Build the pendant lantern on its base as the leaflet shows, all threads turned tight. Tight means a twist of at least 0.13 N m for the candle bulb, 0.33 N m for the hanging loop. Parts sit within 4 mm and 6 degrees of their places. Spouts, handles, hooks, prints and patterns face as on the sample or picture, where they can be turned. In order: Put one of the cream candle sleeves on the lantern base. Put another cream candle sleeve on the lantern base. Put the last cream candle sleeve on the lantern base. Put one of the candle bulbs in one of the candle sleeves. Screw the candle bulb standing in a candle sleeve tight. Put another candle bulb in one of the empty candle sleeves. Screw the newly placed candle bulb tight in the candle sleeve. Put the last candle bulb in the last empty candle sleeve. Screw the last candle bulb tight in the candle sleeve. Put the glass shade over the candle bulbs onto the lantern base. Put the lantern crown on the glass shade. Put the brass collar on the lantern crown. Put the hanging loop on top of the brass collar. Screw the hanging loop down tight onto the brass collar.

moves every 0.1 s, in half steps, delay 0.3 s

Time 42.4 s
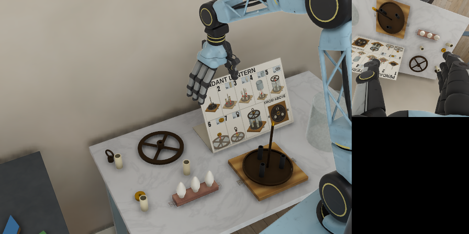C541 R529738569500600501421500438152t500408676i530590678m500590678r470590678e592620484

hold
Ri500503499r500503499
Ri500513494r500513494
Ri500520490r500520490
Ri500528482r500528482
Ri500522485r500522485
Ri500515489r500515489
Ri500508494r500508494
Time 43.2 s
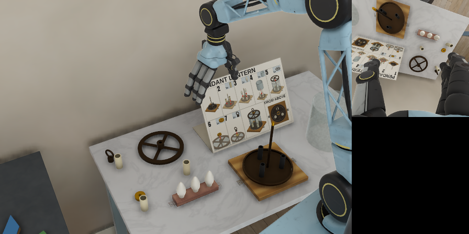C541 R529738569500600501421500438152t500408676i530609669m500590678r470609669e592620484

hold
hold
R496494499t500504500m500497500
R490486501t500507500m500493500
R469488502t500510500m500490500
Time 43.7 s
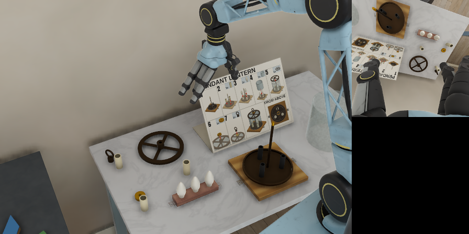C541 R529738569500600501421500438152t500407676i530624658m500590678r470624658e592620484

R445500504t500511500m500489500
R418520506502500500500t500510499m500490499
R396540507t500508499m500490499
R384554505504500503500t500507499m500490499
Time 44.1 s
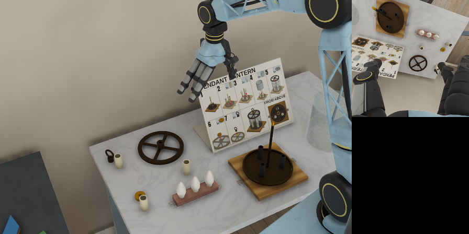C541 R525736569500600501421500438142t500416676i530623658m500581679r470623658e589621486

R378562506505500505500t500506500m500489500
R378566506505500505500t500507500m500489500
R378568506505500505500t500507500m500488500
R378570506507502507500t500508500m500488500
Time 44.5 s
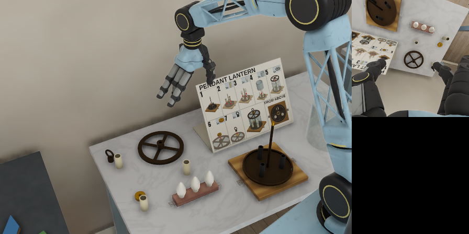C541 R504744571499600502421501439120t500426676i530623658m500568678r470623658e577629496

R378568506507502507500t500509500m500488500
R378566506507500507500t500509500m500488500
R377568508507500505500t500509500m500488500
R377570508507500505500t500509500m500488500
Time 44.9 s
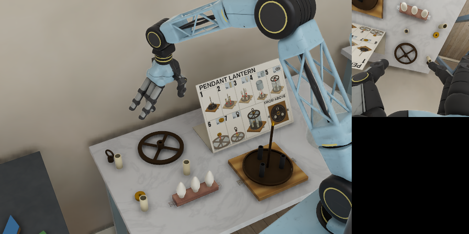C541 R478758572496600506420500439098t500433676i530623658m500555678r470623658e560640504

R380570506507500507500t500509500m500488500
R386572507t500509500m500490500
R398574507505500505500t500510500m500495500
R418568506t500511500m500497500
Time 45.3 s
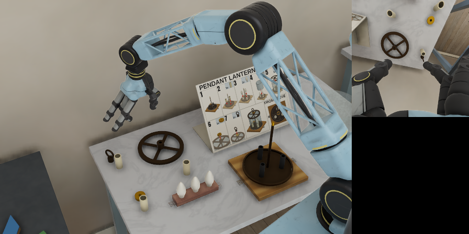C541 R453772573494599509420501440075t500443676i530623658m500541678r470623658e542657510

R443558504t500512500
R467540503t500512500
R485526504t500503499i500501499m500494499r500501499
R496514501t500512497i500498501m500479494r500498501
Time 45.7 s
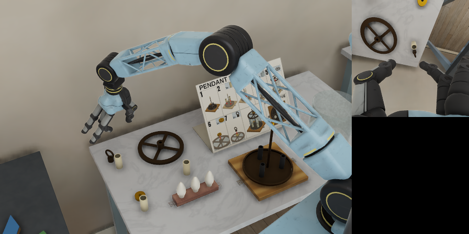C541 R433786574492599511420501440057t500453676i530623658m500534678r470623658e529673512

R500506500t500502500i500501498m500500501r500501498
Rm500504501
Rt500501501i500505496m500512503r500505496
R500500500
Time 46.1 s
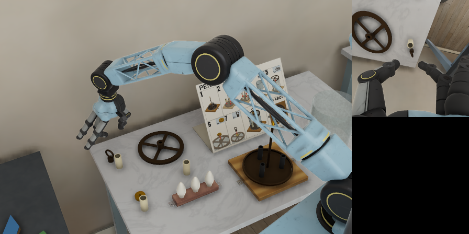C541 R430791575492599512420500440036t500463675i530621661m500522675r470621661e527676513

Rt500502500
Ri500504496m500501500r500504496
R500504500
R500516500e499514496
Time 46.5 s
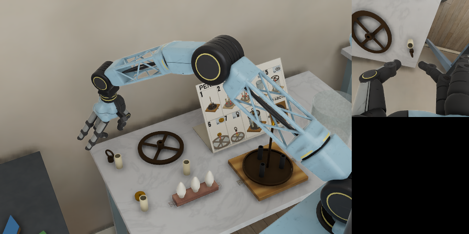C541 R430792575491599512420500440044t500465676i530622660m500532678r470622660e527676513

R500532500i500504496r500504496e498532498
R500548500e498544500
R500548502e500544500
R500546500e500542500
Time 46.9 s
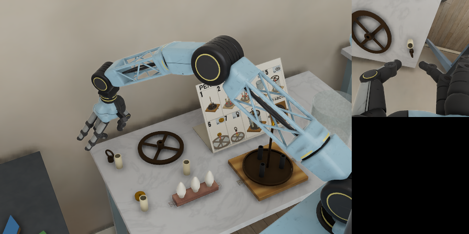C541 R430794575491599512420500440044t500465676i530621660m500532678r470621660e526680512

R500542498e500540500
R502536500e502536498
R502536500e502538498
R500540500e502542500
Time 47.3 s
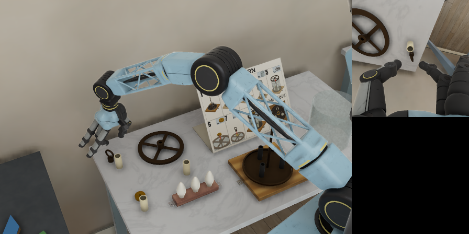C541 R430804575491599512420500440044t500465676i530622660m500532678r470622660e526689513

R500544500e500542500
R500536500e500538498
R500524500e505532497
hold
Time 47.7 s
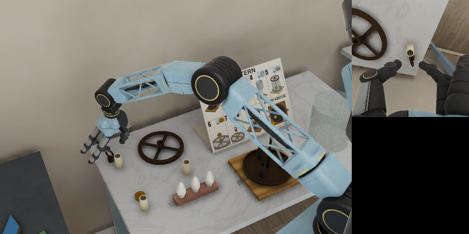C541 R430812575491599512420500440044t500465676i530622660m500532678r470622660e526697513

hold
R500496500
hold
hold
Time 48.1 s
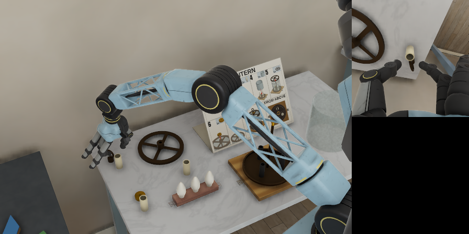C541 R430817575491599512420500440044t500465676i530622660m500532678r470622660e527701512

R502512498
R504526499t500501500i500503497m500499500r500503497
R505546497t500505500m500495500
R505554497t500508500m500492500
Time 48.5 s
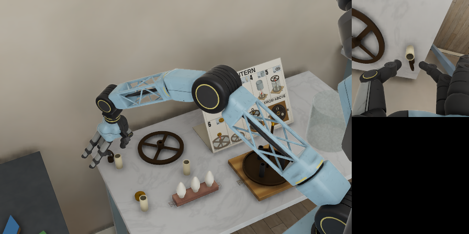C541 R430817575491599512420500440044t500465676i530622660m500532678r470622660e526701512

R503546496t500511500m500489500
R502528500t500502499m500497499
R502514500t500506499i500501499m500491498r500501499
Rt500499500i500504496m500500501r500504496
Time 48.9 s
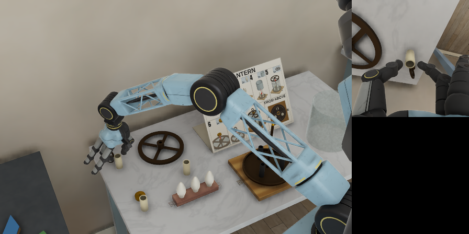C541 R431827574491599512420500440031t500471676i530621661m500526678r470621661e525705514

Rt500504500i500503497m500494499r500503497
Rt500508498i500500499m500488496r500500499
R500502500t500512497i500496503m500483494r500496503
Ri500494505r500494505
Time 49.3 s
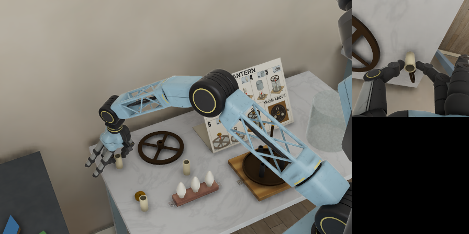C541 R431828574491599512420500440026t500473675i530620662m500522678r470620662e525706514

R500500500i500495504r500495504
R500490500i500497502r500497502
R502474500i500497502r500497502
R512450500500502502500
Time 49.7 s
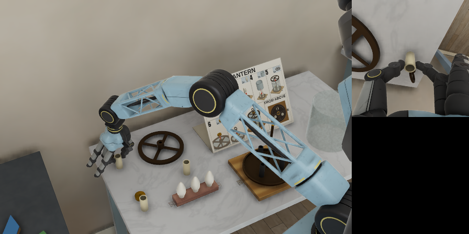C541 R431828574491599512420500440023t500475675i530612668m500521677r470612668e524706514

R529434498500504502500i500497502r500497502
R557428496500512500500
R584434494500526498500
R608446492500546498500
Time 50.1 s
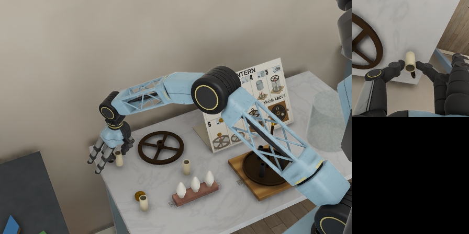C541 R434820574491599512419500441023t500475675i530609670m500521677r470609670e528699513

R625458490500566500500
R631470489498580498500
R631476491498588498500
R629480491498592498500
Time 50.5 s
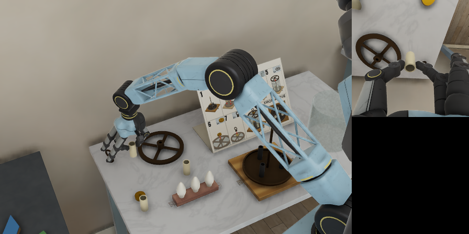C541 R454808572494599515405499467023t500475675i530607671m500521677r470607671e539681505

R631482491500592498500
R631482491499592496500
R630482493499592496500
R628482493498592498500
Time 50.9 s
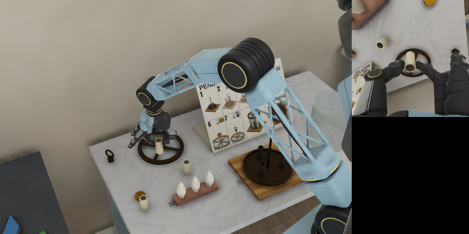C541 R481804570503599515405498530023t500475675i530607671m500521677r470607671e546668494

R630482493500592498500
R632482495498592498500
R632482499499592496500e523478481
R633482506499592496500e522482487
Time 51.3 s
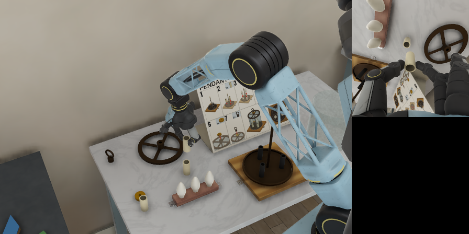C541 R508801569511599509443499582023t500475675i530607671m500521677r470607671e552661488

R632482508500590498500
R634482512498588498500
R635482516498586498500
R629486519498572498500
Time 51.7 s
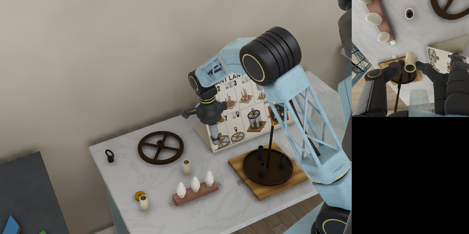C541 R536797569514599500505499600023t500475675i530607671m500521677r470607671e558656485

R622492520500554498500
R606502520500532498500
R585516515500518498500
R553526510
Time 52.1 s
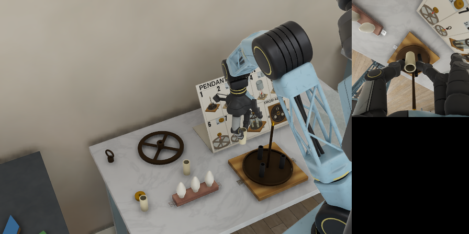C541 R563794572512599492554500584023t500475675i530607671m500521677r470607671e565654488

R528528504
R510524501
R502518500500500500500
R500510500
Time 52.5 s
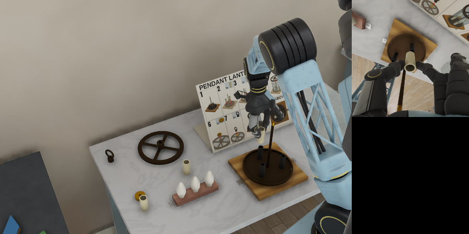C541 R575798574512599491561500579023t500475675i530607671m500521677r470607671e567655493

hold
hold
hold
R502510502
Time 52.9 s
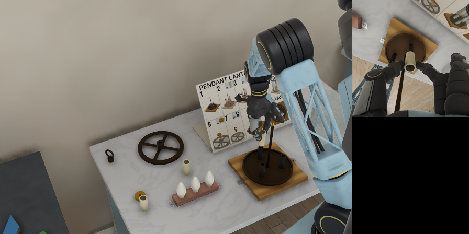C541 R576801574512599491561500579023t500475675i530607671m500521677r470607671e567656494

R501520504
R501526504
R500526502
R500528500
R500532500
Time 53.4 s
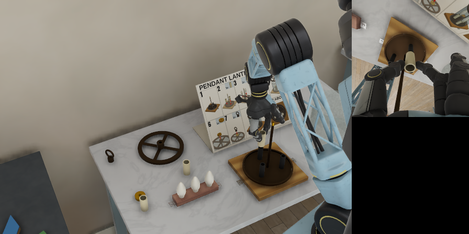C541 R576804575512599491561500579023t500475675i530607671m500521677r470607671e566658496

R500544498
R502556498
R500556500
R500548500
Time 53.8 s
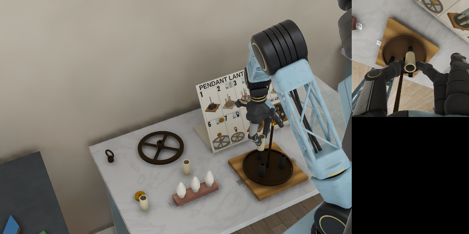C541 R576810575512599491561500579023t500475675i530607671m500521677r470607671e563661500

R500532498
R502520500
R500508500
hold
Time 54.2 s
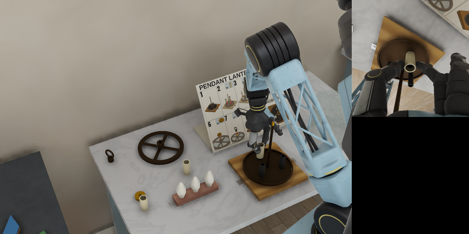C541 R576821575512599491561500579023t500475675i530607671m500521677r470607671e561666506

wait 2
Rt500505498m500492497
R500500500500498500500t500501500m500499500
Rt500499500m500501500
Rt500499500
Rt500499500m500501500
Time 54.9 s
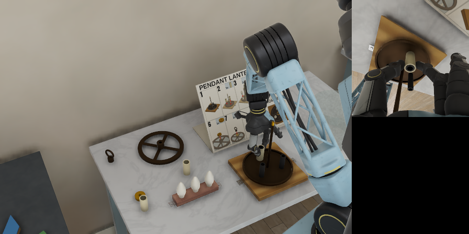C541 R576822575512599491561500579023t500475675i530607671m500522677r470607671e561666507

Rt500499500
Rt500495500i500501499m500505500r500501499
Rt500491500i500509493m500509500r500509493
Rt500493500i500510493m500508500r500510493
Rt500496500i500512491m500504500r500512491
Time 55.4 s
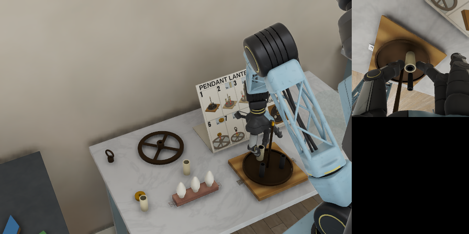C541 R576822575512599491560500580028t500473676i530607671m500524678r470607671e561666507

R500498500i500511492m500501500r500511491
R500488500t500499500m500501500
R496476499r500505496
R482462495i500504497r500505496
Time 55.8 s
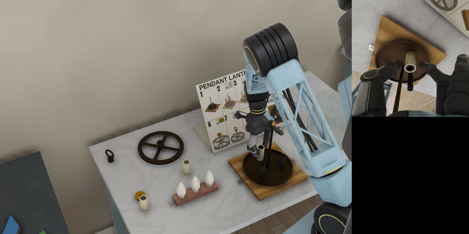C541 R576822575512599491560500580042t500466676i530619662m500531678r470618663e561666507

R461456488500496500500r500505496
R430460480500488500500e479484452
R401470471500482500500e467490449
R378482464500474498500e463496452
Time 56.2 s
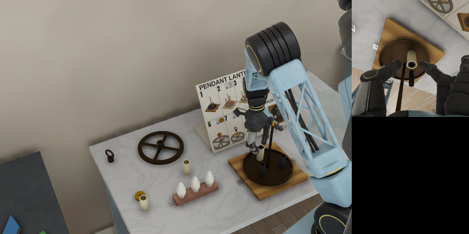C541 R572816574512599491559500580043t500466676i530624657m500532678r470623659e561663501

R368490462498468500500e464500456
R366494464498464500500e461506464
R363496468500464500500
R362494475500464500500
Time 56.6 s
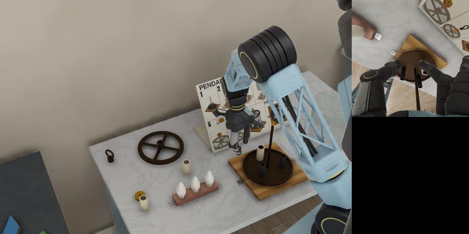C541 R549811567514599494545500589043t500466676i530625657m500532678r470625657e554661491

R363496484500466502500
R375502500500470502500
R390508508500476502500
R419520512500486502500
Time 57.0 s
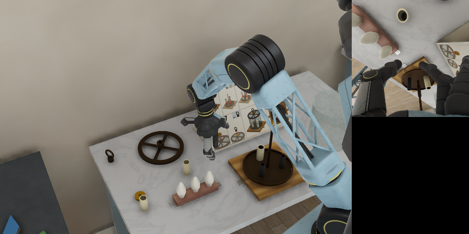C541 R521810562515599497520499598043t500466676i530625657m500532678r470625657e545664486

R448530510500494502500
R475530506
R490522502
R500512502
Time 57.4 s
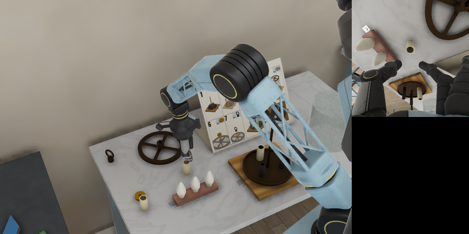C541 R503813564516599499508500600043t500466676i530625657m500532678r470625657e537672488

R502506500500500500500
hold
hold
hold
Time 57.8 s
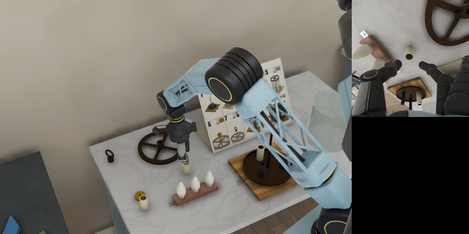C541 R501817564515599499508500600043t500466676i530625657m500532678r470625657e535674489

R500508500
R498518498
R498534498
R497544495t500501500m500499500
R499546496t500505500m500496500
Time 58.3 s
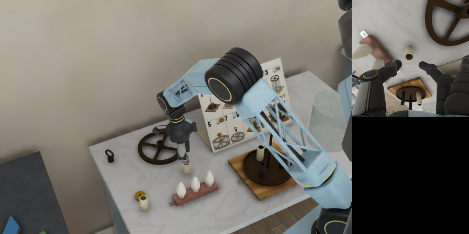C541 R501818564515599499508500600043t500466676i530625657m500532678r470625657e535675489

R498538498t500508500m500492500
R500522500t500511500m500489500
R502514500t500502500i500499501m500497500r500499501
Rt500506499i500496503m500492498r500496503
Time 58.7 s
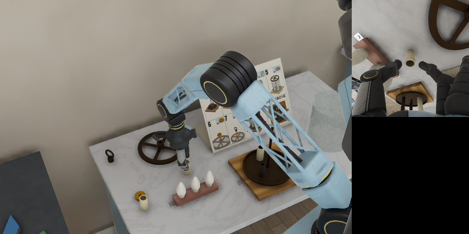C541 R500826563515599499508500600039t500468676i530625657m500530678r470625657e531679492

R500502500t500501500i500499500m500498500r500499500
Rt500506499i500497502m500491498r500497502
Rt500510497i500493505m500486496r500493505
Rt500511496m500484494
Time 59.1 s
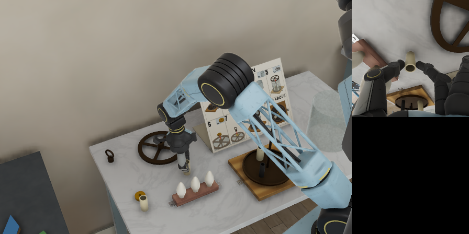C541 R501829563515599499508500600026t500474676i530622659m500523677r470622659e531680492

Rt500512496i500492506m500483494r500492506
Ri500492505r500492505
R502490500i500492505r500492505
R504478501i500492505r500492505
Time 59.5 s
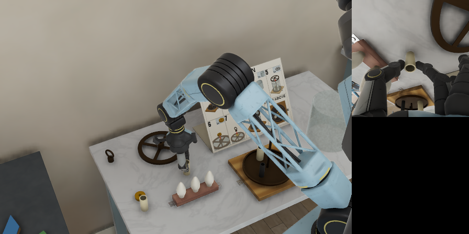C541 R500829563515599499508500600023t500476675i530616663m500522677r470616663e531680492

R519460497i500494504r500493504
R537448493500496500500i500494504r500494504
R566438490500486500500i500494504r500494504
R591438485500476500500i500493504r500495503
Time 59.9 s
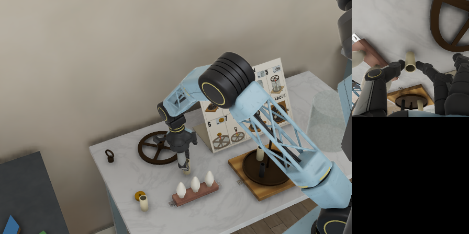C541 R501826563515599499508500600023t500476675i530607669m500522677r470607669e533677491

R610444480498468500500i500493504r500493504
R618448479498462500500i500493503r500493503
R622450480498458500500
R623452478500458498500
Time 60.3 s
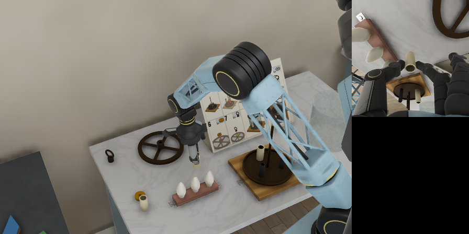C541 R516814561515599501496499600023t500476675i530600674m500522677r470601673e547663486

R625454476500458498500
R623458478498460498500
R620462479498464498500
R612470482498470498500
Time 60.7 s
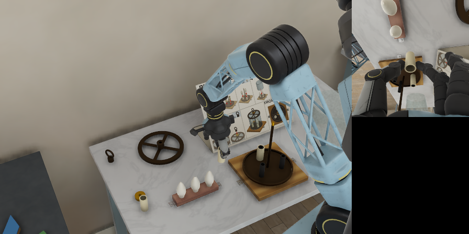C541 R541804556513599506467499594023t500476675i530594676m500522677r470594676e568650480

R593484484500480498500
R574500489500490498500
R548514493498496498500
R525520496
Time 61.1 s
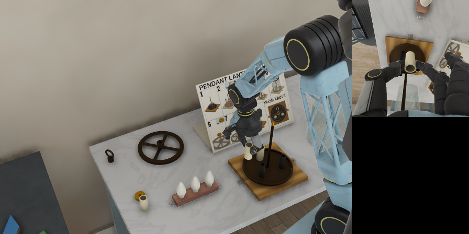C541 R565797552512599509445499584023t500476675i530594676m500522677r470594676e585643473

R508520499
R502516500
R500508500
R500504500
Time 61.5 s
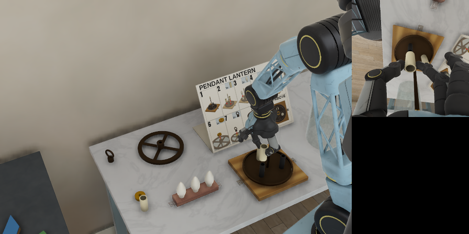C541 R574800551512599508442500582023t500476675i530594676m500522677r470594676e586643474

hold
hold
hold
R498508500
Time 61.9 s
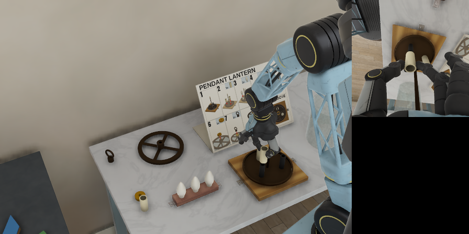C541 R574801551513599508443500582023t500476675i530594676m500522677r470594676e585643475

R498518500
R500524500
R500524502
R500526500
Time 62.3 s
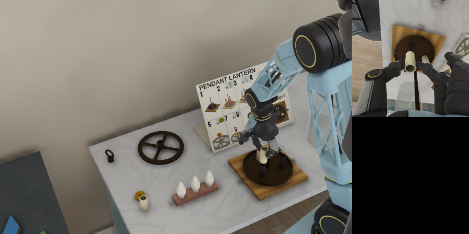C541 R574803551513599508443500582023t500476675i530594676m500522677r470594676e584644477

R500532500
R500546498
R500556500e464524539
R500556498e464526539
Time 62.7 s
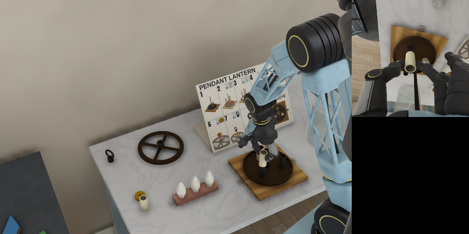C541 R574808551513599508443501582023t500476675i530594676m500522677r470594676e581646481

R500548498e473522534
R502532498e484514524
R502518500e492508515
R500508500e497502506
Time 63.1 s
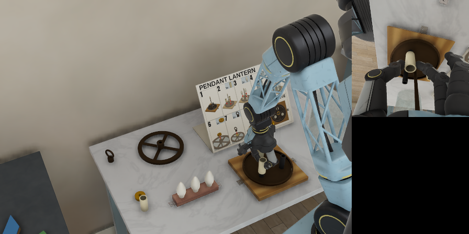C541 R574819551513599508443501582023t500476675i530594676m500522677r470594676e574651489

Re500500502
hold
hold
hold
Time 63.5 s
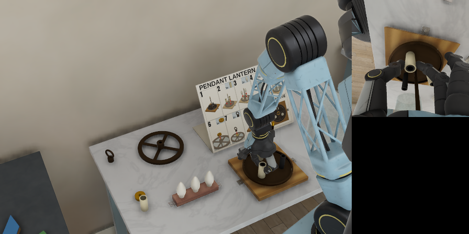C541 R574823551513599508443500582023t500476675i530594676m500522677r470594676e573653491

R500500500500498500500t500505498m500491497
Rt500500501m500499500
Rt500499500m500501500
hold
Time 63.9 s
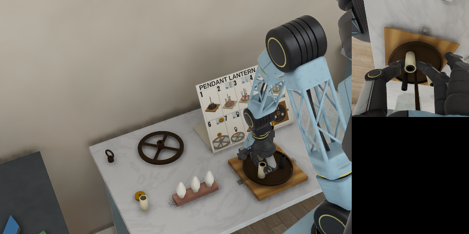C541 R574823551513599508442500582023t500476675i530594676m500522677r470594676e573653491

Rt500500499m500501500
Rt500499500i500502499m500501500r500502499
Rt500495500i500504498m500505500r500504498
Rt500491500i500517491m500509500r500514493
Rt500493500i500520489m500507500r500522488
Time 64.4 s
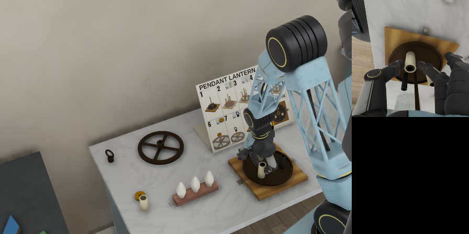C541 R574823551513599509442500581027t500474676i530594676m500524678r470594676e573653491

Ri500517490r500520488
R500498500i500515489r500515490
R500488500t500499500i500511492m500501500r500509492
R498476498t500499500
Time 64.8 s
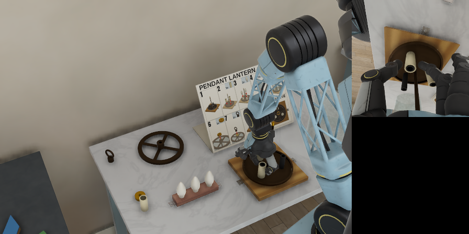C541 R574823551513599509442500581042t500467676i530613666m500531678r470614665e573653491

R492456497i500504497r500504496
R481442495500498500500i500501499
R453436489500496500500
R426442479500492500500
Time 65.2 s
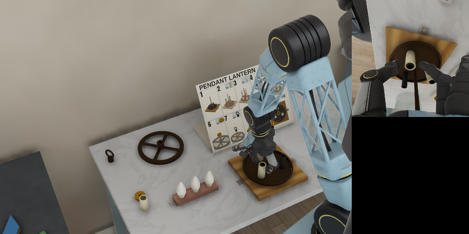C541 R573818550512599509442500581043t500466676i530624658m500532678r470623658e575650487

R399456473500484500500i500503497
R383470469500476500500
R376484465500470500500
R374492465500468500500
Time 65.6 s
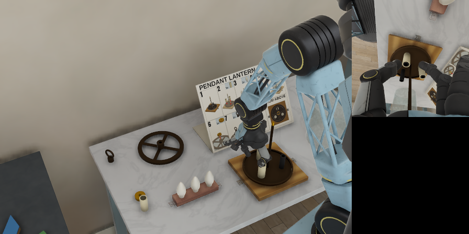C541 R559806547512599510437500578043t500466676i530622660m500532678r470624657e578646476

R374496463498468502500
R374496465498466502500
R374496465500466502500
R374498465500466502500
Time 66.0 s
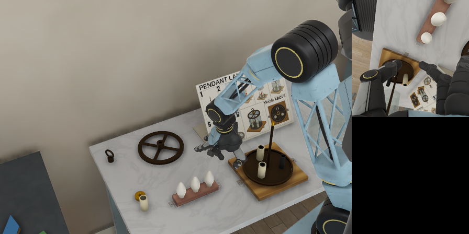C541 R533803539510599512421500562043t500466676i530622659m500532678r470624657e571647472

R374498465500468502500
R376498465500468502500e449522492
R374498465500468502500
R374500463500466502500
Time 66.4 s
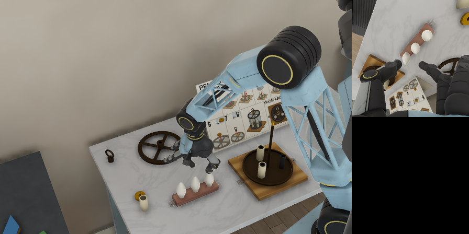C541 R507803532507599514409500541043t500466676i530622659m500532678r470624657e562650471

R376508465500470502500
R379518468500474502500
R393534470500480502500
R415546475500488502500
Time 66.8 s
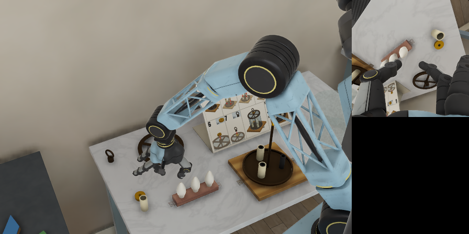C541 R481803525503599515402500519043t500466676i530622659m500532678r470624657e550656470

R447550486
R471546494500498502500
R488532498
R498520500
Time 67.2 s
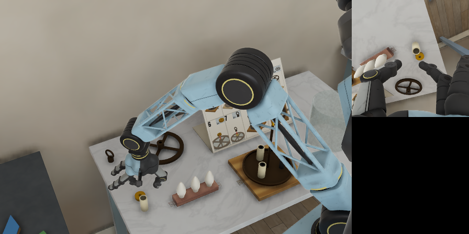C541 R463811519502599515400501510043t500466676i530622659m500532678r470624657e537665471

R502508500
R502504500
hold
hold
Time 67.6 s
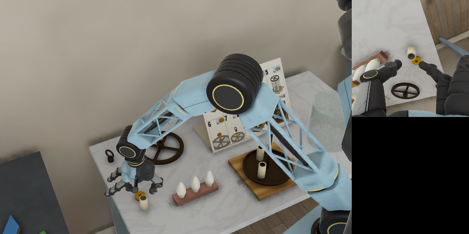C541 R461816519502599515400500509043t500466676i530622659m500532678r470624657e534668472

hold
R500508500
R498518500
R494536497
R493546495t500501500i500502498m500499500
R496546497t500505500m500495500
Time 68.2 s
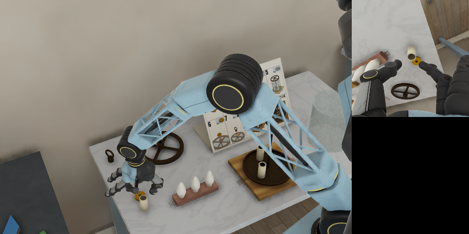C541 R461817519501599515400500509043t500466676i530622659m500532678r470624657e533669473

R500536500t500508500m500492500
R502522500t500511500m500489500
R500514500t500503499m500496499r500500501
Rt500500501m500500501r500501500
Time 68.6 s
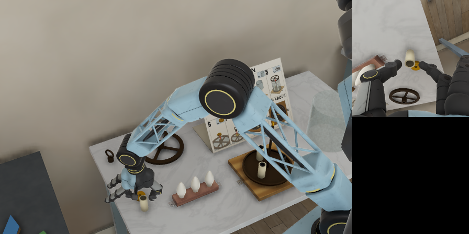C541 R460826519502599515400500509039t500468676i530622660m500530678r470624657e529674474

R500504500t500502499m500497499r500500501
Rt500507498i500500499m500489497r500495504
Rt500512496i500496503m500483494r500492507
Ri500493506m500483494r500493506
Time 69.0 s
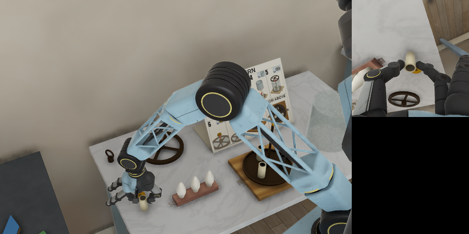C541 R460829519501599515400500509029t500473676i530621660m500525678r470625656e528675474

Rt500511497i500494505r500492506
R502496500i500495503r500492506
R502488500i500496503r500492506
R502474500i500497502r500492505
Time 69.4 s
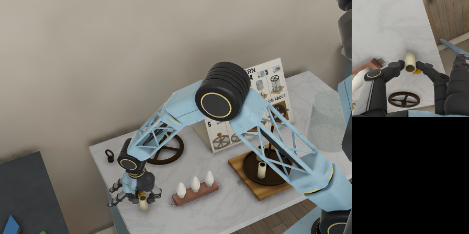C541 R460829519501599515400500509023t500475675i530614666m500522677r470618663e527675474

R504448501r500492505
R512426500
R535406499500496500500r500494503
R559402499500492500500i500499501
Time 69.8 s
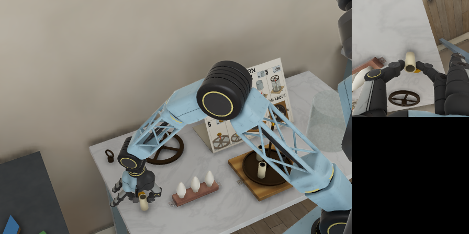C541 R460826519501599515400500509023t500475675i530608670m500522677r470608670e531672473

R589412499500486500500i500498501r500495502
R611430500500480500500i500499501r500495502
R627452501500472498500r500495502
R636466498498466498500
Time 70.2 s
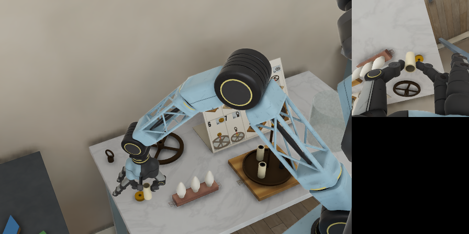C541 R469807518500599515400499505023t500475675i530608670m500522677r470601673e547658470

R638478496498464498500
R640482498498464498500
R640484499500464498500
R639484500500464498500
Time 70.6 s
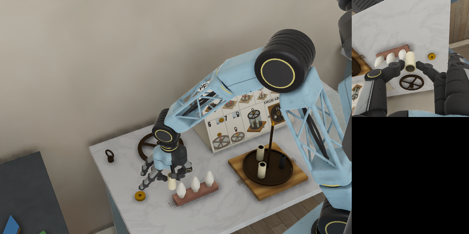C541 R495797518497599515401499484023t500475675i530605672m500522677r470596675e571646467

R637486500498464498500
R633486502498466498500
R625486504498468500500
R618486511500468500500
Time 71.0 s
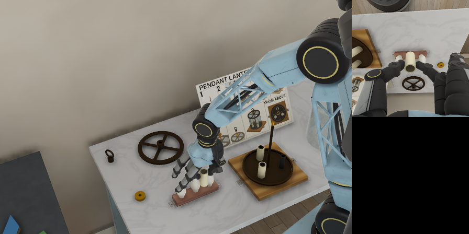C541 R524794518493599514409500459023t500475675i530605672m500522677r470596676e592639461

R610486522500470498500
R602488531498472498500
R597488541498472498500
R592488550500472498500
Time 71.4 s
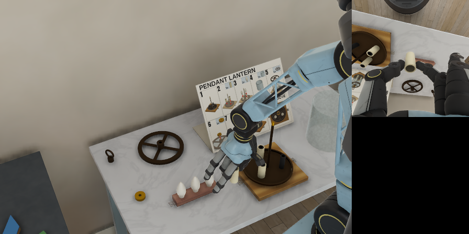C541 R549791519489599512422499438023t500475675i530605672m500522677r470596676e607637451

R588488564500472498500
R584488575500472498500
R580492591500472498500
R576494602500474498500
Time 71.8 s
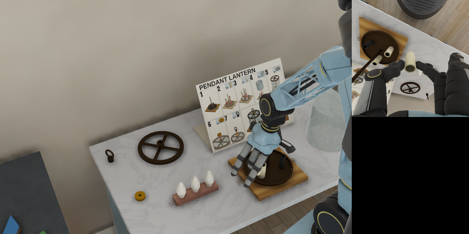C541 R569789527487599509436499423023t500475675i530605672m500522677r470596676e611637450

R573508606500478498500
R568522601502484498500
R555542577502492498500e466520594
R539554552502496498500e469522584
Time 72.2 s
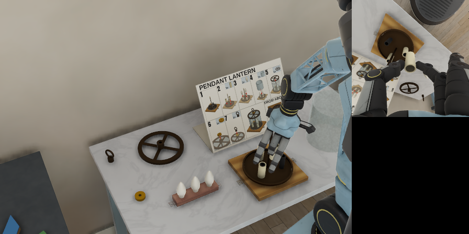C541 R585787546486599506452499412023t500475675i530605672m500522677r470596676e607638463

R518554529
R508542513
R502526502
R498516498
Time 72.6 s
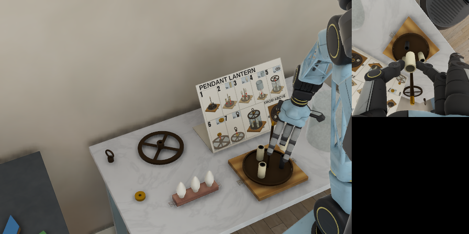C541 R596796560486599505458499409023t500475675i530605672m500522677r470596676e601642481

R498508500
R500504500
R500502500e508500503
Re508500501
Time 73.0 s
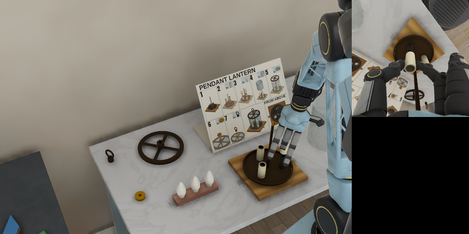C541 R596801561487599506458500409023t500475675i530605672m500522677r470596676e600643484

hold
hold
R500508500
R502518500e510506518
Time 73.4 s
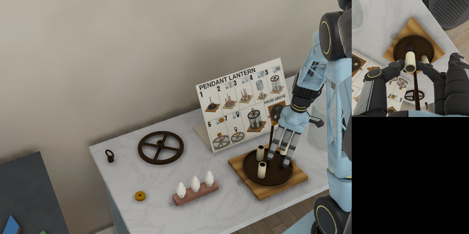C541 R596802561487599506458500409023t500475675i530605672m500522677r470596676e601643484

R502524500e515508524
R502526500e515508524
R500526500e511510524
R500532500e512512528
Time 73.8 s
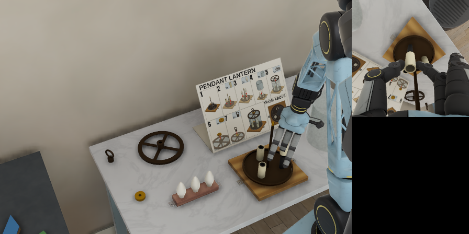C541 R596804561487599506458500409023t500475675i530605672m500522677r470596676e603644487

R500544500e518516543
R500556500e524522554
R500556500e524524554
R500548500500500502500e520522545
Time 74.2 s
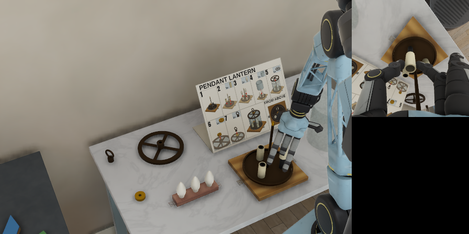C541 R596810561487599506458500409023t500475675i530605672m500522677r470596676e605647494

R500530500e516516531
R500518500e513510518
R500508500e513504508
Re512502504
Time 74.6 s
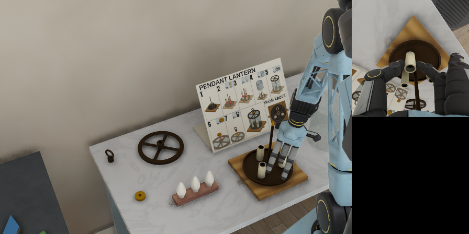C541 R596821561486599506458499409023t500475675i530605672m500522677r470596676e609651504

hold
hold
Rt500508497m500488496r500499501
R500500500500498500500t500503499i500501500m500496499r500499500e510500501
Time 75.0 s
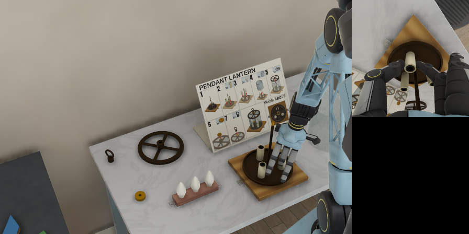C541 R596823561486599506458500409023t500475675i530605672m500522677r470596676e611652505

Rt500499500m500501500r500500499e510500501
Rr500501500
Rt500499500i500500501r500501500
Rt500499500i500500501m500500499
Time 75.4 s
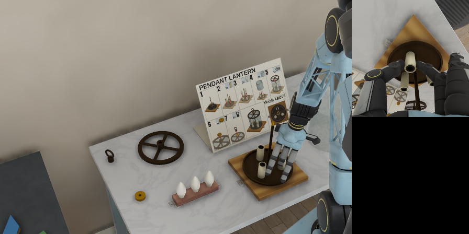C541 R596823561486599506459500409024t500475675i530605672m500523678r470595676e612652505

Rt500497500m500502500
Rt500492500i500506496m500507500r500509495
Rt500492500i500512492m500508500r500517491
Rt500495500i500515489m500506500r500520488
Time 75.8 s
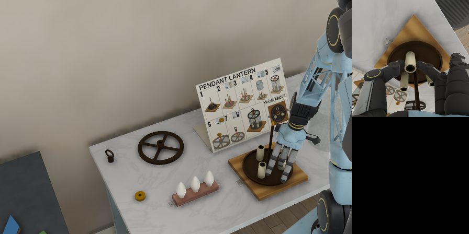C541 R596823561486599506459500409028t500473675i530605672m500524677r470596676e612652505

Rt500499500i500511491m500502500r500517488
R500492500t500497500i500509492m500503500r500512491
R500482500i500505496r500509493
R499462496i500505496e510480461
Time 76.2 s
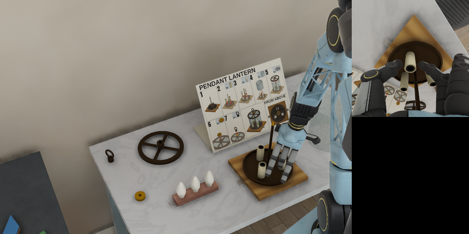C541 R596823561486599506459500409042t500467675i530616664m500531677r470613666e612652505

R496440487r500502498e519470438
R491430468i500505496e512462419
R480434446r500501499
R468452418500494500500r500503497
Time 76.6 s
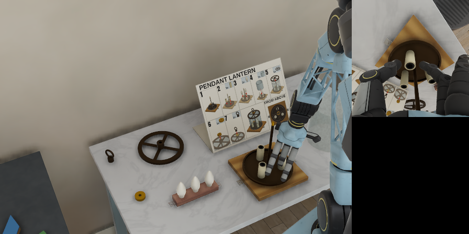C541 R596818561486599506459500409046t500464675i530621660m500534678r470624658e614648497

R461470397500486502500
R449486393500480502500i500502498
R435494409500478502500
R410498438500476502500
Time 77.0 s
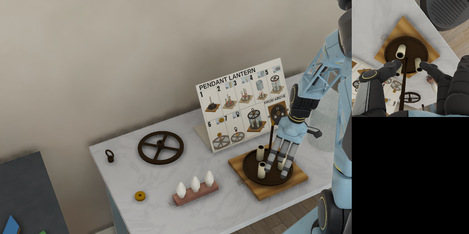C541 R591806548486599506461501408047t500464675i530623659m500534678r470622659e613641478

R388498463497472504500
R372498489497470504500i500503497
R367498513499470504500
R364500528499472506500
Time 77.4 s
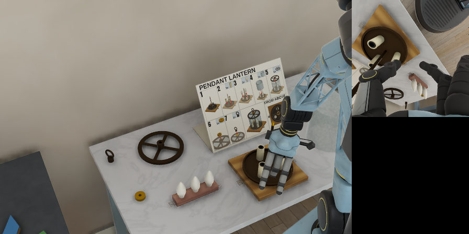C541 R576804531484599505476501403047t500464675i530623659m500534678r470622659e608639470

R365502537499472506500
R373506538499476506500
R382512535499482504500
R405520528
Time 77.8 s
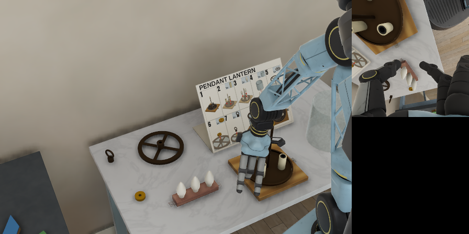C541 R549804534482598501496500400047t500464675i530622659m500534678r470622659e601643482

R430528520
R460526512
R481520507
R493512503
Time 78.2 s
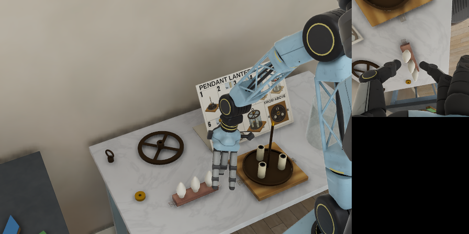C541 R527807540481598498507499400047t500464675i530622659m500534678r470622659e592649494

R498506502
R500502500
hold
hold
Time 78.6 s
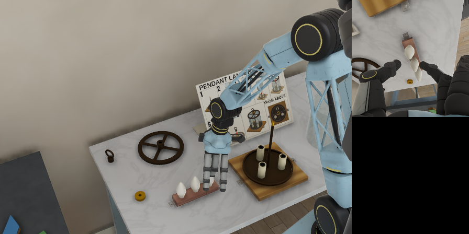C541 R523810541480598498507500400047t500464675i530622659m500534678r470622659e590651498

R500502500
R500512500500498500500
R502524500
R502544502
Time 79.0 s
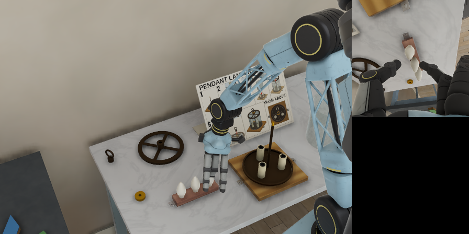C541 R523811541480598498507500400047t500464675i530622659m500534678r470622659e590651498

R502558502t500501500i500502498m500499500r500502498
R502562502t500505500m500496500
R500554500t500508500m500492500
R500536498t500506500i500503497m500494500r500503497e479518519
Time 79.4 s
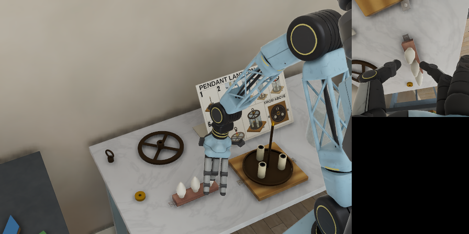C541 R523819541480598498508500400047t500464675i530622659m500534678r470622659e587655504

R500520500i500502498m500495499r500502498
R502510500t500500501i500503497m500500501r500503497
R500504500t500503501m500498501
Rt500504500m500497501
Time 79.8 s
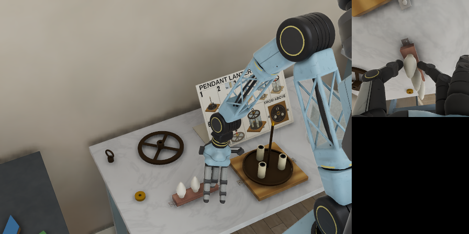C541 R523827541480598498508500400034t500470675i530621660m500527677r470621660e583659510

Rt500505499m500494499
Rt500510497i500501499m500485495r500500499
Rt500514495i500496503m500477491r500496503
R500498500i500493505m500480492r500494505
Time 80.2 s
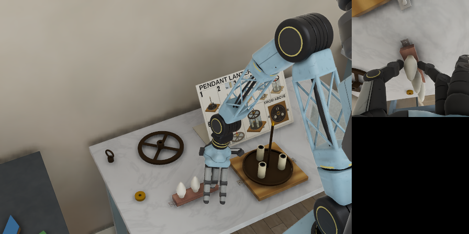C541 R523828541480598498508500400031t500472676i530620661m500527679r470620661e583659510

R500488500t500514496i500493505m500480493r500494504
R502474500i500496503m500479493r500496503
R506454501t500515495i500499500m500478492
R514442502500504500500t500514495i500501499r500495503
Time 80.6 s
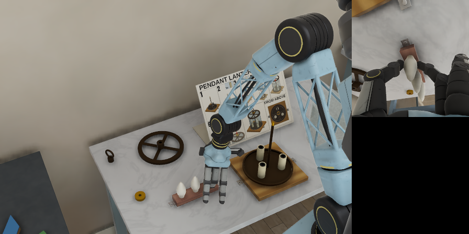C541 R523827542480598498508500400029t500473676i530610669m500525678r470612667e583659509

R533440507500516500500m500479493r500497502
R551444508500530500500
R567450510500552500500t500513496i500504497m500480493r500498501
R577454511500570500500r500498501
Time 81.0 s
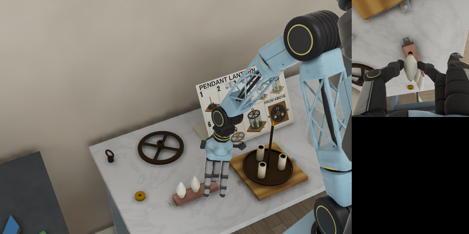C541 R526816542480598499503500400028t500473676i530604673m500525678r470607671e589653501

R585456515500584498500
R591458515500588498500t500512496r500497501
R589462515500586498500
R587468515498580498500r500496502
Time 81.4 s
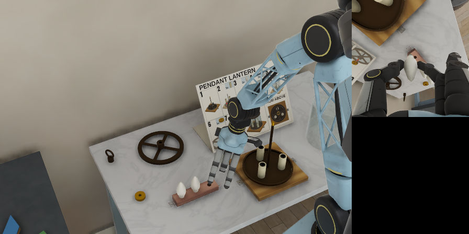C541 R542806545481598508458500409029t500473676i530602674m500525678r470605672e595645486

R581472516498574498500r500495503
R579478514500568498500
R573488513500550498500
R565498512500532498500
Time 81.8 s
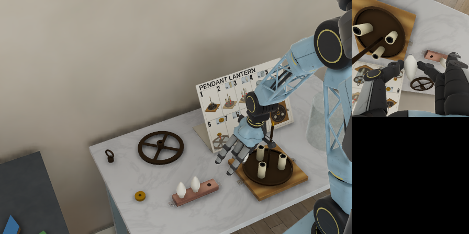C541 R560799548488598516415499447029t500473676i530602674m500525678r470601674e598641473

R547514509501516496500
R527522506
R510522503500500498500
R504516503
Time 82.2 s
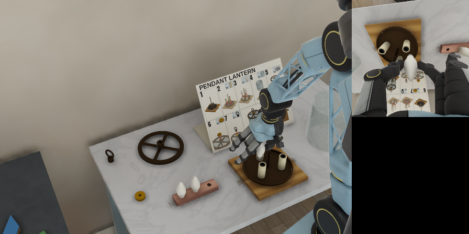C541 R573799550494598519404499472029t500473676i530602674m500525678r470598676e600640470

hold
R498504498
hold
hold
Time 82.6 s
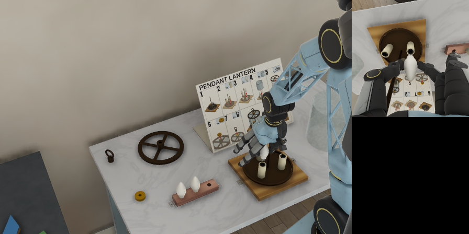C541 R574802551494598519404500472029t500473676i530602674m500525678r470598676e599641473

hold
R500512502
R502522502
R502526502
R500522500
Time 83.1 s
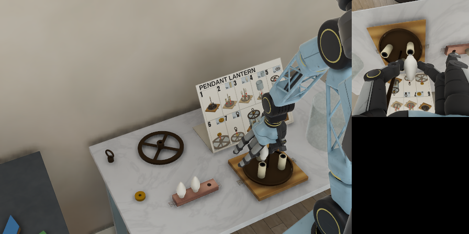C541 R574803550494598519404500472029t500473676i530602674m500525678r470598676e599641474

R500520498
R502518498
R504512499
hold
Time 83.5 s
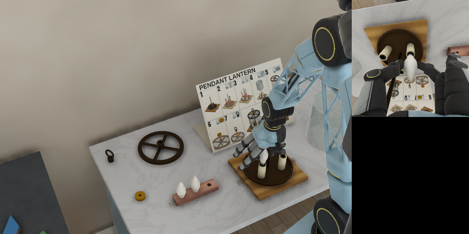C541 R574808551494598519404500472029t500473676i530602674m500525678r470598676e596642479

R500504500
Rt500514496i500506496m500479493
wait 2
R500502500500512500500t500515495m500477492
R500500500500526500500
R500500500500538500500
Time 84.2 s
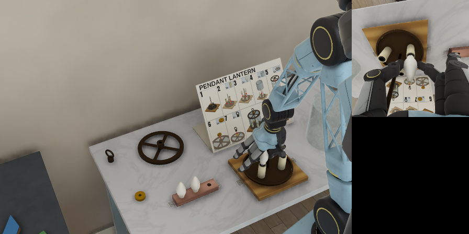C541 R575809551494598519404500472028t500473676i530603674m500525677r470598676e596643480

R500500500500544498500
R500500500500548498500
R498500500500550498500
R498500500500552500500
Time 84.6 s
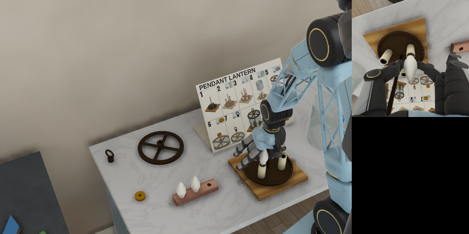C541 R575809551497598520400499492028t500473676i530603674m500525678r470598676e591643478

R498500500500556498500
R498500502500562498500
R498500502500570498500
R500500502500582498500
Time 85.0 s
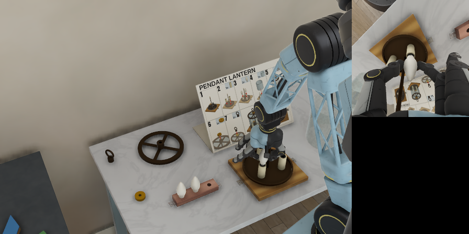C541 R574809551505598519404499528028t500473676i530603674m500525678r470598676e583644476

R498500502500592498500t500509497i500503498m500486495
R498500502500598498500t500502500i500501500m500497500
R499500504500592500500t500499500m500501500
R499500504500574500500
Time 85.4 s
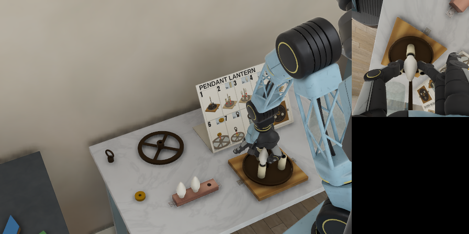C541 R574809551514598514432500573028t500473676i530603674m500525678r470598676e570648475

R500500502500542500500t500499500m500501500
R500500500500498500500i500498501
R500500498500458500500t500496499i500503498m500504500r500505497
R500500498500428500500t500496499i500503498
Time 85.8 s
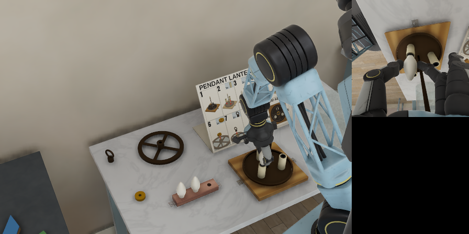C541 R574809551519598503485500599032t500471676i530603673m500526678r470598676e561652476

R500500498500410500500t500496499i500505497
R501498496500404500500t500498500i500511493r500512493
R502498498500408500500i500514490m500501500r500516490
R502498498498418502500i500514489r500514490
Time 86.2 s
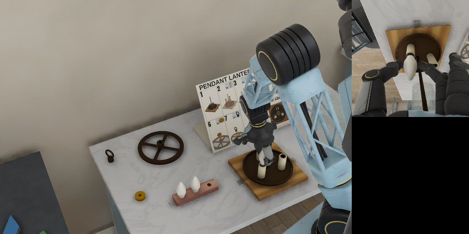C541 R574809551517598510453500588039t500468676i530605672m500530678r470602673e569648475

R502500498498426502500r500508494
R502498500500434502500i500507494r500505496
R502500498500440500500r500506495
R502500498500446500500r500505496
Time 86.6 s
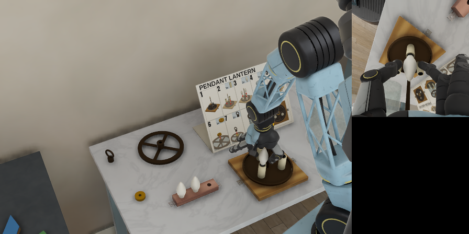C541 R574809551509598518410500543041t500466676i530619662m500531678r470615665e582645476

R502500500500450502500r500505496
R502498500500454502500t500502500m500498500r500505495e535496507
R502498500500460502500t500504500m500495500
R500500500500472500500t500504500
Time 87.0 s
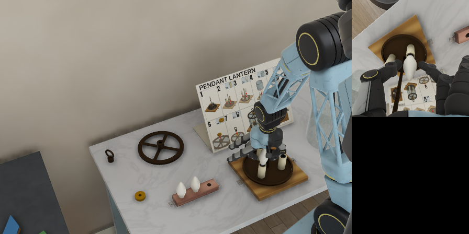C541 R574809551501598520400500502041t500466676i530624657m500531678r470620661e591643478

R500500500500496500500t500504500m500495500
R498500500500520500500t500504500m500495500
R498500500500538500500t500504500m500501500
R498500500500546500500t500503499m500495498r500504496e472502496
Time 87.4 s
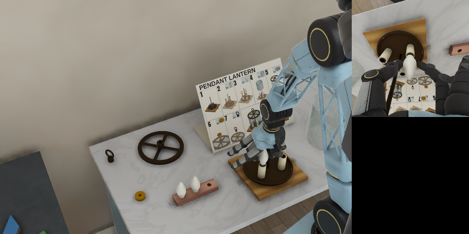C541 R574809551496598520403500477034t500470676i530624657m500527678r470620661e595643479

R498500500500550500500t500509497i500496503m500486495r500501499
R498500500500554500500t500514495i500492507m500477492r500497502
R498500500500558498500t500515495i500492507m500478492r500494504
R498500502500564498500t500515495i500492506m500478492r500494504
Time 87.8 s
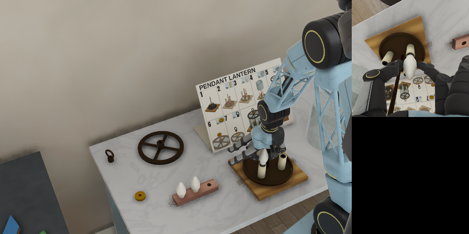C541 R574809551500598520400500504031t500471676i530624657m500525678r470619662e589643478

R498500502500570498500i500492506r500497502
R500500502500580498500i500492505r500499500
R500500502500588498500t500512496i500494504m500483494r500502498
R499500504500594500500t500505499i500501500m500493498r500502499
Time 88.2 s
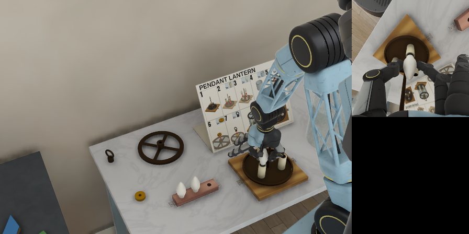C541 R574809551509598518411500546028t500472675i530614666m500523677r470608670e580645476

R499500504500594500500t500499500i500505497m500500501
R499500504500580498500m500501500
R500500502500556498500t500499500
R500500500500516500500m500501500
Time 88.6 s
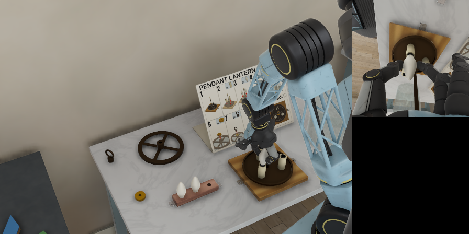C541 R574809551517598509456500590029t500471676i530610668m500524677r470604673e568649477

R500500500500474500500t500498500m500503500e507496493
R500500498500438500500t500497500m500504500
R501500496500414500500t500497499
R503500496500406502500i500501499r500503498
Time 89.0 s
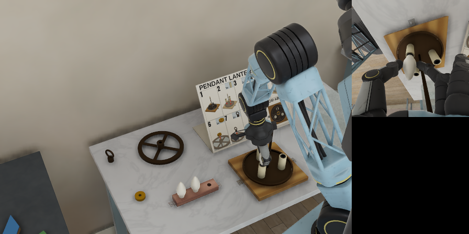C541 R574809551519598503483500599033t500469676i530614666m500525678r470607671e565650477

R503500496500406502500t500499500i500505496m500502500r500509494
R500500498500414500500t500500501i500506495r500511491
R502498498500422500500i500508493m500502500r500508494
R502500498500430502500i500507494
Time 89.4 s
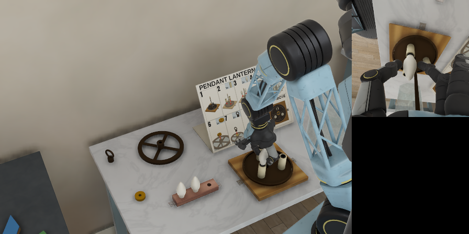C541 R574809551514598514431500572039t500467675i530614666m500529678r470608670e576646476

R502500498500438502500r500512490
R502500498500444502500r500510492
R500500500500448500500r500508493
R502498500500452500500t500501500
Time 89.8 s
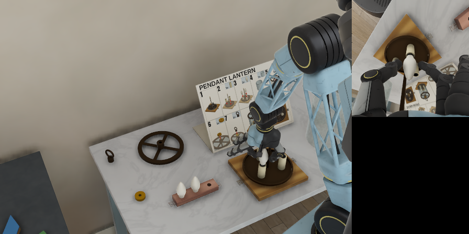C541 R574809551505598520403500525041t500466676i530623659m500531678r470615665e587644478

R502500500500458502500t500505500m500496501e527498506
R502500498500466502500t500506500
R500500500500478500500t500506500m500495500
Rt500502500m500494500
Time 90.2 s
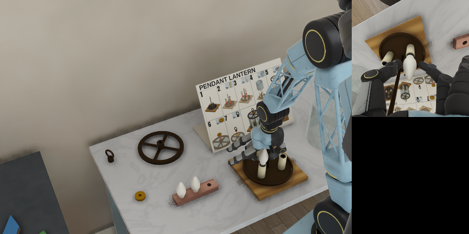C541 R574809551498598520401500488041t500467676i530624657m500531678r470624657e594643479

Rt500503499m500495499r500499501
Rt500508497i500497503m500488496r500496503
Rt500515495i500493506m500481492r500493506
R500500500500508500500t500516494i500491507m500478491r500493506
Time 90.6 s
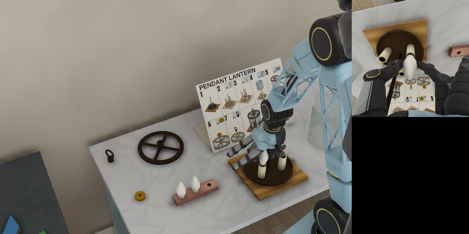C541 R574809551495598520403500475032t500471676i530624657m500526679r470625657e596643480

R500500500500520500500t500517495i500492506m500478492r500492506
R498498500500532500500i500492506r500492506e482500495
R498498500500542500500t500516495i500492505r500492506
R498500500500548500500i500492505r500492505
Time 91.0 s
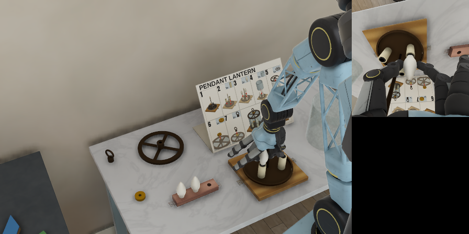C541 R574809551496598520402500479028t500472676i530617663m500524677r470618663e594643479

R498500500500552500500i500492505r500492505
R498500502500556498500i500492505
R498500502500562498500i500492505r500493504
R498498502500568498500
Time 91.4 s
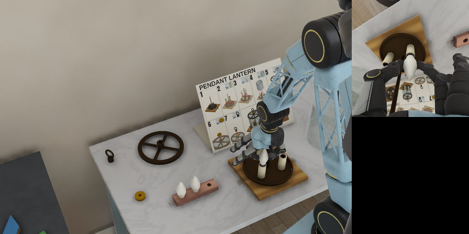C541 R574809551501598520400499510028t500473676i530608670m500524678r470608670e588643478

R498498502500576500500
R497500504500586500500r500497501
R497500504500592498500t500508498m500488497r500499500
R497498504500596498500t500501500i500501499m500499500r500502499
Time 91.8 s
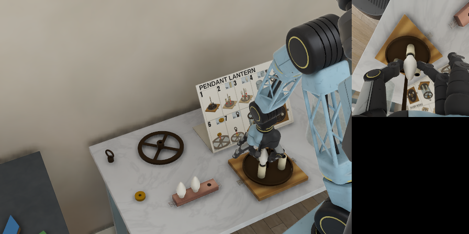C541 R574809551510598517415500553028t500473676i530600675m500524678r470601674e578646476

R499498504500586498500t500499500m500501500
R499500504500568498500
Rt500500499m500501499
R500500500500490500500t500500499m500501500
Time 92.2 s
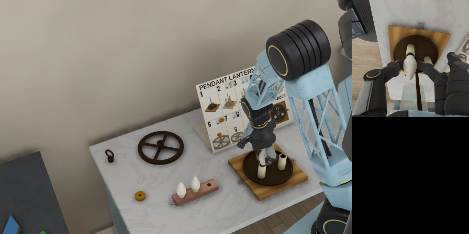C541 R574809551518598507465500594030t500471676i530599675m500525678r470600674e567650477

R500500498500450502500t500497499i500502499m500505500r500501499
R500500498500422502500t500496499i500513492r500512493
R502500498500408500500i500516490m500504500r500516490
R503500496500406500500t500499500i500516489r500515490
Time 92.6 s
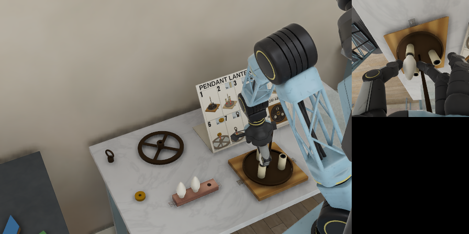C541 R574809551520598505478500597033t500469676i530600674m500526678r470602673e566650477

R501498496500410500500i500513490r500508494
R503498496500418502500i500510492r500505496
R502500498500428502500r500505496
R502500498500436502500r500505495
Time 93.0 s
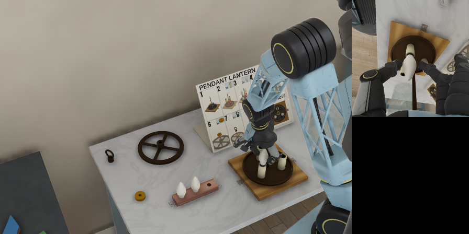C541 R574809551513598515424500565041t500466675i530616664m500530678r470617664e578646477

R500500498500442500500
R502500498500448500500r500504496
R502500500500450502500r500503497
R502500500498454502500t500502500m500498500r500505495
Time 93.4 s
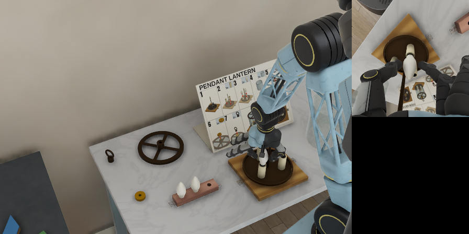C541 R574809551504598520402500519041t500467676i530624658m500531678r470621660e588643478

R502500500500462502500t500504500m500496500e527498508
R500500500500476500500m500496500
R500500498500500500500t500504500m500496500
R500500500500524500500t500499500m500496500
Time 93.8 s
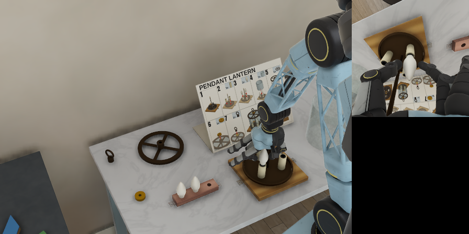C541 R574809551497598520401500484039t500467675i530624657m500530678r470619662e595643480

R498500500500540500500t500501500m500499500r500505495e479502495
R498500500500546500500t500505499i500498502m500492498r500504497
R500500502500552500500t500512497i500493506m500484494r500499500
R498500502500554498500t500515495m500478491r500496503
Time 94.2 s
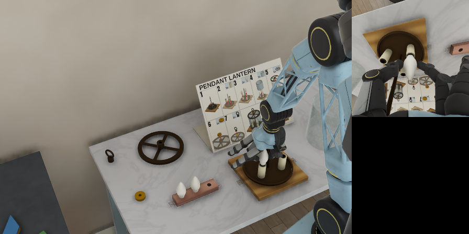C541 R574809551497598520401500488033t500470676i530624657m500526678r470619662e593643479

R498500502500558498500i500492506r500492506
R498498502500564498500t500515495i500492506m500478492r500492506
R498498502500572500500i500492506r500492505
R498498502500582500500i500492505r500492505
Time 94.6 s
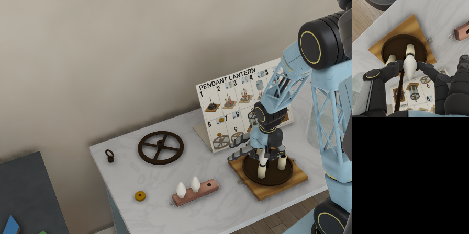C541 R574809551505598519403500526028t500472675i530618662m500524677r470618663e585644478

R497498504500590498500t500510497i500496503m500484495r500496503
R497498504500596498500t500503499i500502498m500495498r500502499
R499498504500592498500t500499500i500506496m500501500r500505497
R499500504500576500500
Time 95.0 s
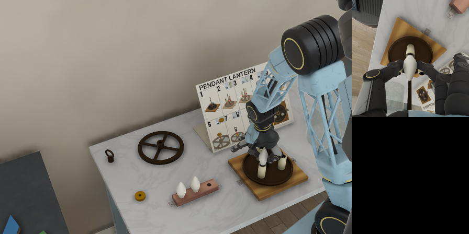C541 R574809551514598514431500572028t500472675i530609669m500524677r470608669e575647478

R500500502500550500500i500503498m500501500
R500500500500506500500t500500499m500501500
R500500498500466500500t500498500m500503500
R500500498500432500500
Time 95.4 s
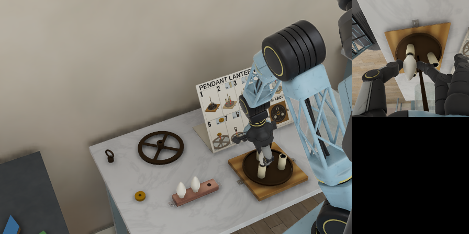C541 R574809551519598503483500599032t500470676i530613666m500525677r470612667e566650479

R503500496500412500500t500498500
R501498496500406500500i500502498m500502500r500503498
R503498496500408500500i500503498r500504497
R502500498500414502500i500506495m500502500r500507494
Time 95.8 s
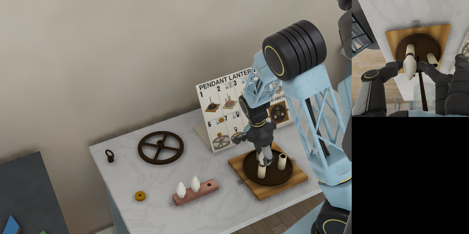C541 R574810551518598509456500590036t500468675i530614666m500528677r470612667e572648478

R502500498500422502500i500507494r500508493
R502500498500434502500i500506495m500502500r500508494
R500500498500442500500i500505496
R502500498500446500500i500503497r500503497
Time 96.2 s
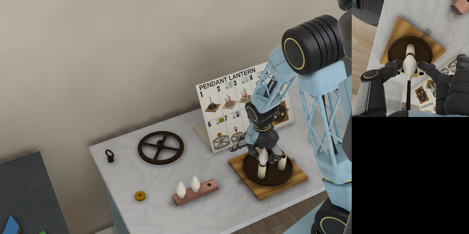C541 R574809551509598518411500545039t500467675i530618663m500529678r470617663e584644478

R502500500500448502500r500501499
R502498500500452502500i500501499r500501499e535496507
R502500500500458502500t500504500m500496500
R500500498500466500500
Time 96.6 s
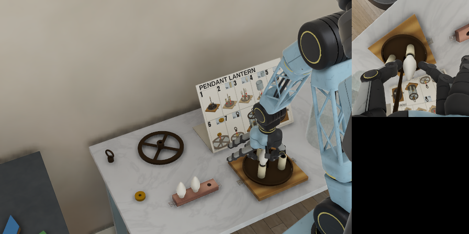C541 R574809551501598520400500504041t500467675i530623658m500531678r470623658e592643480

R502500498498482500500
Rt500504500m500496500
Rt500499500m500496500
R500500500500500500500
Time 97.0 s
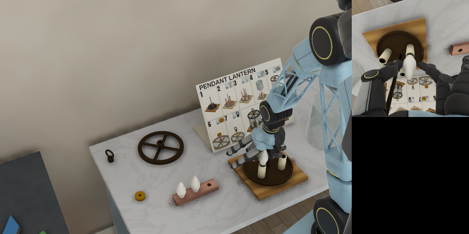C541 R574809551495598520403500476035t500470675i530625657m500528678r470625657e597643481

Rt500503499m500497499
R500500500500510500500t500509498i500495505m500489497r500495505
R500500502500522500500t500515496i500493506m500481493r500493506
R498500500500536500500t500515495i500493506m500478492r500493506
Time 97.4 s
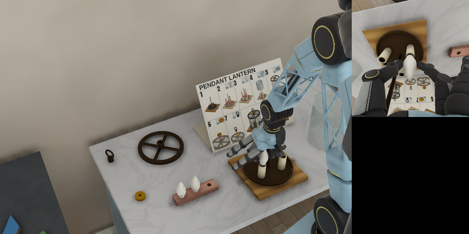C541 R574809550495598519403500475032t500469676i530625657m500525678r470625657e597643481

R498500500500544500500t500515495i500490508m500478492r500492506
R498500502500550500500t500515495i500493505r500492506
R498500502500552498500i500495503r500492506e465504493
R498500502500556498500i500497502r500492505
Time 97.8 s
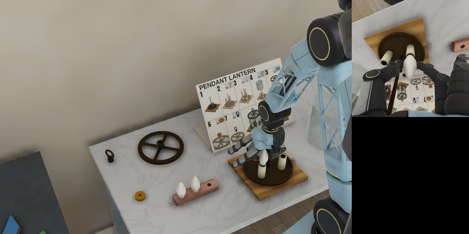C541 R574809551499598520400499498028t500472675i530614666m500524677r470617663e593643480

R498500502502562498500r500492505
R498500502502570498500r500493505
R497500504500578498500r500492504
R497500504500588500500t500514496m500480493r500495503
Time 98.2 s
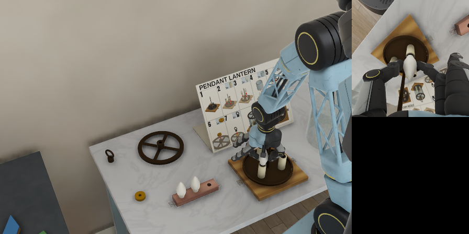C541 R574809551507598518407500538028t500472675i530605672m500524677r470607670e585644478

R499500504500594500500t500506498i500501499m500491497r500499500
R499500504500596498500t500499500i500500501m500500501r500505497
R499500504500582498500m500501500r500505497
R499500504500562498500i500502499
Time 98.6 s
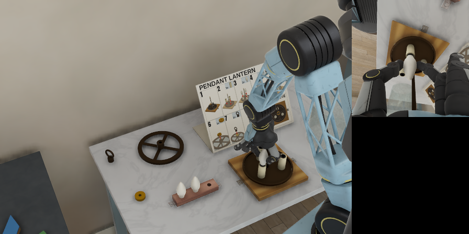C541 R574809551516598511446499584029t500472675i530605672m500524677r470601674e574647478

R502500502500524500500t500500499m500501500
R500502500500482500500t500499500i500502499m500503500r500502499
R500500498500444500500t500497500m500504500
R501500496500418500500
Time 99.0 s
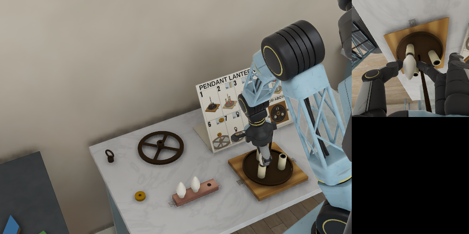C541 R574810551520598503487500599032t500469676i530605673m500525678r470605671e568650480

R503500496500408502500
R503498496500406502500i500509493m500502500r500508494
R502498498500412502500r500512491
R500500498500420500500i500510493m500502500r500513490
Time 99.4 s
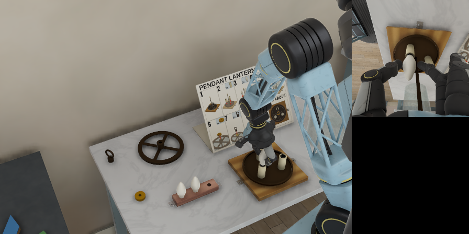C541 R574810551516598512440500580038t500467675i530606672m500529678r470607670e575647478

R503500496500428500500i500512490r500511492
R500500498500436502500i500510492r500507494
R502500498500444502500
R502500500500448500500r500502498
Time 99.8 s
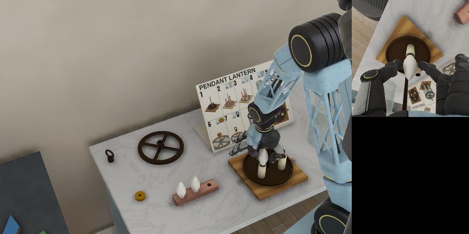C541 R574810551507598519406500533041t500467675i530618663m500531678r470620661e586644478

R502500500500450500500i500504496
R502500500500456502500t500503500m500497500e529498508
R502500500500464502500t500504500m500496500
Ri500503497
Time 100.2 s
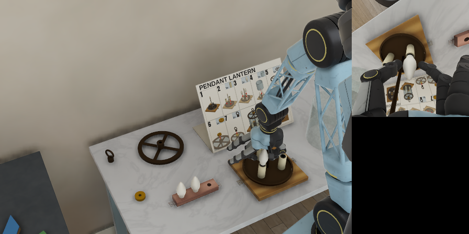C541 R574809551499598520400501494041t500467675i530622659m500531678r470624657e594643480

R500500498498506500500t500504500m500496500
R498500500498528500500t500499500m500496500
R498500500500542500500m500496500e477502494
R498500500500548500500t500503499m500497499
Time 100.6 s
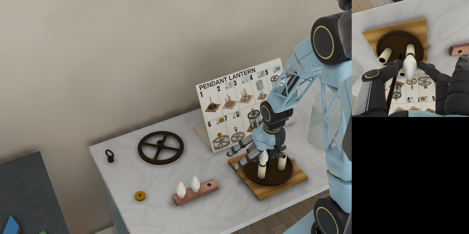C541 R574809551496598520402500481034t500470676i530621660m500527678r470624657e597643481

R500500500500552500500t500510498i500500499m500489496r500495504
R498500502500554498500t500515496i500497503m500480493r500493506
R498500502500560498500t500515496i500494505m500479492r500492506
R497500504500568498500t500515496i500493505m500478492r500492506
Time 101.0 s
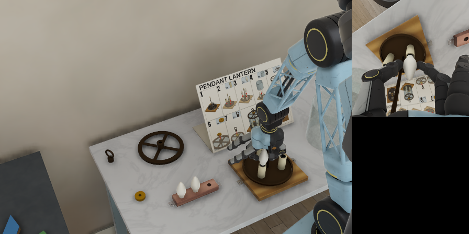C541 R574810551502598519401499513031t500471675i530620661m500525677r470624658e591643480

R497500504500578498500t500515495i500493505r500492506
R497500504502586498500i500494504r500492505
R499500504502592498500t500508497i500499500m500488496r500498502
R499498504500594498500t500501500i500503498m500499500r500504497
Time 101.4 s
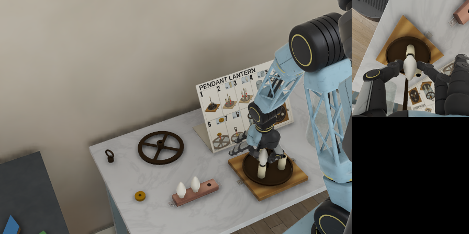C541 R574810551511598516418500558028t500472675i530612668m500524677r470614665e581645479

R499500504500588500500t500499500i500505497m500501500
R501500504500570500500i500503498
R502500502500536500500t500500499i500501499m500501500
R500500500500494500500t500499500m500501500
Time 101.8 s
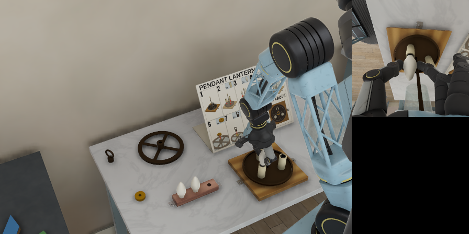C541 R574810551519598506471500596031t500471676i530613666m500525678r470614665e571649479

R500500498500456500500t500497500m500504500
R500500498500426500500t500497500i500504497m500503500
R500500498500410500500r500501499
R503500496500404500500t500499500i500505496m500502500r500505496
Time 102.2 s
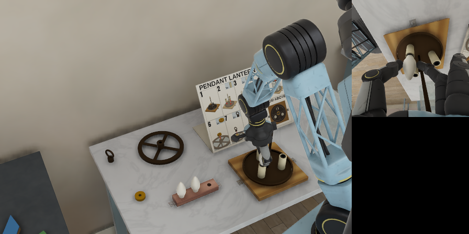C541 R574810551519598505473500596034t500469676i530610669m500526678r470615664e570649480

R503500496500408502500i500505496m500502500r500507495
R503500496500416502500i500512490
R502498498500424502500i500513490r500505496
R500498498500434500500m500501500
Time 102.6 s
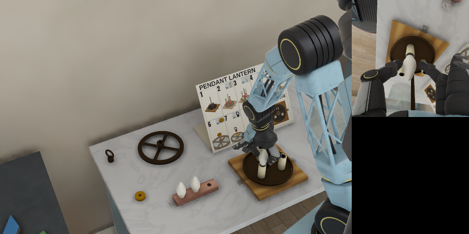C541 R574810551512598516420500560039t500467676i530611668m500529678r470619661e581645479

R502500498500442500500
R502500498500446502500i500505496r500501499
R502500500500450502500i500504496
R502500500500454500500t500502500m500498500
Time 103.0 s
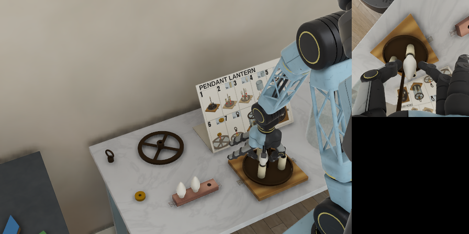C541 R574810551503598520401500514041t500467676i530621661m500531678r470624657e590644479

R500500500500462500500t500505500m500496500e523500507
R500500500500472502500
Rt500505500m500496500
Rt500499500m500496500
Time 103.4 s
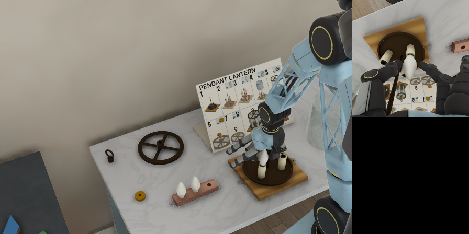C541 R574810551497598520402500481038t500468676i530624657m500529678r470624657e597643481

R498500500498500500500m500496500
Rt500502499i500500501m500498499
R500500500500500500500t500510498i500495504m500490497r500495504
R500500500500504500500t500516495i500493506m500482493r500493506
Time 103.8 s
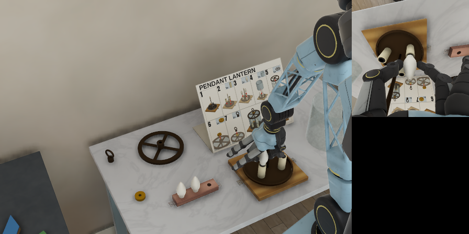C541 R574810551495598519403500475033t500469676i530625657m500525678r470624657e599643482

R500500500500516500500t500516495i500490508m500479492r500492506
R498500500500528500500t500516495i500493505m500478492r500492506
R498498500500540500500i500495503r500492506
R498500500500546498500i500498501r500492505e471502492
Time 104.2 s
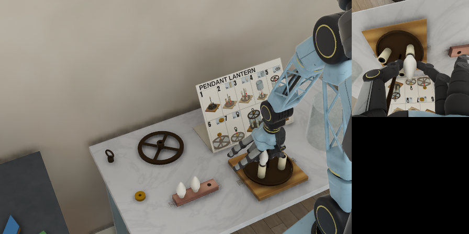C541 R574810551496598519402500480028t500472675i530615665m500524677r470618662e598643482

R498500500500552498500i500501499m500479492r500492505
R498500500500554498500i500503498r500492505
R498500500500560500500r500492505
R498500502500568498500r500492504
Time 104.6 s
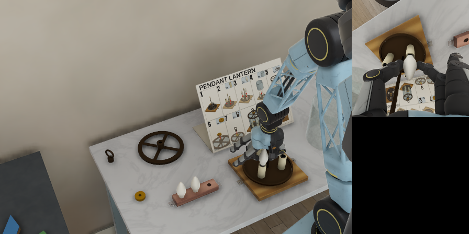C541 R574810551502598520401500511028t500472675i530604673m500524677r470609668e592644480

R498500502500576498500r500491504
R498500502500584498500r500493504
R497500504502592498500t500510497i500502498m500486495r500498502
R497500504500596498500t500502499i500501500m500497499r500503499
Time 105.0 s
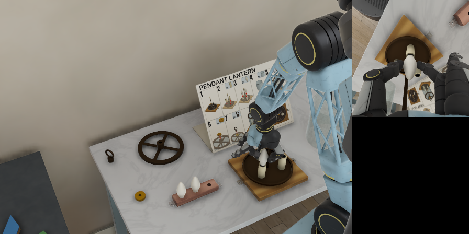C541 R574810551511598516417500555028t500472675i530604673m500523677r470599674e583645479

R497500504500590498500t500499500m500501500r500504498
R499500504500572500500i500502499
R500500502500546500500m500501500
R500500500500504500500t500499500i500499501m500501500r500501499
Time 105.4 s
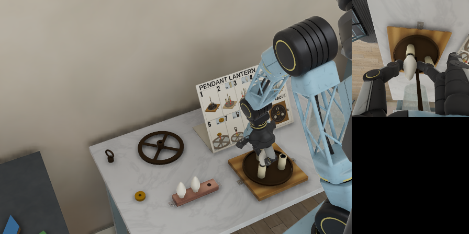C541 R574810551519598506468500595031t500471676i530604673m500525677r470599674e573648480

R500500500500464500500t500497500i500501500m500504500r500502498
R500500498500430500500
R503500496500412500500t500497500r500502499
R503500496500406502500t500499500i500507496r500507496
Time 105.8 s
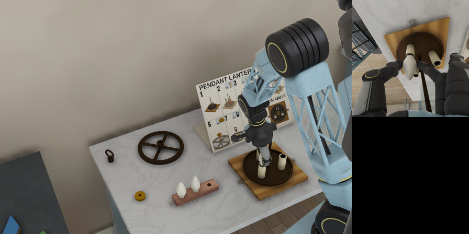C541 R574810551519598505476500597034t500469676i530604673m500526677r470600673e572649481

R503498496500408502500i500513491m500501501r500512493
R502498498500414500500i500513491m500502501r500514491
R500500498500420500500i500511492r500512492
R502500498500430502500i500507494m500501500r500510493
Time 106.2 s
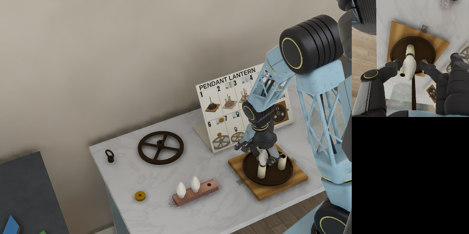C541 R574810551512598515422500563039t500467676i530610669m500529678r470607669e582646479

R504500499500438502500i500505495r500508494
R502500498500446502500i500505496r500506495
R500500500500448500500
R502500500500452500500t500503500m500497500e527498506
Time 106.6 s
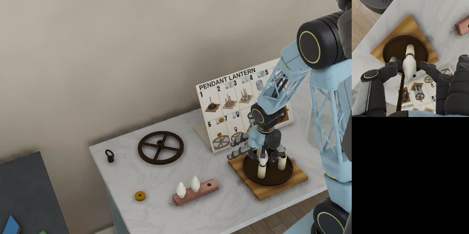C541 R574810551503598520401500516041t500467676i530621660m500531678r470621660e591644480

R502500500500460502500t500505500m500495500
R500500498500476502500t500505500m500495500
R502500500500500500500t500505500m500495500
R498500500500522500500t500501500m500499500
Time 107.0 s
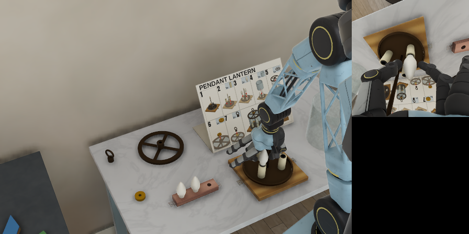C541 R574810551496598520402500482037t500469676i530624657m500529678r470624657e597643481

R496500499498538500500t500505498i500498502m500492497r500498502
R498500500500546500500t500511496i500494505m500484494r500493506e472502496
R498500500500552498500t500516494i500493506m500478491
R498500500500556498500t500515495i500492506m500479492r500492506
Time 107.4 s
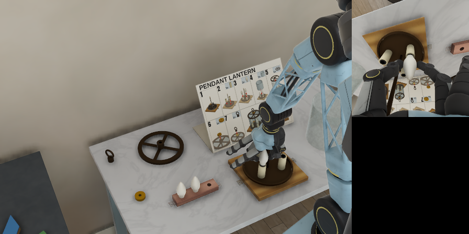C541 R574810551498598520400500492032t500470676i530624657m500525678r470624657e595643481

R498498502500562500500t500515495i500492506m500479492r500492506
R498498502500570500500i500492506r500492506
R498498502500578498500i500492505r500492505
R498498502500584498500i500492505r500492505
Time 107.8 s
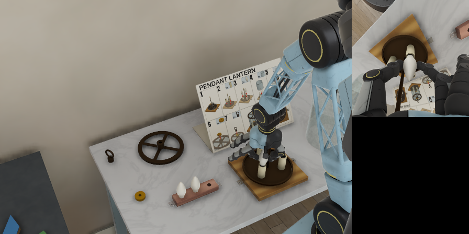C541 R574810551506598519405500531028t500472675i530615665m500524677r470615664e588644480

R497498504500592498500t500510497i500496502m500486496r500496502
R499498504500594498500t500502499i500503498m500497499r500503498
R499498504500590498500t500499500i500506497m500501500r500506497
R499498504500572498500r500505497
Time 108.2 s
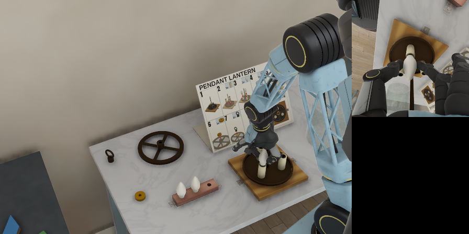C541 R574810551515598512439500579028t500472675i530607670m500524677r470606670e578647480

R500500502500546500500t500500499m500501500
R498500500500502500500t500499500m500501500
R500500498500464500500t500498500i500501499m500503500
R500500498500430500500t500498500
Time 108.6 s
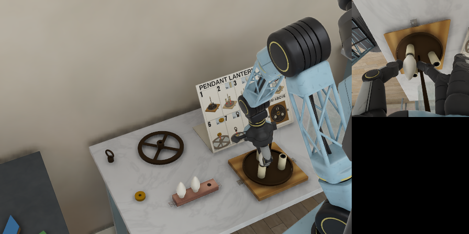C541 R574810551520598503486500599033t500469676i530613667m500525677r470612667e571649482

R503500496500412500500i500503498
R503498496500406502500i500509493m500502500r500505496
R501498496500408502500i500509493m500502500r500508494
R503500496500414502500i500509493r500509493
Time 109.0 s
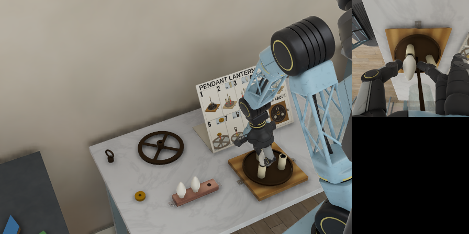C541 R574810551517598510447500585037t500468676i530611668m500528677r470612667e576647480

R502500498500422500500m500502500r500508494
R502500498500432500500i500505496r500505496
R500500498500438502500i500504496r500504497
R502500498500444502500
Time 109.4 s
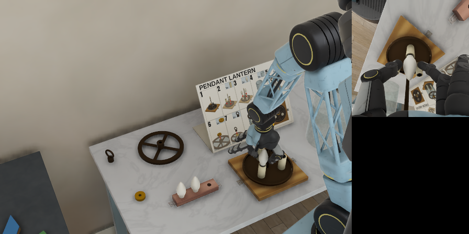C541 R574810551508598519407500538039t500467676i530621661m500530677r470621660e587644480

R502500500500448502500i500503497
R502500500500452500500t500502500i500503497m500499500e531498507
R502500500500460500500t500504500m500497500
R500500500500472502500
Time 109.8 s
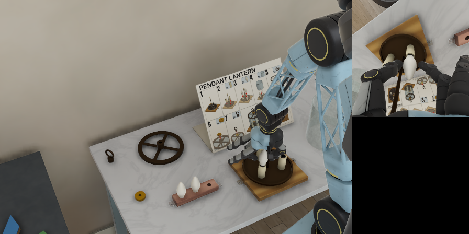C541 R574810551499598520400500497040t500467676i530621660m500531677r470625657e595643481

R500500500500486502500t500504501m500497501
Rt500499500m500497501
Rm500496500
R500500500t500501500m500499500
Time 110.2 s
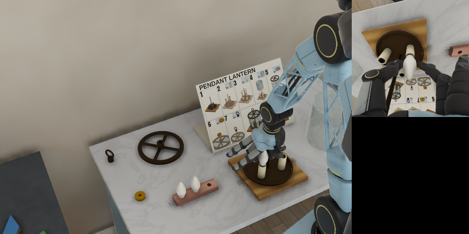C541 R574810551495598520403500476035t500470676i530621661m500528678r470625657e600643482

Rt500507499i500503497m500494498r500499501
R500500500500508500500t500513497i500499500m500486495r500495504
R500500500500522500500t500517495i500496503m500478492r500492507
R498500500498534498500i500494505r500492507
R498500500498544498500t500516495i500495504m500478492r500492506
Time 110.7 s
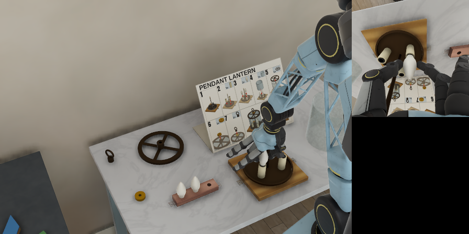C541 R574810551495598520403500476031t500471676i530620661m500525678r470624657e600643482

R498500500500550500500i500496502r500492506e469502493
R498500500502554500500i500497502r500492505
R498500500500558498500r500492505
R496500501500566498500i500494503r500493504
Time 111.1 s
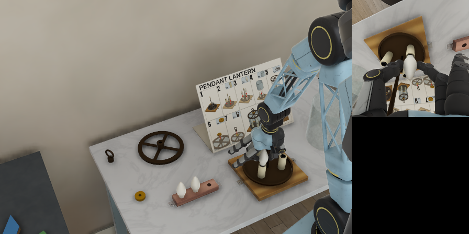C541 R574810551500598519400500502028t500472676i530612668m500524677r470614666e593643481

R498500502500574498500i500495503r500492504
R498500502500582500500
R497500504500590498500t500513496i500496502m500481494r500495503
R497500504500594498500t500506499i500499501m500492498r500501500
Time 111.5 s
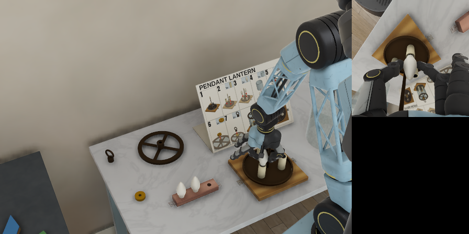C541 R574810551509598518410500544028t500472676i530606671m500524677r470606671e585645480

R497500504500594498500t500499500i500501499m500499500r500504498
R499500504500580500500m500501500
R499500504500560500500
R500500502500520500500t500500499m500501500
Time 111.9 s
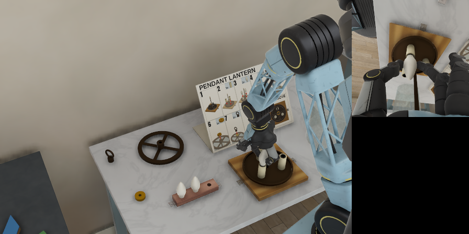C541 R574810551518598509455500589029t500472676i530603673m500524678r470602673e575648481

R500500500500478500500t500499500m500503500
R500500498500440500500t500497500m500504500
R501500496500418500500t500497500
R501500496500408500500
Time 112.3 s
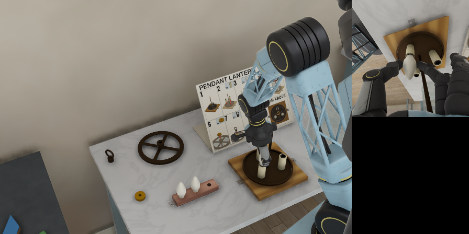C541 R574810551519598503484500599033t500469676i530605671m500526678r470605672e572649482

R501500496500406502500i500508495m500501500r500508495
R503500496500410502500i500514491m500501500r500514491
R504498499500418502500i500515489m500501500r500515489
R502500498500428500500i500511491m500501500r500512491
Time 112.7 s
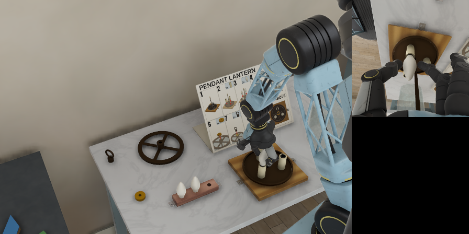C541 R574810551515598513432500574039t500467676i530605671m500529678r470605671e581646480

R502500500500436500500m500501500
R500500498500442502500i500507494
R502498498500446502500r500505496
R502500500500450502500t500502499m500499500
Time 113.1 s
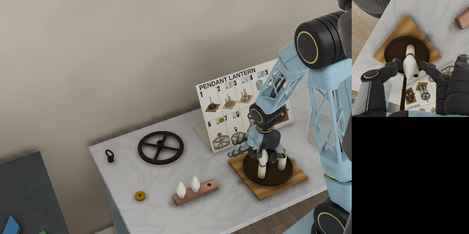C541 R574810551505598519403500525041t500466676i530618663m500530678r470619662e590644481

R502500500500458500500t500505499m500496500
R502500500500468500500t500506500
R500500498500488500500m500496500
R500500500500512502500t500504500m500496500
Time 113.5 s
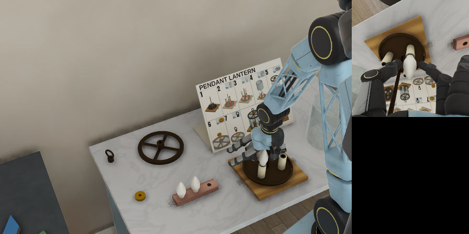C541 R574810551497598520401500488040t500467676i530624658m500530678r470624658e598643482

R498500500500534500500t500499500m500496500
R498500500500546500500t500505498i500499500m500494498r500498501
R496502499500552500500t500511497i500496503m500485495r500495504
R498500500500554500500t500517494i500492506m500479491r500493506
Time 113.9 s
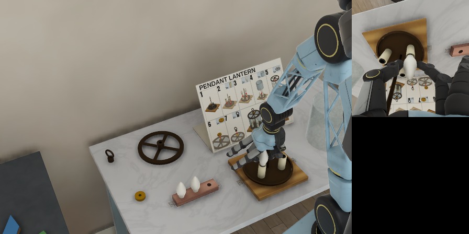C541 R574810551497598520401500485032t500471676i530624658m500526678r470624657e598643482

R498500500500558498500t500516495i500492506r500492506
R498500502500566498500t500516495i500495504m500479492r500492506
R498500502500574498500i500498502r500492506e460508500
R498500502500582500500i500499500r500492505
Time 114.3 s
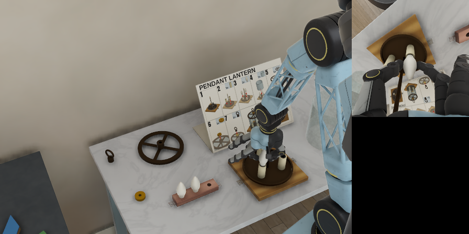C541 R574810551504598520402499521029t500472676i530614666m500524677r470619661e590644481

R497500504500590500500t500513496m500482494
R497500504500594498500t500505499i500501500m500492498r500500499
R497498504500594498500t500499500m500499500r500506496
R499500504500580498500i500501500m500501500
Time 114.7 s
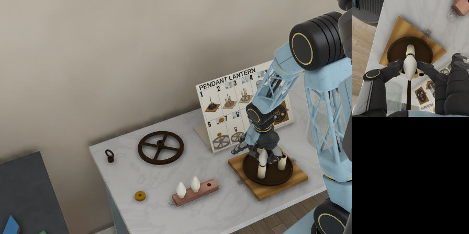C541 R574810551513598515428499569028t500472675i530608670m500524677r470609669e581646481

R499500504500558500500t500499500
R500500502500518500500m500501500
R500500500500478500500t500499500m500502500
R500500498500442500500t500498499m500503500
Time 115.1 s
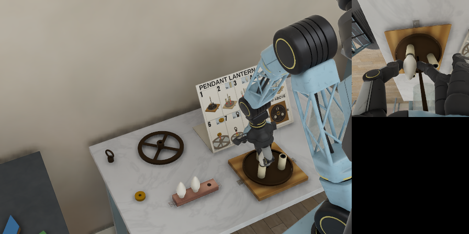C541 R574810551520598504481500598032t500470676i530610669m500525677r470613666e574649483

R501500496500418500500t500498499
R503500496500408500500t500498499
R503500496500406502500t500499500
R503500496500412502500i500507494m500502500r500505496
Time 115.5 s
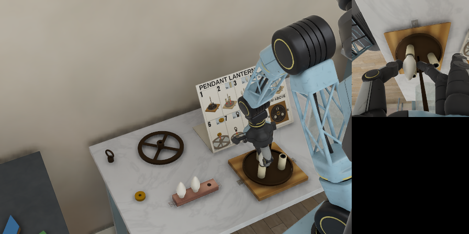C541 R574810551518598508461500592036t500468676i530609669m500527677r470614665e578647482

R502498498500418502500i500507495r500508494
R502500498500428500500i500506496r500509493
R502500500500436500500i500512490m500502500
R502500498500442502500r500504497
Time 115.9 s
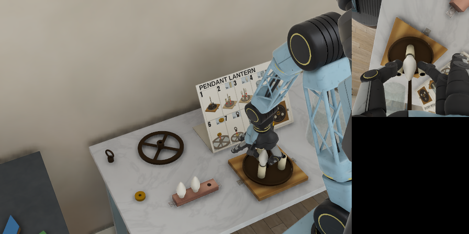C541 R574810551510598517413500549039t500467675i530611668m500529677r470616664e587644481

R500498498500446502500i500508493
R502500500500450500500i500505496r500501499
R500500500500458500500t500504500m500496500e525500506
R502500500500466502500
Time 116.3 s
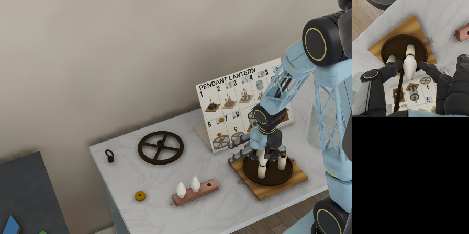C541 R574810551501598520400500505041t500467675i530621660m500531678r470624657e596643482

R500500498500478502500
Rt500499500m500496500
R498500500m500496500
hold
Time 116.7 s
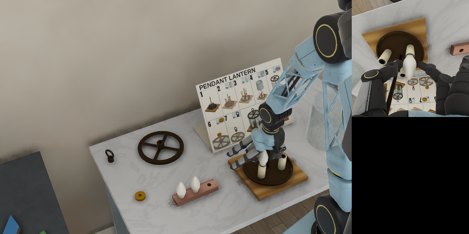C541 R574810551495598520403500477035t500469675i530625657m500528678r470621660e601643483

Rt500502500
R500500500500510500500t500509498i500497503m500490497r500501499
R500500500500522500500t500514496i500493506m500481493r500497502
R498500500500536500500t500515496i500492507m500478492r500494505
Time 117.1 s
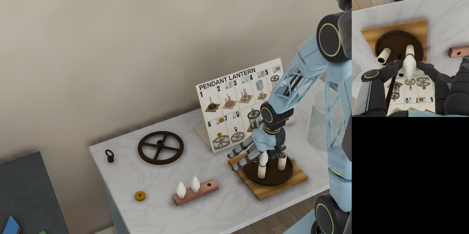C541 R574810551495598520403500475034t500468676i530625657m500525678r470621661e601643483

R498500500498544498500t500515496i500492506m500478492r500493505e470502496
R498500500500550498500i500492506r500495503
R500500502500554498500t500515495i500492506r500496503
R500500502500558500500i500492505r500493504
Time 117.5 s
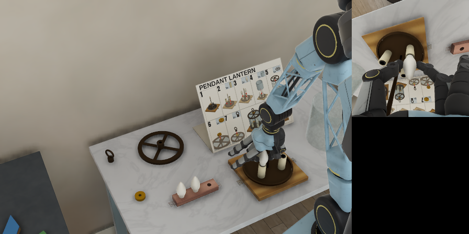C541 R574810551498598520400499493029t500471675i530619662m500523677r470614666e596643482

R500500502500568500500i500492505r500493504
R498500502500576498500i500495503r500496502
R498500502500584498500i500494503r500495502
R497500504500590498500t500512497m500482494r500496502
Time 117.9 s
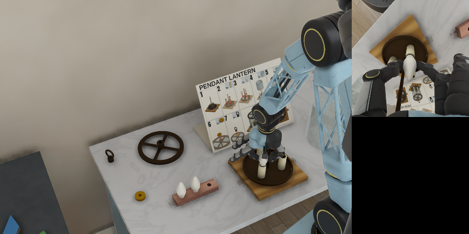C541 R574810551506598519406499533028t500472675i530608670m500523677r470607671e589644481

R499500504500594498500t500505499i500499500m500493498r500499501
R499500504500592498500t500499500i500504498m500500501r500503499
R500500502500578500500m500501500r500503499
R500500502500556500500m500501500
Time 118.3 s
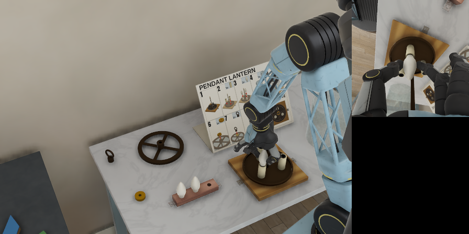C541 R574810551516598512442500581029t500471675i530602673m500523677r470601673e579647482

R500502500500514500500t500500499m500501499
R500500498500474500500t500498500m500502500
R500500498500440500500t500497500m500504500
R500500498500418500500t500497500m500503500
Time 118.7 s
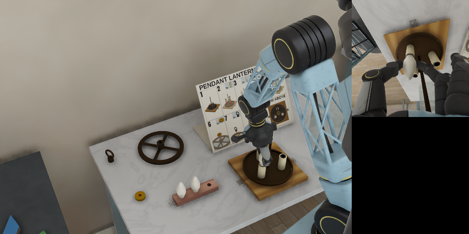C541 R574810551520598503488500599033t500469676i530606671m500525678r470605672e574649484

R500500498500406500500t500498500i500506496m500504500r500506496
R503498496500406502500t500499500i500512492r500513491
R503500496500410502500i500513490r500515489
R502500498500416502500i500511491r500513489
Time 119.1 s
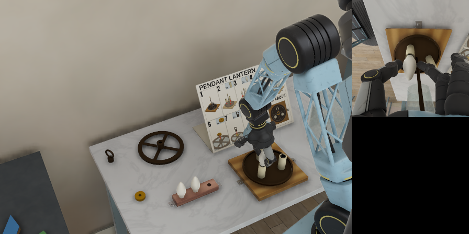C541 R574811551517598511445500583038t500467676i530606671m500528678r470604672e580646482

R503500496500426500500i500505496r500509492
R502498498500436500500i500503497r500506495
R502500498500444500500i500503497r500504497
R502500500500448502500i500505496
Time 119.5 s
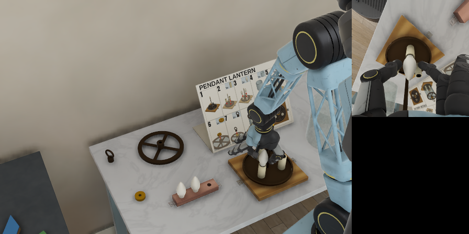C541 R574811551507598519406500534041t500467676i530617664m500531678r470619661e590644481

R502500500500452502500t500501500i500508493m500499500
R502500500500458502500t500504500m500496500
R500500500500470500500
R500500500500494500500t500504500m500496500
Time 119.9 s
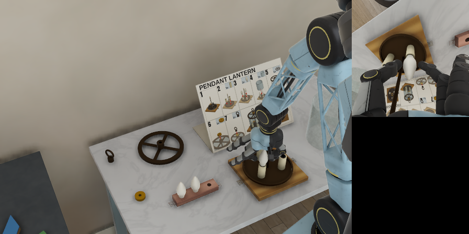C541 R574810551499598520400500494041t500467676i530618663m500531678r470625657e598643483

R498500500500518500500t500504500m500496500
R498500500500536500500t500501500m500496500
R498500500500546500500t500502499m500496499
R498500500500552500500t500508498i500499500m500488496r500496503
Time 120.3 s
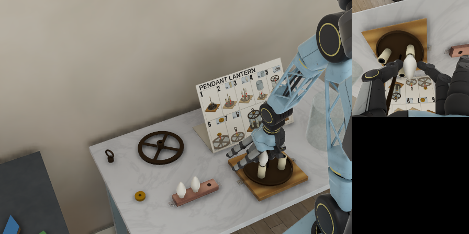C541 R574810551496598520402500480033t500470676i530622660m500527678r470625657e600643483

R498500500500556500500t500514496i500496503m500480493r500493506
R498500500500560498500t500515495i500493506m500479492r500493506
R498500502500570498500t500516495i500494505m500479492r500492506
R498500502500578498500i500495503m500478492r500492506
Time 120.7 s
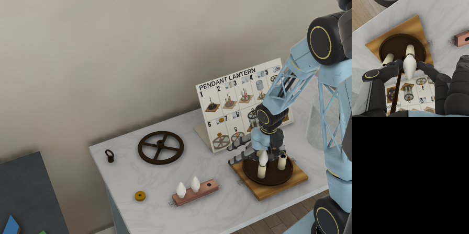C541 R574811551502598520401499513030t500471675i530619662m500524677r470622659e593644482

R498500502500586500500i500496503r500492506e459510504
R498500502500592500500t500511497i500499501m500485495r500496503
R499500504500596498500t500503499i500504497m500495499r500502499
R497500504500590498500t500499500i500505497m500501500r500505496
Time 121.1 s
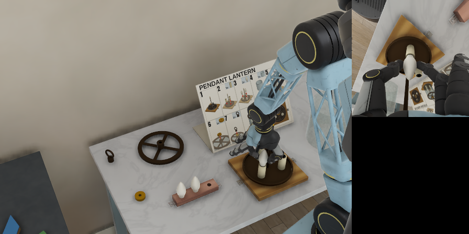C541 R574811551512598516420500560028t500472675i530609670m500524677r470613666e584646481

R497500504500574498500
R500500502500550500500t500499500m500501500r500503497
R500500500500508500500m500501500r500504497
R500500498500468500500t500497500m500503500r500507495
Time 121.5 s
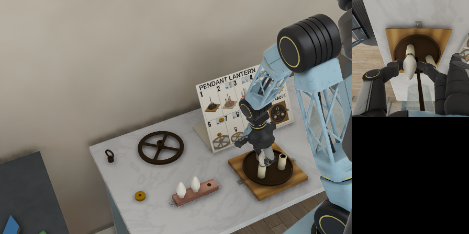C541 R574811551519598506473500596031t500470676i530610669m500525678r470614666e576649484

R500500498500432500500m500503500
R502500498500414500500r500505496
R503500496500406502500t500499500i500506495m500503500r500504496
R503498496500408502500i500509493r500505496
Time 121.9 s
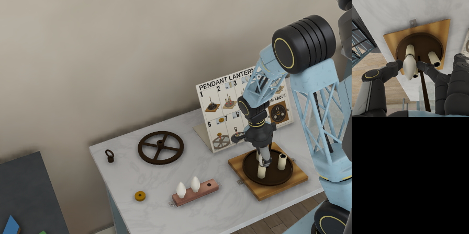C541 R574811551519598506471500596035t500468676i530612667m500527678r470615665e577648483

R503500496500412500500i500510492m500502500r500505495
R500500498500418500500i500507494r500505496
R500500498500428502500i500504496
R502498498500438502500r500502498
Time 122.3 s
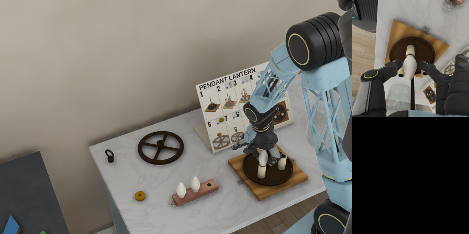C541 R574811551511598516419500558040t500467676i530619662m500530678r470621660e586645481

R504500499500444500500i500504496m500501500
R502500500500448500500i500503497
R502500500498452502500t500502500i500504496m500498500
R502500500498460502500t500505500m500496500
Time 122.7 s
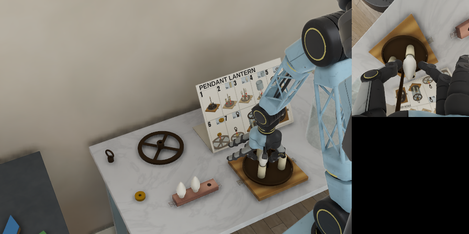C541 R574811551502598520401500511040t500467676i530620661m500530678r470624658e595644482

R500500500500470502500
Rt500505500m500496500
R500500498500496500500t500500501i500505495m500496500
R500500500t500499500m500496501
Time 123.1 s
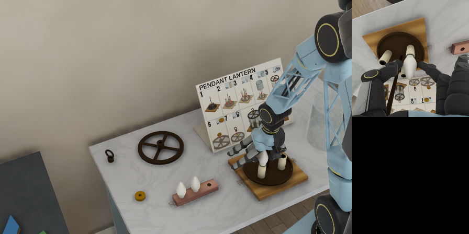C541 R574811551496598519402500479036t500469676i530619662m500528678r470620661e602643484

Rt500503499m500498500
R500500500500504500500t500510497i500502498m500490497r500502498
R500500500500516500500t500515495i500499501m500482492r500498502
R498500500500528500500t500516494i500495504m500479491r500495504
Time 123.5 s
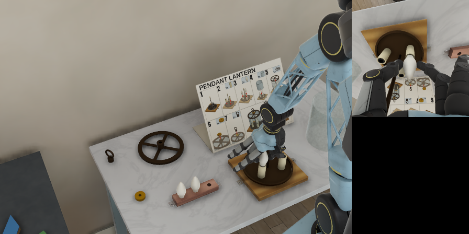C541 R574811551495598519403500475032t500469676i530619662m500525678r470620661e602643484

R498500500500540500500t500517495i500494505m500478492r500493505
R498500500500548500500i500493505r500493505
R498500500500556498500i500494504r500493505
R498500498500560498500r500492505
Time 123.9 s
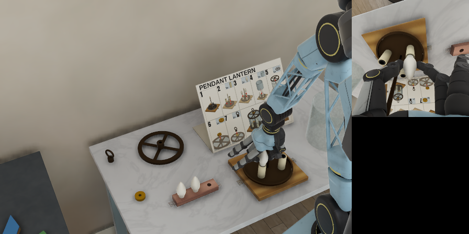C541 R574811551497598520401500488028t500472676i530616665m500523677r470616665e598643483

R498500498500566498500
R498500500500576500500
R496500497500586500500i500503498r500496502e457510502
R495500495500596498500
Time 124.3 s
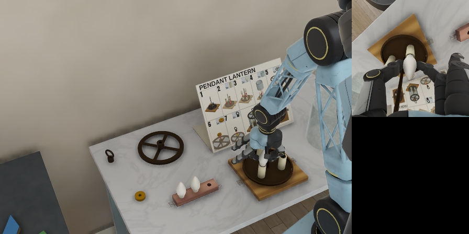C541 R574811551505598519403500525028t500472676i530605672m500523677r470607671e590644482

R494500497500598498500r500496502
R491500493500582498500
R487500490500558500500t500514495m500483494r500496502
R483500491500536500500t500512496m500486495
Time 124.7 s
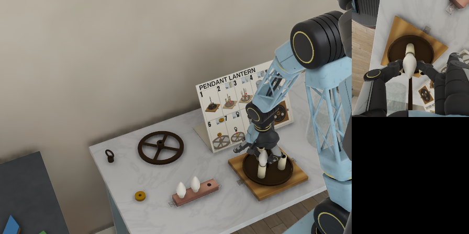C541 R575811552515598513435500576026t500473676i530604673m500522677r470602673e582646483

R483500491500520502500t500511496m500487495r500497501
R481500491500510502500t500509496m500489496
Rt500508497m500490497r500498501
Rm500491497r500498501
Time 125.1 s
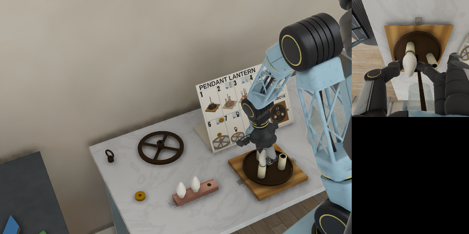C541 R576811552519598508465500594023t500474676i530604673m500521677r470598675e579648484

Rt500508497m500490497
R481500493t500506498i500503498m500492498
R481500493500506500500t500502499i500501499m500497499r500501500
Rt500499500i500501500m500499500
Rm500501500
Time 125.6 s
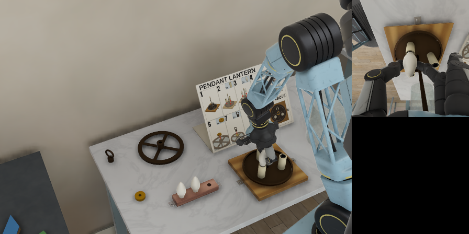C541 R576811552519598507466500594024t500474676i530604673m500521677r470595676e579648484

Ri500502499
R492500499t500501499m500499499
Rt500498499i500501500m500501499r500502499
R496500499t500494499i500507495m500506499r500510494
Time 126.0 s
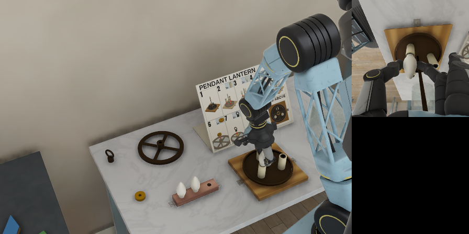C541 R574811551519598507468500595031t500471676i530604673m500525678r470597676e578648483

Rt500491499i500509494m500510500r500519488
Ri500515488m500509501r500520487
Rt500496500m500505501r500516489
R500494500t500500501i500508494r500511491
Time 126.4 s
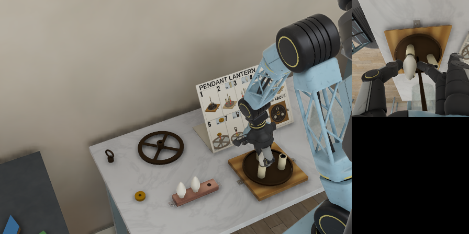C541 R574811551519598507468500595040t500466676i530607671m500530677r470605671e578648483

R498484500i500507495
R490472499i500505496r500504496
R477462494i500505496
R453464489500496498500i500505496r500502499
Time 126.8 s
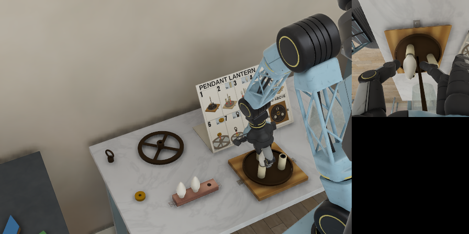C541 R574809551519598507468500595048t500463676i530617664m500534678r470622659e578647483

R428474483501488494500i500505496
R403486475503480490500i500505496
R383494471506472487500
R375500467506468485500
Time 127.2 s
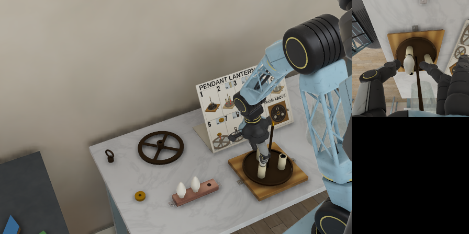C541 R565802549520598508465500594048t500463676i530621660m500534678r470625657e579645477

R372504465508466485500i500502498
R374510465510466487500
R376512465510466487500
R385518469510470489500i500503497
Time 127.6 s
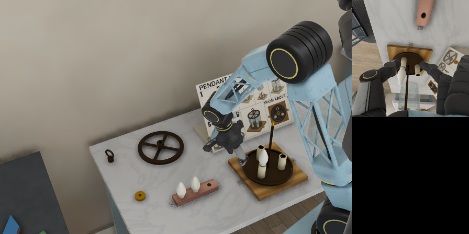C541 R540802543527595518446500584048t500463676i530623659m500534678r470625657e566648472

R399522475507476491500
R424526481505484495500
R447528486
R471526492
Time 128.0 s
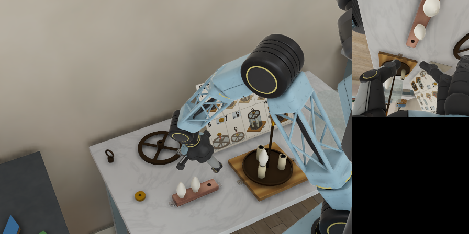C541 R516805537530591530429500571048t500463676i530623659m500534678r470625657e551654467

R486518496
R496512499
hold
hold
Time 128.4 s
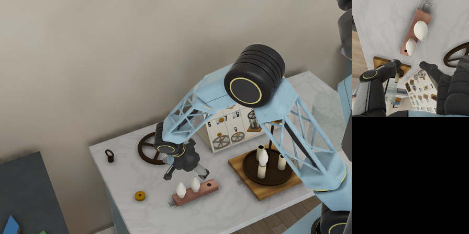C541 R508810534530590532427501569048t500463676i530622659m500534678r470625657e544659467

hold
R500500500
hold
R500506500
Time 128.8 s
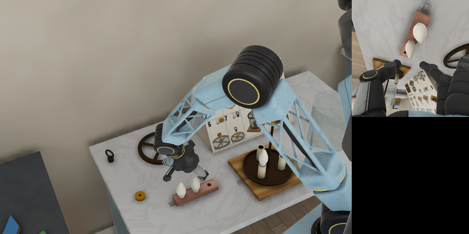C541 R508811534530590532427500568048t500463676i530622659m500534678r470625657e544659467

R500516500
R500536500
R500554500t500501500i500502498
R502562500t500505500m500497501
R500558500t500506500m500494501
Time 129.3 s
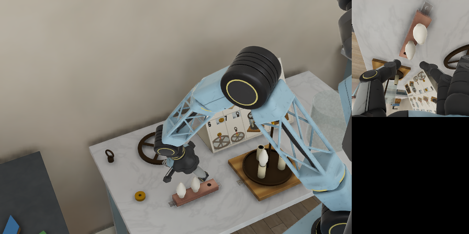C541 R508814534530590531427500569048t500463676i530622659m500534678r470625657e541661468

R500542498t500506499m500490500
R500526498t500506500m500494500
R500512500t500506500m500494500
R500506500t500503499m500497499
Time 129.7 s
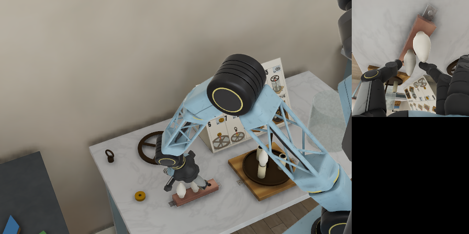C541 R508826534530590531427501569038t500468676i530621660m500529678r470625657e534668469

R500504500t500506498i500501499m500490497r500497502
Rt500510497i500497503m500483494r500493506
Rt500511497i500493506m500482494r500493506
Rt500511497i500492506m500481494r500492506
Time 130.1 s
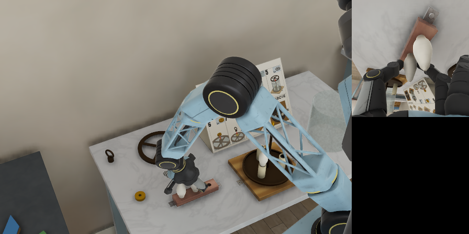C541 R508828534530590532427500568031t500472676i530621660m500526678r470624658e532668470

Ri500492506r500492506
R500494500i500493505m500482494r500492506
R500482500i500493504r500492505
R506464503i500495503r500492505
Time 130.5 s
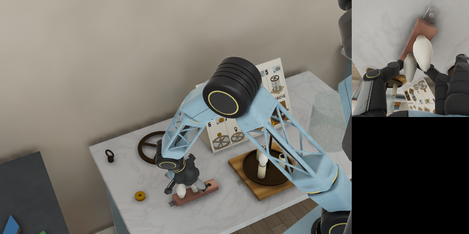C541 R508828534530590532427500568029t500473675i530613667m500525678r470615665e532668470

R511446506i500496502r500492505
R530436519500502500500i500494503r500492505
R554438532500506500500
R581446551500516500500i500494503r500496502
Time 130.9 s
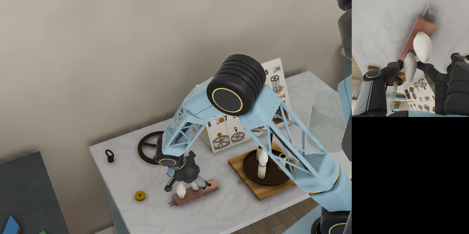C541 R509821535530590532427500568029t500472675i530606671m500525678r470605671e537664469

R602450564500524500500i500494503
R611454569500530500500
R615458570500532498500i500496502r500498500
R615462572500534498500
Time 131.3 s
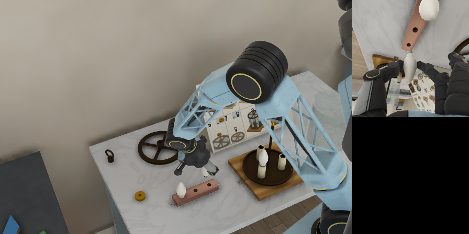C541 R524809544532590529434500575029t500472675i530599674m500525678r470599675e550657471

R614464574500532498500i500498501r500497501
R615468572500532498500
R615470570500530498500
R604482564500524500500
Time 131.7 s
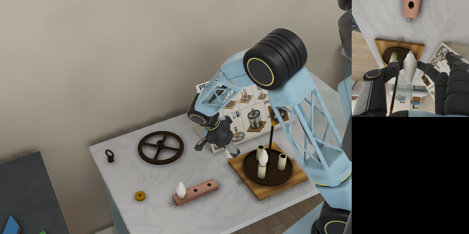C541 R548801559538590520453500588029t500472675i530596676m500525678r470597675e560653478

R589494554502514500500
R563510538502506498500
R537520522
R517524511
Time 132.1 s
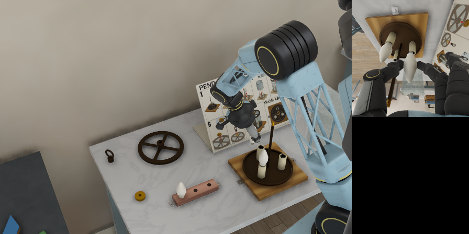C541 R570797572541590513469500595029t500472675i530595676m500525678r470596676e566653485

R506520503500500500500
R500510500
R498506500
hold
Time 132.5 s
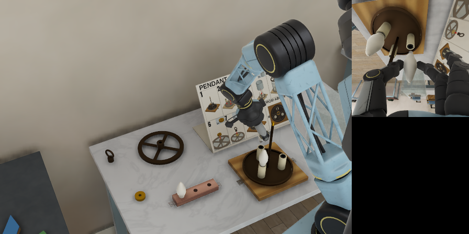C541 R575802575541590513470500595029t500472675i530595676m500524678r470596676e565655489

hold
hold
R500510498
R502520498
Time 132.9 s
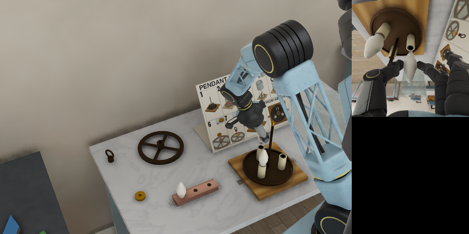C541 R575802575541590513470500595029t500472675i530595676m500524678r470596676e564655490

R502526498
R502524500
R500520500
R498516500
R500510500
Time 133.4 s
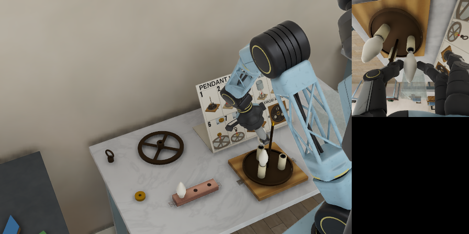C541 R575806574541590513470500595029t500472675i530595676m500524678r470596676e562657492

R500506500
hold
hold
R500502502500522500500
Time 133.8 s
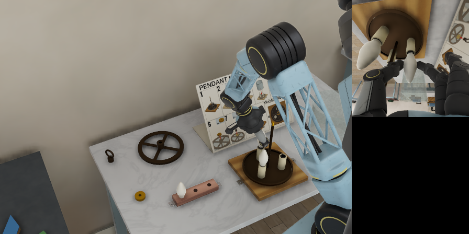C541 R575809575541590513470500595029t500473675i530595676m500525678r470596676e561658493

R500500502500546500500
R499502506500574500500
R501500506500594500500
R501502508500606500500
R501502506500608500500
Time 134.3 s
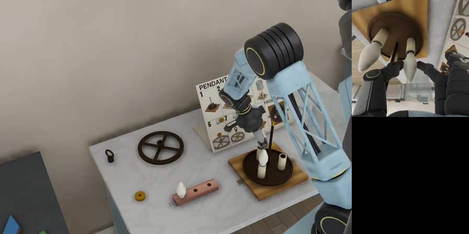C541 R575809575543590504490500600029t500473675i530595676m500525678r470596676e558662497

R503502507500608500500
R505502507500608500500
R505502505500608500500
R506502503500608500500
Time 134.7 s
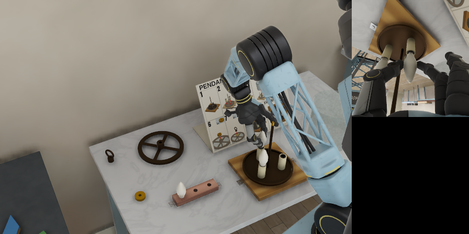C541 R575809575535590474560499580029t500473675i530595676m500525678r470596676e556670509

R506500503500608500500
R506500501500608500500t500508498m500486496r500499500
R506502499500610502500t500503499m500495499
R506500499500606502500t500499500m500499500r500501500
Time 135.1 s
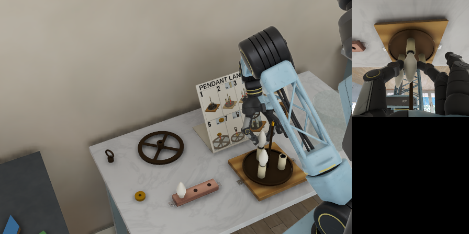C541 R576809575508590457599499516029t500473675i530595676m500525678r470596676e561674517

R504500499500588500500m500500499r500501500
R504502499500560500500t500498500m500500499
R500500500500514500500
R500500502500468500500t500496500m500502500
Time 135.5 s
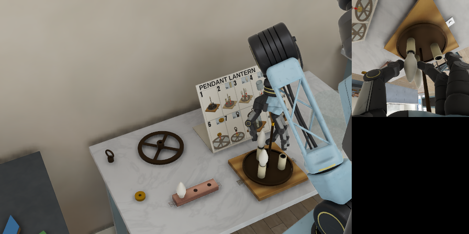C541 R577809575476590463583500444031t500472675i530595676m500527678r470596676e567671517

R495500503500428500500t500496500m500503500
R493500503500406500500t500497500m500504500
R493500503500396500500i500511494m500502500r500511494
R492500501500394500500i500517491r500517490
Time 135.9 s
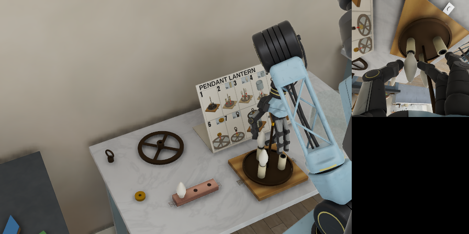C541 R577809575476590464583500444035t500470676i530595676m500528678r470596676e566672518

R492500499500394500500i500519489r500522486
R492500499500394500500i500516489r500518488
R494500497500394500500t500499500i500513490r500512491
R495500495500394500500r500507494
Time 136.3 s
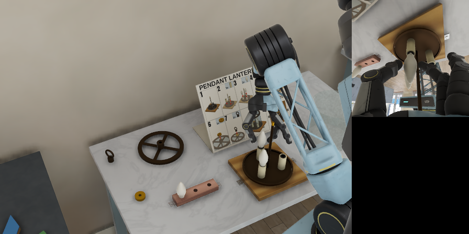C541 R576809576506590457599500514040t500467676i530608670m500531678r470607670e561673516

R495498493500394500500i500506494
R495498493500394500500i500503497
R497500491502394498500r500503497
R498500490502398500500t500501500m500499500r500505496
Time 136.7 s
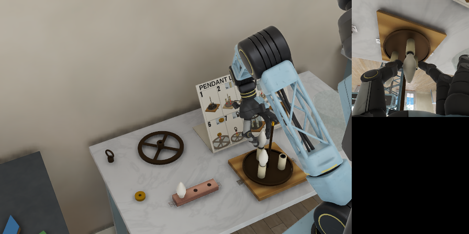C541 R575809576533590473563501578040t500467676i530622659m500531678r470620661e557669508

R499498492500416500500t500504500m500496500
R501498494500442500500
R500500498500488500500t500504500m500496500
R500500502502532500500t500499500m500496500
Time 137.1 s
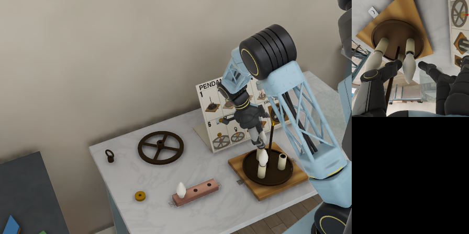C541 R575809575543590502494500600040t500467676i530624657m500530678r470620661e560661496

R501502508502570498500m500496500
R503502509500594498500t500504499i500499501m500495499r500501499
R503502507498604500500t500509498i500494505m500490497r500497502
R505500507500606502500t500513496i500493506m500484494r500493506
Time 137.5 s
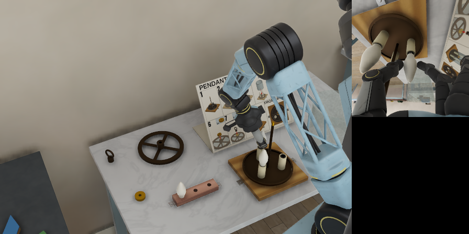C541 R575809575543590503494499600033t500469676i530624657m500526678r470623659e558662498

R505500505500606500500i500492506r500491507
R508500503500606500500t500512497i500492506m500483494r500493505
R508500503498606500500i500492506r500494504
R508500501500606502500i500492505r500494504
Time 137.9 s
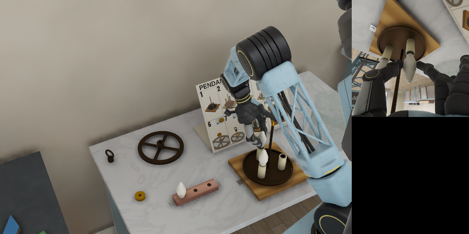C541 R575809576534590474562499578029t500471675i530619661m500524677r470616664e556671510

R508500499500606502500i500492505r500493504
R509500497500606500500i500492505r500494504
R509500497500606500500i500492505r500495503
R507500495500602500500t500508498i500495503m500487496
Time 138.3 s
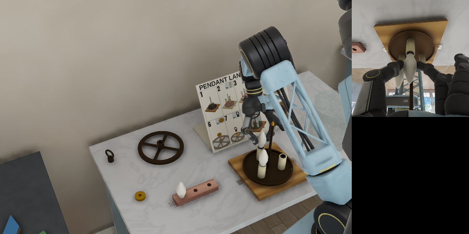C541 R576809576507590457599499514029t500472675i530610668m500524677r470609669e561674518

R505500495500584500500t500502499i500501499m500495499r500500499
R503500496500560500500t500499500i500505497m500499500r500503498
R500500498500532500500m500501500r500503498
Rt500499500
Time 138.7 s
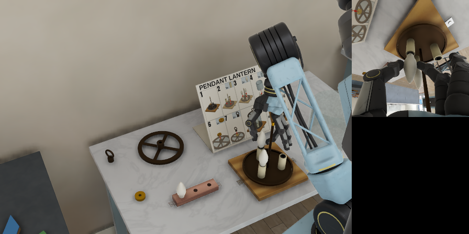C541 R577809576476590464582499443029t500472676i530602673m500525677r470603673e567671518

Rt500499500m500501500
Rt500497500m500502500
Rt500497500m500503500
R498500500500486500500
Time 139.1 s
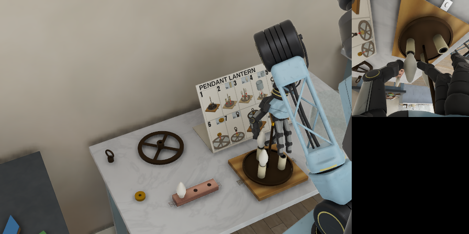C541 R577809575469590469569499428033t500471676i530607670m500527678r470606671e568670517

R498500502500466500500i500507495r500507495
R495500503500440500500t500499500i500512492m500501500r500513491
R495502503500414502500i500513491m500501500r500515489
R493500503500400502500i500511492r500512491
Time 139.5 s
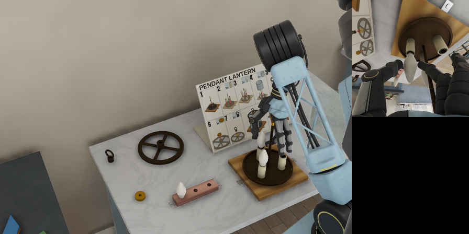C541 R577809575472590466577499436038t500468676i530608669m500530678r470607670e568670517

R491500503500394500500i500507494m500501500r500507494
R492500501500394500500r500504496
R492500499500394500500i500502498
R492500497500394500500e465488460
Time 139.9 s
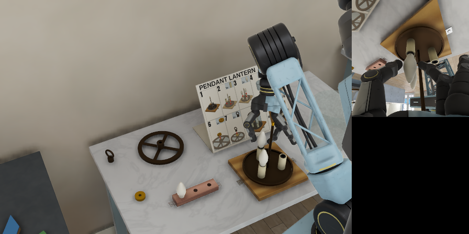C541 R576810576498590456600500497040t500467676i530622659m500530678r470622659e563674518

R493498495502394500500r500501499
R495498493502396498500
R497498493502396498500r500501500
R495500493500394500500
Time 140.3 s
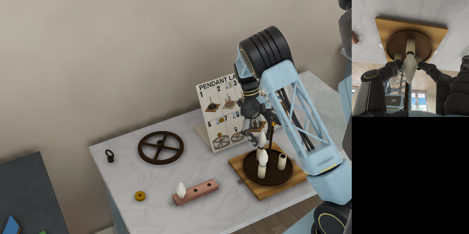C541 R575810576528590467575501567040t500467676i530624657m500531678r470624657e557671512

R497500491500394500500
R499500492500408500500t500503500m500497500
R499498492502428500500t500505500m500495500
R499500496502468500500
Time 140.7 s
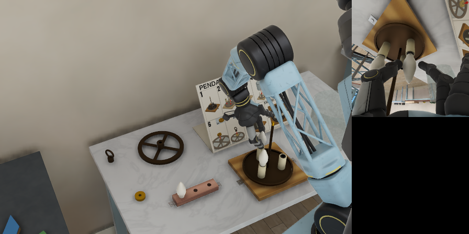C541 R575810575543590496509500600040t500467676i530624657m500531678r470625656e558664500

R500500500500514500500t500499500m500496500
R501500506500558500500t500499500m500496500
R503500509500588500500t500504499i500498501m500494498r500499501
R503500507500602500500t500510497i500493506m500488496r500495504
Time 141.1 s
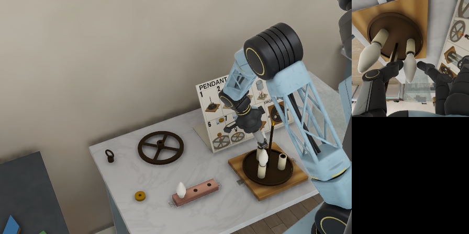C541 R575809575543590508483500599033t500470676i530624657m500527678r470625657e559660495

R505502507500606500500t500514496i500493506m500483494r500491508
R505502507498606500500i500492506
R505500505498606500500i500492506m500483494r500492506
R507500505500606500500i500492506r500492506
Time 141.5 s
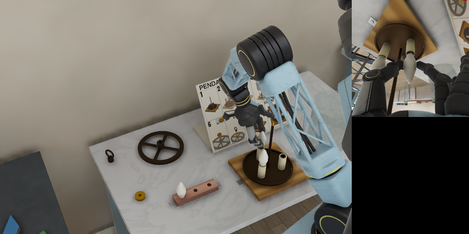C541 R575809575538590480548499588029t500472675i530619661m500524677r470620661e556668506

R508500503500606500500i500492505r500492506
R508500501500606500500i500492505r500492505
R508500499500606500500t500510497i500492505r500495503
R509500497500604500500t500505499i500499501m500492498r500500499
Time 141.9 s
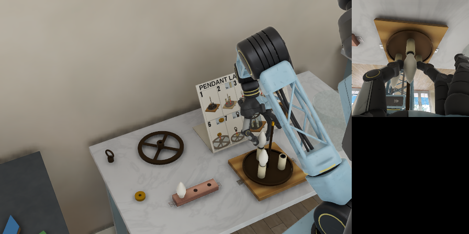C541 R576810576514590459595499530029t500472675i530610668m500524677r470611668e559674516

R507500497500604502500t500499500i500505497m500499500r500505497
R507500497500592500500m500501500r500505497
R505500497502572500500t500499500
R501500496500530500500t500499500m500500499
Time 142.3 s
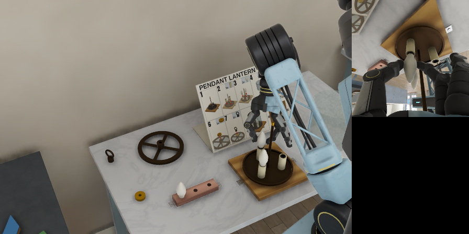C541 R577810576482590460590499457030t500472675i530606671m500525678r470608670e565673519

R500500500500484500500t500498500m500501500
R495502503500442500500t500497500m500503500
R493502503500414500500t500497500
R493500503500400502500t500498500i500502499r500502499
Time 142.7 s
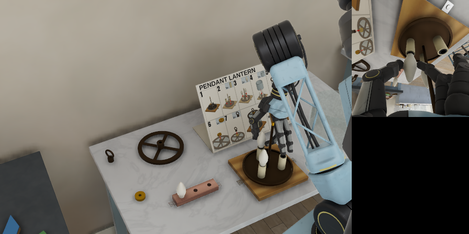C541 R577810575472590467576500435033t500470676i530610668m500526677r470611668e567671518

R491500503500396500500i500506496r500506496
R494498501500396500500i500509493m500501500r500509493
R492498499500394500500i500510492m500501500
R492500497500394500500i500508493r500508493
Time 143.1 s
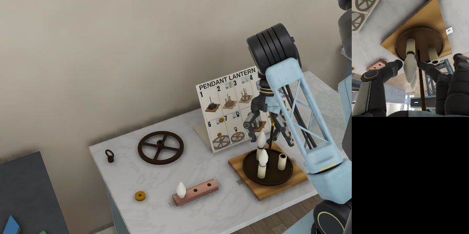C541 R576810576498590457600500496038t500468676i530613667m500529678r470614666e563674518

R492500497500396500500i500506495m500501500r500505496
R493500493500396498500t500499500r500505496
R495500493502396498500r500505496
R497498491502394500500
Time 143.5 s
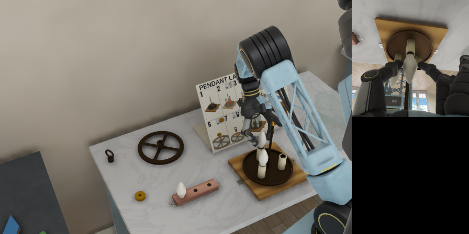C541 R576810576528590467576501565039t500467676i530622659m500530678r470620661e558671512

R497498491500396500500
R499500492500408500500t500504500m500497500
R499500494500428500500m500496500
R501500496502456500500t500504500
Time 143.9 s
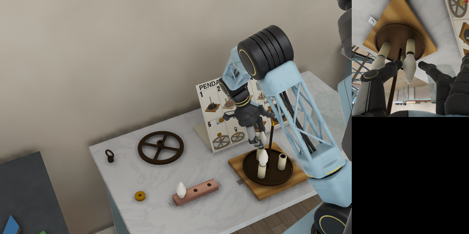C541 R575810575543590495511500599041t500467676i530624657m500531678r470624657e558664500

R500500498502482500500t500504500m500496500
Rt500499500m500496500
Rm500496500
Rt500503499i500499501m500496499r500499501
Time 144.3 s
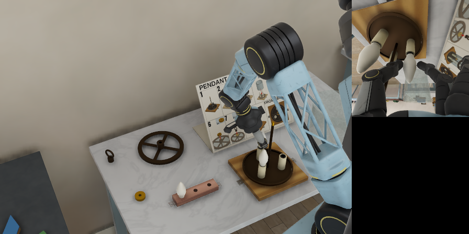C541 R575810575542590511475500597033t500470676i530624657m500527678r470625657e560659494

Rt500509498i500494505m500491497r500495504
Rt500513496i500493506m500484494r500493506
R502500500i500492506m500484494r500493506
Rt500512497i500492506m500483494r500492506
Ri500492506r500492506
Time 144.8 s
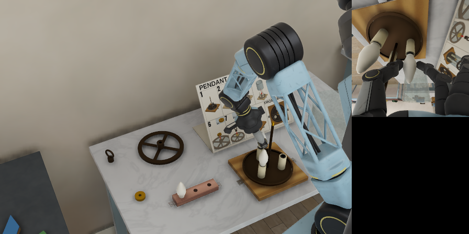C541 R575810575542590511476500597029t500471675i530620661m500524677r470621660e560659494

Ri500492505r500492506
Ri500492505r500492505
R502500500500504500500i500492505r500492505
R502500502500522500500i500492505r500494504
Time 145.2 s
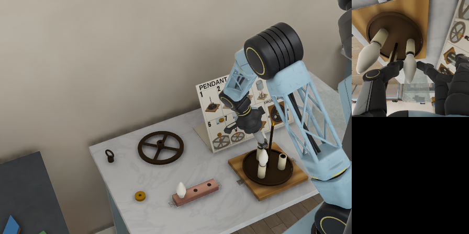C541 R575810575542590511476500597029t500472675i530611667m500524677r470612667e560659494

R501500504500546500500i500492505r500493504
R503500507500574500500i500493504
R503500509500594500500r500497501
R505500509500604498500r500498501
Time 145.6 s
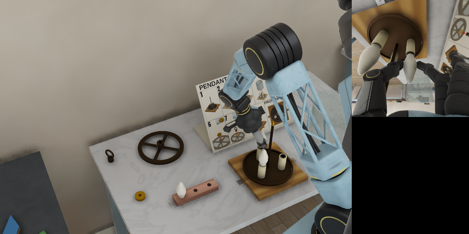C541 R575810575543590504491500600029t500472676i530602673m500524677r470604672e559661497

R507500507500606500500r500497501
R507500505500606500500
R507500505500608500500
R508500503498606500500i500499500r500497501
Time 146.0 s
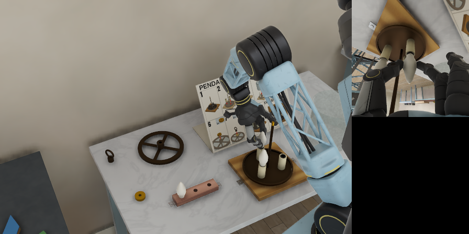C541 R575810575536590476557499582029t500472676i530597676m500524677r470600674e556669508

R510500501500606500500
R510500499500606500500
R508500499500606500500t500508497i500499500m500488496
R509500497500606500500t500502499i500500501m500496499r500501500
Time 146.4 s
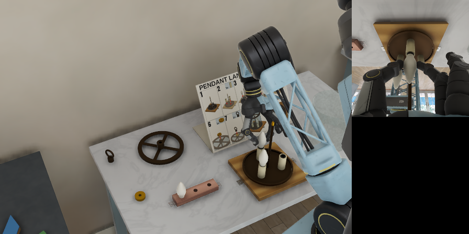C541 R576810576510590458598499521029t500472676i530596676m500524677r470595676e560674517

R507500495500602500500t500499500i500501500m500501500
R505500497500584500500
R502500498500556502500t500499500m500501500
R500500500500510500500m500501500
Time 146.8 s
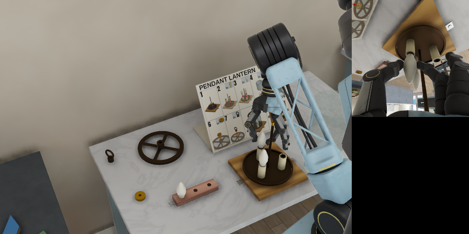C541 R577810575479590462586499450031t500471676i530597676m500525678r470596676e566672518

R498500500500464500500t500497500m500503500e487512504
R493500503500426500500t500496500
R493500503500406500500
R493500503500398500500t500499500i500508496m500502500r500508496
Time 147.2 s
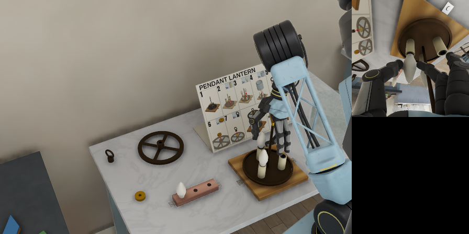C541 R577810575474590465580500440034t500469676i530597676m500526678r470596676e567671518

R492500501500396500500i500515491m500502500r500516491
R492500501500394500500i500516490r500517490
R492500499500394500500i500514490r500516489
R492500497500396500500i500514489r500513490
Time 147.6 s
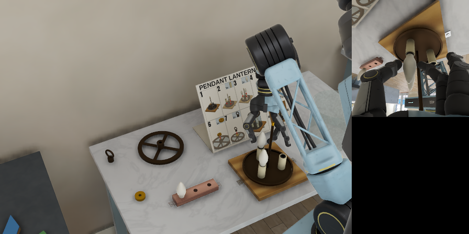C541 R577810576502590457600500505040t500466676i530603673m500529678r470603673e562674518

R493498495500396500500i500511491r500511491
R495498493500394498500i500508494
R495500491500394498500
R495500491500396500500
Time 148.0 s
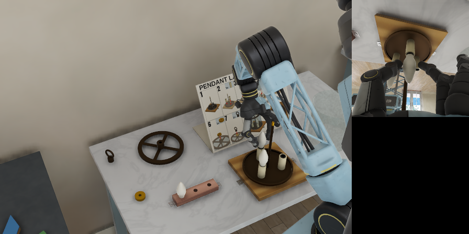C541 R576810576531590470570501572040t500467676i530620660m500530678r470620660e557671511

R497500491500400500500t500502500m500499500r500501499
R499498494502418500500t500505500m500496500
R499500494502446500500
R500500498500492500500t500505500m500496500
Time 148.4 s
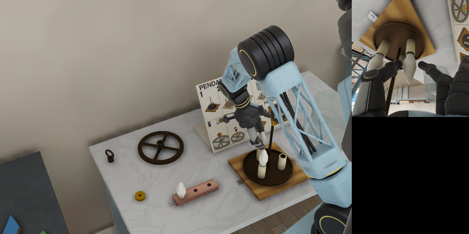C541 R575810575544590498503501600040t500467676i530625657m500530678r470624657e558663499

R502500502500536500500t500499500m500496500
R501500508500574500500t500499500m500496500
R501500508500596500500t500503499m500497499
R503502507500604500500t500509497i500497503m500491497r500495504
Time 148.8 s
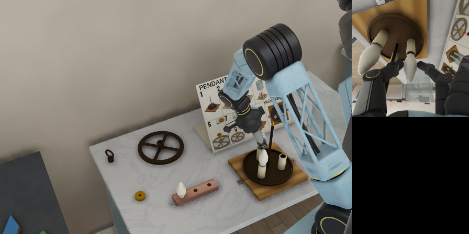C541 R575810575543590504491500600032t500471676i530624657m500526678r470624657e559662497

R505502507500606500500t500514496i500493506m500485495r500493506
R505500505500606500500t500514496i500491508m500484495r500492506
R507500505500606500500i500492507r500492506
R508500503500606500500i500492506r500492506
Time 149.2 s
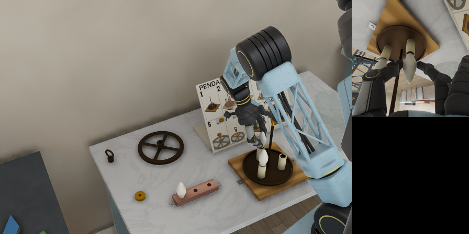C541 R575810575536590476557499582030t500472675i530622660m500524677r470621660e556670508

R510500503500606500500i500493505r500492505
R510500501500604502500i500494504r500492505
R510500499500604502500i500494504r500492505
R509500497500606500500i500495503m500483494r500492505
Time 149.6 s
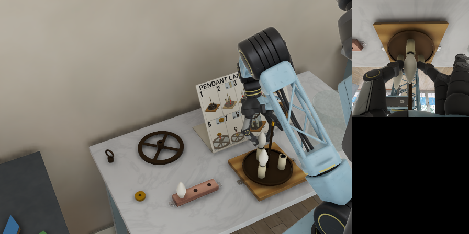C541 R576810576510590458598499520029t500472675i530612668m500524677r470612667e560674517

R509500497500602500500t500508498i500497502m500488497r500496502
R507500497500584500500t500502499i500502499m500496499r500502499
R505500497500560500500t500499500m500501500r500505497
R502500498500530500500i500503498r500505497
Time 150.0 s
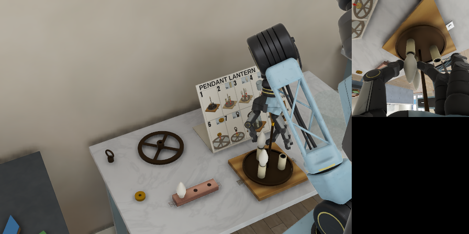C541 R577810575479590462586499449029t500473675i530606671m500525677r470603672e566672518

Rt500499500m500501500
Rt500499500
R500500500500500500500t500497500i500503498m500503500
Rt500496500m500504500
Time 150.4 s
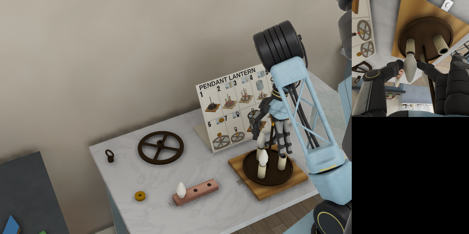C541 R577810575469590469569500428033t500471676i530608670m500526678r470607669e568670517

R500500500500486500500t500497500i500505497m500503500r500501499
R500500502500464500500i500505496m500502500r500509494e487512508
R495500503500436500500i500505496r500512492
R493502503500412500500i500513490m500501500r500513491
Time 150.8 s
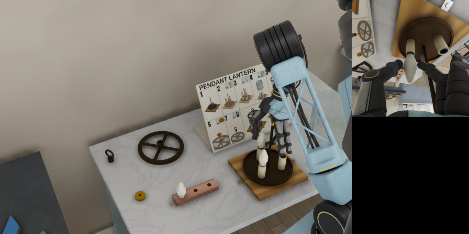C541 R577810575470590469571500430039t500467676i530610669m500530678r470608669e568670517

R491502503500398500500i500514489
R491500503500396500500r500505496
R492498501500396500500i500507493r500503497
R492498499500396500500i500503497
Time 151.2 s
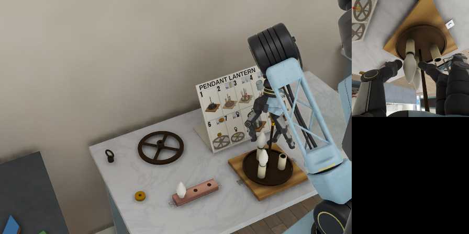C541 R577810576491590457598500480040t500467676i530617663m500531678r470621660e563674519

R492500497500396500500
R493500495500396500500
R495500493500394500500
R495500493500394500500
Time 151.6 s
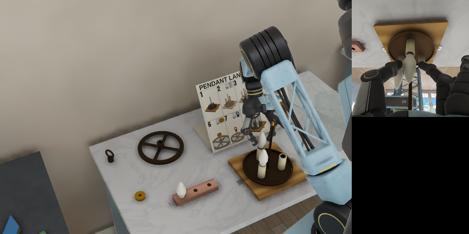C541 R576810576522590463586500551041t500467676i530624657m500531678r470624657e558673514

R495498493502396500500
R497498491502396500500
R499498492502410500500t500504500m500496500
R499500492500432500500t500505500m500495500
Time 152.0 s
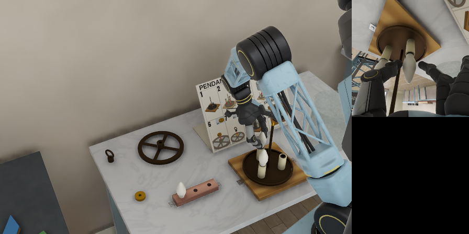C541 R575810576541590488528501596041t500467676i530624657m500531678r470624657e557666503

R498502498500474500500
R500500500500520500500t500505500m500495500
R501500506502560498500t500501500m500499500
R503502507500588498500t500505499i500497503m500492498r500498502
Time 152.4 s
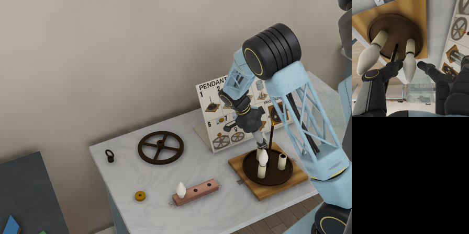C541 R575810575542590508480500598033t500470676i530624657m500527678r470624657e559660495

R503502509500602500500t500510497i500493506m500486495r500495505
R503502509500606500500t500512496i500493506m500483494r500493506
R505500507500606500500i500492506r500492506
R505500507500606500500t500513496i500492506m500483495r500492506
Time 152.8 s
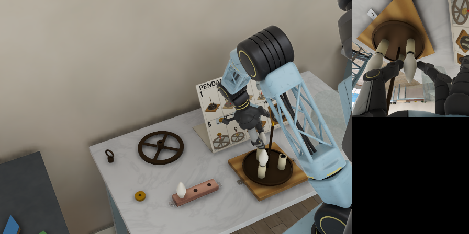C541 R575810575541590486534499594030t500471676i530622659m500524677r470623658e556667504

R507500505500606500500i500492506r500492506
R508500503500606500500i500492505r500492505
R508500503500608502500i500492505m500483494r500492505
R508500501500608502500t500511497i500493504m500485495r500493504
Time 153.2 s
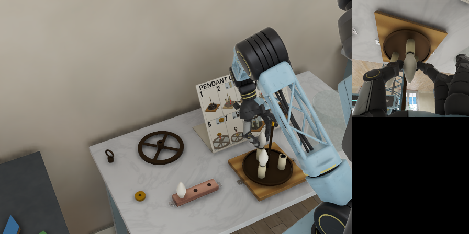C541 R576810575521590462589499546029t500472676i530613667m500524678r470614666e557674514

R508500499500606500500t500505499i500500501m500493498r500500501
R508500499500606500500t500499500i500505497m500499500r500505497
R506500499502592500500m500501500
R506500499502570500500t500499500i500503497
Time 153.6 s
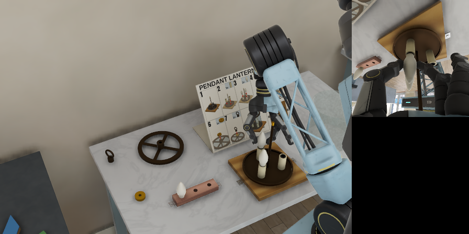C541 R577811575489590458596499473029t500472676i530606671m500524678r470606671e563674519

R502500498500528500500t500499500i500500499m500501500
R500500500500484502500t500498500i500500499m500501500e491508505
R495500503500442502500t500496500i500500499m500504500
R493500503500414500500t500495500i500501499
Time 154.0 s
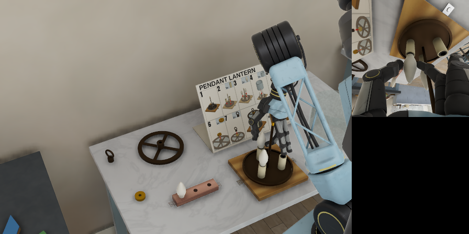C541 R577810575471590468573500431033t500470676i530605672m500526678r470611667e568671518

R493500503500400500500t500498500i500512492m500504500r500503498
R493500503500398500500i500515490r500508494
R492500501500398500500i500523483r500510493
R490500499500398500500i500517487r500509493
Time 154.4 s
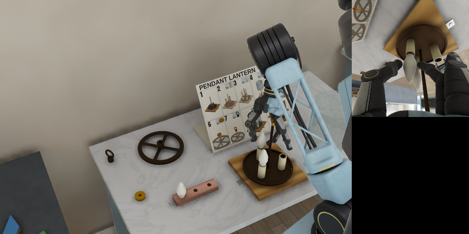C541 R577811576490590458598500478040t500466676i530600675m500529678r470612667e563674519

R492500497500398500500r500506495
R493500495500398498500i500509493r500503497
R495500495500398498500i500505496
R493500493500398500500i500504496
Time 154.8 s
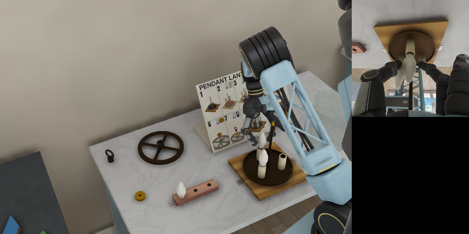C541 R576811576521590462587501549041t500466676i530619662m500531678r470622659e558674515

R495500493500398500500r500501499
R497498491502398500500t500501500m500499500
R497498491502412500500t500505500m500496500
R499498492502432500500t500506500m500495500
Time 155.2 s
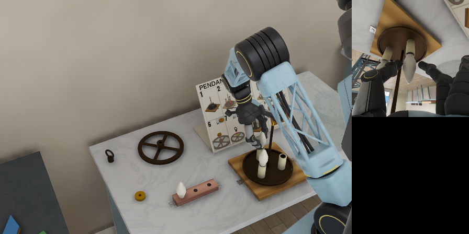C541 R575811575541590485532501595041t500466676i530624658m500531678r470624657e556667504

R501500496500460500500m500495500
R500500498500484500500t500506500m500495500
Rt500502499i500500501m500497499
Rt500506498i500495504m500491497r500495504
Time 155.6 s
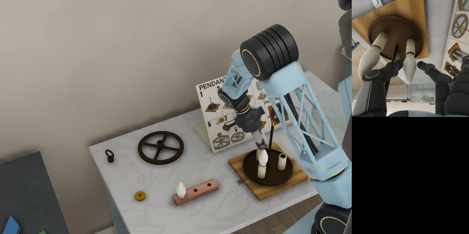C541 R575810575543590508482500598033t500471676i530625657m500527678r470625657e558661495

Rt500511496i500493506m500484494r500493506
R502500502500516500500t500512496i500490508m500483494r500493506
R501500504500536500500t500513496i500493506m500482494r500492506
R501500506500562500500i500495503r500492506
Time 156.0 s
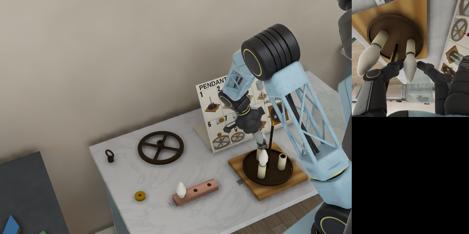C541 R575811575543590508481500598030t500472676i530619662m500525678r470621660e558661495

R503500507500584500500i500497502r500492506
R503500509500600500500i500497502r500492505
R505500509500604500500i500494504r500492505
R507500507500604500500i500495503r500492505
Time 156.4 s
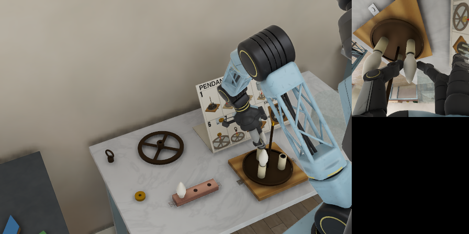C541 R575811575542590491521500598029t500472676i530609669m500524677r470612667e556666501

R507500505500604500500i500498501r500492505
R507500505500604500500i500499500r500492504
R508500503500604500500i500498501
R510500501500604500500i500496502
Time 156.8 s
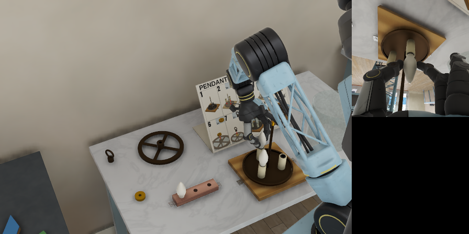C541 R576811576526590465581499559029t500472676i530604672m500524678r470603673e556673512

R508500501500604500500t500511497i500496502m500484495r500497501
R508500499500604500500t500505499i500499500m500493498r500499500
R509500497500602502500t500499500i500503499m500499500r500501500
R507500497500588502500m500501500
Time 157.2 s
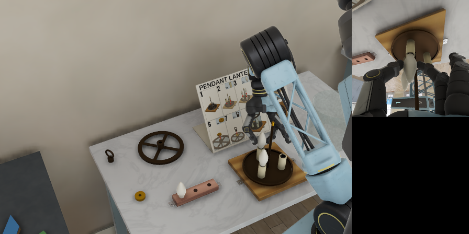C541 R576811576496590457599499489029t500473676i530602674m500525678r470597675e561675518

R507500497500568500500t500499500i500502499
R502500498500528500500t500499500m500501500
R500500500500484500500t500498500m500502500
R495500503500442500500t500496500m500503500
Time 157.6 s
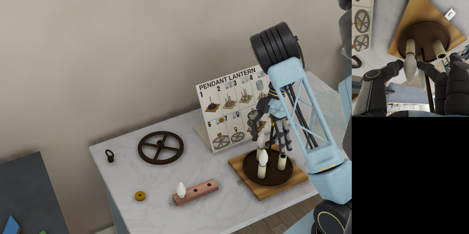C541 R577811575471590467575500434032t500471676i530605672m500526678r470598675e567671518

R493500503500414500500
R491500503500400500500i500501499m500502500r500502499e465522503
R494500501500398500500t500499500i500511493m500502500r500514492
R492500501500398500500i500514490r500520488
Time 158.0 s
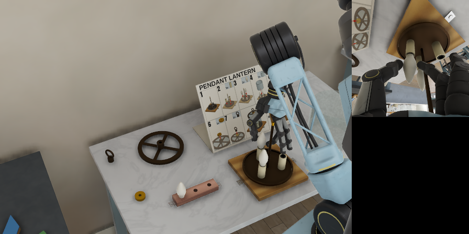C541 R577811576483590460592500461038t500467676i530604672m500529678r470598675e565673519

R492500499500398500500i500514490r500520487
R492500499500398500500i500510492m500501500r500512491
R492500497500398500500i500508494r500507494
R495498495500398498500r500505495
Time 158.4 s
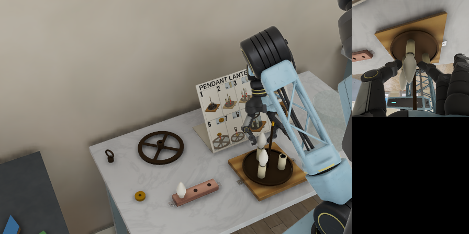C541 R576811576514590459595500532041t500466676i530616664m500530678r470616665e559674516

R495500493500398498500i500503497r500504496
R495500491500396500500
R497500491502398500500t500501500m500499500
R499498492502412500500t500505500m500495500
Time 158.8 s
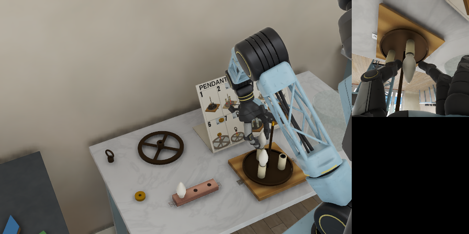C541 R575811576538590478549500587041t500466676i530622659m500531678r470623658e555670507

R499498492502434500500t500506500
R500500498500476500500m500495500
R500500502500520500500t500502500m500495500
R501502506500562500500t500504499i500503497m500494498r500499501
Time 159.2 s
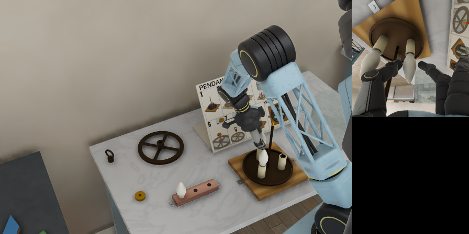C541 R575811575543590505489500599035t500470676i530621660m500528678r470624657e558662496

R503500507500592500500t500508497i500499501m500488496r500495505
R503502509500606500500t500513495i500495504m500483493r500493506
R505502507500610500500i500493506m500484494r500492506
R505500507500610500500t500513496i500492506m500483494r500492506
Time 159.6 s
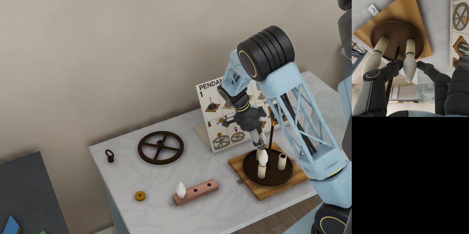C541 R575811575542590490523500597030t500471676i530620661m500525678r470623658e555666502

R507500507500610500500i500492506r500492506
R507500505500610500500i500493505r500492505
R508500503500610500500r500492505
R508500501500610502500i500498501r500492505
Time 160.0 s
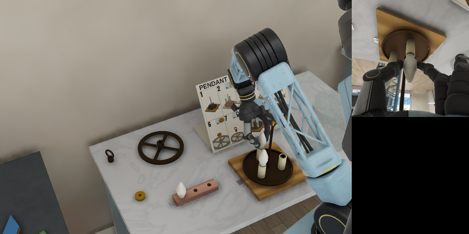C541 R576811575524590464585499553029t500472675i530612667m500524677r470614666e556674513

R508498501500610502500r500492505
R508498499500592500500i500499500r500492505
R506500499500568500500i500496502r500493504
R504498501500542500500i500495503
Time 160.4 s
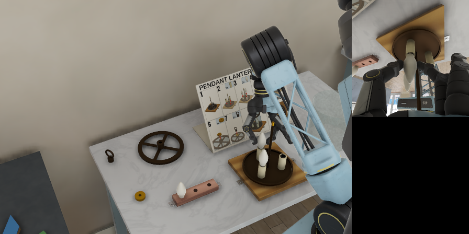C541 R577811575491590458598500479029t500472675i530607670m500524677r470604672e562674519

R502498500500522500500i500494503
R502500502500510500500
hold
Rt500513496i500496502
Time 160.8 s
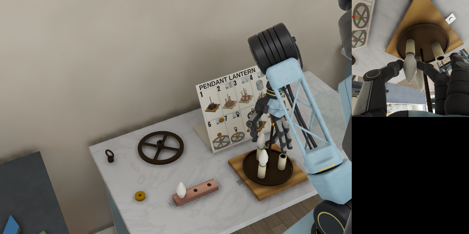C541 R577811575478590463586500448029t500472676i530603673m500524677r470598675e565673519

hold
Rt500512496i500496502m500485495
R500498500500504500500t500505498i500499500m500493498
Rt500499500i500503499m500500501
Rm500501500
R500500500500504500500t500499500
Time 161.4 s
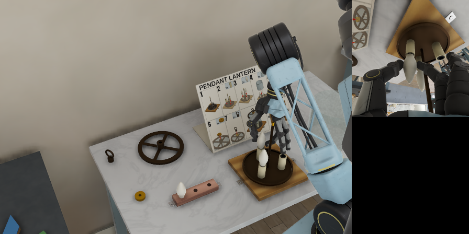C541 R577811575477590463585500447029t500472676i530597676m500524677r470598676e565673519

R500500500m500501500
Rt500498500m500501500
Rt500494500i500504497m500506500r500505497
Rt500492500i500512493m500509500r500515491
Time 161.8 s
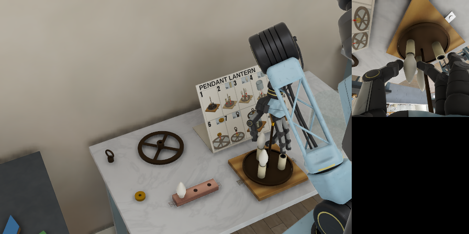C541 R577811575476590464584500446032t500470676i530601674m500526678r470598676e566672519

Rt500495500i500514491m500507500r500520487
R498500500i500514490r500519487
Rr500513490
Ri500508494r500508493
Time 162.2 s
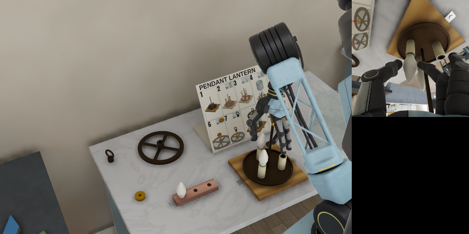C541 R577811575476590464584500445044t500464676i530608670m500532678r470606671e566672519

Rr500505496
hold
R500496500i500505496
R500486500i500505496
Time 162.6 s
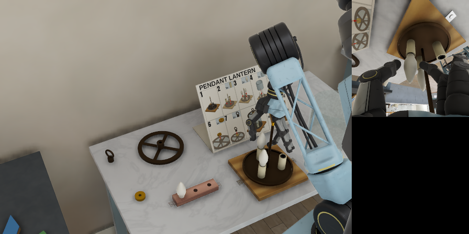C541 R577811575476590464584500445047t500463676i530615665m500534678r470622659e566672519

R500472500i500505496
R500448500i500504496
R500424500i500503497
R500396500
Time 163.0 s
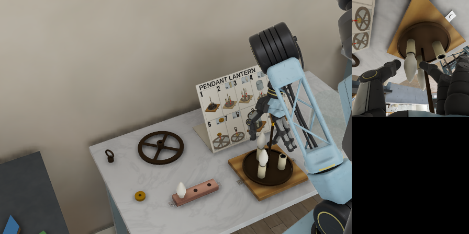C541 R577809576476590464584500445047t500463676i530621661m500534678r470624657e566671517

R498380498
R489372494
R479378489e517458438
R462394480
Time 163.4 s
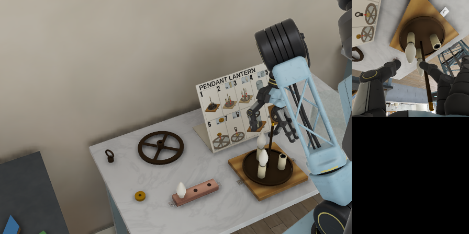C541 R577792575476590464584500445047t500463676i530624657m500534678r470624657e570662507

R446420472498498500500
R431448461498494500500
R418476455498484500500
R408500450498468502500
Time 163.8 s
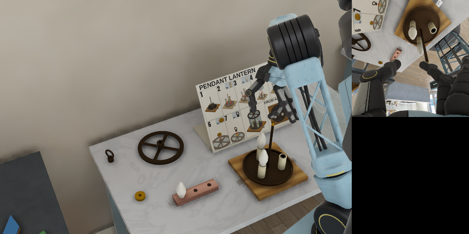C541 R571768572476590464584500445047t500463676i530624657m500534678r470624657e574653493

R399518447498452502500
R393532442498438500500
R386538439500428500500
R384540438500426502500
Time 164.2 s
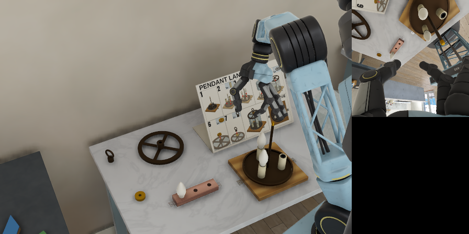C541 R554764563482590461591500459047t500463676i530624657m500534678r470624657e570651486

R386542439500426502500
R386544437500426500500
R388546437500428500500
R398552440500438500500
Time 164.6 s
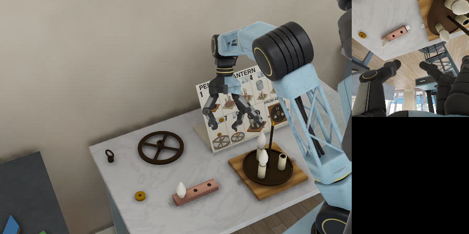C541 R531772550504590457600500509047t500463676i530624657m500534678r470624657e559656484

R409562448500450502500
R422572454500468502500
R433582462500484502500e440542495
R450590470
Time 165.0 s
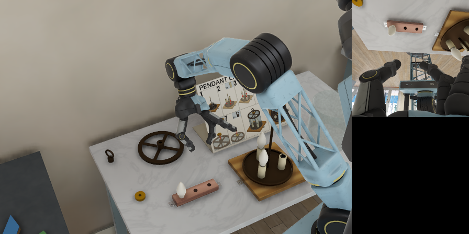C541 R510782538525590464584499555047t500463676i530624657m500534678r470624657e546662480

R467588479
R483574489
R492554497
R498534500
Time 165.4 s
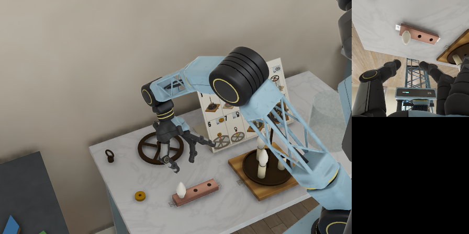C541 R497800530529590466577500564047t500463676i530624657m500534678r470624657e534671481

R500518500
R502506500
R502502500
hold
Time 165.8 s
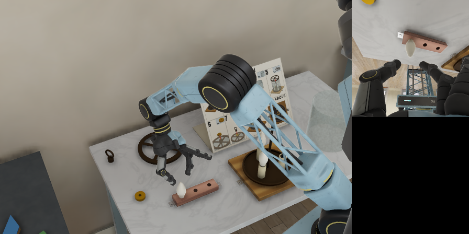C541 R495810530528590466577500564047t500463676i530624657m500534678r470624657e530675483

R500500500
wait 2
R500510500
R500524500
R500544498
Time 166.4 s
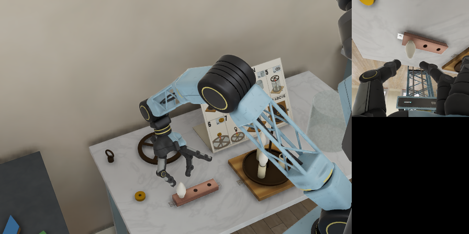C541 R495811529528590466577500563047t500463676i530624657m500534678r470624657e530675483

R499558496t500502500m500499500
R499560496t500506500m500495500
R500552500t500509500m500492500
R500536500t500505500m500491500
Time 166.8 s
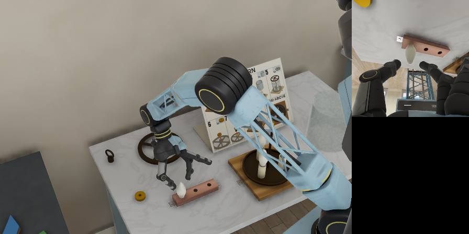C541 R495819529528590466577500564047t500464676i530624657m500534678r470624657e527679485

R500522500t500505500m500496500
Rt500501500m500499500
R502504500t500505499i500499501m500496499
R502502500t500508497i500493506m500488496r500496503
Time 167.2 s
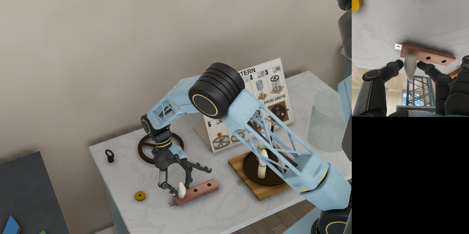C541 R494827529528590466577500564033t500470676i530624657m500526678r470624657e524684487

Rt500513496m500482494r500492507
Ri500492506r500492507
Ri500492506r500492506
R500498500i500492506r500492506
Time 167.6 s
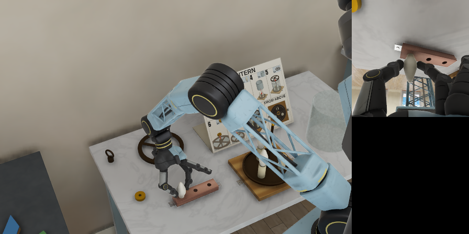C541 R495828529528590466577500563029t500473675i530620661m500525677r470621660e524684487

R500488500i500492505r500492505
R502474500i500492505r500492505
R506452501i500492505r500493505
R516436500i500492505r500492505
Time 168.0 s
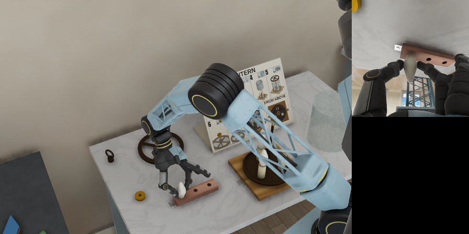C541 R495827529528590466577500563029t500473675i530611668m500525677r470611668e524683487

R542424500500504500500i500492505r500495503
R573420501500508500500i500494503r500500499
R599418501500514498500r500500499
R611420500498520498500r500498501
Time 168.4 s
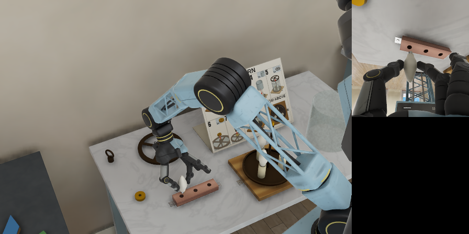C541 R498815529527590466578500563029t500473675i530601674m500525677r470602674e531675484

R617424503498526498500i500498501r500494503
R620426506498530500500
R622426510500532500500
R621426516500532498500i500498500r500497501
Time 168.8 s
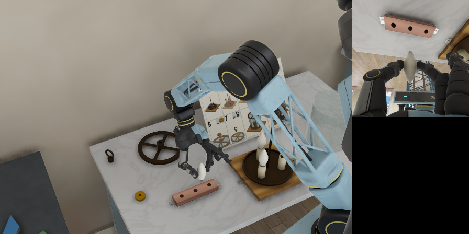C541 R520799529522590463586500552029t500473675i530597675m500525677r470601674e548660480

R619426526498532498500
R616428535498532498500
R615426545498532498500
R612426551498532498500
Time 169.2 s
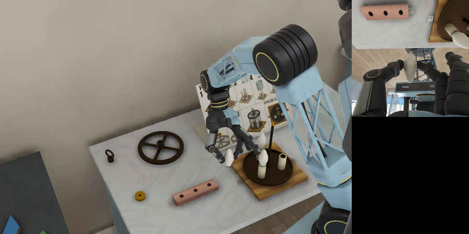C541 R545784532513590459595500530029t500473675i530594676m500525677r470596676e567649476

R607428558498530498500
R603432566498530498500
R601442572498530498500e514504526
R596458573500530498500e502510539
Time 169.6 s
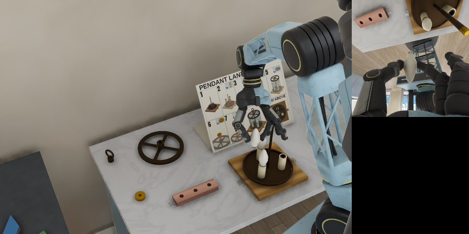C541 R568768542503590457600501508029t500473675i530595676m500525677r470595676e581645476

R585488565500526498500
R573520553500520500500
R555560540500518500500
R538590528500516498500
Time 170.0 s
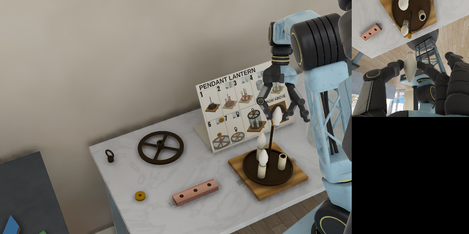C541 R587760556494590457599500487029t500473675i530595676m500525677r470595676e583646483

R522616515500512498500
R511628508
R504620501502504498500
R500602500
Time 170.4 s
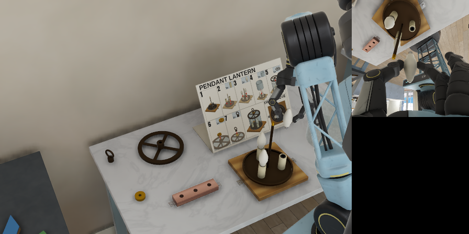C541 R596776562489590457597500476029t500473675i530595676m500525677r470595676e578653497

R498572498
R500548500
R500528498502500500500
R500516498
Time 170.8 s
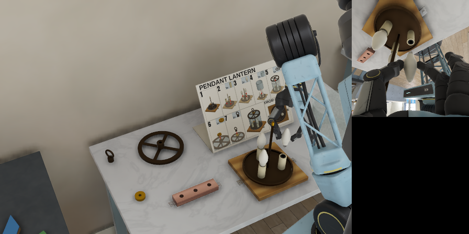C541 R596798563489590457597499474029t500473675i530595676m500525677r470595676e573662509

R500508500
R500504500
hold
hold
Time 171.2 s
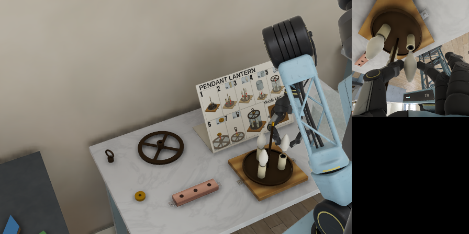C541 R596802562489590458597500474029t500473675i530595676m500525677r470595676e573664511

hold
R500510500
R498520500
R498526500
R500522500
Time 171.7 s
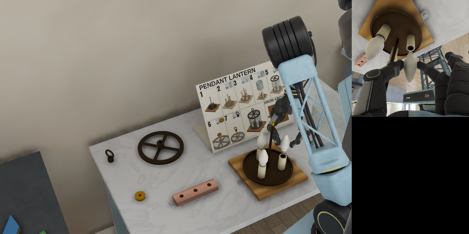C541 R596803562489590458597500474029t500473675i530595676m500525677r470595676e572664512

R500518498
R500516498
R500512500
R500506500
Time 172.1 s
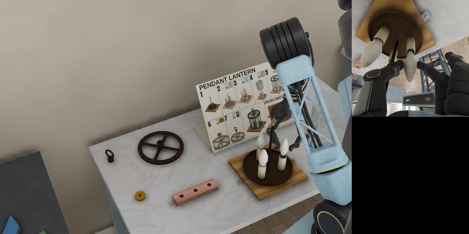C541 R596808562489590458597500474029t500473675i530595676m500525677r470595676e571666514

hold
hold
R502502498500522500500
R502500498500546500500
R505500497500576500500
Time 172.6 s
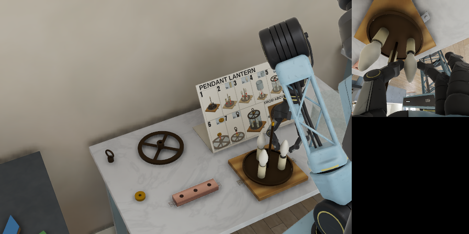C541 R596809562489590458597500474028t500473675i530595676m500525677r470595676e571667515

R505500495500596500500e520486491
R503500492500608500500
R501500492500610500500t500508498m500486496r500499500
R501500492500610500500t500502499m500495499r500499500
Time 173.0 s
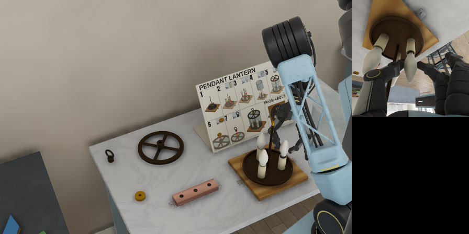C541 R597809562474590465580500440028t500473675i530595676m500525677r470595676e575665514

R499500492500604498500t500499500m500501500r500501500
R497500493500586498500r500501500
R497500495500560500500t500499500m500501500
R498502498500514500500t500499500
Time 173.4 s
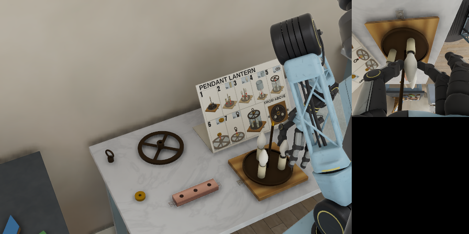C541 R597809562457590493514500401030t500473675i530595676m500526677r470594676e579659507

R500502502500468500500t500497500i500502499m500503500r500502499e493514519
R501500506500428500500t500497500m500502500
R499500508500404500500
R499500508500394502500t500498500i500513493m500501500r500514492
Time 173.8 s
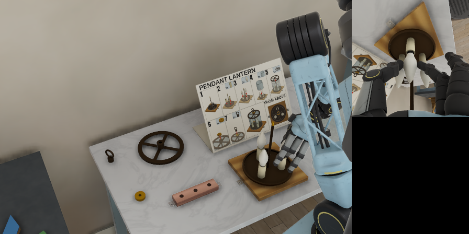C541 R597809561457590506485500401033t500471675i530595676m500527677r470596676e579657504

R497500506500394502500i500516491m500502500r500517490
R497500506500394500500t500499500i500521487r500516490e471530530
R495500505500398500500t500501500i500520486m500499500r500518487
R495502505498416500500t500504500i500514490m500496500
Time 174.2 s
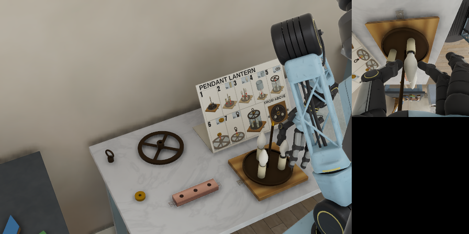C541 R597809562462590478550500413038t500468676i530602672m500529678r470603672e577663513

R498500502498442500500
R500500500500488500500t500504500m500496500
R500500498500532500500t500501500m500496500
R505500497500572500500t500501500m500498500
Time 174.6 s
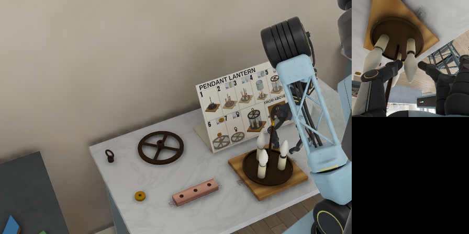C541 R597809563484590459593500463036t500469676i530624657m500528678r470623658e572667516

R505500495500596500500t500505499i500497502m500492498r500498502
R505500493502606498500t500510497i500493506m500485495r500494505
R503500492502608498500t500508498i500494505m500487496r500494505
R501500492500606500500t500502499i500501499m500496499r500499500
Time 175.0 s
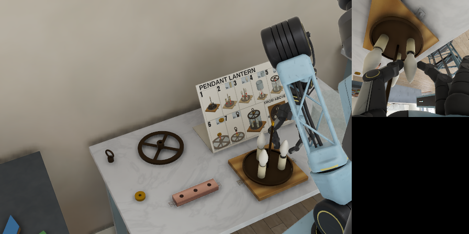C541 R597809562473590465579500438032t500471676i530625657m500527678r470624657e575665515

R499498492500602500500t500498500i500505496m500502500r500505496e509468451
R499500492500584500500t500498500r500505496e501472452
R499500494500558500500t500498500m500502500r500504497
R500500500500512500500t500498500
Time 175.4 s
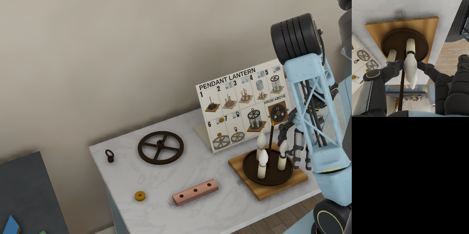C541 R597809562457590494513499401030t500472675i530620661m500526677r470619661e579659507

R502500502500468500500t500497500m500503500
R501500506502428500500t500497500
R501500508500404500500t500498500
R499500510500394500500m500502500
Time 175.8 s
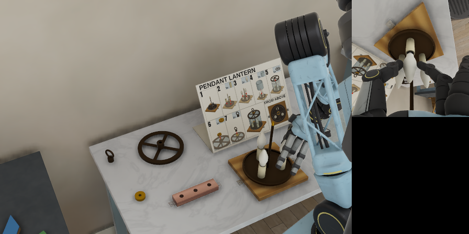C541 R597809561457590506485500401035t500469676i530625657m500528677r470625657e579657504

R495502507498392500500e476536541
R495500505500392500500e471532530
R495500505500396502500t500501500m500499500
R495500505500416502500t500504500m500496500
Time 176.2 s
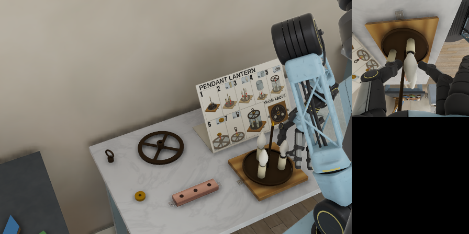C541 R597809562462590479550500413040t500467676i530625657m500530677r470625657e576664513

R495500503498442500500
R498500500500488498500t500504500
R500500498500534498500t500504500m500496500
R507500495500572500500t500504500m500501500
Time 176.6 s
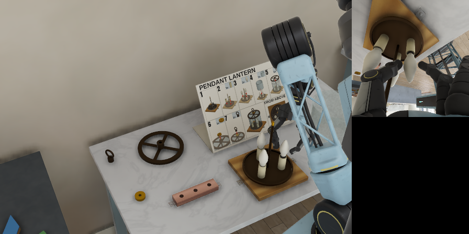C541 R597809563483590460593500463037t500469676i530625657m500529677r470625657e572667515

R507500495500596500500t500501500m500499500
R505500493500606500500t500504499i500498502m500493498r500498501
R505500493500608500500t500506498i500496503m500489497r500496503
R503500492502608500500t500503498i500497502m500493498r500498502e514466458
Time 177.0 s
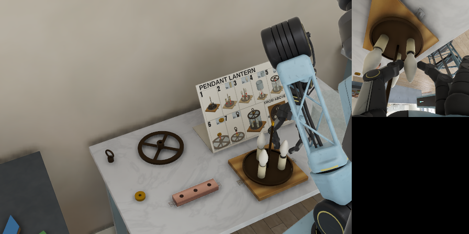C541 R597809562474590465579499439032t500472676i530625657m500527678r470625657e575665515

R501498492502606498500t500498500i500501499m500501500r500501499
R499498492500586500500t500494501i500504497m500504501r500503498
R499500494500558500500m500505501
R500500500500512500500t500495501m500505501r500504496
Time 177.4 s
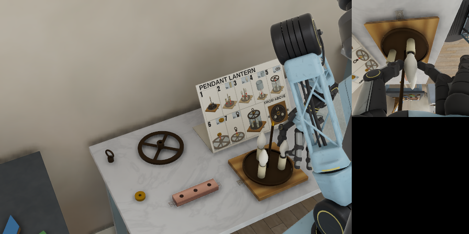C541 R597809562457590494514500401030t500472675i530621660m500526677r470622659e578659507

R500500502500468500500t500498500m500502500
R501500508500428500500m500501500r500503497
R501502508500404500500r500504496e486536551
R499500508500394500500r500503497e481538548
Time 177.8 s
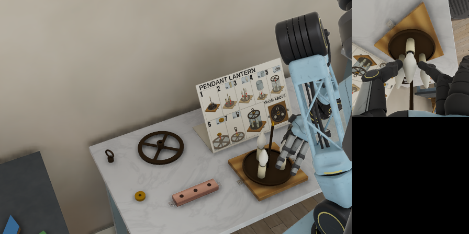C541 R597809561457590507485500401040t500467676i530624657m500531678r470622659e579657504

R497500508498392500500
R497500508498394500500
R495500505500398502500t500502500m500498500
R493500503500416502500t500505500m500495500
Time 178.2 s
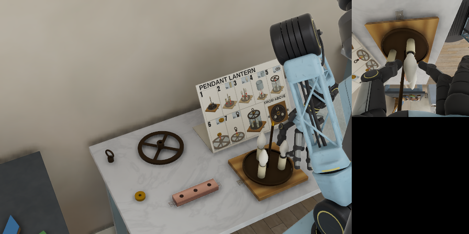C541 R597809562463590478550500413041t500467676i530624658m500531678r470622660e576664513

R496500501500438500500
R498500502500466500500t500505500m500495500
Rt500505500m500495500
Rt500504499m500495499r500503497
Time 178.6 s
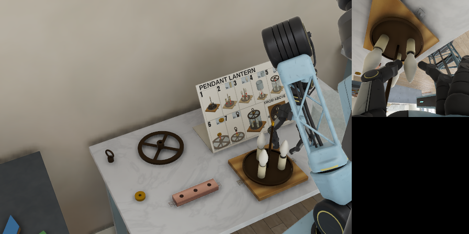C541 R597809562484590460593500463036t500469676i530624658m500528678r470621660e572667515

Rt500507498i500497503m500488496r500499500
R500500498500504500500t500512496i500493506m500482493r500496503
R502500498500522500500i500490508r500494505
R502500498500544500500t500513496i500491507m500481494r500495504
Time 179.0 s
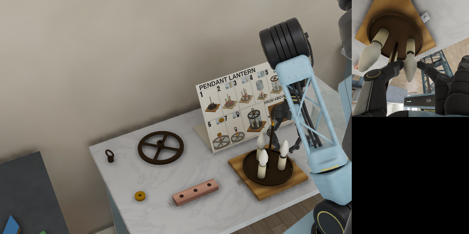C541 R596809563488590458596500472031t500472676i530624658m500526678r470620661e572667515

R505500497500574498500i500492506r500496503
R505500495500594498500i500492505r500496502
R505500493500606500500i500492505r500497502e521478481
R503500492500606500500t500509497i500496502m500485495e517474470
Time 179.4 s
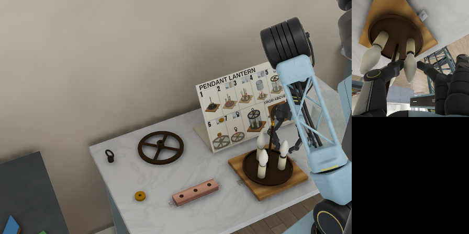C541 R596809562479590462588500453029t500473676i530614666m500525678r470612667e574666515

R501500490500606500500t500503499i500503499m500495499r500502499e514468460
R499500490502602500500t500499500i500506497m500501500r500502499e511464451
R497500491500586500500
R497500493500560500500t500499500m500501500
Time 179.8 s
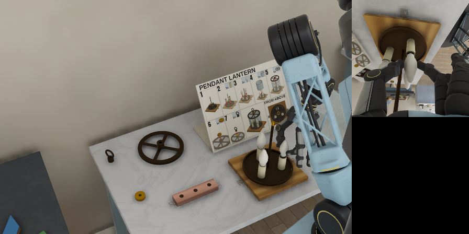C541 R597809562459590485532499405029t500473676i530606671m500525678r470609669e578661510

R498500500500512500500m500501500
R500500502500466500500t500498500m500503500
R501502506500428500500t500496500m500504500
R499500508500404500500
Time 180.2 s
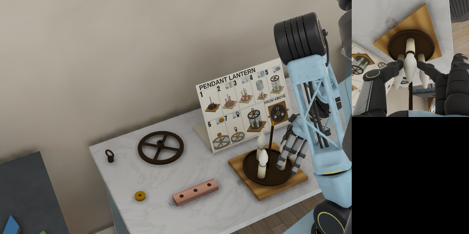C541 R597809561457590509479499402033t500471676i530611668m500527678r470610669e579656503

R499500508500394500500i500504497r500503498
R497500508500392500500t500499500i500505496r500507495e476534537
R495500505500394500500r500510492
R493500505498398500500t500502500i500514489m500498500r500512489
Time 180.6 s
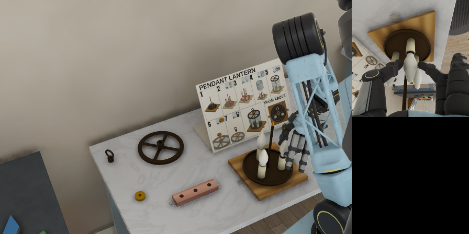C541 R597809562459590486532500405040t500467676i530610669m500530678r470610669e578662511

R495500505498416500500t500506500m500495500
R497500504500442500500
R500500500500488500500t500505500m500495500
R500500498500532500500t500501500m500499500
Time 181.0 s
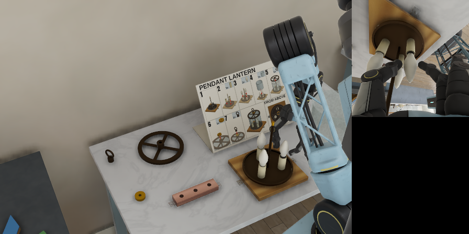C541 R597809562480590462588500452039t500467676i530616665m500530678r470618663e572667515

R505502497500572500500t500505498i500501499m500492497r500504496
R505500493500596500500t500509497i500497503m500485495r500501500
R505500493500606500500t500511496i500493506m500481493r500496503
R503500492502606500500t500508497m500487496e519472468
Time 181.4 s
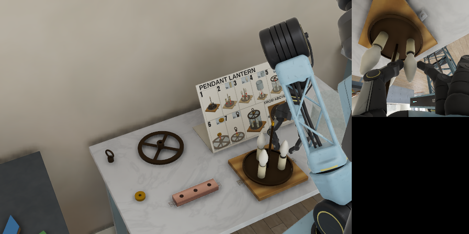C541 R596809562480590461588499453032t500472676i530622659m500527678r470619662e573666515

R501498492502606500500t500502499i500501500m500496499r500500501
R499498492500604500500t500499500i500505496m500501500r500503498
R499500492500586500500t500499500m500501500
R499500494500558498500t500499500m500502500
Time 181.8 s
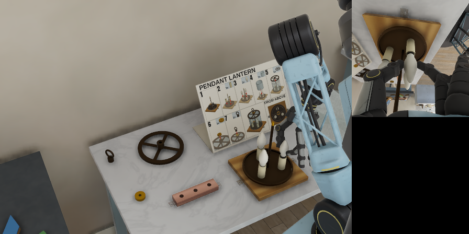C541 R597810562459590486532500405029t500473675i530617664m500525677r470616665e578661510

R498500500500512500500t500499500
R499500504500468500500t500497500m500504500
R501500506500428500500t500497500m500503500e492526541
R499500506500404500500t500497500r500501499
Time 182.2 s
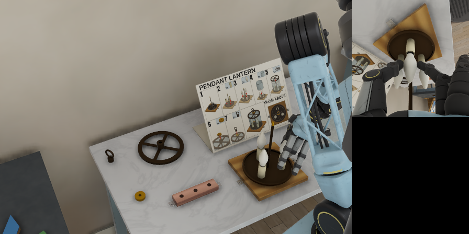C541 R597810561457590508480500402033t500470676i530621661m500527678r470619662e579656503

R499500508500394500500i500503498r500504497
R497500510500392502500i500503497m500501500r500505496
R497500508500394502500r500505495
R495500505498398500500t500502500i500502498m500499500r500504496
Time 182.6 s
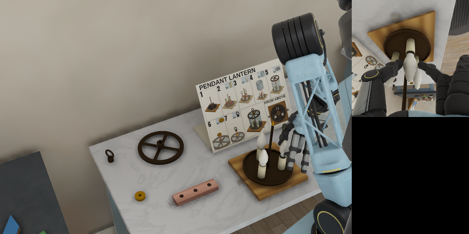C541 R597810561459590486532500405039t500467676i530621660m500530678r470618663e577662512

R495500503500416500500t500505500m500496500e469518507
R494500501500442500500i500501499r500504496
R500500500500488500500t500505500m500496500
R502500498500532500500t500505500m500496500
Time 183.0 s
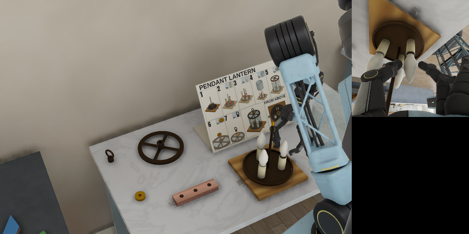C541 R597810562479590462588500453039t500467676i530624657m500530678r470620661e573667516

R505500497500572500500t500501500m500497500
R505500495500596498500t500505498i500495504m500491497r500502498
R505500493500606500500t500510497i500493506m500484495r500498501
R503500492500608500500t500508497i500495504m500487496r500498502
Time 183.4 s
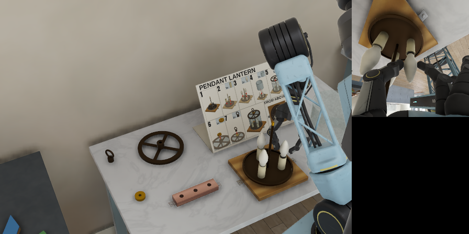C541 R596810562479590462588500453031t500472676i530625657m500527678r470620661e573666516

R503500492500608500500t500502500i500502499m500496500r500501499
R499498492500602500500t500499501i500505496m500502501r500505496
R499498492500584500500t500498501e503470452
R499500494500558498500t500498500m500502500
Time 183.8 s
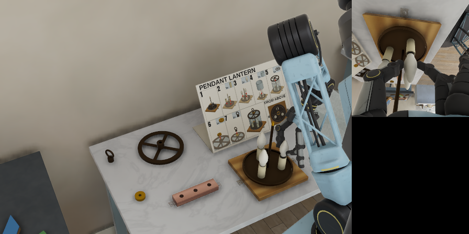C541 R597810562459590486532499405029t500473675i530619661m500525677r470615665e578661510

R498502498500512498500i500504496m500502500
R502500502500468500500t500497500m500504500
R503502509500428500500t500497500
R499500508500404500500t500497500
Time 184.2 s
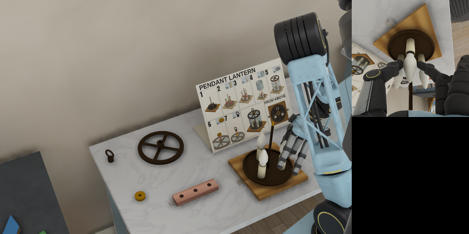C541 R597810561457590508479499402034t500470676i530622659m500527678r470618663e578656503

R497500508500394502500i500503497r500504497
R497500508500392502500r500505496e478536539
R497502508500392500500i500502498r500505495
R493500505500396500500t500503500i500501499m500498500r500504496
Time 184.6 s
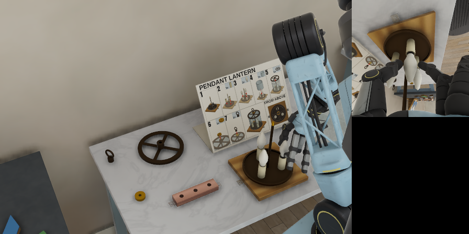C541 R597810561459590486532500405040t500467676i530624658m500531678r470619662e578662512

R493500503498416500500t500506500m500494500
R498500502498440500500
R498500502500468500500t500506500m500494500r500504496
R498500500500488500500t500502499m500498499
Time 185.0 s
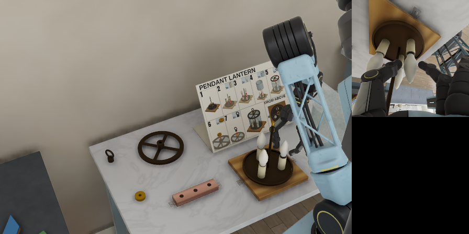C541 R597810562479590462588500453040t500467676i530623659m500530678r470621661e572667515

R500500500t500506498i500500499m500491497r500502498
Rt500510496i500496503m500484494r500498501
R500498500500504500500t500512496i500493506m500482494r500495504
R502498500500522500500i500493506m500482494r500493505
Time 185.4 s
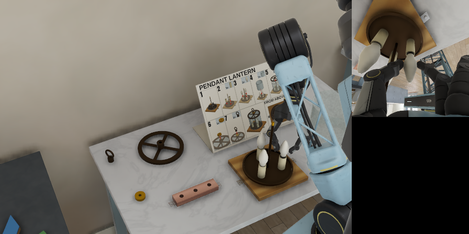C541 R596810562488590458596500472032t500471676i530623659m500526678r470620661e571668516

R502498498500544500500t500512496i500495504m500482494r500495504
R505498497502574500500i500495503r500497502
R505498495502594500500i500496503
R505498493500606500500
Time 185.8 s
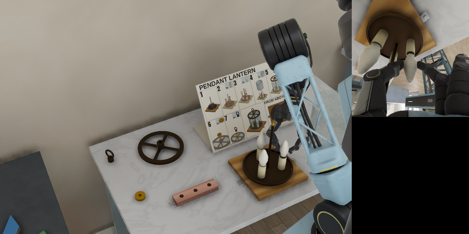C541 R596810562484590459593499463029t500473676i530613667m500525678r470610669e572667516

R503498492500606500500t500509498m500486496r500501499e518472472
R501498492500606500500t500503499m500495499r500502499e512468459
R499498492500602500500t500499500m500501500e509464451
R499500492500586500500r500503498e507468453
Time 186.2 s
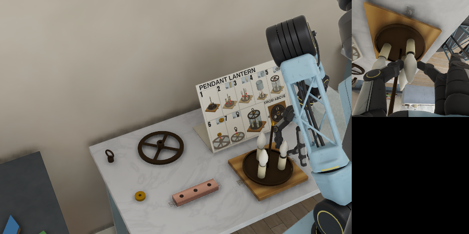C541 R597810562462590478549499413029t500473676i530607671m500525678r470606672e577663512

R499500494500558498500t500499500
R498500498500512498500t500499500m500501500
R500498502502468500500t500497500m500503500
R501500506500428500500t500497499m500504500
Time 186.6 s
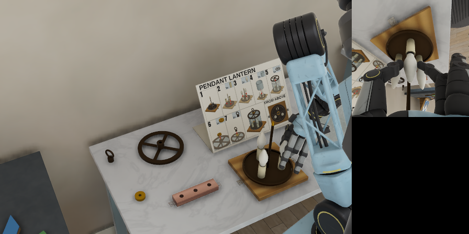C541 R597810561456590506485499401032t500471676i530608670m500526678r470606672e578657504

R499500508500404500500
R499502510500394500500i500508494m500502500r500511492e482538550
R497500508498392502500t500499500r500510493e478536541
R497500506498392502500i500513489m500501500r500516488e473532530
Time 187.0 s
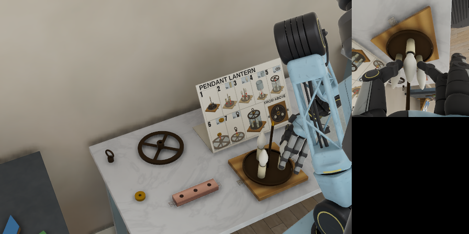C541 R597810561457590494513500401038t500468676i530608670m500529678r470605673e578660509

R495500505500396500500t500500501i500513489m500498500r500516487
R493500505500416500500t500504501m500495500
R496500501500442500500
R500502500500488500500t500505500m500495500
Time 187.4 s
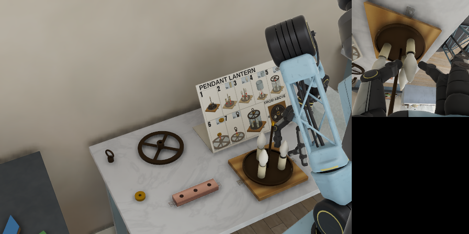C541 R597810562473590466579500439040t500467675i530614666m500530678r470614666e573667515

R502500498500532500500t500506500m500501500
R505500497500572500500t500502499m500497499
R505500495500596500500t500505498i500502498m500490497r500502498
R505500493500608500500t500509497i500498502m500483495r500498502
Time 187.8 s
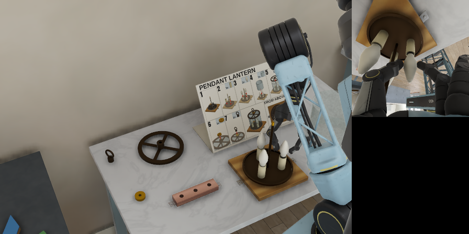C541 R596810562484590460593500463032t500471676i530620661m500526678r470621661e572667516

R503500492500608500500t500508497i500497502m500485495r500497503
R501498492500608500500t500502500i500501500m500496499r500501500
R501498492500604500500t500499500i500503498m500502500r500502498e507466451
R499498492500584498500m500502500e501470454
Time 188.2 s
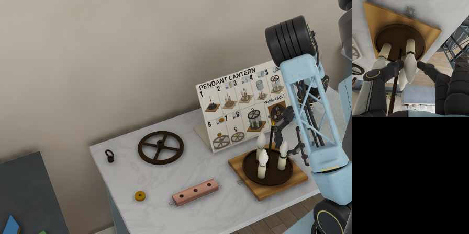C541 R597810562462590478550500413030t500472676i530618663m500525678r470619662e577663512

R499500496500558498500t500498500m500502500e499478464
R500500500502512500500m500503500
R502500502502468500500t500497500m500504500
R501500506500428500500t500497500i500499501m500503500
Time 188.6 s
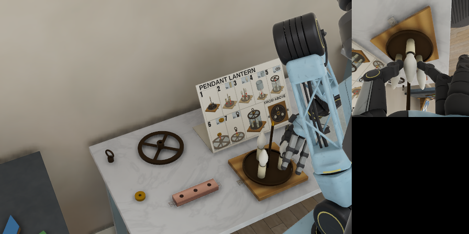C541 R597810561457590506485499401033t500470676i530620661m500527678r470620661e578657504

R499500508498404500500t500497500i500501499
R499500508498394500500i500503498r500503498e482538550
R497500508500392502500i500503497r500503497e476536539
R495502505500392502500i500504496r500503497
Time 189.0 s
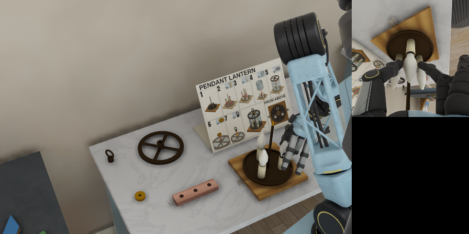C541 R597810561457590494513500401039t500468676i530620661m500530678r470621660e578661510

R495502505500396500500t500502500i500503497m500499500r500502498
R495500505500416500500t500505500m500496500
R496498501500442500500
R500500500500488500500t500505500m500496500
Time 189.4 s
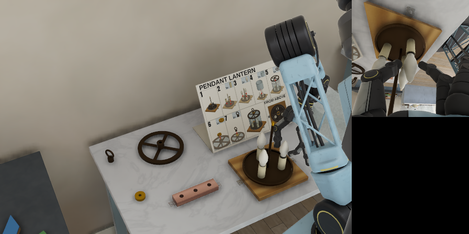C541 R597810562473590466579500438041t500466676i530623658m500531678r470623658e573667516

R500500498500532500500t500505500m500496500
R505500497500572500500t500501500m500499500
R505500495500596500500t500505498i500498502m500493498r500497503
R505500493500606500500t500509497i500493506m500486496r500493506
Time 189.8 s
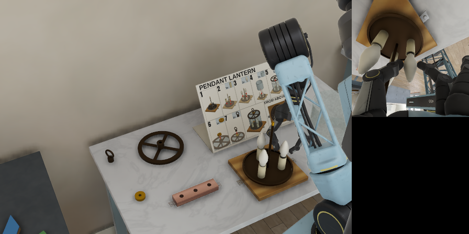C541 R596810562484590460593500463033t500471676i530624657m500527678r470625657e572667516

R505500493500608500500t500508497i500495505m500487496r500495504
R501500492500608500500t500502499i500500499m500496499r500500499e512468461
R499498492500604500500t500499501i500504496m500502501r500505496
R499498492500584498500t500498501
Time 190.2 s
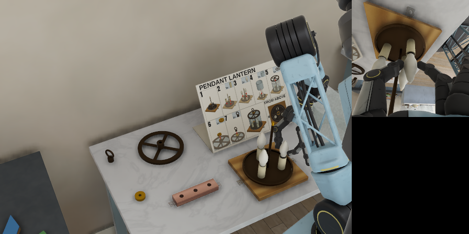C541 R597810562462590478550500413030t500473676i530621660m500526678r470621660e577663512

R499500494500558498500m500502500
R500500498500512500500t500498500m500502500
R502500502500468500500t500497500m500504500
R503502507500428500500t500496499m500503500r500501499
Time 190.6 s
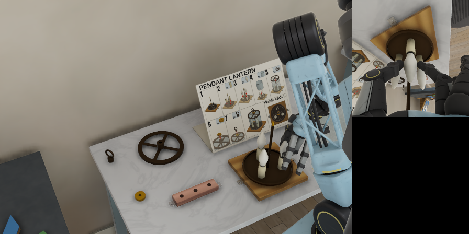C541 R597810561457590506485500401033t500471676i530623658m500527678r470625657e578657503

R499502508500404500500e486536551
R499500508500394502500i500501500r500500499e481538548
R495500507500392502500
R495500507500392500500t500501500r500502498
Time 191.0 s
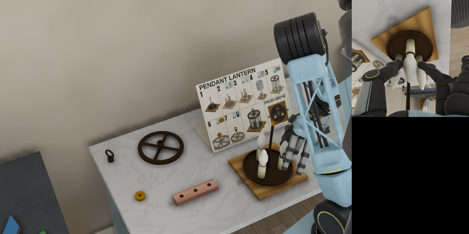C541 R597810561457590494513500401040t500467676i530624657m500531678r470625657e578661510

R495500505498396500500m500498500r500503497
R495500505498416500500t500505500m500495500
R495500503500440500500r500503497
R498500502500468500500t500505500m500495500
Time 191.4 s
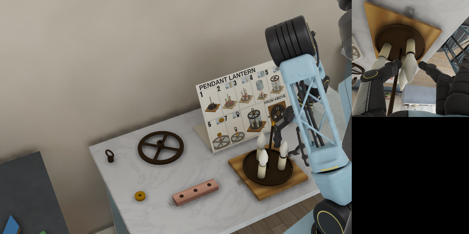C541 R597810562473590466579500439041t500466676i530625657m500531678r470621660e573667516

R498500500500488500500t500505500m500495500
R500500500t500505500m500499500
Rt500503499i500499501m500494498r500503497
R500500500500504500500t500507497i500496504m500487495r500499501
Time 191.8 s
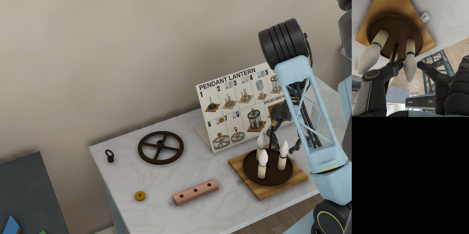C541 R596810562488590458596500472032t500471676i530625657m500526678r470621660e571668516

R502500498500522500500t500511496i500492507m500480493r500495504
R502500498500544500500i500491507r500493506
R505500497500574500500t500511497i500492507r500492506
R505500495500594500500i500492506r500492506
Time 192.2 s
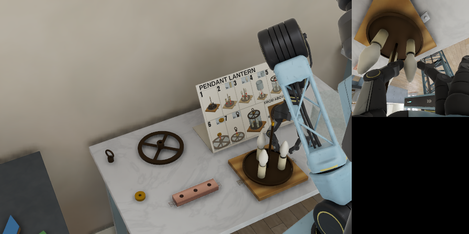C541 R596810562487590458595500470030t500472675i530622659m500525678r470620662e571668516

R505498493500606500500i500492505r500493505
R503498492500606500500t500508498i500495503m500486496r500497502e517470468
R501500492502606498500t500503499i500501499m500495499r500501499e510468459
R499500492500602498500t500499500i500506496m500501500r500504497
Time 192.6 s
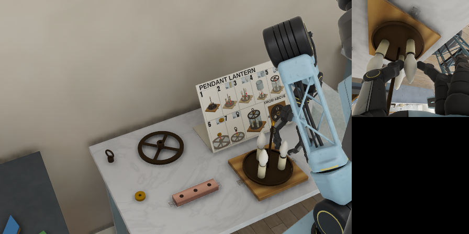C541 R597810562467590471565499424029t500473675i530612667m500525678r470611668e576664514

R497500491500586500500
R497500493500558500500t500499500r500503498
R498500498500512500500t500499500m500501500
R500500502500466500500t500497500m500503500
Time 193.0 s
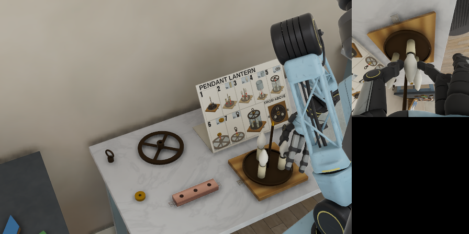C541 R597810561456590501496499400032t500472676i530612667m500526678r470611668e578658506

R501500506500428500500
R499500508500404500500t500497500e487534547
R499500508500394500500t500499500i500505496m500502500r500505496e481538548
R497502508500392502500t500499500i500508494r500508493e478536539
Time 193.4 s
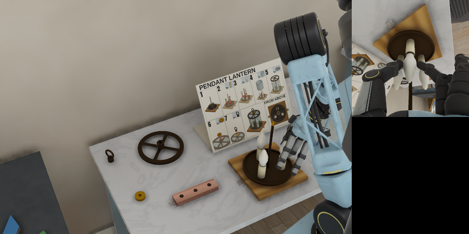C541 R597810561456590501496500400036t500469676i530614666m500528678r470613667e579659507

R497500508500394502500i500509493r500509493
R495500505500398500500t500502500i500507494m500498500r500508493
R493500505500414500500t500505500m500495500
R496500501498442500500
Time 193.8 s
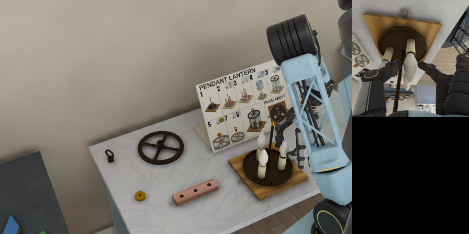C541 R597810562467590472566500425040t500467676i530620661m500530678r470618663e574666515

R500500500500488500500t500505500m500495500
R502500498500532500500t500501500m500496500
R505500497500572500500t500503499i500501499m500493498r500499501
R505500495500596500500t500508497i500498502m500486495r500493506
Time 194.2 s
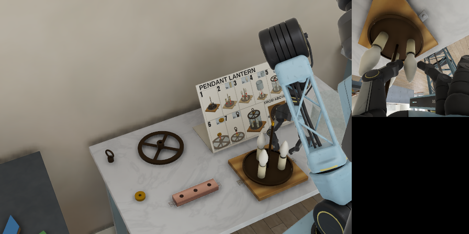C541 R596810562486590458595500468033t500471676i530622659m500527678r470624657e571668516

R505500493500606498500t500512496i500494505m500481493
R503500492500608500500t500508498m500486496r500495504
R501500492500608500500t500502499i500501500m500496499r500502498e514466460
R499498492502602500500t500499501i500505496m500501501r500506495e507464451
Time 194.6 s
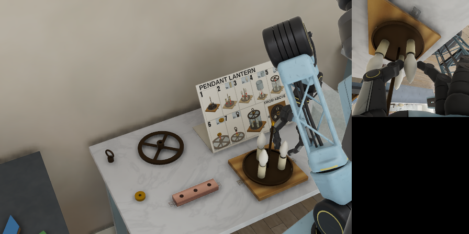C541 R597810562467590471565500424029t500472675i530621661m500525678r470621660e576665514

R499500492500584498500t500498500m500502500
R499500494500558498500t500498500
R498500500500512500500i500501499m500502500r500501499
R499498504500468500500t500497500m500504500
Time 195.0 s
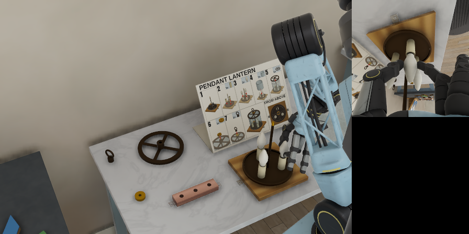C541 R597810561456590501496500400031t500471676i530620662m500526678r470622659e578658506

R501502506500428500500t500496500
R499502508500404500500t500497500i500502498m500503500
R499500508500394500500t500499500i500504497e483538548
R497500508500392502500i500505496
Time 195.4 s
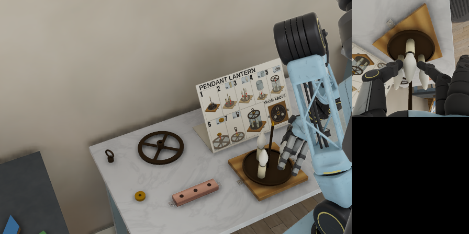C541 R597810561457590502496500400037t500469676i530620661m500529678r470624658e578659507

R495500505498392502500
R497500506498398500500t500501500i500503497m500498500
R495500505500416500500t500505500m500495500
R496500501500442500500
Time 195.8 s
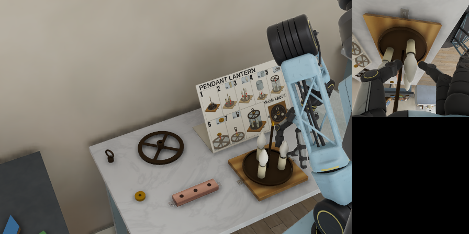C541 R597811562467590472566500425041t500467676i530623659m500531678r470624657e575666515

R500500500500488500500t500505500m500495500
R500500498500532500500t500505500m500495500
R505500497500572500500t500502499i500502498m500495498
R505500495500596500500t500506498i500499500m500489496r500495505
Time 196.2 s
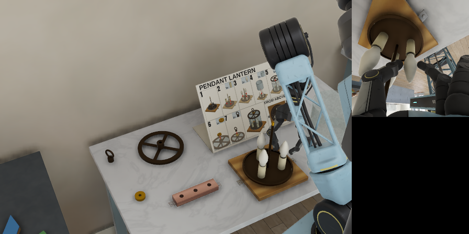C541 R596810562486590459595500468033t500470676i530622660m500527678r470624657e571668516

R505500493500606500500t500510496i500496504m500482493r500493506e521478481
R503500492500608500500t500508498i500496503m500486496r500495504
R501498492500606498500t500502499i500502499m500496499r500501499
R499498492500602498500t500499501i500504496m500501501r500506495
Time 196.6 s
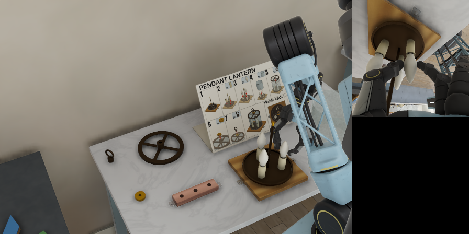C541 R597811562467590471565499424030t500472675i530619662m500525678r470622659e576665515

R499498492502584500500t500498500i500504497m500502500
R499500494502558500500t500498500m500502500
R500500500500512500500m500502500
R499500504500468500500t500497500m500504500
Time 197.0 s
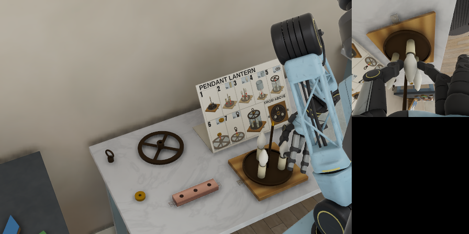C541 R597811561457590501496499400031t500471676i530619662m500526678r470623659e579658506

R501500506500428500500t500496500e488528541
R501500506500404500500t500497500i500502499m500503500
R499500508500394500500t500499500i500503497
R497502508500392500500
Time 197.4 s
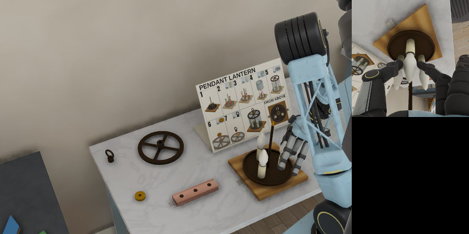C541 R597811561456590502496500400037t500469676i530620661m500529678r470625657e578659508

R497500508498392500500i500503497
R495500505498396500500t500501500i500502498m500498500
R495500505500416500500t500505500m500495500
R496500501500440500500i500501499
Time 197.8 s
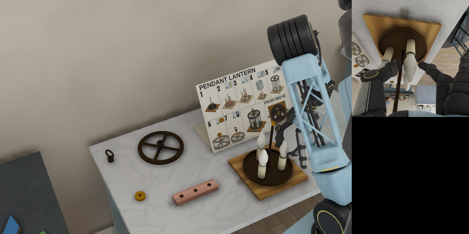C541 R597811562467590472566500425041t500467676i530623659m500531678r470625657e575666515

R498500502500468500500t500505500m500495500
R498500500500488500500t500501500m500495500
Rt500502499i500499501m500495498
Rt500507498i500495504m500489496r500496503
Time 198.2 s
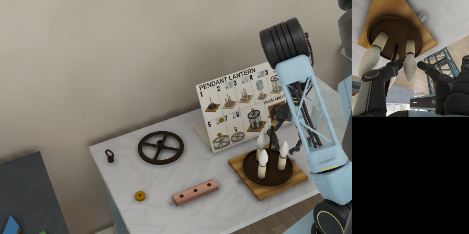C541 R597811562487590459595500470033t500470676i530624657m500527678r470625657e571668516

R498500500500504500500t500512496i500493506m500483493r500492507
R500500500500522500500i500492506m500484494
R502500498500544500500t500512496i500492506m500483494r500492506
R505500497500572500500t500511497i500492506m500482494r500492506
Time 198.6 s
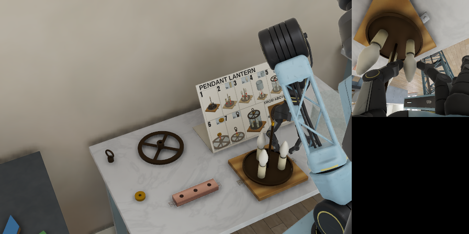C541 R597811562488590458596500472030t500471675i530622659m500525677r470622659e571668516

R505500495500594500500i500492505r500492506e522486491
R505500493500606500500i500492505r500492505
R503500492500608500500t500508498i500495503m500487496r500495503
R501498492500606500500t500503499i500502499m500495499r500501499
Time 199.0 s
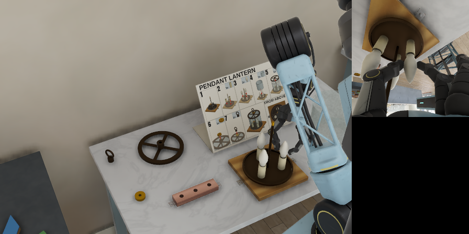C541 R597811562474590466579499438029t500473675i530613666m500525677r470613667e575666515

R499500492500602500500t500499500i500505497m500501500r500506496
R497500491502584500500e503470454
R497500493502558498500t500499500
R498500498500512498500t500499500m500501500
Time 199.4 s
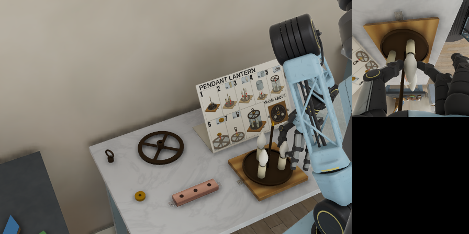C541 R597811562457590493514499401030t500472675i530608669m500526678r470608670e579660508

R502500502500468500500t500497500m500503500
R501500506500428500500
R499500508500404500500
R499500508498394500500i500506496m500502500r500506495
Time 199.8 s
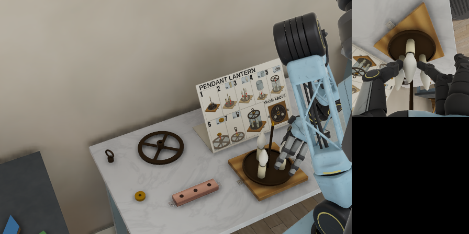C541 R597811561457590507485500401034t500470676i530612667m500527678r470612667e578658505

R497502508498392502500t500499500i500509493r500509493e478536541
R495500507500392502500i500510493r500510492e471532530
R495500505500398500500t500501500i500508493m500499500r500508493
R495500505500416500500t500504500m500496500
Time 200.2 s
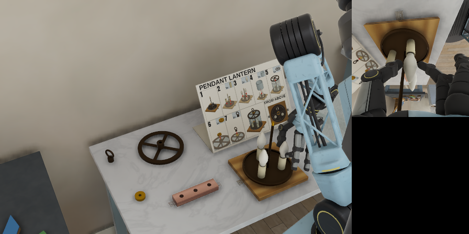C541 R597811562463590478550500413038t500468676i530615665m500530678r470615665e576665514

R496500501498442500500
R498500500500488500500t500504500m500496500
R502500498500532500500t500504500m500496500
R507500497500572500500t500501500m500497500
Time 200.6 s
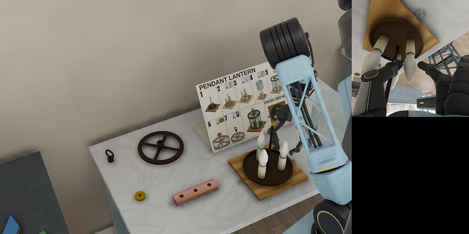C541 R596811562484590460593500463036t500469676i530621661m500528678r470624657e571668516

R505500495500596500500t500505498i500503498m500491497r500496504
R505500493500606498500t500510497i500499501m500485495r500493506
R503500492500608500500t500508498i500497502m500487496r500495504
R501500492502608500500t500502500i500498501m500497500r500501499
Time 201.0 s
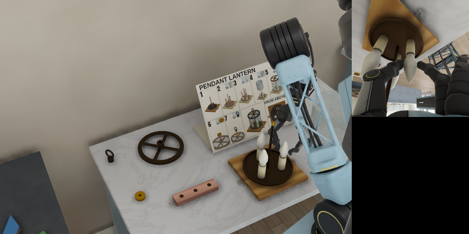C541 R597811562473590465579500438032t500471676i530619662m500526678r470625657e574666516

R501500492502604500500t500498501i500501499m500501501r500505495e509466451
R499500492500584498500i500499501m500502500e501472454
R497500495500558498500t500498500m500502500e499480465
R500500500500512500500t500498500i500498502m500502500
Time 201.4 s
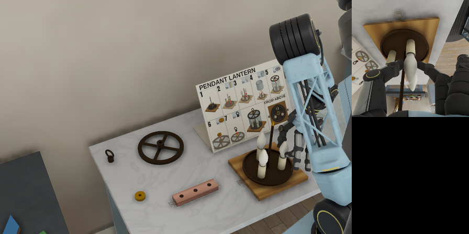C541 R597811561457590494513500401031t500472676i530617663m500526678r470621660e578660508

R502500502500466500500t500496499i500501500m500504500
R501502506500428500500i500502498m500503500
R499500508500404500500t500498500i500504497
R499500508500394500500i500505495m500501500
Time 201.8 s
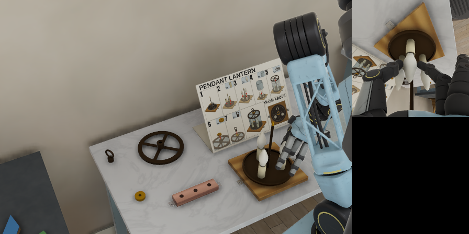C541 R597811561457590507485500401035t500469676i530617664m500528678r470624657e578658506

R497500508498392502500i500505496r500500501e476536539
R495500505498394502500i500505496
R495500505498398500500t500502500i500507494m500498500
R495500505500414500500t500505500m500495500
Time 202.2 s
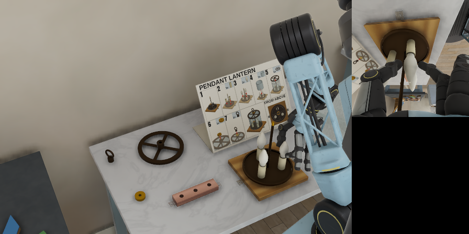C541 R597811562463590479550500413041t500467676i530618663m500531678r470624657e576664514

R496500501500440500500
R498500500500486500500t500505500m500495500
R500500498500526500500t500505500m500495500r500500499
R505500497500560500500t500503499i500499501m500494498r500499500
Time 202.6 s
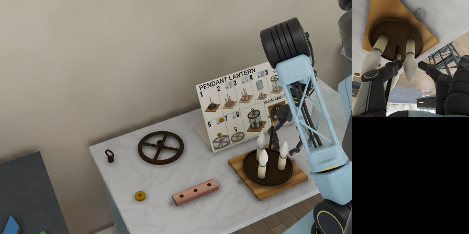C541 R597811562484590459593500463036t500469676i530624658m500528678r470624657e571668516

R505500495500580500500t500507498i500496504m500487496r500495504
R505500495500590500500t500511496i500491507m500482493r500493506
R503500494500592500500i500491508r500492506
R503500494500592500500t500512496i500492506m500482494r500492506e512476471
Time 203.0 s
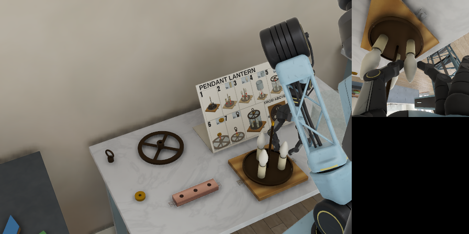C541 R597811562476590464582500443031t500472676i530624657m500526678r470623658e574667516

R501498494500586500500i500492506r500492506
R501498494500568498500i500492505r500492505
R501498496500548498500i500492505r500492505
R504500499500528498500i500492505m500484495r500492505
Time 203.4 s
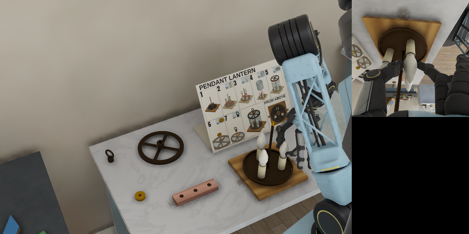C541 R597811561458590486531500405029t500472676i530614665m500524677r470614665e577662511

R506500501500516500500i500492505r500492505
Ri500493504r500492504
Rr500492504
hold
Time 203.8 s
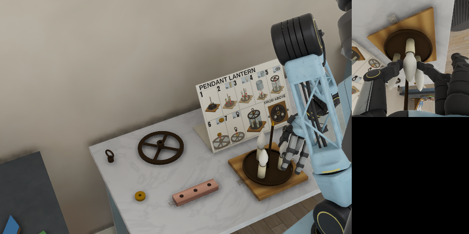C541 R596811561456590499502499400028t500472676i530605672m500523677r470605671e578659507

hold
R506500501500504498500t500506498m500492498r500499500
Rt500501500i500501500m500499500r500502499
Rt500499500m500501500
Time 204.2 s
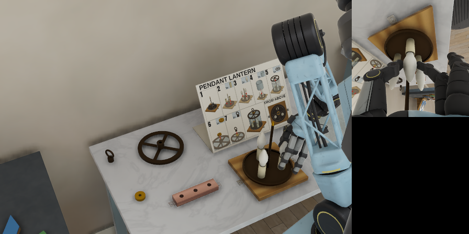C541 R596811561456590499500499400028t500472676i530599675m500523677r470597675e578659507

hold
R504500501t500499500i500499500
Rt500499500m500500499
Rt500495500i500501499m500504500r500502499
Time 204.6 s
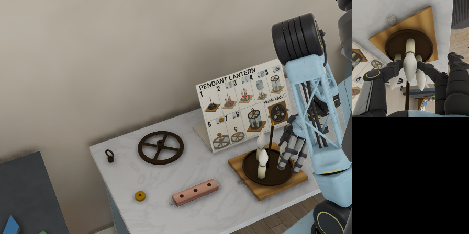C541 R597811561456590500499500400032t500471676i530601674m500525677r470598675e578659507

Rt500493499i500513492m500509500r500514492
Ri500516490m500509501r500517490
Rt500496500i500519487m500505501r500516490
Ri500514490r500514490
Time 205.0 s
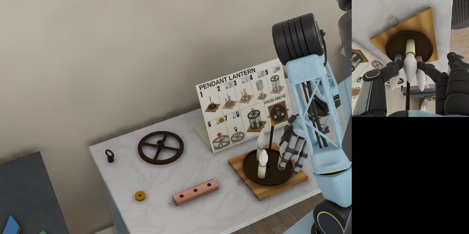C541 R597811561457590500498500400036t500468676i530600674m500528677r470599674e578659507

R500494500t500497500i500509492m500503500r500511492
R500484500t500494500i500505496m500506500r500508494
R507468505t500490500i500504497m500510500
R520454517t500488500m500511500
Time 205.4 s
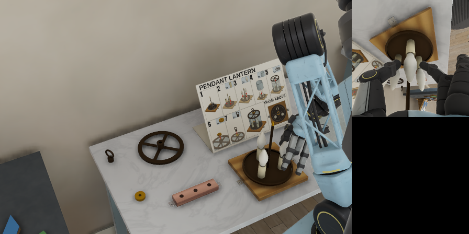C541 R597811561457590500499499400048t500463676i530621660m500534678r470619662e578659507

R539444536501496496500t500487500i500503497m500512500
R562444556500492488500t500487500m500512500r500501499
R580448571501488480500t500487500m500512500e493510519
R591452578502484476500t500488500m500512500r500502498e485522532
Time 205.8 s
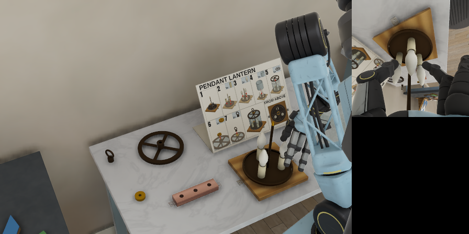C541 R600804563457590500499500400068t500454676i530624658m500545678r470623658e581656503

R595458583502482472500t500488500m500512500e486528538
R599460585502482470500t500488500m500512500e490532543
R599462585504482470500t500487500m500512500e493532545
R599466585506482471500t500487500m500512500
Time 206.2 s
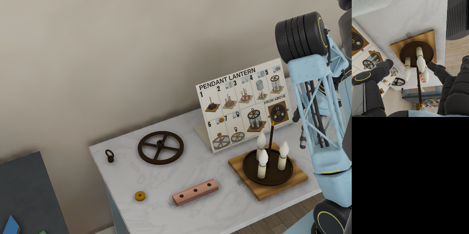C541 R617793578470595497508500400096t500440676i530625657m500559678r470623659e579659508

R595472581506484475500t500487500m500512500
R588480576505488479500t500488500m500512500
R575494564504492484500t500487500m500511500
R557506549503494490500m500511500
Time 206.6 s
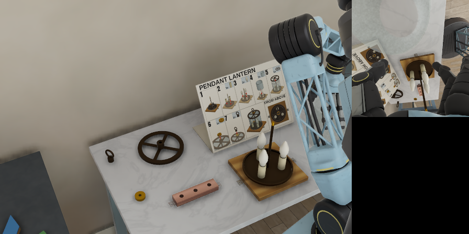C541 R638785595490600497521499402124t500426676i530625657m500573678r470623659e579666518

R538514532t500491500
R520516517m500504500
R507514505
hold
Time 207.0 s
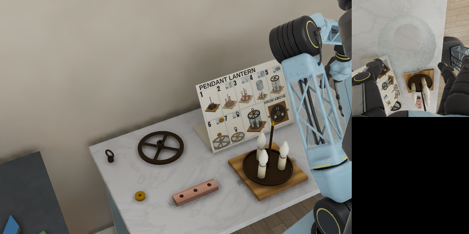C541 R652784607500600498527499404152t500412676i530625657m500588678r470623659e583673527

R500504500
hold
hold
hold
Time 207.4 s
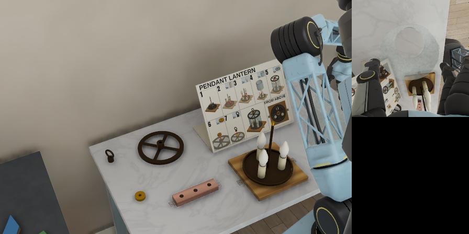C541 R654786608500600499527499404152t500407676i530625657m500591678r470623659e583674528

hold
Rt500495497i500499501m500504498r500502498
Rt500486491i500497502m500514492
Rt500478484i500495502m500523486r500499499
Rt500477482i500495502m500522485r500497500
Rt500483486m500517488
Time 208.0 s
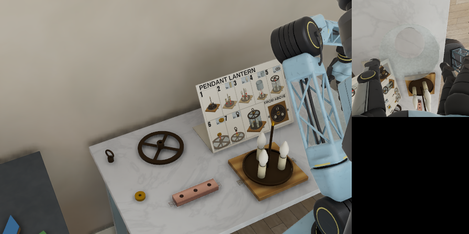C541 R654786609500600499527499404152t500406675i530624657m500592677r470623659e583674528

Rt500490491m500509493
Rr500500499
hold
Rt500501502i500498501m500498501r500498501
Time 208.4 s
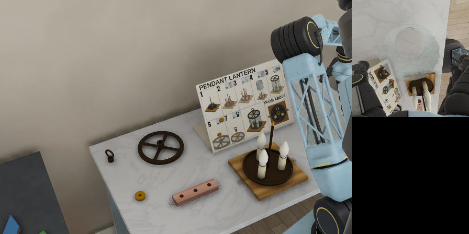C541 R654786609500600499527499404152t500384659i530618660m500616662r470618661e583674528

R500508500t500500501i500499500m500499500r500499500
R502518502t500505504i500497502m500497502r500497502
R506534503t500503503i500499501m500499501r500499501
R507544505t500504504i500496502m500495503r500495503
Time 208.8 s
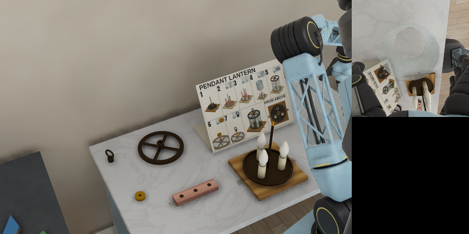C541 R654787609500600499527499404152t500381657i530616661m500617661r470617661e583674529

R504544503t500506506i500493505m500492505r500492505
R500536500t500509508i500490507m500489507r500489507
R498522498t500512509i500489508m500490508r500490508
R500512498t500513508i500489507m500490507r500490507
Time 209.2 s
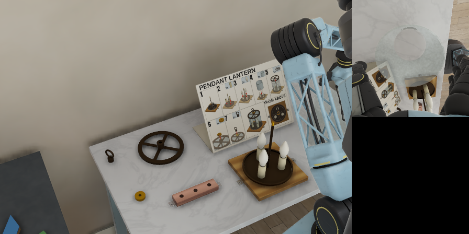C541 R655795609500600499527499404152t500385661i530612664m500613664r470613664e584677532

R500506500t500511507i500489507m500489507r500489507
R500504500t500503502i500495504m500497502r500492505
Rt500501500i500501500r500494504
Rt500509504i500497501m500493503r500497501
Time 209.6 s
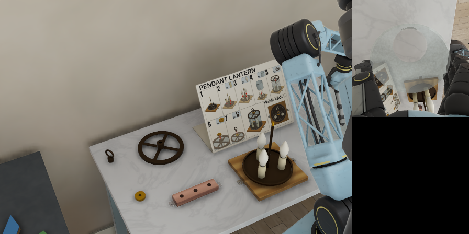C541 R655798609500600499527499404152t500396669i530600672m500604671r470601672e584678533

Rt500520509i500490504m500487506r500491503
R500502500502500500500t500531513i500484506m500481508r500486505
Rt500532513m500481508r500485506
hold
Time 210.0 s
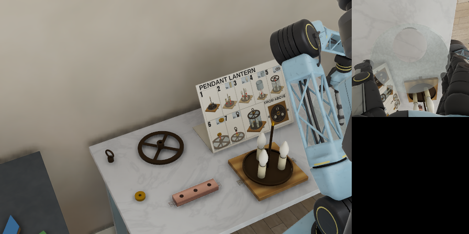C541 R655798609500600499527499404152t500396669i530599673m500603671r470598674e584679534

hold
R500494498
R500480498m500481508
R500452500
R498424500
R492396497e491464462
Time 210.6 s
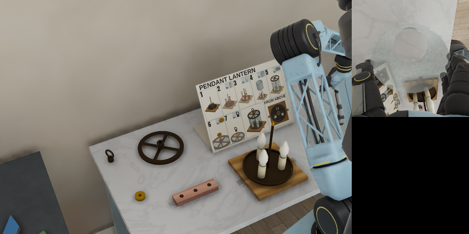C541 R655798609500600500527500404152t500398670i530598673m500602671r470597674e584678533

R485380490500498500500
R472374484500492500500
R459376474500488500500
R446384466500484500500
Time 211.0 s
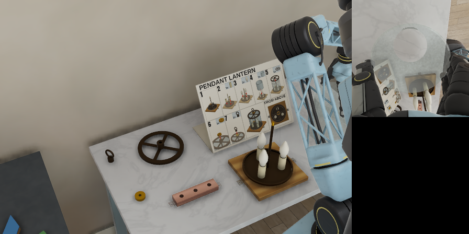C541 R654781609500600500527500404152t500398670i530598673m500602671r470597674e583670525

R434392456498482500500
R423406448498482500500
R415420445498482502500
R415432445498484502500
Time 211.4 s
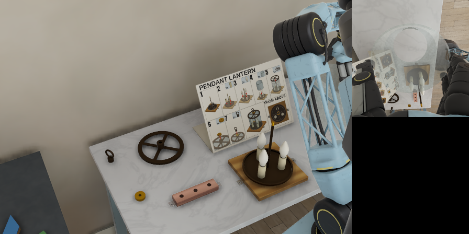C541 R645757603500600501535501406152t500398670i530598673m500602671r470597674e581658507

R419442447498484500500
R423448450500484500500
R424452452500486502500m500480508r500487505
R430454453498486502500
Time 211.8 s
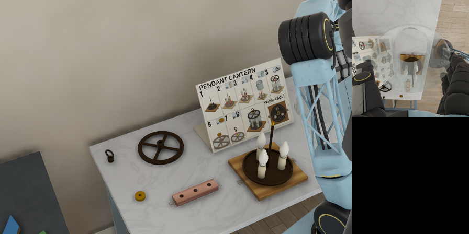C541 R628741592500600500546500411152t500398670i530598673m500602671r470597674e580648487

R433456458498486500500
R437460460498488500500
R441462461498490502500e538484445
R441466461498488502500e552484449
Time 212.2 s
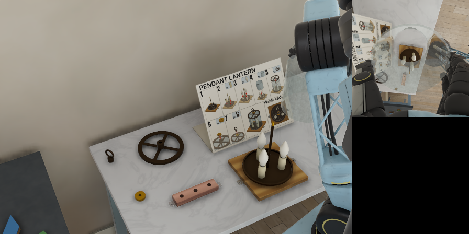C541 R613731582500600500555500417152t500398670i530598673m500602671r470597674e586642470

R439472461500488500500e578484453
R437478458500488500500e593486461
R439488459500490502500
R439510461500492502500
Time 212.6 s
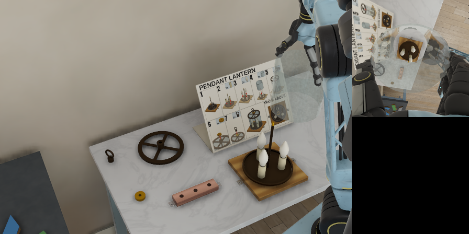C541 R601724574500600500562500421152t500398670i530598674m500602671r470597674e598638458

R443536461500492502500
R454568469498494500500
R467590479498496500500
R481594489500498500500
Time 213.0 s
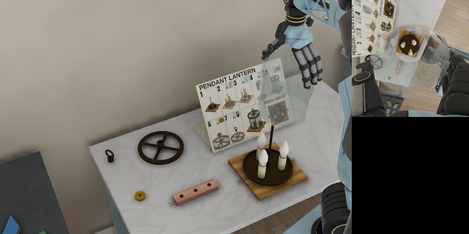C541 R588724566500600500567500426152t500398670i530598674m500602671r470597674e613637454

R493582495
R502556498e452502507
R502536500e463502505
R500520500
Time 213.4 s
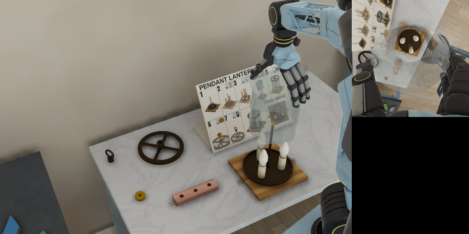C541 R582742562501600500569499427152t500398670i530598674m500602671r470597674e605637455

R502512498
R502504500
R500500500
hold
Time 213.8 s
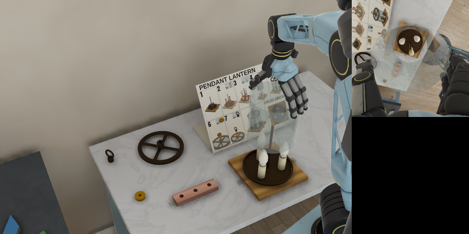C541 R582750562500600500569500428152t500398670i530598674m500602671r470597674e599638456

R500498500
hold
Rm500479509r500488505
R500500500
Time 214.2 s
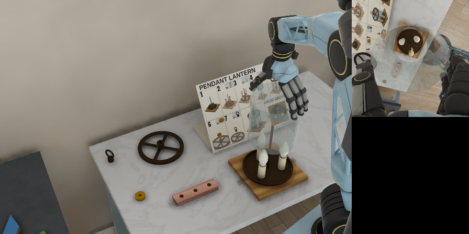C541 R582751562500600500569500427152t500398670i530598674m500602671r470597674e599638456

R500510500
R498520500
R498526502
R498528500
R500528500
R500532500
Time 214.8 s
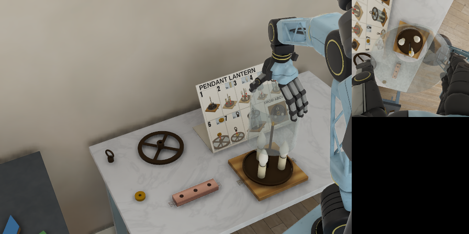C541 R582754562500600500569500427152t500398670i530598674m500602671r470597674e595638457

R502550500
R502570500
R500584500
R500586500
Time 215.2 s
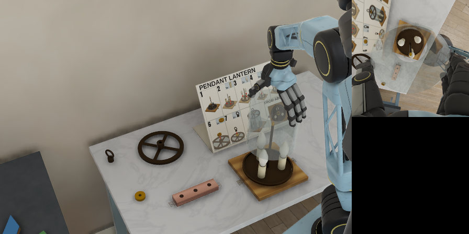C541 R582761562500600500569500428152t500398670i530598674m500602671r470597674e588640460

R502574500
R502554500
R500532500
R500516498
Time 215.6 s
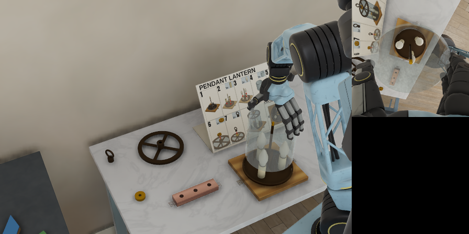C541 R582778562500600500569499428152t500398670i530598674m500602671r470597674e576644468

R500506498
hold
hold
R500500500
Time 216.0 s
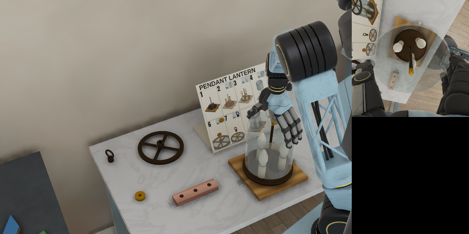C541 R582785562500600500569500428152t500398670i530598674m500602671r470597674e573646471

R500508500
R500518500m500478509r500489505
R498522500
R500520500
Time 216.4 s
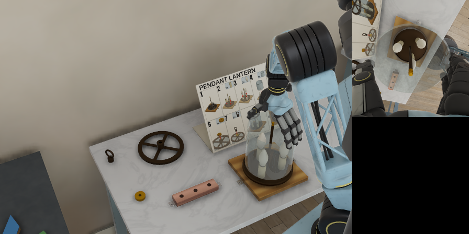C541 R582786562500600500569500428152t500398670i530598674m500602671r470597674e573646471

R502516500
R502514500
R500508500
hold
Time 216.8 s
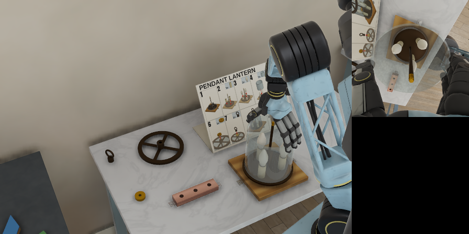C541 R582791562500600500569500428152t500398670i530598674m500602671r470597674e570648474

hold
R502502500500498500500t500523509i500490504m500483507r500492503
R502500500t500507504i500497502m500495503r500497502
R500500500t500499500i500501500m500501500r500501500
Rt500499500
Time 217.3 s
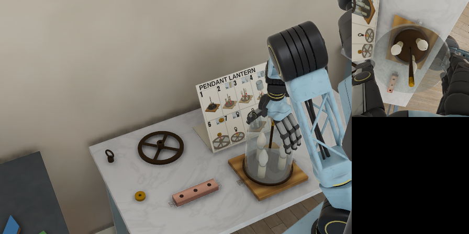C541 R582792562500600500569500428152t500398670i530598674m500602671r470598674e570648475

R500492498t500500499i500500499m500500499r500500499
R500482500t500501500i500500499m500500499r500500499
R500466500t500498498i500503497m500503497r500503497
R500454500t500493495i500509494m500506495r500509494
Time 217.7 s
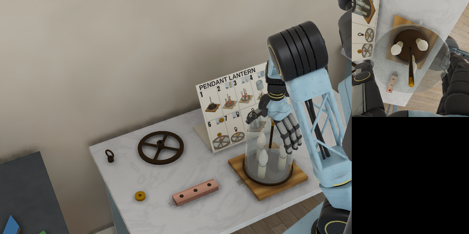C541 R582792562500600500570500428152t500395668i530600673m500604670r470600673e570648475

R500450500t500489492i500512492m500509494r500513491
R500452502t500490492i500511492m500508494r500512492
R500462500t500494495i500508495
R500476500
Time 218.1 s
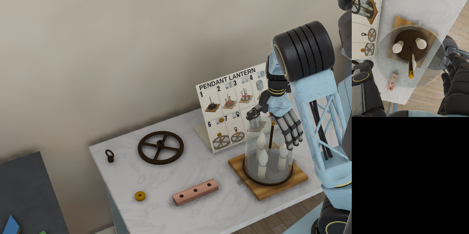C541 R582784562500600500570500428152t500392666i530604669m500607667r470604669e575645470

R500488500i500502499
Rt500499499
hold
hold
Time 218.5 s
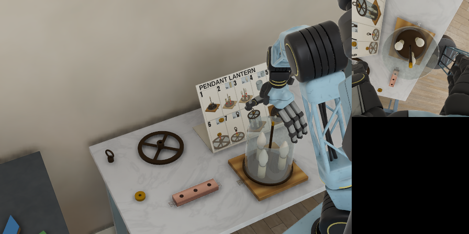C541 R582777562500600500569500428152t500385660i530614663m500613663r470613663e578643467

Rt500501501i500501500m500499501r500501499
Rt500506505i500504498m500494505r500504498
Rt500514511i500506498m500486510r500508496
Rt500520514i500505498m500480513r500509496
Rt500519512m500482511r500503499
Rt500513508i500504497r500503498
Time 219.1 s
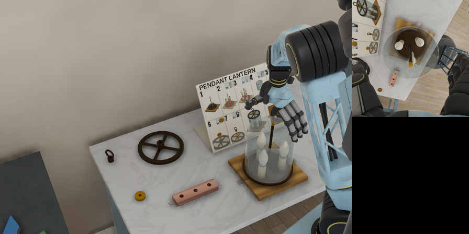C541 R582777562500600500570500428152t500387662i530616662m500611665r470616662e578643467

Ri500504497
Rr500505496
hold
R498494500t500504500m500495500r500503497
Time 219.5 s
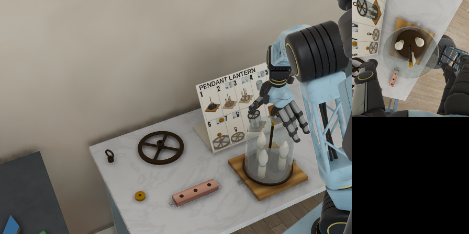C541 R582777562500600500570500428152t500405674i530622659m500592677r470621661e578643467

R496486499t500507500m500492500r500501499
R480476497500498500500t500510500m500490500
R458472494t500511500m500490500
R429480489500494500500t500510500m500490500
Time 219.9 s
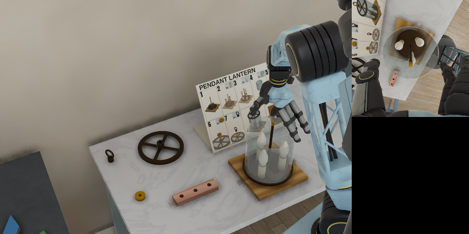C541 R582776562500600500570500428152t500409676i530625657m500588678r470625657e579643466

R401492487500486500500t500508500m500489500
R382504491500478500500t500507500m500489500
R375512498500470500500t500506499m500488500
R373518511500464502500t500507499m500488500
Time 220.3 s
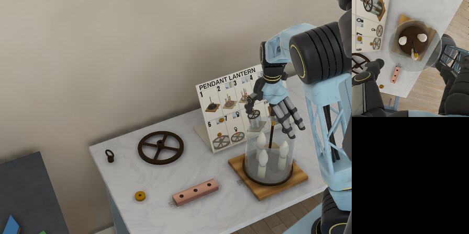C541 R571772561500600500572500430130t500422676i530625657m500575678r470625657e578642462

R373520526498460502500t500507499m500488500
R375520538500458502500t500508500m500489500
R380518549500458502500t500508500m500489500
R384518558500460502500t500509500m500488500
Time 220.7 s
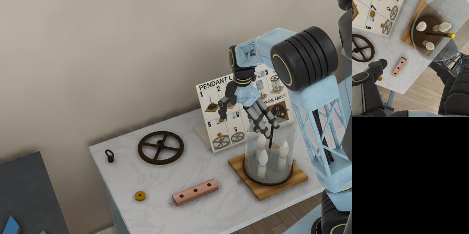C541 R545774561501600500586499448108t500429676i530625657m500561678r470625657e564648465

R385518566500460502500t500510500m500488500e427558554
R386520570499460504500t500510500m500488500
R388518570501460504500t500510500m500489500
R392522571501460504500t500509500m500495500
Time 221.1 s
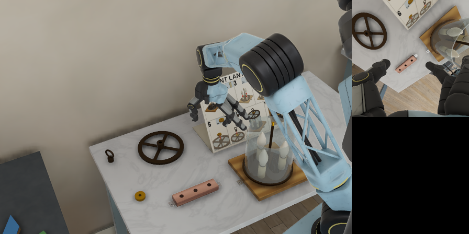C541 R520778571502600499597498475086t500438676i530624657m500547678r470625657e548659475

R392530571502458502500t500509500m500495500
R397546568502460502500t500510500
R404564563500462502500t500512500
R419584553499466504500t500512500
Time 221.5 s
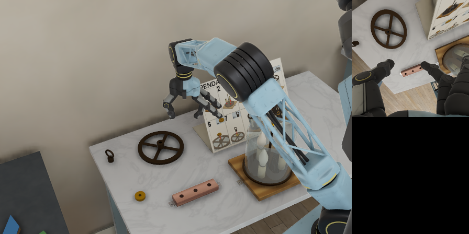C541 R497782585501600499600499504065t500448676i530624657m500537678r470625657e536673489

R437602543501472504500t500506499i500498502m500489498r500498502
R459610532503482505500t500501500i500501500m500499500r500499500
R477608519502492502500t500502500m500501500
R490594511502498502500t500503500m500505501
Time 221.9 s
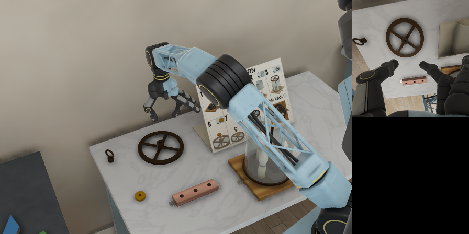C541 R478796597501600499595499530051t500460676i530624657m500534678r470625657e527691503

R497572504t500503500r500505496
R502546502r500505496
R504528503
R502514502
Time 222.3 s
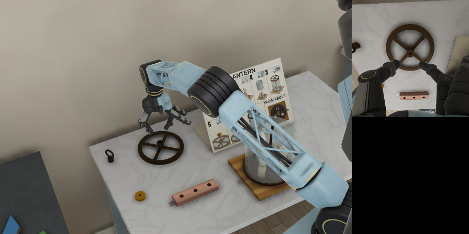C541 R473817600501600499593500536047t500462676i530624657m500533678r470620661e523702508

R500506500
hold
hold
hold
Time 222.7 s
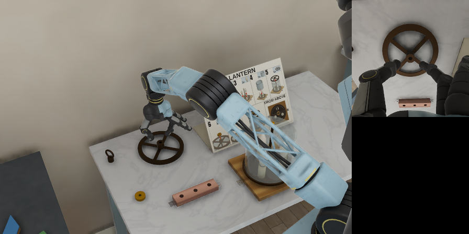C541 R473823600500600500593500536047t500463676i530624658m500533678r470624657e522704509

R502512500
R502526500t500501500m500498500
R502544500t500505500m500495500e487526504
R500552500t500508500m500491500
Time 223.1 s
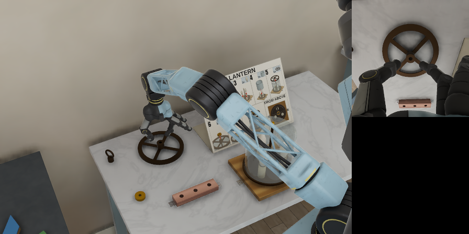C541 R473823600500600500593500536047t500463676i530624658m500533678r470625657e522704509

R500544500t500511500m500490500
R502528502t500506500m500495500
R502512500t500505500m500496500
R500506500t500502499m500495498
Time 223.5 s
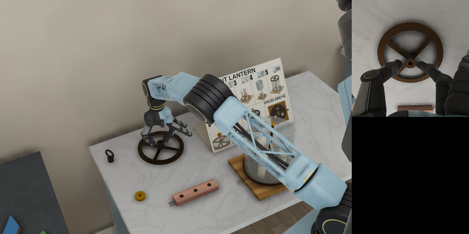C541 R473833601500600500593500536033t500470676i530624658m500526678r470625657e520709510

Rt500509497i500498502m500484495r500497503
Rt500516494i500494505m500474489r500493506
Rt500518493i500490508m500472488r500492506
Ri500491507m500472488r500492506
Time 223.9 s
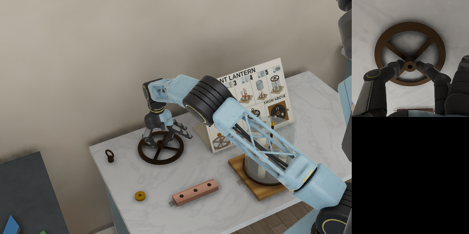C541 R473834601500600500593500536027t500473675i530624658m500523678r470624657e520710511

Rt500518494i500492506r500492506
R500490500i500492505r500492505
R500476500i500492505r500492505
R500450498i500492505r500492505
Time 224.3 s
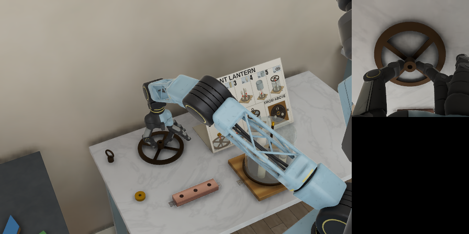C541 R473835601500600500593500536025t500474675i530614666m500522677r470615665e520710511

R505424495i500492505r500492505
R514398486500502500500i500492504r500492505
R524384475500506500500r500492504
R541384458500512500500
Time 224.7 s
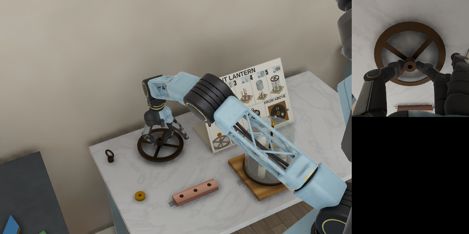C541 R474826600500600500593500536025t500474675i530604672m500522677r470605671e521705509

R555398441500516498500i500496502r500496502
R571414428498522498500i500496502r500497501
R582428421498526500500
R594436427498528500500
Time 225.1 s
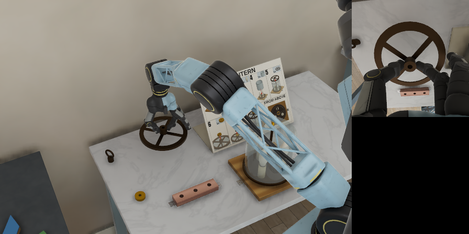C541 R481804592500600501596500529025t500474675i530598675m500522677r470597675e528686498

R600438436498528498500
R607438447498528498500
R612438456498528498500e563434445
R616436467498528498500
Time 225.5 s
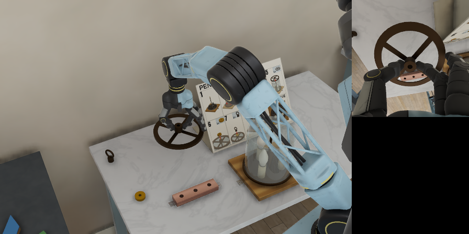C541 R500791578499600501600501510025t500474675i530595676m500522677r470595676e540668483

R615438473498526498500
R618438479498526498500
R620438483498528498500
R619438485498528498500
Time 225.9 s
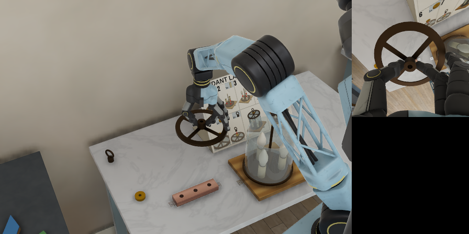C541 R523778570499600500600501490025t500474675i530595676m500522677r470595676e555654473

R619438485498528498500
R619438485500526498500
R619440487500524498500
R617446487498520498500
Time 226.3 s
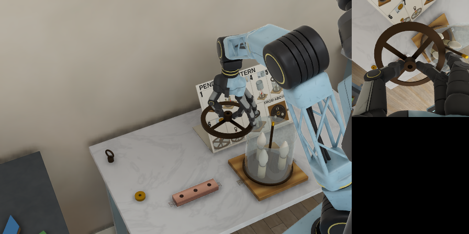C541 R547766566499600500596501471025t500474675i530595676m500522677r470595676e572645466

R611454488498514498500
R595470490498508498500
R574488491500504498500
R545506495
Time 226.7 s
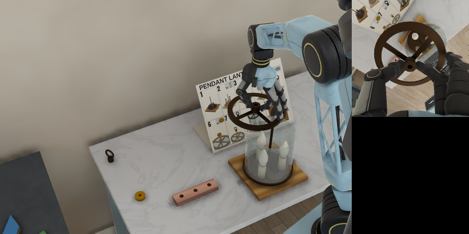C541 R571756563499600500591501458025t500474675i530595676m500522677r470595676e591639460

R523516497
R508518501
R502512502
R502504500
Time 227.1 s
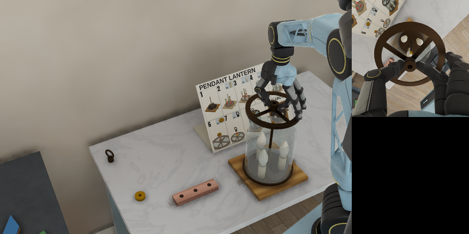C541 R582756562499600500590501456025t500474675i530595676m500522677r470595676e598638458

R500502500
hold
hold
hold
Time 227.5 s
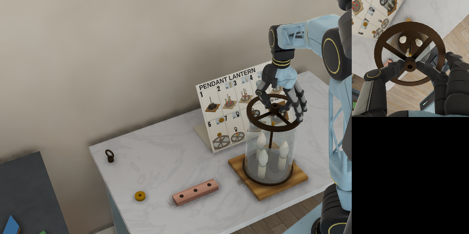C541 R583758562500600500590500456025t500474675i530595676m500522677r470595676e596638459

R500506498500502500500
R500518500
R500532500500504500500
R500542500500508500500
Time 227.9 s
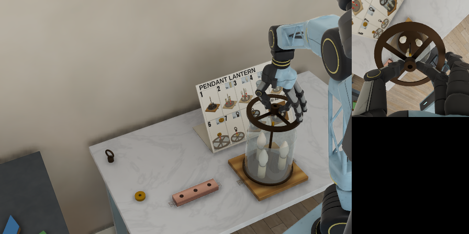C541 R583759562500600500590500456025t500474675i530595676m500522677r470595676e596638459

R500542500
R500536500500504498500
R500528500
R502524500500500500500
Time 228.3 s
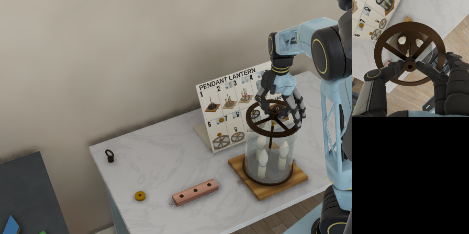C541 R582767562500600500588500452025t500474675i530595676m500522677r470595676e589640462

R502530500
R500540500
R500542498
R500538500
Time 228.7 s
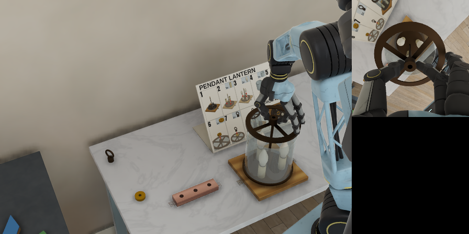C541 R583773562500600500588500452025t500474675i530595676m500522677r470595676e584641466

R502526500
R500516500
hold
R500500498
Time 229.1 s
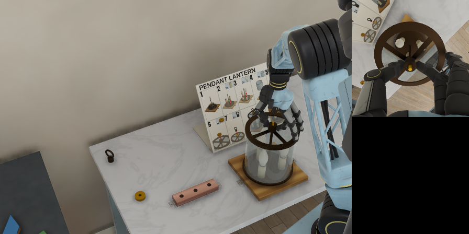C541 R583782562500600500588500452025t500474675i530595676m500522677r470595676e579644470

hold
hold
R500498500
hold
R500500500t500513495m500479492
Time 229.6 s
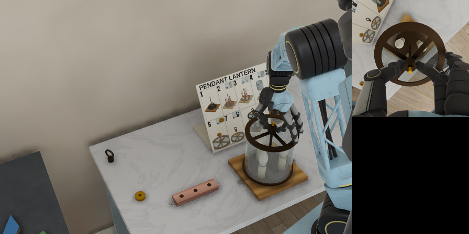C541 R582783562500600500588500452025t500474675i530595676m500522677r470595676e579644470

Rt500505499m500493498
R500500500500498500500t500499500m500500501
Rm500501500
Rt500499500
Rt500499500m500500499
Rt500497500m500502500
Rt500492500i500510495m500508500r500510495
Rt500490500i500517491m500511500r500519489
Rt500494500i500523486m500508500r500520488
Ri500519487r500519487
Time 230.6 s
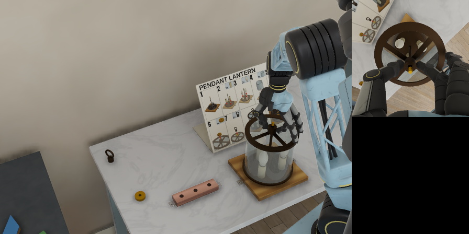C541 R582783562500600500588500453031t500471675i530595676m500525678r470595676e579644470

R500498500t500498500m500502500r500513491
R500488500t500495500i500507494m500504500r500508494e499498492
R500472500i500504496r500504497
R494448497r500502498
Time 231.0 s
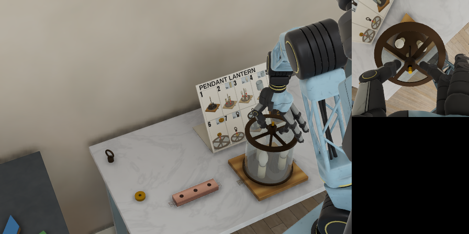C541 R582783562500600500588500453047t500464676i530619662m500534678r470618662e579644470

R488428498i500504496
R469422493500498500500
R445432488500496500500i500505496r500503498
R418456482500490500500i500505496
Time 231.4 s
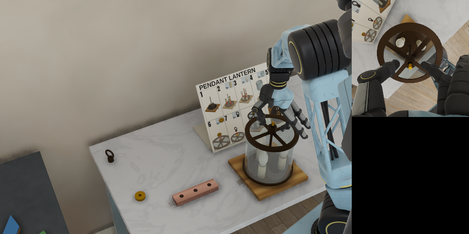C541 R582775562500600500588500453055t500460675i530620661m500538678r470624658e584641465

R396482477498486500500r500502498
R381510474498478500500i500501499
R373530471500472500500
R371542471500468502500
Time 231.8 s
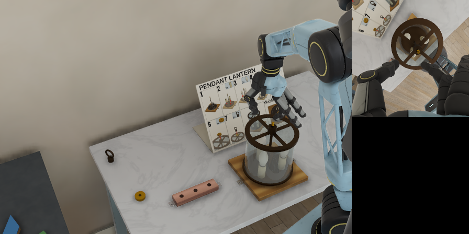C541 R569763559500600501590500457055t500459675i530624657m500538678r470624657e588640459

R373548471500468502500
R371550471500468502500
R373550469500466502500
R373548471500466502500
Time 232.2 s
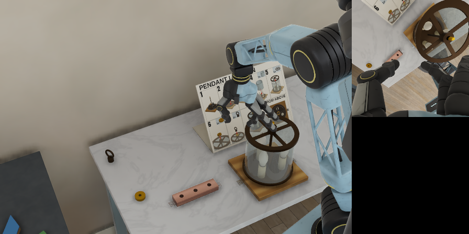C541 R543769553501600500597499475055t500459675i530623658m500538678r470625657e575643460

R373550473500468502500
R373550473500468502500
R373548471500468502500
R373548471499468504500e425544503
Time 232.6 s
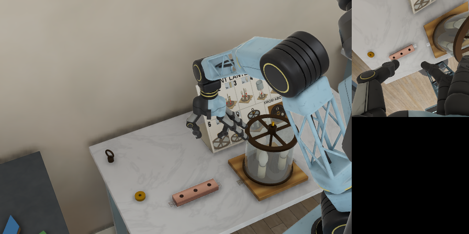C541 R517779547501600500600499499056t500459675i530623658m500538678r470625657e559650461

R373550473499466504500
R375556473500466502500
R379564474500468502500
R388576475500472502500
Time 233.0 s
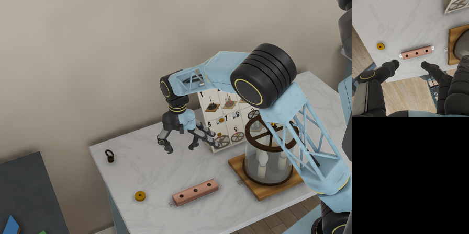C541 R490789541501600500598499522056t500459675i530623658m500538678r470625657e543659462

R400590479501478504500
R421600484501484504500
R445602490
R468588495500496502500
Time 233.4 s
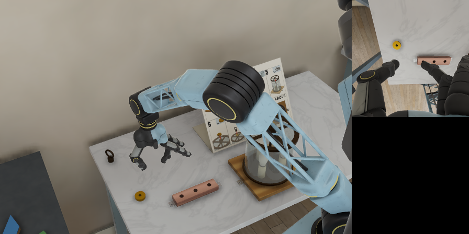C541 R466803536502600500591499542056t500459675i530623658m500538678r470625657e527672464

R486570498
R496544501
R500526502
hold
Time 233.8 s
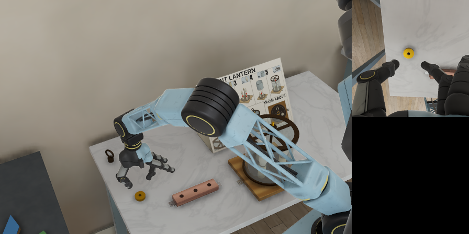C541 R455822533501600500588499548056t500459675i530623658m500538678r470625657e517684467

R502506500
hold
hold
hold
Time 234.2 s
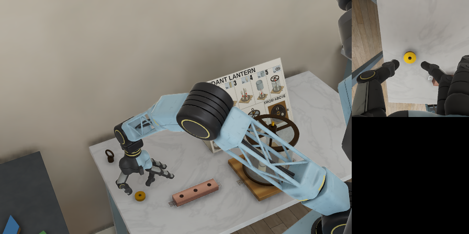C541 R455827533501600500588500548056t500459675i530623658m500538678r470625657e516685468

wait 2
R500510498
R500524498t500501500m500499500
R500542498t500505500m500495500
R500550498t500508500m500492500
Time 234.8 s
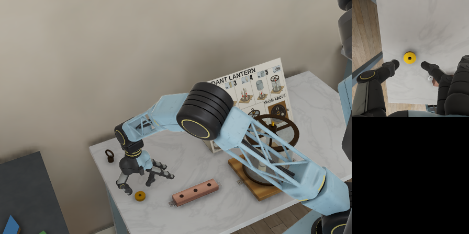C541 R455828533500600500588500548056t500459675i530623658m500538678r470625657e516686468

R500542498t500511500m500489500
R500526500t500501500m500499500
R500510500t500504500i500500499m500494499r500498502
Rt500508498i500497503m500487496r500493506
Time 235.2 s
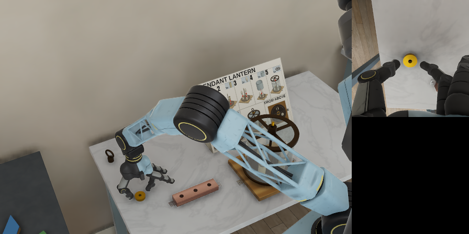C541 R455836533501600500588499548046t500464676i530623658m500533678r470625657e513690470

Rt500514496i500493506m500478493
R502506500i500492506r500492506
Rt500514496i500491507m500480494r500492506
Ri500493505r500492506
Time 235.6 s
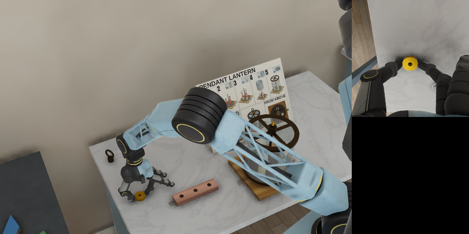C541 R455838533500600500588500548037t500468675i530620661m500528677r470621660e512691471

R502504498i500493505r500492505
R502494498i500496503r500492505
R504480501i500496502r500492505
R510452501i500499501r500492505
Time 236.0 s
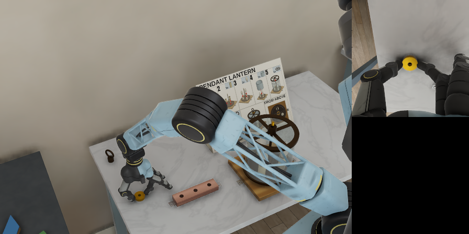C541 R455838533500600500588501548036t500468675i530611668m500527677r470612667e513691471

R521426505r500492504
R545406511500504500500
R570400517500508500500
R592404522500514500500r500496501
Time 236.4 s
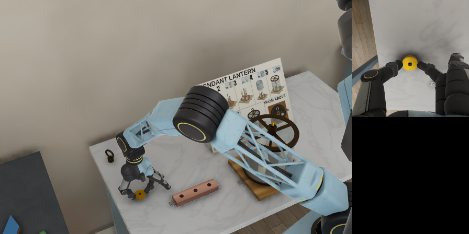C541 R456832533500600500588500548036t500468675i530604673m500527677r470602673e516685469

R605412526500520500500
R613422527500524498500
R615426527500524498500
R617428528498526498500
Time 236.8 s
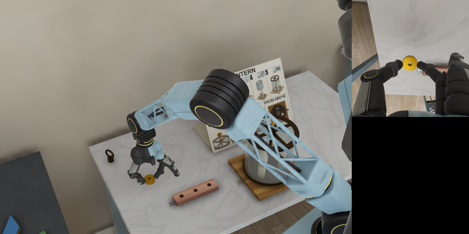C541 R472812537499600500591501541036t500468675i530606672m500527677r470596675e531669466

R617430528498526498500
R619430528498526498500
R617430528500526498500
R619430528500526498500
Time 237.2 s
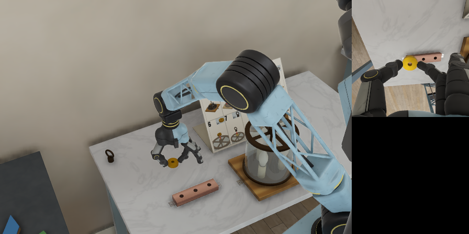C541 R495797542499600500597501524036t500468675i530606672m500527677r470594676e547657464

R617430528500526498500
R617430528498526498500
R617430528498526498500
R617430530500526498500e575474485
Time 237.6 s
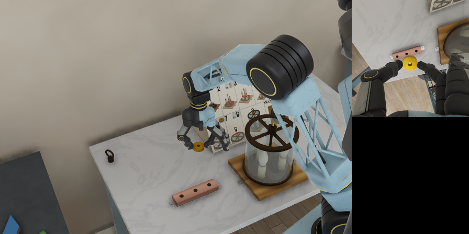C541 R519783548499600500600501506036t500468675i530606672m500527677r470594676e564647462

R617428528500526498500
R617430528500526498500
R619430530500524498500
R617436530498520498500
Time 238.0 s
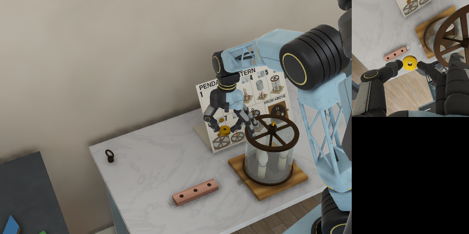C541 R544769553499600500599501488036t500468675i530606672m500527677r470594676e582641459

R611442529498514498500
R595460524501508496500
R578478520501504496500
R551500512500502498500
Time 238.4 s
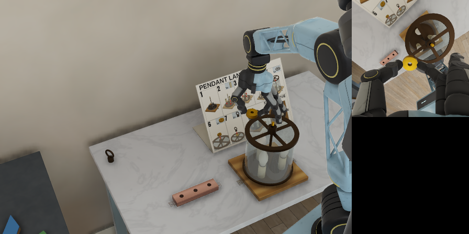C541 R568755558499600500596501472036t500468675i530606672m500527677r470594676e597638457

R527516508
R512518504
R504514501
R500508500
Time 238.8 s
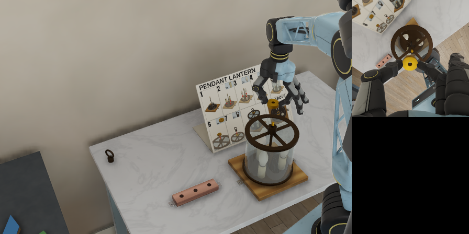C541 R582752562499600500595501470036t500468675i530606672m500527677r470594676e600638458

R500504500
hold
hold
hold
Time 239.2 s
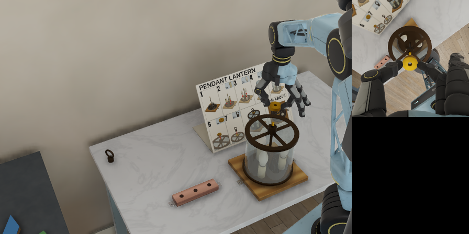C541 R583755562500600500595500470036t500468675i530606672m500527677r470594676e599638458

R500510500
R500522500
R500540500
R500554500
R500560500
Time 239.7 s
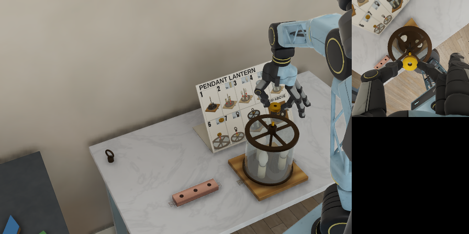C541 R583758562500600500595500470036t500468675i530606672m500527677r470594676e597638459

R500554500
R502538498
R500528498
R500524500
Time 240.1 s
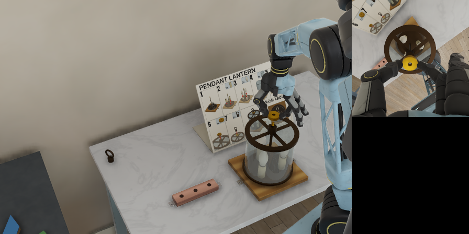C541 R583769562500600500595500470036t500468675i530606672m500527677r470594676e588640464

R500526500
R500522500
R500516500
R500508500
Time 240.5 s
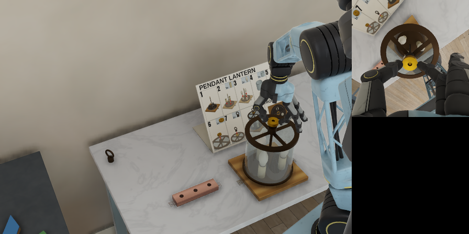C541 R582775562500600500595500470036t500468675i530606672m500527677r470594676e585641466

hold
hold
R500500500t500511498m500485496
R500500500500498500500t500504499i500501500m500495499
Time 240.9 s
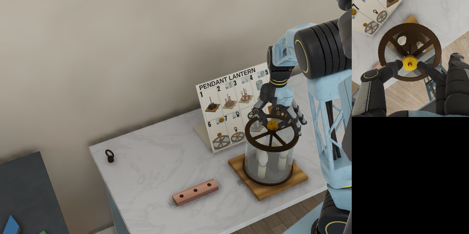C541 R582777562500600500595500470036t500468675i530606672m500527677r470594676e583642467

Rt500499500m500500499
Rm500500499
Rt500499500i500500501m500500499
Rt500499500m500501500
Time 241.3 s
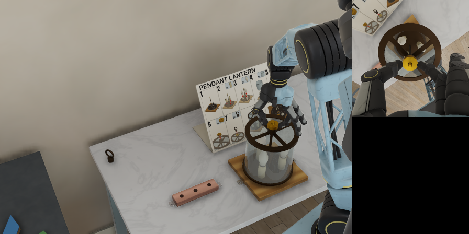C541 R583777562500600500596500471038t500468675i530606672m500529678r470594676e583642467

Rt500497500i500501500m500503500r500502499
Rt500492500i500507495m500508500r500511495
Rt500491500i500512492m500509500r500520489
Rt500494501i500516488m500506501r500517490
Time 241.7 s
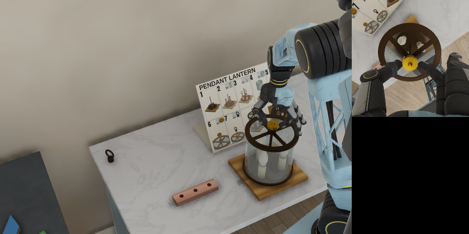C541 R583777562500600500596500471041t500466675i530601675m500531677r470595676e583642467

Rt500499501i500514490m500501501r500516490
R500492500r500512492
R500480500t500502500r500510493e503498490
R494464501i500505496e513494484
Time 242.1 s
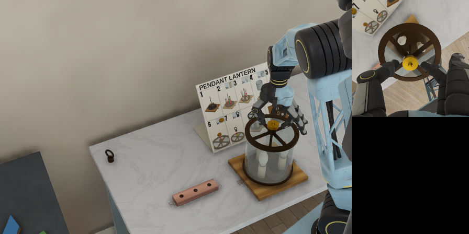C541 R583777562500600500596500471056t500459676i530612668m500538678r470614665e583642467

R481448503i500505495r500503497
R459448506500498500500i500505495
R430458510500496500500i500505496r500502498
R399484513498490500500r500504496
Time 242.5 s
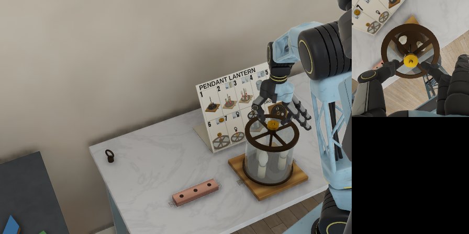C541 R581770562500600500596500471053t500460676i530620661m500537678r470623659e586641464

R376506516498484500500
R366522518500478500500i500505496
R364532516500472500500
R366536517500468502500i500502498r500503497
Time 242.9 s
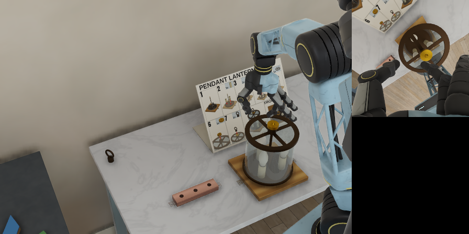C541 R562766565501600500597499477053t500461676i530622660m500537678r470622660e579643464

R366538518500466502500
R368538519502466502500
R366538518502466502500
R366538519499466504500r500503497
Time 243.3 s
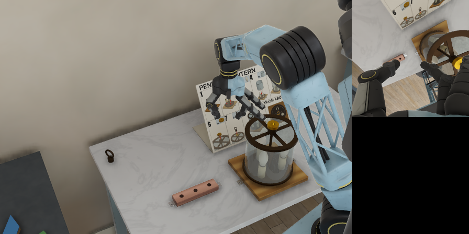C541 R534772568501600499600499498053t500461676i530625657m500537678r470621660e561650470

R366538518499466504500
R368540519502466502500
R366538518502466502500r500503497
R366538518500466502500e433566532
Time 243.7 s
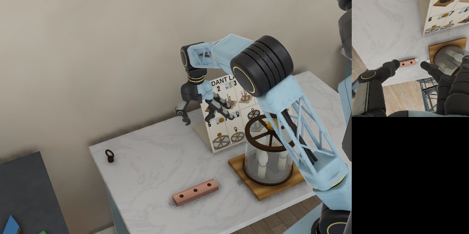C541 R506780572501600499597499523053t500461676i530625657m500537678r470620661e546660477

R366538518499466504500e434572535
R366538518501466504500r500503497
R368538519502466502500
R368538521502466502500r500506494
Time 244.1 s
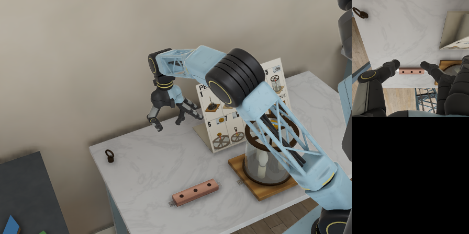C541 R479787576501600499589499546053t500461676i530625657m500537678r470619662e532674484

R366540520499466504500r500507494
R376542518499470504500
R390544518502476502500r500503497
R401544516502482502500r500503497e468604550
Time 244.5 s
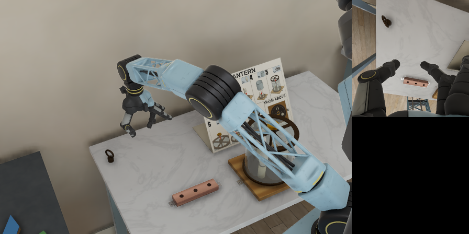C541 R451795579501600500575499566053t500461676i530625657m500537678r470619662e520693493

R415550514501488504500e480598556
R427556513499492504500r500503497e489604557
R442556512500494502500r500505496e494606552
R458556510e495590536
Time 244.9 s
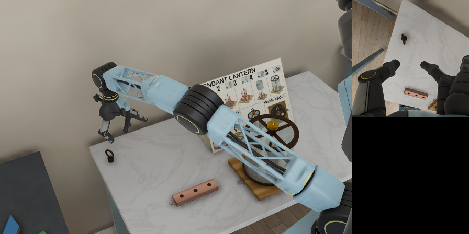C541 R430804581501600500565499576053t500461676i530625657m500537678r470621661e512716504

R477550507e496562516
R489536504
R496522501
R500508502
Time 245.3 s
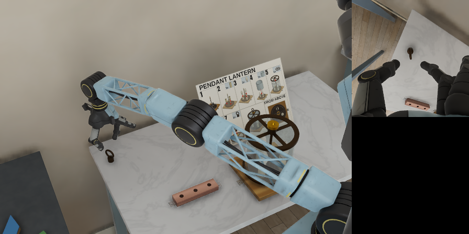C541 R421816583501600500563499577053t500461676i530625657m500537678r470623659e510735511

R500502500
hold
hold
hold
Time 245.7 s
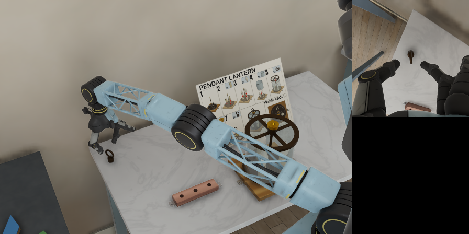C541 R420819583501600500563500577053t500461676i530625657m500537678r470623658e510738512

R502510500
R502526500
R504550501
R504564503t500502500m500498500r500501499
R504570503t500505500m500494500
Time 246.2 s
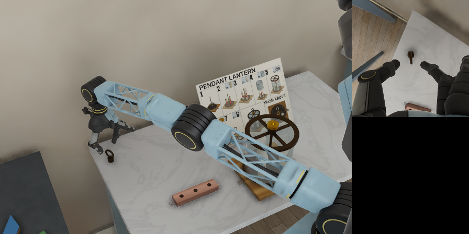C541 R420820583501600500563500577053t500461676i530625657m500537678r470623658e510738512

R500560502t500509500m500491500
R500544500t500511500m500489500r500502498
R500526500t500512500m500489500
R500512500t500512500m500488500
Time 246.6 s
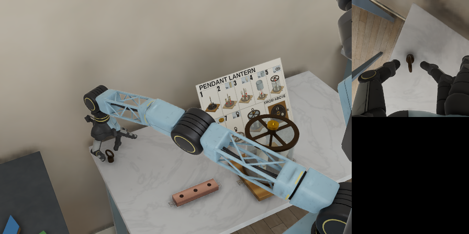C541 R421833584501600500563500577048t500463676i530625657m500534678r470623659e509745513

Rt500503500m500495499r500502498
Rt500510497i500495504m500485495r500499500
R502506500500500500500t500516494i500493506m500476489r500496503
Rt500519493i500493506m500473488r500493505
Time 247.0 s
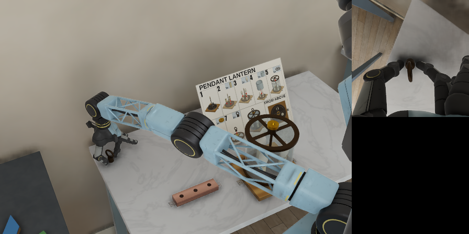C541 R420837584500600500563500577024t500475676i530625657m500522678r470622659e509746513

Ri500492506m500474488r500494505
R504502503t500519493i500492506r500496503
R504492503t500518493i500492506r500498501
R506478501i500492505r500498501
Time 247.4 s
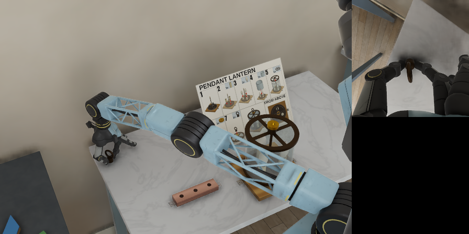C541 R420838583500600500563500577019t500476675i530618663m500519677r470612667e509746513

R519458497500498500500i500492505r500498501
R537442493500496500500i500492505r500495503
R558438492500490500500i500492504r500494503e517376466
R572444491500484500500
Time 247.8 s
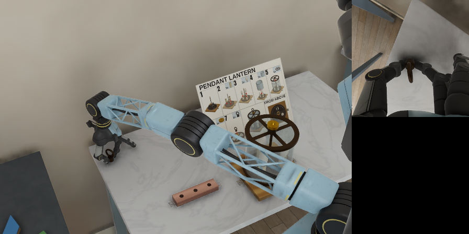C541 R421835584500600500563500577019t500477675i530608670m500519677r470609670e509740512

R581448488500480500500i500496502r500496502e524384461
R593446487500468498500i500495502r500495502e532388462
R601446487500456498500r500495503e545388470
R611446486500442498500
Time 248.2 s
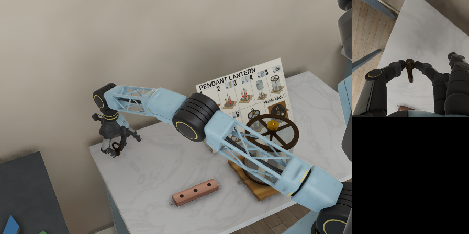C541 R434824582499600500556501583019t500477675i530599674m500519677r470602673e514715505

R617446487500434500500r500496502
R620444483498428500500r500498500
R624442484498426498500
R626442484498426498500r500499500
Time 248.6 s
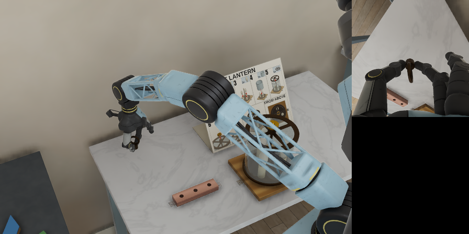C541 R455813579499600501525499597019t500477675i530595676m500519677r470598675e526691501

R624442484498426498500
R626444484498424498500
R624444484498424498500
R624444484498426500500
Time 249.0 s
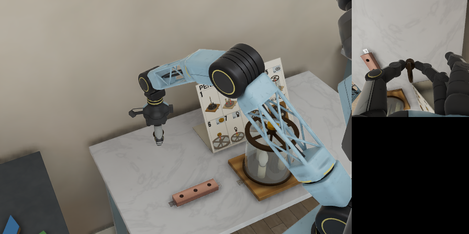C541 R481802576499600501473499596019t500477675i530595676m500519677r470595676e546671499

R621444486498428500500
R619446485498430498500
R615448485498430498500
R611448486498432498500
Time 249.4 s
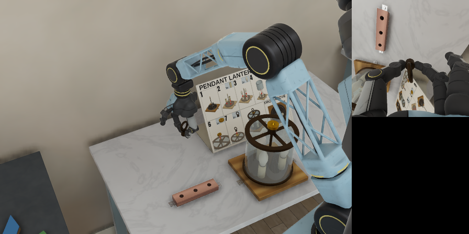C541 R506791572499600501427499569019t500477675i530595676m500519677r470595676e568656495

R611450488498434500500
R607450490498438500500
R605452489498438500500
R605452487500440498500
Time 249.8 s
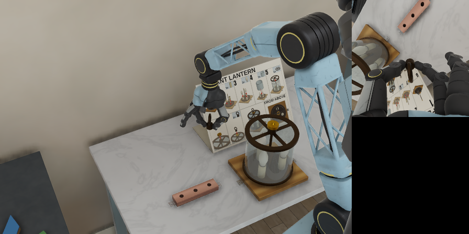C541 R530780569499600501403499525019t500477675i530595676m500519677r470595676e586647487

R611452486500444498500
R615452487498452498500
R617456487498462500500
R607468490498476500500
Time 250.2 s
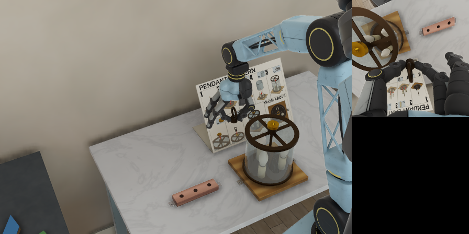C541 R552771565499600501402499481019t500477675i530595676m500519677r470595676e599641475

R593482489498488498500
R563500495
R536516499500498498500
R514520500
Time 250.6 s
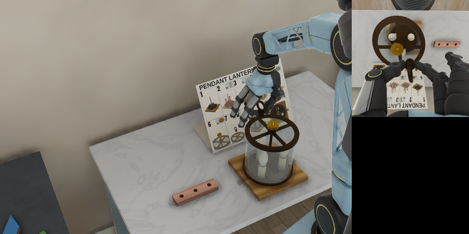C541 R575763562499600500409499458019t500477675i530595676m500519677r470595676e606638465

R504516501
R500510500
R500506500
hold
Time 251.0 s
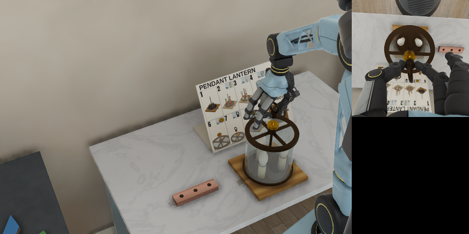C541 R582766562500600500410500456019t500477675i530595676m500519677r470595676e607638465

hold
R500506500500506500500
R500510500500510500500
R500514500500510500500
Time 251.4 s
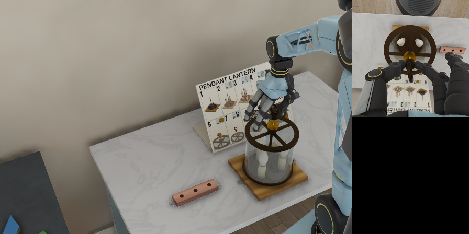C541 R582767562500600500410500457019t500477675i530595676m500519677r470595676e607638466

R502512500500508500500
R502508500
hold
R500500500
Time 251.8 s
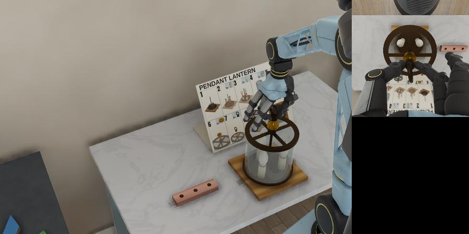C541 R582769562500600500407500462019t500477675i530595676m500519677r470595676e606639467

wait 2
R500504498500504502500
R501508496499506504500
R503512496
R502512498
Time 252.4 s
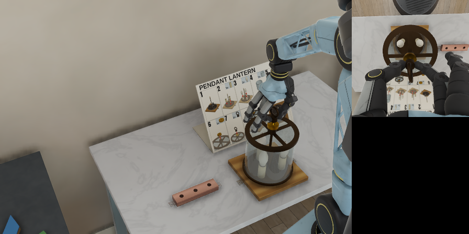C541 R582770562499600500407500464019t500477675i530595676m500519677r470595676e606639468

R500508500
R500504500
hold
hold
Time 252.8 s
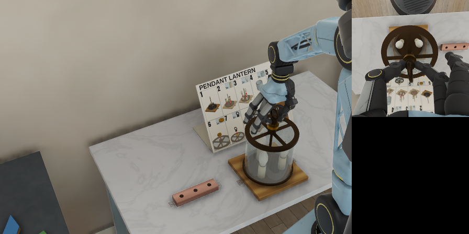C541 R582772561498600500406498466018t500477675i530595676m500519677r470595676e606639468

R500502500500516500500
R500500500500534500500
R498500500500554500500
R498500500500568498500
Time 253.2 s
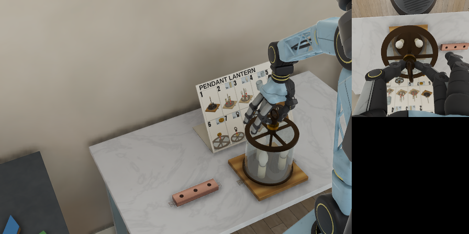C541 R583772561498600500405498469018t500477675i530595676m500519677r470595676e606639468

R498500502500574498500
R498500502500576500500
R498500502500576500500
R498500500500576500500
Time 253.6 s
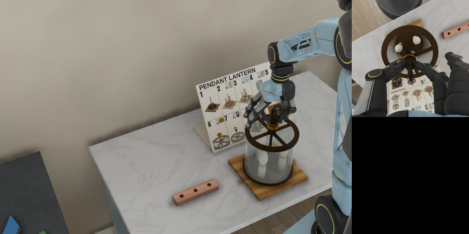C541 R582772561499600501401499513018t500477675i530595676m500519677r470595676e606639468

R498500500500576500500
R500500502500574500500
R500500502500560500500
R500500502500544500500
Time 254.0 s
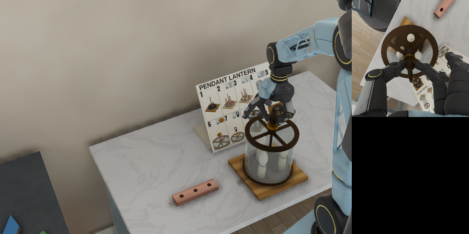C541 R582772562499600502423498563018t500477675i530595676m500519677r470595676e605639467

R500500500500524500500
hold
hold
R500498500
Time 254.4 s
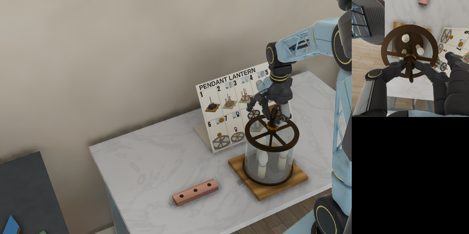C541 R582772562499600502448498585018t500477675i530595676m500519677r470595676e605639468

R500494500
hold
hold
hold
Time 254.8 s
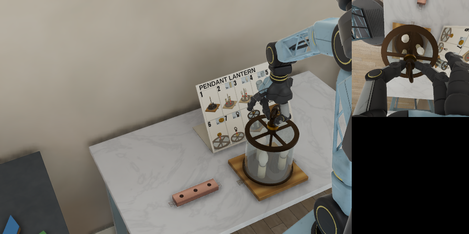C541 R582772562499600502448498585018t500477675i530595676m500519677r470595676e605639467

R500498500500494500500
R500498500500486500500
R500496500500470500500
R502496500502456500500
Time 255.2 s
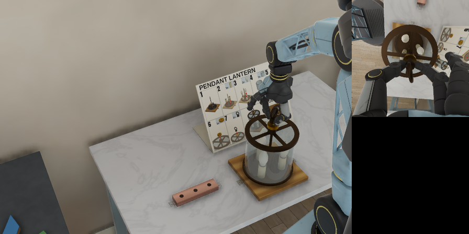C541 R582771562499600502447498585018t500477675i530595676m500519677r470595676e605639467

R502494500502444500500
R502494498502434500500
R500496500502430502500t500518493m500475489
R502498500502430502500
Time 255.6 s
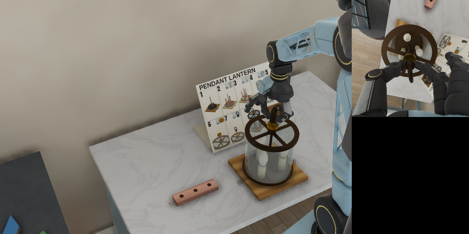C541 R582770562499600503425497566018t500477675i530595676m500519677r470595676e606639466

R502498500502430502500
R502500500502430500500
R502500498502432500500
R500500498502438500500
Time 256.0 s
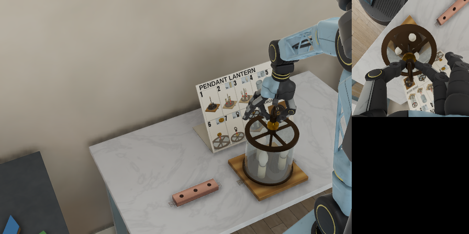C541 R582770562497600503402496521019t500477675i530595676m500519677r470595676e606638466

R500498500502450502500
R502498500500462502500
R502500500500476500500
R500500500500488500500
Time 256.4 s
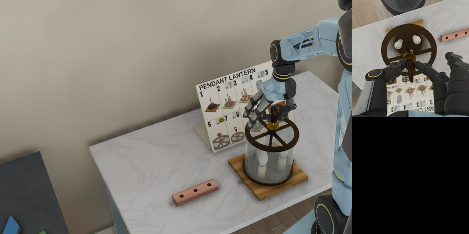C541 R582770562495600502403496477019t500477675i530595676m500519677r470595676e607638466

R500500500500494500500
hold
R500500500
hold
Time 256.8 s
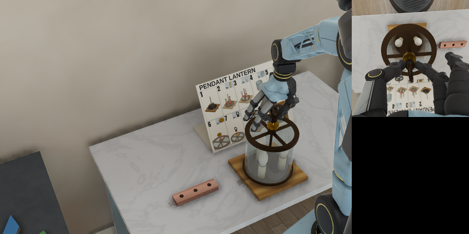C541 R582770562495600501406496465019t500477675i530595676m500519677r470595676e607638466

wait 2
R500506500
R500512500500502500500
R500514500
R500512500
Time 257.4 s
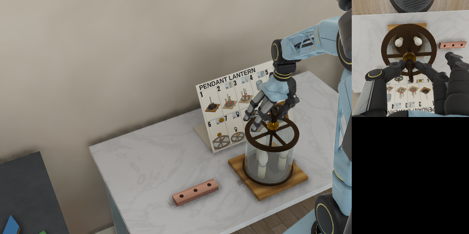C541 R582770562495600501406496465019t500477675i530595676m500519677r470595676e607639467

R500508500
hold
hold
R500500500500516500500
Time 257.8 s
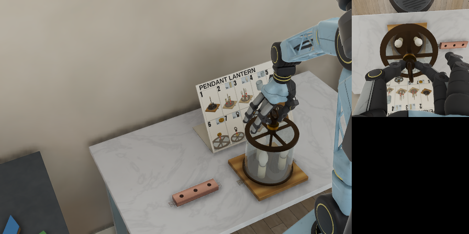C541 R582773562495600501406496466018t500477675i530595676m500519677r470595676e607639468

R498500500500534500500
R498498500500554500500
R498498500500568498500
R498500500500576498500
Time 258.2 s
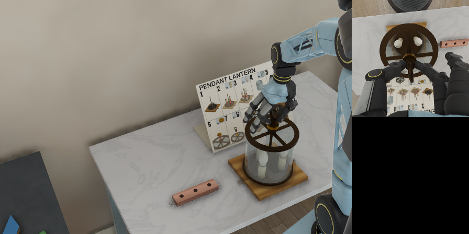C541 R582773562495600502403495477018t500477675i530595676m500519677r470595676e606639468

R498500500500578500500
R500500500500578500500
R500500500500576498500
R498500500500576498500
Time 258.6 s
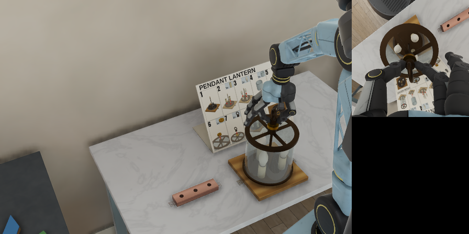C541 R582773562497600504404496528018t500477675i530595676m500519677r470595676e606639467

R500500500500574500500
R500500500500560500500
R500500500500544500500
R500498500500524498500
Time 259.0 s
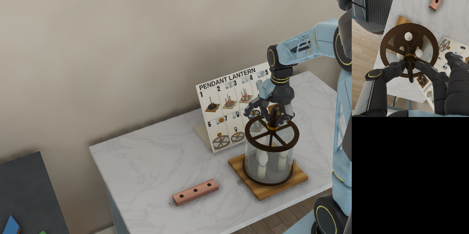C541 R582773562499600505432496574018t500477675i530595676m500519677r470595676e605639466

hold
hold
R500500500500500500500
R500498500
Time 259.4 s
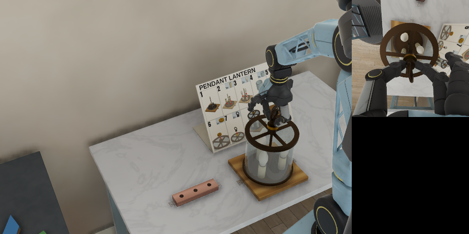C541 R582773562501600505449496586019t500477675i530595676m500519677r470595676e605639466

R500496500
R500494500
R500492500
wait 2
Rt500509497m500487495
Rt500501500m500499500
Rt500499500m500501500
R500494500
Rt500500499m500500499
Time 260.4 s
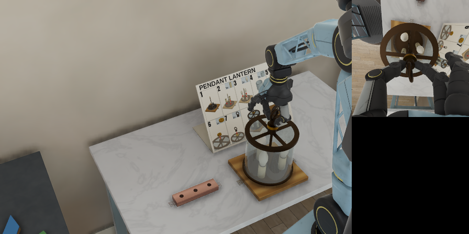C541 R582772562501600505449496586020t500476675i530595676m500520678r470595676e605639466

Rt500500499m500500499
Rt500496499i500502499m500505499r500502499
Rt500491500i500515492m500511500r500515492
Rt500489500i500517491m500511500r500517491
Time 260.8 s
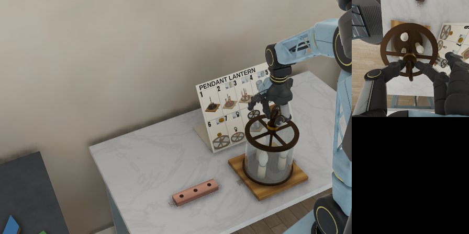C541 R582772562501600505449496586024t500474675i530595676m500522678r470595676e605638466

Rt500493501i500516490m500508501r500517490
Ri500515489r500515489
Ri500513490r500513490
Ri500509493r500510492
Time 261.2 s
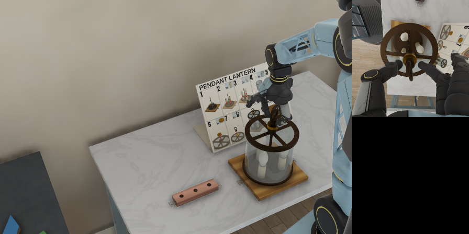C541 R582772562501600505449496586043t500465675i530610668m500532678r470610668e605638466

Ri500506496
R500498500r500503498
R500494500498500502500
R500488502496500501500
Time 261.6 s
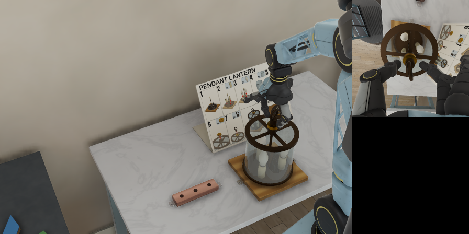C541 R582772562501600505449496586046t500464676i530623658m500533678r470623658e605638466

R499482504494500501500
R497478506494500501500
R497478508494500501500
R493482505496500499500
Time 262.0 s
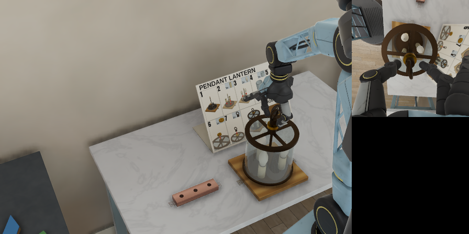C541 R582769562500600503449498586046t500464676i530624657m500533678r470625657e605639466

R484490502494498497500
R472496500489496494500
R461506504480494487500
R457512514472492482500
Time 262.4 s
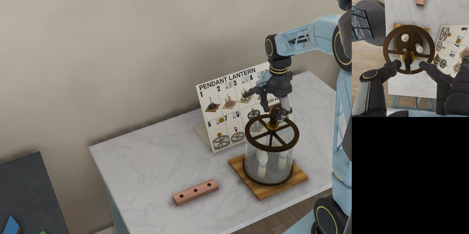C541 R580766563501600499449501586046t500464676i530624657m500533678r470625657e604639467

R458514524470492481500
R469510534476492484500
R482508540485492490500
R496504540493492495500t500503499
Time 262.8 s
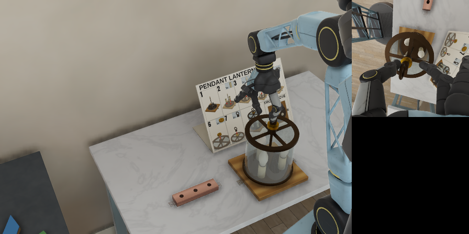C541 R573767565512598483446521581047t500463676i530624657m500533678r470625657e596643482

R511502538498492500500
R524500532500492500500
R535500523500492500500t500503499
R539500508500492500500
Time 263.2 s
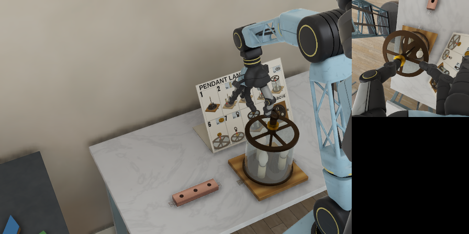C541 R571768573518595476443530576046t500464676i530624657m500533678r470625657e591648493

R541502494500492500500t500501500
R537500479500492500500
R529500470500492500500t500498501
R518500462502492500500t500497501
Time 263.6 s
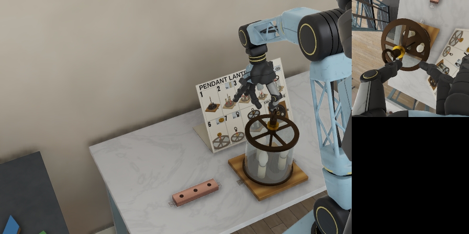C541 R578768575519595477438530573042t500468675i530624657m500533678r470625657e593648493

R504500456500492500500t500496501
R488498456500492500500t500496501
R478500460500492500500t500495501
R466500469500492500500
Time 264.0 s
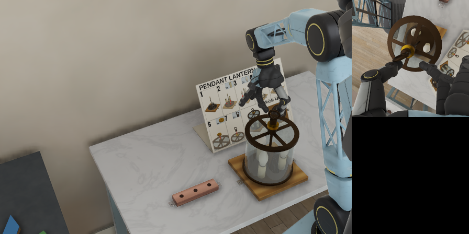C541 R583769568520596479434529569042t500468675i530624657m500533678r470625657e596645487

R458500482500492500500t500496501
R454500497500492500500
R458500510500492500500
R465500521500492500500t500501500
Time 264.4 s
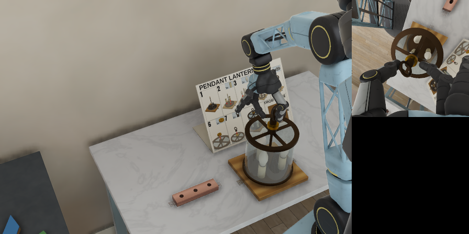C541 R576769562521596480430529565047t500463676i530624657m500533678r470625657e595644483

R473502532500492500500t500502500
R486502538500494500500t500504499
R500500540500494500500
R514500539500492500500t500505499
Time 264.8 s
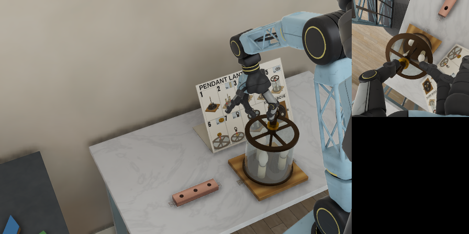C541 R569769566523596481427529561049t500461677i530624657m500533678r470625657e592645486

R528500530500490500500t500505499
R536500517500492500500
R540500504500492500500
R540500490500492500500
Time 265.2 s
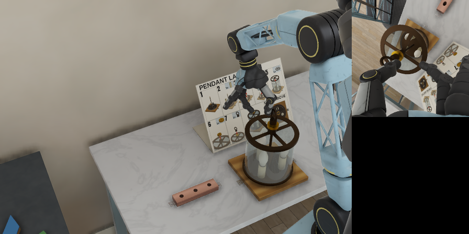C541 R571769573524595482423530557045t500465676i530624657m500533678r470625657e591647491

R536500477500492500500
R527500466500492500500t500497501
R516500458500492500500
R507500465500494500500t500496501
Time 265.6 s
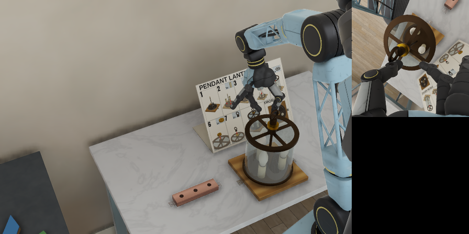C541 R579769572525595483420530553042t500468675i530624657m500533678r470625657e594646489

R503500480t500496501
Rt500495501
R498500500500500500500
Rt500497500
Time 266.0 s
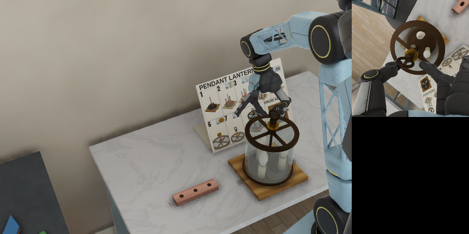C541 R581769566525596485418530549043t500467676i530624657m500533678r470625657e596644483

Rt500500499
R498500498
R492500485500496500500
R482500469500494500500t500501500
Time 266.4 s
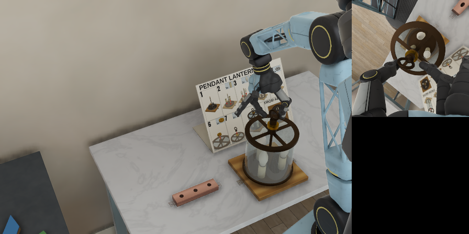C541 R581769566525596485418530549047t500463676i530624657m500533678r470625657e596644483

R469498467500492500500
R459500476500492500500
R456502494500492500500t500502500
R457502506500494500500
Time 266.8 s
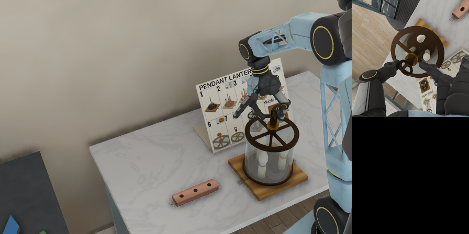C541 R578769561526596486416529546046t500464676i530624657m500533678r470625657e596643480

R463500519500494500500
R471500530500492500500t500503500
R484500538500492502500
R498500540500492500500t500504500
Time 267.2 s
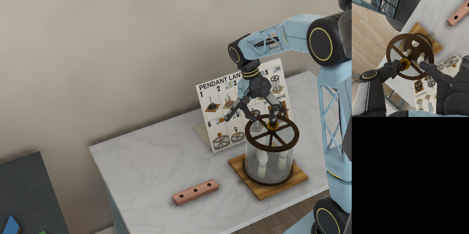C541 R569769561527595487414530542047t500463676i530624657m500533678r470625657e594644481

R513500538500492500500
R526500532500492500500
R536502519500492500500
R541500508500492500500t500499500
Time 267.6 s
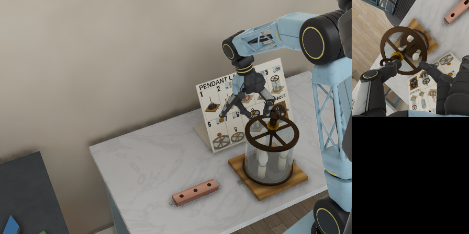C541 R568769569527595489412530537044t500466676i530624657m500533678r470625657e592646487

R542500492500492500500t500498500
R539500482502492500500t500497500
R531500468502490500500t500495500
R518500458500492500500
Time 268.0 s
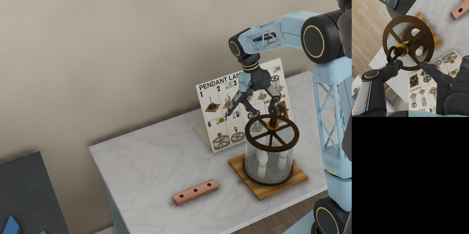C541 R576769571528595490410530532041t500469676i530624657m500533678r470625657e594645486

R505500454500492500500t500495501
R492500456500492500500
R478500460500492500500t500496501
R468500469500494500500
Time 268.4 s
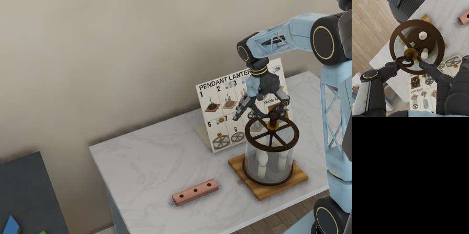C541 R580769564528596492408529526044t500466675i530624657m500533678r470625657e597642479

R460500482498494500500
R458500494498492500500t500501500
R458500510500492500500t500502499
R465500521500492500500t500503499
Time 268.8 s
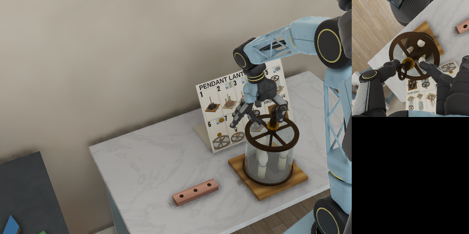C541 R574769558529596494407529521049t500461677i530624657m500533678r470625657e597641475

R475500533500492500500t500504499
R486502538500492500500t500505499
R502500541500492500500t500505499
R517500537500492502500t500504499
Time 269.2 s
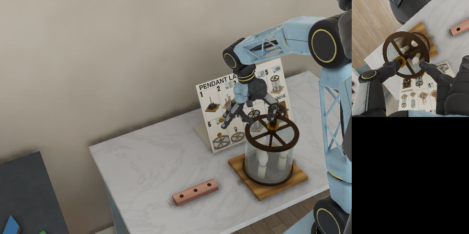C541 R567770561529595495406530516049t500461676i530624657m500533678r470625657e594643479

R528498528501492504500
R538500518501492508500
R544496503501492518500t500499501
R546490491502492529500t500498501
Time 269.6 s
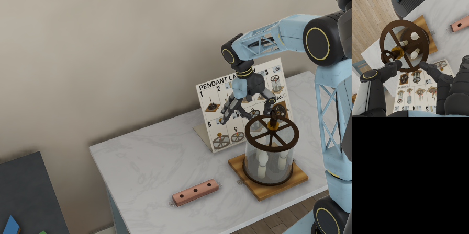C541 R569769569529596497405529510042t500468675i530624657m500533678r470625657e594644483

R542486476503492535500t500497502
R531488466503492535500t500496501
R517492466502494525500t500496501
R506496473500498514500t500500501m500498500
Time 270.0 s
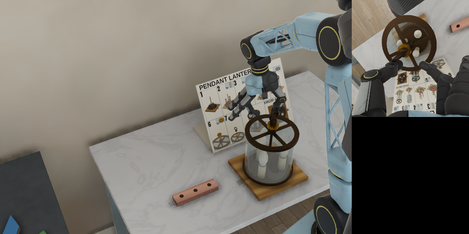C541 R577768567512599499401512505042t500468675i530624657m500533678r470625657e602641475

R500498486499504506500t500505500m500494500
R503500494500508502500t500509500m500491500
R504500499500512500500t500507500m500489500
R504500499500516500500m500495500
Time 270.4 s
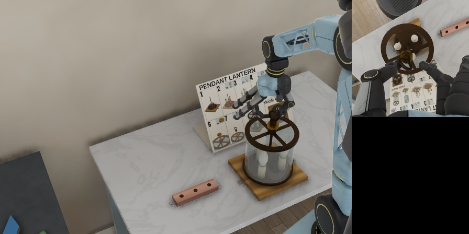C541 R579767563500600500400500503040t500468676i530624657m500532678r470625657e606639467

R506500499500520500500t500505500m500495500
R506500499500526500500t500504499m500495499
R506500499498534500500t500511496i500496503m500483494r500497503
R506500499498542500500t500519493i500493506m500473488r500493506
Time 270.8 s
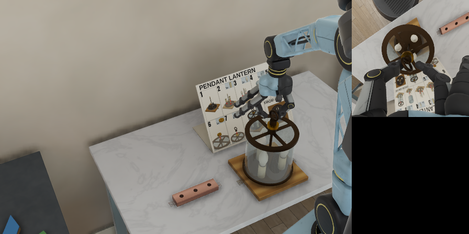C541 R581767562500600500401500514025t500474676i530624657m500523678r470625657e606639467

R506500499500558498500i500493506m500476489r500492507
R502498498500572498500t500498501i500504497m500510504r500502498
R500496500500582500500t500495503m500517507
R500496500500584500500t500494503m500519507
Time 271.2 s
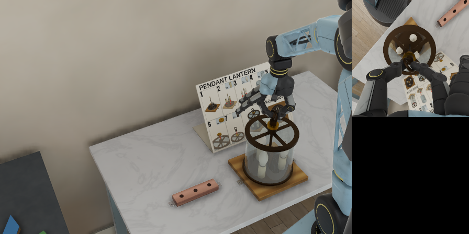C541 R582768562500600500410500543000t500483674i530619662m500506672r470619662e606639467

R500498500500586498500t500495502m500515505r500505496
R500500498500586498500m500510502
R498500498500586500500m500499500
R497500495500584500500m500494498
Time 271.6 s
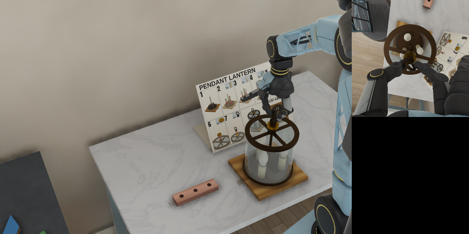C541 R583767563500600500449500586022t500479676i530624658m500524680r470622660e606639467

R494500497500580500500m500493498
R494500497500572500500m500493498
R492500497500558500500t500499500m500492498
R492500499500540500500m500491497
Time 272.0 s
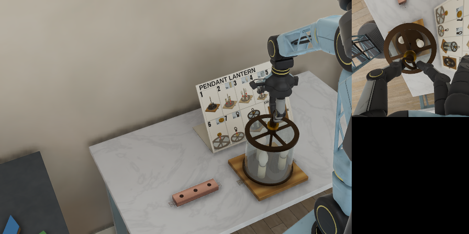C541 R583767563500600500506500600025t500477677i530624658m500525680r470625657e605639466

R492500499500524500500m500490497
Rt500500499m500489496
Rt500501500m500488496
Rt500501499m500490496
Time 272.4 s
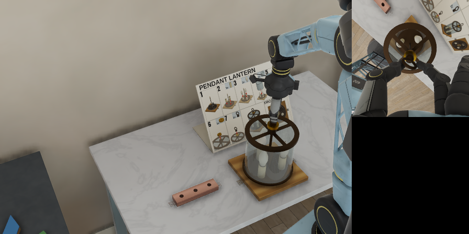C541 R584767562500600500536500593026t500476677i530624658m500525680r470625657e605639466

Rt500505498i500500499m500489496r500498502
R490500501500510500500t500509497i500497503m500484494r500494505
R490500501500526500500t500513496i500493506m500477492r500493506
R492498501500536500500t500516494i500492506m500472489r500493506
R492498501502536500500i500491507r500492506
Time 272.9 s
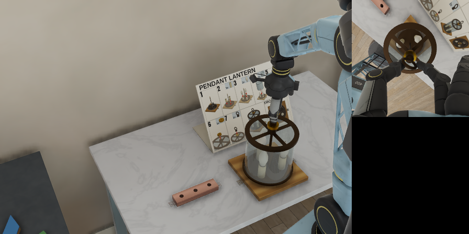C541 R584767562500600500538500592025t500477676i530621660m500525679r470623658e605639466

R491498503502528500500t500514495i500492506r500492506
Ri500492505m500474490r500492506
R491498503500508500500t500513495i500496503r500492505
Rr500492505
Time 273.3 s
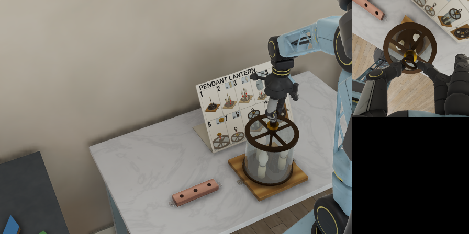C541 R584767562500600500556500583023t500479675i530612667m500525679r470614666e605639466

Ri500497502r500496503
R491498505500500500500t500510496i500498501m500477491r500500501
R491498505500490500500t500499499i500505496m500491496r500508495
R491498503500470500500t500485501i500513490m500508499r500513490
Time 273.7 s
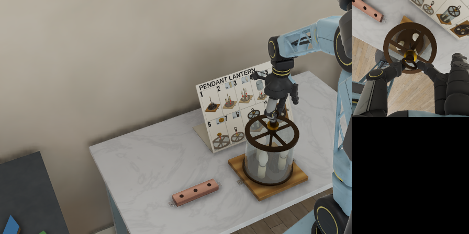C541 R584767562500600500557500582024t500479675i530608670m500525679r470606671e605639466

R491498503502446500500t500480500i500512491m500515499r500512491
R492496501502426502500t500478501i500513490m500517500
R498496500500418502500t500485500i500509493m500511500r500506495
R502492500500418500500t500494500m500504500
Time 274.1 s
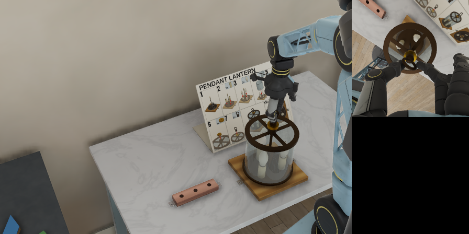C541 R583767562500600500538500592037t500470676i530616664m500530678r470614666e605639466

R500482500500428500500t500499500r500505496
R498464500500442500500
R500438498500464500500r500505496
R503418492500480500500r500505495
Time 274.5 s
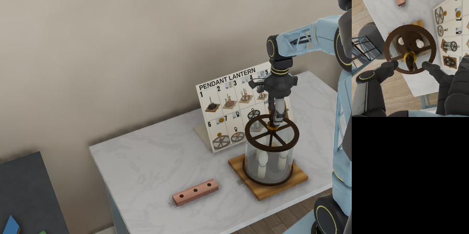C541 R582765562500600500482500598061t500456676i530624657m500541678r470617664e606638465

R505402481r500504496
R508400471r500504496
R511414465
R511436465498500500500
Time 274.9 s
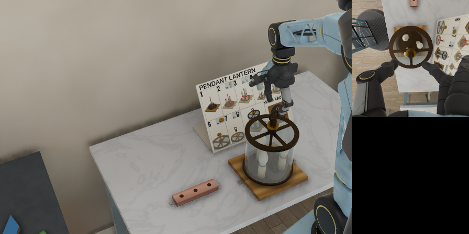C541 R583750560500600501464499593061t500457676i530624658m500541678r470620661e609637456

R508462473
R504480484
hold
R500498498r500505496
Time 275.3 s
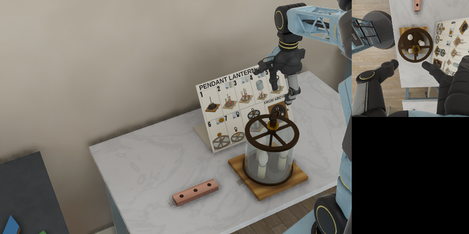C541 R585735554500600501464499593061t500457676i530624658m500541678r470621660e613636445

hold
R500500500
Rr500501499
hold
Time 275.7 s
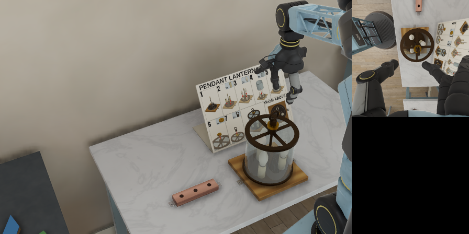C541 R585734553500600500464500593061t500457676i530624658m500541678r470624658e613636445

hold
hold
hold
hold
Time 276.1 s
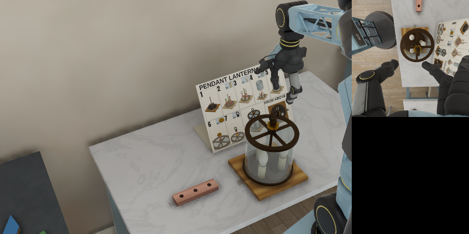C541 R585735553500600500464500593061t500457676i530624658m500541678r470625657e613636445

hold
hold
hold
hold
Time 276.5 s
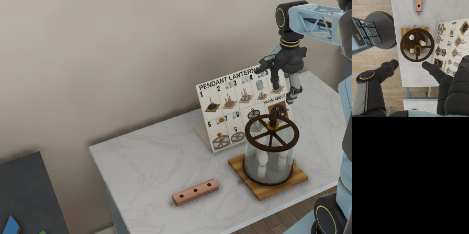C541 R585735553500600500464500593061t500457676i530624658m500541678r470625657e613636445

hold
hold
hold
hold
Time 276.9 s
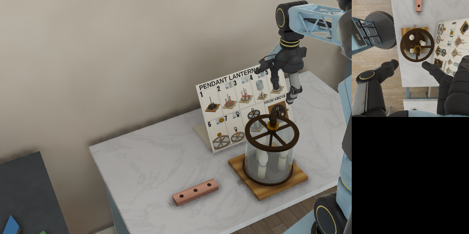C541 R585735553500600500464500593061t500457676i530624658m500541678r470625657e613636445

done
